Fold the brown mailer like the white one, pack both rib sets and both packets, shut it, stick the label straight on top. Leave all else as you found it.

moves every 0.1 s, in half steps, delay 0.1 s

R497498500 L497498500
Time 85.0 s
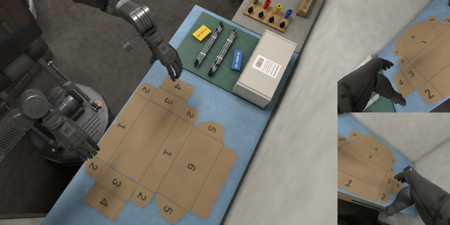C569 R439717310500600500579500439096t515488623i521606624m504606625r487607622l472604602e364684270 L507722383500600501421500562096t515512623i521394624m504394625r487393622l472396602e454712456

B500505503
B498517512
B496531522
B495540528
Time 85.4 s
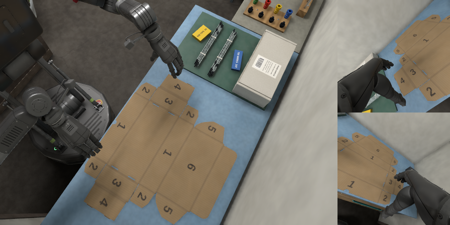C569 R442718314500600501580500440096t515488623i521606624m504606625r487607622l472604602e367684272 L509721388500600501420499560096t515512623i521394624m504394625r487393622l472396602e454712460

B496540528
B497532522
B498517512
B504509506
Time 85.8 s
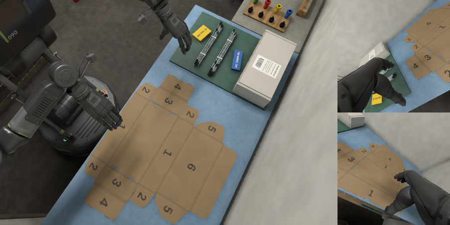C569 R457717337499600499584500447096t515488623i521606624m504606625r487607622l472604602e385684287 L518722415499600500416499554096t515512623i521394624m504394625r487393622l472396602e457712481

B514511508
B523521514
B524524516
B518519512
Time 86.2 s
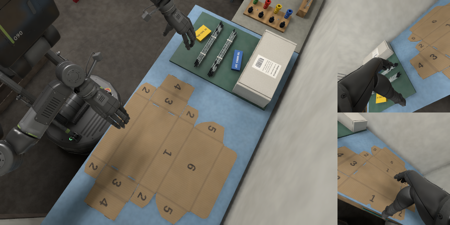C569 R462717337501600501586500448096t515488623i521606624m504606625r487607622l472604602e395684289 L521720417501600501415500552096t515512623i521394624m504394625r487393622l472396602e462712485

hold
hold
hold
hold
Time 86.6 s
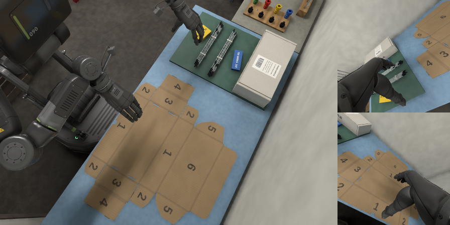C569 R472717342500600500587500450096t515488623i521606624m504606625r487607622l472604602e404684291 L529721424500600500414500550096t515512623i521394624m504394625r487393622l472396602e467712489

hold
hold
L504500502
hold
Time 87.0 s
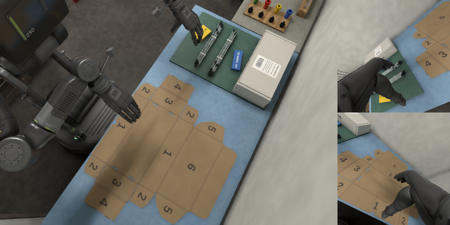C569 R472718342500600500587500450096t515488623i521606624m504606625r487607622l472604602e404684291 L529722423500600501414499550096t515512623i521394624m504394625r487393622l472396602e466712489

hold
hold
hold
R500508500e504492495 L500508500e502504503
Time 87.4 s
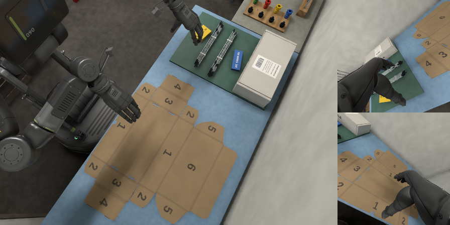C569 R472717342500600500587500450096t515488623i521606624m504606625r487607622l472604602e404684291 L529722423500600501414500550096t515512623i521394624m504394625r487393622l472396602e466712489

R500524500e508492487 L500524500e504516509
R499540498e513502484 L497542499501500502500e505530511
R497550499501500502500e513514484 L496550498e505538511
R497554499e513520487 L499552498e503538512
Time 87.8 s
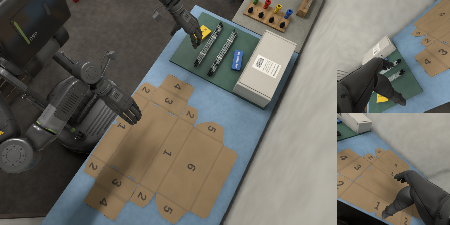C569 R472724342500600500587500450096t515488623i521606624m504606625r487607622l472604602e405684290 L530729423499600501414499550096t515512623i521394624m504394625r487393622l472396602e467715490

R499544498e514522488 L499544498e506536513
R497536499e516522487 L497534499e511534512
R497520499499500498500e517516489 L497518499499500498500e515528512
R497504499e512500492 L497502499e511510509
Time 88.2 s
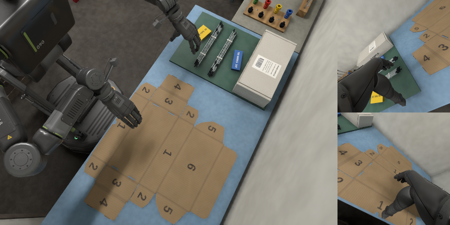C569 R472733342499600500587501450096t515488623i521606624m504606625r487607622l472604602e408688287 L530737423499600501414498550096t515512623i521394624m504394625r487393622l472396602e468723493

Re505492497 L497494499
hold
hold
hold
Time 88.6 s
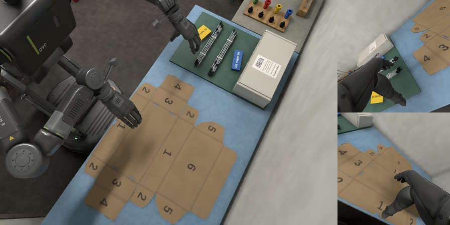C569 R472733342500600500587500450096t515488623i521606624m504606625r487607622l472604602e410688286 L530737423500600501413499550096t515512623i521394624m504394625r487393622l472396602e470724494

hold
Li499500500m500510500r500504501
R497498499 Li497500500m500534493r500524499l501512505
Li495500500m501554471r501557481l504543504
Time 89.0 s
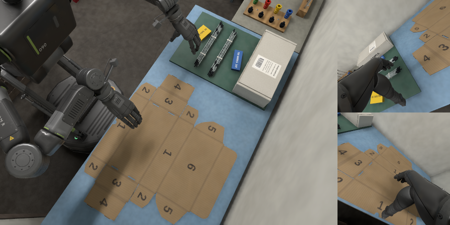C569 R472734342499600500587500450096t515488623i521606624m504606625r487607622l472604602e410688286 L530738423499600501413499550096t515512623i520394624m504401625r487396622l472396603e470724494

Li495500500m502548457r502559455l507562480
Lm502525463r503536450l505548456
Lr501510468l502520458
Lm500502493r501501489l501502479
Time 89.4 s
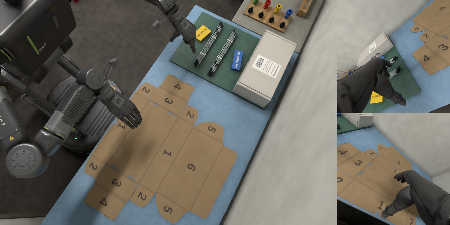C569 R472734342500600500587500450096t515488623i521606624m504606625r487607622l472604602e410688286 L530738423500600501413499550072t515512623i515395624m506456581r490460575l478462574e470724494

Lm500501494l500499493
Lm500500496r500500498l501500498
Rm500499500 Lr500499497l500499497
Ri498500500m500488501r500494501l500499500 Lr500499497
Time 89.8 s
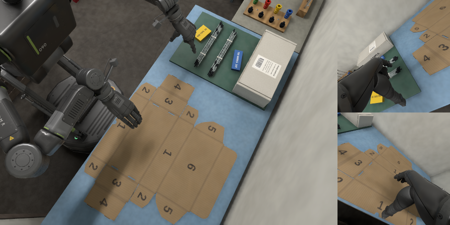C569 R472734342500600500587500450096t515488623i521606624m504606625r487607622l472604602e410688286 L530738423500600501413499550072t515512623i515395624m506456575r490460569l479461561e470724494

Ri496500500m500457488r500467498l502482507
Ri495500500m501442464r502439474l505451500
Rm502458455r502446453l507438474
Ri498500500m502482466r504471452l505458454
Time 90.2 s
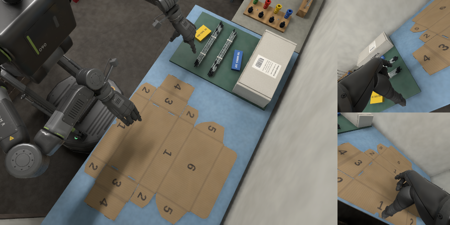C569 R472734342500600500587500450076t515488623i517605624m505552601r487554607l474566608e410688286 L530738423499600501413499550072t515512623i515395624m506456575r490460566l478460560e470724494

Rm501496486r502494474l503487462
Rm500498493r500499492l501500483
Rr500500495l501500494
Rm500500497l500500496
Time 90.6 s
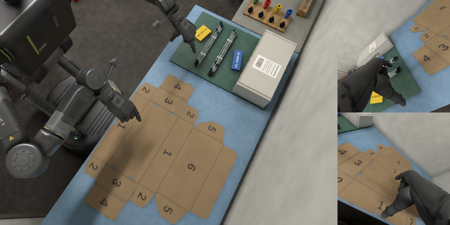C569 R472734342500600500587500450072t515488623i515605624m506544576r490540570l479539563e410688286 L530738423499600501413499550072t515512623i515395624m506456575r490460566l478460560e470724494

Rr500500498l500500498
Rr500501499l500500499
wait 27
R495500503503500501500
R492504510508500502500
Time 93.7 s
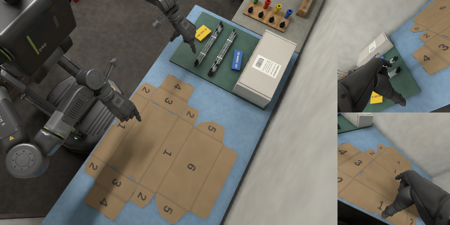C569 R472734342499600500587500450072t515488623i515606624m506544574r490540566l479539560e410688286 L530738423499600501413499550072t515512623i515395624m506456575r490460566l478460560e470724494

R489510517515500504500
R487514523520500508500
R484516530527502511500
R481516539532502512500
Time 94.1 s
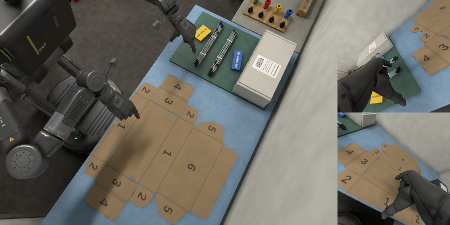C569 R470736346496600509587508451072t515488623i515606624m506544574r490540566l479539560e409690286 L530738423499600501413499550072t515512623i515395624m506456575r490460566l478460560e470724494

R478516546538504513500e486520497
R475512553544504516500e483522497
R471508558550506517500e480528499
R471500565555510518500e477534498
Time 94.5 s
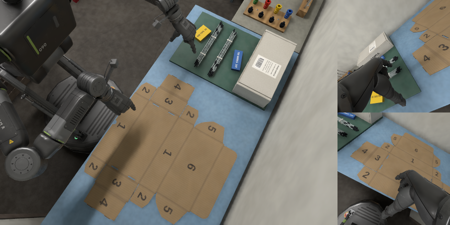C569 R466739356487593535583530454072t515488623i515606624m506544574r490540566l479539560e406695286 L530738423500600501413499550072t515512623i515395624m506456575r490460566l478460560e470724494

R472490567559512521500e476534499
R475478567564516524500e471536500
R478464565570520526500e467538501
R484452559575522527500e465540502
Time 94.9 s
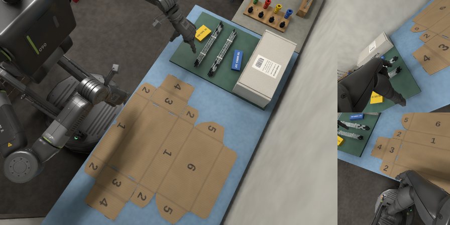C569 R460735374479562576571563468072t515488623i515606624m506544574r490540566l479539560e401702286 L530738423500600501413499550072t515512623i515395624m506456575r490460566l478460560e470724494

R493440548578526530500e462540501
R504426536583532534500e457542504
R514416517584536535500e456540506
R526412495588540538500e451540506
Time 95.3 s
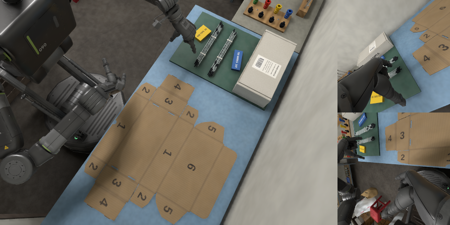C569 R460720384490506599550587500072t515488623i515606624m506544574r490540566l479539560e394710286 L530738423500600501413499550072t515512623i515395624m506456575r490460566l478460560e470724494

R539414469589544539500e447540507
R551418440591548543500e445538511
R559432412592550547500e443534512
R563450386591552550500e443532512
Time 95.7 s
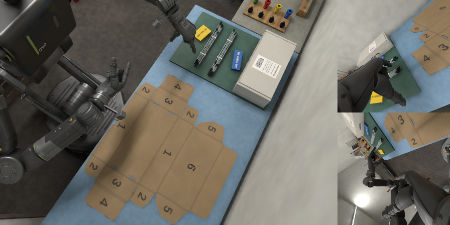C569 R471700375528449581530585543072t515488623i515606624m506544574r490541566l479539560e383718288 L530738423500600501413499550072t515512623i515395624m506456575r490460566l478460560e470724494

R565470363591554550500e445530511
R560488349591554550500e450526512
R554504344590550548500e457520512
R544516343586548546500e467516512
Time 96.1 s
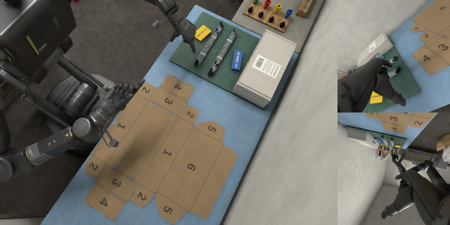C569 R484694348568432528527559576072t515488623i515606624m506544574r490541566l479539560e372723289 L529738423499600501413499550072t515512623i515395624m506456575r490460566l478460560e470724494

R536526349585546544500e476512511
R526538355587544543500
R516552365584540543500
R502562374579538543500e488506503
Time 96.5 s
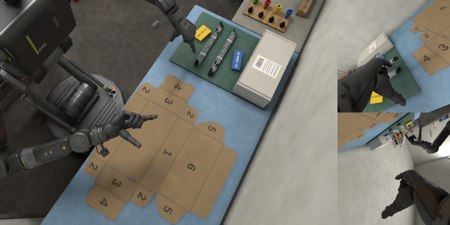C569 R494703310586466461545512589072t515488623i515606624m506544574r490541566l479539560e367725291 L530738423500600501413499550072t515512623i515395624m506456575r490460566l478460560e470724494

R491566381572538543500e489504502
R478570392563536544500e488502501
R468566401555532543500e489496498
R458562415550526543500e489492495
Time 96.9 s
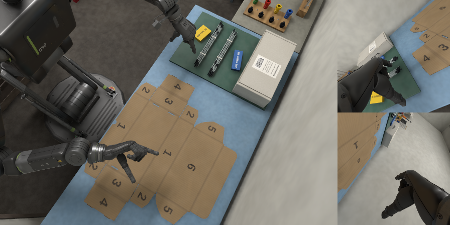C569 R492717288576513437565489576072t515488623i515606624m506544574r490541566l479539560e364726291 L530738423500600501413499550072t515512623i515395624m506456575r490460566l478460560e470724494

R450556432548520543500e489492495
R443552451545516542500e488490493
R440546471544510540500e487490492
R435540486545504539500e487488492
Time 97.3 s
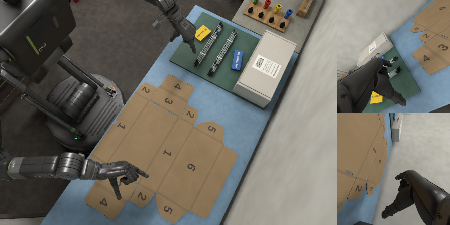C569 R480733272553560440580489559072t515488623i515606624m506544574r490541566l479539560e361724290 L529738423500600501413499550072t515512623i515395624m506456575r490460566l478460560e470724494

R433532501543498536500e486488493
R431524512541496533500e484488494
R432518521538492532500e484490494
R435510524536490529500e486488493
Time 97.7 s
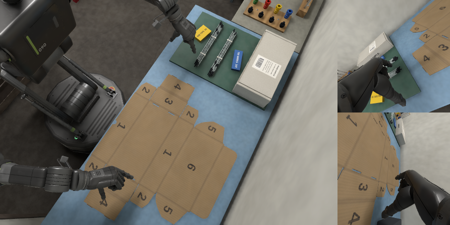C569 R467740273537584460582491557072t515488623i515606624m506544574r490541566l479539560e358721289 L529738423500600501413499550072t515512623i515395624m506456575r490460566l478460560e470724494

R438500527534488526500e486488493
R442494529532488522500e487488494
R447488526527486518500e489490495
R451486523524486515500e491492497
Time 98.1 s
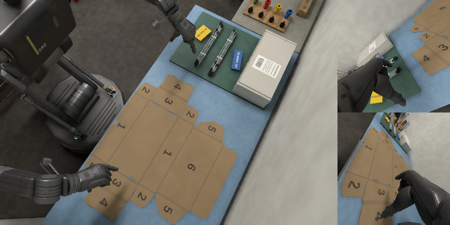C569 R452741280521597488578491562072t515488623i515606624m506544574r490541566l479539560e355719287 L529737423500600501413499550072t515512623i515395624m506456575r490460566l478460560e470724494

R457484522523488513500
R463484517519490511500
R468484514516490509500
R474486512512490507500
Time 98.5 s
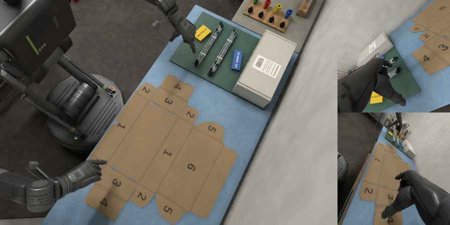C569 R443738285513599504573488567072t515488623i515606624m506544574r490541566l479539560e352717287 L529738423500600501413499550072t515512623i515395624m506456575r490460566l478460560e470724494

R482488509508494504500
R489492505504496502500
R495496503
R497498502
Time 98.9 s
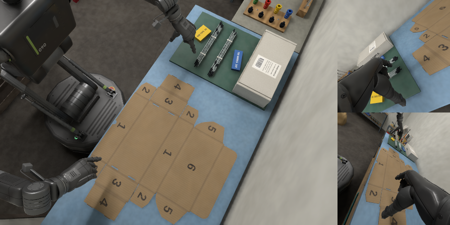C569 R439737287510599509570486570072t515488623i515606624m506544574r490541566l479539560e351716286 L529738423500600501413499550072t515512623i515395624m506456575r490460566l478460560e470724494

hold
hold
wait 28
R498506501t500502500i500499500 L486504486497516499500t500498501i500506502
R498516501t500507502i500493502 L473510470496530498500t500493502i500513502
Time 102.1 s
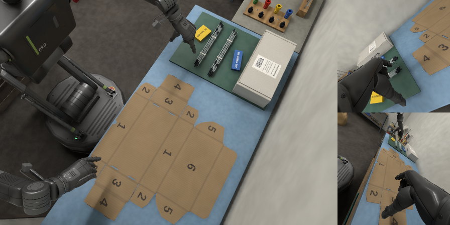C569 R439737287510599509570486570072t515488623i515606624m506544574r490541566l479539560e351716286 L529738423500600501413499550072t515512623i515395624m506456575r490460566l478460560e470724494

R498522501t500512501i500488501 L466514463496536498500t500488501i500516498
R500522500t500513500i500485497 L466514463496538498500t500487501i500511496
R500522500t500511496i500488494 L466514463494538499500i500509488
R500522500t500509491i500489486 L466514463494538499500i500504493
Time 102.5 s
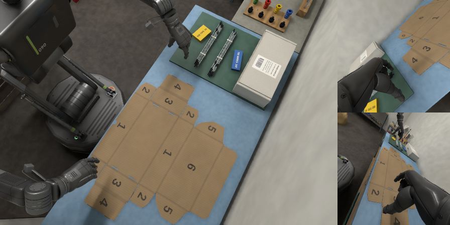C569 R439741287510599509570486570053t515500625i515592625m506544574r490541566l479539560e350717287 L523740416501600498428502569052t515501626i515412623m506456575r490460566l478460560e468725494

R498522501t500510485i500495492 L466514463496538498500t500498497i500504493
R498522501t500506491i500496492 L466514463496538498500t500495492i500503494
R498522501t500504494i500499498 L467514465494538499500t500490485
R500522500501500502500t500503500i500496498m500500499r500500499l500500499 L466514463494538499500t500490493i500503500m500500499
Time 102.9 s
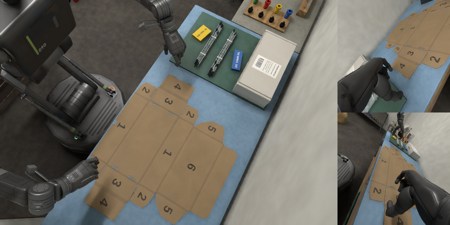C569 R439746287510599509570486570035t516513611i516581613m506544574r490541566l479539560e350719288 L516744408501600495450505586041t516494623i515419613m506456575r490460566l478460560e468726494

R500522500t500501498i500500499m500499500r500499500l501500500 L467514465494536499500t500488500i501511497m500500497r500500497l501500498
R500522500t500502500i500498500m500500499r500500499 L467514462494538499500t500501499i500500499m500501500r499500500l500501500
R499522503t500504499i500496499m500500497r500500497l500501498 L468514463496538498500t500501497i500499500m500500501
R499522503t500499499i500501499m500501500r499500500l499500500 L466512463496538498500t500504493i499494500r500500501l500500501
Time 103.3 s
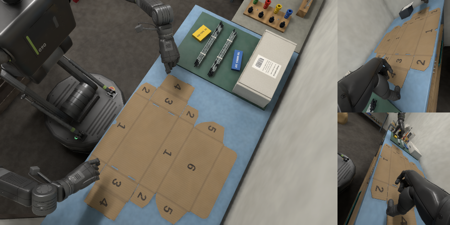C569 R439751287509599510570486570031t516515610i516579610m506543574r490540566l479539560e350720289 L509747400500600491475509596026t516482616i516426609m506457573r490460565l479461559e469727491

R498522501m500500501r500500501l500500501 L466512463494536499500
R498520501m500500502 L466514463494538499500
R499520503 L468518463496538498500i500499500
R501522502 L468524463496536498500
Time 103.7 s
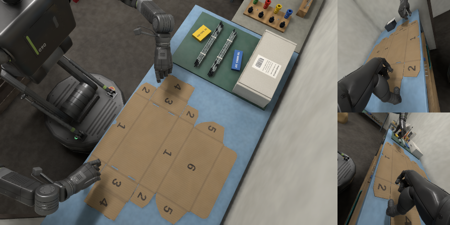C569 R439756287509599510570486570032t516514609i515580610m506544574r490540566l479539560e350722291 L502750392499599488502512599032t516486609i515421609m506456574r490460566l479461559e471729485

R501522502 L472544468497530499500
R499520503 L477562477497524499500
R499512503 L487546487
L495518496
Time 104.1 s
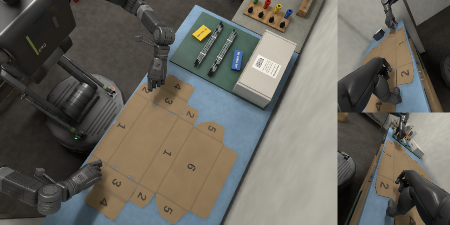C569 R439761287509599510570486570033t516514609i515580610m506544574r490540566l479539560e350724292 L496759385497599487525513596033t516486609i515420610m506456574r490460566l479461559e471732479

hold
hold
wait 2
L501496502
L501496504
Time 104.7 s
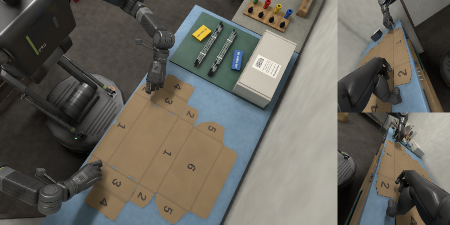C569 R439761287509599510570486570033t516514609i515580610m506544574r490540566l479539560e350724292 L496761384497599486526514596033t516486609i515420610m506456574r490460566l479461559e470733479

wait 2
L500498500
hold
R501500502 L500500500
R501504502 L498504501
R499506503 L498506501
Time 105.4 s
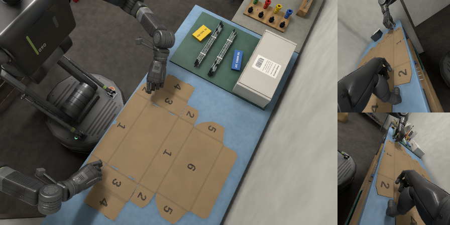C569 R439761287509599510570486570033t516514609i515580610m506544574r490540566l479539560e350724292 L496761384497599486526514596033t516486609i515420610m506456574r490460566l479461559e470733479

R498506501 L500508500
R498506501 L500508500
R501508502 L498508501
R501508502 L499508503
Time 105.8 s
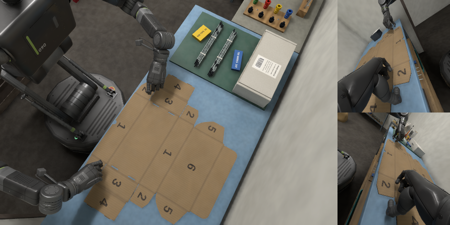C569 R439763287509599510570486570033t516514609i515580610m506544574r490540566l479539560e350724293 L496763384497599486526514596033t516486609i515420610m506456574r490460566l479461559e469734479

R499508503 L501508502
R499506503 L500506500
R499508503 L497506499
R500508500 L498508501
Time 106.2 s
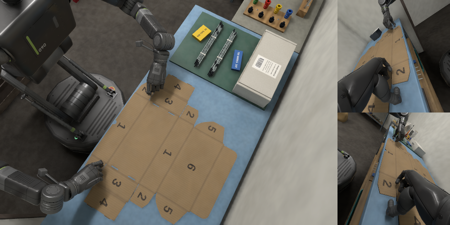C569 R439765287509599510570486570033t516514609i515580610m506544574r490540566l479539560e350725293 L496765384497599486526514596033t516486609i515420610m506456574r490460566l479461559e469734479

R500508500 L498508501
R501506502501500497500 L500508500
R499498503500500500500 L501496502
hold
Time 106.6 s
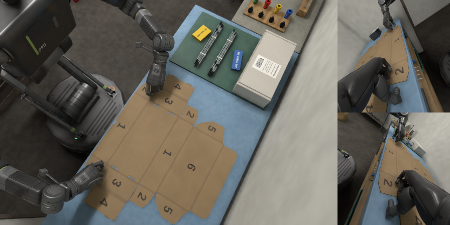C569 R439766287510599510570486570033t516514608i515580610m506544574r490540566l479539560e350726294 L496766384497599486526514596033t516486608i515420610m506456574r490460566l479461559e468734479

hold
R500498500
hold
hold
R508498512501500497500 L493500490501502502500
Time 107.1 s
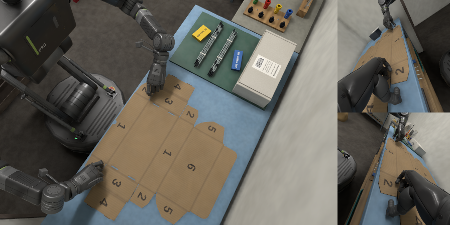C569 R439766287509599510570487570033t516514609i515580610m506544574r490540566l479539560e350726293 L496766384497599486526514596033t516486609i515420610m506456574r490460566l479461559e469734479

R512498521 L488502482
R511500519 L488500482
R506500513499500498500 L492498488
R505500511 L494500492
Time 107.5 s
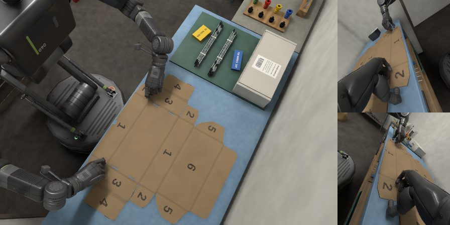C569 R441766290510599510570486570033t516514609i515580610m506544574r490540566l479539560e351727294 L494766381496599487527513595033t516486609i515420610m506456574r490460566l479461559e469735476

R503500515 L493500497
R497500531t500501500 L487500516498500501500
R487502549 L479500538
R481502561t502503499 L474500551t501498499
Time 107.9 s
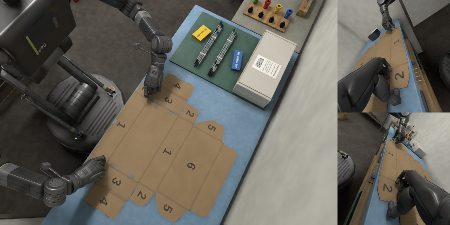C569 R441766293511599509570486570035t513512609i515580610m506544574r490540566l479539560e350727295 L493766383496599487527513595035t514488609i515420610m506456574r490460566l479461559e468735477

R478500560t503503499 L474500551t502497499
R487496542t504504499 L481496532
R496492519 L489490509
R503486508t503505499 L495484496t502496499
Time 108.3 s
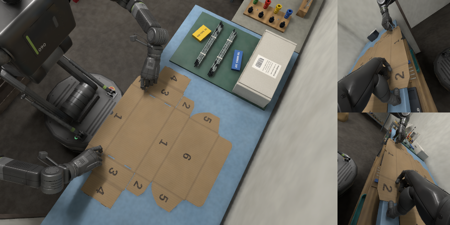C569 R437766302511599509570486570035t515512610i515580610m506544574r490540566l479539560e344727297 L489766392496599487527513595035t514488610i515420610m506456574r490460566l479461559e465733487

R503482508 L496480493
R504476509t503505498 L494476492t502495498
R506470513t503506498 L492472491
R508466516t503506497 L489468488
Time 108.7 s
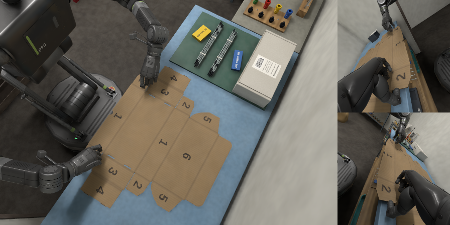C569 R437762302511599509570486570035t515512610i515580610m506544574r490540566l479539560e343726296 L489762391496599487527513595035t515488610i515420610m506456574r490460566l479461559e466732487

R509466521t503507497 L488466482t503494497
R513468527 L484468477
R517470532 L481470472
R520472537t502505499 L478472467
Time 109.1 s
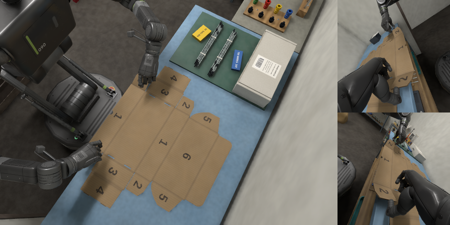C569 R439754305511599509570486570033t516514607i515580610m506544574r490540566l479539560e345725294 L487755389497599487527513595032t516486607i515420610m506456574r490460566l479461559e468731485

R522478540t502504500 L476478463
R524484544 L472484458t502498500
R524490547 L473490456t502499501
R527498547t501501502 L473496456t501500502
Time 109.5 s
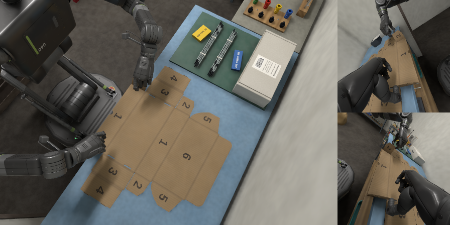C569 R443749313511599509570486570029t516517607i515580610m506544574r490540566l479539560e349725294 L483749381496599487527514595029t516483606i515420610m506456574r490460566l479461559e471732479

R528504549t501499502 L473504456t501501502
R527506547502500499500t500498502 L473508456t500502502
R523512545t499498501 L474514457t500502501
R520526537t499498501 L477526465t499502501
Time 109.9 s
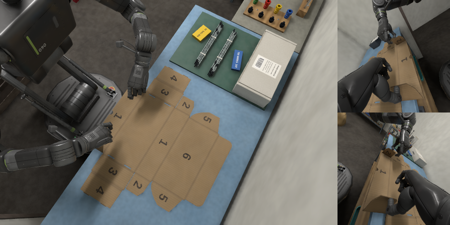C569 R449750323510599510570486570031t517516609i515580610m506544574r490540566l479539560e355729295 L477750371496599487527514595031t517484609i515420610m506456574r490460566l479461559e472735470

R517536529 L481536472
R514540524t499499500 L486540478
R513536523 L487538480t499501500e477518487
R511534519 L490534485
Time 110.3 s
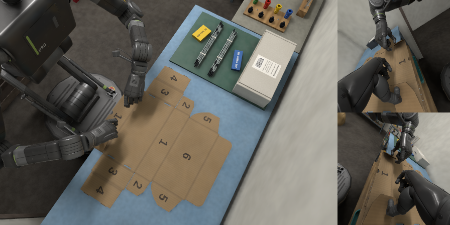C569 R452757328511599510570485570032t516515609i515580610m506544574r490540566l479539560e358733299 L474757366496599487527514595033t516486609i515420610m506456574r490460566l479461559e469738465

R507528514t500499500 L492528488
R504522509 L496520493
hold
R498480497t500500499 L502480503
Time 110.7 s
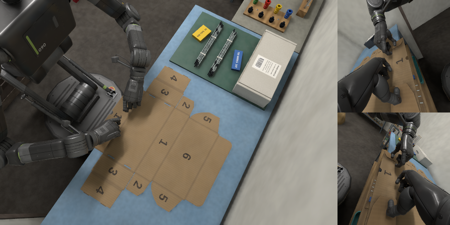C569 R454763331511599510570485570033t515514609i515580610m506544574r490540566l479539560e359736302 L472763363496599487527514595033t515487609i515420610m506456574r490460566l479461559e466741464

R493452490 L505454511t500500499
R489432481e502482477 L512432521
R486428476e502480474 L515428526
R493430476e509478474 L521430520
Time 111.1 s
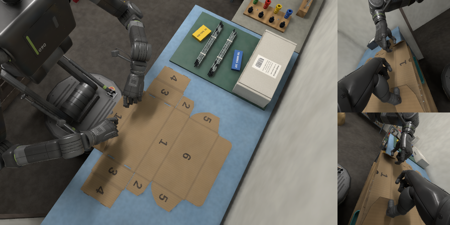C569 R452753328511599510570485570033t515514608i515580610m506544574r490540566l479539560e359733299 L474754366496599487526514595033t515487608i515420610m506456574r490460566l479461559e469739464

R502438477t500500501 L523440509
R506462487 L517462503
R503484493
hold
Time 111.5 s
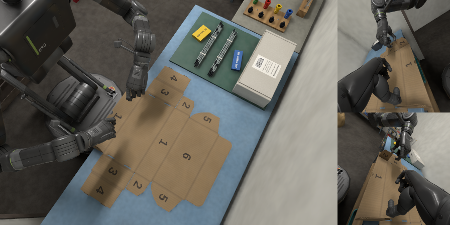C569 R452743324511599510570485570033t515514609i515580610m506544574r490540566l479539560e362729295 L477744368496599487526514595033t515487608i515420610m506456574r490460566l479461559e474735464

R498498501
hold
hold
hold
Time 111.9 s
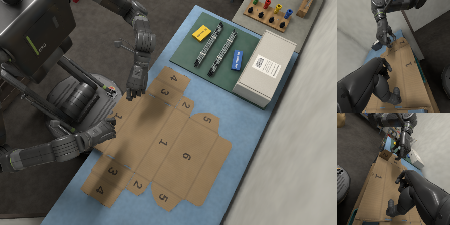C569 R452743324511599510570485570033t515514609i515580610m506544574r490540566l479539560e362729295 L477743368496599487526514595033t515487608i515420610m506456574r490460566l479461559e475735464

L499498498
hold
hold
L499500503
hold
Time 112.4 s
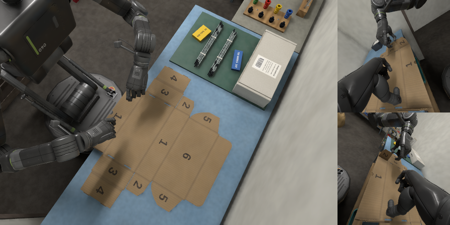C569 R452743324511599510570485570033t515514609i515580610m506544574r490540566l479539560e362729295 L477743367496599487526514595033t515487608i515420610m506456574r490460566l479461559e475735463

R512504504498496501500t501505497i501494498 L495502503497492499500t501494498i501505498
R534514511493488504500t502511497i502489498 L488504503494480499500
R552520516492484506500t502511498i502489499 L484508506491470497500
R557522517490482507500t500504500i500495500 L483508507489466498500t501496500i501504500
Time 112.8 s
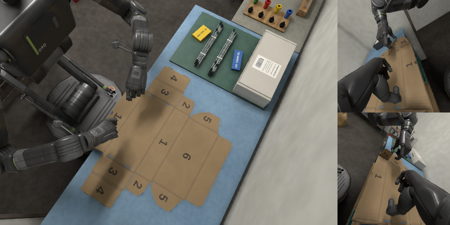C569 R455745325509599509568487573025t516519607i517574608m506544574r490540566l479539560e366730295 L476744368497599485520515597027t516482607i516424608m506456574r490460566l479461559e472736465

R554524517490482507500i500497500 L481508508489464498500t500496499i500505498m500500499r500500499l500500499
R553526515490484507500t500499500 L480508506489466498500t500499500i500502500m500501500r500500501l501500500
R545534513492486506500t500501500 L482508505489466498500t500499500i500503500m500500499r499500500
R536544510495488503500 L482508505491466497500t500494499i501508498m500500498r500500498l500500498
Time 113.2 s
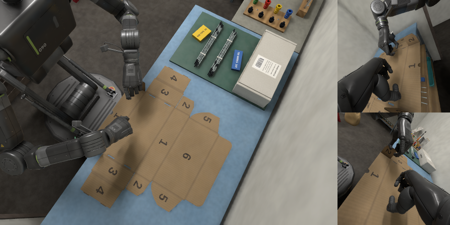C569 R465750327504600504559495580018t516523607i517568608m506544574r490540566l479539560e382730297 L474746368503598478499522598021t516478606i517429607m506456574r490460565l479461559e462742470

R522552507497492502500t500503499i500496499m500500499r500500499l500500499 L482508505491466497500t501500500i500501500m500499500r501500500l500500501
R509556503i500499500m500500501r499500500l500500499 L481510503491466497500t500501500i499497501m500500501r500500501l500500501
R501550502i500498499m501500500r499500500 L481512503491466497500
R497540499t501501500i500501500m500500501r500500501l500500501 L479514504491464497500
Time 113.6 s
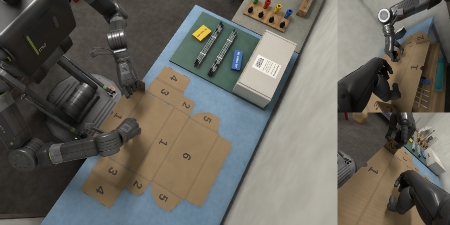C569 R472761329500600500553500585014t517526606i517566607m506544574r490540566l479539559e388731300 L470748369512595472473530591018t517477606i517431607m506456574r490460566l479461560e448748472

R497526499 L479516504488464496500i500499500e389520495
R498522501 L478520503488466496500
R498522501 L477532501491466497500
R498530501 L474548498493468497500e401496503
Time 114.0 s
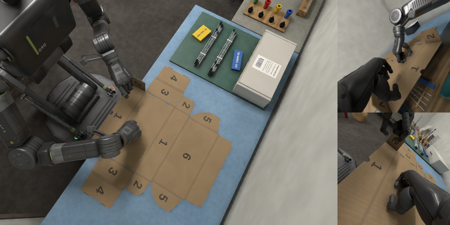C569 R472767329501600500553499585013t518527606i518566607m506543575r490540566l478539560e386733302 L466751369520593469454537581020t516478606i517428608m506456574r490460566l479461560e426752471

R498534501i499501502 L472568494493476497500e433490516
Rt500501501i500500501m500500499r500500499l501500499 L473584489e475492524
Rt500503501i500498501m500500497r500500498l501500498 L488576486e499498513
Rt500505500i500495500r500500497l501500497 L514538481e517504493
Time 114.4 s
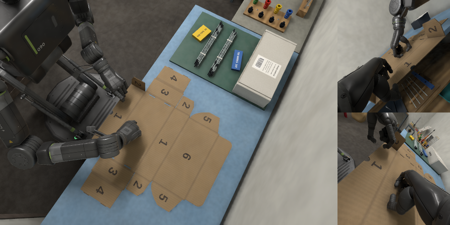C569 R472768329502600500553499585012t517528604i518566605m506544575r490540566l478539560e386733302 L460762369528591468440542568020t516478606i517428608m506456574r490460566l479461560e411751474

Rt500505501m500500497r500500497 L530510480
Ri500496501m500500497r500500497l501500497 L535502481
Rt501502502m500500497r500500497 L531496484
Ri500499503m500500497r500500497l500500498 L519486489
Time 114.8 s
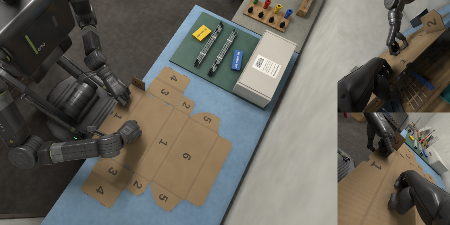C569 R473768330502600501553498585007t517531602i518564604m506544570r490540563l479539557e387733302 L463770365528590467440543568020t516478606i517429606m506456574r490460566l479461560e415752472

Rt501499503m500500497r500500497l500500498 L511474495
Rt500497503i499501503m500500497r500501498l500501498 L505466497
Rl500501499 L507462496
Rt500496504i499502504m500500501r500501501l500501501 L510460493e526504485
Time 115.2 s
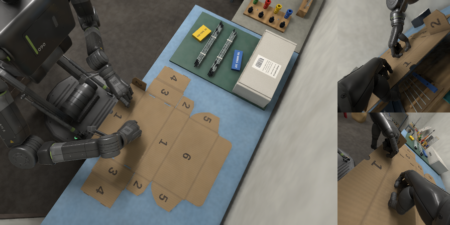C569 R473768330502600501553498585006t517533602i518563604m506544566r490540559l479540554e387733302 L465766364528591468440542568021t517479607i517428608m506456574r490460566l479461560e418753469

Rm500500503l500500502 L518454491e549504484
Rt500496504m500500504r500500502 L524452486e559502477
Rm500500503r500500503l500499502 L531454482t500497498e551502468
Rt500495504i499503504m500500502 L536462478e542502462
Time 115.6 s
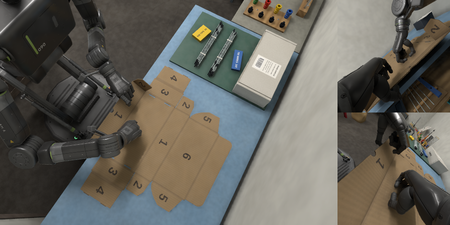C569 R473768330502600501553498585006t517533603i518563604m506544568r490541560l479540555e387733302 L467759363528590468440543568023t517480608i517428608m506456574r490460566l479461560e426753466

Rm500500502l501500502 L539470476e549500465
Rr500500501 L541478475t499496498e563494472
Rm500500502r500500501l500500501 L538488477e559492480
L534494479e541494482
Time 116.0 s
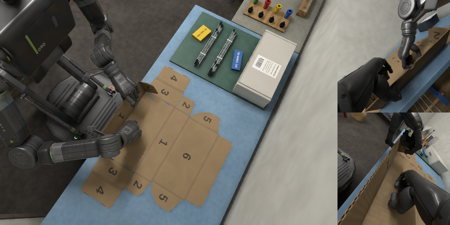C569 R473768330502600501553498585006t517533603i518563604m506543571r490541563l479540557e387733302 L474752358528590468440543568023t517480607i517428608m506456574r490460566l479461560e436753460

Rr500500501 L518494491t499495498
Rl500500501 L495490503
L475482517t499495499
L462478523
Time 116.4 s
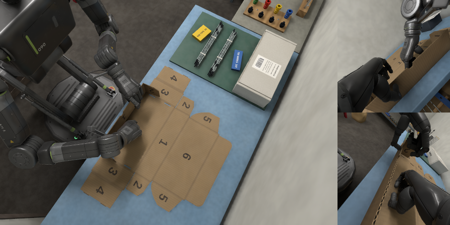C569 R473768330502600501553498585006t517532603i518563604m506543572r491541564l478540558e387733302 L477750357528591468440542568021t517478606i517428608m506456574r490460566l479461560e440753458

R495506496t500494504i499504504m500500501 L472478523503508501500t497502500i499494500
R495464496t498491506i498509506r500499501 L502484513508520502500t495510506i498490506
R495424496t498483508i498514507m500500502l501500501 L526488507511532502500t499511506
R497394492502502499500t498485506i498515506r500500501 L533486507512536504500t500508504
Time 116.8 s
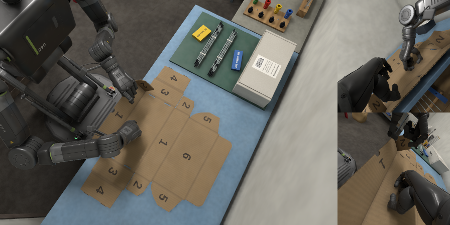C569 R472767329501600500553499585010t517529605i518566606m506543573r491541564l478540558e387733301 L471746361527591468443542571022t515478606i516425608m506456574r490460566l479461560e441752461

R486400476503510498500t500489503i499510503 L532486508512536504500t501504502
R474418450508518494500t499495501 L531486506509536503500
R463434426512524492500 L531486506509536503500t501501501
R461446416512526489500t500499500 L531486506509536503500
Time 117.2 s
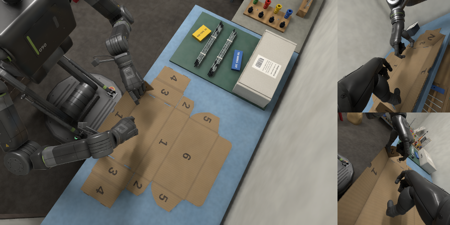C569 R470746324503600503559496581035t515512612i515582613m506543574r491540566l479540559e385727295 L479743362516594471465533587036t514489612i515418613m506456574r490460566l479461560e460744466

R461462408511524491500e436488480 L531486506511536502500
R462484407508518494500 L529488504511534502500
R464504403504512499500 L531488506511534505500
R466514402500508500500 L532488508511536505500
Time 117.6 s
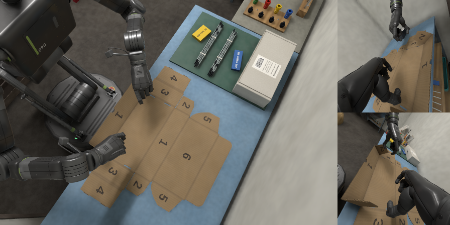C569 R462738305511599509571486569036t515511612i515582613m506543574r491540566l479540559e372724291 L485741363508597475488526596036t515489613i515418613m506456574r490460566l479461560e473734468

R466520402500506500500 L534486508509536503500
R467522404500506500500 L538488513511536502500
R468530408500508500500 L547492527509532503500
R468542413499508498500 L560500544508526502500
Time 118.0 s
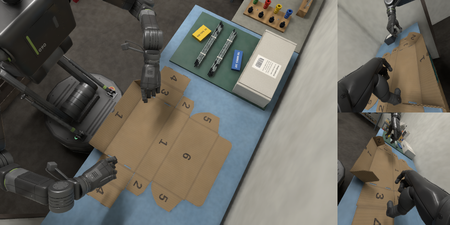C569 R455742285511599510574485565036t515511612i515582613m506543574r491540566l479540559e366721288 L492739365500598482512518598036t515489613i515418613m506456574r490460566l479461560e483725467

R470560426501506497500 L568508563506514501500
R473576446502506496500 L569514572503502501500
R478570464 L572520579501496502500
R490534485499504498500 L569522579500494500500
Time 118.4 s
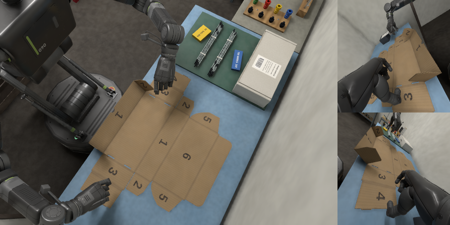C569 R450752270513599511577483562036t515511612i515582613m506543574r491540566l479540559e363721288 L504739374497599486523514596036t515489613i515418613m506456574r490460566l479461560e486720472

L554516563500494500500
L527506533
hold
hold
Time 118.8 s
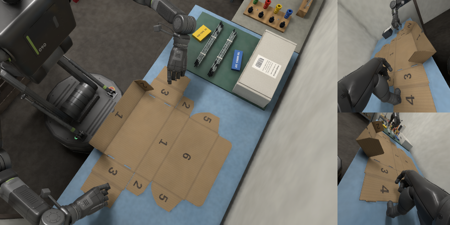C569 R448759267515598510578482560036t515511612i515582613m506543574r491540566l479540559e363722289 L517743388497599486520514597036t515489613i515418614m506456574r490460566l479461560e484718479

hold
hold
hold
R498496501
hold
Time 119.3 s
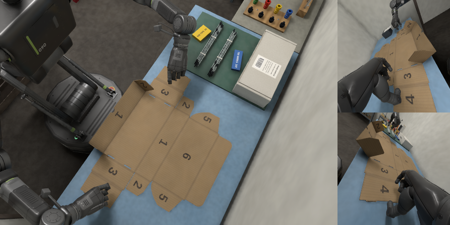C569 R448759267514598510578482560036t515511612i515582613m506543574r491540566l479540559e363722289 L517743388497599486520514597036t515489613i515418614m506456574r490460566l479461560e484718479

hold
hold
L522524529498498501500
L543550553497494499500
L545574561496492501500
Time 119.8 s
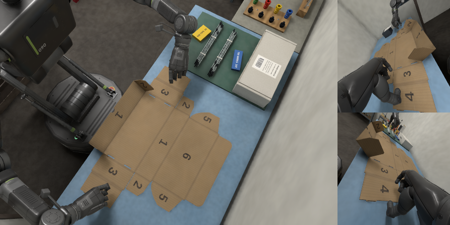C569 R448759266515598510578482560036t515511612i515582613m506543574r491540566l479540559e363722289 L518745390497599486519514597036t515489613i515418614m506456574r490460566l479461560e484718480

L534578552496494501500
L517554529497496499500
L507518510
hold
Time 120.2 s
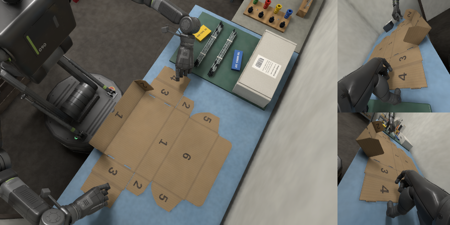C569 R448759267514598510578482560036t515511612i515582613m506543574r491540566l479540559e363722289 L526759400497599483515517597036t515489613i515418614m506456574r490460566l479461560e479721484

hold
hold
hold
R499508503498498504500 L497508499504500499500
R499520503496498508500 L497518499506500498500
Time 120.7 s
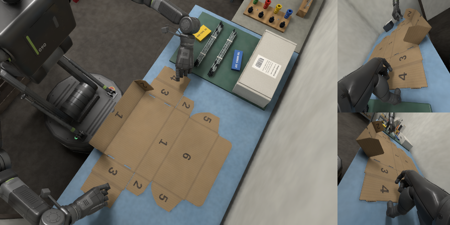C569 R448759266514598510578483560036t515511612i515582613m506543574r491540566l479540559e363722289 L526760400497599483515517598036t515489613i515418614m506456574r490460566l479461560e479721484

R499526503496500508500 L497524499509500499500
R499524503494500506500 L497524499509500499500
R501516504496500505500 L496516498
R502508506 L495508496
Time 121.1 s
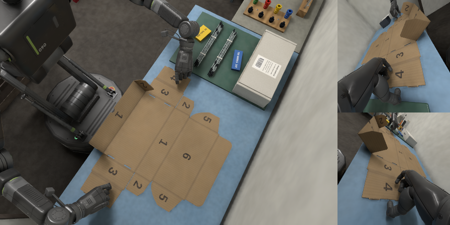C569 R448765267509599507578489561036t515511612i515582613m506543574r491540566l479540559e364723289 L526765400498599489515511598036t515489613i515418614m506456574r490460566l479461560e479722483

R504502509 L494502494
R505500511 L492500491
R505500511 L492500491
R504500509 L494500492t500499500
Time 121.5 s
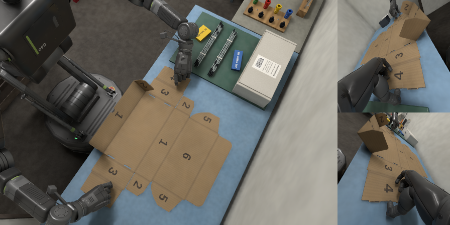C569 R449765268508599506579490561036t515511612i515582613m506543574r491540566l479540559e364723290 L525765398498599490515511598037t515489612i515418614m506456574r490460566l479461560e479722482

R502494506 L495496496
R501490504502500499500 L496490498
R501482504504500495500 L496482498496500501500
R502474506504500492500t502502500 L498474497491500501500
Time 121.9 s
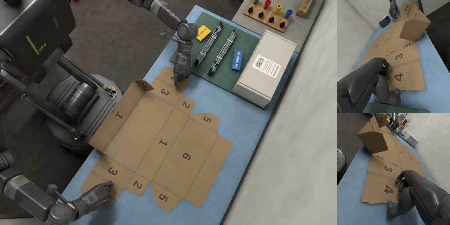C569 R449765269508599506578490561038t514510613i515582613m506543574r491540566l479540559e364723290 L524765398498599490515510598038t514490613i515418614m506456574r490460566l479461560e479722482

R501470509506500491500t502503500 L495470496489500502500
R504466509506498491500 L493468493489502502500t502497499
R506466513507498493500 L489466488491502501500
R509464518504498495500t503505498 L487464484493504500500t503496498
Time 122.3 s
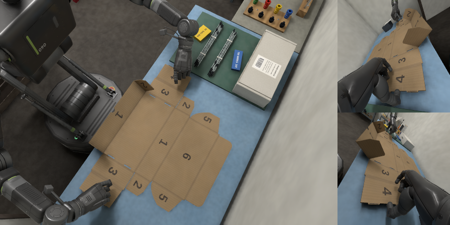C569 R449760270513599510577484561039t514509613i515582613m506543574r491540566l479540559e363723289 L524760397497599484515516598038t513491613i515418614m506456574r490460566l479461560e479722483

R511464524503496498500t503506498 L484464479496504501500t503495498
R513466527 L482468476497504502500t503495498
R510480522502498499500t503507498 L485480481
R504496514502498499500 Lt504495498
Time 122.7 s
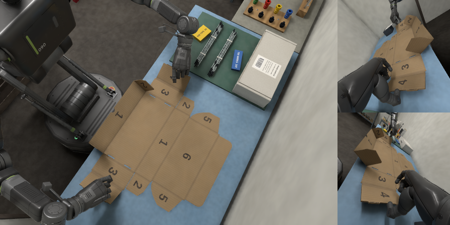C569 R451752273514598511576482563038t514509613i515582613m506543574r491540566l479540559e364722289 L522752394497598482518518597038t514490612i515418614m506456574r490460566l479461560e481720482

L496502493498500501500
Rt504505498 L496504493
R504504507t504505499
hold
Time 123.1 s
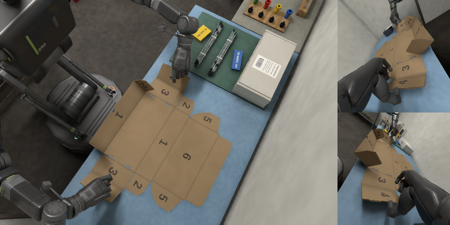C569 R451751273514598511575482563036t514512611i515582613m506543574r491540566l479540559e364722288 L522751393497598482518518597035t515488611i515418614m506456574r490460566l479461560e481720482

Rt503504500 L494504494t503498501
R504504509 L493502493
R509494521503498498500t503503501 L486492483498504501500
R516482535503494498500 L480482470498506501500t503497501
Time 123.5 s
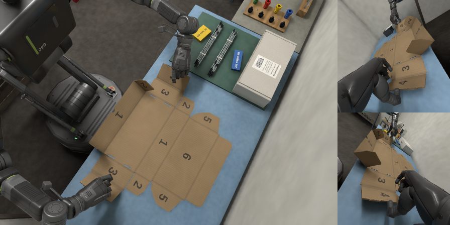C569 R451751274514598511575482563036t515512611i515582613m506543574r491540566l479540559e364722288 L521751393497598482518518597037t515489611i515418614m506456574r490460566l479461560e481720482

R522478548502492499500 L473478460498508501500t504497501
R526484553502492499500t503504501 L468484456498510501500
R529498558502492499500 L463496448498508501500t503497501
R531512561502494499500t503503502 L461512442498506501500
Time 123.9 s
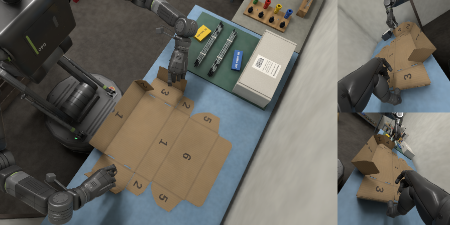C569 R455746281514598512572481567035t515512611i515582613m506543574r491540566l479540559e367722288 L518746387496598482524518595036t516488612i515418614m506456574r490460566l479461560e483720477

R532526558 L462526443
R529526550t502499502 L469528451t501500502
R523522542t501499501 L474522462t500500501
R515518533t500499500 L478518471
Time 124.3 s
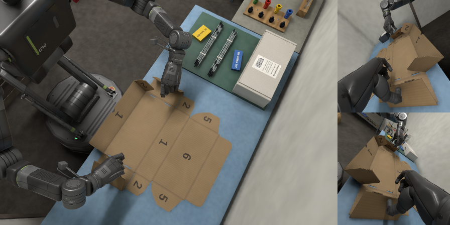C569 R462751293513598513570481569034t518513613i515582613m506543574r491540566l479540559e371726292 L510751374495598482526518595035t518488613i515418614m506456574r490460566l479461560e483724470

R506496516t499500499 L491496489498500501500t499499500
R497468492t499501499i500499500 L504468507t499499499i500500499
R504448466500500500500t499501499 L531450513500500500500
R520448451498498501500t499500500 L553450508502500499500t499500500i501501498
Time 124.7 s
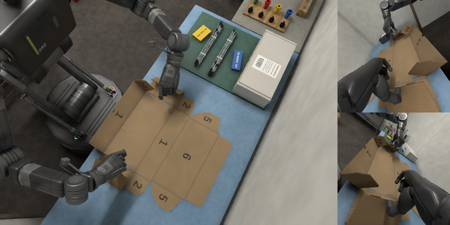C569 R463748294514598513570481569035t517512613i515582613m506543574r491540566l479540559e372726292 L509748373495598482526519595035t516488613i515418613m506456574r490460566l479461560e483724468

R547470437497500502500t499503500i500497500m500500499 L579470488503500498500t499498500i501503500r500500499l500500499
R570498432496500505500t499505499i500494499m500500497r499500497l500500498 L595496473504500499500t500495499i501506500m500500497r500500497l500500497
R576522430t499500497i500499497m500501500r499500500l500499500 L599522468506500498500t500500497i500501498m500500501r501500500l501500500
R569538435495500503500t500501499i500499499 L592538472505500497500t500499499i500501499m500500501r500500501l500500501
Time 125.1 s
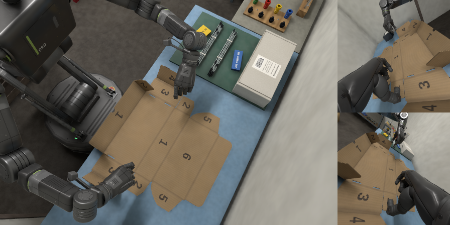C569 R472744283512599512570483569031t516515612i515579613m506543573r490540565l479540559e385719289 L524744371495599484526517595032t516486612i516421612m506456573r490460565l478461559e490718459

R538564453t500498498i500502498m500500502r500500502 L560566489503500498500t500496499i500504498m500500499r500499499l500500499
R511584473t500501500i500499499m500499500 L529586504t499500500i500499500m500500501r500500501l500500501
R498568489t500499498i500501498 L509568511t500498499i500501499m500500499r500500499l501500499
Lt500503498i500496499m500500501r500500501l500500501
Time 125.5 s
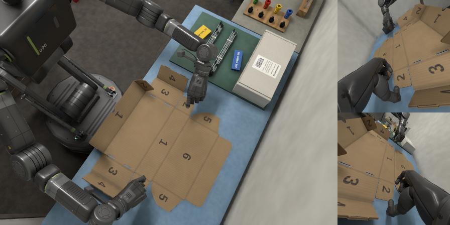C569 R482759272510599511570486570031t515515610i515578610m506543574r490540566l479539559e399714291 L538759368495599487527514595029t515483611i516423610m506457574r490460565l479461559e492715447

R498500501t500499499i500502500 L499500503
Rm500501501 Ll500500501
L498500501
hold
R499504503 L497502499
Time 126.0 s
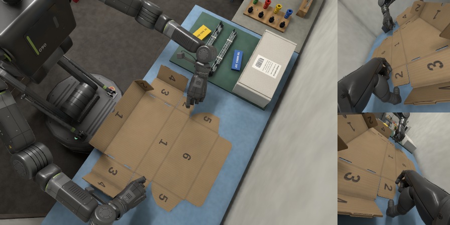C569 R481760272510599510570486570033t515514609i516580610m506544575r490540566l479539559e400714292 L538760368496599487527514595032t515486609i516420609m506457574r490459566l479461560e491716446

R501512504 L497512499
R501520504 L496522498
R501524504 L498524497
R502520506 L496520493
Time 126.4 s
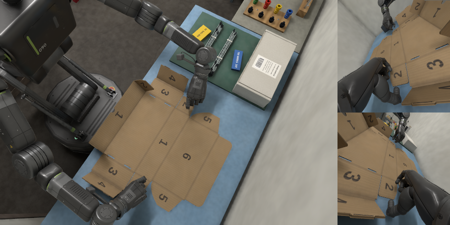C569 R482762272510599510570486570033t515514609i516580610m506544575r490540566l479539559e401715292 L538762368496599487527514595032t515486609i516420609m506457574r490459566l479461560e491717446

R505512511 L493512490
R507504514 L491504489
R504500514 L491500489
R503500512 L492500491
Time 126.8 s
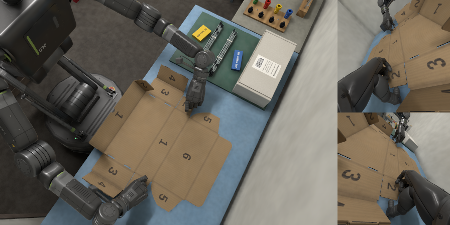C569 R483766273510599510570486570033t515514609i516580610m506544575r490540566l479539559e402716294 L537766366496599487527514595032t515486608i516420609m506457574r490459566l479461560e490718444

R504500509 L494500492
R504498509 L494498492
R504494509t502501500 L496492493
R503488508t502502500 L494488494t501498500
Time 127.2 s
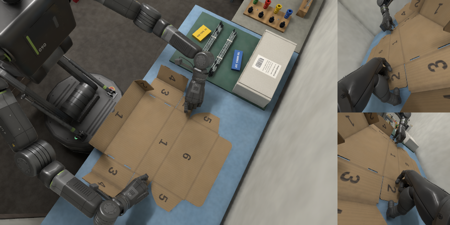C569 R483766275510599509570486570035t514512609i516580610m506544575r490540566l479539559e402716294 L536766364496599487527513595034t515488609i516420609m506457574r490459566l479461560e490718443

R503482508 L494482494
R504476509t502503499 L493476493
R505470511t502504498 L492470491t502496498e508490504
R507466514t502505498 L491468489
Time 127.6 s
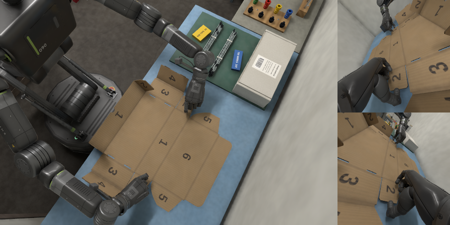C569 R484764275510599509570486570036t515511610i516580610m506544575r490540566l479539559e401716294 L536764364496599487527513595035t515489610i516420609m506457574r490459566l479461560e490718444

R509464518 L487466484t502495498
R511464524t502505498 L486464478
R516466531t502506497 L482464473t502495498
R519470535 L479468468t502495498
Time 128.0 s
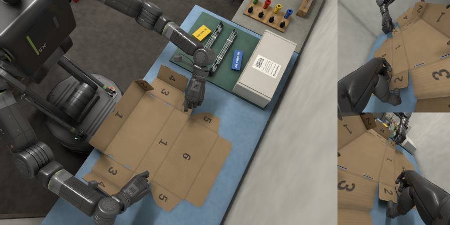C569 R485757277510599509570487570035t515512609i516580610m506544575r490540566l479539559e400716293 L535757362496599487527513595035t515488609i516420609m506457574r490459566l479461560e492716445

R522474540 L476474463t502495498
R524480544 L473480460
R526488545 L471488457t501498500
R527494547t501501501 L470494455t500499501
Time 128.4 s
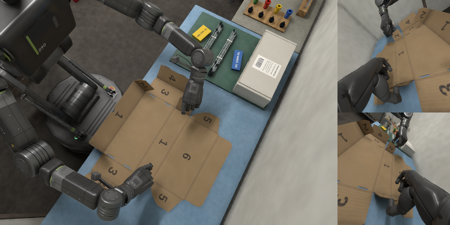C569 R488750283510599509570486570030t516517607i516580610m506544575r490540566l479539559e402715294 L531750356496599487527514595030t516484607i516420609m506457574r490459566l479461560e492714441

R525502548t500500502 L470502455t500500502
R525508548t500499502 L471508457t500501502
R524508547t500499502 L471508457t500501501
R522514543t499499501 L473516460t500501501
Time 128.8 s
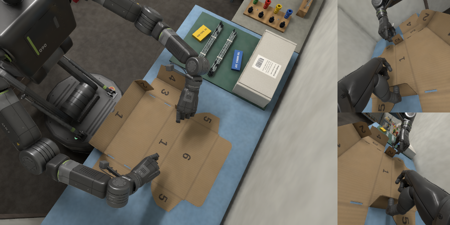C569 R494750293510599510570486570031t517516608i516580610m506544575r490540566l479539559e404718297 L526750346496599487527514595030t516484608i516420609m506457574r490459566l479461560e491715436

R517528537t499499501 L479530468t500501501
R514538529t499499500 L483538475
R512540526 L484540479t499501500
R512534521 L488536482
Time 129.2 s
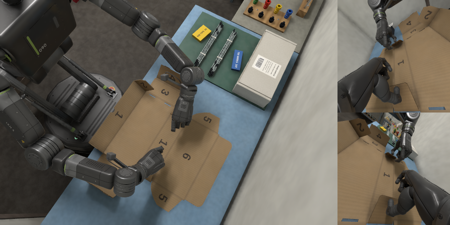C569 R498756300510599510570486570032t516515609i516580610m506544575r490540566l479539559e407720301 L521756339496599487527514595032t516485609i516420609m506457574r490459566l479461560e488717430

R508530516t500499500 L490530485t499501500
R505524511 L494524492
R503518508 L495516496
R499498503 L497498502
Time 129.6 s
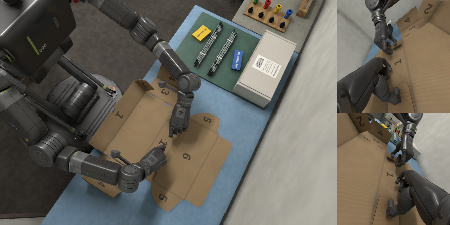C569 R500763303510599510570486570033t515514609i516580610m506544575r490540566l479539559e408722304 L520763336496599487527514595033t515486609i516420609m506457574r490459566l479461560e486718427

R495470496e496488486 L500470507
R491444487 L507444514
R486426478t500500499 L513426523t501500500
R479424473 L517424532
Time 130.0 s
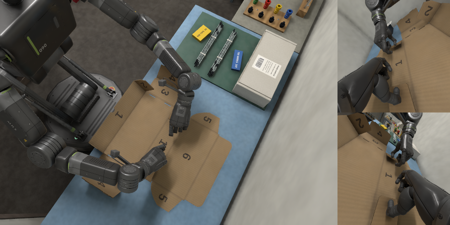C569 R500758302510599510570486570034t515513609i516580610m506544575r490540566l479539559e407721301 L520758337496599487527514595033t515486609i516420609m506457574r490459566l479461560e487717429

R476424463 L522422540
R478438467 L520438537
R487464480t500500501 L510466522
hold
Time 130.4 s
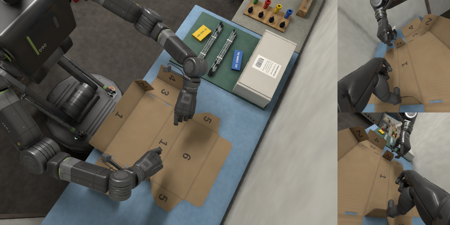C569 R496743295511599510570486570033t515514608i516580610m506544575r490540566l479539559e405716296 L524743344496599486526514595033t516486609i516420609m506457574r490459566l479461560e492713434

hold
hold
hold
Rt500500501i499501502
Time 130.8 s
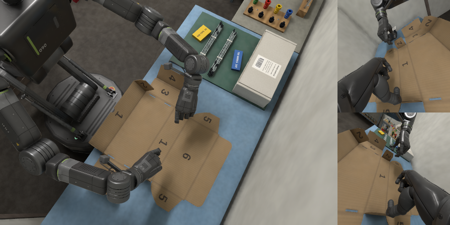C569 R495742294510599510570486570033t515513609i516580610m506544575r490540566l479539559e405715295 L524742344496599487527514595033t516486609i516420609m506457574r490459566l479461560e492713435

Rt501495508i499507510
Rt502487513i499516514
Rt500480512i500521510
Rt498480505i501516503
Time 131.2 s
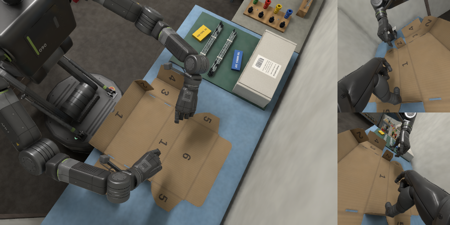C569 R495742295510599510570486570050t517504620i514594623m506544575r490540566l479539559e405715295 L524742344496599487527514595033t516486609i516420609m506457574r490459566l479461560e492713435

Rt500488501
Rt500495500
hold
Rt499500500
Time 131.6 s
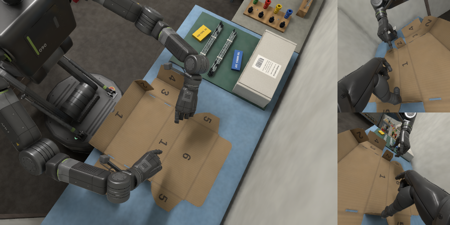C569 R495742295510599510570486570072t516488623i515606624m506544575r490540566l479539559e405715295 L524742344496599487527514595033t516486609i516420609m506457574r490459566l479461560e492713435

hold
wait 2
R498496497498496501500t500504501i500490502 L462498479502504492500t500496497i500504498e498504497
R494496492497492502500t500510501i500485502 L423500457502510484500t501490497i501509498e492512491
R492496488495492503500t500511501i500484501 L398504445502514482500t501488498i501511499
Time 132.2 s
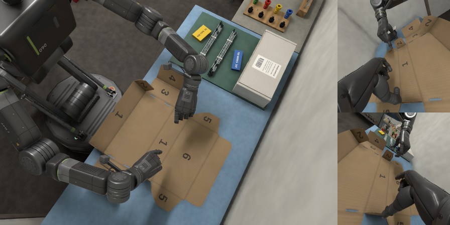C569 R495742294510599510570486570069t515489623i515603624m506544575r490540566l479539559e405715295 L522742343498599487528513595031t516485609i516421609m506457574r490459566l479461560e492713435

R491498487495492503500t500512500i500488500 L401504446502514482500t501492500i501505500
R491498487495490503500t500511500i500489500 L404502446501512483500t500499500i500505500
R494498487497490502500t500512500i500488500 L402504447501512483500i500503500
R493496490497492502500t500512500i500488500 L405506448501512483500
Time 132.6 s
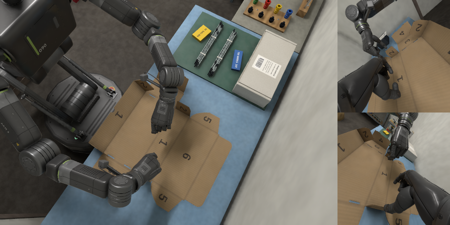C569 R494742291507600507565490575045t515504624i515584625m506544575r490540566l479539559e407712294 L502744331510599488538507592016t517475607i517431608m506457574r490459566l479461560e488716430

R493496490495492503500t500511500i500488500 L409510450501512483500t501497500
R492498488496490505500t500510500i500495500 L423536460502512484500t500498499i500503499
R492498488496490505500t500509500i500494500 L445566472501508490500t500499500i500500499
R495498489495492503500i500498500 L472590487499504496500t500499499i500501499
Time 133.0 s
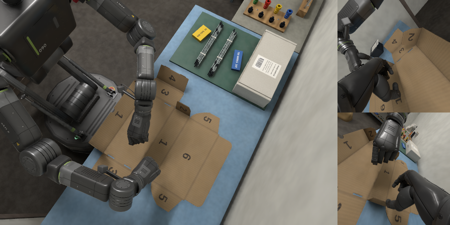C569 R492742289505600505561493579026t515517625i515571626m506544575r490540566l479539559e409709294 L486746322520597488545502589015t517475607i517433608m506457574r490459566l479461560e483719422

R496500491495492503500t500505499i501490498m500500499r500500499 L491596497t501499500i500499500
R494500492497490502500t500501500i500498500r501500500 L499570503i500499501
R493504490497490502500t500502500i500498500r500500501 L499542503
R493510490495492503500t501512497i501490497m500500498r500500498l500501499 L499524503
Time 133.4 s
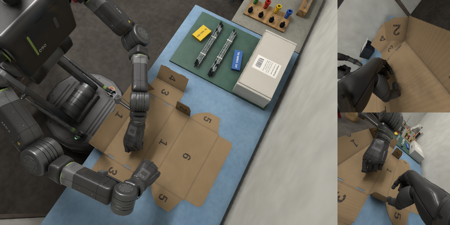C569 R491743285502600502555497583014t515525624i516564625m506544574r490540566l479539559e411706294 L481766319523597488548500588013t518473606i517434607m506457574r490459566l479461560e478725421

R494518492495494503500t500501500i500502500m500500501r499500500l500501500 L499524503
R495524496498496501500t499499501m500500501 L499534506t500500501
R499528498i499507502r500500501l500500501 L499542506
R501530497 L499542506t500501502i500498502
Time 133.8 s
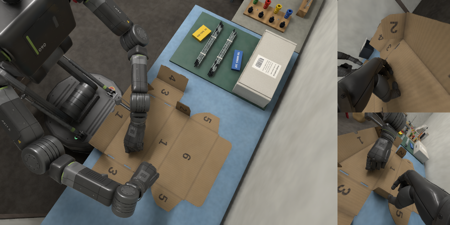C569 R490746284500600500551500586011t515528624i516564625m506544574r490540566l479539559e413704295 L481767318523596486548501588012t517473605i518434606m506457574r490459566l479461560e477726421

R502532499 L499542506t500499502i500501502l500500499
R502530499 Lt500497501i500503501m500500497r500500497l500500498
R502528499 Lt501495500i501505500l501500497
R501516497 Lt501496501m500500497r500500497
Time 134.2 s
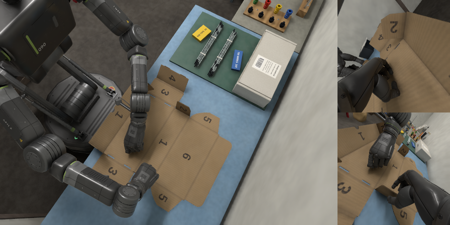C569 R490753284500600500551500586013t515527625i515566626m506544574r490540566l478539560e414706296 L481768318523596486548502588010t516471603i518435604m506457573r490459565l478461559e477726421

Li500503502m500500497r500500497l501499497
Lt502499503i500502503m500500497r500500497
Rt500505500i500497500 Li500501503m500500497r500500497l500500498
Rt500507500i500494500 Lt501502504i499499504m500500497r500500497l500500498
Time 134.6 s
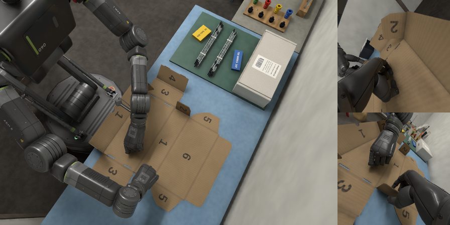C569 R490755283500600500551500586013t515527625i515566626m506544574r490540566l478539560e414707296 L481768317522596485548502588006t516467602i518437603m506456569r490460561l479460555e477726421

Rt500507500 Lt501504504r500499498l500499498
Rt500506500i500494500 Li499498504r499499500l500499500
Rt500506500i501494500 Lt501505504m500500501r499499502l500500501
Rt500506500i501494500 Li499497504m500500503r500500503l500501502
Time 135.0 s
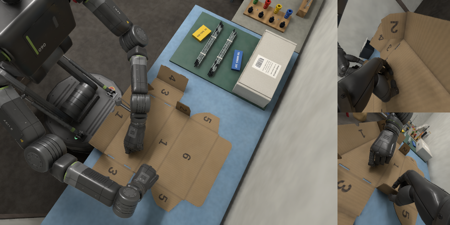C569 R490755283500600500551500586003t515534625i515560626m506544574r490540566l478539560e414707296 L481768317522596485548503588005t516467602i518437603m506456566r490459559l479459553e477726421

Rt500501500i501494500 Lm500500504l501501503
Rt500504499i500495500 Lr500500502
Rt501511496i501491496m500499499r500500499l501500499 Lm500500502r500500502
Rt502522492i503483492m500500497r500500497l501500497 Lm500500502l500500501
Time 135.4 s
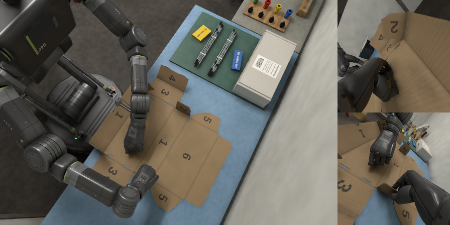C569 R490755283500600500551500586000t515537625i516554626m506544574r490540566l478539560e414707296 L481768317522596485548503588005t516467602i518437603m506457570r490459562l479460556e476726421

Rt504531485i506475485 Lt501505504r500501502l500500501
Rt504532484i506474485m500500497r500500497l501500497 Lm500500502l500500501
Rt504532484m500500497r500500497l500500498 Li499496504
R501496502499500498500i505475486m500500497r500500497l500500498 Ll500500501
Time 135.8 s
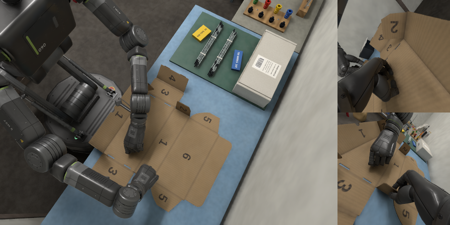C569 R490755283500600500551500586000t515539625i517550624m506545573r490540563l479539557e414707296 L481768317522596485548503588005t516467602i518437603m506457571r490460564l479460557e476726421

R496490505496500493500m500500497r500500497l500500498
R489484509492500488500m500500497r500500497l500501498 Li499497504
R483480514492500484500 Lt501504504
R478478514489500481500m500500497r500501498l500501498 Lm500500499r500499499l501500499
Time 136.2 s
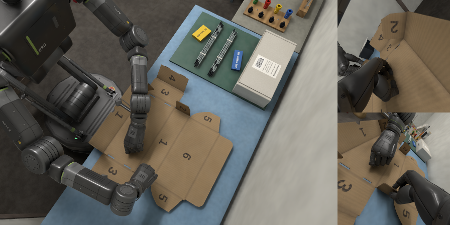C569 R489754284504600497551501586000t515539624i517550624m506546569r490540559l479540554e409710295 L481768317522596485548503588005t516468602i518437603m506457572r490460564l478460558e476726421

R473478518488500479500 Lm500500498r500499498
R468478521487500477500m500500497l500501498
R463482524488498474500r499501499 Ll500500499
R461486524486498476500
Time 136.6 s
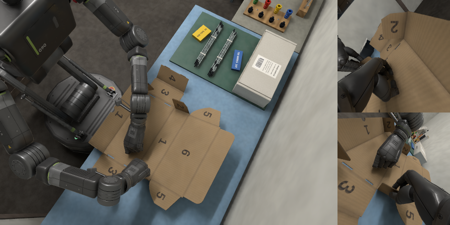C569 R485751286517598489551501586000t514539624i517551625m506546566r490541557l478541552e395719292 L481768317522596485548503588006t516468602i518438603m506457571r490459563l479460557e477727421

R459494525486500476500m500499498r500501499e415526494
R459500525486500476500
R460508527486498476500
R462514526486498476500t507530485i506473485r500502499
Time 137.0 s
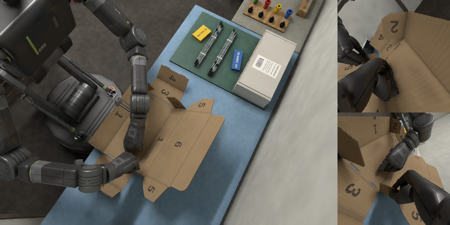C569 R479750290535591479551500586000t513540624i517552625m506546564r490542556l478541551e378725291 L481768317522596485548502588006t516468602i518438603m506457571r490459563l479460557e476727421

R462522523486500478500
R467528522487500480500
R477532523490504485500
R489532519496510493500 L503534512
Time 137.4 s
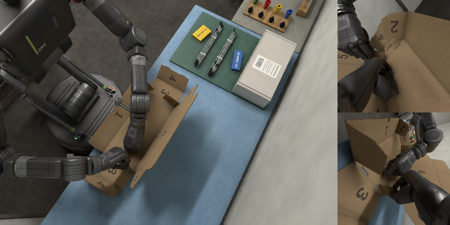C569 R472752294552579469551500586000t513540624i517552625m506545563r490543556l478541551e362729294 L481768317522596485548502588006t516468602i518438603m506457571r490459563l479460557e476727421

R497526514 L503520512t502505504i499496505m500500501r500500501l500500501
R499520506499504503500 L503504512t501507505i498494505m500500502r500500502l500500502
R501516502 L502488511t501508504i499494504m500500502r500501503
L502476506t500507503i499494503m500500503r500500502e514484503
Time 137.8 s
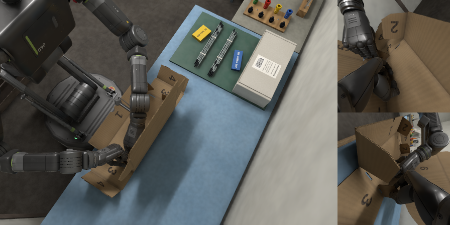C569 R470754297555576464556499583000t514540624i517552625m506545563r490543556l478541551e358732297 L481768318522597486548501588009t517470604i518435605m506457571r490459563l479460558e477726421

L503476501t500504501r500500502l500500501e526470502
Lt500501500i500499500e537458504
L501498502l500501501e538452503
Le537450502
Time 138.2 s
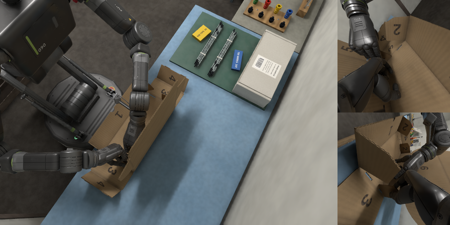C569 R470754297555576464556499583000t514540624i517552625m506545563r490543556l478541551e358732297 L481764319523597488548500588018t517476607i517430608m506457574r490460566l478460559e482721422

Le535448498
L499500503e531448496
L499496503t500499500i500501500e527446494
L499470517t501493500i501507500e529448512
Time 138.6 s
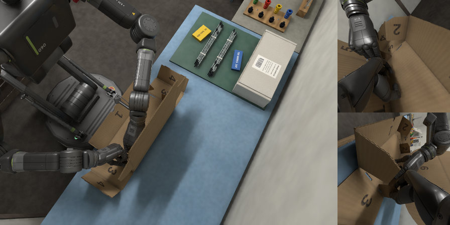C569 R470754297555576464556499583000t514540624i517552625m506545563r490543556l478541551e358732297 L481764319523597488548500588018t517476607i517430608m506457574r490460566l478461560e489710422

L498432537t501488500i501512500e535452534
L486412550495494503500i501511500
Rt508530485i506474485m500500499 L468418550489484509500t500493500i501505500
L457440540483478514500t500499500
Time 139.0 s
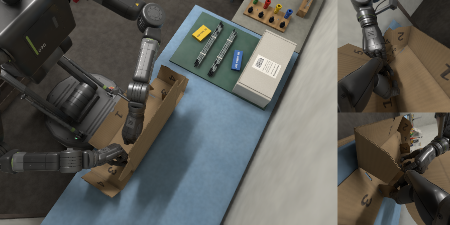C569 R470754297555576464556499583000t514540624i517552625m506545563r490543556l478541551e358732297 L481755324523596487547501588005t518468607i518439608m506457574r490460566l478461560e496701428

L451462531479474516500t500503498i501505497m500500499r500500498l501499499
L448478523477472516500t500504500i500502500m500499500r499500500l501500500
L448482520477470516500t500498500
L450482519479470516500t500495498i500503499m500500499r500500499l500500499
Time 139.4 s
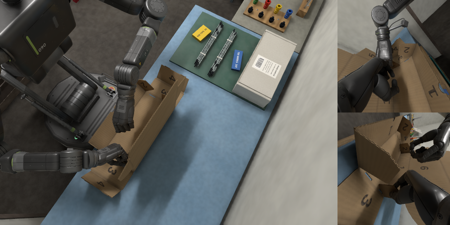C569 R470754297555576464556499583000t514541624i517552625m506545563r490543556l478541551e358732297 L470744331516596476529518594001t518466606i519445607m506457574r490460565l479461559e496706439

L450484519479472516500t500500499i500499500m500500499r501500500l500500499
L450484519477472516500t500501500i500499500m500500501l500500501
L447484518477470516500t500500501m500500501r500500501l500500501
L448488516477470513500t500498501
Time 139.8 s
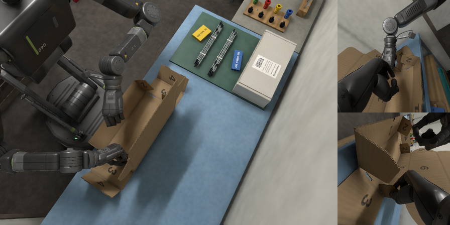C569 R470754297555576464556499583000t514541624i517552625m506545563r490543556l478541551e358732297 L460740334512593466509533594000t518464605i519445607m507456573r490460566l479461559e489720444

L447494511476470511500
L446504502476470507500e416576501
L447514492475470502500
L447528482474470498500
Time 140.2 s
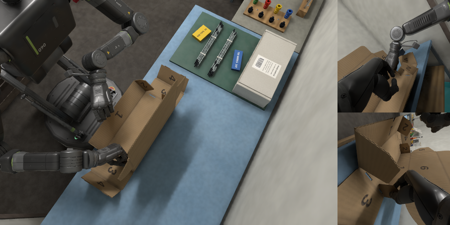C569 R470754297555576464556499583000t514541624i517552625m506545563r490543556l478541551e358731297 L449738337512587453486549586000t518463606i519444607m507456574r490460566l479461560e474736446

L450540476476470492500e397558489
L452544472475470488500e401546484
L454546471475470488500e401538484
L461554473475472488500e405530487
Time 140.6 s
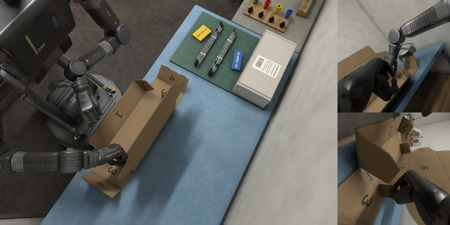C569 R470754297555576464556499583000t514541624i517552625m506545563r490543556l478541551e358731297 L438744332526577442470563571000t518463606i519444607m507456574r490460566l479461560e453749443

L468564478476472485500e418518482
L477576484474472483500e434510477
L485580488476474482500e446504466
L493562493482482488500
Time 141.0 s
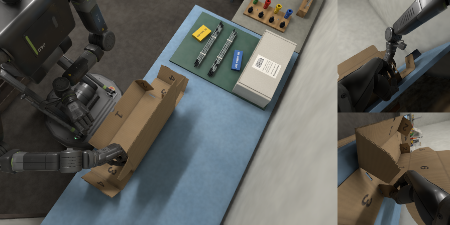C569 R470754297555576464556499583000t514541624i517552625m506545563r490543556l478541551e358732297 L430756327545563437464577552000t518463606i519444607m507456574r490460566l479461560e435753440

hold
hold
hold
hold
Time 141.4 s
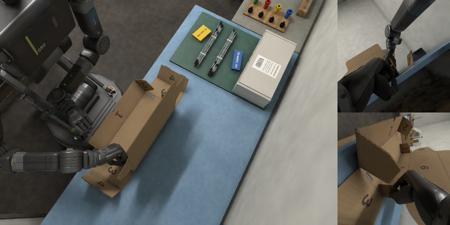C569 R470754297555576464556499583000t514541624i517552625m506545563r490543556l478541551e358732297 L429766325556553436465585540000t518463606i519444607m507456574r490460566l479461560e431753436

hold
L503500501
L504500499
hold
L504500499
L503500501
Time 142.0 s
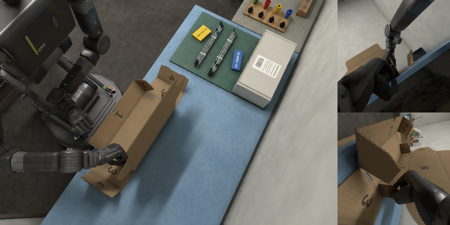C569 R470754297555576464556499583000t515541624i517552625m506545563r490543556l478541551e358732297 L430766325556553436465585540000t518463606i519444607m507456574r490460566l479461560e431753436

Rt508529486i506472485
L504502499
L514506496
L522508490
L527510487
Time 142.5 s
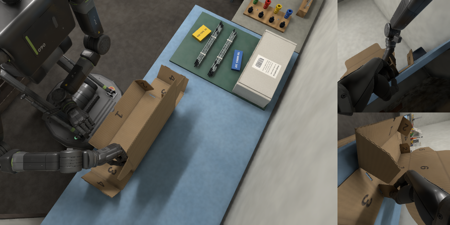C569 R470754297555576464556499583000t515541624i517552625m506545562r490543556l478541551e358732297 L431767324556553436465585540000t518463606i519444607m507456574r490460566l479461560e431753436

L526504485
L526492485
L527478487
L529474486
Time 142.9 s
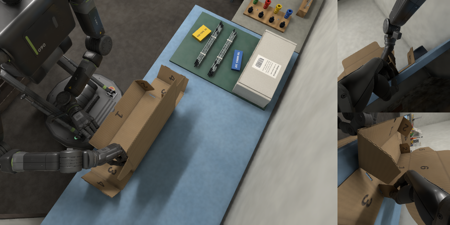C569 R470754297555576464556499583000t515541624i517552625m506545562r490543556l478541551e358732297 L436766321556553436465585540000t518463606i519444607m507456574r490460566l479461560e434752434

L527478487e531490484
L527482487500500500500e537488480
L529486486i499499501e529488483
L528488484e518492488
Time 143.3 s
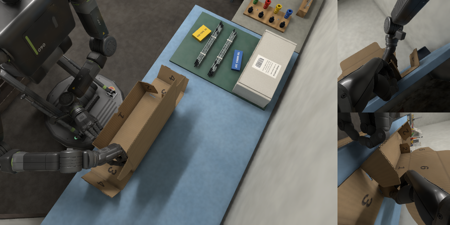C569 R470754297555576464556499583000t515541624i517552625m506545562r490543556l478541551e358732297 L440763319556553436466585540000t518463606i519444607m507457574r490460566l479461560e439751431

R500514500498498501500 L529490483m499499501
R497516499493498493500 L531494482
R496518501489498483500 L528498484
R493518500486498478500 L521500491i500499500
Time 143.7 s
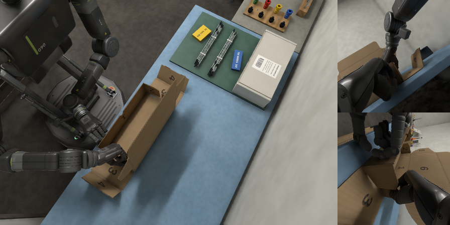C569 R470755297557573463555500583000t515541624i517552625m506545562r490543556l478541551e357732298 L446761316556552436466585540000t518463606i519444608m506457574r490460566l479461560e442749429

R493520500484498479500
R494520502484498479500
R494522502484498479500
R493522500484498479500 Li499498502
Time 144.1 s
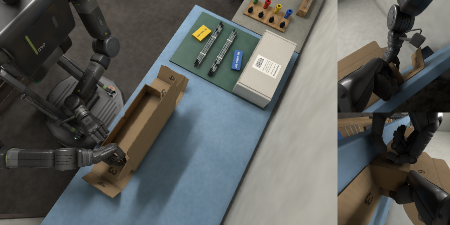C569 R470755296571555456554499584000t514541624i517552625m506545562r490543556l478541551e349733301 L447760315556552436466585540000t518463606i519445607m506456574r490460566l479461560e443749429

R493522500486498483500 L503498508502500503500t500502500i499495502
R494520499492500491500 L492488532510502508500
R496520501t504530485 L490476550517502515500t500504500i499492501
L499464549523504521500i499496500
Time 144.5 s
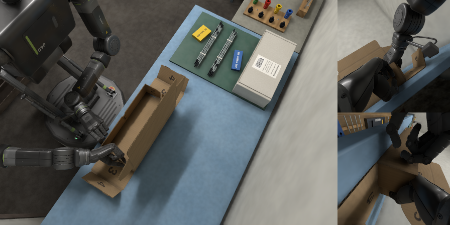C569 R469755296576545452553499584000t515540624i517552625m506545562r490543556l478541551e345733303 L446759319553557438463582544001t518464606i518440608m506456575r490460566l479461560e443750431

L514456536526504521500t500503500e520500523
L522454526529506522500t500504500i500499499
L524456525530506523500t500505501i500497500
L522454526530506523500t500505501i500496500
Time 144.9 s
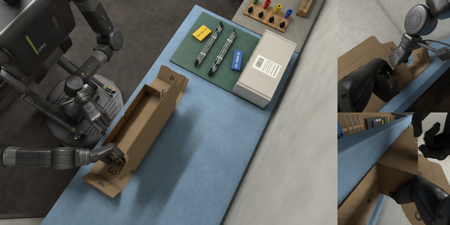C569 R469755296575546452554499584000t514541624i517552625m506545562r490543556l478541551e345734303 L448751327541576449453565560007t518469606i518437608m506456575r490460566l479461560e447750437

L523456528529506522500t500503500
L525460527528508520500t499505500i499496500
L528464527525508519500t499503500
L532468529520510516500t499505500i499495499
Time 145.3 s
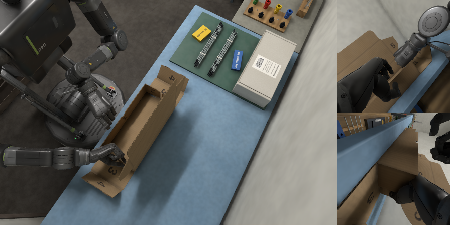C569 R469755296575546452554499584000t514541624i517552625m506545562r490543556l478541551e345734304 L453743333526590464448544573015t517474607i517432608m506456575r490460566l479461560e452748434

L536474532517512511500t500503500i500497500e546478508
L542480534512516507500t499506500i499495500e553478525
L547484534506518506500t500503500
L549486537504518502500t499506500i499494500
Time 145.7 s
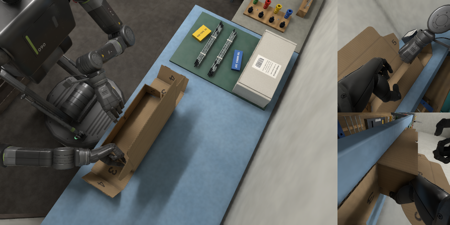C569 R469755296575545452554499584000t514541624i517552625m506545562r490543556l478541551e345734304 L460738340517595472453533582023t516480607i516427608m506456575r490460566l479461560e461743436

L549488537501518502500t500503500i500497500
L550490536500520500500t499506503i499495503
L550490536500520500500t499503502i499497502
L550488536501520502500t499506507i499494507
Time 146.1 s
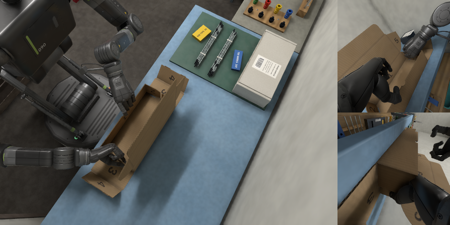C569 R469755296575546452554499584000t514541624i517552625m506545562r490543556l478541551e345734304 L470736347512595471465532588032t516485608i516421610m506456575r490460566l479461560e470739447

L550488536501520502500
L550490536503520501500t500505508i500496508
L550490536502520499500t500502504i500498504
L549490534501518502500t500505507i500498507
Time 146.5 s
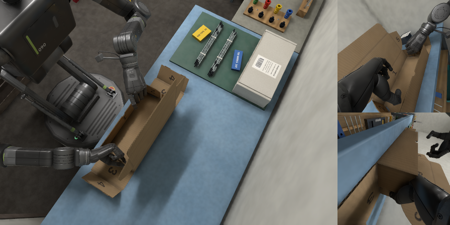C569 R469755296575546452554499584000t514541624i517552625m506545562r490543556l478541551e345734303 L480734355508595471478530593041t515491617i515415618m506456575r490460566l479461560e478732459

L549490537498518501500t500503504i500497504
L550492539498516501500t500505505i500495505
L550494543494514499500t500501503i500497503
L551496548490510499500t500505502i500495502
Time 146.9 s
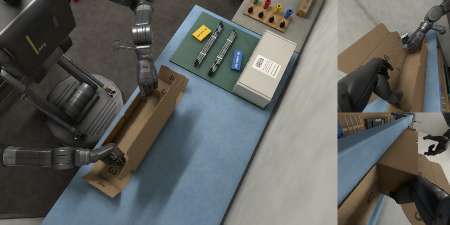C569 R469755296575546452554499584000t514541624i517552625m506545562r490543556l478541551e345734303 L490732363504595469489531594049t515496623i515409625m506456575r490460566l479461560e483724471

L551500555486506500500t501502501i500499500
L549502559483502499500t500507500i500494500
L550504560480500499500t500504500i501497500
L550504560477500498500t500507500i501494500
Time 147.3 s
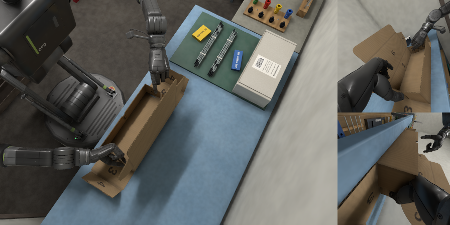C569 R469755296575546452554499584000t514541624i517552625m506545562r490543556l478541551e345734303 L500731373503592460493540592054t515500624i515406625m506456575r490460566l479461560e480719486

L552504559477498498500t500504500i500497500
L552504559479498497500t500506499i500495499
L552504559479498497500
L550504560479500497500t500505499i500495499
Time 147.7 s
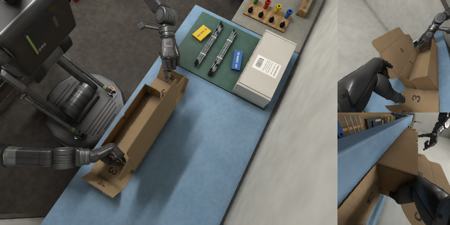C569 R469755296575545452554499584000t514541624i517552625m506545562r490543556l478541551e345734303 L512732387505583445493556583066t515508624i515399625m506456575r490460566l479461560e473715499

L544504552480500499500
L524502529
L507500507t500501500
hold
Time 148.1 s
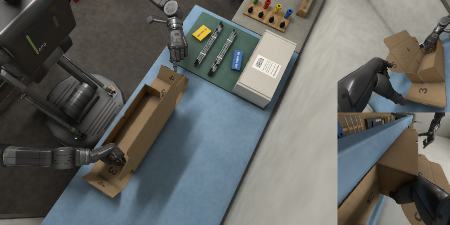C569 R469755296575545452554500584000t514541624i517552625m506545562r490543556l478541551e345734303 L519732396506576435493565576071t515512623i515396624m506456575r490460566l479461560e466719502

hold
hold
hold
L497500495
hold
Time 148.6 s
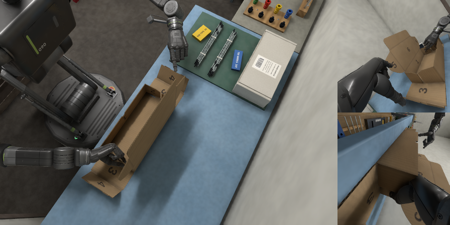C569 R469755296575545452554500584000t514541624i517552625m506545562r490543556l478541551e345734303 L519732396506577436493564576071t515512623i515396624m506456575r490460566l479461560e466719502

hold
L501498497
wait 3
Li502498499m500500511r500501505l501500501
Li504498499m499490531r499499525l501503513
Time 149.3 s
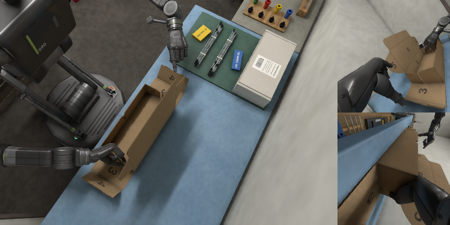C569 R469755296575545452554500584000t514541624i517552625m506545562r490543556l478541551e345734303 L519732395506577436493564576071t515512623i515396624m506456575r490460566l479461560e467719502

Li505497500m498462546r496473550l499491537
Lm499441536r497442548l493459546
Li502497499m500457518r499442527l491438528
Lm500476502r501460504l495450505
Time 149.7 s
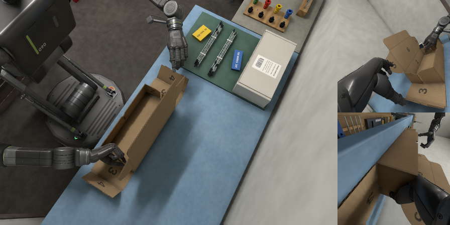C569 R469755296575545452554500584000t514541624i517552625m506545562r490543556l478541551e345734303 L519732395506577436493564576089t515512623i520395624m504421623r487435618l477451599e467719502

Lm500489499r501483498l499473493
Ll501490495
Ll500495497
Lm500499500l500497499
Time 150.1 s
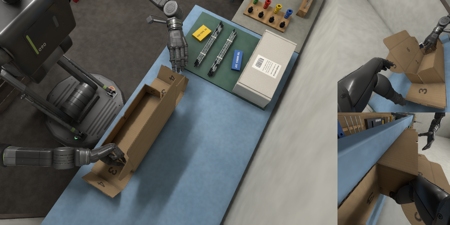C569 R469755296575545452554500584000t514541624i517552625m506545562r490543556l478541551e345734303 L519732395506577436493564576096t515512623i521394624m504394625r488394622l472398603e467719502

hold
hold
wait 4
L497544499490510499500
L493588500480520499500
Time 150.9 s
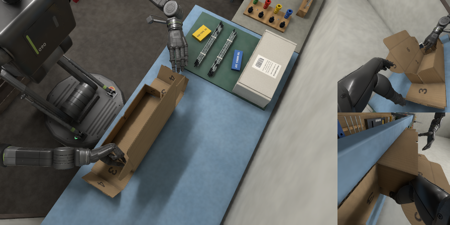C569 R469755296575545452554500584000t514541624i517552625m506545562r490543556l478541551e345734303 L519732395506577436493564576096t515512623i521394624m504393625r488394622l472395602e467719502

L480600484477526501500
R497522499 L471578467478528500500
L468548456486526500500e506532443
R496520501 L469522458496522501500
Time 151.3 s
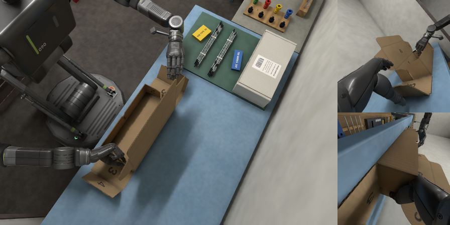C569 R469755296575545452554499584000t514541624i517552625m506545562r490543556l478541551e345734303 L514749392494566425505575566096t515512623i521394624m504393625r488394622l472395602e461735489

L481504467500514500500
L487500477
L490498485
L492496488t501496501
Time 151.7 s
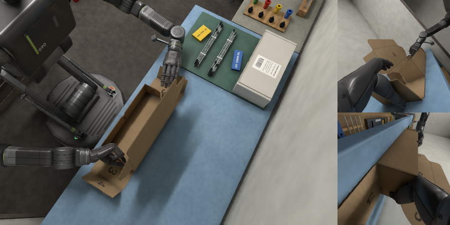C569 R469755296575545452554499584000t514541624i517552625m506545562r490543556l478541551e345734303 L510752386486564424512577563096t514516622i521394624m504393625r488394622l472395602e463736483

L493488490501502502500t502494502
L493476490t503493503
L491462487500506500500t504491503
L488454482498508501500t505490504
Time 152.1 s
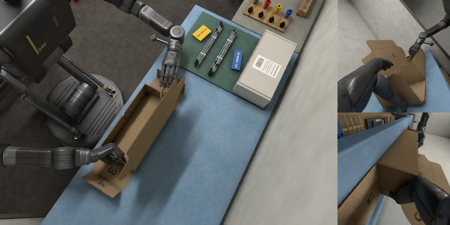C569 R469755296575545452554500584000t514541624i517552625m506545562r490543556l478541551e345733303 L509750384485565425513576563096t512517621i521394624m504393625r488394622l472395602e464736483

L483450475498510501500t505489504
L479450468498510501500t505489504
L473452460498510501500t505488504
R497520499 L474458457498508501500t504490503
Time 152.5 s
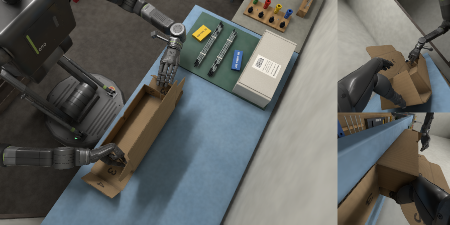C569 R469755296576545452553500584000t514541624i517552625m506545562r490543556l478541551e345733303 L506742381481565426517576563096t514515622i521394624m504393625r488394622l472395602e468733482

L479472466
L491486482t503495501
L513496516498492501500t502498501e494494521
L533500545498482501500t501500500
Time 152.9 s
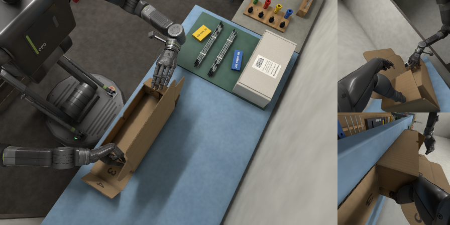C569 R469755296576545452554500584000t514541624i517552625m506545562r490543556l478541551e345733303 L502734375477565427520576562096t517507625i521394624m504393625r488394622l472395602e470733479

L542502563498478501500t500501500
L540502560498480501500t499499500i500503501m500503500r500502500l500502501
L529502543500486500500t498502499
L517504525500490500500t497500500i500505501
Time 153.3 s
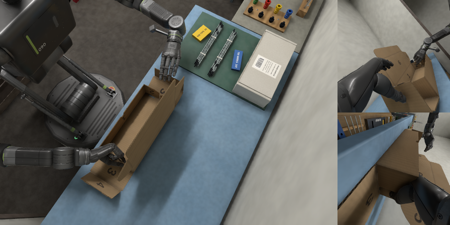C569 R469755296575545452554500584000t514541624i517552625m506545562r490543556l478541551e345733303 L509734385487564424511577563096t518507625i521395624m504394625r488394622l472396602e466731488

L508504516500494500500t498499500r500503500l500502501
L507502514501494502500t499492501i500505501m500502500r500506500l500504502
L507502514t500497500i500503500m500505500r499503500l500501501
L507502514500494500500t500497499i500505500m500505500r499504500l500502501
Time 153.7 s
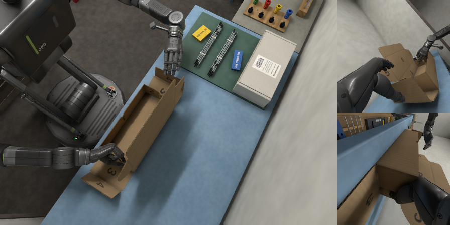C569 R469755296575545452554500584000t514541624i517552625m506545562r490543556l478541551e345733303 L512735390491564424508577564091t515504625i521400625m504397625r488399622l472399604e464731491

L506504516500494500500m500506500r500504500l500504502
L504502514502494499500t500497500i500501500m500502500r500507500l500503502
L507502514502496499500t500486501i500507501m500505500l500505502
L507504514500496500500t500495500i500504500m500505500l500499499e494494513
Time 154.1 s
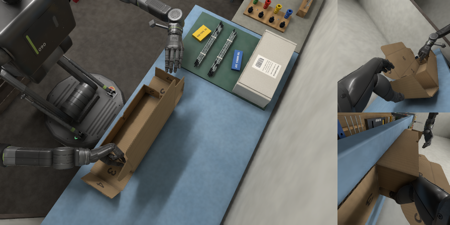C569 R469755296576545452554500584000t514541624i517552625m506545562r490543556l478541551e345733303 L513736394494564424505577564082t515501624i521405625m504403625r487405622l472402606e462731494

L506506513500496500500m500505500r500503500l500502501
L505508511500494500500t500500499i500502499m500505500r500504500l500504501
L506508508500494500500i500503500m500505500r500505500
L506510508500496500500t500495500i500504500m500505500r500505500
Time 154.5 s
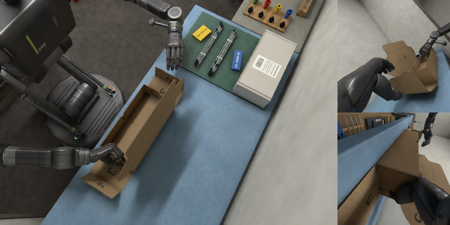C569 R469755296576545452554500584000t514541624i517552625m506545562r490543556l478541551e345733303 L514737397496564423504577564071t515495624i521410626m504408625r487409622l472407608e460730496

L504514507500496500500i500505500m500505500r500505500l500503500
L505518504t500493500i500503500m500501500r500505500l500505500
L504520502501496502500t500484499i500508500m500504500r500504500l500505500
L503524501t500497500i500504500m500504500r500504500l500504500
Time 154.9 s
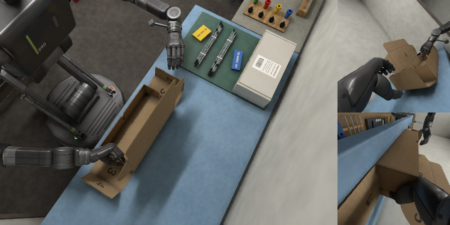C569 R469755296576545452554500584000t514541624i517552625m506545562r490543556l478541551e345733303 L516740399499564423501577564059t515489624i521415625m504414625r487416622l473414609e458731496

L503528498500498500500t499500500i500505500m500505500r500504500l500503500
L502530496500498500500t500501500i500505500m500505500r500505500l500505500
L503532493t500498500m500505500r500505500
L501532494502498499500t500496500i500505500m500505500r500505500l500506500
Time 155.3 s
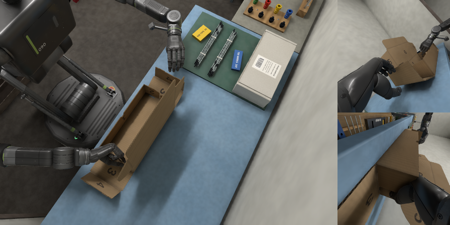C569 R469755296575545452554500584000t514541624i517552625m506545562r490543556l478541551e345733303 L516745399500564423500577564048t515484624i521422626m504420625r487421622l473419609e456733494

L503532493m500505500r500504500
L501530494500498500500t500500501i500501500m500502500
L502518496t501492499i500505499m500502500
Lt500499500i501501500m500502500
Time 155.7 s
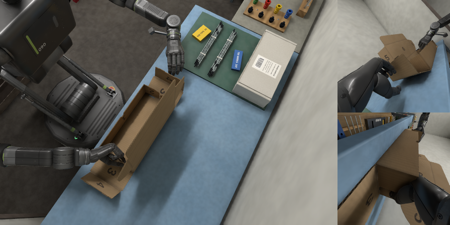C569 R469755296576545452554500584000t514541624i517552625m506545562r490543556l478541551e345734303 L516751398501564423499577564040t515480624i520427625m504425625r487426622l472425609e455736492

Lt500494499i500503500
Lt499502500i500498500
Li500499500
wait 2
L502500499
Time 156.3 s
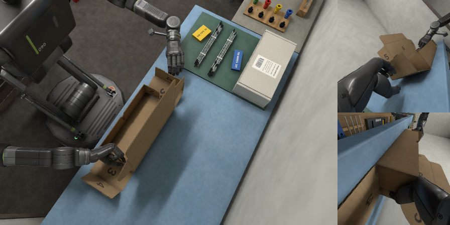C569 R469755296575545452554500584000t514541624i517552625m506545562r490543556l478541551e345734303 L517753398502564423499577564036t515478624i521428625m504427625r487427622l472425609e455736491

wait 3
L488492474500506500500e511496498
L476484453500512500500
L475474445501524502500
L480468448501534502500
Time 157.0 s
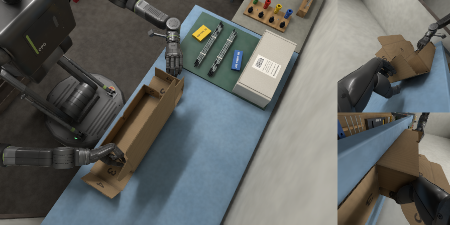C569 R469755296575545452554500584000t514541624i517552625m506545562r490543556l478541551e345734303 L515752395499564423501577564036t515478624i521428625m504427625r487427622l472425609e457736490

L484468448500540500500
L484476448500538500500i500499500
L481482443500538500500
L476488442502538499500
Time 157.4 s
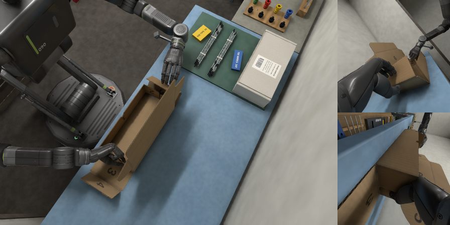C569 R469755296575545452554500584000t514541624i517552625m506545562r490543556l478541551e345734303 L510746385481564425516577562036t515478624i521428625m504427625r487427622l472425609e468734480

L467496443503532498500
L460502450507524496500
L466504463516514492500t501497500i500501500r500505500l500504500
L476502475526506485500t502492500i500503500m500502500l500505500e524478503
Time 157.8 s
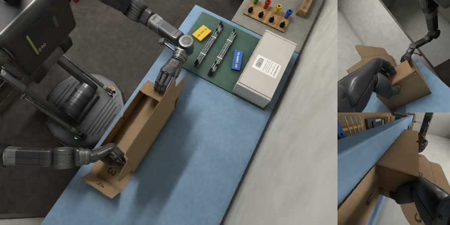C569 R469755296576545452554500584000t514541624i517552625m506545562r490543556l478541551e345734303 L502744373463566435533575558038t514480624i521427625m504427625r487427622l472425609e475733468

L487504484533500481500
L489504488533498481500t502493499r500502500
L491504487534500482500
L491504487534500482500t501496499
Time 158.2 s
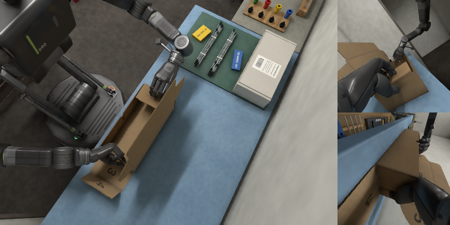C569 R469755296576545452553500585000t514541624i517552625m506545562r490543556l478541551e345734303 L500745370472583451542556571034t514478624i521430625m504429625r487432622l472430609e480728469

L493506486534500479500t501497500i500499500m500499500
L491508487533500481500t501498500
L492510488533500481500t501499500i500498500
L492512488533500481500
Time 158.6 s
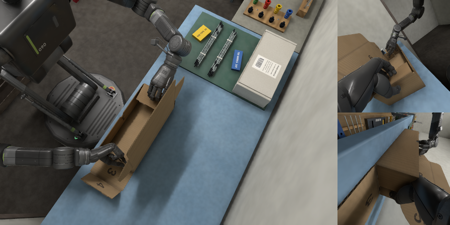C569 R469755296576545452554500584000t514541624i517552625m506545562r490543556l478541551e345734303 L499746369482594471548534581035t514479624i521430625m504429625r487432622l472430609e486722466

L495514489533498481500m500499500
L493518490533498481500t500498500
L494530492531500482500t500496500
L497538492526500485500t501492499i500502500m500502500
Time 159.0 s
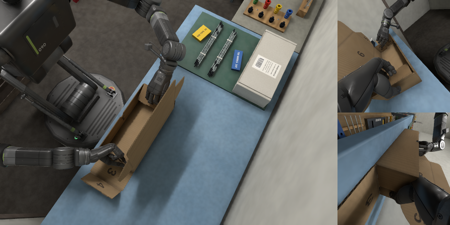C569 R469755296576545452554500584000t514541624i517552625m506545562r490543556l478541551e345734303 L498749368498600497551504586039t515481624i521428625m504427625r487432622l472430609e491717460

L505530497509502492500t501487498i500504499m500503500r500501500
L509518499493504497500t501486498i500505499r500502499l500501500
L513510501487504502500t501485497i500505499m500503499
L514508500485504503500t500486497i500505499m500503499l500502500
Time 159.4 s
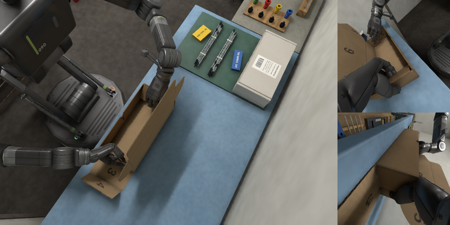C569 R469755296576545452554499584000t514541624i517552625m506545562r490543556l478541551e345734303 L499755368506600506552492585035t515480624i521430625m504429625r487433622l472430609e491717457

L519510499486504500500t499486497i500506499
L523512499484506498500t499487497i500506499m500502500
L526514502486506497500t499487497i499508498m500503499l500501500
L529518504485506496500t499488497i499509498m500504499r500501500l500502500
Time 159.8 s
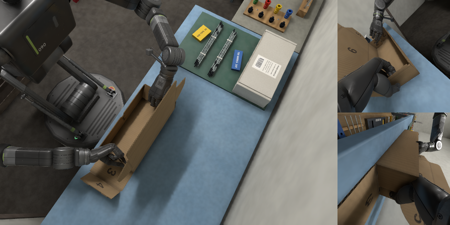C569 R469755296576545452554500584000t514541624i517552625m506545562r490543556l478541551e345734303 L502757368505600496555501583025t516472623i521432625m504432624r487434621l472432609e490718460

L524528508483502489500t499489497i499511497m500506499
L515536512484500487500t499490497i500513497r500502500
L509530511491498489500t499490498m500506499r500503500l500501500
Li500512497m500506498r500501500l500502500
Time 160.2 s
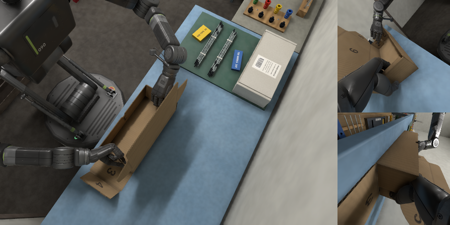C569 R469755296575545452554500584000t514541624i517552625m506545562r490543556l478541551e345734304 L506760368511598484558507581015t515465621i521434624m504435624r487435621l472434609e487721464

L507512507t501491498i499512497m500506498r500502500
L508512509t501489497i499513497m500507499l500503500
L508512509499500498500t501488496i499514496m500507498r500502500
L507510507498500497500t502488496i499514496m500508498r500502500l500502500
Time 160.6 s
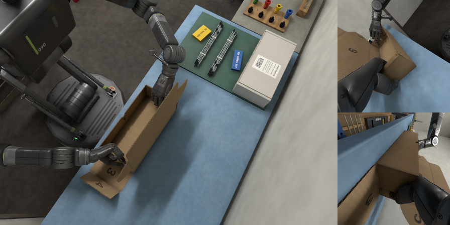C569 R469755296575545452554500584000t514541624i517552625m506545562r490543556l478541551e345734304 L506761369513598482558507581009t514462622i521437624m504437624r487437621l472436609e487721465

Lt502487495i499515495m500508497r500502499l501502500
Lt502487495i500515495m500508497r500503499
Lt503485495i500516495m500509497l500502500
Lt503484494
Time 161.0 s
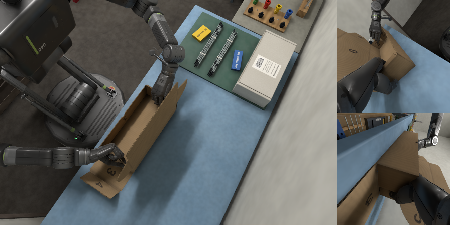C569 R469755296575545452554499584000t514541624i517552625m506545562r490543556l478541551e345734304 L506762369514597481558508581005t514460621i520440624m504440623r487439621l473439609e486722466

Lt503483493i499517494m501509497l500502500
Rt504528487i505474486 L505508504501498497500t503481492i499515495m501511496r501502500l500502500
R498510501t504524490i505478489 L502508503494498487500t503484494i499513495m501510496l501501500
R498502501t504521492i504481491 L501508504483496475500t502488496i499511496m500508496l501501500
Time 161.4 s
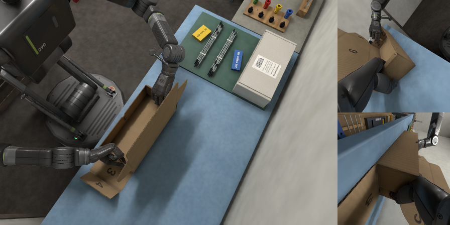C569 R469755296575545452554499584000t514541624i517552625m506545562r490543556l478541551e345734304 L506761369514597481558507581004t514459621i521441624m504441624r487440620l472440609e486722466

R499500503t503519492i503483492 L501510504477496469500t502491497i500509497
Rt502517493i503485493 L501510504476496468500t502493498i500507498m500507497l500501500e473510547
Rt501516494i502486494 L498516504478496467500t501494499i500509497m501505498r499501500
Rt500515494 L498522504479496468500t501494498i500508497
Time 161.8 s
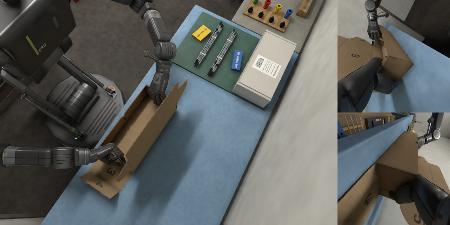C569 R469754296575545452554500584000t516540624i518553625m506545562r490543556l478541551e344734304 L506762369530591470558507581004t514461622i521442624m504442624r488440621l473440609e482724474

Ri501486495 L499524506487498480500t500493498i500505499m500503499
Rt501514495i502487495 L503526508493502490500t500491497i500501499m500499500
L503528508t499496499i499500500
Rt501513495 L503528508t499500500i500499500r500499500l500499500
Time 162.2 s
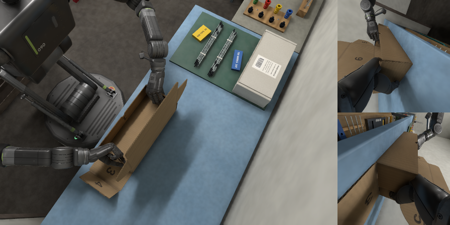C569 R468754296576544452554500584000t515540624i516553626m506545562r490543556l478541551e344733304 L506761368544582463556507582006t516465624i521444624m504443624r487441621l473441609e479725478

Lt499501500i500499500m500499500r500498500l500498500
L503528508t499502500i500498500m500498500r500497500l500497500
Ri502488495 Lt500502500i500497500m500497500r500497500l500497500
L501528509t500503500i500497500m500497500r500496500l500496500
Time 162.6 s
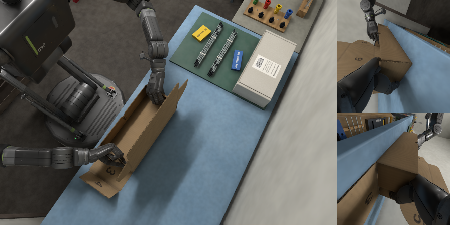C569 R469755296576545452554500584000t515540624i516553625m506545562r490543556l478541551e344733304 L506762368544582463556507582010t516467624i521442624m505441624r487439621l473439609e479725478

hold
Lt500502500i500498501m500498501l500497500
Lt500502500i500497501m500497501r500499500l500496500
Li500497501r500499501
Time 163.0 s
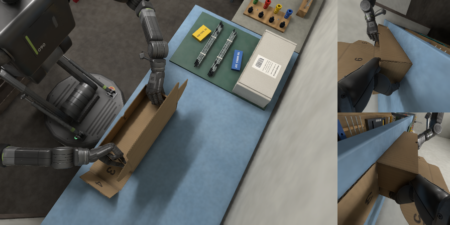C569 R469755296576545452554500584000t515540624i516553625m506545562r490543556l478541551e344734304 L506762368544582463557507582016t516469624i521439624m505438624r487436621l473435609e479725478

Li500497501m499497501r500499501
Lt500501500
Rt501510497i502491497 L504526507t500498500i500502500m500502500r500503500l500503500
R502500499500500500500t500503499i500497499 L506520506497502492500t500496500i500506500m500505500r500506500l500505500
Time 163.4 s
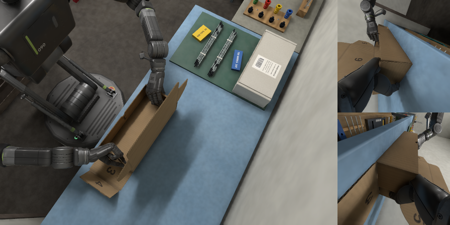C569 R469755296576545452554500584000t515540624i516553625m506545562r490543556l478541551e344734304 L506762368544582463557507582021t515471624i521435626m504435625r487434622l473432609e479725478

R502498499501500502500t500499500i500501500 L508514504499504491500
R503496498502500503500t500499500 L508508502499504491500t500497500i500506500m500504500r500506500l500505500
R503496498502500503500t500501500 L508504502499504491500t499502500i500506500m500505500r500506500l500505500
R501494497502500503500t500500499 L507498500500504493500i500506500m500505500r500506500l500505500
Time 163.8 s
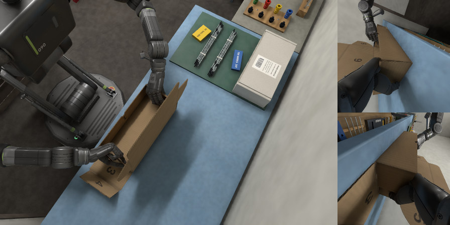C569 R468754296575546452554500584000t515538625i516554626m506545562r490543556l478541551e345734303 L506761368545582463558505581013t516468624i521441626m504439625r487440622l473437609e479725478

R499494498503502505500t500498500i500502500 L509494499500502493500i500506499m500505500r500506500l500505500
R500494500503502505500t500492499i499509499m500499503r500498502l500499502 L508488497501502494500i500501499m500505500l500505500
R500494500503502505500t500497500i499504500m500499505r500498504l500499504 L503484498501502494500m500505500l500505500
R497494499503502505500t501494500i499507500m500500504r500499503l500499503 L502488499501502497500t501489497i499505498m500501499r500504499l500506500
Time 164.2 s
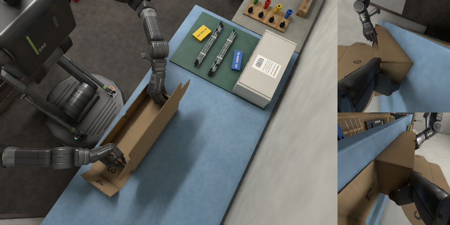C569 R468754296572550453555500584000t515535624i516557625m506545563r490543556l478541551e345733303 L508760368547580464560501580009t515471624i521447626m504446625r487448622l473444609e480724477

R497490499504502507500t500493500i499507500m500500504r500499506l501499505 Lt502480494i499511496m500502497
R500476500508500512500t500493500m500501504 Lt503474491i499515495m501504497r501505498
R502458499512500518500r500499505l501499504e533490478 L498498501i499513495m501505497r502506498l500502499
R503450498516500523500m500500502l500500502 Lt502476491i499514494m500506498
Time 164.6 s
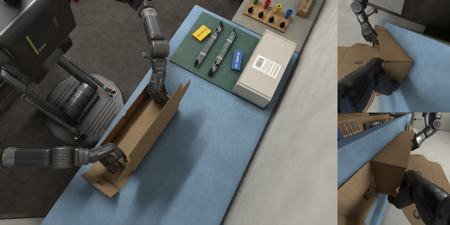C569 R468752296570554453556500583011t515529624i515565625m506545568r490541562l478540556e347733301 L508759367548580464560500580005t515468624i521448625m504448624r486449622l473449610e481724477

R503450501517500525500m500500502r500500502l500500502 L501498504m500505498
R502448499517500525500 L509498521500498500500t502475491
R502450499517502522500t500497500i500504500m500500502 L517498537500496500500i497514494
R498460504524506515500t500491500i500509500 L521498546
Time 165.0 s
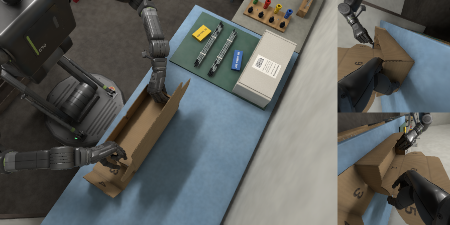C569 R468743296560570460556500583015t515526624i515567625m507545571r490540565l479539559e356728295 L508759368548580464560500580004t516468624i523449625m504449624r488450622l473450609e481723478

R494472509532510505500t500486500i500514500 L521498546498496501500
R491478508536512500500t500483500i500516500m500499501 L522498548500496500500
R491480508538514499500t500482500i500517500 L520500544500496500500t500475490m500503498r501505497l501500500
R491480508538514499500t500482500i500517500 L513504527
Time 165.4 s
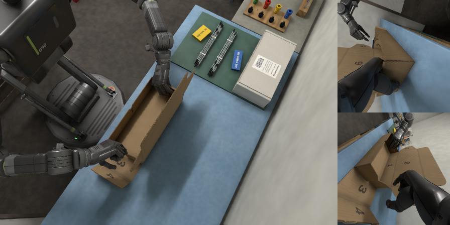C569 R467736297551582474561486578036t515513624i515582625m507545573r490541566l479539560e359727293 L513759378549580465558500582004t516468624i524449626m504449624r488450622l473450609e480720486

R491480508536514500500t500483499i500516499 L505510511500498500500
R492480506535512498500t501487498i501512498 L499514503
R489484502535512498500t501493499e491516516 L498518501i496515493m500503499l501500500
R487486499537514497500i500503499
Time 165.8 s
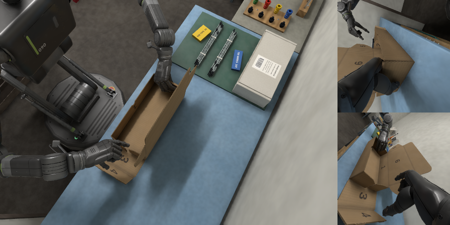C569 R465732299550586492568467566067t515491623i515603624m507544574r490541566l479539560e357728294 L515759382550580465557500582004t516468624i524449626m504449624r488450622l473450609e479718488

R488488493537514497500t500499500
R485494481537512497500 L499516503i494515493r500504498l499500500
R479502468537510494500
R470514448537508490500 Lt502475490i494516492m500502499
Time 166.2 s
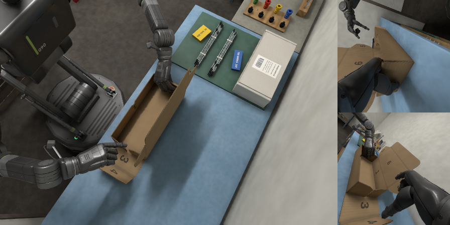C569 R462729298552585510572450548072t515488623i515606623m507544574r490541566l479539560e354732298 L515760382550579465557500582004t515468624i526450625m504449624r488450622l474449609e479719488

R467522433533506488500
R477516451522504493500
R492506481508502497500 Lt504476491i499515493r501506497l500501500
R502500499
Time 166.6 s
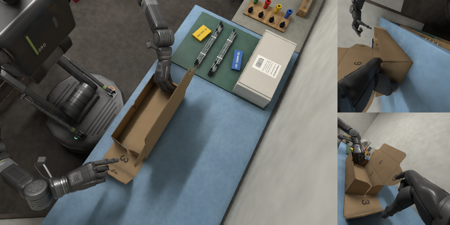C569 R456732288559577526570436531072t515488623i515606623m507544574r490541566l479539560e351735303 L515760382550580466557500582004t513468623i519449625m504448624r487450622l473449609e479719489

hold
Lt504475491i495517492
hold
R504500499
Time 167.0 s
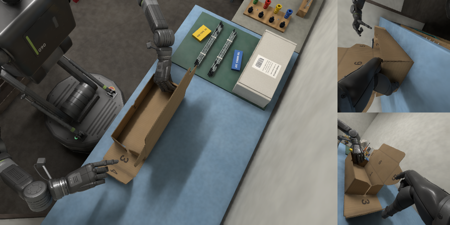C569 R456732288559577526570436531072t515488623i515606623m507544574r490541566l479539560e351735303 L515760382550579466557500582004t515468624i526449625m504449624r487450622l473450609e479719488

hold
R504502499 Lt506475491i500516493l501501499
hold
hold
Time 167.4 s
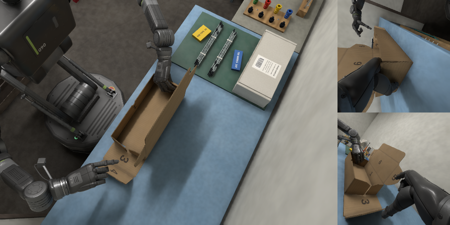C569 R457732287559577526570436531072t515488623i515606623m507544574r490541566l479539560e351735303 L515760382550580466557500582004t513468624i519449625m504448624r486450622l472450609e479719488

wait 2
Ri501500500m499500503r500500501 Lt507475491i503515493m501502499l499500500
Ri502500500m499502518r499498510l500500502
Ri504500501m498516538r498507535l501497519
Ri505500501m498548545r497539553l498517543
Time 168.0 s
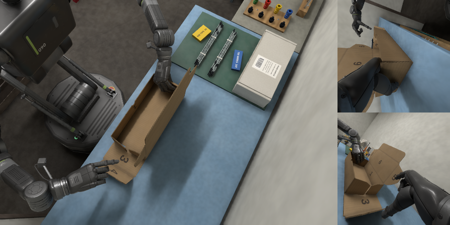C569 R457733287559577526570436531072t515488623i516606623m506543580r490540569l479539560e351735303 L515760382550580466557500582004t513468624i517449625m504448624r486450622l472449609e479719488

Rm499558531r498558543l494553543
Rm500543511r499551519l491563521
Rm500520500r501528502l495545498
Rr500515498l500516495
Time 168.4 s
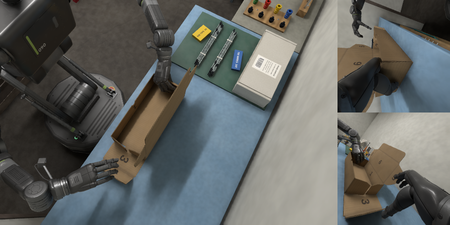C569 R457733287559577526570436531096t515488623i521606624m504595626r487585624l475573610e351735303 L515760382550580466557500582004t513467624i517449625m505448624r486450622l472449609e479719488

Rl501507497
Rm500501500 L502512499i502516493m500501500r502505498l500501500
L503514501
L501516502
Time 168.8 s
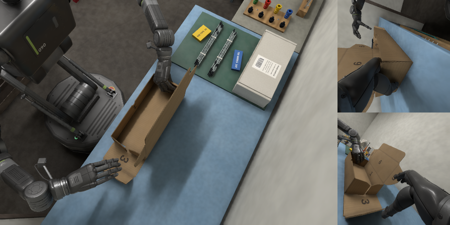C569 R457733287559577526570436531096t515488623i521606624m504606625r488606622l472603603e351735303 L515760382550579466557500582004t514468624i520449625m505448624r487450622l472450609e479719488

L499518503
Lt504475491i492516492l501501500
hold
R503502501 L499518503i493517492l502502500
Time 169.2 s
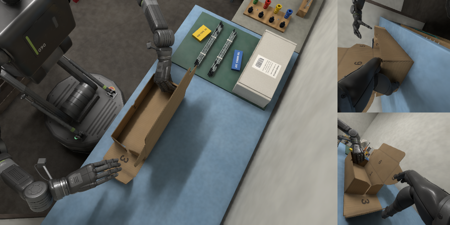C569 R457733287559577526570436531096t515488623i521606624m504606625r488607622l472604602e351735303 L515760382550579465557500582004t515468624i526449625m505448625r488450622l472450609e479719488

R504532502504492492500
R506572506509482484500 L501518502
R512592521511474481500
R518584538509472482500
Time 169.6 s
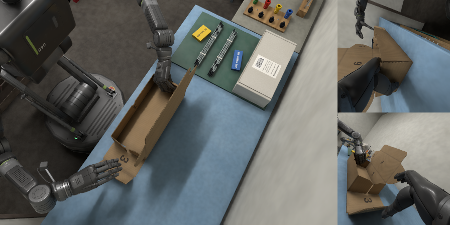C569 R457740288561572532565431533096t515488623i521606624m504606625r488607622l472604602e354738306 L515760382550579465557500582004t514468624i522449626m505448625r487450622l472450610e479719488

R521558546508472487500 Lt507475491l503502499
R521528546504476495500
R519508536500484500500
R515500526
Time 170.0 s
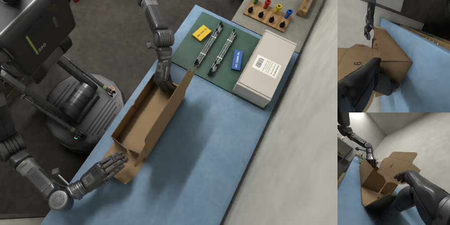C569 R461752297560564548550423540096t515488623i521606624m504606625r488607622l472604602e363742310 L515760382550579466557500582004t514468624i522449626m505448625r487450622l473450610e479719488

R510498515
R508498512
R507490510t502504502
R507480510503496501500t502506502 Lt508475491l501502499
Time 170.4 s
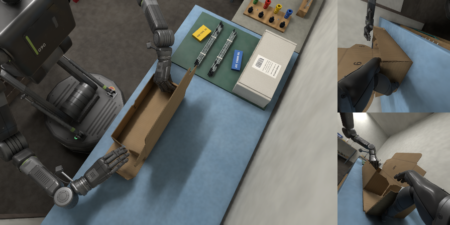C569 R462752301559565549549424542096t513484621i521606624m504606625r488607622l472604602e365743311 L515760382550579466557500582004t514468624i522449625m505448625r487450622l473450610e479719488

R508468512503494501500t503508503
R510456515502492499500t504509504
R513450523502490499500t504510504 L501518502
R518448531502490499500t504510504
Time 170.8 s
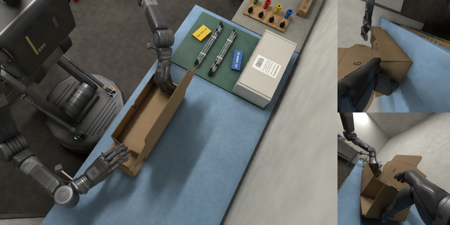C569 R463747302557565551549424543096t513483621i521606624m504606625r488607622l472604602e366742309 L515760382550579466557500582004t514468624i522449625m505448625r488450622l473451609e479719488

R521452539502490499500t504511504
R524458544502490499500t504511503
R524470539t503510503
R517484525t503507502 Lt509475490i498518491m499500500r501504498
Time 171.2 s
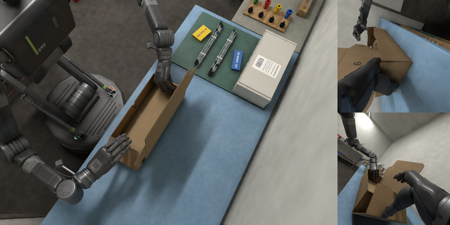C569 R466737308553565554545424547096t515487623i521606624m504606625r488607622l472604602e370740307 L515761382550579466557500582004t514468624i521449625m505448625r488450622l473451609e479719488

R496496491503508501500
R478500457503516501500t501501500
R468504435502520499500t501499500
R466504431502522499500t500500501i500498501m500497500r500497500l500498501
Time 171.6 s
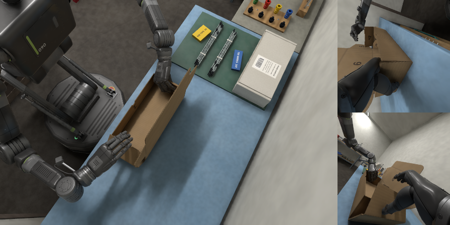C569 R467734310554565554546424546096t517494625i521606624m504606625r488607622l472604602e368740307 L515761382550579465557500582004t515468624i520449625m504448625r488450622l473451609e479719488

R473502448500518500500t499498500
R484502472500510500500t498500500i500499500m500498500r500499500l500500501
R490502485500506500500t498500500i500498501r500497500l500498501
R491502487500506500500t499506501i500497501m500499500r500494500l500496502 L501518502
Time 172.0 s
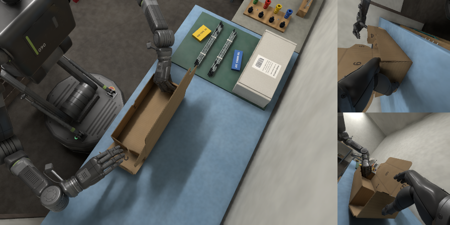C569 R460735297561564546551423539096t516493625i521603625m504604625r488604622l472603603e362740307 L515761382550579466557500582004t515468624i520450625m504448625r488450622l473451609e479719488

R491502487500506500500t499503500i500494501m500496500r500498500l500499500
R491502487500504500500t499503499i500495500m500495500r500496500l499499501
R491504487500504500500i500497499m500495500r500496500l499500500 Lt508475491i499517492m501505497r500503499
R491504487500506500500t500503499i500497499m500495500l500498501
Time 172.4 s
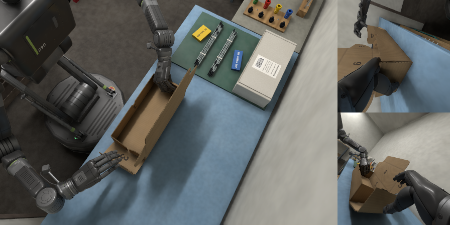C569 R458735295563564544552423537087t515497625i521598626m504601625r488600622l473597606e359740308 L515761382550579466557500582004t515468624i520450625m504448625r488450622l473451609e479719488

R491504487501506502500t500503500i500495500m500495500r500496500l500498501
R491502487498504501500t500504500i500495500m500495500r500496500 Lm500502499
R492504488498504501500t500504500i500495500m500495500r500496500l500496501
R493506490500506500500t500505500i500498500m500499500r500494500l500494502
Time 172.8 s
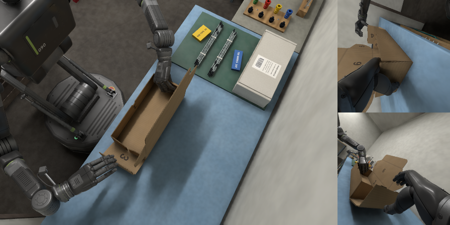C569 R456736292564564542554423535078t515500624i521593625m504595625r488595622l472595607e357740308 L515761382550579465557500582004t515468624i523450625m504449624r487451622l473451609e479719488

R493510490t501513500i500494500m500497500r500495500e487498502
R494510492500504500500t500504500i500496500m500496500r500498500l500496501 Li497518491
R496512493500504500500t500503500i500495500m500495500r500496500l500496501
R498516494500504500500t500501500i500496500m500495500r500496500l500496500
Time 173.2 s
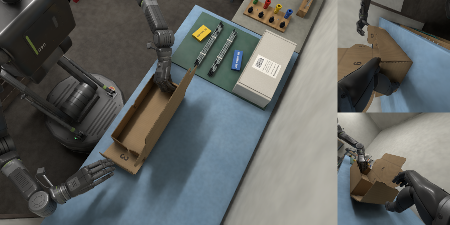C569 R454738289566564540555423533064t515510624i521587625m504591625r488588622l472590609e355740308 L515761382550579465557500582004t515468624i522450625m504449624r487450622l473451609e479719488

R499520496500504500500t500503500i500495500m500495500r500496500l500496500
R502522496t500504500i500495500m500495500r500495500l500496500
R503526498501502502500t500504500i500496500m500495500r500495500l500496500 Li500517492r501504498
R504530499t500504500i500496500m500495500r500495500l500496500
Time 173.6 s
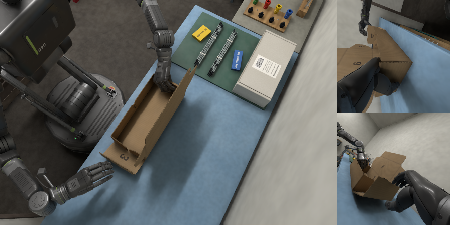C569 R453741288567564538556423532056t515512624i521582625m504584625r488584622l472584609e354741310 L515761382550579466557500582004t515468624i520450625m504449624r487450622l473451609e479719488

R506532501498502501500t500504500i500496500m500495500r500495500l500496500
R507532503t500504500i500495500m500495500r500495500l500496500
R507532503500504500500t500504500i500495500m500495500r500495500l500496500
R506532501t500504500m500495500
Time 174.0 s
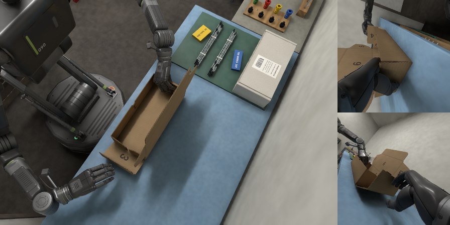C569 R454748288567564537556424531044t515517624i521576625m504577625r488577622l472578609e355742312 L515761382550580466557500582004t515468624i519450625m504449624r487451622l473451609e479719488

R504522499t500503500m500499500
R503508501t500499500m500499500
Rt500503500i500498500m500499500 Lt507475491r500503499l500501499
Rt500510498i500494499m500496499
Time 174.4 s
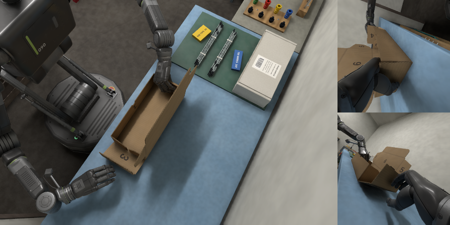C569 R455753288568564536557423530037t515521624i521572625m504574625r488574622l472576609e356743314 L515761382550580466557500582004t515468624i519450625m504449624r487451622l473451609e479719488

R503498501t500501500i500501500m500499500
R514494517500494500500 L501518502
R528486539500486500500
R537474545500476500500m500501500
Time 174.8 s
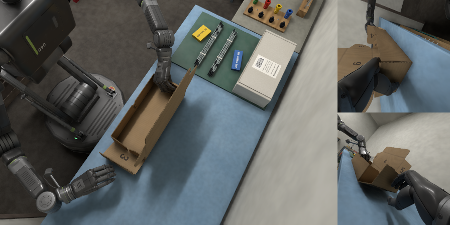C569 R455752289567564537556423531033t515523624i521571625m504572625r488574622l472575609e357743314 L515761382550580466557500582004t515468624i519450625m504449624r487451622l472451609e479719488

R537468540500468500500
R537470538500462500500
R538474539501462502500
R540480543499462503500i501500500
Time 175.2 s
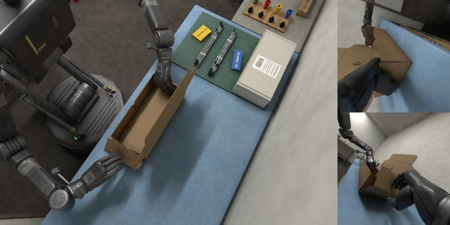C569 R462747298558564550548423542036t515522624i521572625m504572625r488574622l472575609e366741309 L515761382550580466557500582004t515468624i519450625m504449624r487451622l472451609e479719488

R541488547498462501500
R534496554498468501500 Lt507475491m500501500
R524502561495476503500
R514504550485486510500
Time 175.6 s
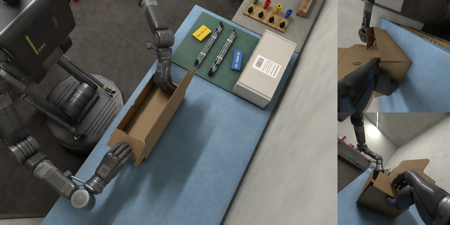C569 R469744309543565563536424554037t515520624i521572625m504573625r488574622l472575609e380737305 L515761382550580466557500582004t515468624i519450625m504449624r487451622l472451609e479719488

R511502534474494515500
R508502519469498518500
R507504514467500519500t501502500
R508506512466500521500t501504500r500496500l500496500
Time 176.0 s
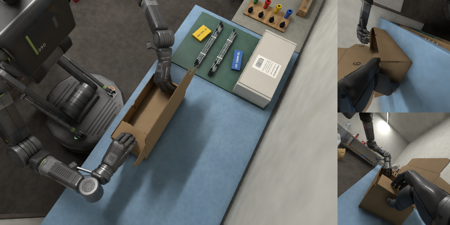C569 R471745316532578554539437567038t514519624i522572625m504573625r488574622l472575609e382736304 L515761382550580466557500582004t515469624i519450625m504449624r487451622l472451609e479719488

R508506512466500521500t502508499i499497500m500499500r500494500l500494500
R508506512467500519500t502509499
R508508512467502519500
R508508512467502519500
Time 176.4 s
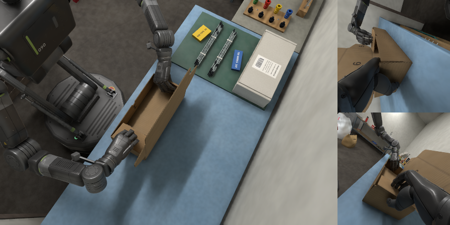C569 R471746317519592533546462580036t514520624i521570625m504572625r488568622l472570609e384732300 L515761382550580466557500582004t515469624i519450625m504449625r487451622l472451609e479719488

R508510512467500519500t501506499i500501500
R507514510467500519500t501505499 Lt506475491i500518491
R507518510467500519500t501503500i500502500m500501500
R507528510469500518500
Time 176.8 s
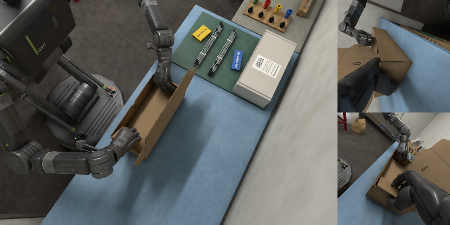C569 R472748317506599510550488586036t514520624i521570625m504572625r488568622l472570609e388728297 L515761382550580466557500582004t515468624i520450625m504449625r487451622l472451609e479719488

R506538508472500516500t500505499
R506534501486498507500t501512498i500496499m500498500 Li498517492l501501500
R506522494499498496500t501514498i500495499r500499499
R507512488508496490500t501515498m500497500
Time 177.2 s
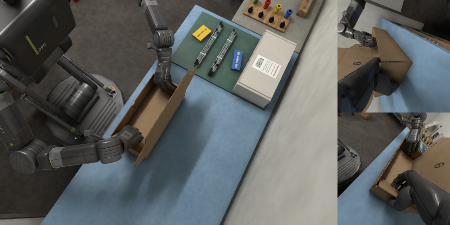C569 R472754318496600492550509586039t515518624i521572625m504572625r488568622l472570609e392726297 L515761382550579466557500582004t515469624i521450625m504449624r487451622l472451609e479719488

R507510488509496489500t500515497i500495499m500497499r500498499l501499500
R510510486508496487500t500515497i500494499m500497499l501498500 L501518502501500502500
R509512482506494487500t499514497i500493499m500497500
R511514476504494485500t499514497i500493499m500497500l500498500
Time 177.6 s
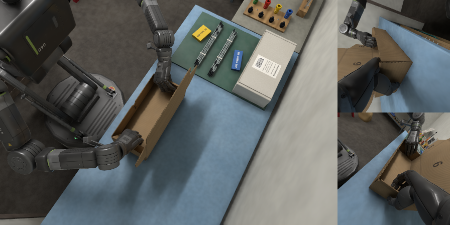C569 R473756316502600496548503588028t516525624i521568624m504569624r488566621l472569609e390727297 L515761382550579466557500582004t515469624i522450625m504449624r487451622l473451609e479719488

R510516472503494486500t499513497i500491498m500496499
R505526475501496483500t500513496i499488497m500494498r500499500l500498500
R498536482497500481500t500511497i499487497m500493498r500498500l500498500
R495532489496502486500t501510498i499487497r500499500l500498500
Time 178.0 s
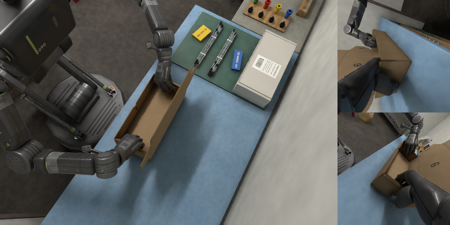C569 R475758312513599499543495590019t515533622i521567625m504567624r488566621l473567609e388728297 L515761382550579466556500583004t516469624i522450625m504449624r487451622l473451609e479719488

R497520492t501509498i500488497m500495499r500499500l500498500
R498510494499500498500t501510497i500488497m500495499r500499500l500498500
R498510494t501512496i500488496m500494499l500497500 Lt504475491r501503499l501501500
R497512492t501513496i499488496r500498500
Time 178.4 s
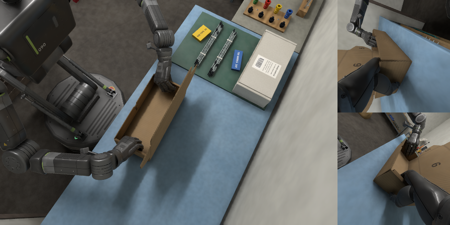C569 R475761311522598497543493590008t515538622i521561624m504562623r488564621l472564609e384730298 L515761382550579466556500583004t516469624i522450625m504449624r487451622l473451609e479719488

R497512492500502500500t502514495i499488496m500495499l500498500
R497510492499502498500t502514495i499487496m500494498r500498500l500498500
Rt502514494i500486495m500493497r500498500
Rt503516493i500484494m500492497l500498500
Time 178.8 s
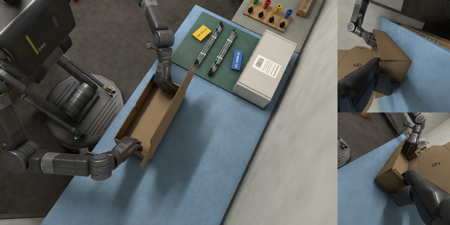C569 R475762310522597497543493590004t515541621i521559624m504560623r488562621l472561609e383730298 L515761382550579466556500583004t516469624i522450625m504449624r487452622l474452609e479719488

Rt503517493m501491497r500498499l501497499
Rt503518492i498483493r500497499
R498510494499500498500t503519492i498486495m501491496
R497510495493502490500t502517493i499487496r500499500
R496510498487504477500t502512496i500490497m500493497l500499500
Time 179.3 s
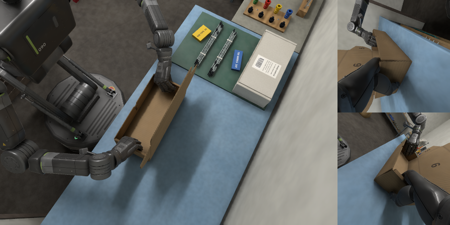C569 R475761310524597497543493590003t515540621i520559624m505559624r488560620l473560609e383731298 L515761382550579466556500583004t516469624i522450625m504449624r487452622l474452609e479719488

R497510499483504468500t501508498i500492498m500494498
R496512501483504463500t501506498i499493498m500495498
R496516501483504463500t501505498i499492497m500496498
R497522499485502467500t501505498i500493497
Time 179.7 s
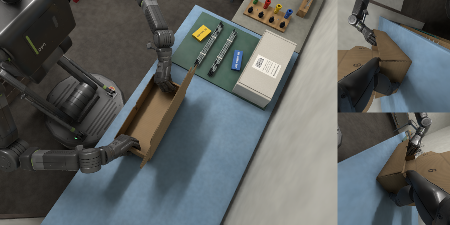C569 R475762311545588485543493590005t515538623i521558624m505558624r488560621l472560609e373734300 L515761382550579466556500583004t516469624i522450625m504449624r487452622l474452609e479719488

R496524498489500476500i500496498m500498499
R495528496492500488500t500510498i500498500m500500501
R494530494t499505499i500499500
Rt499500500i499500500m500500499l500501500
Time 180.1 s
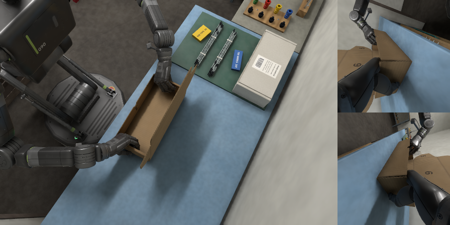C569 R476761311554582479545493589006t517536623i521556624m505557623r488560621l473559609e367736302 L515761382550579466556500583004t516469624i522450625m504449624r487452622l474452609e479719488

R497530495t500499499i500501499m500501499r500501500l500502500
Rt500498500i500502500m500502500r500503500l500502500
Rt500498500i500503500m500503500r500504500l500503500
Rt500498500
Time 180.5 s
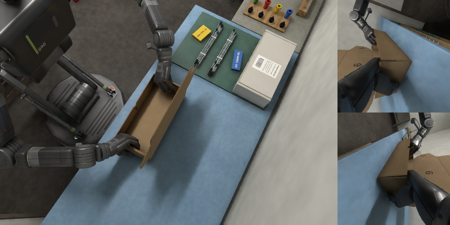C569 R476761311553582479545493589009t516534623i520558624m505559623r488561621l473561609e367736302 L515761382550579466556500583004t516469624i522450625m504449624r487452622l474452609e479719488

Lt503475492i497518491r501504498l500501499
hold
Rt500499500i500501500m500501500l500502500
Rt500498500i500502501m500502501r500501500l500505500
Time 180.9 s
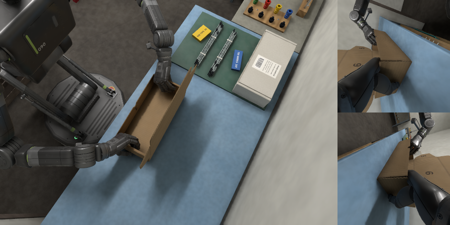C569 R475761311553582479545494589013t516532623i520560624m505561623r488564621l473563609e367736302 L515761382550580466556500583004t515469624i521450625m504449625r487451622l473452609e479719488

Rt499499501i501504502m499503502r500501501l500499500 Lt503479493i499516493m500500499r501503499l501500500
R499524491496496493500t499502501i501500501m499499502r500497501l500495500 L502516503499500503500t501491498i500507497m500500499r500501499
R503518491492494496500i501497501l500495500 L504514502498500504500t500501500i500499500m500499500r500499500l500499500
R507512488491494497500t500504500i500495500m500496500r500495500l500495500 L507512503495500503500
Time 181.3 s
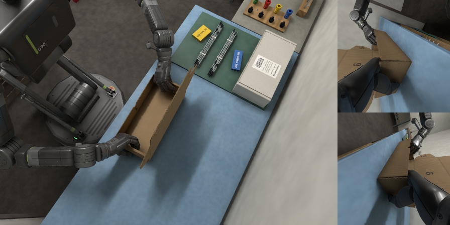C569 R476761311553582479544494589015t515532624i521562625m504562625r488563622l473562609e367736302 L515761382550580466556501583005t515469625i521449626m504448624r487451622l473451609e479719488

R509508489491494497500t500504500i500495500m500495500r500495500 L507508503495498503500
R511502488492494496500t500504500i500495500m500495500r500495500 L509504503495498503500t501500500i500499500m500499501r500499500l500499500
R514498488493494497500t500502499i500498499m501500500r500495500l500497500 L509500503494500502500t500501499i500498499m500498500r500498500l499498500
R512494489492496498500t501515494i499491496m501497498 L509498503492500503500t500506499i500488500m500489500r500492500l499487501
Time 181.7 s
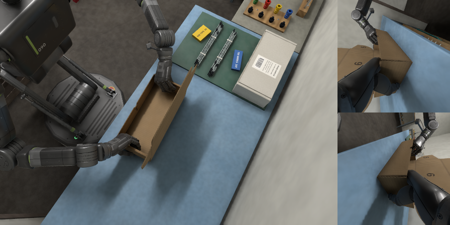C569 R477761310554581476541500591007t516535624i521558626m504558626r488557622l473558609e369736301 L516761382548580465554504584009t515471625i520447626m504447625r487449622l473449609e478719488

R509490492493496500500t503526488i499486493m501494496r500496498 L507498503492498503500t500501500i500493500m500495500r500491499l500487500
R506490494t503526488i499484493r500494498 L504496502492498503500t500503500i500491500m500492500r501492499l501488500
R501494494499498498500t503526488i499483493m500493497r501494497 L502494503495498503500t500503501i500493500m500492501r500489500l501490500
Rt503527487i498482493l500499500 L503476501501500509500t500502500
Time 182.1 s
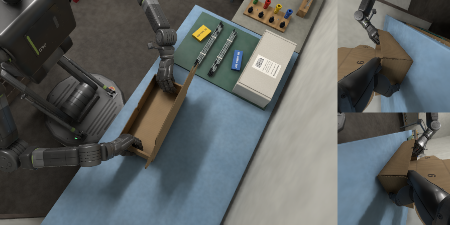C569 R479759309553581474539504592004t516538623i522557625m505557624r487556622l473556609e372734300 L517760382547580462552509585021t515474624i520437625m504439625r488439621l473435609e478719490

Ri498483493 L502452499508502516500t500499500
Rt502525489i498484494r500496498 L501438497513504523500
R500500500t502523490i499486494m500495498 L501438497514504524500l499500500
R513500491499502498500t501521491m500496498 L502438496514504524500
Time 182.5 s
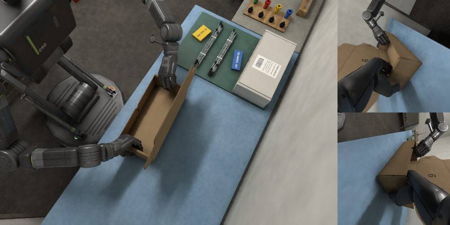C569 R479759309554580474539504592004t516538623i522557625m504557624r488556621l473556609e372734300 L517752382539586466552510585027t515475624i520433625m504433626r487432622l473430610e482716487

R531498477500506500500t501519492i499488495r501497499 L502436496513502523500t500501500i501499500m500499500r500499500l500499500
R542498469500508500500t501518493m500497499 L498446487506492520500t500506500i501494500m500494500r500494500l500494500
R544498468502508499500i499489496l500499500 L495458474498478516500
R529504478t501517494 L491464465492468513500
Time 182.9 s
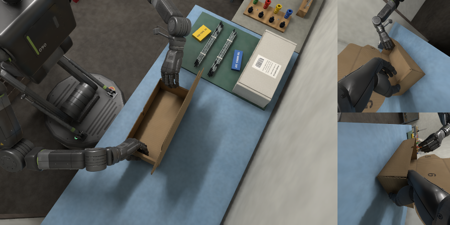C569 R486760304553580472542504591004t515537623i521556625m504557625r488556622l473556609e377733300 L517740380523594474548513587033t515477624i521429625m504429626r487429622l473426610e488711481

R509508492499502498500i499490496l500498499 L490464463491464511500
R498508501 L492464462491464511500
Rt501517494 L493464464491466511500
R498502501l501500500 L493466464491466511500
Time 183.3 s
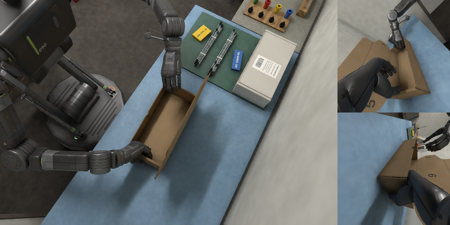C569 R489761302553580471543504590005t515537624i520556625m504557625r488556622l472555609e380733300 L516733374522594474527520594038t515480624i521427625m504427626r487426622l473424610e489712478

Rm500498499 L493466464491466511500
L492466462491466511500
L493466464491466511500
L492464462491466511500
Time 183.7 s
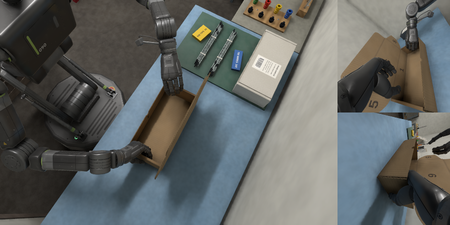C569 R489761302552580471544504590005t515537624i520556625m504557625r488556622l473555609e381733300 L515725365521594473498528596038t515480624i521427625m504427626r487426622l473424610e490713473

L493464464491466511500
L491460465488466508500
L489454466487466506500
L489448469488466503500
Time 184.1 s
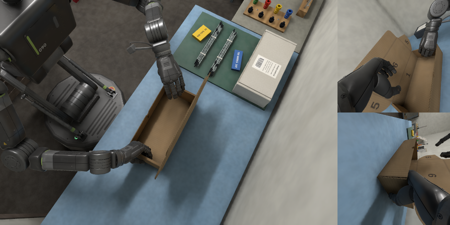C569 R489761302552580471544504590005t515537624i520556625m504557625r488556622l473555609e381733300 L513718357522593471473535590038t515480624i521427625m504427626r487426622l473424610e491716464

L490444471487464499500
Rt502516494l499500500 L489440473485466496500
L487438473487466494500
L488438474487466494500
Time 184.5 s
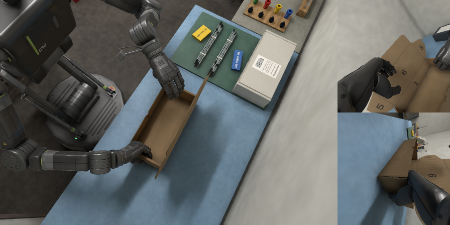C569 R489761302553580471544504590005t515537624i520556625m504557625r488556622l472555609e381733300 L512706351530590468452543576038t515480624i521427625m504427626r487426622l473424610e491717452

L488436474486466493500
L488436474486466493500e502476427
L488438474488466493500
L489438473488466493500
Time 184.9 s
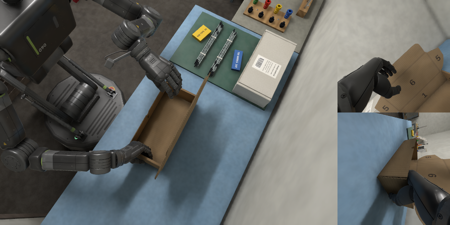C569 R489761302553580471544504590005t515537624i520556625m504557625r488556622l472555609e381733300 L510693345542585468437552558038t515480624i521427625m504427626r487426622l473424610e491714437

Rt502517493i500490496l501499500 L488440474487468494500
L491458482489478495500
L497480495
R498502501t502518493i499489496m501497499r500496498l500499500
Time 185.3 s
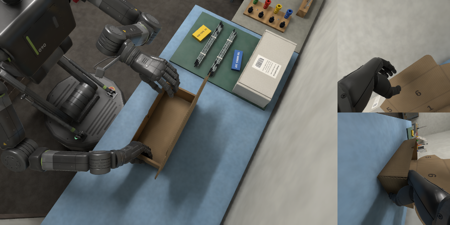C569 R489761302553580471544504590004t515537623i521557625m504557625r488556622l473555609e381733300 L508683340551581470430559540038t515480624i521427625m504427626r487426622l473424610e490708422

Rt502519493 L501498504
hold
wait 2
L498498504
Rt502517494l500499500
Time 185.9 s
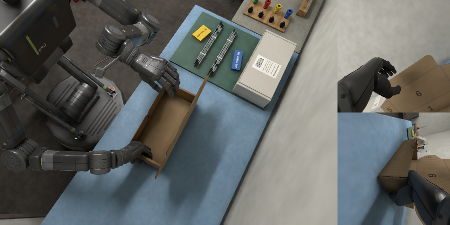C569 R489761302553580471543504590004t515537624i520557625m505557625r488556621l472555609e381733300 L508682341551581470430559541038t515480624i521427625m504427626r487426622l473424610e490708422

hold
hold
Ri500490496m500498499r500497499 L530506487506496508500
Rt502516494l500500499 L562512471509494518500
L577516461513494523500
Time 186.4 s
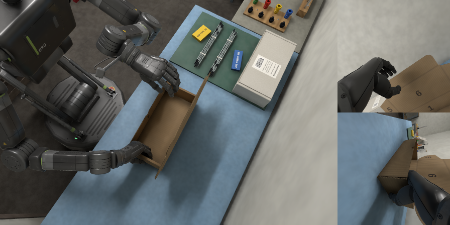C569 R489761302553580471543504590005t515537624i520556625m505557625r487556621l472555610e381733300 L510683340549582472429557541038t515480624i521427625m504427626r487426622l473424610e490708421

Ri500491496 L573516461512494521500t500498500i500502500m500502500r500502500l500501500
L553520474508496516500t501494500l500502500
L528524488505498511500t500497500m500503500r500503500l500501500e501492494
Rt502518493i499489496r501496498 L516528494503500508500t500496500i500502500r500504500l500504500
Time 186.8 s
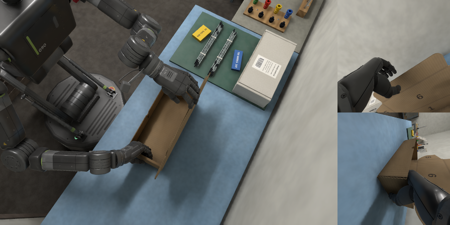C569 R489761302553580471544504590005t515537624i521557625m505557625r487556622l472555609e380733300 L524688333537591481419542542035t515478624i521428625m504428626r487427622l473425610e490702415

Rt502519493m500497499 L512528497502500506500t501488498i499508499m500504499r500506500l500506500
Rt502519492 L513528494502500506500t500496500i500505500m500505500l500503500
L511526495502500506500t500497499m500502499l500503500
L508516497502500503500t501488496i500507498m500505498
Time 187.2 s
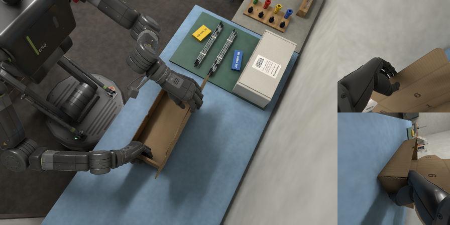C569 R489761302553580471544504590004t515537624i521557625m505557625r488556621l472555609e380733300 L527693332533593483417537542022t516470624i521433625m504431625r487433622l473430610e489703415

L503504501501500502500t500499500i500502500m500501500
Lt500494499i500504499m500502500
Lt499507502i500498501m500499501r500503500l500503500
Lt499502502i500502501m500504501r500506500l500506500
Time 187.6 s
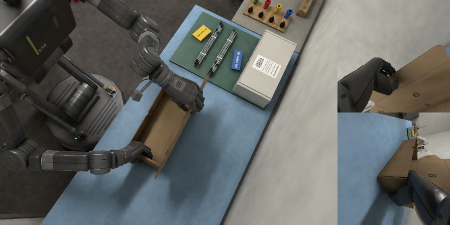C569 R489761302553580471544504590004t515537623i521557625m504557625r488556621l472555609e380733300 L528696331531594484416534543013t516465623i521437625m504435625r487434622l473431610e489704415

Lt499501502i500502501
Lt500498501i500504500m500505500r500506500l500506500
Lt500496500i500506500m500506500r500506500l500506500
Lt500495500i500505500m500505500r500506500l500506500
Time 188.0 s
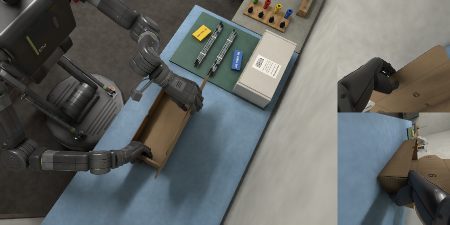C569 R489761302552580471544504590004t515537623i521557625m504557625r488556621l472555609e380733300 L528696331531594484416534543011t515466625i521440625m504439625r487440622l473438610e489703415

Lt500495500i500505500m500505500r500506500l500506500
Lt500500499i500506500m500506500l500501499
Lt500498499i500504500m500503500r500502499l500502499
Lt501484495i499506497m500502498r501504498l501503499
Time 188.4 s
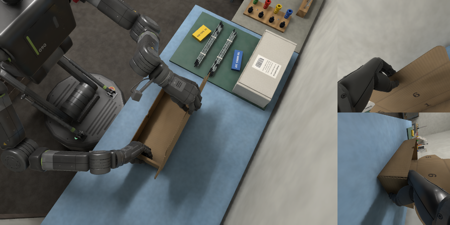C569 R489761302553580471544504590004t515537623i521557625m504557625r488556621l472555609e380733300 L528696331531594484417534543003t515464625i521446626m504446626r487447623l472443610e489703415

Rt502518493 Lt503471488i499511493m501504496r501505498l501502500
Lt505464482i499515491m501507495r501505498l501502499
L499498503498500497500t505466483i499515492r501506497l501503499
L499498503493498486500r501507497
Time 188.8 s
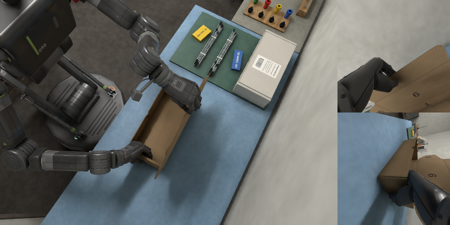C569 R489761302553580471544504590004t515537623i521557625m504557625r488556621l472555609e380733300 L528696331530594485417534543000t515461624i520448624m505447624r487447622l472443610e489704415

L498500504486498476500i503516493
L494502506483498468500r501506497
L491504508482498466500l501504499
L488506511482498466500
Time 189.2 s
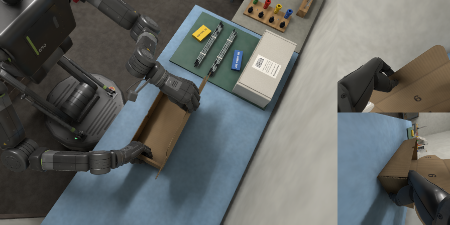C569 R489761302553580471543504590004t515537623i521557625m504557625r488556621l472555609e381733300 L528697331544587478423549541000t514461624i518448624m505447624r487447622l472442610e489709419

L483508511481498467500e494536538
L483512511481498467500
L485514510482498466500
L485516510482496466500
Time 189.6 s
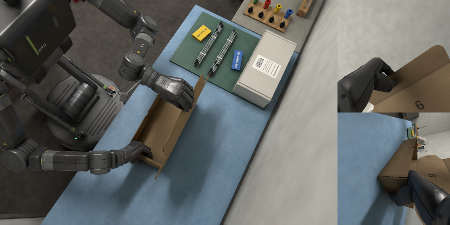C569 R489761302553580471543504590004t515537623i521557625m504557625r488556621l472555609e381733300 L525697332562571467437570533000t515461624i518448624m505447624r487447622l472441610e488716427

L486520512482496466500t505467483m500507497l501506498
L488522511481498467500
L489524509481498467500e482530527
L489528509481496467500e484526523
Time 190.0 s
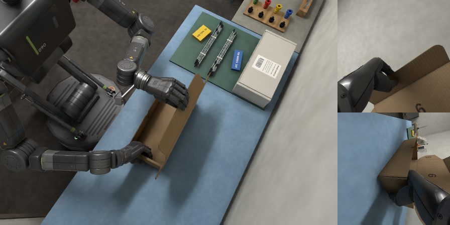C569 R489761302553580471543504590004t515537623i521557625m504557625r488556621l472555609e381733300 L522699334576551460455586524000t515460624i518447625m504447625r487446622l472441610e484723433

L489532509481496467500t504469484i502517492
L489536509483498471500
L491540508485498474500
Rt502517494l499499500 L494544506488498482500
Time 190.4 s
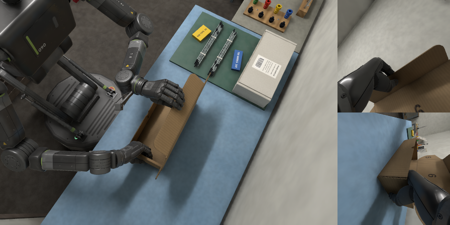C569 R489761302553580471543504590004t515537623i521557625m504557625r488556621l472555609e381733300 L520702335585530456474596514000t515460623i518447625m504447625r487446622l472442610e481728438

L498546504491498487500
L503544501494498492500
L504542499495500496500t503477490i501513494m500506497r501505498l500501500
L502532499499500503500t501492497i501504498m500502499r500501500l500499500
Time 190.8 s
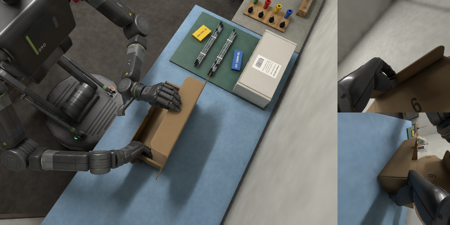C569 R489761302553580471543504590005t515537624i520557625m504557625r488556621l471555609e381733300 L518709336588513455489599507000t515459623i519447625m504447625r487447621l473447608e479731439

Rt502517494i500490497l501499500 L495524496503500508500t500500499i499499500m500499500r500499500l500498500
L491520494504500509500t500501499i498499500m500499500r500498500l500497500
L490518492504500509500i499501500
Rt502516494i500492496m499499499r500497499 L490514492505500511500t500501500i500501499m500501499r500500499l499498500
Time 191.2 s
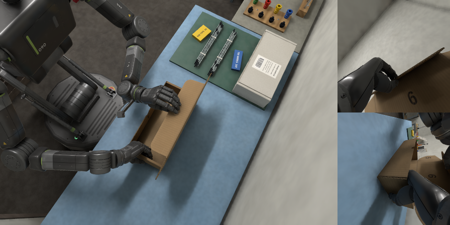C569 R489761302553580471543504590005t515537624i521556625m504557625r488555621l472555609e381733300 L517713336588514455488599507002t515461623i519444625m504444625r487445622l473445608e477732439

Rt502515495i500492497 L491514494505500511500t500504500i500499499m501499499r500497500l499496500
Rt502514495i499493497r500498499 L493514497506500513500t500510501i501494499m501494499r500491499l500492501
Rt502515494i499492497r501497499 L496514498507500514500t500505501i501497499m500498499r501493499l500494501
Rt502516494i499491497 L499512498508500516500t500507501i502494499m500495499r501492499l500491501
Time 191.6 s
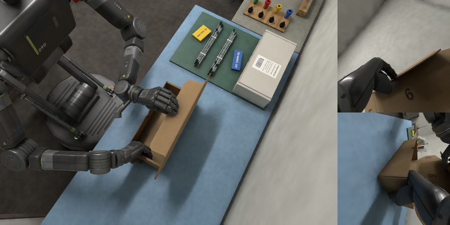C569 R489761302553580471544504590005t515537624i522557625m503557625r487555621l472555609e381733300 L515715335587520455482598510010t515464623i519440626m504439626r487441622l472441608e476734438

L499512498508500516500i502497499m500498498r500496500l500495500e502498499
Rt502518493i499490496m501498499 L500514500508500516500t500507500i502494499m500496498r500495500l500493500
L500514500508500516500t500504500i502497499
L500514500509500518500t500505500i502496500m500499499r500496500l500495500
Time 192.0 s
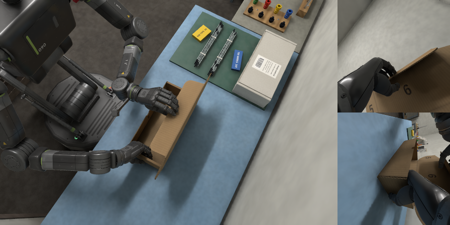C569 R489761302553580471544504590005t515537624i521556625m504557625r488555621l472555609e381733300 L515717335584532457472595515030t515473624i521429625m504428625r488431621l472431609e476734438

L500512500509500518500t501505500i501496500m500499499r500495500l500495500
Ri500489496r500496498 L500514500509498518500
L500514500508498516500t500505500i499498500m500501499r500495500l500496500
L502514499508500516500m500504499l500497500
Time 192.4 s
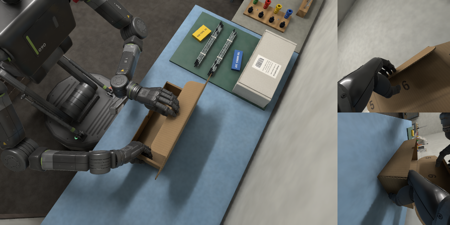C569 R489761302553580471544504590005t515537624i521556625m504557625r488555621l472555609e381733300 L514719335580543459462590520043t515479624i523422625m504420625r488425621l472425609e475734438

L503514501509500518500t500504500i499499500m500504499l500496500
L503516501509500518500t500503500
Ri498490496r500497499l501499499 L503518501508500516500i499501501m501507500
L504516499505500511500
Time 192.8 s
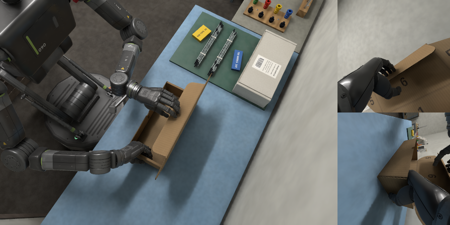C569 R489761302553580471544504590005t516537624i522556625m504557624r488555621l472555609e381733300 L514720335576553461453585524050t515483624i522419625m503417624r487421621l472420609e475734437

Li500503500m501510500
L503510501i500503500m500510500
hold
Lm500509499
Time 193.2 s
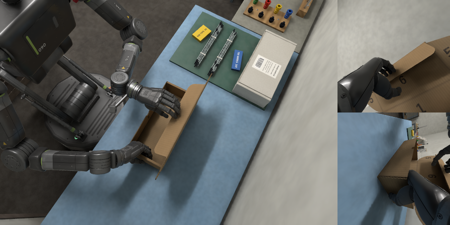C569 R489761302553580471544504590005t515537624i521556625m504557624r487555621l472554609e381733300 L514721335574556462450583526049t515484624i521421625m504419625r487421621l472420609e475734437

L503508501
L501500502
L496476505503500505500
L493448504503500508500e518482488
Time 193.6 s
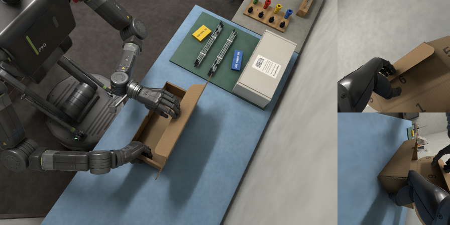C569 R489761302552580471544504590005t515537624i521556625m504557624r487555621l472554609e381733300 L514721335574556462450583526046t515484624i521422626m504424625r487421621l472420609e475734437

Ri500489496m500498500r501496498l499500500 L498432501506500513500m500502500
L511430509509500518500m500499501l500499500
L529434540513500523500m500497501
L546438573512500526500m500496501e544460531
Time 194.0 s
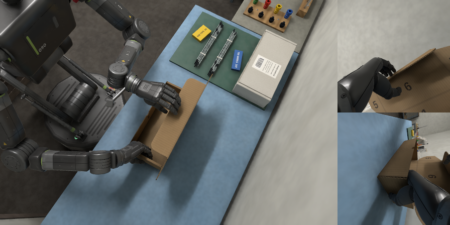C569 R489761302553580471544504590004t515537624i522556625m504557625r488555621l472555609e381733300 L513710336569564465443577529044t515484624i521422626m504428625r487421621l472420609e479729433

Rt502516494i499491496m500499499r500497499l501499500 L553440590513500527500m500495500e549454544
R500500500t501511497i499494498r500498499l500499500 L554442592513500527500e544452545
R507496496502496499500t500503499i500499500m500499500r500499500l500499500 L555450590515502526500e538456547
R513490491503494498500t500499500i500501500m500501500r500501500l500501500 L555468590514502524500e531462554
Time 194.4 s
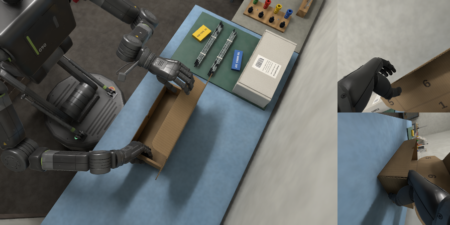C569 R489761302552580471544504590005t516537624i522557625m504557625r487555621l472555609e381733300 L523698352555579471430562536047t515484624i521422626m504422625r487421621l473419609e488720440

R518484488505494497500t500499500i500501500m500502500r500502500l500502500 L558494591512500521500e520476566
R516472492507494500500t500501500i500500499m500501500r500500499l500501500 L561514592509498518500
R509448496515496512500t500501499i500501500m500501500r500501500l500501500 L561526592508500516500
R505424497524498522500t500497499i500505500m500505500r500505500l500503500 L561532592508500516500
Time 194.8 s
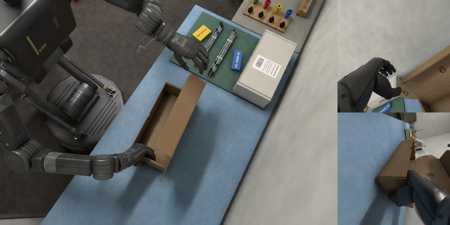C569 R492758300554581476540500592009t516534624i522558625m504558625r487557621l472556609e385731299 L536696371542588479422547541047t515484624i521422626m504422625r487421621l473419609e493715453

R501416494528500527500t500490499i500511500m500511500r500508500l500516500 L561532592508500516500
R498420489528504524500t500482499i500515500m500515500r501512500l501523499 L561534592509500518500
R488440482527512516500t499486500i500513500m500512500r500515500l500517500 L558534591508500516500
R479458473529522507500t500493500l501508500 L554538592508500516500
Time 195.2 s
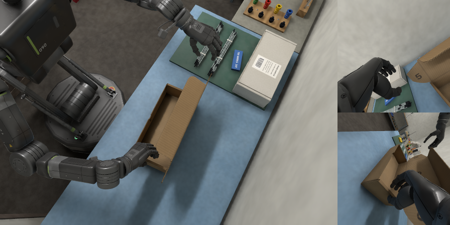C569 R492745299541590490540492591023t516528624i522565625m504566625r487563621l472567609e395722295 L547703388532593483417536544047t515484624i521422626m504422625r487421621l473419609e491713469

R473476467527526501500t500499501l500501500 L543544589510502515500
R470482462526530499500t500501501i499501500l500499500 L533554589510504515500
R470486462525530498500 L523562588509506513500
R471486464524530496500 L518566589509506513500
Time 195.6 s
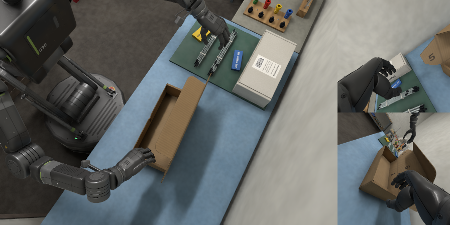C569 R487737293536593504556475579043t515517624i521576625m504575625r487576621l473579609e390722293 L558714410519598490414521547047t515484624i521422626m504422625r487421621l473419609e488712481

R472486466524530496500 L516568588509506513500
R469486465525530498500 L516568588509506513500
R471486464525530498500 L517568587507506514500
R471486464524530496500 L517572583509506513500
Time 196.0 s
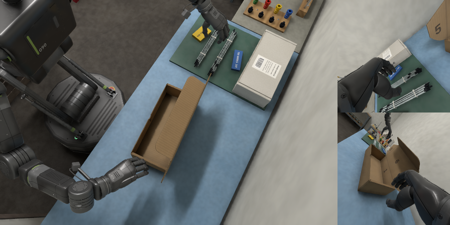C569 R482734286540591512571461559043t515518625i521576625m504576625r487576621l472578609e382725293 L561728428509600495415510552047t515484624i521422626m504422625r487421621l473419609e482711492

R469486465524530496500 L513582566507506510500
R473488470522526497500 L506580542504504507500
R483492482513516498500 L502552521
hold
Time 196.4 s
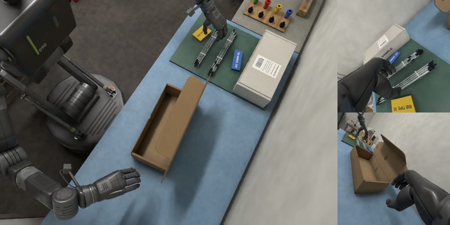C569 R476731279545587518580451536043t515518625i521576625m504576625r487576621l472578609e374728293 L564745443500600499417501556047t515484624i521422626m504422625r487421621l473419609e478712496

hold
hold
hold
hold
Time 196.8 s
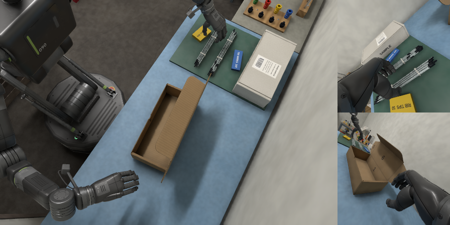C569 R476731278546587519580450533043t515518625i521576625m504576625r487576621l472578609e373728294 L564747443500600500417500556047t515484624i521422626m504422625r487421621l473419609e478712496

R496498501 L497496499
R494498499
L497496499
hold
hold
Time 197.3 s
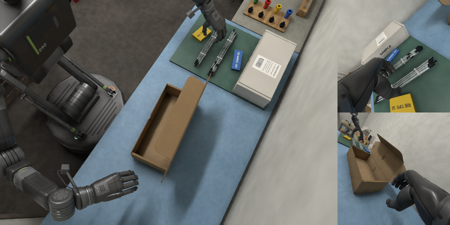C569 R476731278546587519580450533043t515518625i521576625m504576625r487576621l472578609e372728293 L564747443500600500417500556047t515484624i521422626m504422625r487421621l473419609e478712496

L499530498
L499562498
R498498501 L499570498
L500550500
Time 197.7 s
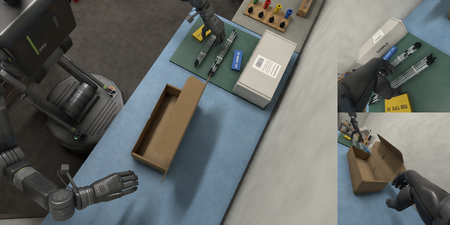C569 R475731278546587519580450533043t515518625i521576625m504576625r487576621l472578609e372728293 L564755443500600500417500556047t515484624i521422626m504422625r487421621l473419609e477714495

L497524499
L496508501
L498498501
Lt500497500i500503500m500503500r500503500l500502500
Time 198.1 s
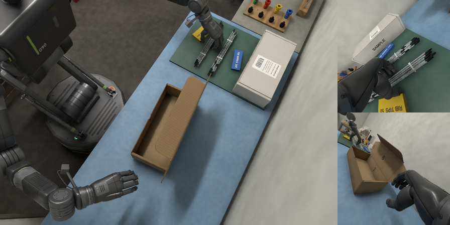C569 R475731278546587519580450533043t515518625i521576625m504576625r487576621l472578609e372728293 L564761443500600500417500556047t515484624i521422626m504422625r487421621l473419609e476717494

Lt500495500i500505500m500505500r500505500l500504500
Li500505500l500504500
Lt500496500i500505500m500505500r500505500l500504500
Lt500496500i500505500m500505500r500505500l500504500
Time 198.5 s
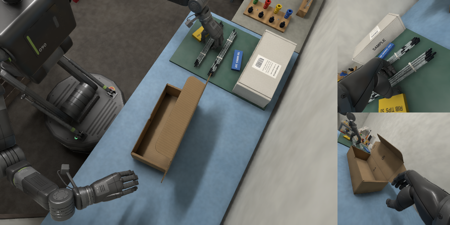C569 R475731278546587519580450533043t515518625i521576625m504576625r487576621l472578609e372728294 L564760443500600500417500556038t515480624i521427626m504427625r488426621l473423609e476717494

Li500506500m500505500r500504500l500504500
Lt500496500i500506500m500505500r500504500l500504500
Lt500496500i500506500m500505500r500504500l500505500
Lt500496500i500506500m500505500r500504500l500505500
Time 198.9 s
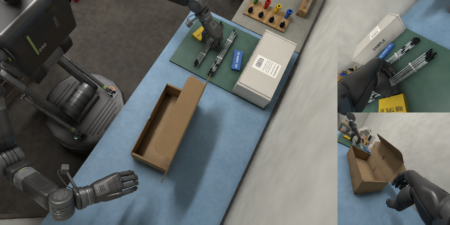C569 R475731278546587519580450533043t515518625i521576625m504576625r487576621l472578609e372728293 L564760443500600500417500556027t515476624i521434626m504433625r488432621l473428609e476717494

Lt500501500i500501500m500505500r500504500l500505500
Lm500505500r500504500l500505500
Lt500495499i500504499m499500500r500507500l500507500
Lt501487497i500508498m500500499r500507500l500507500
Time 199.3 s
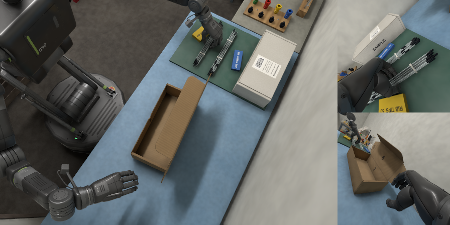C569 R475731278546587519580450533043t515518625i521576625m504576625r487576621l472578609e372728293 L564760443500600500417500556025t515477625i521436626m504438626r488437621l473435609e476717494

Lt501481495i500510497m500502498
L497492499t502480495i499510497m500504498r500503499
L499468498m500503499r501504499
L499438498t501482495
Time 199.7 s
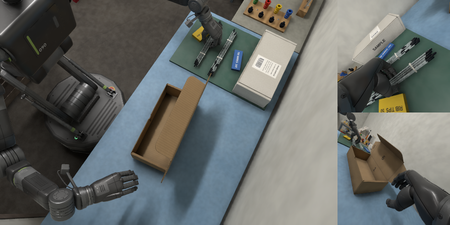C569 R475731278546587519580450533043t515518625i521576625m504576625r487576621l472578609e372728293 L564760443500600500417500556022t515475624i521437626m504437625r487439622l473441609e476717494

L497408495i500511497
L488398486e518462509
L471418457
L456446426499500498500
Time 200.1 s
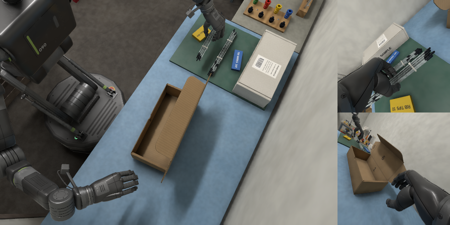C569 R475731278546587519580450533043t515518625i521576625m504576625r487576621l472578609e372728294 L563742441500600500417500556022t516474624i521437626m504437625r488440622l473441609e479711496

L444474405498500497500
L442490402497500495500
L441498400497500495500
L442498402t499483495r500505498
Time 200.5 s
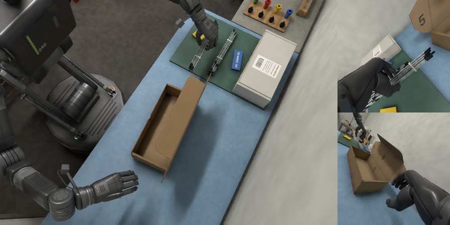C569 R476731278546587519580450533043t515518625i521576625m504576625r487576621l472578609e372728294 L553737424503600499417503556022t516474624i521437626m504437625r488440622l473441609e480713492

L442498402496500498500
L441498400495500496500
L442500402
L442498402498498497500
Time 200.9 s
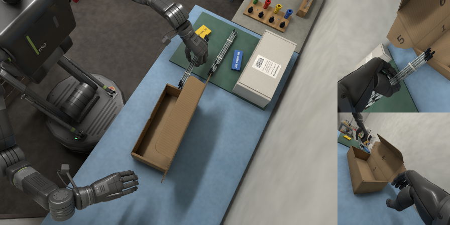C569 R475731278546587519580450533043t515518625i521576625m504576625r487576621l472578609e372728294 L540738400506600496417507555022t516474624i521437626m504438625r487440622l473441609e482720482

L441498400497498495500
L441498400
L441500405498500497500
L440498403497500495500
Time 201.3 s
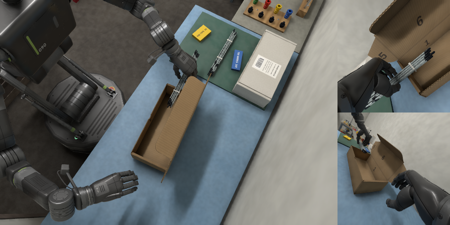C569 R475731278546587519580450533043t515518625i521576625m504576625r487576621l472578609e372728294 L528738379508600495417510554022t516474624i521437626m504438625r487440622l473441609e483726466

L440498403497500495500
L442498402497500495500
L443500403t498483495
L443500403498498497500e487502412
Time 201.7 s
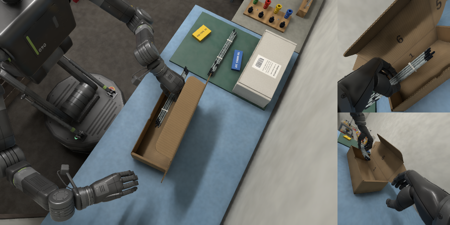C569 R475731278546587519580450533043t515518625i521576625m504576625r487576621l472578609e372728294 L516738359512599493417514554022t516474624i521437626m504438625r487440622l473441609e481730448

L443498403495498496500e484498412
L446498411e480496420
L465498444498500497500
L488496482499500498500
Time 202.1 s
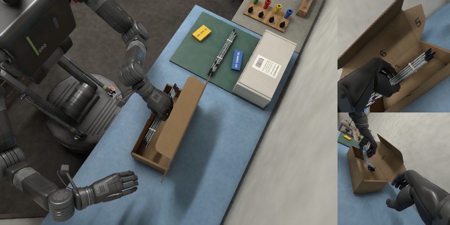C569 R475731278546587519580450533043t515518625i521576625m504576625r487576621l472578609e372728293 L504738339514599491417516553022t515474624i521437626m504438625r487440622l473441609e477730429

hold
L501498504
hold
hold
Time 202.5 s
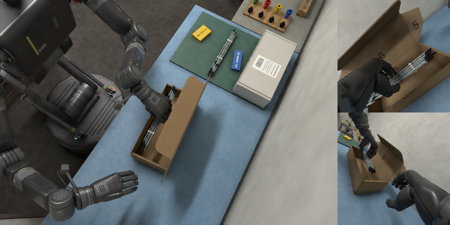C569 R475731278546587519580450533043t515518625i521576625m504576625r487576621l472578609e372728294 L504738338514599491417517553022t515474624i521437626m504438625r487440622l473441609e477729427

L499498503
L501500504
hold
hold
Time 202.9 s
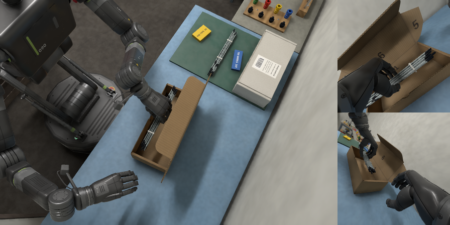C569 R475731278546587519580450533043t515518625i521576625m504576625r487576621l472578609e372728294 L504739338514599491417517553022t515474624i521437626m504438625r487440622l473441609e477729427

hold
L512520492507494510500
L522544486512490521500
L520560487517492529500
L511566495518496531500
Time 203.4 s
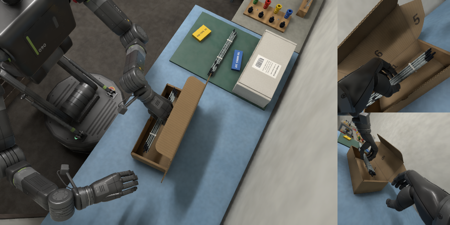C569 R475731278546587519580450533043t515518625i521576625m504576625r487576621l472578609e372728294 L506743337507600496414509550022t515474624i521437626m504438625r487440622l473441609e476728424

L504564499516498528500
L503560501513500523500
L501548502507500514500
L499536503t498487497i500508497m500501499
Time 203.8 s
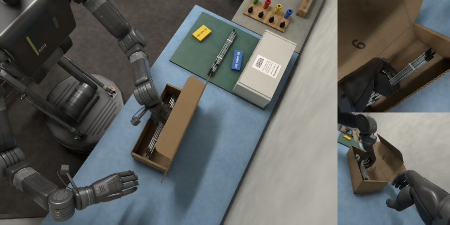C569 R475731278546587519580450533043t515518625i521576625m504576625r487576621l472578609e372728294 L507757336487599508414485548022t515474624i521437626m504438625r487440622l473441609e475727419

L499518503t499496499i500503499m500501500r500501499
L499504503t500501500i500499500m500499500r500499500l500499500
Li500498500m500498500r500498500l500498500
Lt500501500i500497500m500497500r500497500l500497500
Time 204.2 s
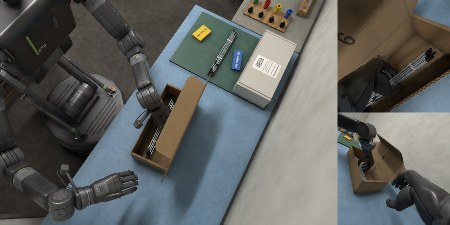C569 R475731278546587519580450533043t515518625i521576625m504576625r487576621l472578609e372728294 L507762336485598509414482548023t515476624i521438626m504438625r487440622l473441609e474728418

Lt500501499i500496500m500497500r500497500l500497500
Lt500504500i500491501m500493501r500493500l500493500
Lt500504500i500488501r500490500l500491500
Li500487500m500494500l500491500
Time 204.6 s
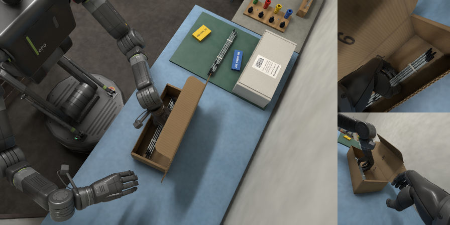C569 R475731278546587519580450533043t515518625i521576625m504576625r487576621l472578609e372728294 L507762336485598509414482548029t515479624i521436625m504433625r487435622l473436609e473728419

Lt500499500i500488500m500495500l500493500
L502494503t500497500
L502460503i500492501
L501424502499500498500t500502500i500491501m500496501r500496500l500495500
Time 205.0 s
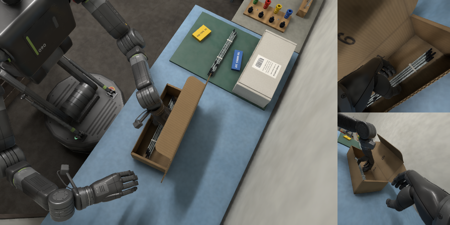C569 R475731278546587519580450533043t515518625i521576625m504576625r487576621l472578609e372728294 L507762336485598509414482548039t515480624i521426625m504427625r487427622l473426610e474728418

L497414502491500487500t500506500i500497500m500495500r500494500l500494500e518482502
L494430506486500476500t500505500i500501500m500496500
L499442517483500468500i500503500
L507448529483500471500
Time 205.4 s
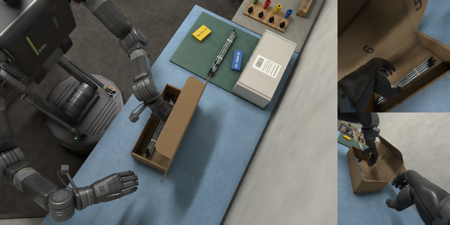C569 R475731278546587519580450533043t515518625i521576625m504576625r487576621l472578609e372728294 L507747336494600504413493548048t515484624i521419625m504422625r487422622l473420610e477725420

L525462555489498481500i500501500
L540480582494498492500
L550490597498496497500
L550494597e518500582
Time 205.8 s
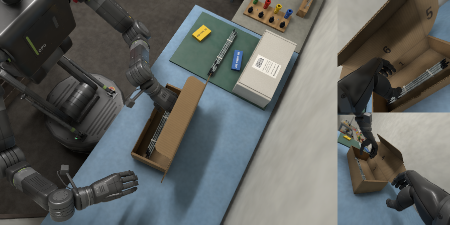C569 R475731278546587519580450533043t515518625i521576625m504576625r487576621l472578609e372728294 L513739346509599495413510548047t515484624i521421625m504422625r487422622l473420610e479728432

L550494594501498502500e517496580
L552492595501496502500e513494580
L550494597500496500500e508494581
L550494597
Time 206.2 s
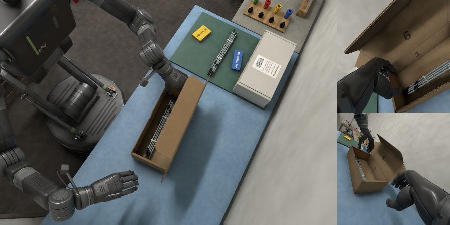C569 R475731278546587519580450533043t515518625i521576625m504576625r487576621l472578609e372728294 L523738366509599495412510546047t515484624i521422625m504422625r487422622l473420610e482728449

L550494597500498500500
L550492594500496500500
L552492595
L550494594
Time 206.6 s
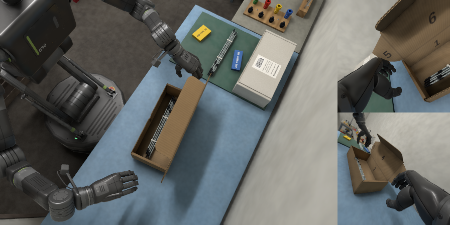C569 R475731278546587519580450533043t515518625i521576625m504576625r487576621l472578609e372728294 L534737386509599495411510544047t515484624i521422625m504422625r487422622l473420610e483726465

L557496589501498502500
L565500584502502503500
L574504575502506503500
L580506569503508505500
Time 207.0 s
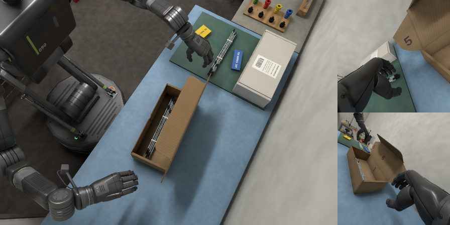C569 R475731278546587519580450533043t515518625i521576625m504576625r487576621l472578609e372728294 L546737404508600496410509544047t515484624i521422625m504422625r487422622l473420610e482721478

L584508564503510505500
L584506564503512505500
L584508564503512505500
L583510563503510505500
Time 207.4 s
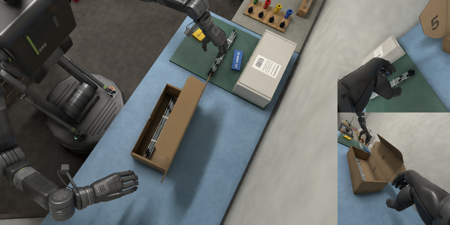C569 R475731278546587519580450533043t515518625i521576625m504576625r487576621l472578609e372728294 L564739418503600498414504550047t515484624i521422625m504422625r487422622l473420610e485715481

L570530554504508502500
L552546542504506502500
L527538523
L510512508
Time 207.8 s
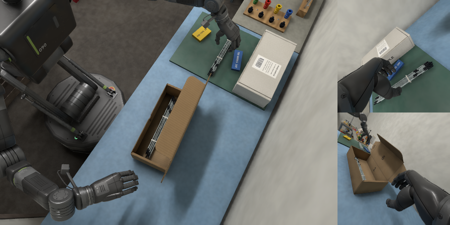C569 R476731278546587519580450533043t515518625i521576625m504576625r487576621l472578609e372728294 L578745430500600500417500556047t515484624i521422625m504422625r487421622l473420610e490711476

hold
hold
hold
hold
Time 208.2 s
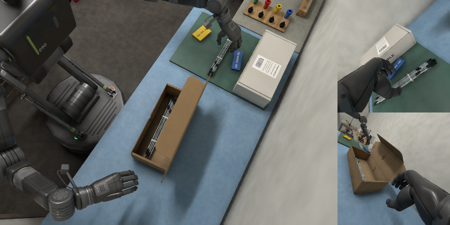C569 R475731278546587519580450533043t515518625i521576625m504576625r487576621l472578609e372728294 L580747431500600500417500556047t515484624i521422625m504422625r487421622l473420610e491711475

L497498499
hold
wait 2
L497530499
L497560499
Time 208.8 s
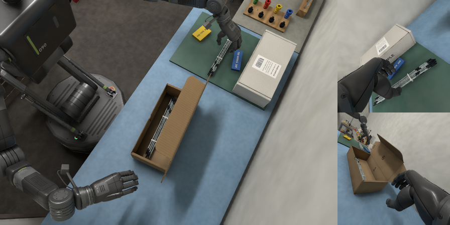C569 R475731278546587519580450533043t515518625i521576625m504576625r487576621l472578609e372728294 L580747430500600500417500556047t515484624i521422625m504422625r487421622l473420610e490711475

L497568499500502500500
L498548501
L498528501
hold
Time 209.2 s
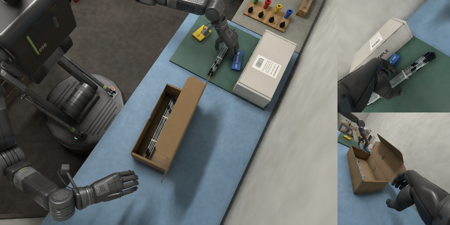C569 R476731278546587519580450533043t515518625i521576625m504576625r487576621l472578609e372728294 L580759430500600500418499557047t515484624i521422625m504422625r487421622l473420610e489715474

hold
Lt500497500i500503500m500503500r500503500l499501500
Lt500495500i500505500m500505500r500505500l499503500
Li500505500m500505500r500505500l500503500
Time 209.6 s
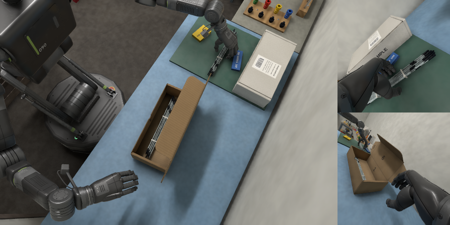C569 R475731278546587519580450533043t515518625i521576625m504576625r487576621l472578609e372728294 L580760430500600500418500557045t515483624i521423625m504424625r487423622l473420610e489715473

Lt500496500i500505500m500505500r500505500l500504500
Lt500496500i500505500m500505500r500505500l500504500
Lt500496500i500505500m500505500r500505500l500504500
Lt500496500i500505500m500505500r500506500l500504500
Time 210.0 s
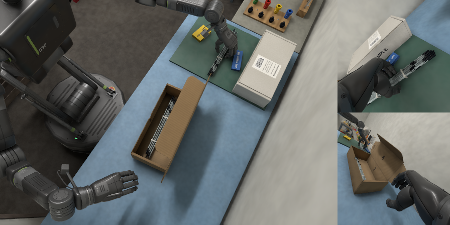C569 R475731278546587519580450533043t515518625i521576625m504576625r487576621l472578609e372728294 L580760430500600500418500557033t515478624i521430625m504430625r487430622l472425610e489715473

Lt500496500i500505500m500505500r500506500l500505500
Lt500496500i500505500m500505500r500506500l500504500
Lt499496500i500505500m500505500r500506500l500505500
Lt500499500i500501500m500501500l500507500
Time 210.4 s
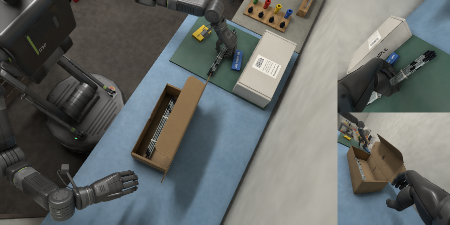C569 R475731278546587519580450533043t515518625i521576625m504576625r487576621l472578609e372728294 L580760430500600500418500557024t515475625i521435626m504436625r487437622l472431610e489715473

Lt500491498i500503499m500501499r500502499l500507500
Lt501484496i500506498m500502499r501503499
Lt501481494i500508497m500503498
L498494501m500504498
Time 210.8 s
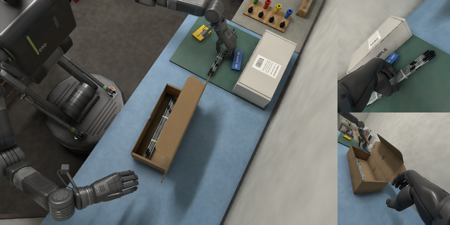C569 R475731278546587519580450533043t515518625i521576625m504576625r487576621l472578609e372728294 L580760430500600500418500557022t516473624i521436625m504436625r487438622l473438610e489715473

L498472501t501482495i499510497m500506498l500502500
L497444499i499511497
L494414499499498498500
L487400499498498497500
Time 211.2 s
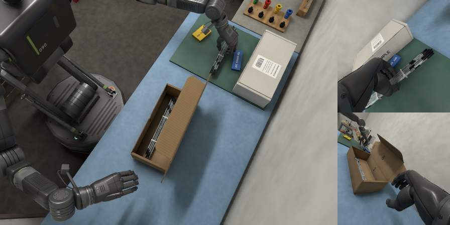C569 R476731278546587519580450533043t515518625i521576625m504576625r487576621l472578609e372728294 L580753430500600500417500556022t516473624i521435625m503437625r488439622l473440610e489714474

L458414492496492493500
L426440482492486488500e463510568
L402470472490482485500e447524572
L398486462490484485500
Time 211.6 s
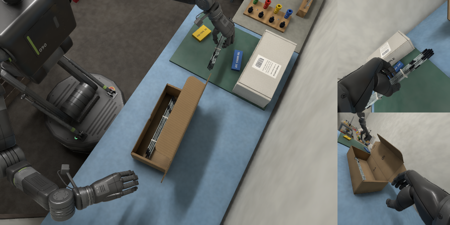C569 R476731278546587519580450533043t515518625i521576625m504576625r487576621l472578609e372728294 L572739428505600498414506552022t516473624i521435625m503437625r488439622l473440610e486712484

L406498442492488488500
L421500425494492492500
L438502411t499482495r500503499
L450500403
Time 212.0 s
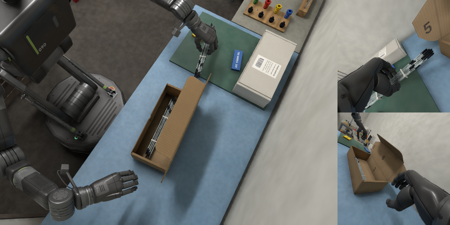C569 R475731278546587519580450533043t515518625i521576625m504576625r487576621l472578609e372728294 L552737415516598493411517542022t516473624i521435625m503437625r488439622l473440610e478719489

L455498400500502500500
L456498402500504500500
L456498402
L455498400500504500500
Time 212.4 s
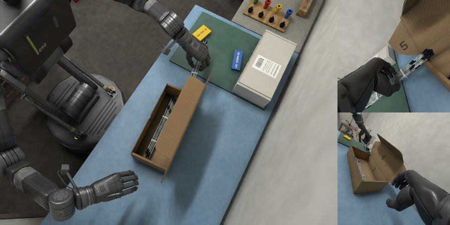C569 R475731278546587519580450533043t515518625i521576625m504576625r487576621l472578609e372728294 L543738394516598492412518543022t516473624i521436625m503437625r487439622l473440610e480725475

L455498400
L456498402500502500500
L456500402498502501500
L455500403498504501500
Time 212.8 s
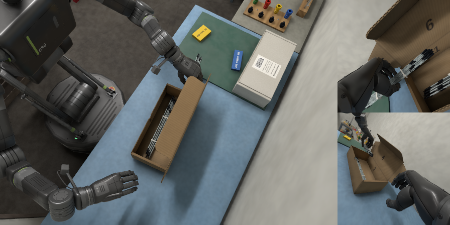C569 R475731278546587519580450533043t515518625i521576625m504576625r487576621l472578609e372728294 L535738376516598492412517545022t516473624i521436625m503437625r487439622l473440610e482728458

L456498405e499498419
L457498403500502500500e498494417
L457498403500502500500e491492415
L457498403500504500500e487490415
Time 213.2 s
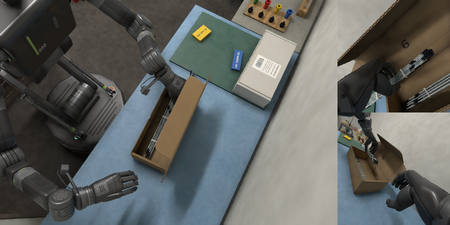C569 R475731278546587519580450533043t515518625i521576625m504576625r487576621l472578609e372728294 L526738355515599492413517546022t516473624i521436625m503437625r487439622l473440610e481729440

L456496402e482486416
L459498410t498482495e481484421
L472498444499502498500
L489498483
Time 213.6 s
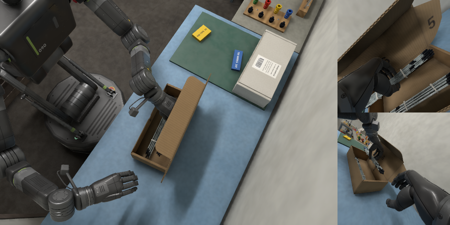C569 R475731278546587519580450533043t515518625i521576625m504576625r487576621l472578609e372728294 L517738334515599492414517548022t516473624i521436625m503437625r487439622l473440610e478726422

hold
L501498504498500501500
L499502503
L498526501498500497500
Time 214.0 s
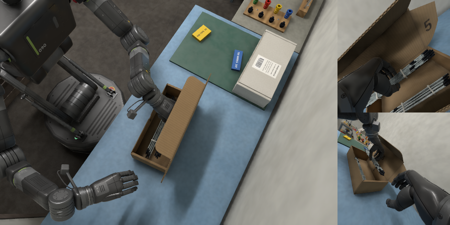C569 R475731278546587519580450533043t515518625i521576625m504576625r487576621l472578609e372728294 L516738332515598492414517548022t515473624i521436625m503437625r487439622l473440610e477725421

L498552501497500495500
L498568501496500493500
L498568501496500493500
L497560502497500495500
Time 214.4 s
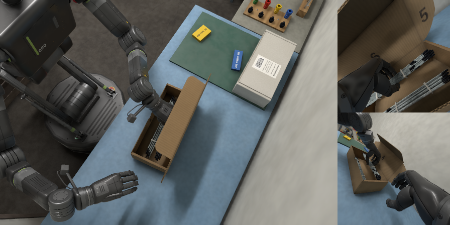C569 R475731278546587519580450533043t515518625i521576625m504576625r487576621l472578609e372728294 L516749331519598489415521548022t515473624i521436625m503437625r487439622l473440610e474730423

L498548501498500497500
L498536501498500497500
L499532503t499486496i500507498m501503499
L499516503t500495499i500502500m500501500r500501500
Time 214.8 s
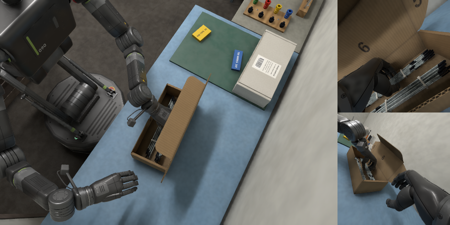C569 R475731278546587519580450533043t515518625i521576625m504576625r487576621l472578609e372728294 L516759331521597488416524548022t515473624i521436625m503437625r487439622l473440610e471734426

Lt500501500i500499500m500499500r500499500l500499500
Lt500501500i500499500r500499500l500498500
Lt500502500i500499500m500498500r500498500l500497500
Lt500503500i500498500m500498500r500497500l500497500
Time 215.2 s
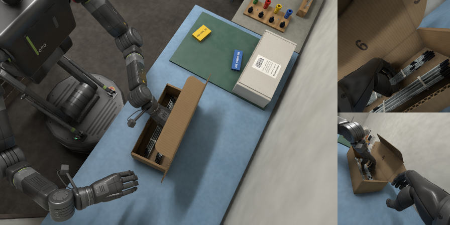C569 R475731278546587519580450533043t515518625i521576625m504576625r487576621l472578609e372728294 L516761331521597488416524548025t515474624i521434626m503435625r487437622l473439610e470734426

Lt500506500i500494500m500493500r500493500l500493500
Lt500507500r500491499l500491500
Ll500491500
Li500499500l500493500
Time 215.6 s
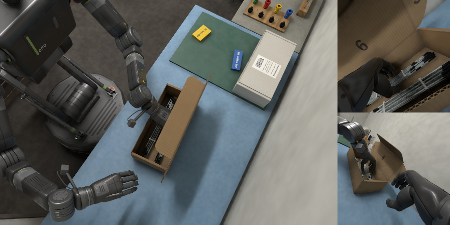C569 R475731278546587519580450533043t515518625i521576625m504576625r487576621l472578609e372728294 L516761331521597488416524548035t515478624i521428626m503429625r487429622l473430610e470734426

L499494503r500499500e507494500
L499462503t499503500
L502424503501500502500t500504500i500498500m501497500r500498500l500498500
L506398508506500513500t500506500i500492500m501492500r500492500l500492500
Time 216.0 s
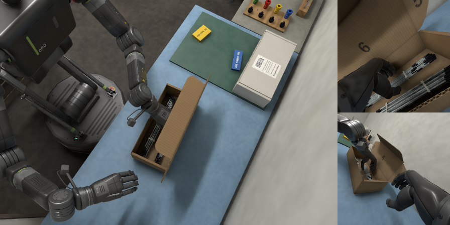C569 R475731278546587519580450533043t515518625i521576625m504576625r487576621l472578609e372728294 L516756331521597488415524548039t515482624i521428626m503428626r487427621l473425610e471733426

L511400519512498521500t500511500i500487500m500487500r500487500l500487500
L522428550509498518500t500514500i500484500m500484500r500484500l500486498
L530462581506498508500t500511500i500488500m500486500r500488500l500491498e532492548
L539486602m500490499l500495498
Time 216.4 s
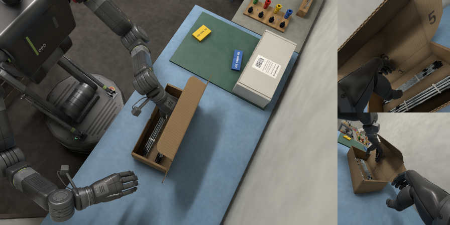C569 R475731278546587519580450533043t515518625i521576625m504576625r487576621l472578609e372728294 L518740336510599494413512548062t515492624i521415626m504415626r487414622l473411609e478726423

L541492608501496502500
L538494604m500499500
L537492603500496500500m500502500
L539494602
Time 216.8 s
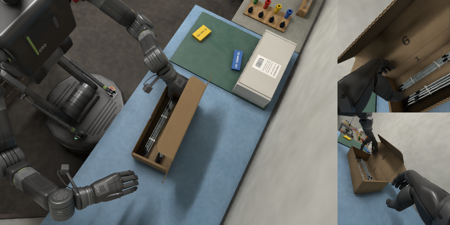C569 R475731278546587519580450533043t515518625i521576625m504576625r487576621l472578609e372728293 L526738357509599495412510546076t515498624i521408626m504406625r487407622l473408608e482728440

L539494602500498500500
L538494604500496500500e503490587
L537494603500496500500
L538494604
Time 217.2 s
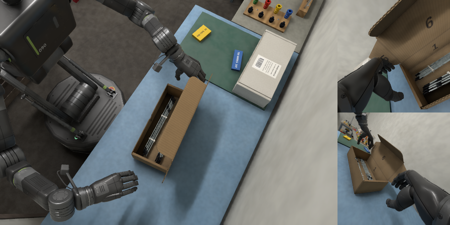C569 R475731278546587519580450533043t515518625i521576625m504576625r487576621l472578609e372728293 L535737381509599495411511544075t515498624i521408626m504408625r487407622l473408608e482728457

L538494604500498500500
L536496604501500502500
L532498606503506501500
L528502607504512502500
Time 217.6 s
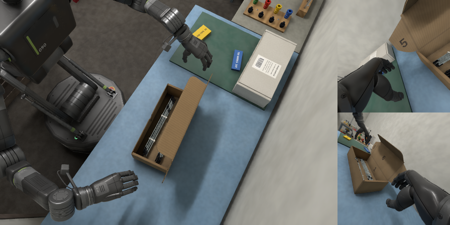C569 R475731278546587519580450533043t515518625i521576625m504576625r487576621l472578609e372728294 L543737402509600495411510544075t515498624i521408626m504408625r487407622l473408608e481725475

L526504608502518503500
L522506605503522505500
L523504607503522505500
L522504605503522505500
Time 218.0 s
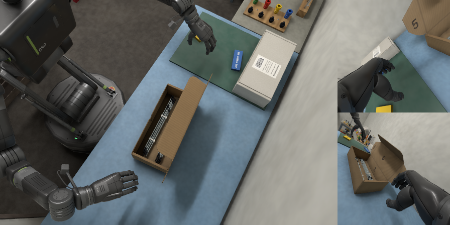C569 R475731278546587519580450533043t515518625i521576625m504576625r487576621l472578609e372728294 L548738424506600497417506556075t515498624i521408626m504408625r487407622l473408608e476718493

L522506605503522505500
L519506605505522504500
L521510604505522504500
L518528589502518503500
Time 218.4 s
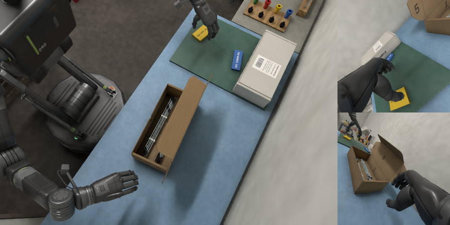C569 R475731278546587519580450533043t515518625i521576625m504576625r487576621l472578609e372728294 L553739447502600499427502568075t515498624i521408626m504408625r487407622l473408608e472710504

L512546569502514503500
L507536539
L502512513
hold
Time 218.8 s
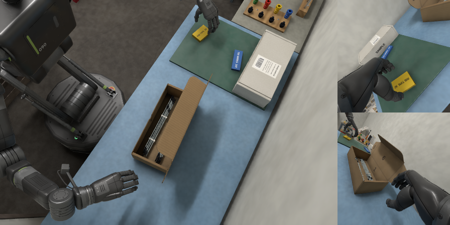C569 R476731278546587519580450533043t515518625i521576625m504576625r487576621l472578609e372728294 L555747459500600500433500574075t515498624i521408626m504408625r487407622l473408608e470708507

hold
hold
L497532499500502500500
L497562499500504500500
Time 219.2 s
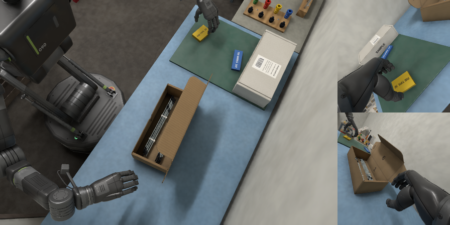C569 R475731278546587519580450533043t515518625i521576625m504576625r487576621l472578609e372728294 L555747459500600500433500574075t515498624i521408626m504408625r487407622l473408608e470708507

L497570499
L497550499
L497528499
hold
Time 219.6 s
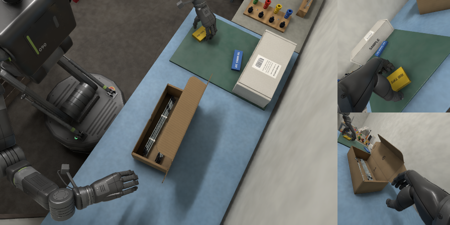C569 R476731278546587519580450533043t515518625i521576625m504576625r487576621l472578609e372728294 L555760459499600500434500575075t515498624i521408626m504408625r487407622l473408608e469713505

hold
Lt500497500i500501499m500503500r500503500l499504501
Lt500495500i500503499m500505500r500505500l499506501
Lt500495500i500504500m500505500r500505500l499504500
Lt500495500i500506500m500505500r500505500l499500499
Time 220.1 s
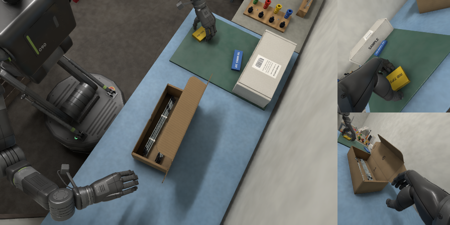C569 R475731278546587519580450533043t515518625i521576625m504576625r487576621l472578609e372728294 L555760459500600500434500575071t515496624i521410625m504410625r487410622l473414610e469714504

Lt500495500i500506500m500505500r500505500l499497498
Lt500495500i500505500m500505500r500505500l499497498
Lt500495500i500505500m500505500r500505500l499497498
Lt500496500i500505500m500505500r500505500l499496498
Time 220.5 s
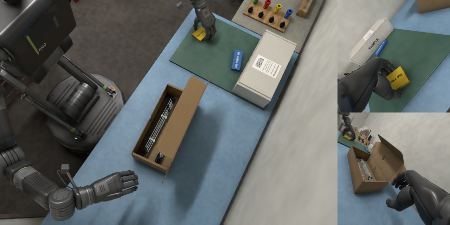C569 R475731278546587519580450533043t515518625i521576625m504576625r487576621l472578609e372728294 L555760459500600500434500575058t515490624i521417625m504417625r487416622l473417611e469714504

Lt500496500i500505500m500505500r500505500l499492498
Lt500501500i501500500m500505500r500505500
Lt500497500i500501500m500499500r500504500
Lt500491500i500503500m500499500
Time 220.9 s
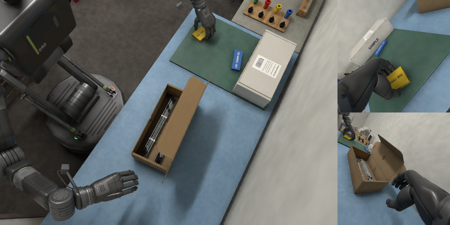C569 R475731278546587519580450533043t515518625i521576625m504576625r487576621l472578609e372728294 L555760459500600500434500575053t515488624i521420625m504422625r487422622l472412610e469714504

Lt500486499i500506500m500500499
Lm500503500
L497494499i500507499m500504499
L497470499
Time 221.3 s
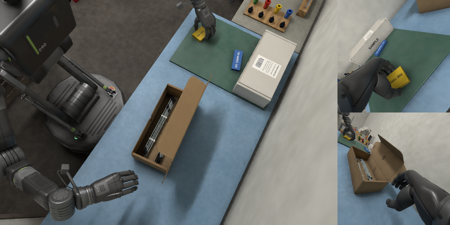C569 R475731278546587519580450533043t515518625i521576625m504576625r487576621l472578609e372728294 L555760459500600500434500575051t515486625i521420626m504421625r487423622l472410609e469714504

L499442498
L498412497m500503500
L494402487
L484414458499498498500
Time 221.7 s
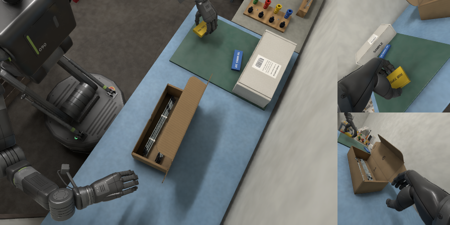C569 R476731278546587519580450533043t515518625i521576625m504576625r487576621l472578609e372728294 L555748458500600500434500575050t515486625i521421625m504421625r487423622l472410609e470710506

L472440425499494498500
L463472405499494498500
L461488398499494498500
L459498395499492498500
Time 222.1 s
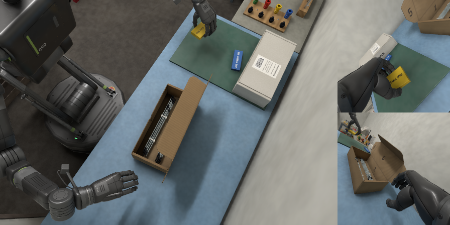C569 R475731278546587519580450533043t515518625i521576625m504576625r487576621l472578609e372728294 L550738445501600500432501573050t515486625i521421625m504421625r487423622l472410609e472707506

L461498394499492498500
L460498397497494499500
L461498398497494499500
L461498398497492499500
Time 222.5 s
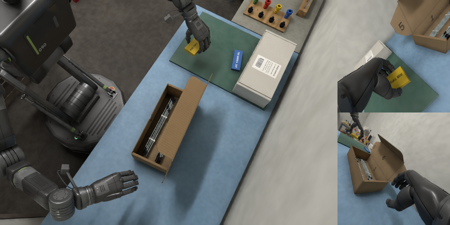C569 R475731278546587519580450533043t515518625i521576625m504576625r487576621l472578609e372728294 L541738420502600499428502569050t515486625i521421625m504421625r487423622l472410609e476714497

L463498397499492498500
L461498394498494497500
L460498397498494497500
L461498398499494498500
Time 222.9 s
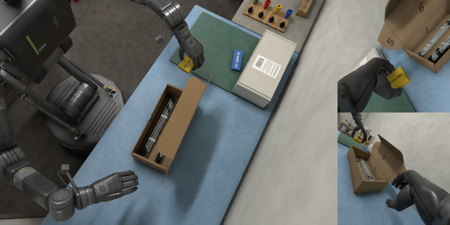C569 R475731278546587519580450533043t515518625i521576625m504576625r487576621l472578609e372728294 L534738398503600498424504565050t515486625i521421625m504421625r487423622l472410609e481721482

L460498397499494498500
L460498397497492499500
L461498398497492499500
L461498398499494498500
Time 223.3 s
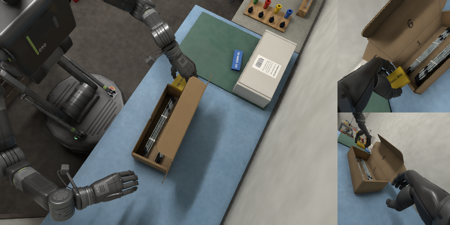C569 R475731278546587519580450533043t515518625i521576625m504576625r487576621l472578609e372728294 L526738377504600497421505561050t515486625i521421625m504421625r487423622l472410609e483726463

L461498398499494498500
L463498397499492498500
L463498397498492497500
L460500397498494497500
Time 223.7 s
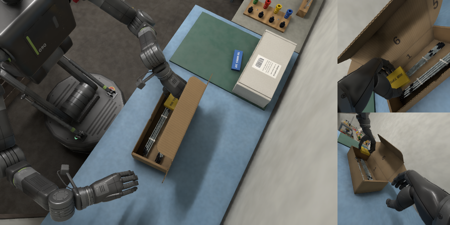C569 R475731278546587519580450533043t515518625i521576625m504576625r487576621l472578609e372728294 L518738355505600497418506557050t515486625i521421625m504421625r487423622l472410609e483727442

L460500397497494499500
L462498400497492499500
L462498400499492498500
L461498398498494497500e483462413
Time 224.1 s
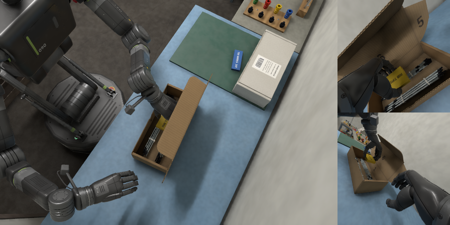C569 R475731278546587519580450533043t515518625i521576625m504576625r487576621l472578609e372728294 L511738335506600496415507553050t515486625i521421625m504421625r487423622l472410609e478725422

L464498406498494497500t499488499r501503499e496446426
L478496442e502458456
L492496481
L499498503498500501500
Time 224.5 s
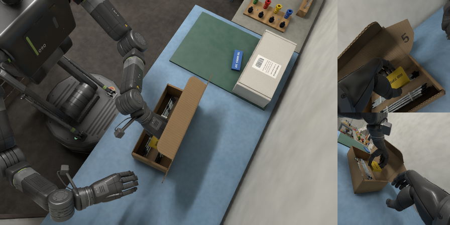C569 R475731278546587519580450533043t515518625i521576625m504576625r487576621l472578609e372728294 L504738317508600497413509549050t515487625i521421625m504422625r488423621l472410609e476716407

hold
hold
hold
hold
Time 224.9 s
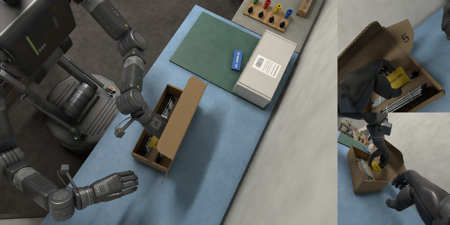C569 R475731278546587519580450533043t515518625i521576625m504576625r487576621l472578609e372728294 L504738317508600496413509549050t515487625i521421625m504422625r488423621l472410609e476716407

L501498504r500502500
hold
hold
hold
L490528507503500505500e507498507
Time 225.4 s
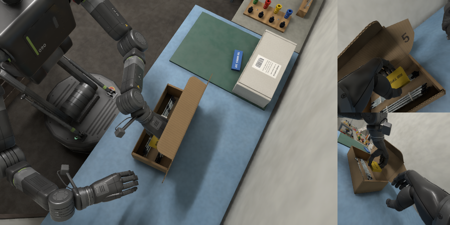C569 R475731278546587519580450533043t515518625i521576625m504576625r487576621l472578609e372728294 L505738317508600496413509549050t515487625i521421625m504422625r488423622l472410609e476716407

L483556511504500509500e513496513
L488570511505500511500e516492513
L495564503504500509500e513488506
L499552503e508494502
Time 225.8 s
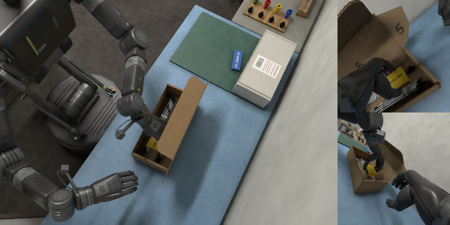C569 R475731278546587519580450533043t515518625i521576625m504576625r487576621l472578609e372728294 L502748318503600499413503549050t515487625i521421625m504422625r488423622l472410609e479716410

L499536503501500502500t500491499i500505500m500502500r500502500e497504499
L499518503t500497500i500502500m500501500r500501500
Lt500501500i500499500m500499500r500499500
Lt500501500i500499500m500499500l500499499
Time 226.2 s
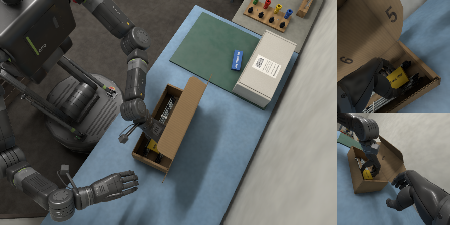C569 R475731278546587519580450533043t515518625i521576625m504576625r487576621l472578609e372728294 L502757318501600500413500549051t515487625i521421625m504421625r487423622l472410609e479716410

Lt500501500i500498500m500498500r500498500l500498499
L499498503t500502500i500498500m500497500r500497500l500496499
Lt500505500i500495500m500494500r500492500l499493497
Lt500504500l499495498
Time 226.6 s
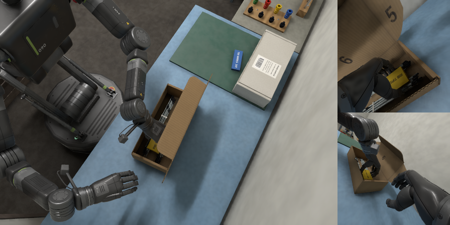C569 R475731278546587519580450533043t515518625i521576625m504576625r487576621l472578609e372728294 L502757318501600500413500549055t515489625i521418625m504419625r487421622l473410609e479716410

Ll500499500
Ll500502501
L499494503m500499500l501503501
L499476503l500503501
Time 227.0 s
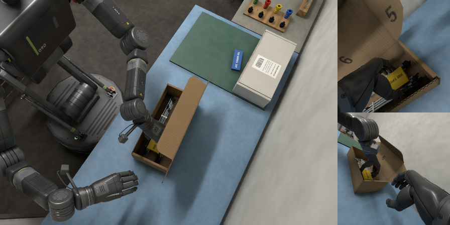C569 R475731278546587519580450533043t515518625i521576625m504576625r487576621l472578609e372728294 L502757318501600500413500549064t515493625i521414625m504414625r487414622l472406607e479716410

L499452503t500503500i500496500m500496500r500496500l500498499
L501424509494500492500t500509500i500490500m500491500r500490500l499493497
L506412523492500484500t500514500i500486500m500486500r500486500l499487495
L521430553493498486500t500516498i500488500m500484500r500484500l499489495
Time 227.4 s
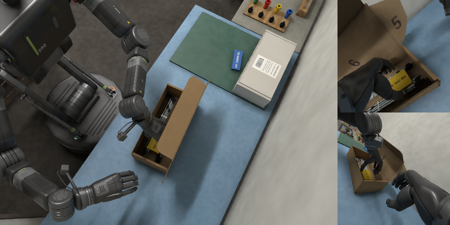C569 R475731278546587519580450533043t515518625i521576625m504576625r487576621l472578609e372728294 L502748319503600499413503549072t515497625i521410626m504410626r487409622l473409609e481714411

L537466581496498493500e539502573
L548488598499498498500i500495499l499494497e540506589
L548492600500498500500l499494497e532506592
L547494599500496500500e524504590
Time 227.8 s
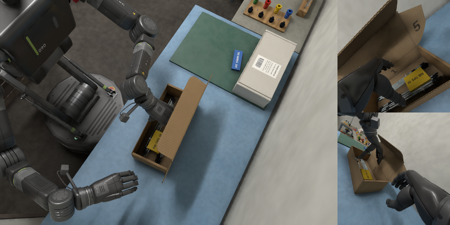C569 R475731278546587519580450533043t515518625i521576625m504576625r487576621l472578609e372728294 L509739333510599495413511548096t515512623i522397625m504394626r487393622l472400605e488713425

L547494599
L548494600501498502500
L548494598501498502500
L548494598
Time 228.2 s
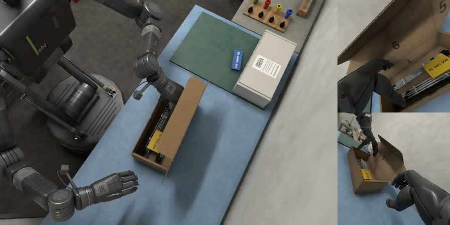C569 R475731278546587519580450533043t515518625i521576625m504576625r487576621l472578609e372728294 L518738351510599495412511546096t515512623i522395625m504394626r487393622l472395602e493714444

L548494598500496500500e504486593
L547494599e501480591
L545494597500498500500e494480588
L547494599500498500500e488478587
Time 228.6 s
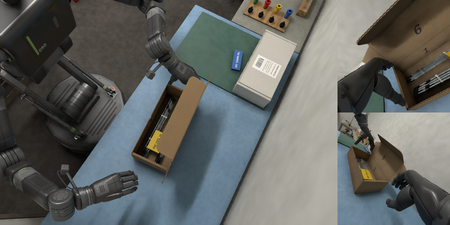C569 R475731278546587519580450533043t515518625i521576625m504576625r487576621l472578609e372728294 L529737373509599495411510544096t515512623i522395625m504394626r487393622l472395602e493712463

L548494598500496500500e486476584
L551496598e484472578
L555498593500496500500
L565502584500496500500
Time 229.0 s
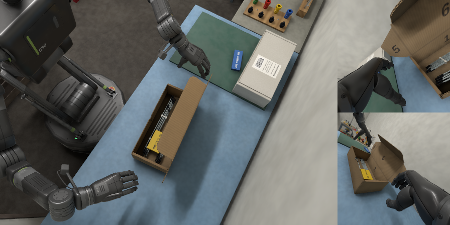C569 R475731278546587519580450533043t515518625i521576625m504576625r487576621l472578609e372728294 L540737394509599496410510543096t515512623i522395625m504394626r487393622l472395602e490707481

L576506574500494500500
L585510566500494500500
L587514558500494500500
L588514557500494500500
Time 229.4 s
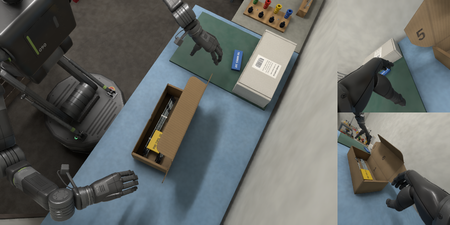C569 R475731278546587519580450533043t515518625i521576625m504576625r487576621l472578609e372728294 L555738410509600496409510540096t515512623i522395625m504394626r487393622l472395602e488703489

L591514557501492502500
L588514557502492499500
L584516554502494499500
L574534547502494499500
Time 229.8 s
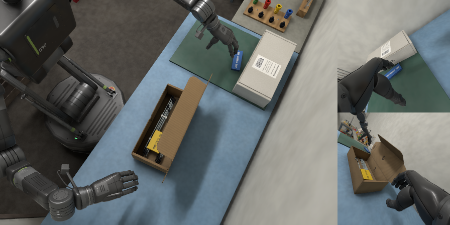C569 R476731278546587519580450533043t515518625i521576625m504576625r487576621l472578609e372728294 L574742422508600497407509535096t515512623i522395625m504394626r487393622l472395602e490702486

L558550536
L531540521
hold
hold
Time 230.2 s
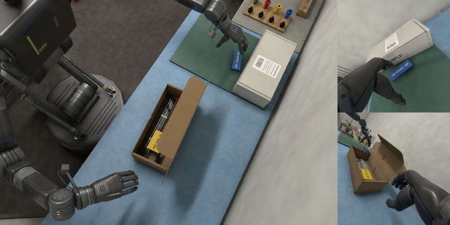C569 R476731278546587519580450533043t515518625i521576625m504576625r487576621l472578609e372728294 L586750429508600498406508533096t515512623i522395625m504394626r487393622l472395602e492704479

hold
hold
hold
L499498498
L498496497
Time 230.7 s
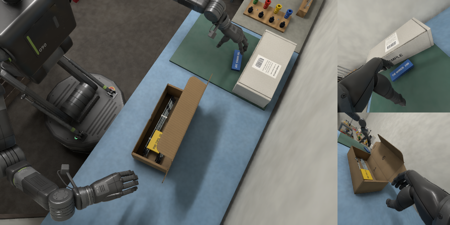C569 R475731278546587519580450533043t515518625i521576625m504576625r487576621l472578609e372728294 L587750430508600498406509533096t515512623i522395625m504394626r487393622l472395602e492704480

hold
hold
hold
Lt505497501i500496499m500499500
Lt532478502i501491496m500491499r500497499
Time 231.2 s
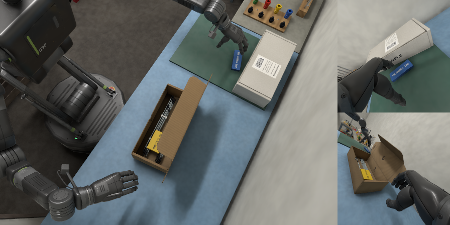C569 R475731278546587519580450533043t515518625i521576625m504576625r487576621l472578609e372728294 L587750429508600498406509533096t515512623i522395625m504394626r487393622l472395602e492704479

Lt556448490i503476486m500481495r499488496l498496498
Lt553422470i504470480m500468487r497473486l494491493
Lt517413454i504474479m500465480r496470480l490484485
Lt484433461m501480488r497481485l491485485
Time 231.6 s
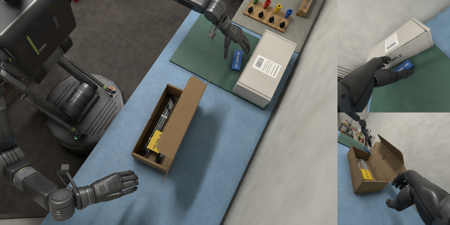C569 R475731278546587519580450533043t515518625i521576625m504576625r487576621l472578609e372728294 L587750429508600498406509533067t579448605i525366608m504366617r485373613l468391599e492704479

Li501495494m501490491r498490491l494490489
Lt486487493i501500500m501497497
Lt495502505i502502502m500516510r500508507l499498497
Lt494511513i502515512m500574514r503552522l502521513
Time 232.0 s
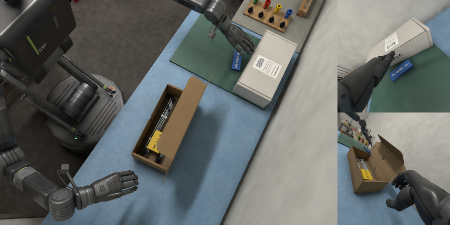C569 R475731278546587519580450533043t515518625i521576625m504576625r487576621l472578609e372728294 L586750429508600498406509533026t558398575i526361603m504353608r483358600l461380589e492704479

Lt487518516i502523515m501603477r506595498l511564509
Lt477519512i502517511m501579442r507589451l516580477
Lt483512506i501509504r506549442l512554452
L498498501t490507502i500503501r501509464l507517459
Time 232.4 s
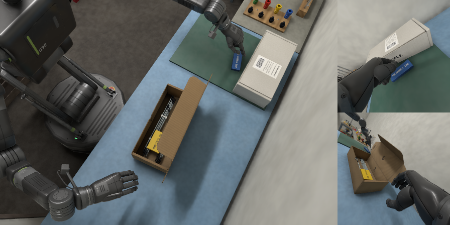C569 R475731278546587519580450533043t515518625i521576625m504576625r487576621l472578609e372728294 L587750429508600498406509533000t538417594i529387621m505460577r490462582l473458585e492704479

Lt498502500m500500494l503500482
Lt500502500i500501500m500500498r500499495l501499495
L502504499t500502500i501497498r500499496
L506514498t500501500i501497498r500499497l500500499e505498489
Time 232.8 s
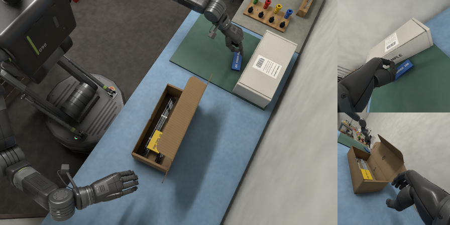C569 R475731278546587519580450533043t515518625i521576625m504576625r487576621l472578609e372728294 L587750429508600498406509533000t533421594i528394624m505460565r490463561l478463555e492704479

L509520496t499500500
L511522498
L511524498
L509522499
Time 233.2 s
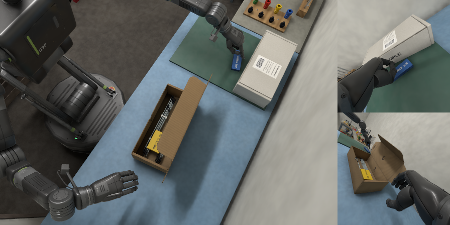C569 R475731278546587519580450533043t515518625i521576625m504576625r487576621l472578609e372728294 L589755429508600498406509533000t533422594i529394624m505460564r490462559l478463555e493704476

L506518498
L502512499
L499508498
L498508501
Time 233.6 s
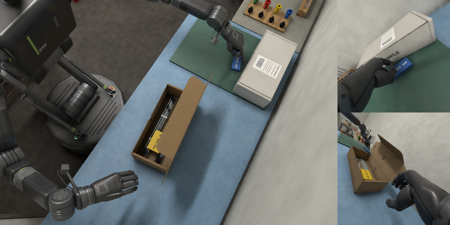C569 R475731278546587519580450533043t515518625i521576625m504576625r487576621l472578609e372728294 L590759428508600498406509533000t533422594i529394624m505460564r490462559l478463555e494705473

L498510501498500501500
L498510501
L497506499
L498502501i500496498
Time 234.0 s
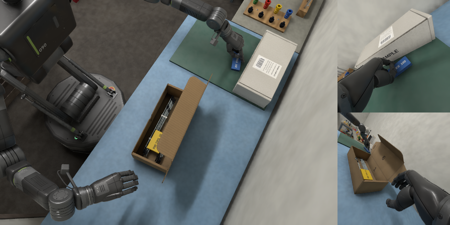C569 R475731278546587519580450533043t515518625i521576625m504576625r487576621l472578609e372728294 L590761428508600497406508533000t533422594i529394624m505460564r490462559l478463555e494706472

L492500503i500496497
L483498507i500496497
L475498509i501496496
L473498511
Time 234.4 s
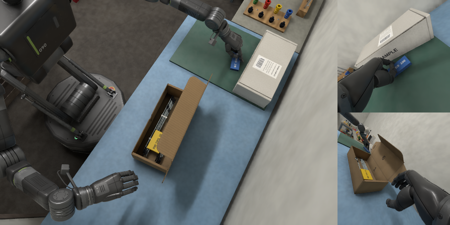C569 R475731278546587519580450533043t515518625i521576625m504576625r487576621l472578609e372728294 L588762429508600497406509533000t532422594i528392623m505460564r490462559l478463555e493707474

L482482502i500500496
L499452488501500502500i500499497
L513430479502500503500i500501500
L514424474501500504500i500501502
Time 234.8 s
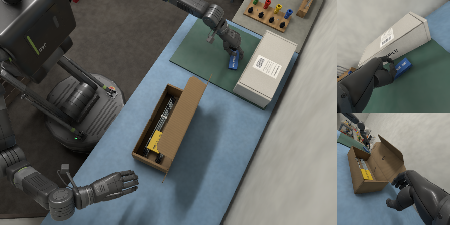C569 R475731278546587519580450533043t515518625i521576625m504576625r487576621l472578609e372728294 L587756428507600498406508533000t532422594i529390619m505460564r490462559l478463555e492706478

L508442480501500504500
L502468489i500503502
Li500500501
hold
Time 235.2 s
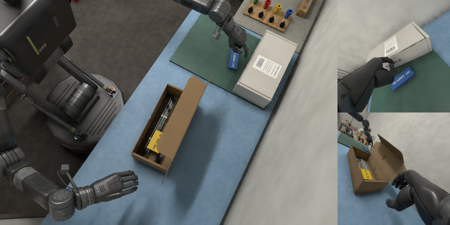C569 R475731278546587519580450533043t515518625i521576625m504576625r487576621l472578609e372728294 L588747425505600498406505533000t532422594i529392621m505460564r490462559l478463555e495702474

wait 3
Lt500507508i499500501m500501504
Lt497529525i496501502m500499523r500504511l501502504
Lt491557531i494503502m500474552r499493542l501502527
Lt487571521i494504502m499441554r495453561l498479550
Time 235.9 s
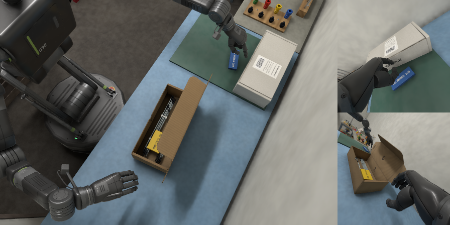C569 R475731278546587519580450533043t515518625i521576625m504576625r487576621l472578609e372728294 L588747425505600498406505533000t531438612i526390623m505462580r490466566l479465558e495702474

Lt486562505i496503501m499443533r498435548l491442545
Lt490538497m499464508r498441518l491434519
Lm500482499l498460498
Lr500487498l502487495
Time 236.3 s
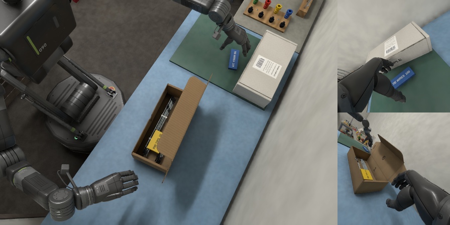C569 R475731278546587519580450533043t515518625i521576625m504576625r487576621l472578609e372728294 L588747425505600498406505533096t516509624i521394624m504402626r487401623l470406608e495702474

Lm500494500l501492496
hold
hold
hold
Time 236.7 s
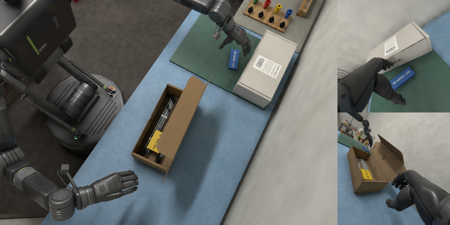C569 R475731278546587519580450533043t515518625i521576625m504576625r487576621l472578609e372728294 L588747425505600498406505533096t515512623i521394624m504394625r487393622l472396603e495702474

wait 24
Lt500498501i500502501r500501500
L505496497500498500500t500489501i500510501m500506500r500506500l500504502
L511498491500494500500t500484501i500516501m500512500r500512500l501509505
L513498487502494499500t500488501m500512500r500511499
L513502487502494499500t500493501i500510500m500512500r500510499l500506503
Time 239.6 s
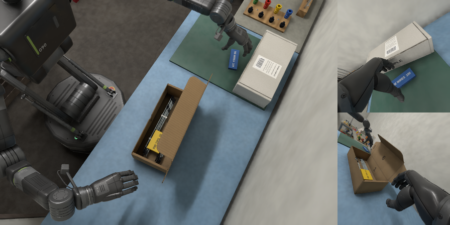C569 R475731278546587519580450533043t515518625i521576625m504576625r487576621l472578609e372728294 L590747424505600498405505530081t515501624i521408625m504403625r487402622l472402605e496701472

L512506492500494500500m500511500r500511500l500507503
L507512493t500499498i500504500m500505500r500506500l500508502
L505516497t500500499i500501500m499500500r500505500l500505502
L501518497t500499500i500503500m500501500l500503500
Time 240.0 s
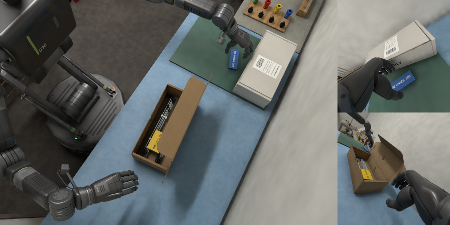C569 R475731278546587519580450533043t515518625i521576625m504576625r487576621l472578609e372728294 L592749422505600499404505527066t515495625i521415625m504413625r487413621l472411609e497701467

L498518501i500501500m500502500
L498518501t500497500
L498518501i500499500
L498520501m500501500
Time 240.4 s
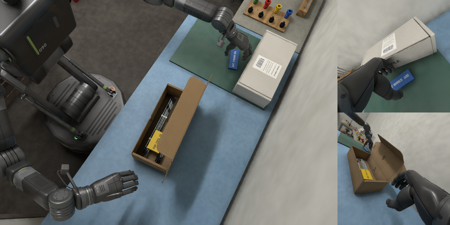C569 R475731278546587519580450533043t515518625i521576625m504576625r487576621l472578609e372728294 L593753422505600499404505527063t515494625i521416625m504415625r487415621l472413609e497703465

L498528501i500501500
L497536499t500495500i500503500m500502500
L497526499t500500499i500501500m500501500
Lt500499500i500498500m500499500
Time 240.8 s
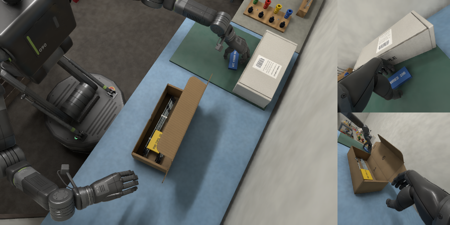C569 R475731278546587519580450533043t515518625i521576625m504576625r487576621l472578609e372728294 L592760422505600499404505527059t515490625i521418625m504416625r487415621l472413609e497705464

Lm500499500
Lt500497500i500503500m500503500r500503500l500504500
Lt500495500i500505500m500505500r500505500l500506500
Li500505500m500505500r500505500l500506500
L500498500499498498500t500495500i500505500m500505500r500505500l500506500
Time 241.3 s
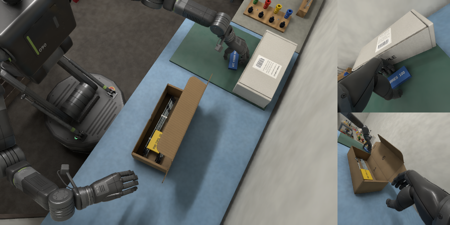C569 R475731278546587519580450533043t515518625i521576625m504576625r487576621l472578609e372728294 L592760422505600499404505527056t515489624i521419625m504418626r487418621l472417609e496705463

Li500505500m500505500r500505500l500506500
L498498501t500496500i500505500m500505500r500505500l500506500
Lt500495500i500505500m500505500r500505500l500506500
Lt500495500i500505500m500505500r500505500l500506500
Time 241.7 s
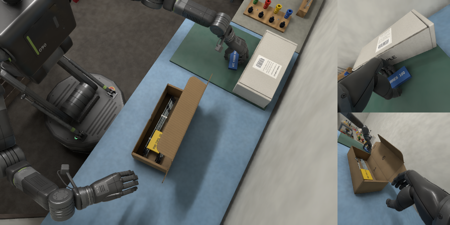C569 R475731278546587519580450533043t515518625i521576625m504576625r487576621l472578609e372728294 L593760422505600498404505527048t515487624i521424626m504424626r487423621l472424609e496705463

Lt500495500i500506500m500505500r500505500l500506500
Lt500495500i500501500m500506500r500505500l500505500
Lt500494500i500499500m500506500r500505500l500505500
Lt500497500i500502500m500501500r500506500l500502500
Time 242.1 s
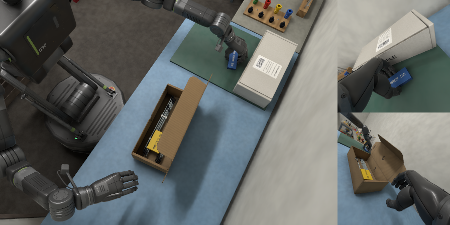C569 R475731278546587519580450533043t515518625i521576625m504576625r487576621l472578609e372728294 L593760422505600498404505527039t515483625i521430626m504430626r487430621l472431609e496705463

Lt500493499i500505499m500501499
Lt500488498i500507499m500502499r500501500
L497494499t500486497i500507498m500503498r500501500
L497470499i500506499r501502499
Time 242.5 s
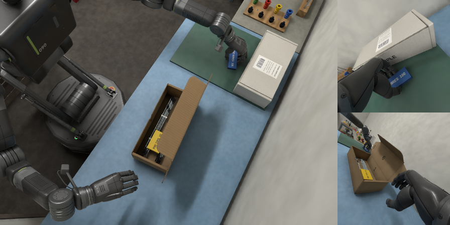C569 R475731278546587519580450533043t515518625i521576625m504576625r487576621l472578609e372728294 L593760422505600498404505527037t515483625i521431625m504431626r487434622l472434609e496705463

L498440501t500486498i500508499m500505499l500502500e507476517
L497410502e508466526
L484398501502502499500r500502499e503468534
L452416503499506496500e488484565
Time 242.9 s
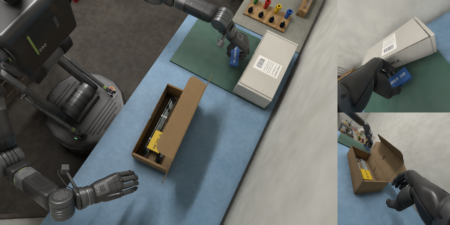C569 R476731278546587519580450533043t515518625i521576625m504576625r487576621l472578609e372728294 L592750422505600498404506526035t515482625i521431626m504432626r488433622l472436609e497701467

L421442507497510492500
L398476513497514492500
L389490509496516491500
L385498497496514493500r500501500
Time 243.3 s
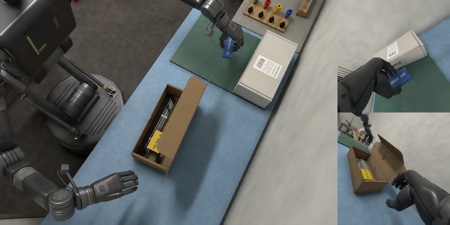C569 R475731278546587519580450533043t515518625i521576625m504576625r487576621l472578609e372728294 L579737423511599497406511532035t515482625i521431626m504432626r487433621l472436609e492700485

L387500482497514495500
L400500454498512497500
L417500430500508500500
L431502411499506503500
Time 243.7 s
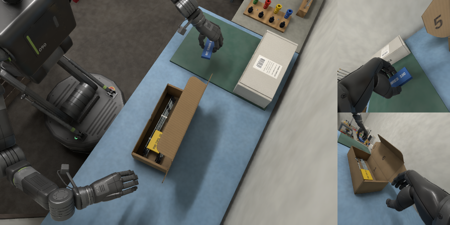C569 R475731278546587519580450533043t515518625i521576625m504576625r487576621l472578609e372728294 L559737421515599494410516540035t515482625i521431626m504432626r487433622l472436609e484699498

L440500403501504504500e524530443
L445500400501504504500e528530431
L445496400502504503500e527530422
L445498402502504503500e522530418
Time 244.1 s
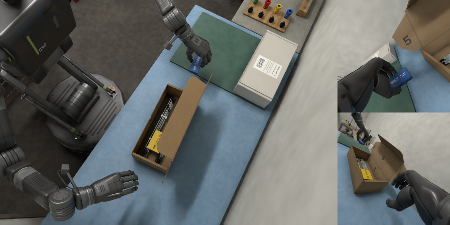C569 R476731278546587519580450533043t515518625i521576625m504576625r487576621l472578609e372728294 L544738400513599494411514544035t515482625i521431626m504432626r487433622l472436609e488705487

L447498403e519526413
L446500401499504503500
L447498403502504503500
L447500403
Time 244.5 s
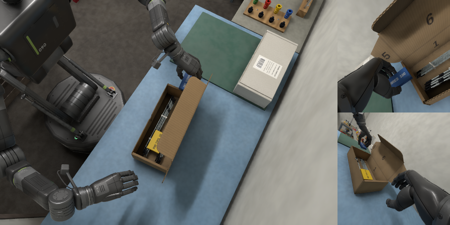C569 R475731278546587519580450533043t515518625i521576625m504576625r487576621l472578609e372728294 L533738379511599494412512546035t515482625i521431626m504432626r487433622l472436609e492711469

L446498401501502502500
L445500402501504504500e501506403
L448496407
L467498440
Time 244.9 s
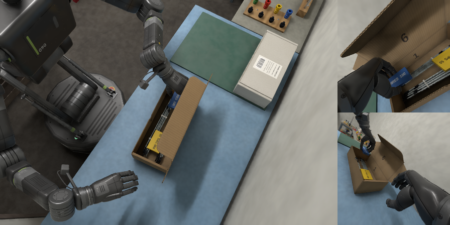C569 R475731278546587519580450533043t515518625i521576625m504576625r487576621l472578609e372728294 L521738358508600496413509548035t515482625i521431626m504432626r487433622l472436609e493714449

L486498478
Lt499486497
hold
hold
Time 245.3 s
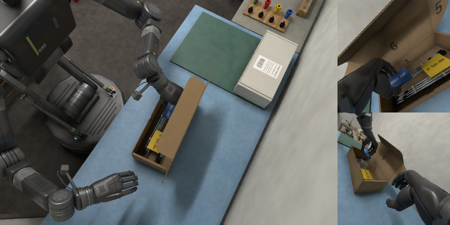C569 R475731278546587519580450533043t515518625i521576625m504576625r487576621l472578609e372728294 L517738350508600496413509549035t515482625i521431626m504432626r487433622l472436609e492714441

hold
L499498503
L501498504
hold
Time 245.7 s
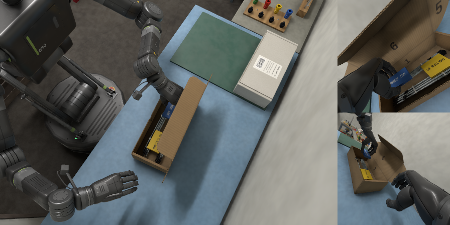C569 R475731278546587519580450533043t515518625i521576625m504576625r487576621l472578609e372728294 L517738350508600496413509549035t515482624i521431626m504432626r487432622l472436609e492714441

hold
hold
L504530499503500505500
L511560498507500510500
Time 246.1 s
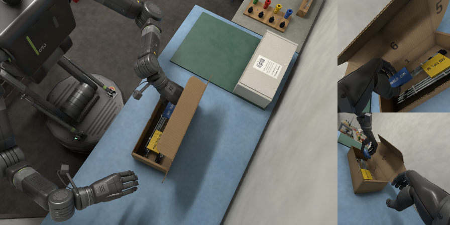C569 R475731278546587519580450533043t515518625i521576625m504576625r487576621l472578609e372728294 L517738350508600496413509549035t515482624i521431626m504432626r487432622l472436609e492714441

L509572499508500512500
L504562499504500509500
L500550500
L499536503t500490499i499506499m500503499
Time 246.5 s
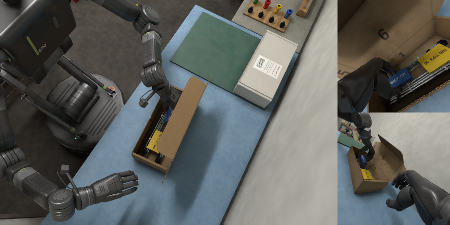C569 R475731278546587519580450533043t515518625i521576625m504576625r487576621l472578609e372728294 L519752350501600500413500549035t515482624i521431626m504432626r487432622l472436609e490718440

L499518503t500497500i500502500m500501500r500501500
Lt500501500i500499500m500499500r500499500l500499500
Lt500501500i500498500m500498500r500498500l500498500
Lt500501500i500498500m500498500r500497500l500497500
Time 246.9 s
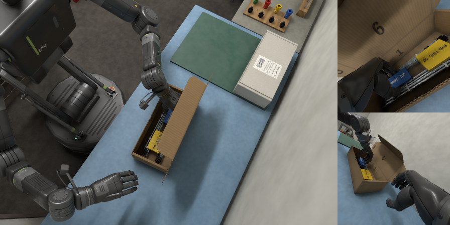C569 R475731278546587519580450533043t515518625i521576625m504576625r487576621l472578609e372728294 L519757350500600500413500549038t515484625i521430626m504431626r487432622l472436609e488720440

Lt500502500i500497500m500497500r500497500l500497500
Lt500504500i500493500m500493500r500493500l500493500
Lt500508499i500488499m500488499r500488500l499483500
Lt500505499i500491499r500489500l500485500
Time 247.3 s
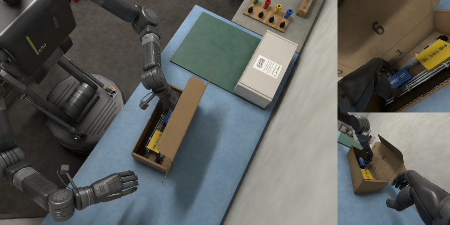C569 R475731278546587519580450533043t515518625i521576625m504576625r487576621l472578609e372728294 L519757350500600500413500549047t514487625i521424626m504425626r487426622l472429609e488720440

Lt500501500l501490500
hold
hold
L499494503
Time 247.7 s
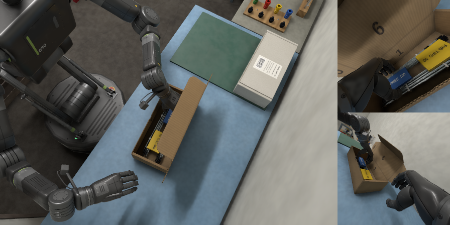C569 R475731278546587519580450533043t515518625i521576625m504576625r487576621l472578609e372728294 L519757350500600500413500549057t514490624i521417625m504417625r487417622l472416609e488720440

L499476503e509486499
L499452503499500498500t501496500i500503500m500503500r500503500l500502500e514478500
L499426510493502490500t501493500i500505500m500505500r500505500l500504500e517476511
L503410522488506482500i500505500r500505500l500504500e518480531
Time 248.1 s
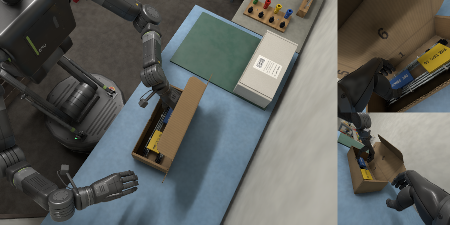C569 R475731278546587519580450533043t515518625i521576625m504576625r487576621l472578609e372728294 L519752350501600500413501549055t515488625i521418625m504418625r487418622l472416609e490718440

L514424553487514480500t500499500i500501500m501500500r500504500l500504500e516484574
L524450583486524483500t500496499i500502500m500501500e509486614
L533466600486530486500t500499500i500502500m500502500l500501500e499480643
R501496502503502501500 L534476605486530486500t500498500m500501500e487472646
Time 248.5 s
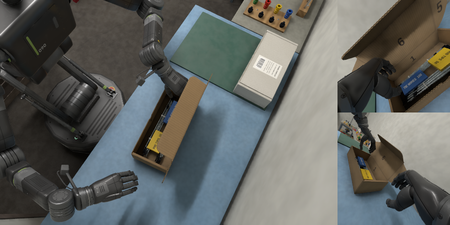C569 R475731278546587519580450533043t515518625i521576625m504576625r487576621l472578609e372728294 L522737359513599490419516556046t515483624i521422625m504421625r487423622l472421609e493714455

R506492498511508502500 L534476602486530486500t500494500i500504500m500502500
R514488496521514503500 L533478603487532487500t499500500i500501500
R517484493527518504500 L534476602485532488500
R519484492527520504500 L534474598483528489500
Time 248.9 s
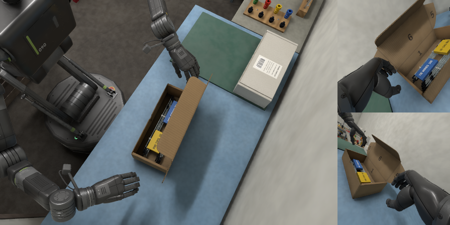C569 R477729278546585525583449522043t515518625i521576625m504576625r487576621l472578609e373728294 L530732382519595475438531572040t515479624i521426625m504424625r487423622l472421609e488706485

R517484493527520504500 L536472575478514500500t500502500i500499500
R517486493527520504500 L535474549473498511500
R516486492529520504500 L530476523472488519500
R516486492528518506500 L523480509474486522500
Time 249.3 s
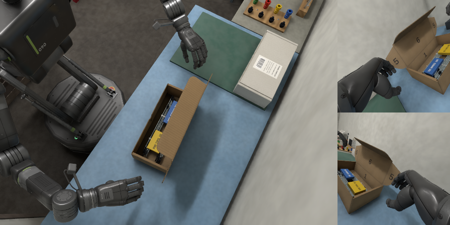C569 R481726276548581535586449500043t515518625i521576625m504576625r487576621l472578609e376728294 L538727396516590459442542570043t515482624i521424625m504424625r487423622l472421609e482695502

R516484492527518504500 L519482499476484526500
R516484494527520504500 L517484496478482524500
R516486494527520504500 L514484493479482523500
R516484494527518504500 L512486492479482523500
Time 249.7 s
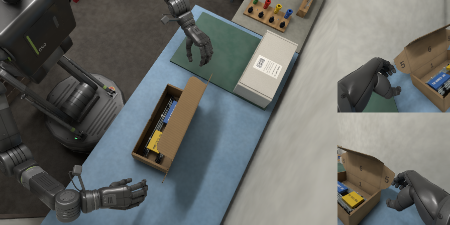C569 R485724275550575543587454480043t515518625i521576625m504576625r487576621l472578609e378728295 L541724395507584446429542557043t515482624i521424625m504424625r487423622l472421609e481696503

R517486493527518504500 L514486493479480523500
R517486493527520504500 L513486491478480524500
R516486494527520504500 L513484491478482524500e503512491
R516484494528520503500 L513486491479482523500e503514491
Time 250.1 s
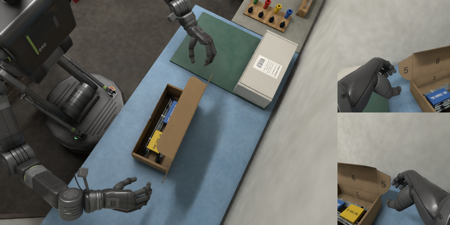C569 R489721274554568550584462461043t515518625i521576625m504576625r487576621l472578609e381728295 L544721393502576435416536540043t515482624i521424625m504424625r487423622l472421609e481699501

R516484494528520503500 L513486491479480523500e502516489
R514486493527520504500 L513486491478480524500e500524486
R514486493527518504500 L513486491479482523500
R516486494528518506500 L513488491479482523500
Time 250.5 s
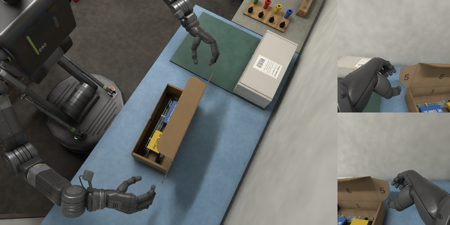C569 R493718273560558555577476441043t515518625i521576625m504576625r487576621l472578609e383729296 L548718390499563422405524521043t515482624i521424625m504424625r487423622l472421609e482702499

R516484494528520506500 L513486491479480523500
R517484496527520504500 L513486491478480524500
R516486494528520503500 L511486491478482524500
R514488496527518504500 L511486491479482523500
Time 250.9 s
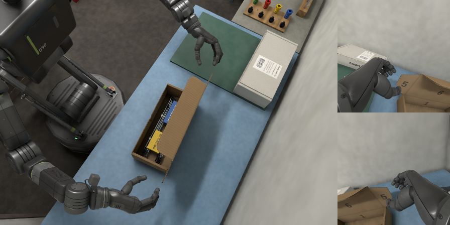C569 R497715272566549557568492427043t515518625i521576625m504576625r487576621l472578609e386728297 L551715388500550414400508505043t515482624i521424625m504424625r487423622l472421609e482708495

R508492497517512503500 L507490496487488513500
hold
hold
L497498499
hold
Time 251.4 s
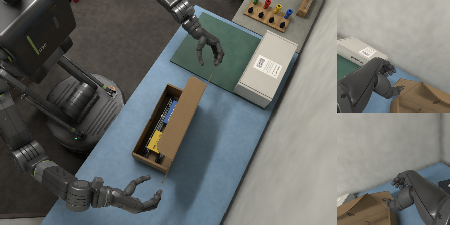C569 R499713271570544557563500422043t515518625i521576625m504576625r487576621l472578609e389728298 L552713387502544410400500498043t515482624i521424625m504424625r487423622l472421609e481712492

hold
L497496499
L496496498
hold
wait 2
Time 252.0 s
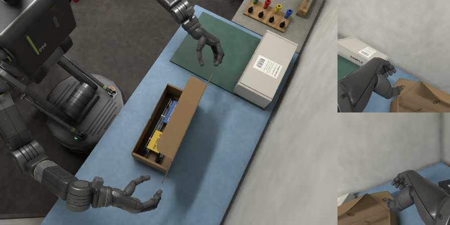C569 R499714271570544557563500422043t515518625i521576625m504576625r487576621l472578609e389728298 L552713387502544410400500498043t515482624i521424625m504424625r487423622l472421609e481712492

R507502507500496500500t500501500r500497500l500497500 L499504488500504500500t500499500i500501500r500503500l500503500
R517508515500490500500t500508499i500496500m500499500r500494500l500495500 L501510476500508500500t501492499i500504500m500502500r500506500l500506500
R524512518500488500500t500503500i500498500r500499500l500498500 L501514468500512500500t500498500i500502500r500502500l500501500
R524512518501488497500t500504500i500496500m500496500r500496500l500495500 L502512470500512500500t500496500i500505500m500504500r500505500l500504500
R521510517499490498500t500503500i500496500m500496500r500496500l500495500 L500510471500510500500t500497500i500505500m500504500r500504500l500504500
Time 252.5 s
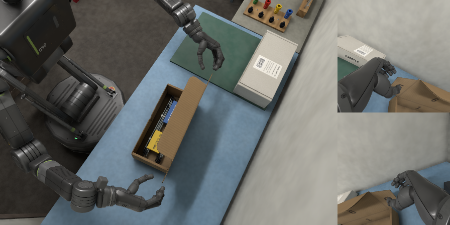C569 R501715273567544560566500425038t515522624i521574625m504575625r487572621l472575609e391728298 L552715383499544410400500502037t515478624i521427625m504425625r487428622l472426609e483712489

R519512518500490500500t500504500i500496500m500494500l500495500 L500510471500510500500i500505500m500504500r500506500
R521512517500490500500t500504500i500496500r500496500l500496500 L500512471500510500500t500497500i500505500m500504500r500505500l500505500
R520510516500490500500t500504500i500496500m500496500r500496500l500497500 L501510473500510500500t500497500i500504500m500504500
R512506511i500496500m500496500 L499506481t500497500m500504500
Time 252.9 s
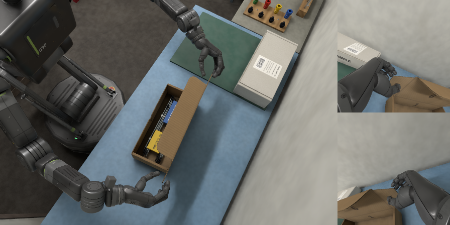C569 R507718277562544565573500431028t515526624i521569625m504569625r487568621l472569609e396727300 L552718376490544411401500511028t515475624i521433625m504431625r487434622l472430609e486713484

Rt500507498i500496499m500498499 L498500494t500499500m500501500
Rt501516495i500492498m500496499 Lt500491498i500506499m500502500
Rt500502501i500497501m500496501r500497500l500497500 Lt499499500i500502500r500503500l500503500
Rt499498502i500499501m500497501r500496500l500495500 Lt500498500i500504500m500504500r500506500l500506500
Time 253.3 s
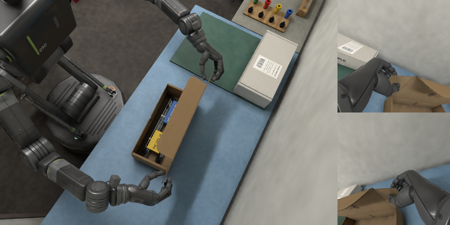C569 R509719279560544567574500433018t515532623i521564625m504565624r487565621l472567609e397726300 L553720374488544411401500513023t516472624i521436625m504434625r487435622l472432609e487713482

Rt499496503i500498501m500496501r500496500l500495500 Lt500499501i500503500m500504500
Rt500502501i500495500m500495500r500496500l500495500 Li500504500m500504500r500506500l501506500
Rt500505500i500495500m500495500r500496500l500495500 Lt500497500i500504500m500504500r500506500l500506500
Rt500506500i500495500m500495500r500496500l500495500 Lt500496500i500504500m500504500r500506500l500506500
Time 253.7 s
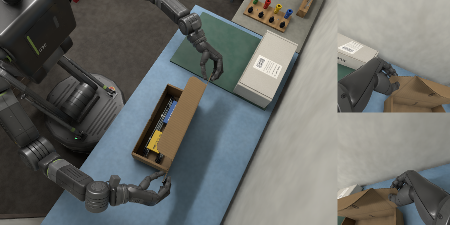C569 R508719279560544567574500433012t515533625i521560625m504561626r487561621l472562609e397726300 L553720374488544411401500513014t515469624i521441625m504438625r487440622l472438609e487713482

Rt500506500i500495500m500495500r500496500l500495500 Lt500496500i500505500m500505500r500506499l500506500
Rt500500499i500494500m500495500r500501500l500495500 Lt500496500i500505500m500505500r500501499
Rt501510497i500496499m500498499r500499500l500495500 Lt500501500i500505500m500505500
Rt503525490i499490495m500495497r501497499 Li500503500m500505500
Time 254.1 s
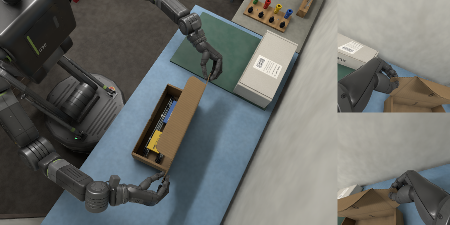C569 R508719279560544567574500433002t515537625i521553626m504555626r487558622l472555609e397726300 L553719374488544411401500513005t515465624i521447625m504444625r487446622l472446610e487713482

Rt505538481i499484491m501491495r501495498 Lt500492498i500503498m500501499r501502499l500503500
Rt506539478i499481490m501489494r501494498 Lt502476491i499511495m500504497r501503499l500500499
Ri500479489m501487493l500499500 Lt504464483i498518491m501507495r501504498l500502500
Rt505536479 Lt505464480i498521489m501510494r501505498
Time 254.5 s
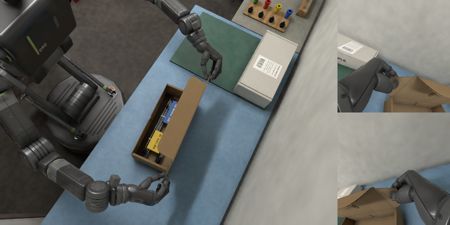C569 R508719279560544567574500433000t515542624i520553625m505555626r488557621l473552609e397726300 L553720374488544411401500513000t515462624i521449625m504447625r487446621l472449609e487713482

R497498499500502500500 L497496502500498500500t505465481i498522488r501506497l500502500
R492498503500514500500 L489498502500486500500m500511495
R486498507500528500500 L485498503500474500500i498523488e481530496
R482498509500536500500 L481498503500466500500m500510495r500505498l500501500e475544488
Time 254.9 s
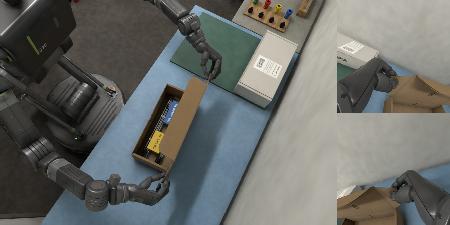C569 R508719279562544565572500431000t515542624i520553625m506554625r488557621l473551609e396727301 L552720374491544411400500510000t515460623i520449625m505447624r488446621l472450609e486714482

R485498510502536499500 L481498503500462500500
R486498512502536499500 L482498502501462502500
R487498513501536502500 L483498499501462502500
R488498515499538503500 L483498499503462501500
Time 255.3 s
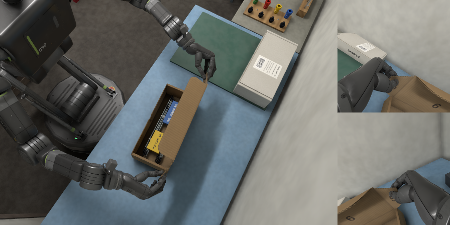C569 R506719280575544549555500417000t515542624i520553625m506555625r488557622l473551609e391735307 L550719375511544411401500488000t515461623i521449625m504448625r487446621l472451609e480724478

R488498515499538503500 L480498499503462501500
R488498518499538503500r500493497e512522547 L479498497501462502500
R489498519499538503500e509516535 L477498494501464502500
R488498522501536502500e509512532 L476498492504464502500
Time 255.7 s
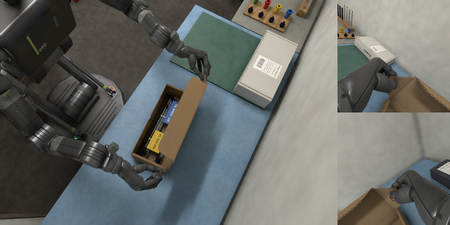C569 R504719283586545525528500404000t515542624i520553625m506555626r488558622l473551609e393741318 L546719374537545419409500459000t515461623i521450625m504447625r487445622l472451609e475733467

R489498527502536503500e515508533 L471500488504464502500i498521489r501507497
R491498537501536502500e519506533 L465500480501464502500
R497498545500534500500e520504530 L461500471501468502500
R504498550500526500500e523500521 L465500461501474502500
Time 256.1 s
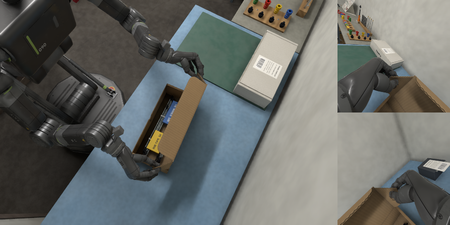C569 R502719288588547502503500400000t515542624i520553625m506555625r487557621l473551609e396743324 L541719373556547431422500437000t515460623i521449625m504447625r487445621l472451609e472738453

R513498549501516502500e526492509 L470500455500482500500i498523488
R522498548502510499500i500478489r501498500e526488499 L478500450500490500500
R527498544502506499500e526484495 L484500448500496500500i498525487m501508496r500501500
R523498535e519488497 L489500459i498524488m501507496
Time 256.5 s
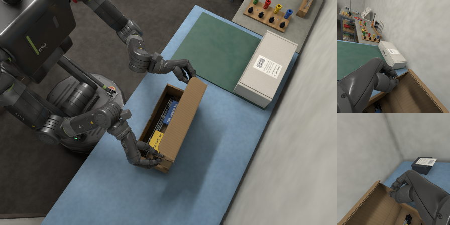C569 R503719296588547488486500401000t517542624i520555625m506554625r488551619l473551609e400742327 L536719367566547442434501425000t517461624i521447626m504449624r488451619l472451609e469739439

Rt502534481i499474487r500498500 Lt502467482m501509495
Rt502533482i499472487m499484492
Ri499474488
R508500516t501532482i498475489r500498499 L492502484499510503500t500470484m501511495r501501500
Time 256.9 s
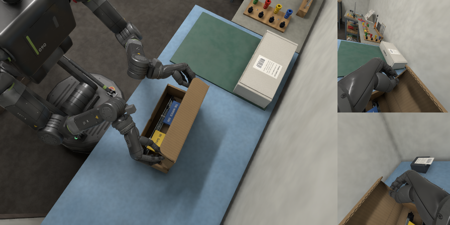C569 R505719298587547484482499402000t518543624i521558626m505557626r488551620l473551609e403741326 L536719364569547444437501423000t518459623i521444627m504446625r488451620l472451609e469738435

R499506520503490501500t500530483i498476489m503487493r500497499e490500485 L482508488t500471485i498526488
R488512525504490502500t499529485i498476490m503487494e481498472 L471514493501510504500t499472486
R483516528505490504500t498528485i497477490r500498499e475496466 L464520497502510506500t499473486
R483518528503490505500t496528485e476496468 L464524497t499473487i498525488m500511495
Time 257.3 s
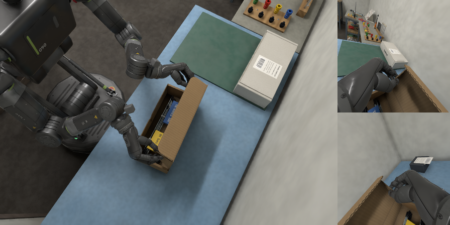C569 R504720299587547484482499402000t519544624i524559627m503556626r488550620l473551609e401741323 L535719364569547444437501423000t518459623i521444627m505446625r488451620l472451609e468739436

R484522527t496527486e477502479 L467528498501510509500t499474487
R482528524504492507500m503487493e477508494 L471530496
R486530522 L473532496503508508500
R487532521506492508500t498525488 L474534498503508508500
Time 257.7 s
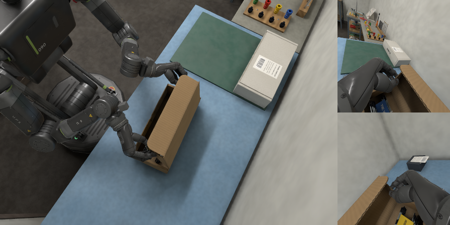C569 R498723302586549485483500401000t517544623i521560627m502556626r488549619l473551609e396741320 L528723367567549444436499423000t517459623i521443627m504446626r489452620l472451609e465742438

R487534516e476516514 L478536500504508509500t499475488m501509495e490510521
R486534512506492508500e476516514 L482536502
R487536506t498526487i498473488r500500501e473512506 L487536506503508508500
R488534501504494507500 L492536510503508508500
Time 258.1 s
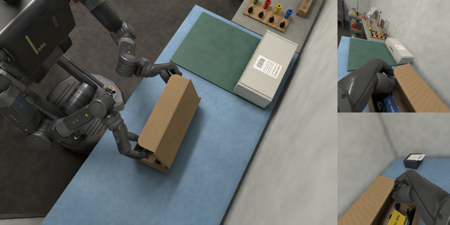C569 R494727304585551486483501401000t516543624i521559627m504555626r488549619l473551609e391744322 L524727369566551445436499423000t517459623i521443627m505447625r489452620l472451609e462744442

R488534496504494507500 L495536511504506507500t498475488i497528486m500507497
R488530496t498527486i497477490m500491495r500499500 L496532512504506507500
R493522500 L499524506
hold
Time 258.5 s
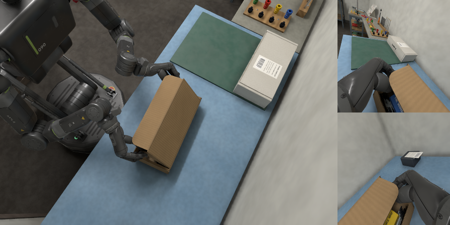C569 R490733303584554488484502401000t516542624i523556626m504553625r488549620l473551609e386746322 L522733372563554444435498424000t517460623i522446626m505448625r489452620l472451609e460746447

Rt500528486i499477489r500499500
hold
R504506502 Lt500479491i497519491m500504497
Ri498478489r500499500 Lt500493498i499507498m500501500
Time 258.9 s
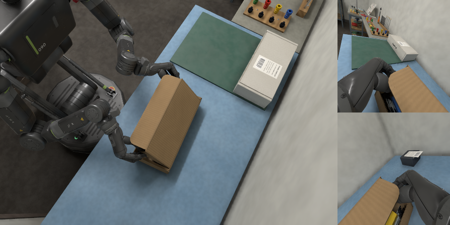C569 R489734303584554489485503401000t515542624i521556626m503553624r488547620l473551609e385746322 L522735373562555444435497424000t516460624i522447626m505449625r489452620l472451609e459746448

Lt500501500i500499500m500499500r500499500
Li499499500r500498500l500498500
Ri498478490r501498499 L501506494t499501500i500498500m500498500r500497500l500497500
Lt499502499i500499499m500497500r500497500l500496500
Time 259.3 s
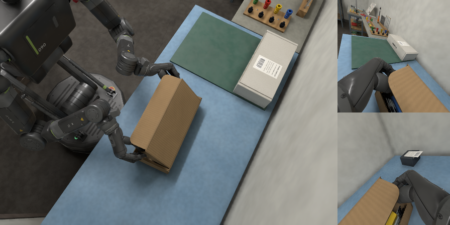C569 R489735303583554489485503401000t515542624i522555626m503553624r488546620l473551609e385746322 L521735373562555444434497425002t516462624i523444627m505447625r489451620l472451609e459746448

Lt499506500i500494499m500493500r500492501l500494500
Lt499512500i499488498m500487500r500490501l500483500
Li499487498r499490501l500485500
Li498490498m499492500r499490501l500491500
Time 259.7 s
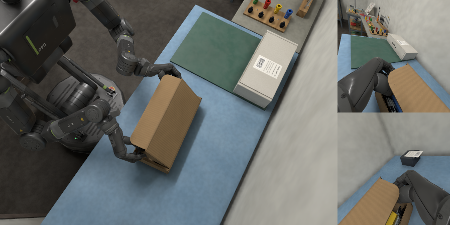C569 R489734303583554489485503401000t514542624i520555626m503553624r489545619l473551609e385746322 L521736372561556444434497425020t515471624i522435625m505437625r489441620l472438609e459746448

Li499498500r499493501l500495500
Lt500502500i500503501m500499500
Lt500502501
Lr500499500
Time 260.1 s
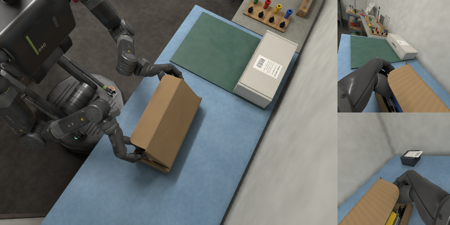C569 R489734303583554489485503401000t514542624i520555626m503553624r489545619l473551609e385746322 L521736372561556443433497425029t515475624i521431625m504432625r487433621l472430609e459746448

L497498502
L479500509t501499500
L462504518
L455502526503502501500t500498500e484510530
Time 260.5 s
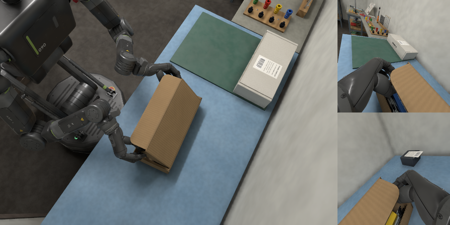C569 R489734303583554489485503401000t514542624i520555626m503553624r489545619l473551609e385746322 L519736373561556444433497425029t515476625i521432625m504432625r487432621l472430609e458746448

Ri499477489m501492496r500501500 L458498528506508498500r500499500
L480492528517516496500
L502484528523522494500i500499501m500499501l501499500
L514480529526524492500t500501500
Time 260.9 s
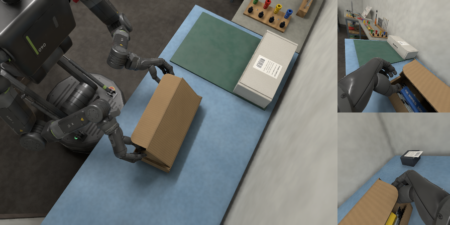C569 R489734303583554489485503401000t515541624i522554626m503553625r489545619l473551609e385746322 L512735379558559444428504431027t515474625i521432625m504432625r487431621l472430609e456747455

L516480528527526494500i500499500r500499500
L515480526526526495500l500499500e539468551
L514478522526526495500m500499500e540464550
L513476520527526497500
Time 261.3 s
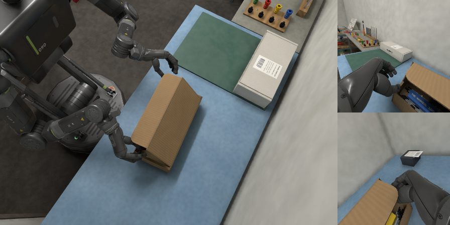C569 R489734303583554489485503401000t515541624i522554626m503553625r489546619l473551609e385746322 L515732385550567446417519448029t515475625i521431625m504431626r487430621l473429609e464742466

L513474516528526496500t500501499i500499500r500499500l500499500
L512472511527526497500
L512470507528526498500t500502500i500499500m500499500r500499500l500498500
L512468499527526501500r500499500
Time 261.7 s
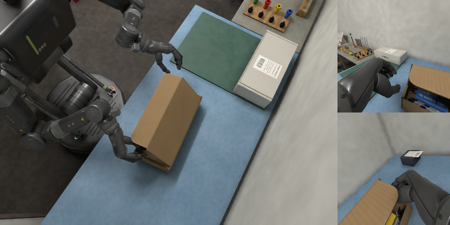C569 R489734303583554489485503401000t515541624i522554626m503553625r489546619l473551609e385746322 L518727388542577451410530469031t515476624i521430625m504430626r487429621l473428609e471734474

L511468495527524501500t500502500i500498500m500498499r500499500
L511466491528524503500r500499500l500499500
L510464486529524504500t500501500r500498500l500498500
L509462484529524504500
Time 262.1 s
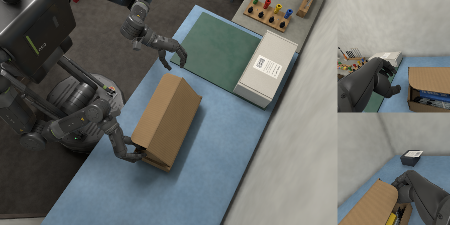C569 R489734303583554489485503401000t515541624i522554626m503553625r489546619l473551609e385746322 L519721387534585460406532489035t515478624i521428625m504428625r487428622l473426609e479727474

L508462483528524503500t500502500i500499500m500499500r500498500
L506462479527524504500l500499500e542454469
L503464472528524506500t500502500i500498500m500498500r500498500l500498500
L497468459528524506500
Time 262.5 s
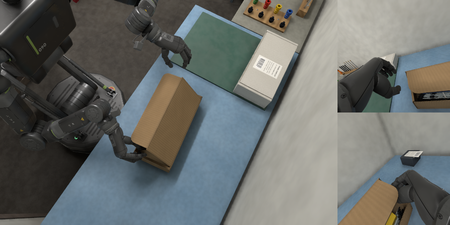C569 R489735303583554489485503401000t515541624i522554626m503553625r489546619l473551609e385746322 L521713384524594475405529515038t515480624i521427625m504427625r487426622l473424609e488718468

L491474443526524507500t501502500i500497500m500497500r500498500l500498500
L481484424521522510500
L469494407517518511500t500503500i500497500m500497500r500498500l500498500
Rt501528486r499501500 L463500397514514510500l500498500
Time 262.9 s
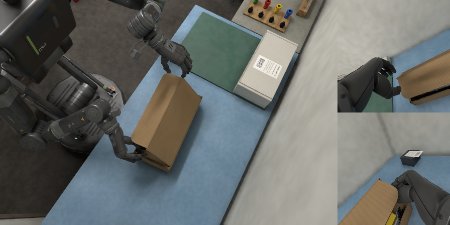C569 R489735303583554489485503401000t515541624i522554626m503553625r489546619l473551609e385746322 L518709371515598489408518535043t515482624i521424625m504424625r487424622l472422609e495711453

L463502402514512510500
L475500437
L490498478
hold
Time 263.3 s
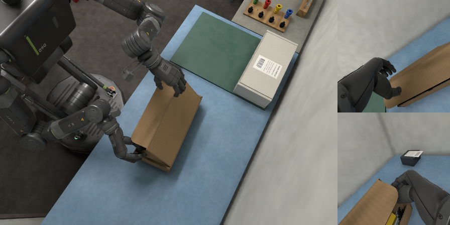C569 R489735303583554489485503401000t515541624i522554625m503553624r488547619l473551609e385746322 L512710355509599496410510542046t515483624i522423625m504423625r487423622l472421609e495707433

hold
hold
hold
L499498503
L501498504
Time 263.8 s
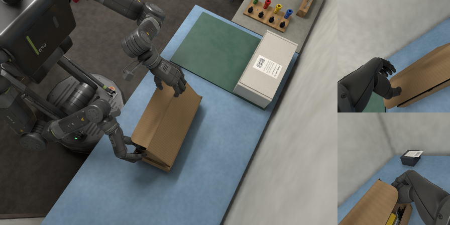C569 R489735303583554489485503401000t515541624i522554625m503553624r488547619l473551609e385746322 L512710355509599495410510542046t515484624i522423625m504423625r487423622l472420609e495707433

hold
hold
hold
Rt502529486i497477489 L487510470
L477522441e489496455
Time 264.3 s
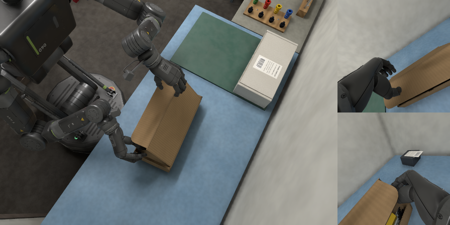C569 R489735303583554489485503401000t515541624i522554625m503553624r488547619l473551609e385746322 L512710355509599495410511542046t515484624i521423625m504423625r487423622l472420609e495707434

L474530436e491490458
L479532451e497488473
L489534476500498500500e498498489
Rt501523490i498483492m501495498 L496530493
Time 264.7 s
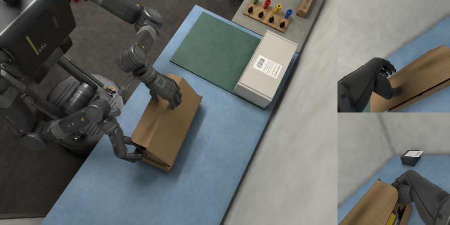C569 R489735303583554489485503401000t515541624i521554626m503553624r488547619l473551609e385746322 L508716343510599496410510542046t515484624i521423625m504423625r487423622l472420609e493706426

Rt500508497i499494497m500498499 L498524501t502500500
R502502503501498504500t500499500i500501500m500501500l500501500
Rt500499500i500501500m500501500r500502500l500502500 Lt504500501
Rt500499500i500502500m500502500r500503500l500503500
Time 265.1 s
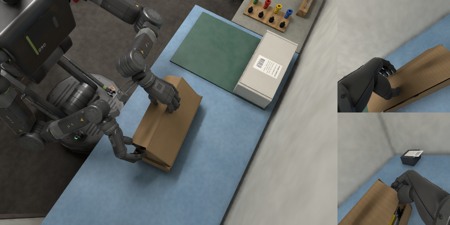C569 R489735303584553490486503401000t515540625i521554625m503553625r488547619l473551609e384746321 L508719342509599496409510541046t512483624i521423625m504423625r487423622l472420609e493706426

Rt500498500i500502500m500503500r500503500l500503500 Lt505500501
Rt501494500i500506500m500506500r499508501l500506500
R502492503t501488499i500510500m500511500r500514501l500513500 Lt505500500
Rt502485499i500510500m500510501r500512501l500511500
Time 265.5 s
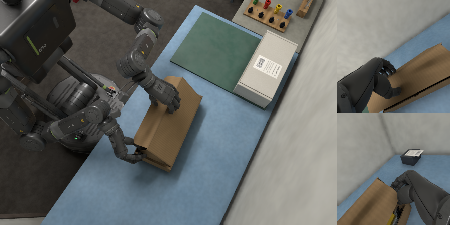C569 R489736303583555490486503401004t514537625i521557626m503556625r488550619l473554609e384746321 L508720342509600496409510541046t514484624i521423625m504423625r487423622l472420609e493707426

Rt502486499r500511501l500508500 Li499501500
Rt502490499r500507501l500506500 Lt503500501
Rm501501500 Lt501499500r500501500l500502500
Rt502498500 Lt500494500i500503500r500504500l500504500
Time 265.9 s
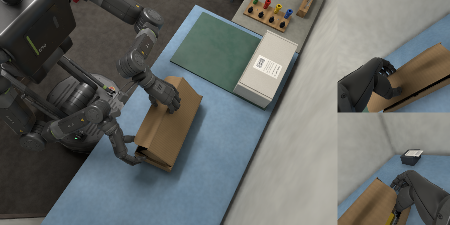C569 R489736303583555490486503401029t514523623i521567626m503566625r487565621l473567609e384746321 L508720342509599496409510541047t516484624i521422625m504422625r487423622l472420609e493707426

Rt502500501 Lt500492499i500504500m500502500l500504500
R498496504t502502501 Lr500501500
R480498513t503503501 Lr500501500
R460500519t502503501 Lt500495499l500501500
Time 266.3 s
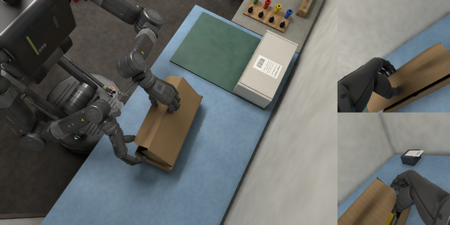C569 R489736303583555490487503401032t514520623i521568626m504567625r487568621l473570609e384746321 L508720342509599496409510541046t516483624i521422626m504422625r487424622l472424609e493707426

R451502521497498502500t501503501e459506496 Lt500499500i500502500m500501500
R453502512492494506500t499501500i500499500r500501500 Lt500501500i500501500
R466496492482488509500t498502500i499500500m500501500
R481492474476482514500 Lt500502500m500499500
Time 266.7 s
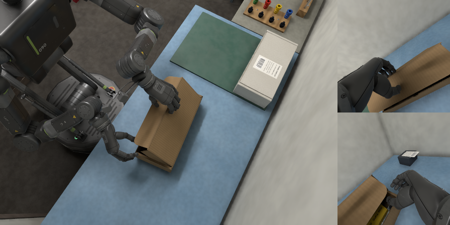C569 R481736307582556490488500401028t517524625i521568626m504567625r487568621l473570609e377747321 L508720342510599496409511541041t516479624i521423626m504423625r487425622l472425609e492707426

R487490466472478516500i500501500 L498506504497500492500i500500499
R489488466472478516500 L493512504493500483500t500502500
R489488466471480514500e468464442 L492516506491500479500
R489490466469480516500 L493518507490500478500
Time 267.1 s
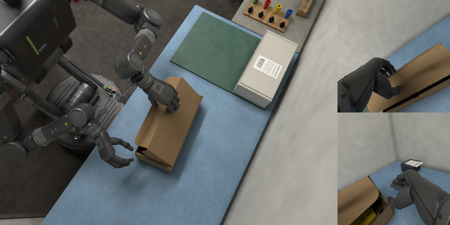C569 R477735300577563491504481402028t515525624i521568626m504568625r487569621l473570609e370742311 L508721342515599493410517541043t515481624i521423625m504422625r487425622l472425609e492708427

R487492466469480516500 L494520506489500476500l500499500
R486494468471480514500 L494524506488500474500t500501500m500501500r500499500l500497500
R485494467470480513500 L494524506488500474500t500502501i500500501r500498500l500496500
R483496468467480512500 L496524508488500474500t500500501i500499501m500502501r500501500l500498500
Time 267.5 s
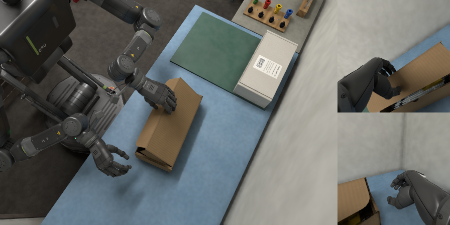C569 R474734293572569487520462410028t515525624i521568626m504568625r487569621l473570609e362734300 L507725342532594486415535539044t515482624i521423625m504422625r487425622l472424609e491713432

R483498468467480512500 L496524508487500473500t500496500i500501500m500501500r500501500l500503500
R482500469467480512500e458450463 L497526507487500473500t500492499i500504500l500503500
R482500469468482509500e459450467 L497524507489500473500r500501500e493516519
R481500467468482509500 L497526507488500472500m500501500r500502500e492516517
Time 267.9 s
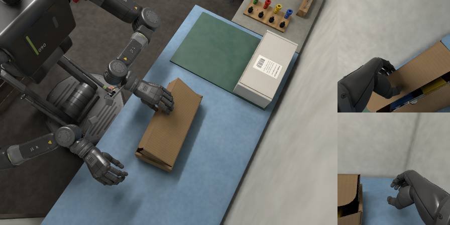C569 R471734285568571481537445425028t515526624i521568626m504568625r487569621l473570609e354725292 L506729343548585478423553535042t515480624i521423625m504423625r487425622l472425609e489718436

R480504463466482511500 L496530508486500468500t500496500m500502500e487522516
R477506458465484509500 L491536508486500471500e484526516
R473508448468486507500 L491532508494500487500r501502499
R469510439472490504500 L493524507503500508500
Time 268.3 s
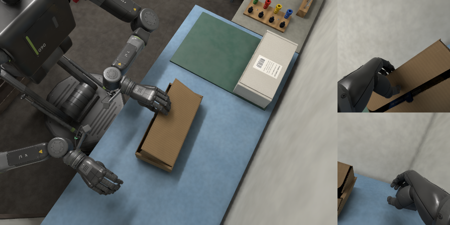C569 R466735277566570472549432446028t515526624i521568626m504568625r487569621l473570609e345715287 L505733343565570470436571530040t515478624i521424626m504424625r487425622l472425609e487721439

R466514431478496500500 L497512507510498522500t501495499i500505499m500504499l500503500
R467516428485500496500 L499506506514498532500t501494499r500501500
R469514429488502496500e476492507 L501500504516500535500
R468514427488502496500e481498508 L501500504516500535500
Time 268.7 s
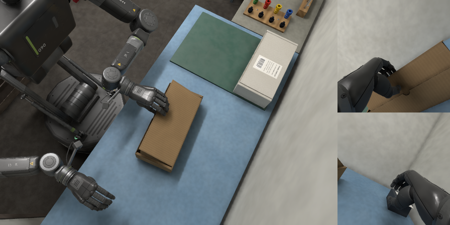C569 R459737263567565464552425459028t515526624i521568626m504568625r487569621l473570609e337710287 L503737344556579475428562533038t515478624i521425625m504425625r488426621l472427609e486722439

R468514430488502493500e483506511 L499500506515500533500t500498500
R468516430488504493500 L496504505514500532500t500498500m500502500l500501500
R468514430489504495500 L494502506514500529500t499500500i500501500m500501500l500499500
R469514436489502495500 L494502506513500527500t499505500i500499500m500500501r500498500l500496500
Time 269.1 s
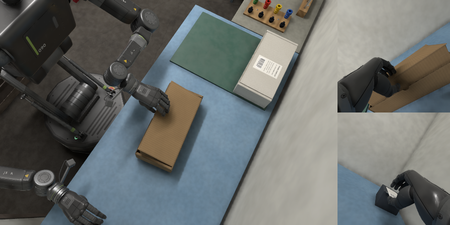C569 R453741247568559457548420465028t515526624i521568626m504568625r487569621l473570609e334711289 L502737345536592484416539538032t516473624i521427625m504425625r488426621l472428609e488720437

R479508458 L492504506509500521500t499511501i500495500m500498500r500495500l500492500
R493502486 L492508506505500511500t500508501i500498500m500501500r500498500l500495500
L490510507502500506500t500510501i500494501m500497500r500494500l501493500e500500500
L492510506501500504500t500504500i500498500m500500499r500498500l500497500
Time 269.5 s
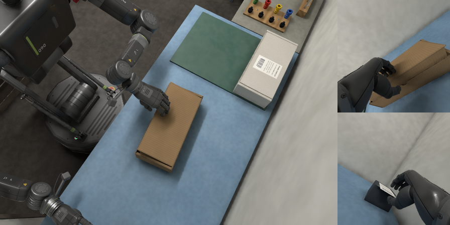C569 R449743238569556455546417468028t515526624i521568626m504568625r487569621l473570609e334714291 L501738346522597490412524541045t515481624i521423625m504420626r488423621l472421609e488720435

R499496503 L492510506501500504500t500507500i500494500m499496499r500493500l500493500
L492512506502500503500i500495500
L492518506i500496500
R499496503498500501500 L494524506i500497500
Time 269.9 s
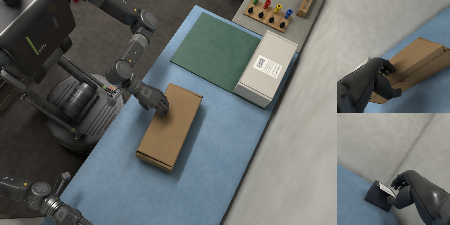C569 R449743238569556454546417468028t515526624i521568626m504568625r487569621l473570609e334714291 L499740346520598491411522541056t515488625i521418625m504415625r488418621l472415610e487720435

L496524505
L498520504
L499512503i500501500m500503501
Lm501504501
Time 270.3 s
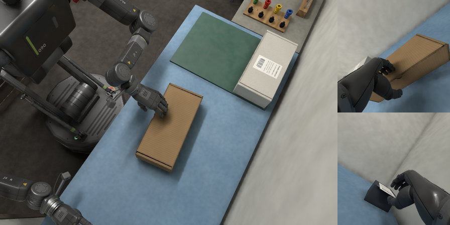C569 R449743238569556454547417469028t515526624i521568626m504568625r487569621l473570609e333714291 L498745347519598492411521541061t515490625i521415625m503413625r488415621l472413609e486722436

Lm501505501
Lm501505500
Lm500506500
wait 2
R502496503 Lm500505499
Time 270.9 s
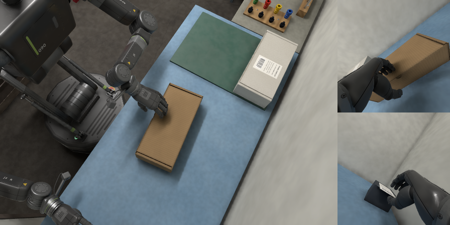C569 R449743238569556454547417469028t515526624i521568626m504568625r487569621l473570609e333714291 L498745347520598492411521541060t515490625i521416625m504415626r488415621l472413609e486722436

Lm501505499
hold
hold
R521506488 L511462505i500501500m500502500r500501500l500501500
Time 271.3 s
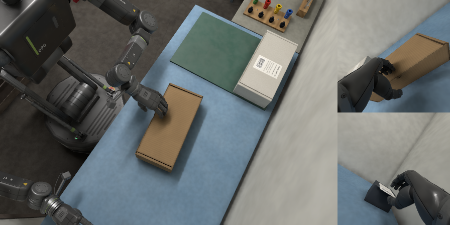C569 R449743238569556454547417469028t515526624i521568626m504568625r487569621l473570609e334714291 L498746347519598492411521541059t515490625i521416625m504417625r488415621l472413610e486722436

R541514475500502500500 L524428511498502501500t500498500i500503500m500503500r500503500l500502500e523466499
R544510476 L548428521497508499500t500496500i500502500m499500500l500503500e532460527
R531502482 L564454534498516497500t501489499i500505500m500501500r500505500l500505500
R523498487 L569470543497522495500t500497500m500502500l500503500
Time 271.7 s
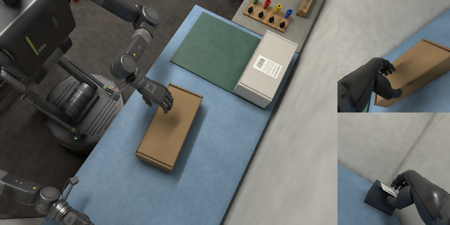C569 R456745233569556454546417468028t515526624i521568626m504568625r487569621l473570609e341719291 L505735349519598490413521544054t515487625i521418625m504419625r488418621l472416610e490717438

R519496489 L569472543497522495500t500496500i500504500r500505500l500505500
L571474542497522495500t500488498i500508499m500506499
L566476538498520497500t500499500i500503500m500503500
R498498501 L541484526498514497500t500493499i500505500m500502500
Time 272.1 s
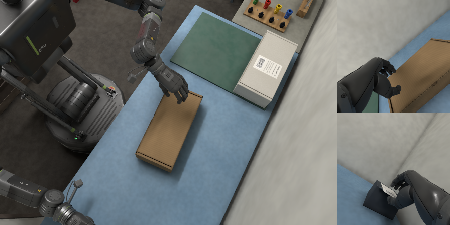C569 R459745231569556454546417468028t515526624i521568626m504568625r487569621l473570609e345721291 L520729358520597486422525557037t515477624i521426625m504424624r488423621l472422610e494712454

L514492510t500506501i500498501m500500501
L499498503i500498500
Rt500503500i500496500m500497500r500498500l500497500
Rt500505500i500494500m500495500r500496500l500495500
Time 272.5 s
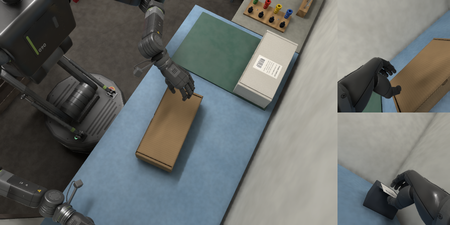C569 R459745231569556454546417468027t515526624i521568626m504568625r487569621l473570609e345721291 L523728360521597484425526561042t515481624i521425625m504424625r488424621l472422610e495710459

Rt500505500i500494500m500495500r500496500
Rt500505500i500494500m500495500r500496500l500495500
Rt500504500i500494500m500495500r500496500l500495500
Rt500505500i500494500m500495500r500496500l500495500
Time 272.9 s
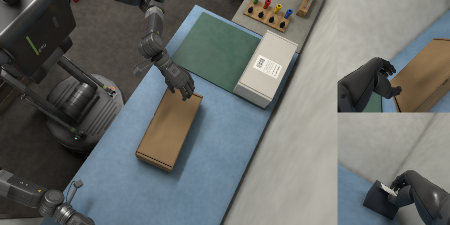C569 R459745231569556454546417468016t515531625i521561626m504562625r487564621l473565609e345721291 L523728360521597484425526560043t515482624i521424625m504424625r488424621l472422610e495710459

Rt500505500i500493500m500495500r500496500l500495500
Rt500505500i500493500m500495500r500496500l500495500
Rt500505500m500495500r500496500l500495500
Rt500505500m500495500r500496500l500495500
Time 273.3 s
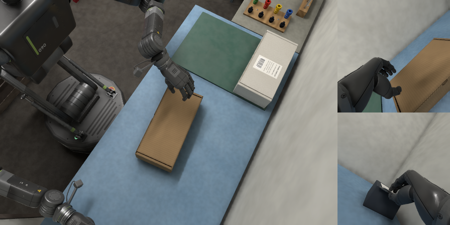C569 R459745231569556454546417468002t515537625i521553626m504555626r487559621l473558609e345721291 L523728360521597484425526560043t515482624i521424625m504424625r488424621l472422610e495710459

Rt500505498i500494498m500499499r500494500l500494500
Rt502515494i499489496m500497498r500490500l500494500
Rt503524489i498484493m500495496
Rt503526488i498482492m500494497
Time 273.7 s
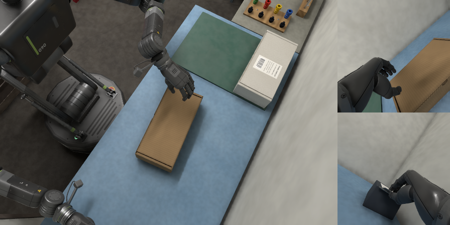C569 R459745231569556453546417468000t515540624i521552626m504553625r487551622l473551610e345721291 L523728360521597484425526560043t515482624i521424625m504424625r488424621l472422610e495710459

R499496503t503526487i499482492m500494497r501494497 Lt500499500r500501500l500501500
R499492503 L505498504500508500500i500501500m500501500
R499486503r502494497 L512500504500516500500t500498500i500502500m500502500r500502500
R496478505m501495498 L517500508500520500500t500496500m500501500l500501500
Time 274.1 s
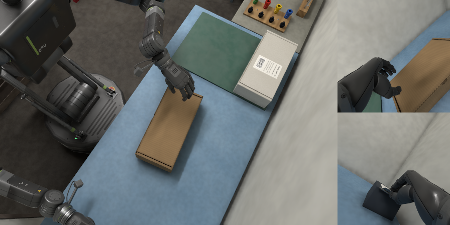C569 R460744231569556453546417469000t515541623i520551626m504551624r487550622l473549609e346721291 L524728360520597484427526563042t515481624i521425625m504425625r488424621l472423610e495709460

R493472504 L514500507500520500500t500498500m500502500e506482523
R490464507t503524489i499480491r501497498 L514498507500520500500t500497500i500502500r500501500l500502500
R486452512t502516493i500484493m500498499r500499499 L516498506500520500500t500492499i500504500m500503500r500502500
R491432526497498499500t502514494e472444476 L514500507498518501500t500499500i500501500m499500500
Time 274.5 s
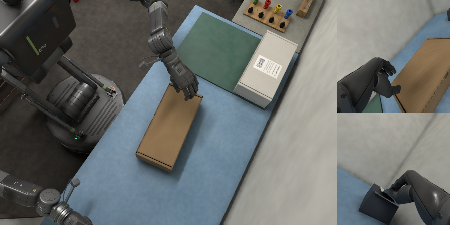C569 R458740232568556453546417468000t515544622i520552626m504551624r488547621l473549609e343718290 L527728360518597482436525572037t515479624i521426625m504427625r488426621l472424610e496706464

R501416540492496503500t503514495m500496498r500501500 L514500507498518501500t500496499i500502500m500502500r500502500l500502500
R521430568487492506500t507517494 L514500507500520500500t499503500i500501500m500501500
R538458590482488509500t507516494i502486494m500497498 L516500506500520500500t500501500m500502500r500502500
R552476603479484512500t508516494 L516500506500520500500t500498500i500501500l501501500
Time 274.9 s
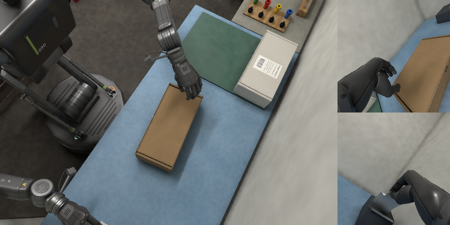C569 R459726240569555453549417474000t511542623i517550625m504551624r488548621l473549609e338706285 L530729361514597479446525580031t515475624i521429625m504429625r488428621l472426610e496704467

R554480603479484512500e531500489 L514500507500520500500t500500501i500501500m500502500l501502500
R554484603479484512500e537508490 L514500507500520500500t500497500i500502500
R555486600479482509500e543514493 L515498504500520500500t499500500m500502500r500501500
R558492598481480511500e550518496 L513500506500520500500t500497499m500501500r500502500l500501500
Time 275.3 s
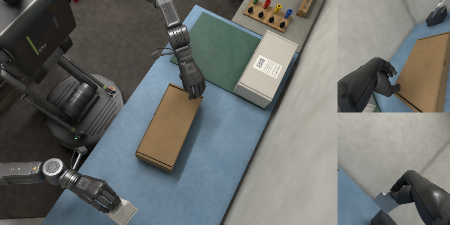C569 R471722263569554452559419494000t511542623i517550625m504552624r488548621l473549609e344707283 L533730362511597478460525588028t515474624i521431625m504431625r488430621l473428610e497702469

R562492596481480511500t509516494i503485494m501497499r500501500e557516496 L513498506500520500500t500500501i500501500m500501500l500502500
R563494598482480509500e563516497 L513500506500520500500t500497500i500501500
R564496597482478509500r500499500e568514498 L515500504500520500500t500500501i500501500m500502500r500501500
R563496595482478509500r500499500e573508497 L515500504500520500500t500497499i500502500r500502500l500501500
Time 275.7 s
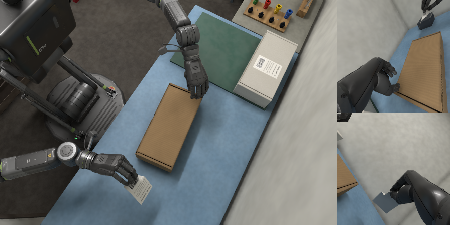C569 R484721283572553455564424513000t511542623i517550625m504552625r488549621l473549609e356710282 L536730363507597477473524593025t515472625i521432625m504432625r488432621l473430610e497700468

R565496594482478509500t509518493 L513498506500520500500t500500499m500502500l500502500
R563496595482478509500t509517493 L513500506500520500500t500500499
R562496593482478509500t509518493 L513500506500520500500t500500501i500502500m500502500r500502500l500502500
R559496593485480510500t510521491i502483493m500496498r500499499 L513500506500520500500t500497500m500501500
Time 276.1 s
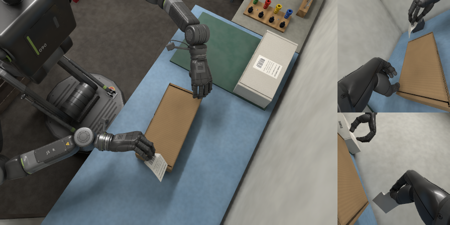C569 R498721303575552460565432533000t512542623i517550625m505552625r488549621l473549609e372712282 L540730364503597476487524596022t515472624i521434625m504434625r488433621l473432610e498700465

R557498592488480508500t510523489i502482492m500495497r500498499e584488511 L512498504500518500500t500500501
R546502580492484506500t510524489e569492514 L508498502500512500500t499500500
R534504569494488502500i499484493e555500518 Lt500501500
R529506565498490501500t508520491i499486494m500496498
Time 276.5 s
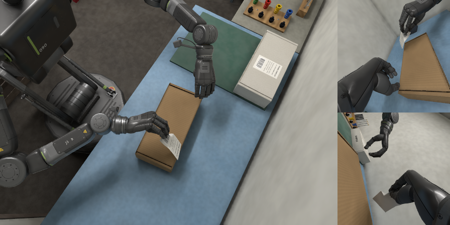C569 R510721321577553465564438547000t514543623i521549625m504551624r488547620l473549609e388710284 L542731364500597476498524597020t515471625i521436625m504435625r488435621l473432610e499700461

R526506564500492500500t507515494i499489495m500498499r500500501 L496498501
R526506564500492500500t508515494i500487495
R523506559500492500500i501486494
R514504536i500487495r500498499
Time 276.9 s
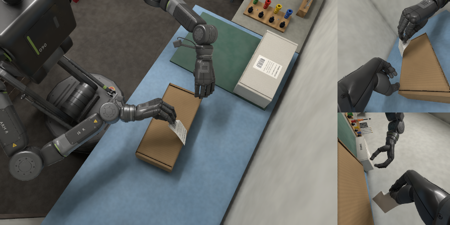C569 R516723334579553469561439551000t513543623i519550626m504552624r488548621l473549609e398713289 L542731364500597476498524597021t515471624i521436625m504435625r488435621l473432610e499700461

Ri502486494
R498498501
R497498499t508516494i499489496
R497498499i496496498m500495498
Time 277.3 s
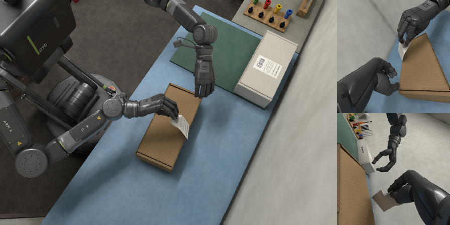C569 R517723338579553470560439552000t515544623i525546624m504552625r488546620l473549609e401714292 L542731364500597476498524597021t515471624i521436625m504435625r488435621l473432610e499700461

hold
R496498498t508515494i496490496
R495498496i497487495
Rt509516493i497486494
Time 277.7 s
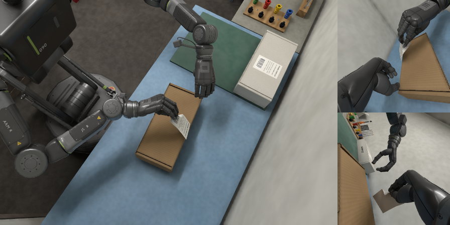C569 R517724338579553470560439551000t514545623i522550626m503552625r488546620l473549609e401714292 L542731364500597476498524597021t515471624i521436625m504435625r488435621l473432610e499700461

hold
hold
R497512499t509511496i499489496m501498499
R494524502500498500500t508506498i500491497m501499500r500501501
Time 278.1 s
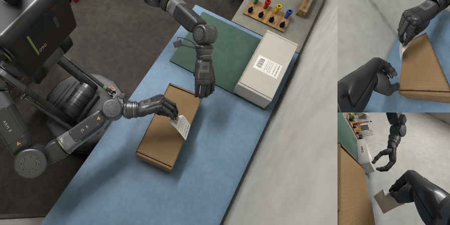C569 R517724337579553470560439551000t512545623i520550625m503552625r488546620l473549609e401714292 L542731364500597476498524597021t515471624i521436625m504435625r488435621l473432610e499700461

R486526504t507504499i500493498
R478520507t506503499i500495498m500498499
R473520511t506503499i500496498
R475520509t506503499i500498499e483514504
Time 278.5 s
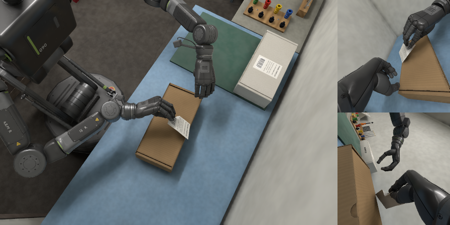C569 R514729338580553471560439552000t512542623i521548625m504552625r488547621l473549609e398718293 L542731364500597476498524597021t515471624i521436625m504435625r488435621l473432610e499700461

R477522508t505503500e483514504
R478524507e483518507
R479526509e484520508
R481522508
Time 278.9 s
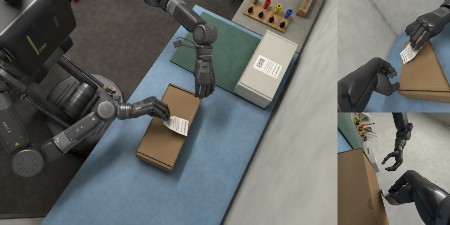C569 R510735340580553471560439552000t512541624i521547624m504552625r488547621l473549609e394721294 L542731364500597476498524597021t515471624i521436625m504435625r488435621l473432610e499700461

R487516506
Ri500501500
hold
Rt505503499
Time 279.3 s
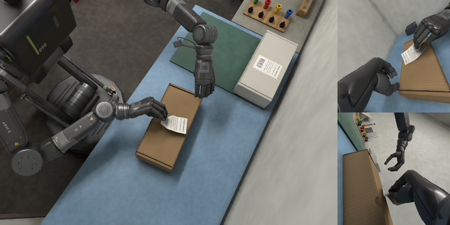C569 R508737341580553471560439552000t512541624i521547624m504552625r488547621l473549609e392724295 L542731364500597476498524597021t515471624i521436625m504435625r488435621l473432610e499700461

hold
hold
R497498499509506496500
R497498499519514492500
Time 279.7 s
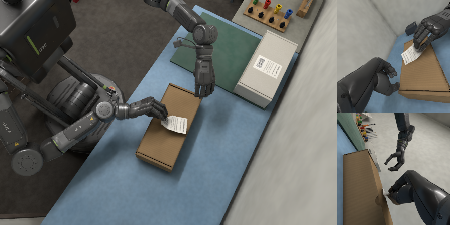C569 R508737341580553471560438551000t512541624i521547624m504552625r488547621l473549609e392724295 L542731364500597476498524597021t515471624i521436625m504435625r488435621l473432610e499700461

R497500499523516492500
R498498501523516492500
R500498500522518490500
R498498501524518489500e495534539
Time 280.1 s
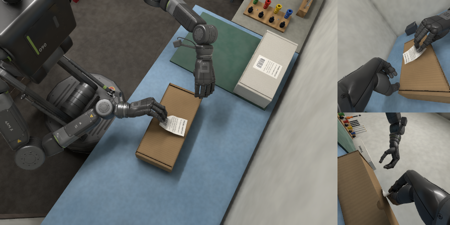C569 R508737341579553471561428533000t512541624i521547624m504552625r488547621l473549609e389731301 L542731364500597476498524597021t515471624i521436625m504435625r488435621l473432610e499700461

R498498501525516491500
R497498499523516492500
R498498501523516492500
R498496501521516491500
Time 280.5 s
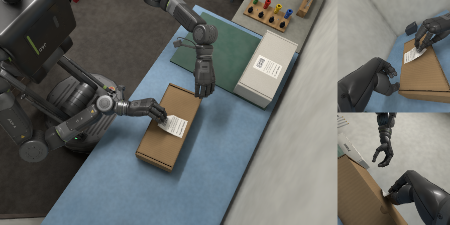C569 R508738341579553470559420513000t512541624i521547624m504552625r488547621l473549609e388738309 L542731364500597476498524597021t515471624i521436625m504435625r488435621l473432610e499700461

R497496499513510494500
R497498499
R499498498
hold
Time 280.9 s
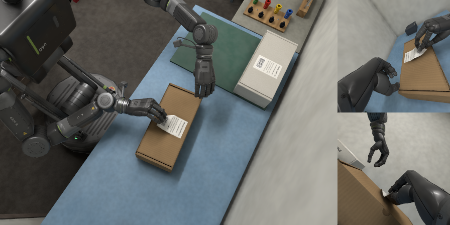C569 R508737341579553470556417503000t512541624i521547624m504552625r488547621l473549609e387742315 L542731364500597476498524597021t515471624i521436625m504435625r488435621l473432610e499700461

hold
hold
R498496501
hold
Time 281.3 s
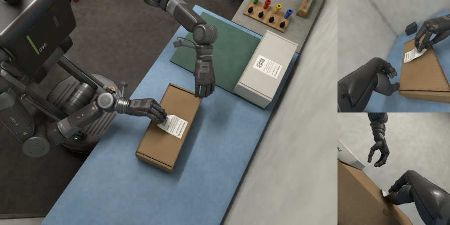C569 R508738341579553470556417503000t512541624i521547624m504552625r488547621l473549609e388742315 L542731364500597476498524597021t515471624i521436625m504435625r488435621l473432610e499700461

hold
hold
L482502466509510499500
L463508431518518498500
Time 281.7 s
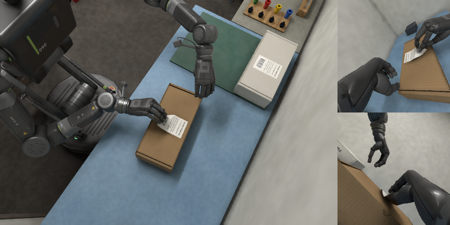C569 R508737341579553470556417503000t512541624i521547624m504552625r488547621l473549609e388742315 L542731364500597476498524597021t515471624i521436625m504435625r488435621l473432610e499700461

L451510408522524497500
L452512414522522497500
L452512417521522496500
L454514420519520497500
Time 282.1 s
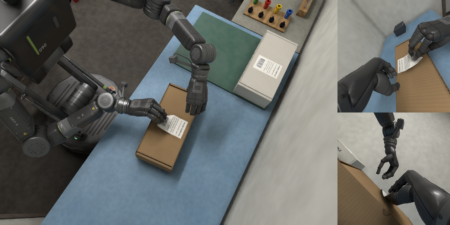C569 R508737341579553470556417503000t512541624i521547624m504552625r488547621l473549609e388742315 L533734347499600492514508599021t515471624i521436625m504435625r488435621l473433610e500697443

L465516437513514498500
R498498501 L475520452506508498500
L482522462502504499500e487496458
L483524468
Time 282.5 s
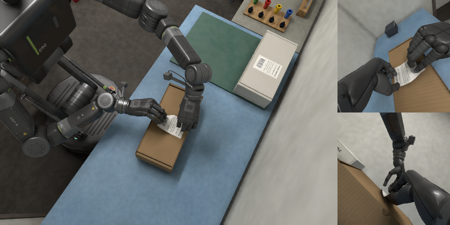C569 R508737341579553470556417503000t512541624i521547624m504552625r488547621l473549609e388742315 L526738334500600500523500597021t515471624i521436625m504435625r488435621l473433610e497694425

L489524481
L496524493
L500520500
L501514502
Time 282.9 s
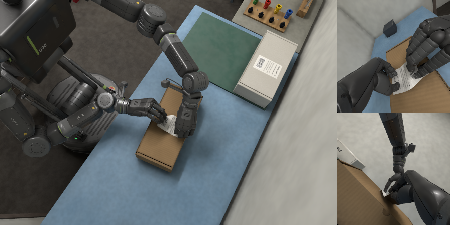C569 R508737341579553470556417503000t512540624i521547624m504552625r488547621l473549609e388742315 L525743331500600500524500597021t515471624i521436625m504435625r488435621l473433610e495695420

hold
Rt504503499i499500500 L499512503
R501494502t501501500i500500501m500499500 Lt498499500
R501492502t500499500i500501500m500501500r500501500l500501500
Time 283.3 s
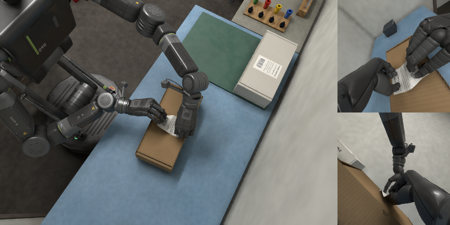C569 R508737341579553470556417503000t512540624i521547624m504552625r487548621l473549609e388742315 L525743331500600500524500597021t516471624i521436625m504436625r488435621l473433610e494695420

R501492502t500499500i500501500m500502500l500502500
R503492501t500498500i500502501m500503500r500503500l500503500
R503492501t501498500i500502501m500503500r500503500l500503500 Lm500500501
R503494501t501495500i500506501m500506500r500508500l499507500 Lt497499500
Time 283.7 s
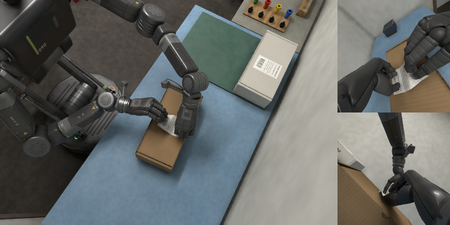C569 R509736341579553470556417503000t512537624i521550625m504554625r488549621l473552609e389741315 L525743331500600500524500597021t516471624i521436625m504436625r488435621l473433610e494695420

R500496500t503491499i500512500m500507500r500513500l499512500
R498496501t503491499r500509500l500510500 Lt497498500m500499501
R495498503t503493499r500506500l500506500
R489498505t502497500l500502500
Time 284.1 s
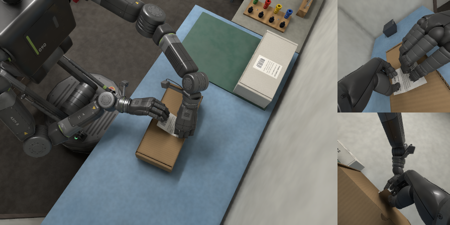C569 R509736341579553470556417503018t514527624i521560626m504561625r488561621l473563609e389741315 L525743330500600500524500597021t516472624i521436625m504436625r488435621l473433610e494695420

R484498508t502500500i500501500
R481494511t501502500 Lt496498500
R473494513t501504500 Lm500498501
R469494516t501505499 Lt495498500
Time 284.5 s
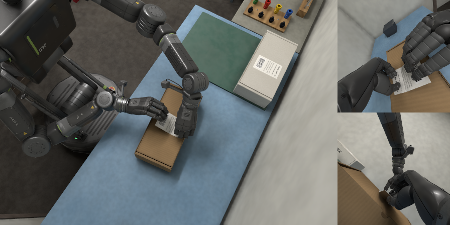C569 R507736342579553470556417503022t516524625i521562626m504561625r487562621l472564609e388742315 L525743330500600500524500597020t516471625i521436625m504437625r488435621l473433610e495695420

R469496516t501505499
R472494516t500505499
R479496512t500505499 Lt494502500m499498501
Rt499503500 Lt496503500
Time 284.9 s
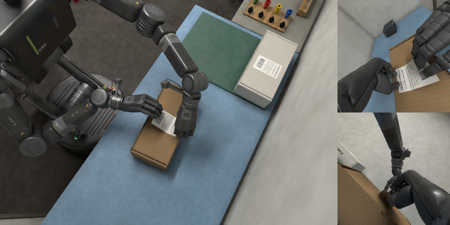C569 R502736344580553470556417503018t516528624i521562626m504561625r487562621l472564609e384743315 L524743330500600500524500597017t515467624i521436625m504436625r488435621l473433610e495695420

Lt496504500
Lt496505500
Lt497505501
Lt497505501
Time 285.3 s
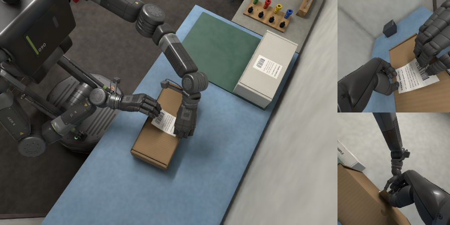C569 R501736345579553470556417503015t516531624i521562626m504561625r487562621l472564609e383743316 L524743330500600500524500597017t514468624i521436625m504436625r488435621l473433610e494696420

R501498502 Lt497506501m500497501
R503500501 Lt498506501
hold
Lt498506501
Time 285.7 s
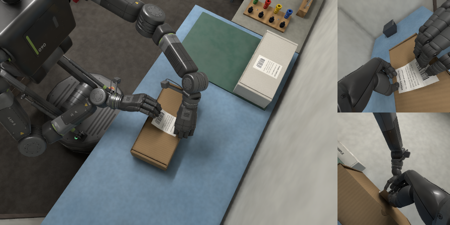C569 R501736345579553470556417503015t516531624i521562626m504561625r487562621l472564609e383743316 L524743330500600500524500597019t514470624i521436625m504436625r488435621l473433610e494695420

Lt499506501
hold
R495500503
R488502508 Lt499504501
R477500501502502499500t499499500i500501500m500502500r500501500l500501500e484500494 Lt500503501m501498500
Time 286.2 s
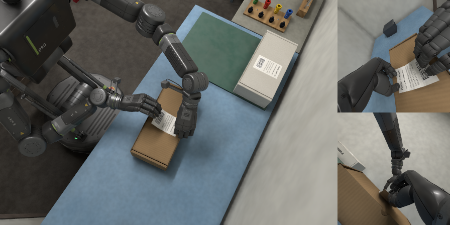C569 R501736345579553470556417503015t516531624i521562626m504561625r487562621l472564609e383743316 L525743330500600500524500597022t514472624i521436625m504435625r488435621l473433610e494695420

R465498487503504501500
R454494463506506501500t500497500i500503500m500504500r500504500l500504500
R445490438508506502500i500503500 Lt500503501m500501500
R446488418510508501500t500495500i500505500m500505500r500505500l500505500e436476451
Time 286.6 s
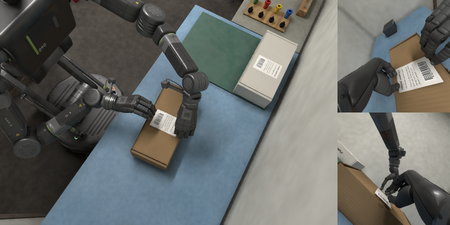C569 R494736342578554469557417500019t515530624i521563626m504564625r487564621l473566609e377743313 L525743330500600500524500597022t514472624i521436625m505433625r488435621l473433610e494695419

R454488406510510501500e441468448 Lt500502501m499502500
R468488398511512502500t500495500i500504500m500504500r500504500l500504500e451462451 L497506502
R478488395511512502500i500503500m500503500r500503500l500503500e459460453 L494496502500502500500t501501501
R484490393512512499500t500496500i500505500m500504500r500504500l500505500e464460457 L486492504500504500500
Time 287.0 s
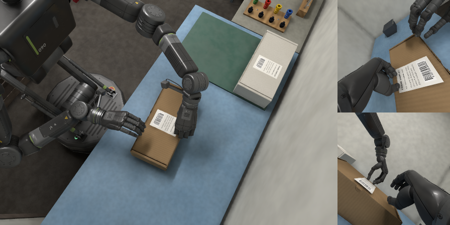C569 R484734323576557468557418490029t515525624i521568626m504569625r487569621l473571609e365737303 L525743330500600500524500597022t514472625i521436625m504435625r488435621l473433610e494695419

R485494395510510501500t500497500r500503500 L473494513
R488492395510510501500t500495500i500504500m500504500r500504500l500504500 L469502516t501498500
R488494395510510501500i500503500m500504500r500504500l500503500 L482512512t500498499
R492498419508508502500 L496514505t500498499
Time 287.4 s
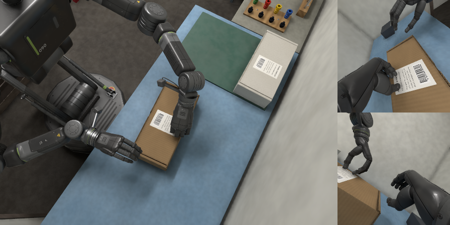C569 R481732300573560468556420479038t515521624i521574626m504573625r487574621l473576609e358728294 L520743332501600501525499597022t515473625i521436625m504435625r488435621l473433610e496697424

R496500457r500501500
hold
R501498502500502500500
Lt502498499
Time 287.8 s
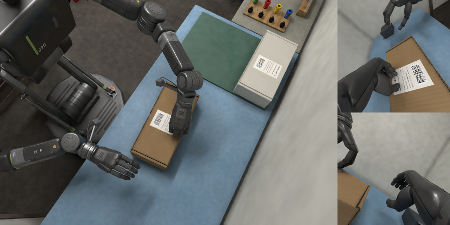C569 R480732289572562468556421474043t515518624i521576626m504576625r487576621l473578609e355725292 L520743332501600500525499597021t514472624i521436625m504436625r488435621l473433610e496697424

hold
Lt502497500
Lt501498500
Lt501495499i500501500m501500500
R501498504 Lt501490498i500504499m500502500
Li500505499
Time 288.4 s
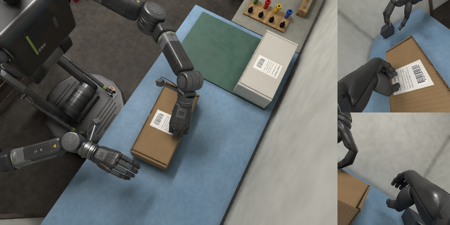C569 R480732289572562467556421474043t515518624i521576626m504576625r487576621l473578609e355725292 L520743332501600500525500597021t515472624i521436625m504436625r488435621l473433610e496697424

Lm500501500
Lt500507502i500497501m500497501
Li500496501m500496501
L500508507i500495502m500495502
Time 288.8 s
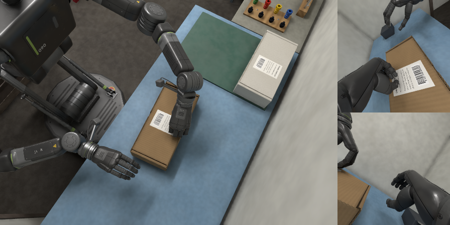C569 R480732289571562467556421474043t515518624i521576626m504576625r487576621l473578609e355725292 L520743331500600500525500597010t516464623i521439624m504439624r488435621l473433610e496698424

L501498504t499507501
L497490507t499507501i501496501
L474492515i501496500m500497501
L453498524t500500501i500500499m500499500
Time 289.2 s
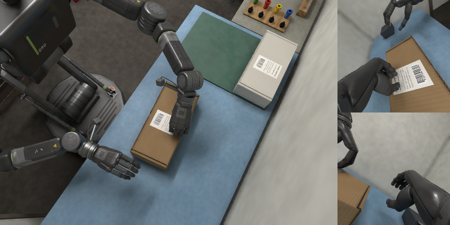C569 R480732290571562467556421474043t515518624i521576626m504576625r487576621l473578609e355725292 L520743332500600500525500597020t515471624i521436626m504435625r488435621l473433610e496697425

L461508521t500499500m500501499
L485514510t500498500i500502500m500502499
L498512501
L500510500i500501500
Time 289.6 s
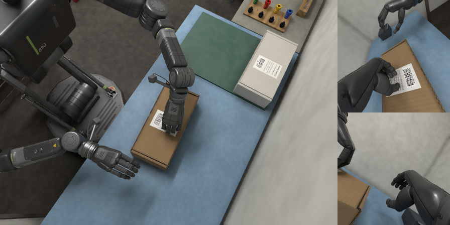C569 R480732290572562467556421474043t515518624i521576626m504576625r487576621l473578609e355725292 L513743335501600500525500597022t515472625i521435625m504434625r488435621l473433610e497700431

L498500501
L495490503
L476490514t501498499e507496524
L455496523t501499500
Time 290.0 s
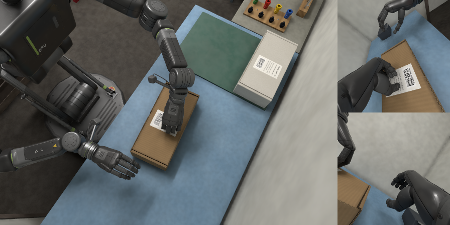C569 R480733289571562467556421474043t515518624i521576626m504576625r487576621l473578609e355725292 L513743335500600501525499597021t514472625i521436625m504435625r488435621l473433610e497700431

L463508520
L485516510t500501500
L499514503
L501508502
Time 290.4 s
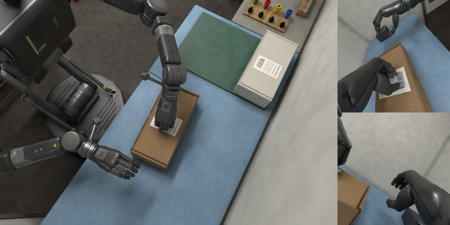C569 R480732290572562467556421474043t515518624i521576626m504576625r487576621l473578609e355725292 L506744338501600500525500597020t515470624i521436625m504435625r488435621l473433610e498701436

L501498502
L496486505m500500501
L477488513
L458494521
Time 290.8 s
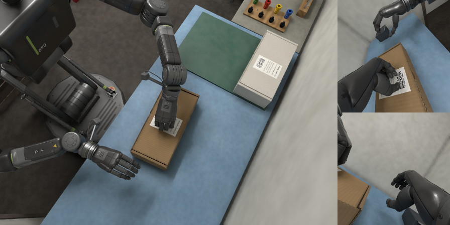C569 R480733289571562467556421474043t515518624i521576626m504576625r487576621l473578609e355725292 L506743338500600501525499597021t515471624i521436625m504435625r488435621l473433610e498701436

L465512519
L487518509
L498514501
Lm500499500
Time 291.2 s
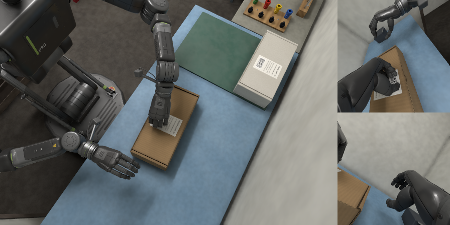C569 R480732290572562467556421474043t515518624i521576626m504576625r487576621l473578609e355725292 L501744341501600500525500597020t515471624i521436625m504436625r488435621l473433610e498702440

L499510503
Lt500499500
Lm500498501
hold
R496494501t500497500i500503500m500502500r500503500l500503500 L501504504500498500500t500503501i500496501m500494501r500496500l500497500
R473478492t500492500i500508500m500508500r500508500l500508500e476472482 L504470514498496501500t500510501i500489501m500487501r500491500l500491500
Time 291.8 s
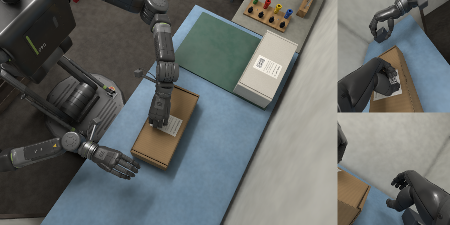C569 R480732290571562467556421474043t515518624i521576626m504576625r487576621l473578609e355725292 L500744341500600500525500597021t515471624i521436625m504436625r488435621l473433610e498702440

R453464483t500490500i500510500m500509500r500510500 L513434530496494501500t500518500i500481499m500481500r500488501l500487500
R461468488r500507500 L526428560488486501500t500519499i500481499m500482499r500486501l500484500
Rl500503500 L534454590486478500500t500512499i500489499m500490499r500487500l500488499e505488612
L543474608483474499500i500496500m500496500
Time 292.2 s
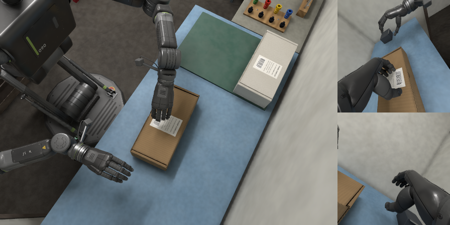C569 R473727287572562467556421474062t515508624i521586626m504585625r487586621l473586609e349719288 L504734349500600495518505598059t515489624i521415625m504415625r488420622l472415610e500700448

L546476609481472501500
L544478605481472501500l500499500
Rl500501500 L541476605481474501500
L541476605481474501500
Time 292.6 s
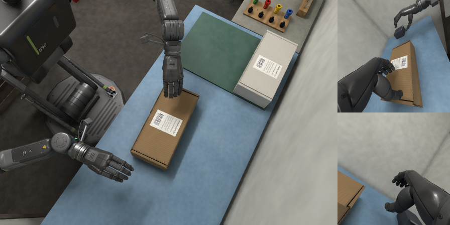C569 R474727287571562467556421474063t515508624i521586626m504585625r487586621l473588609e349719288 L514729371503598482498518598064t515493624i521414625m504413625r488414622l472411609e496699474

Rl500499500 L543478604483474499500
Rl500500499 L544478605483472499500
L538478597484474501500e447454590
Rl500501499 L523484559490484499500
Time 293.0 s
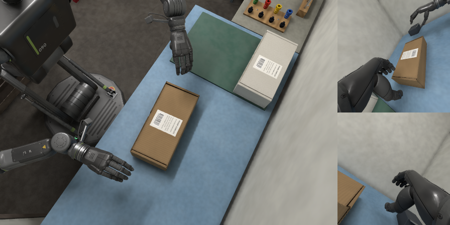C569 R474727287572562467556421474063t515507624i521586626m504585625r487586621l473585610e349719288 L523724392508595470479531593064t515493624i521414625m504413625r488414622l472412609e486694498

L508494523
Rl499501500
Rl499501500
Rl499502499
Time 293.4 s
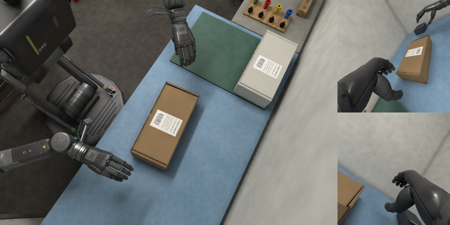C569 R474727287571562467556421474063t515507624i521586626m504585625r487586621l474584611e349719288 L525723397510594467475534591064t515493624i521414625m504413625r488414622l472412609e481689505

Rl499503499
R497498499l500502499 L499498498
Rl500502499
hold
hold
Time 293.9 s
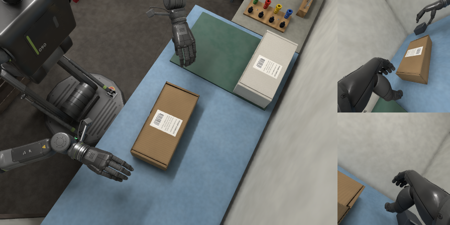C569 R473727287571562467556421474063t515507624i521586626m504585625r487586621l474582611e349719288 L525723397510594467475534591064t515493624i521414625m504413625r488414622l472412609e482689505

hold
hold
hold
hold
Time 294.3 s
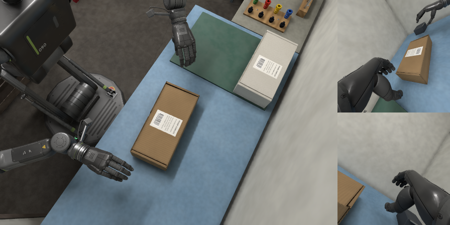C569 R473727287571562467556421474063t515507624i521586626m504585625r487586621l474582611e349719288 L525723397510594467475534591064t515493624i521414625m504413625r488414622l472412609e482689505

hold
hold
hold
hold
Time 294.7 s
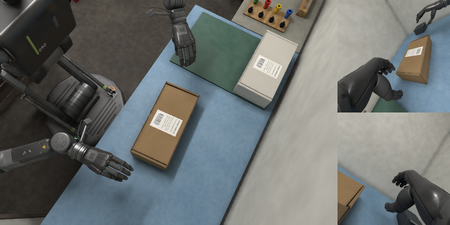C569 R473727287571562467556421474063t515507624i521586626m504585625r487586621l474582611e349719288 L525723397510594467475534591064t515493624i521414625m504413625r488414622l472412609e482689505

done
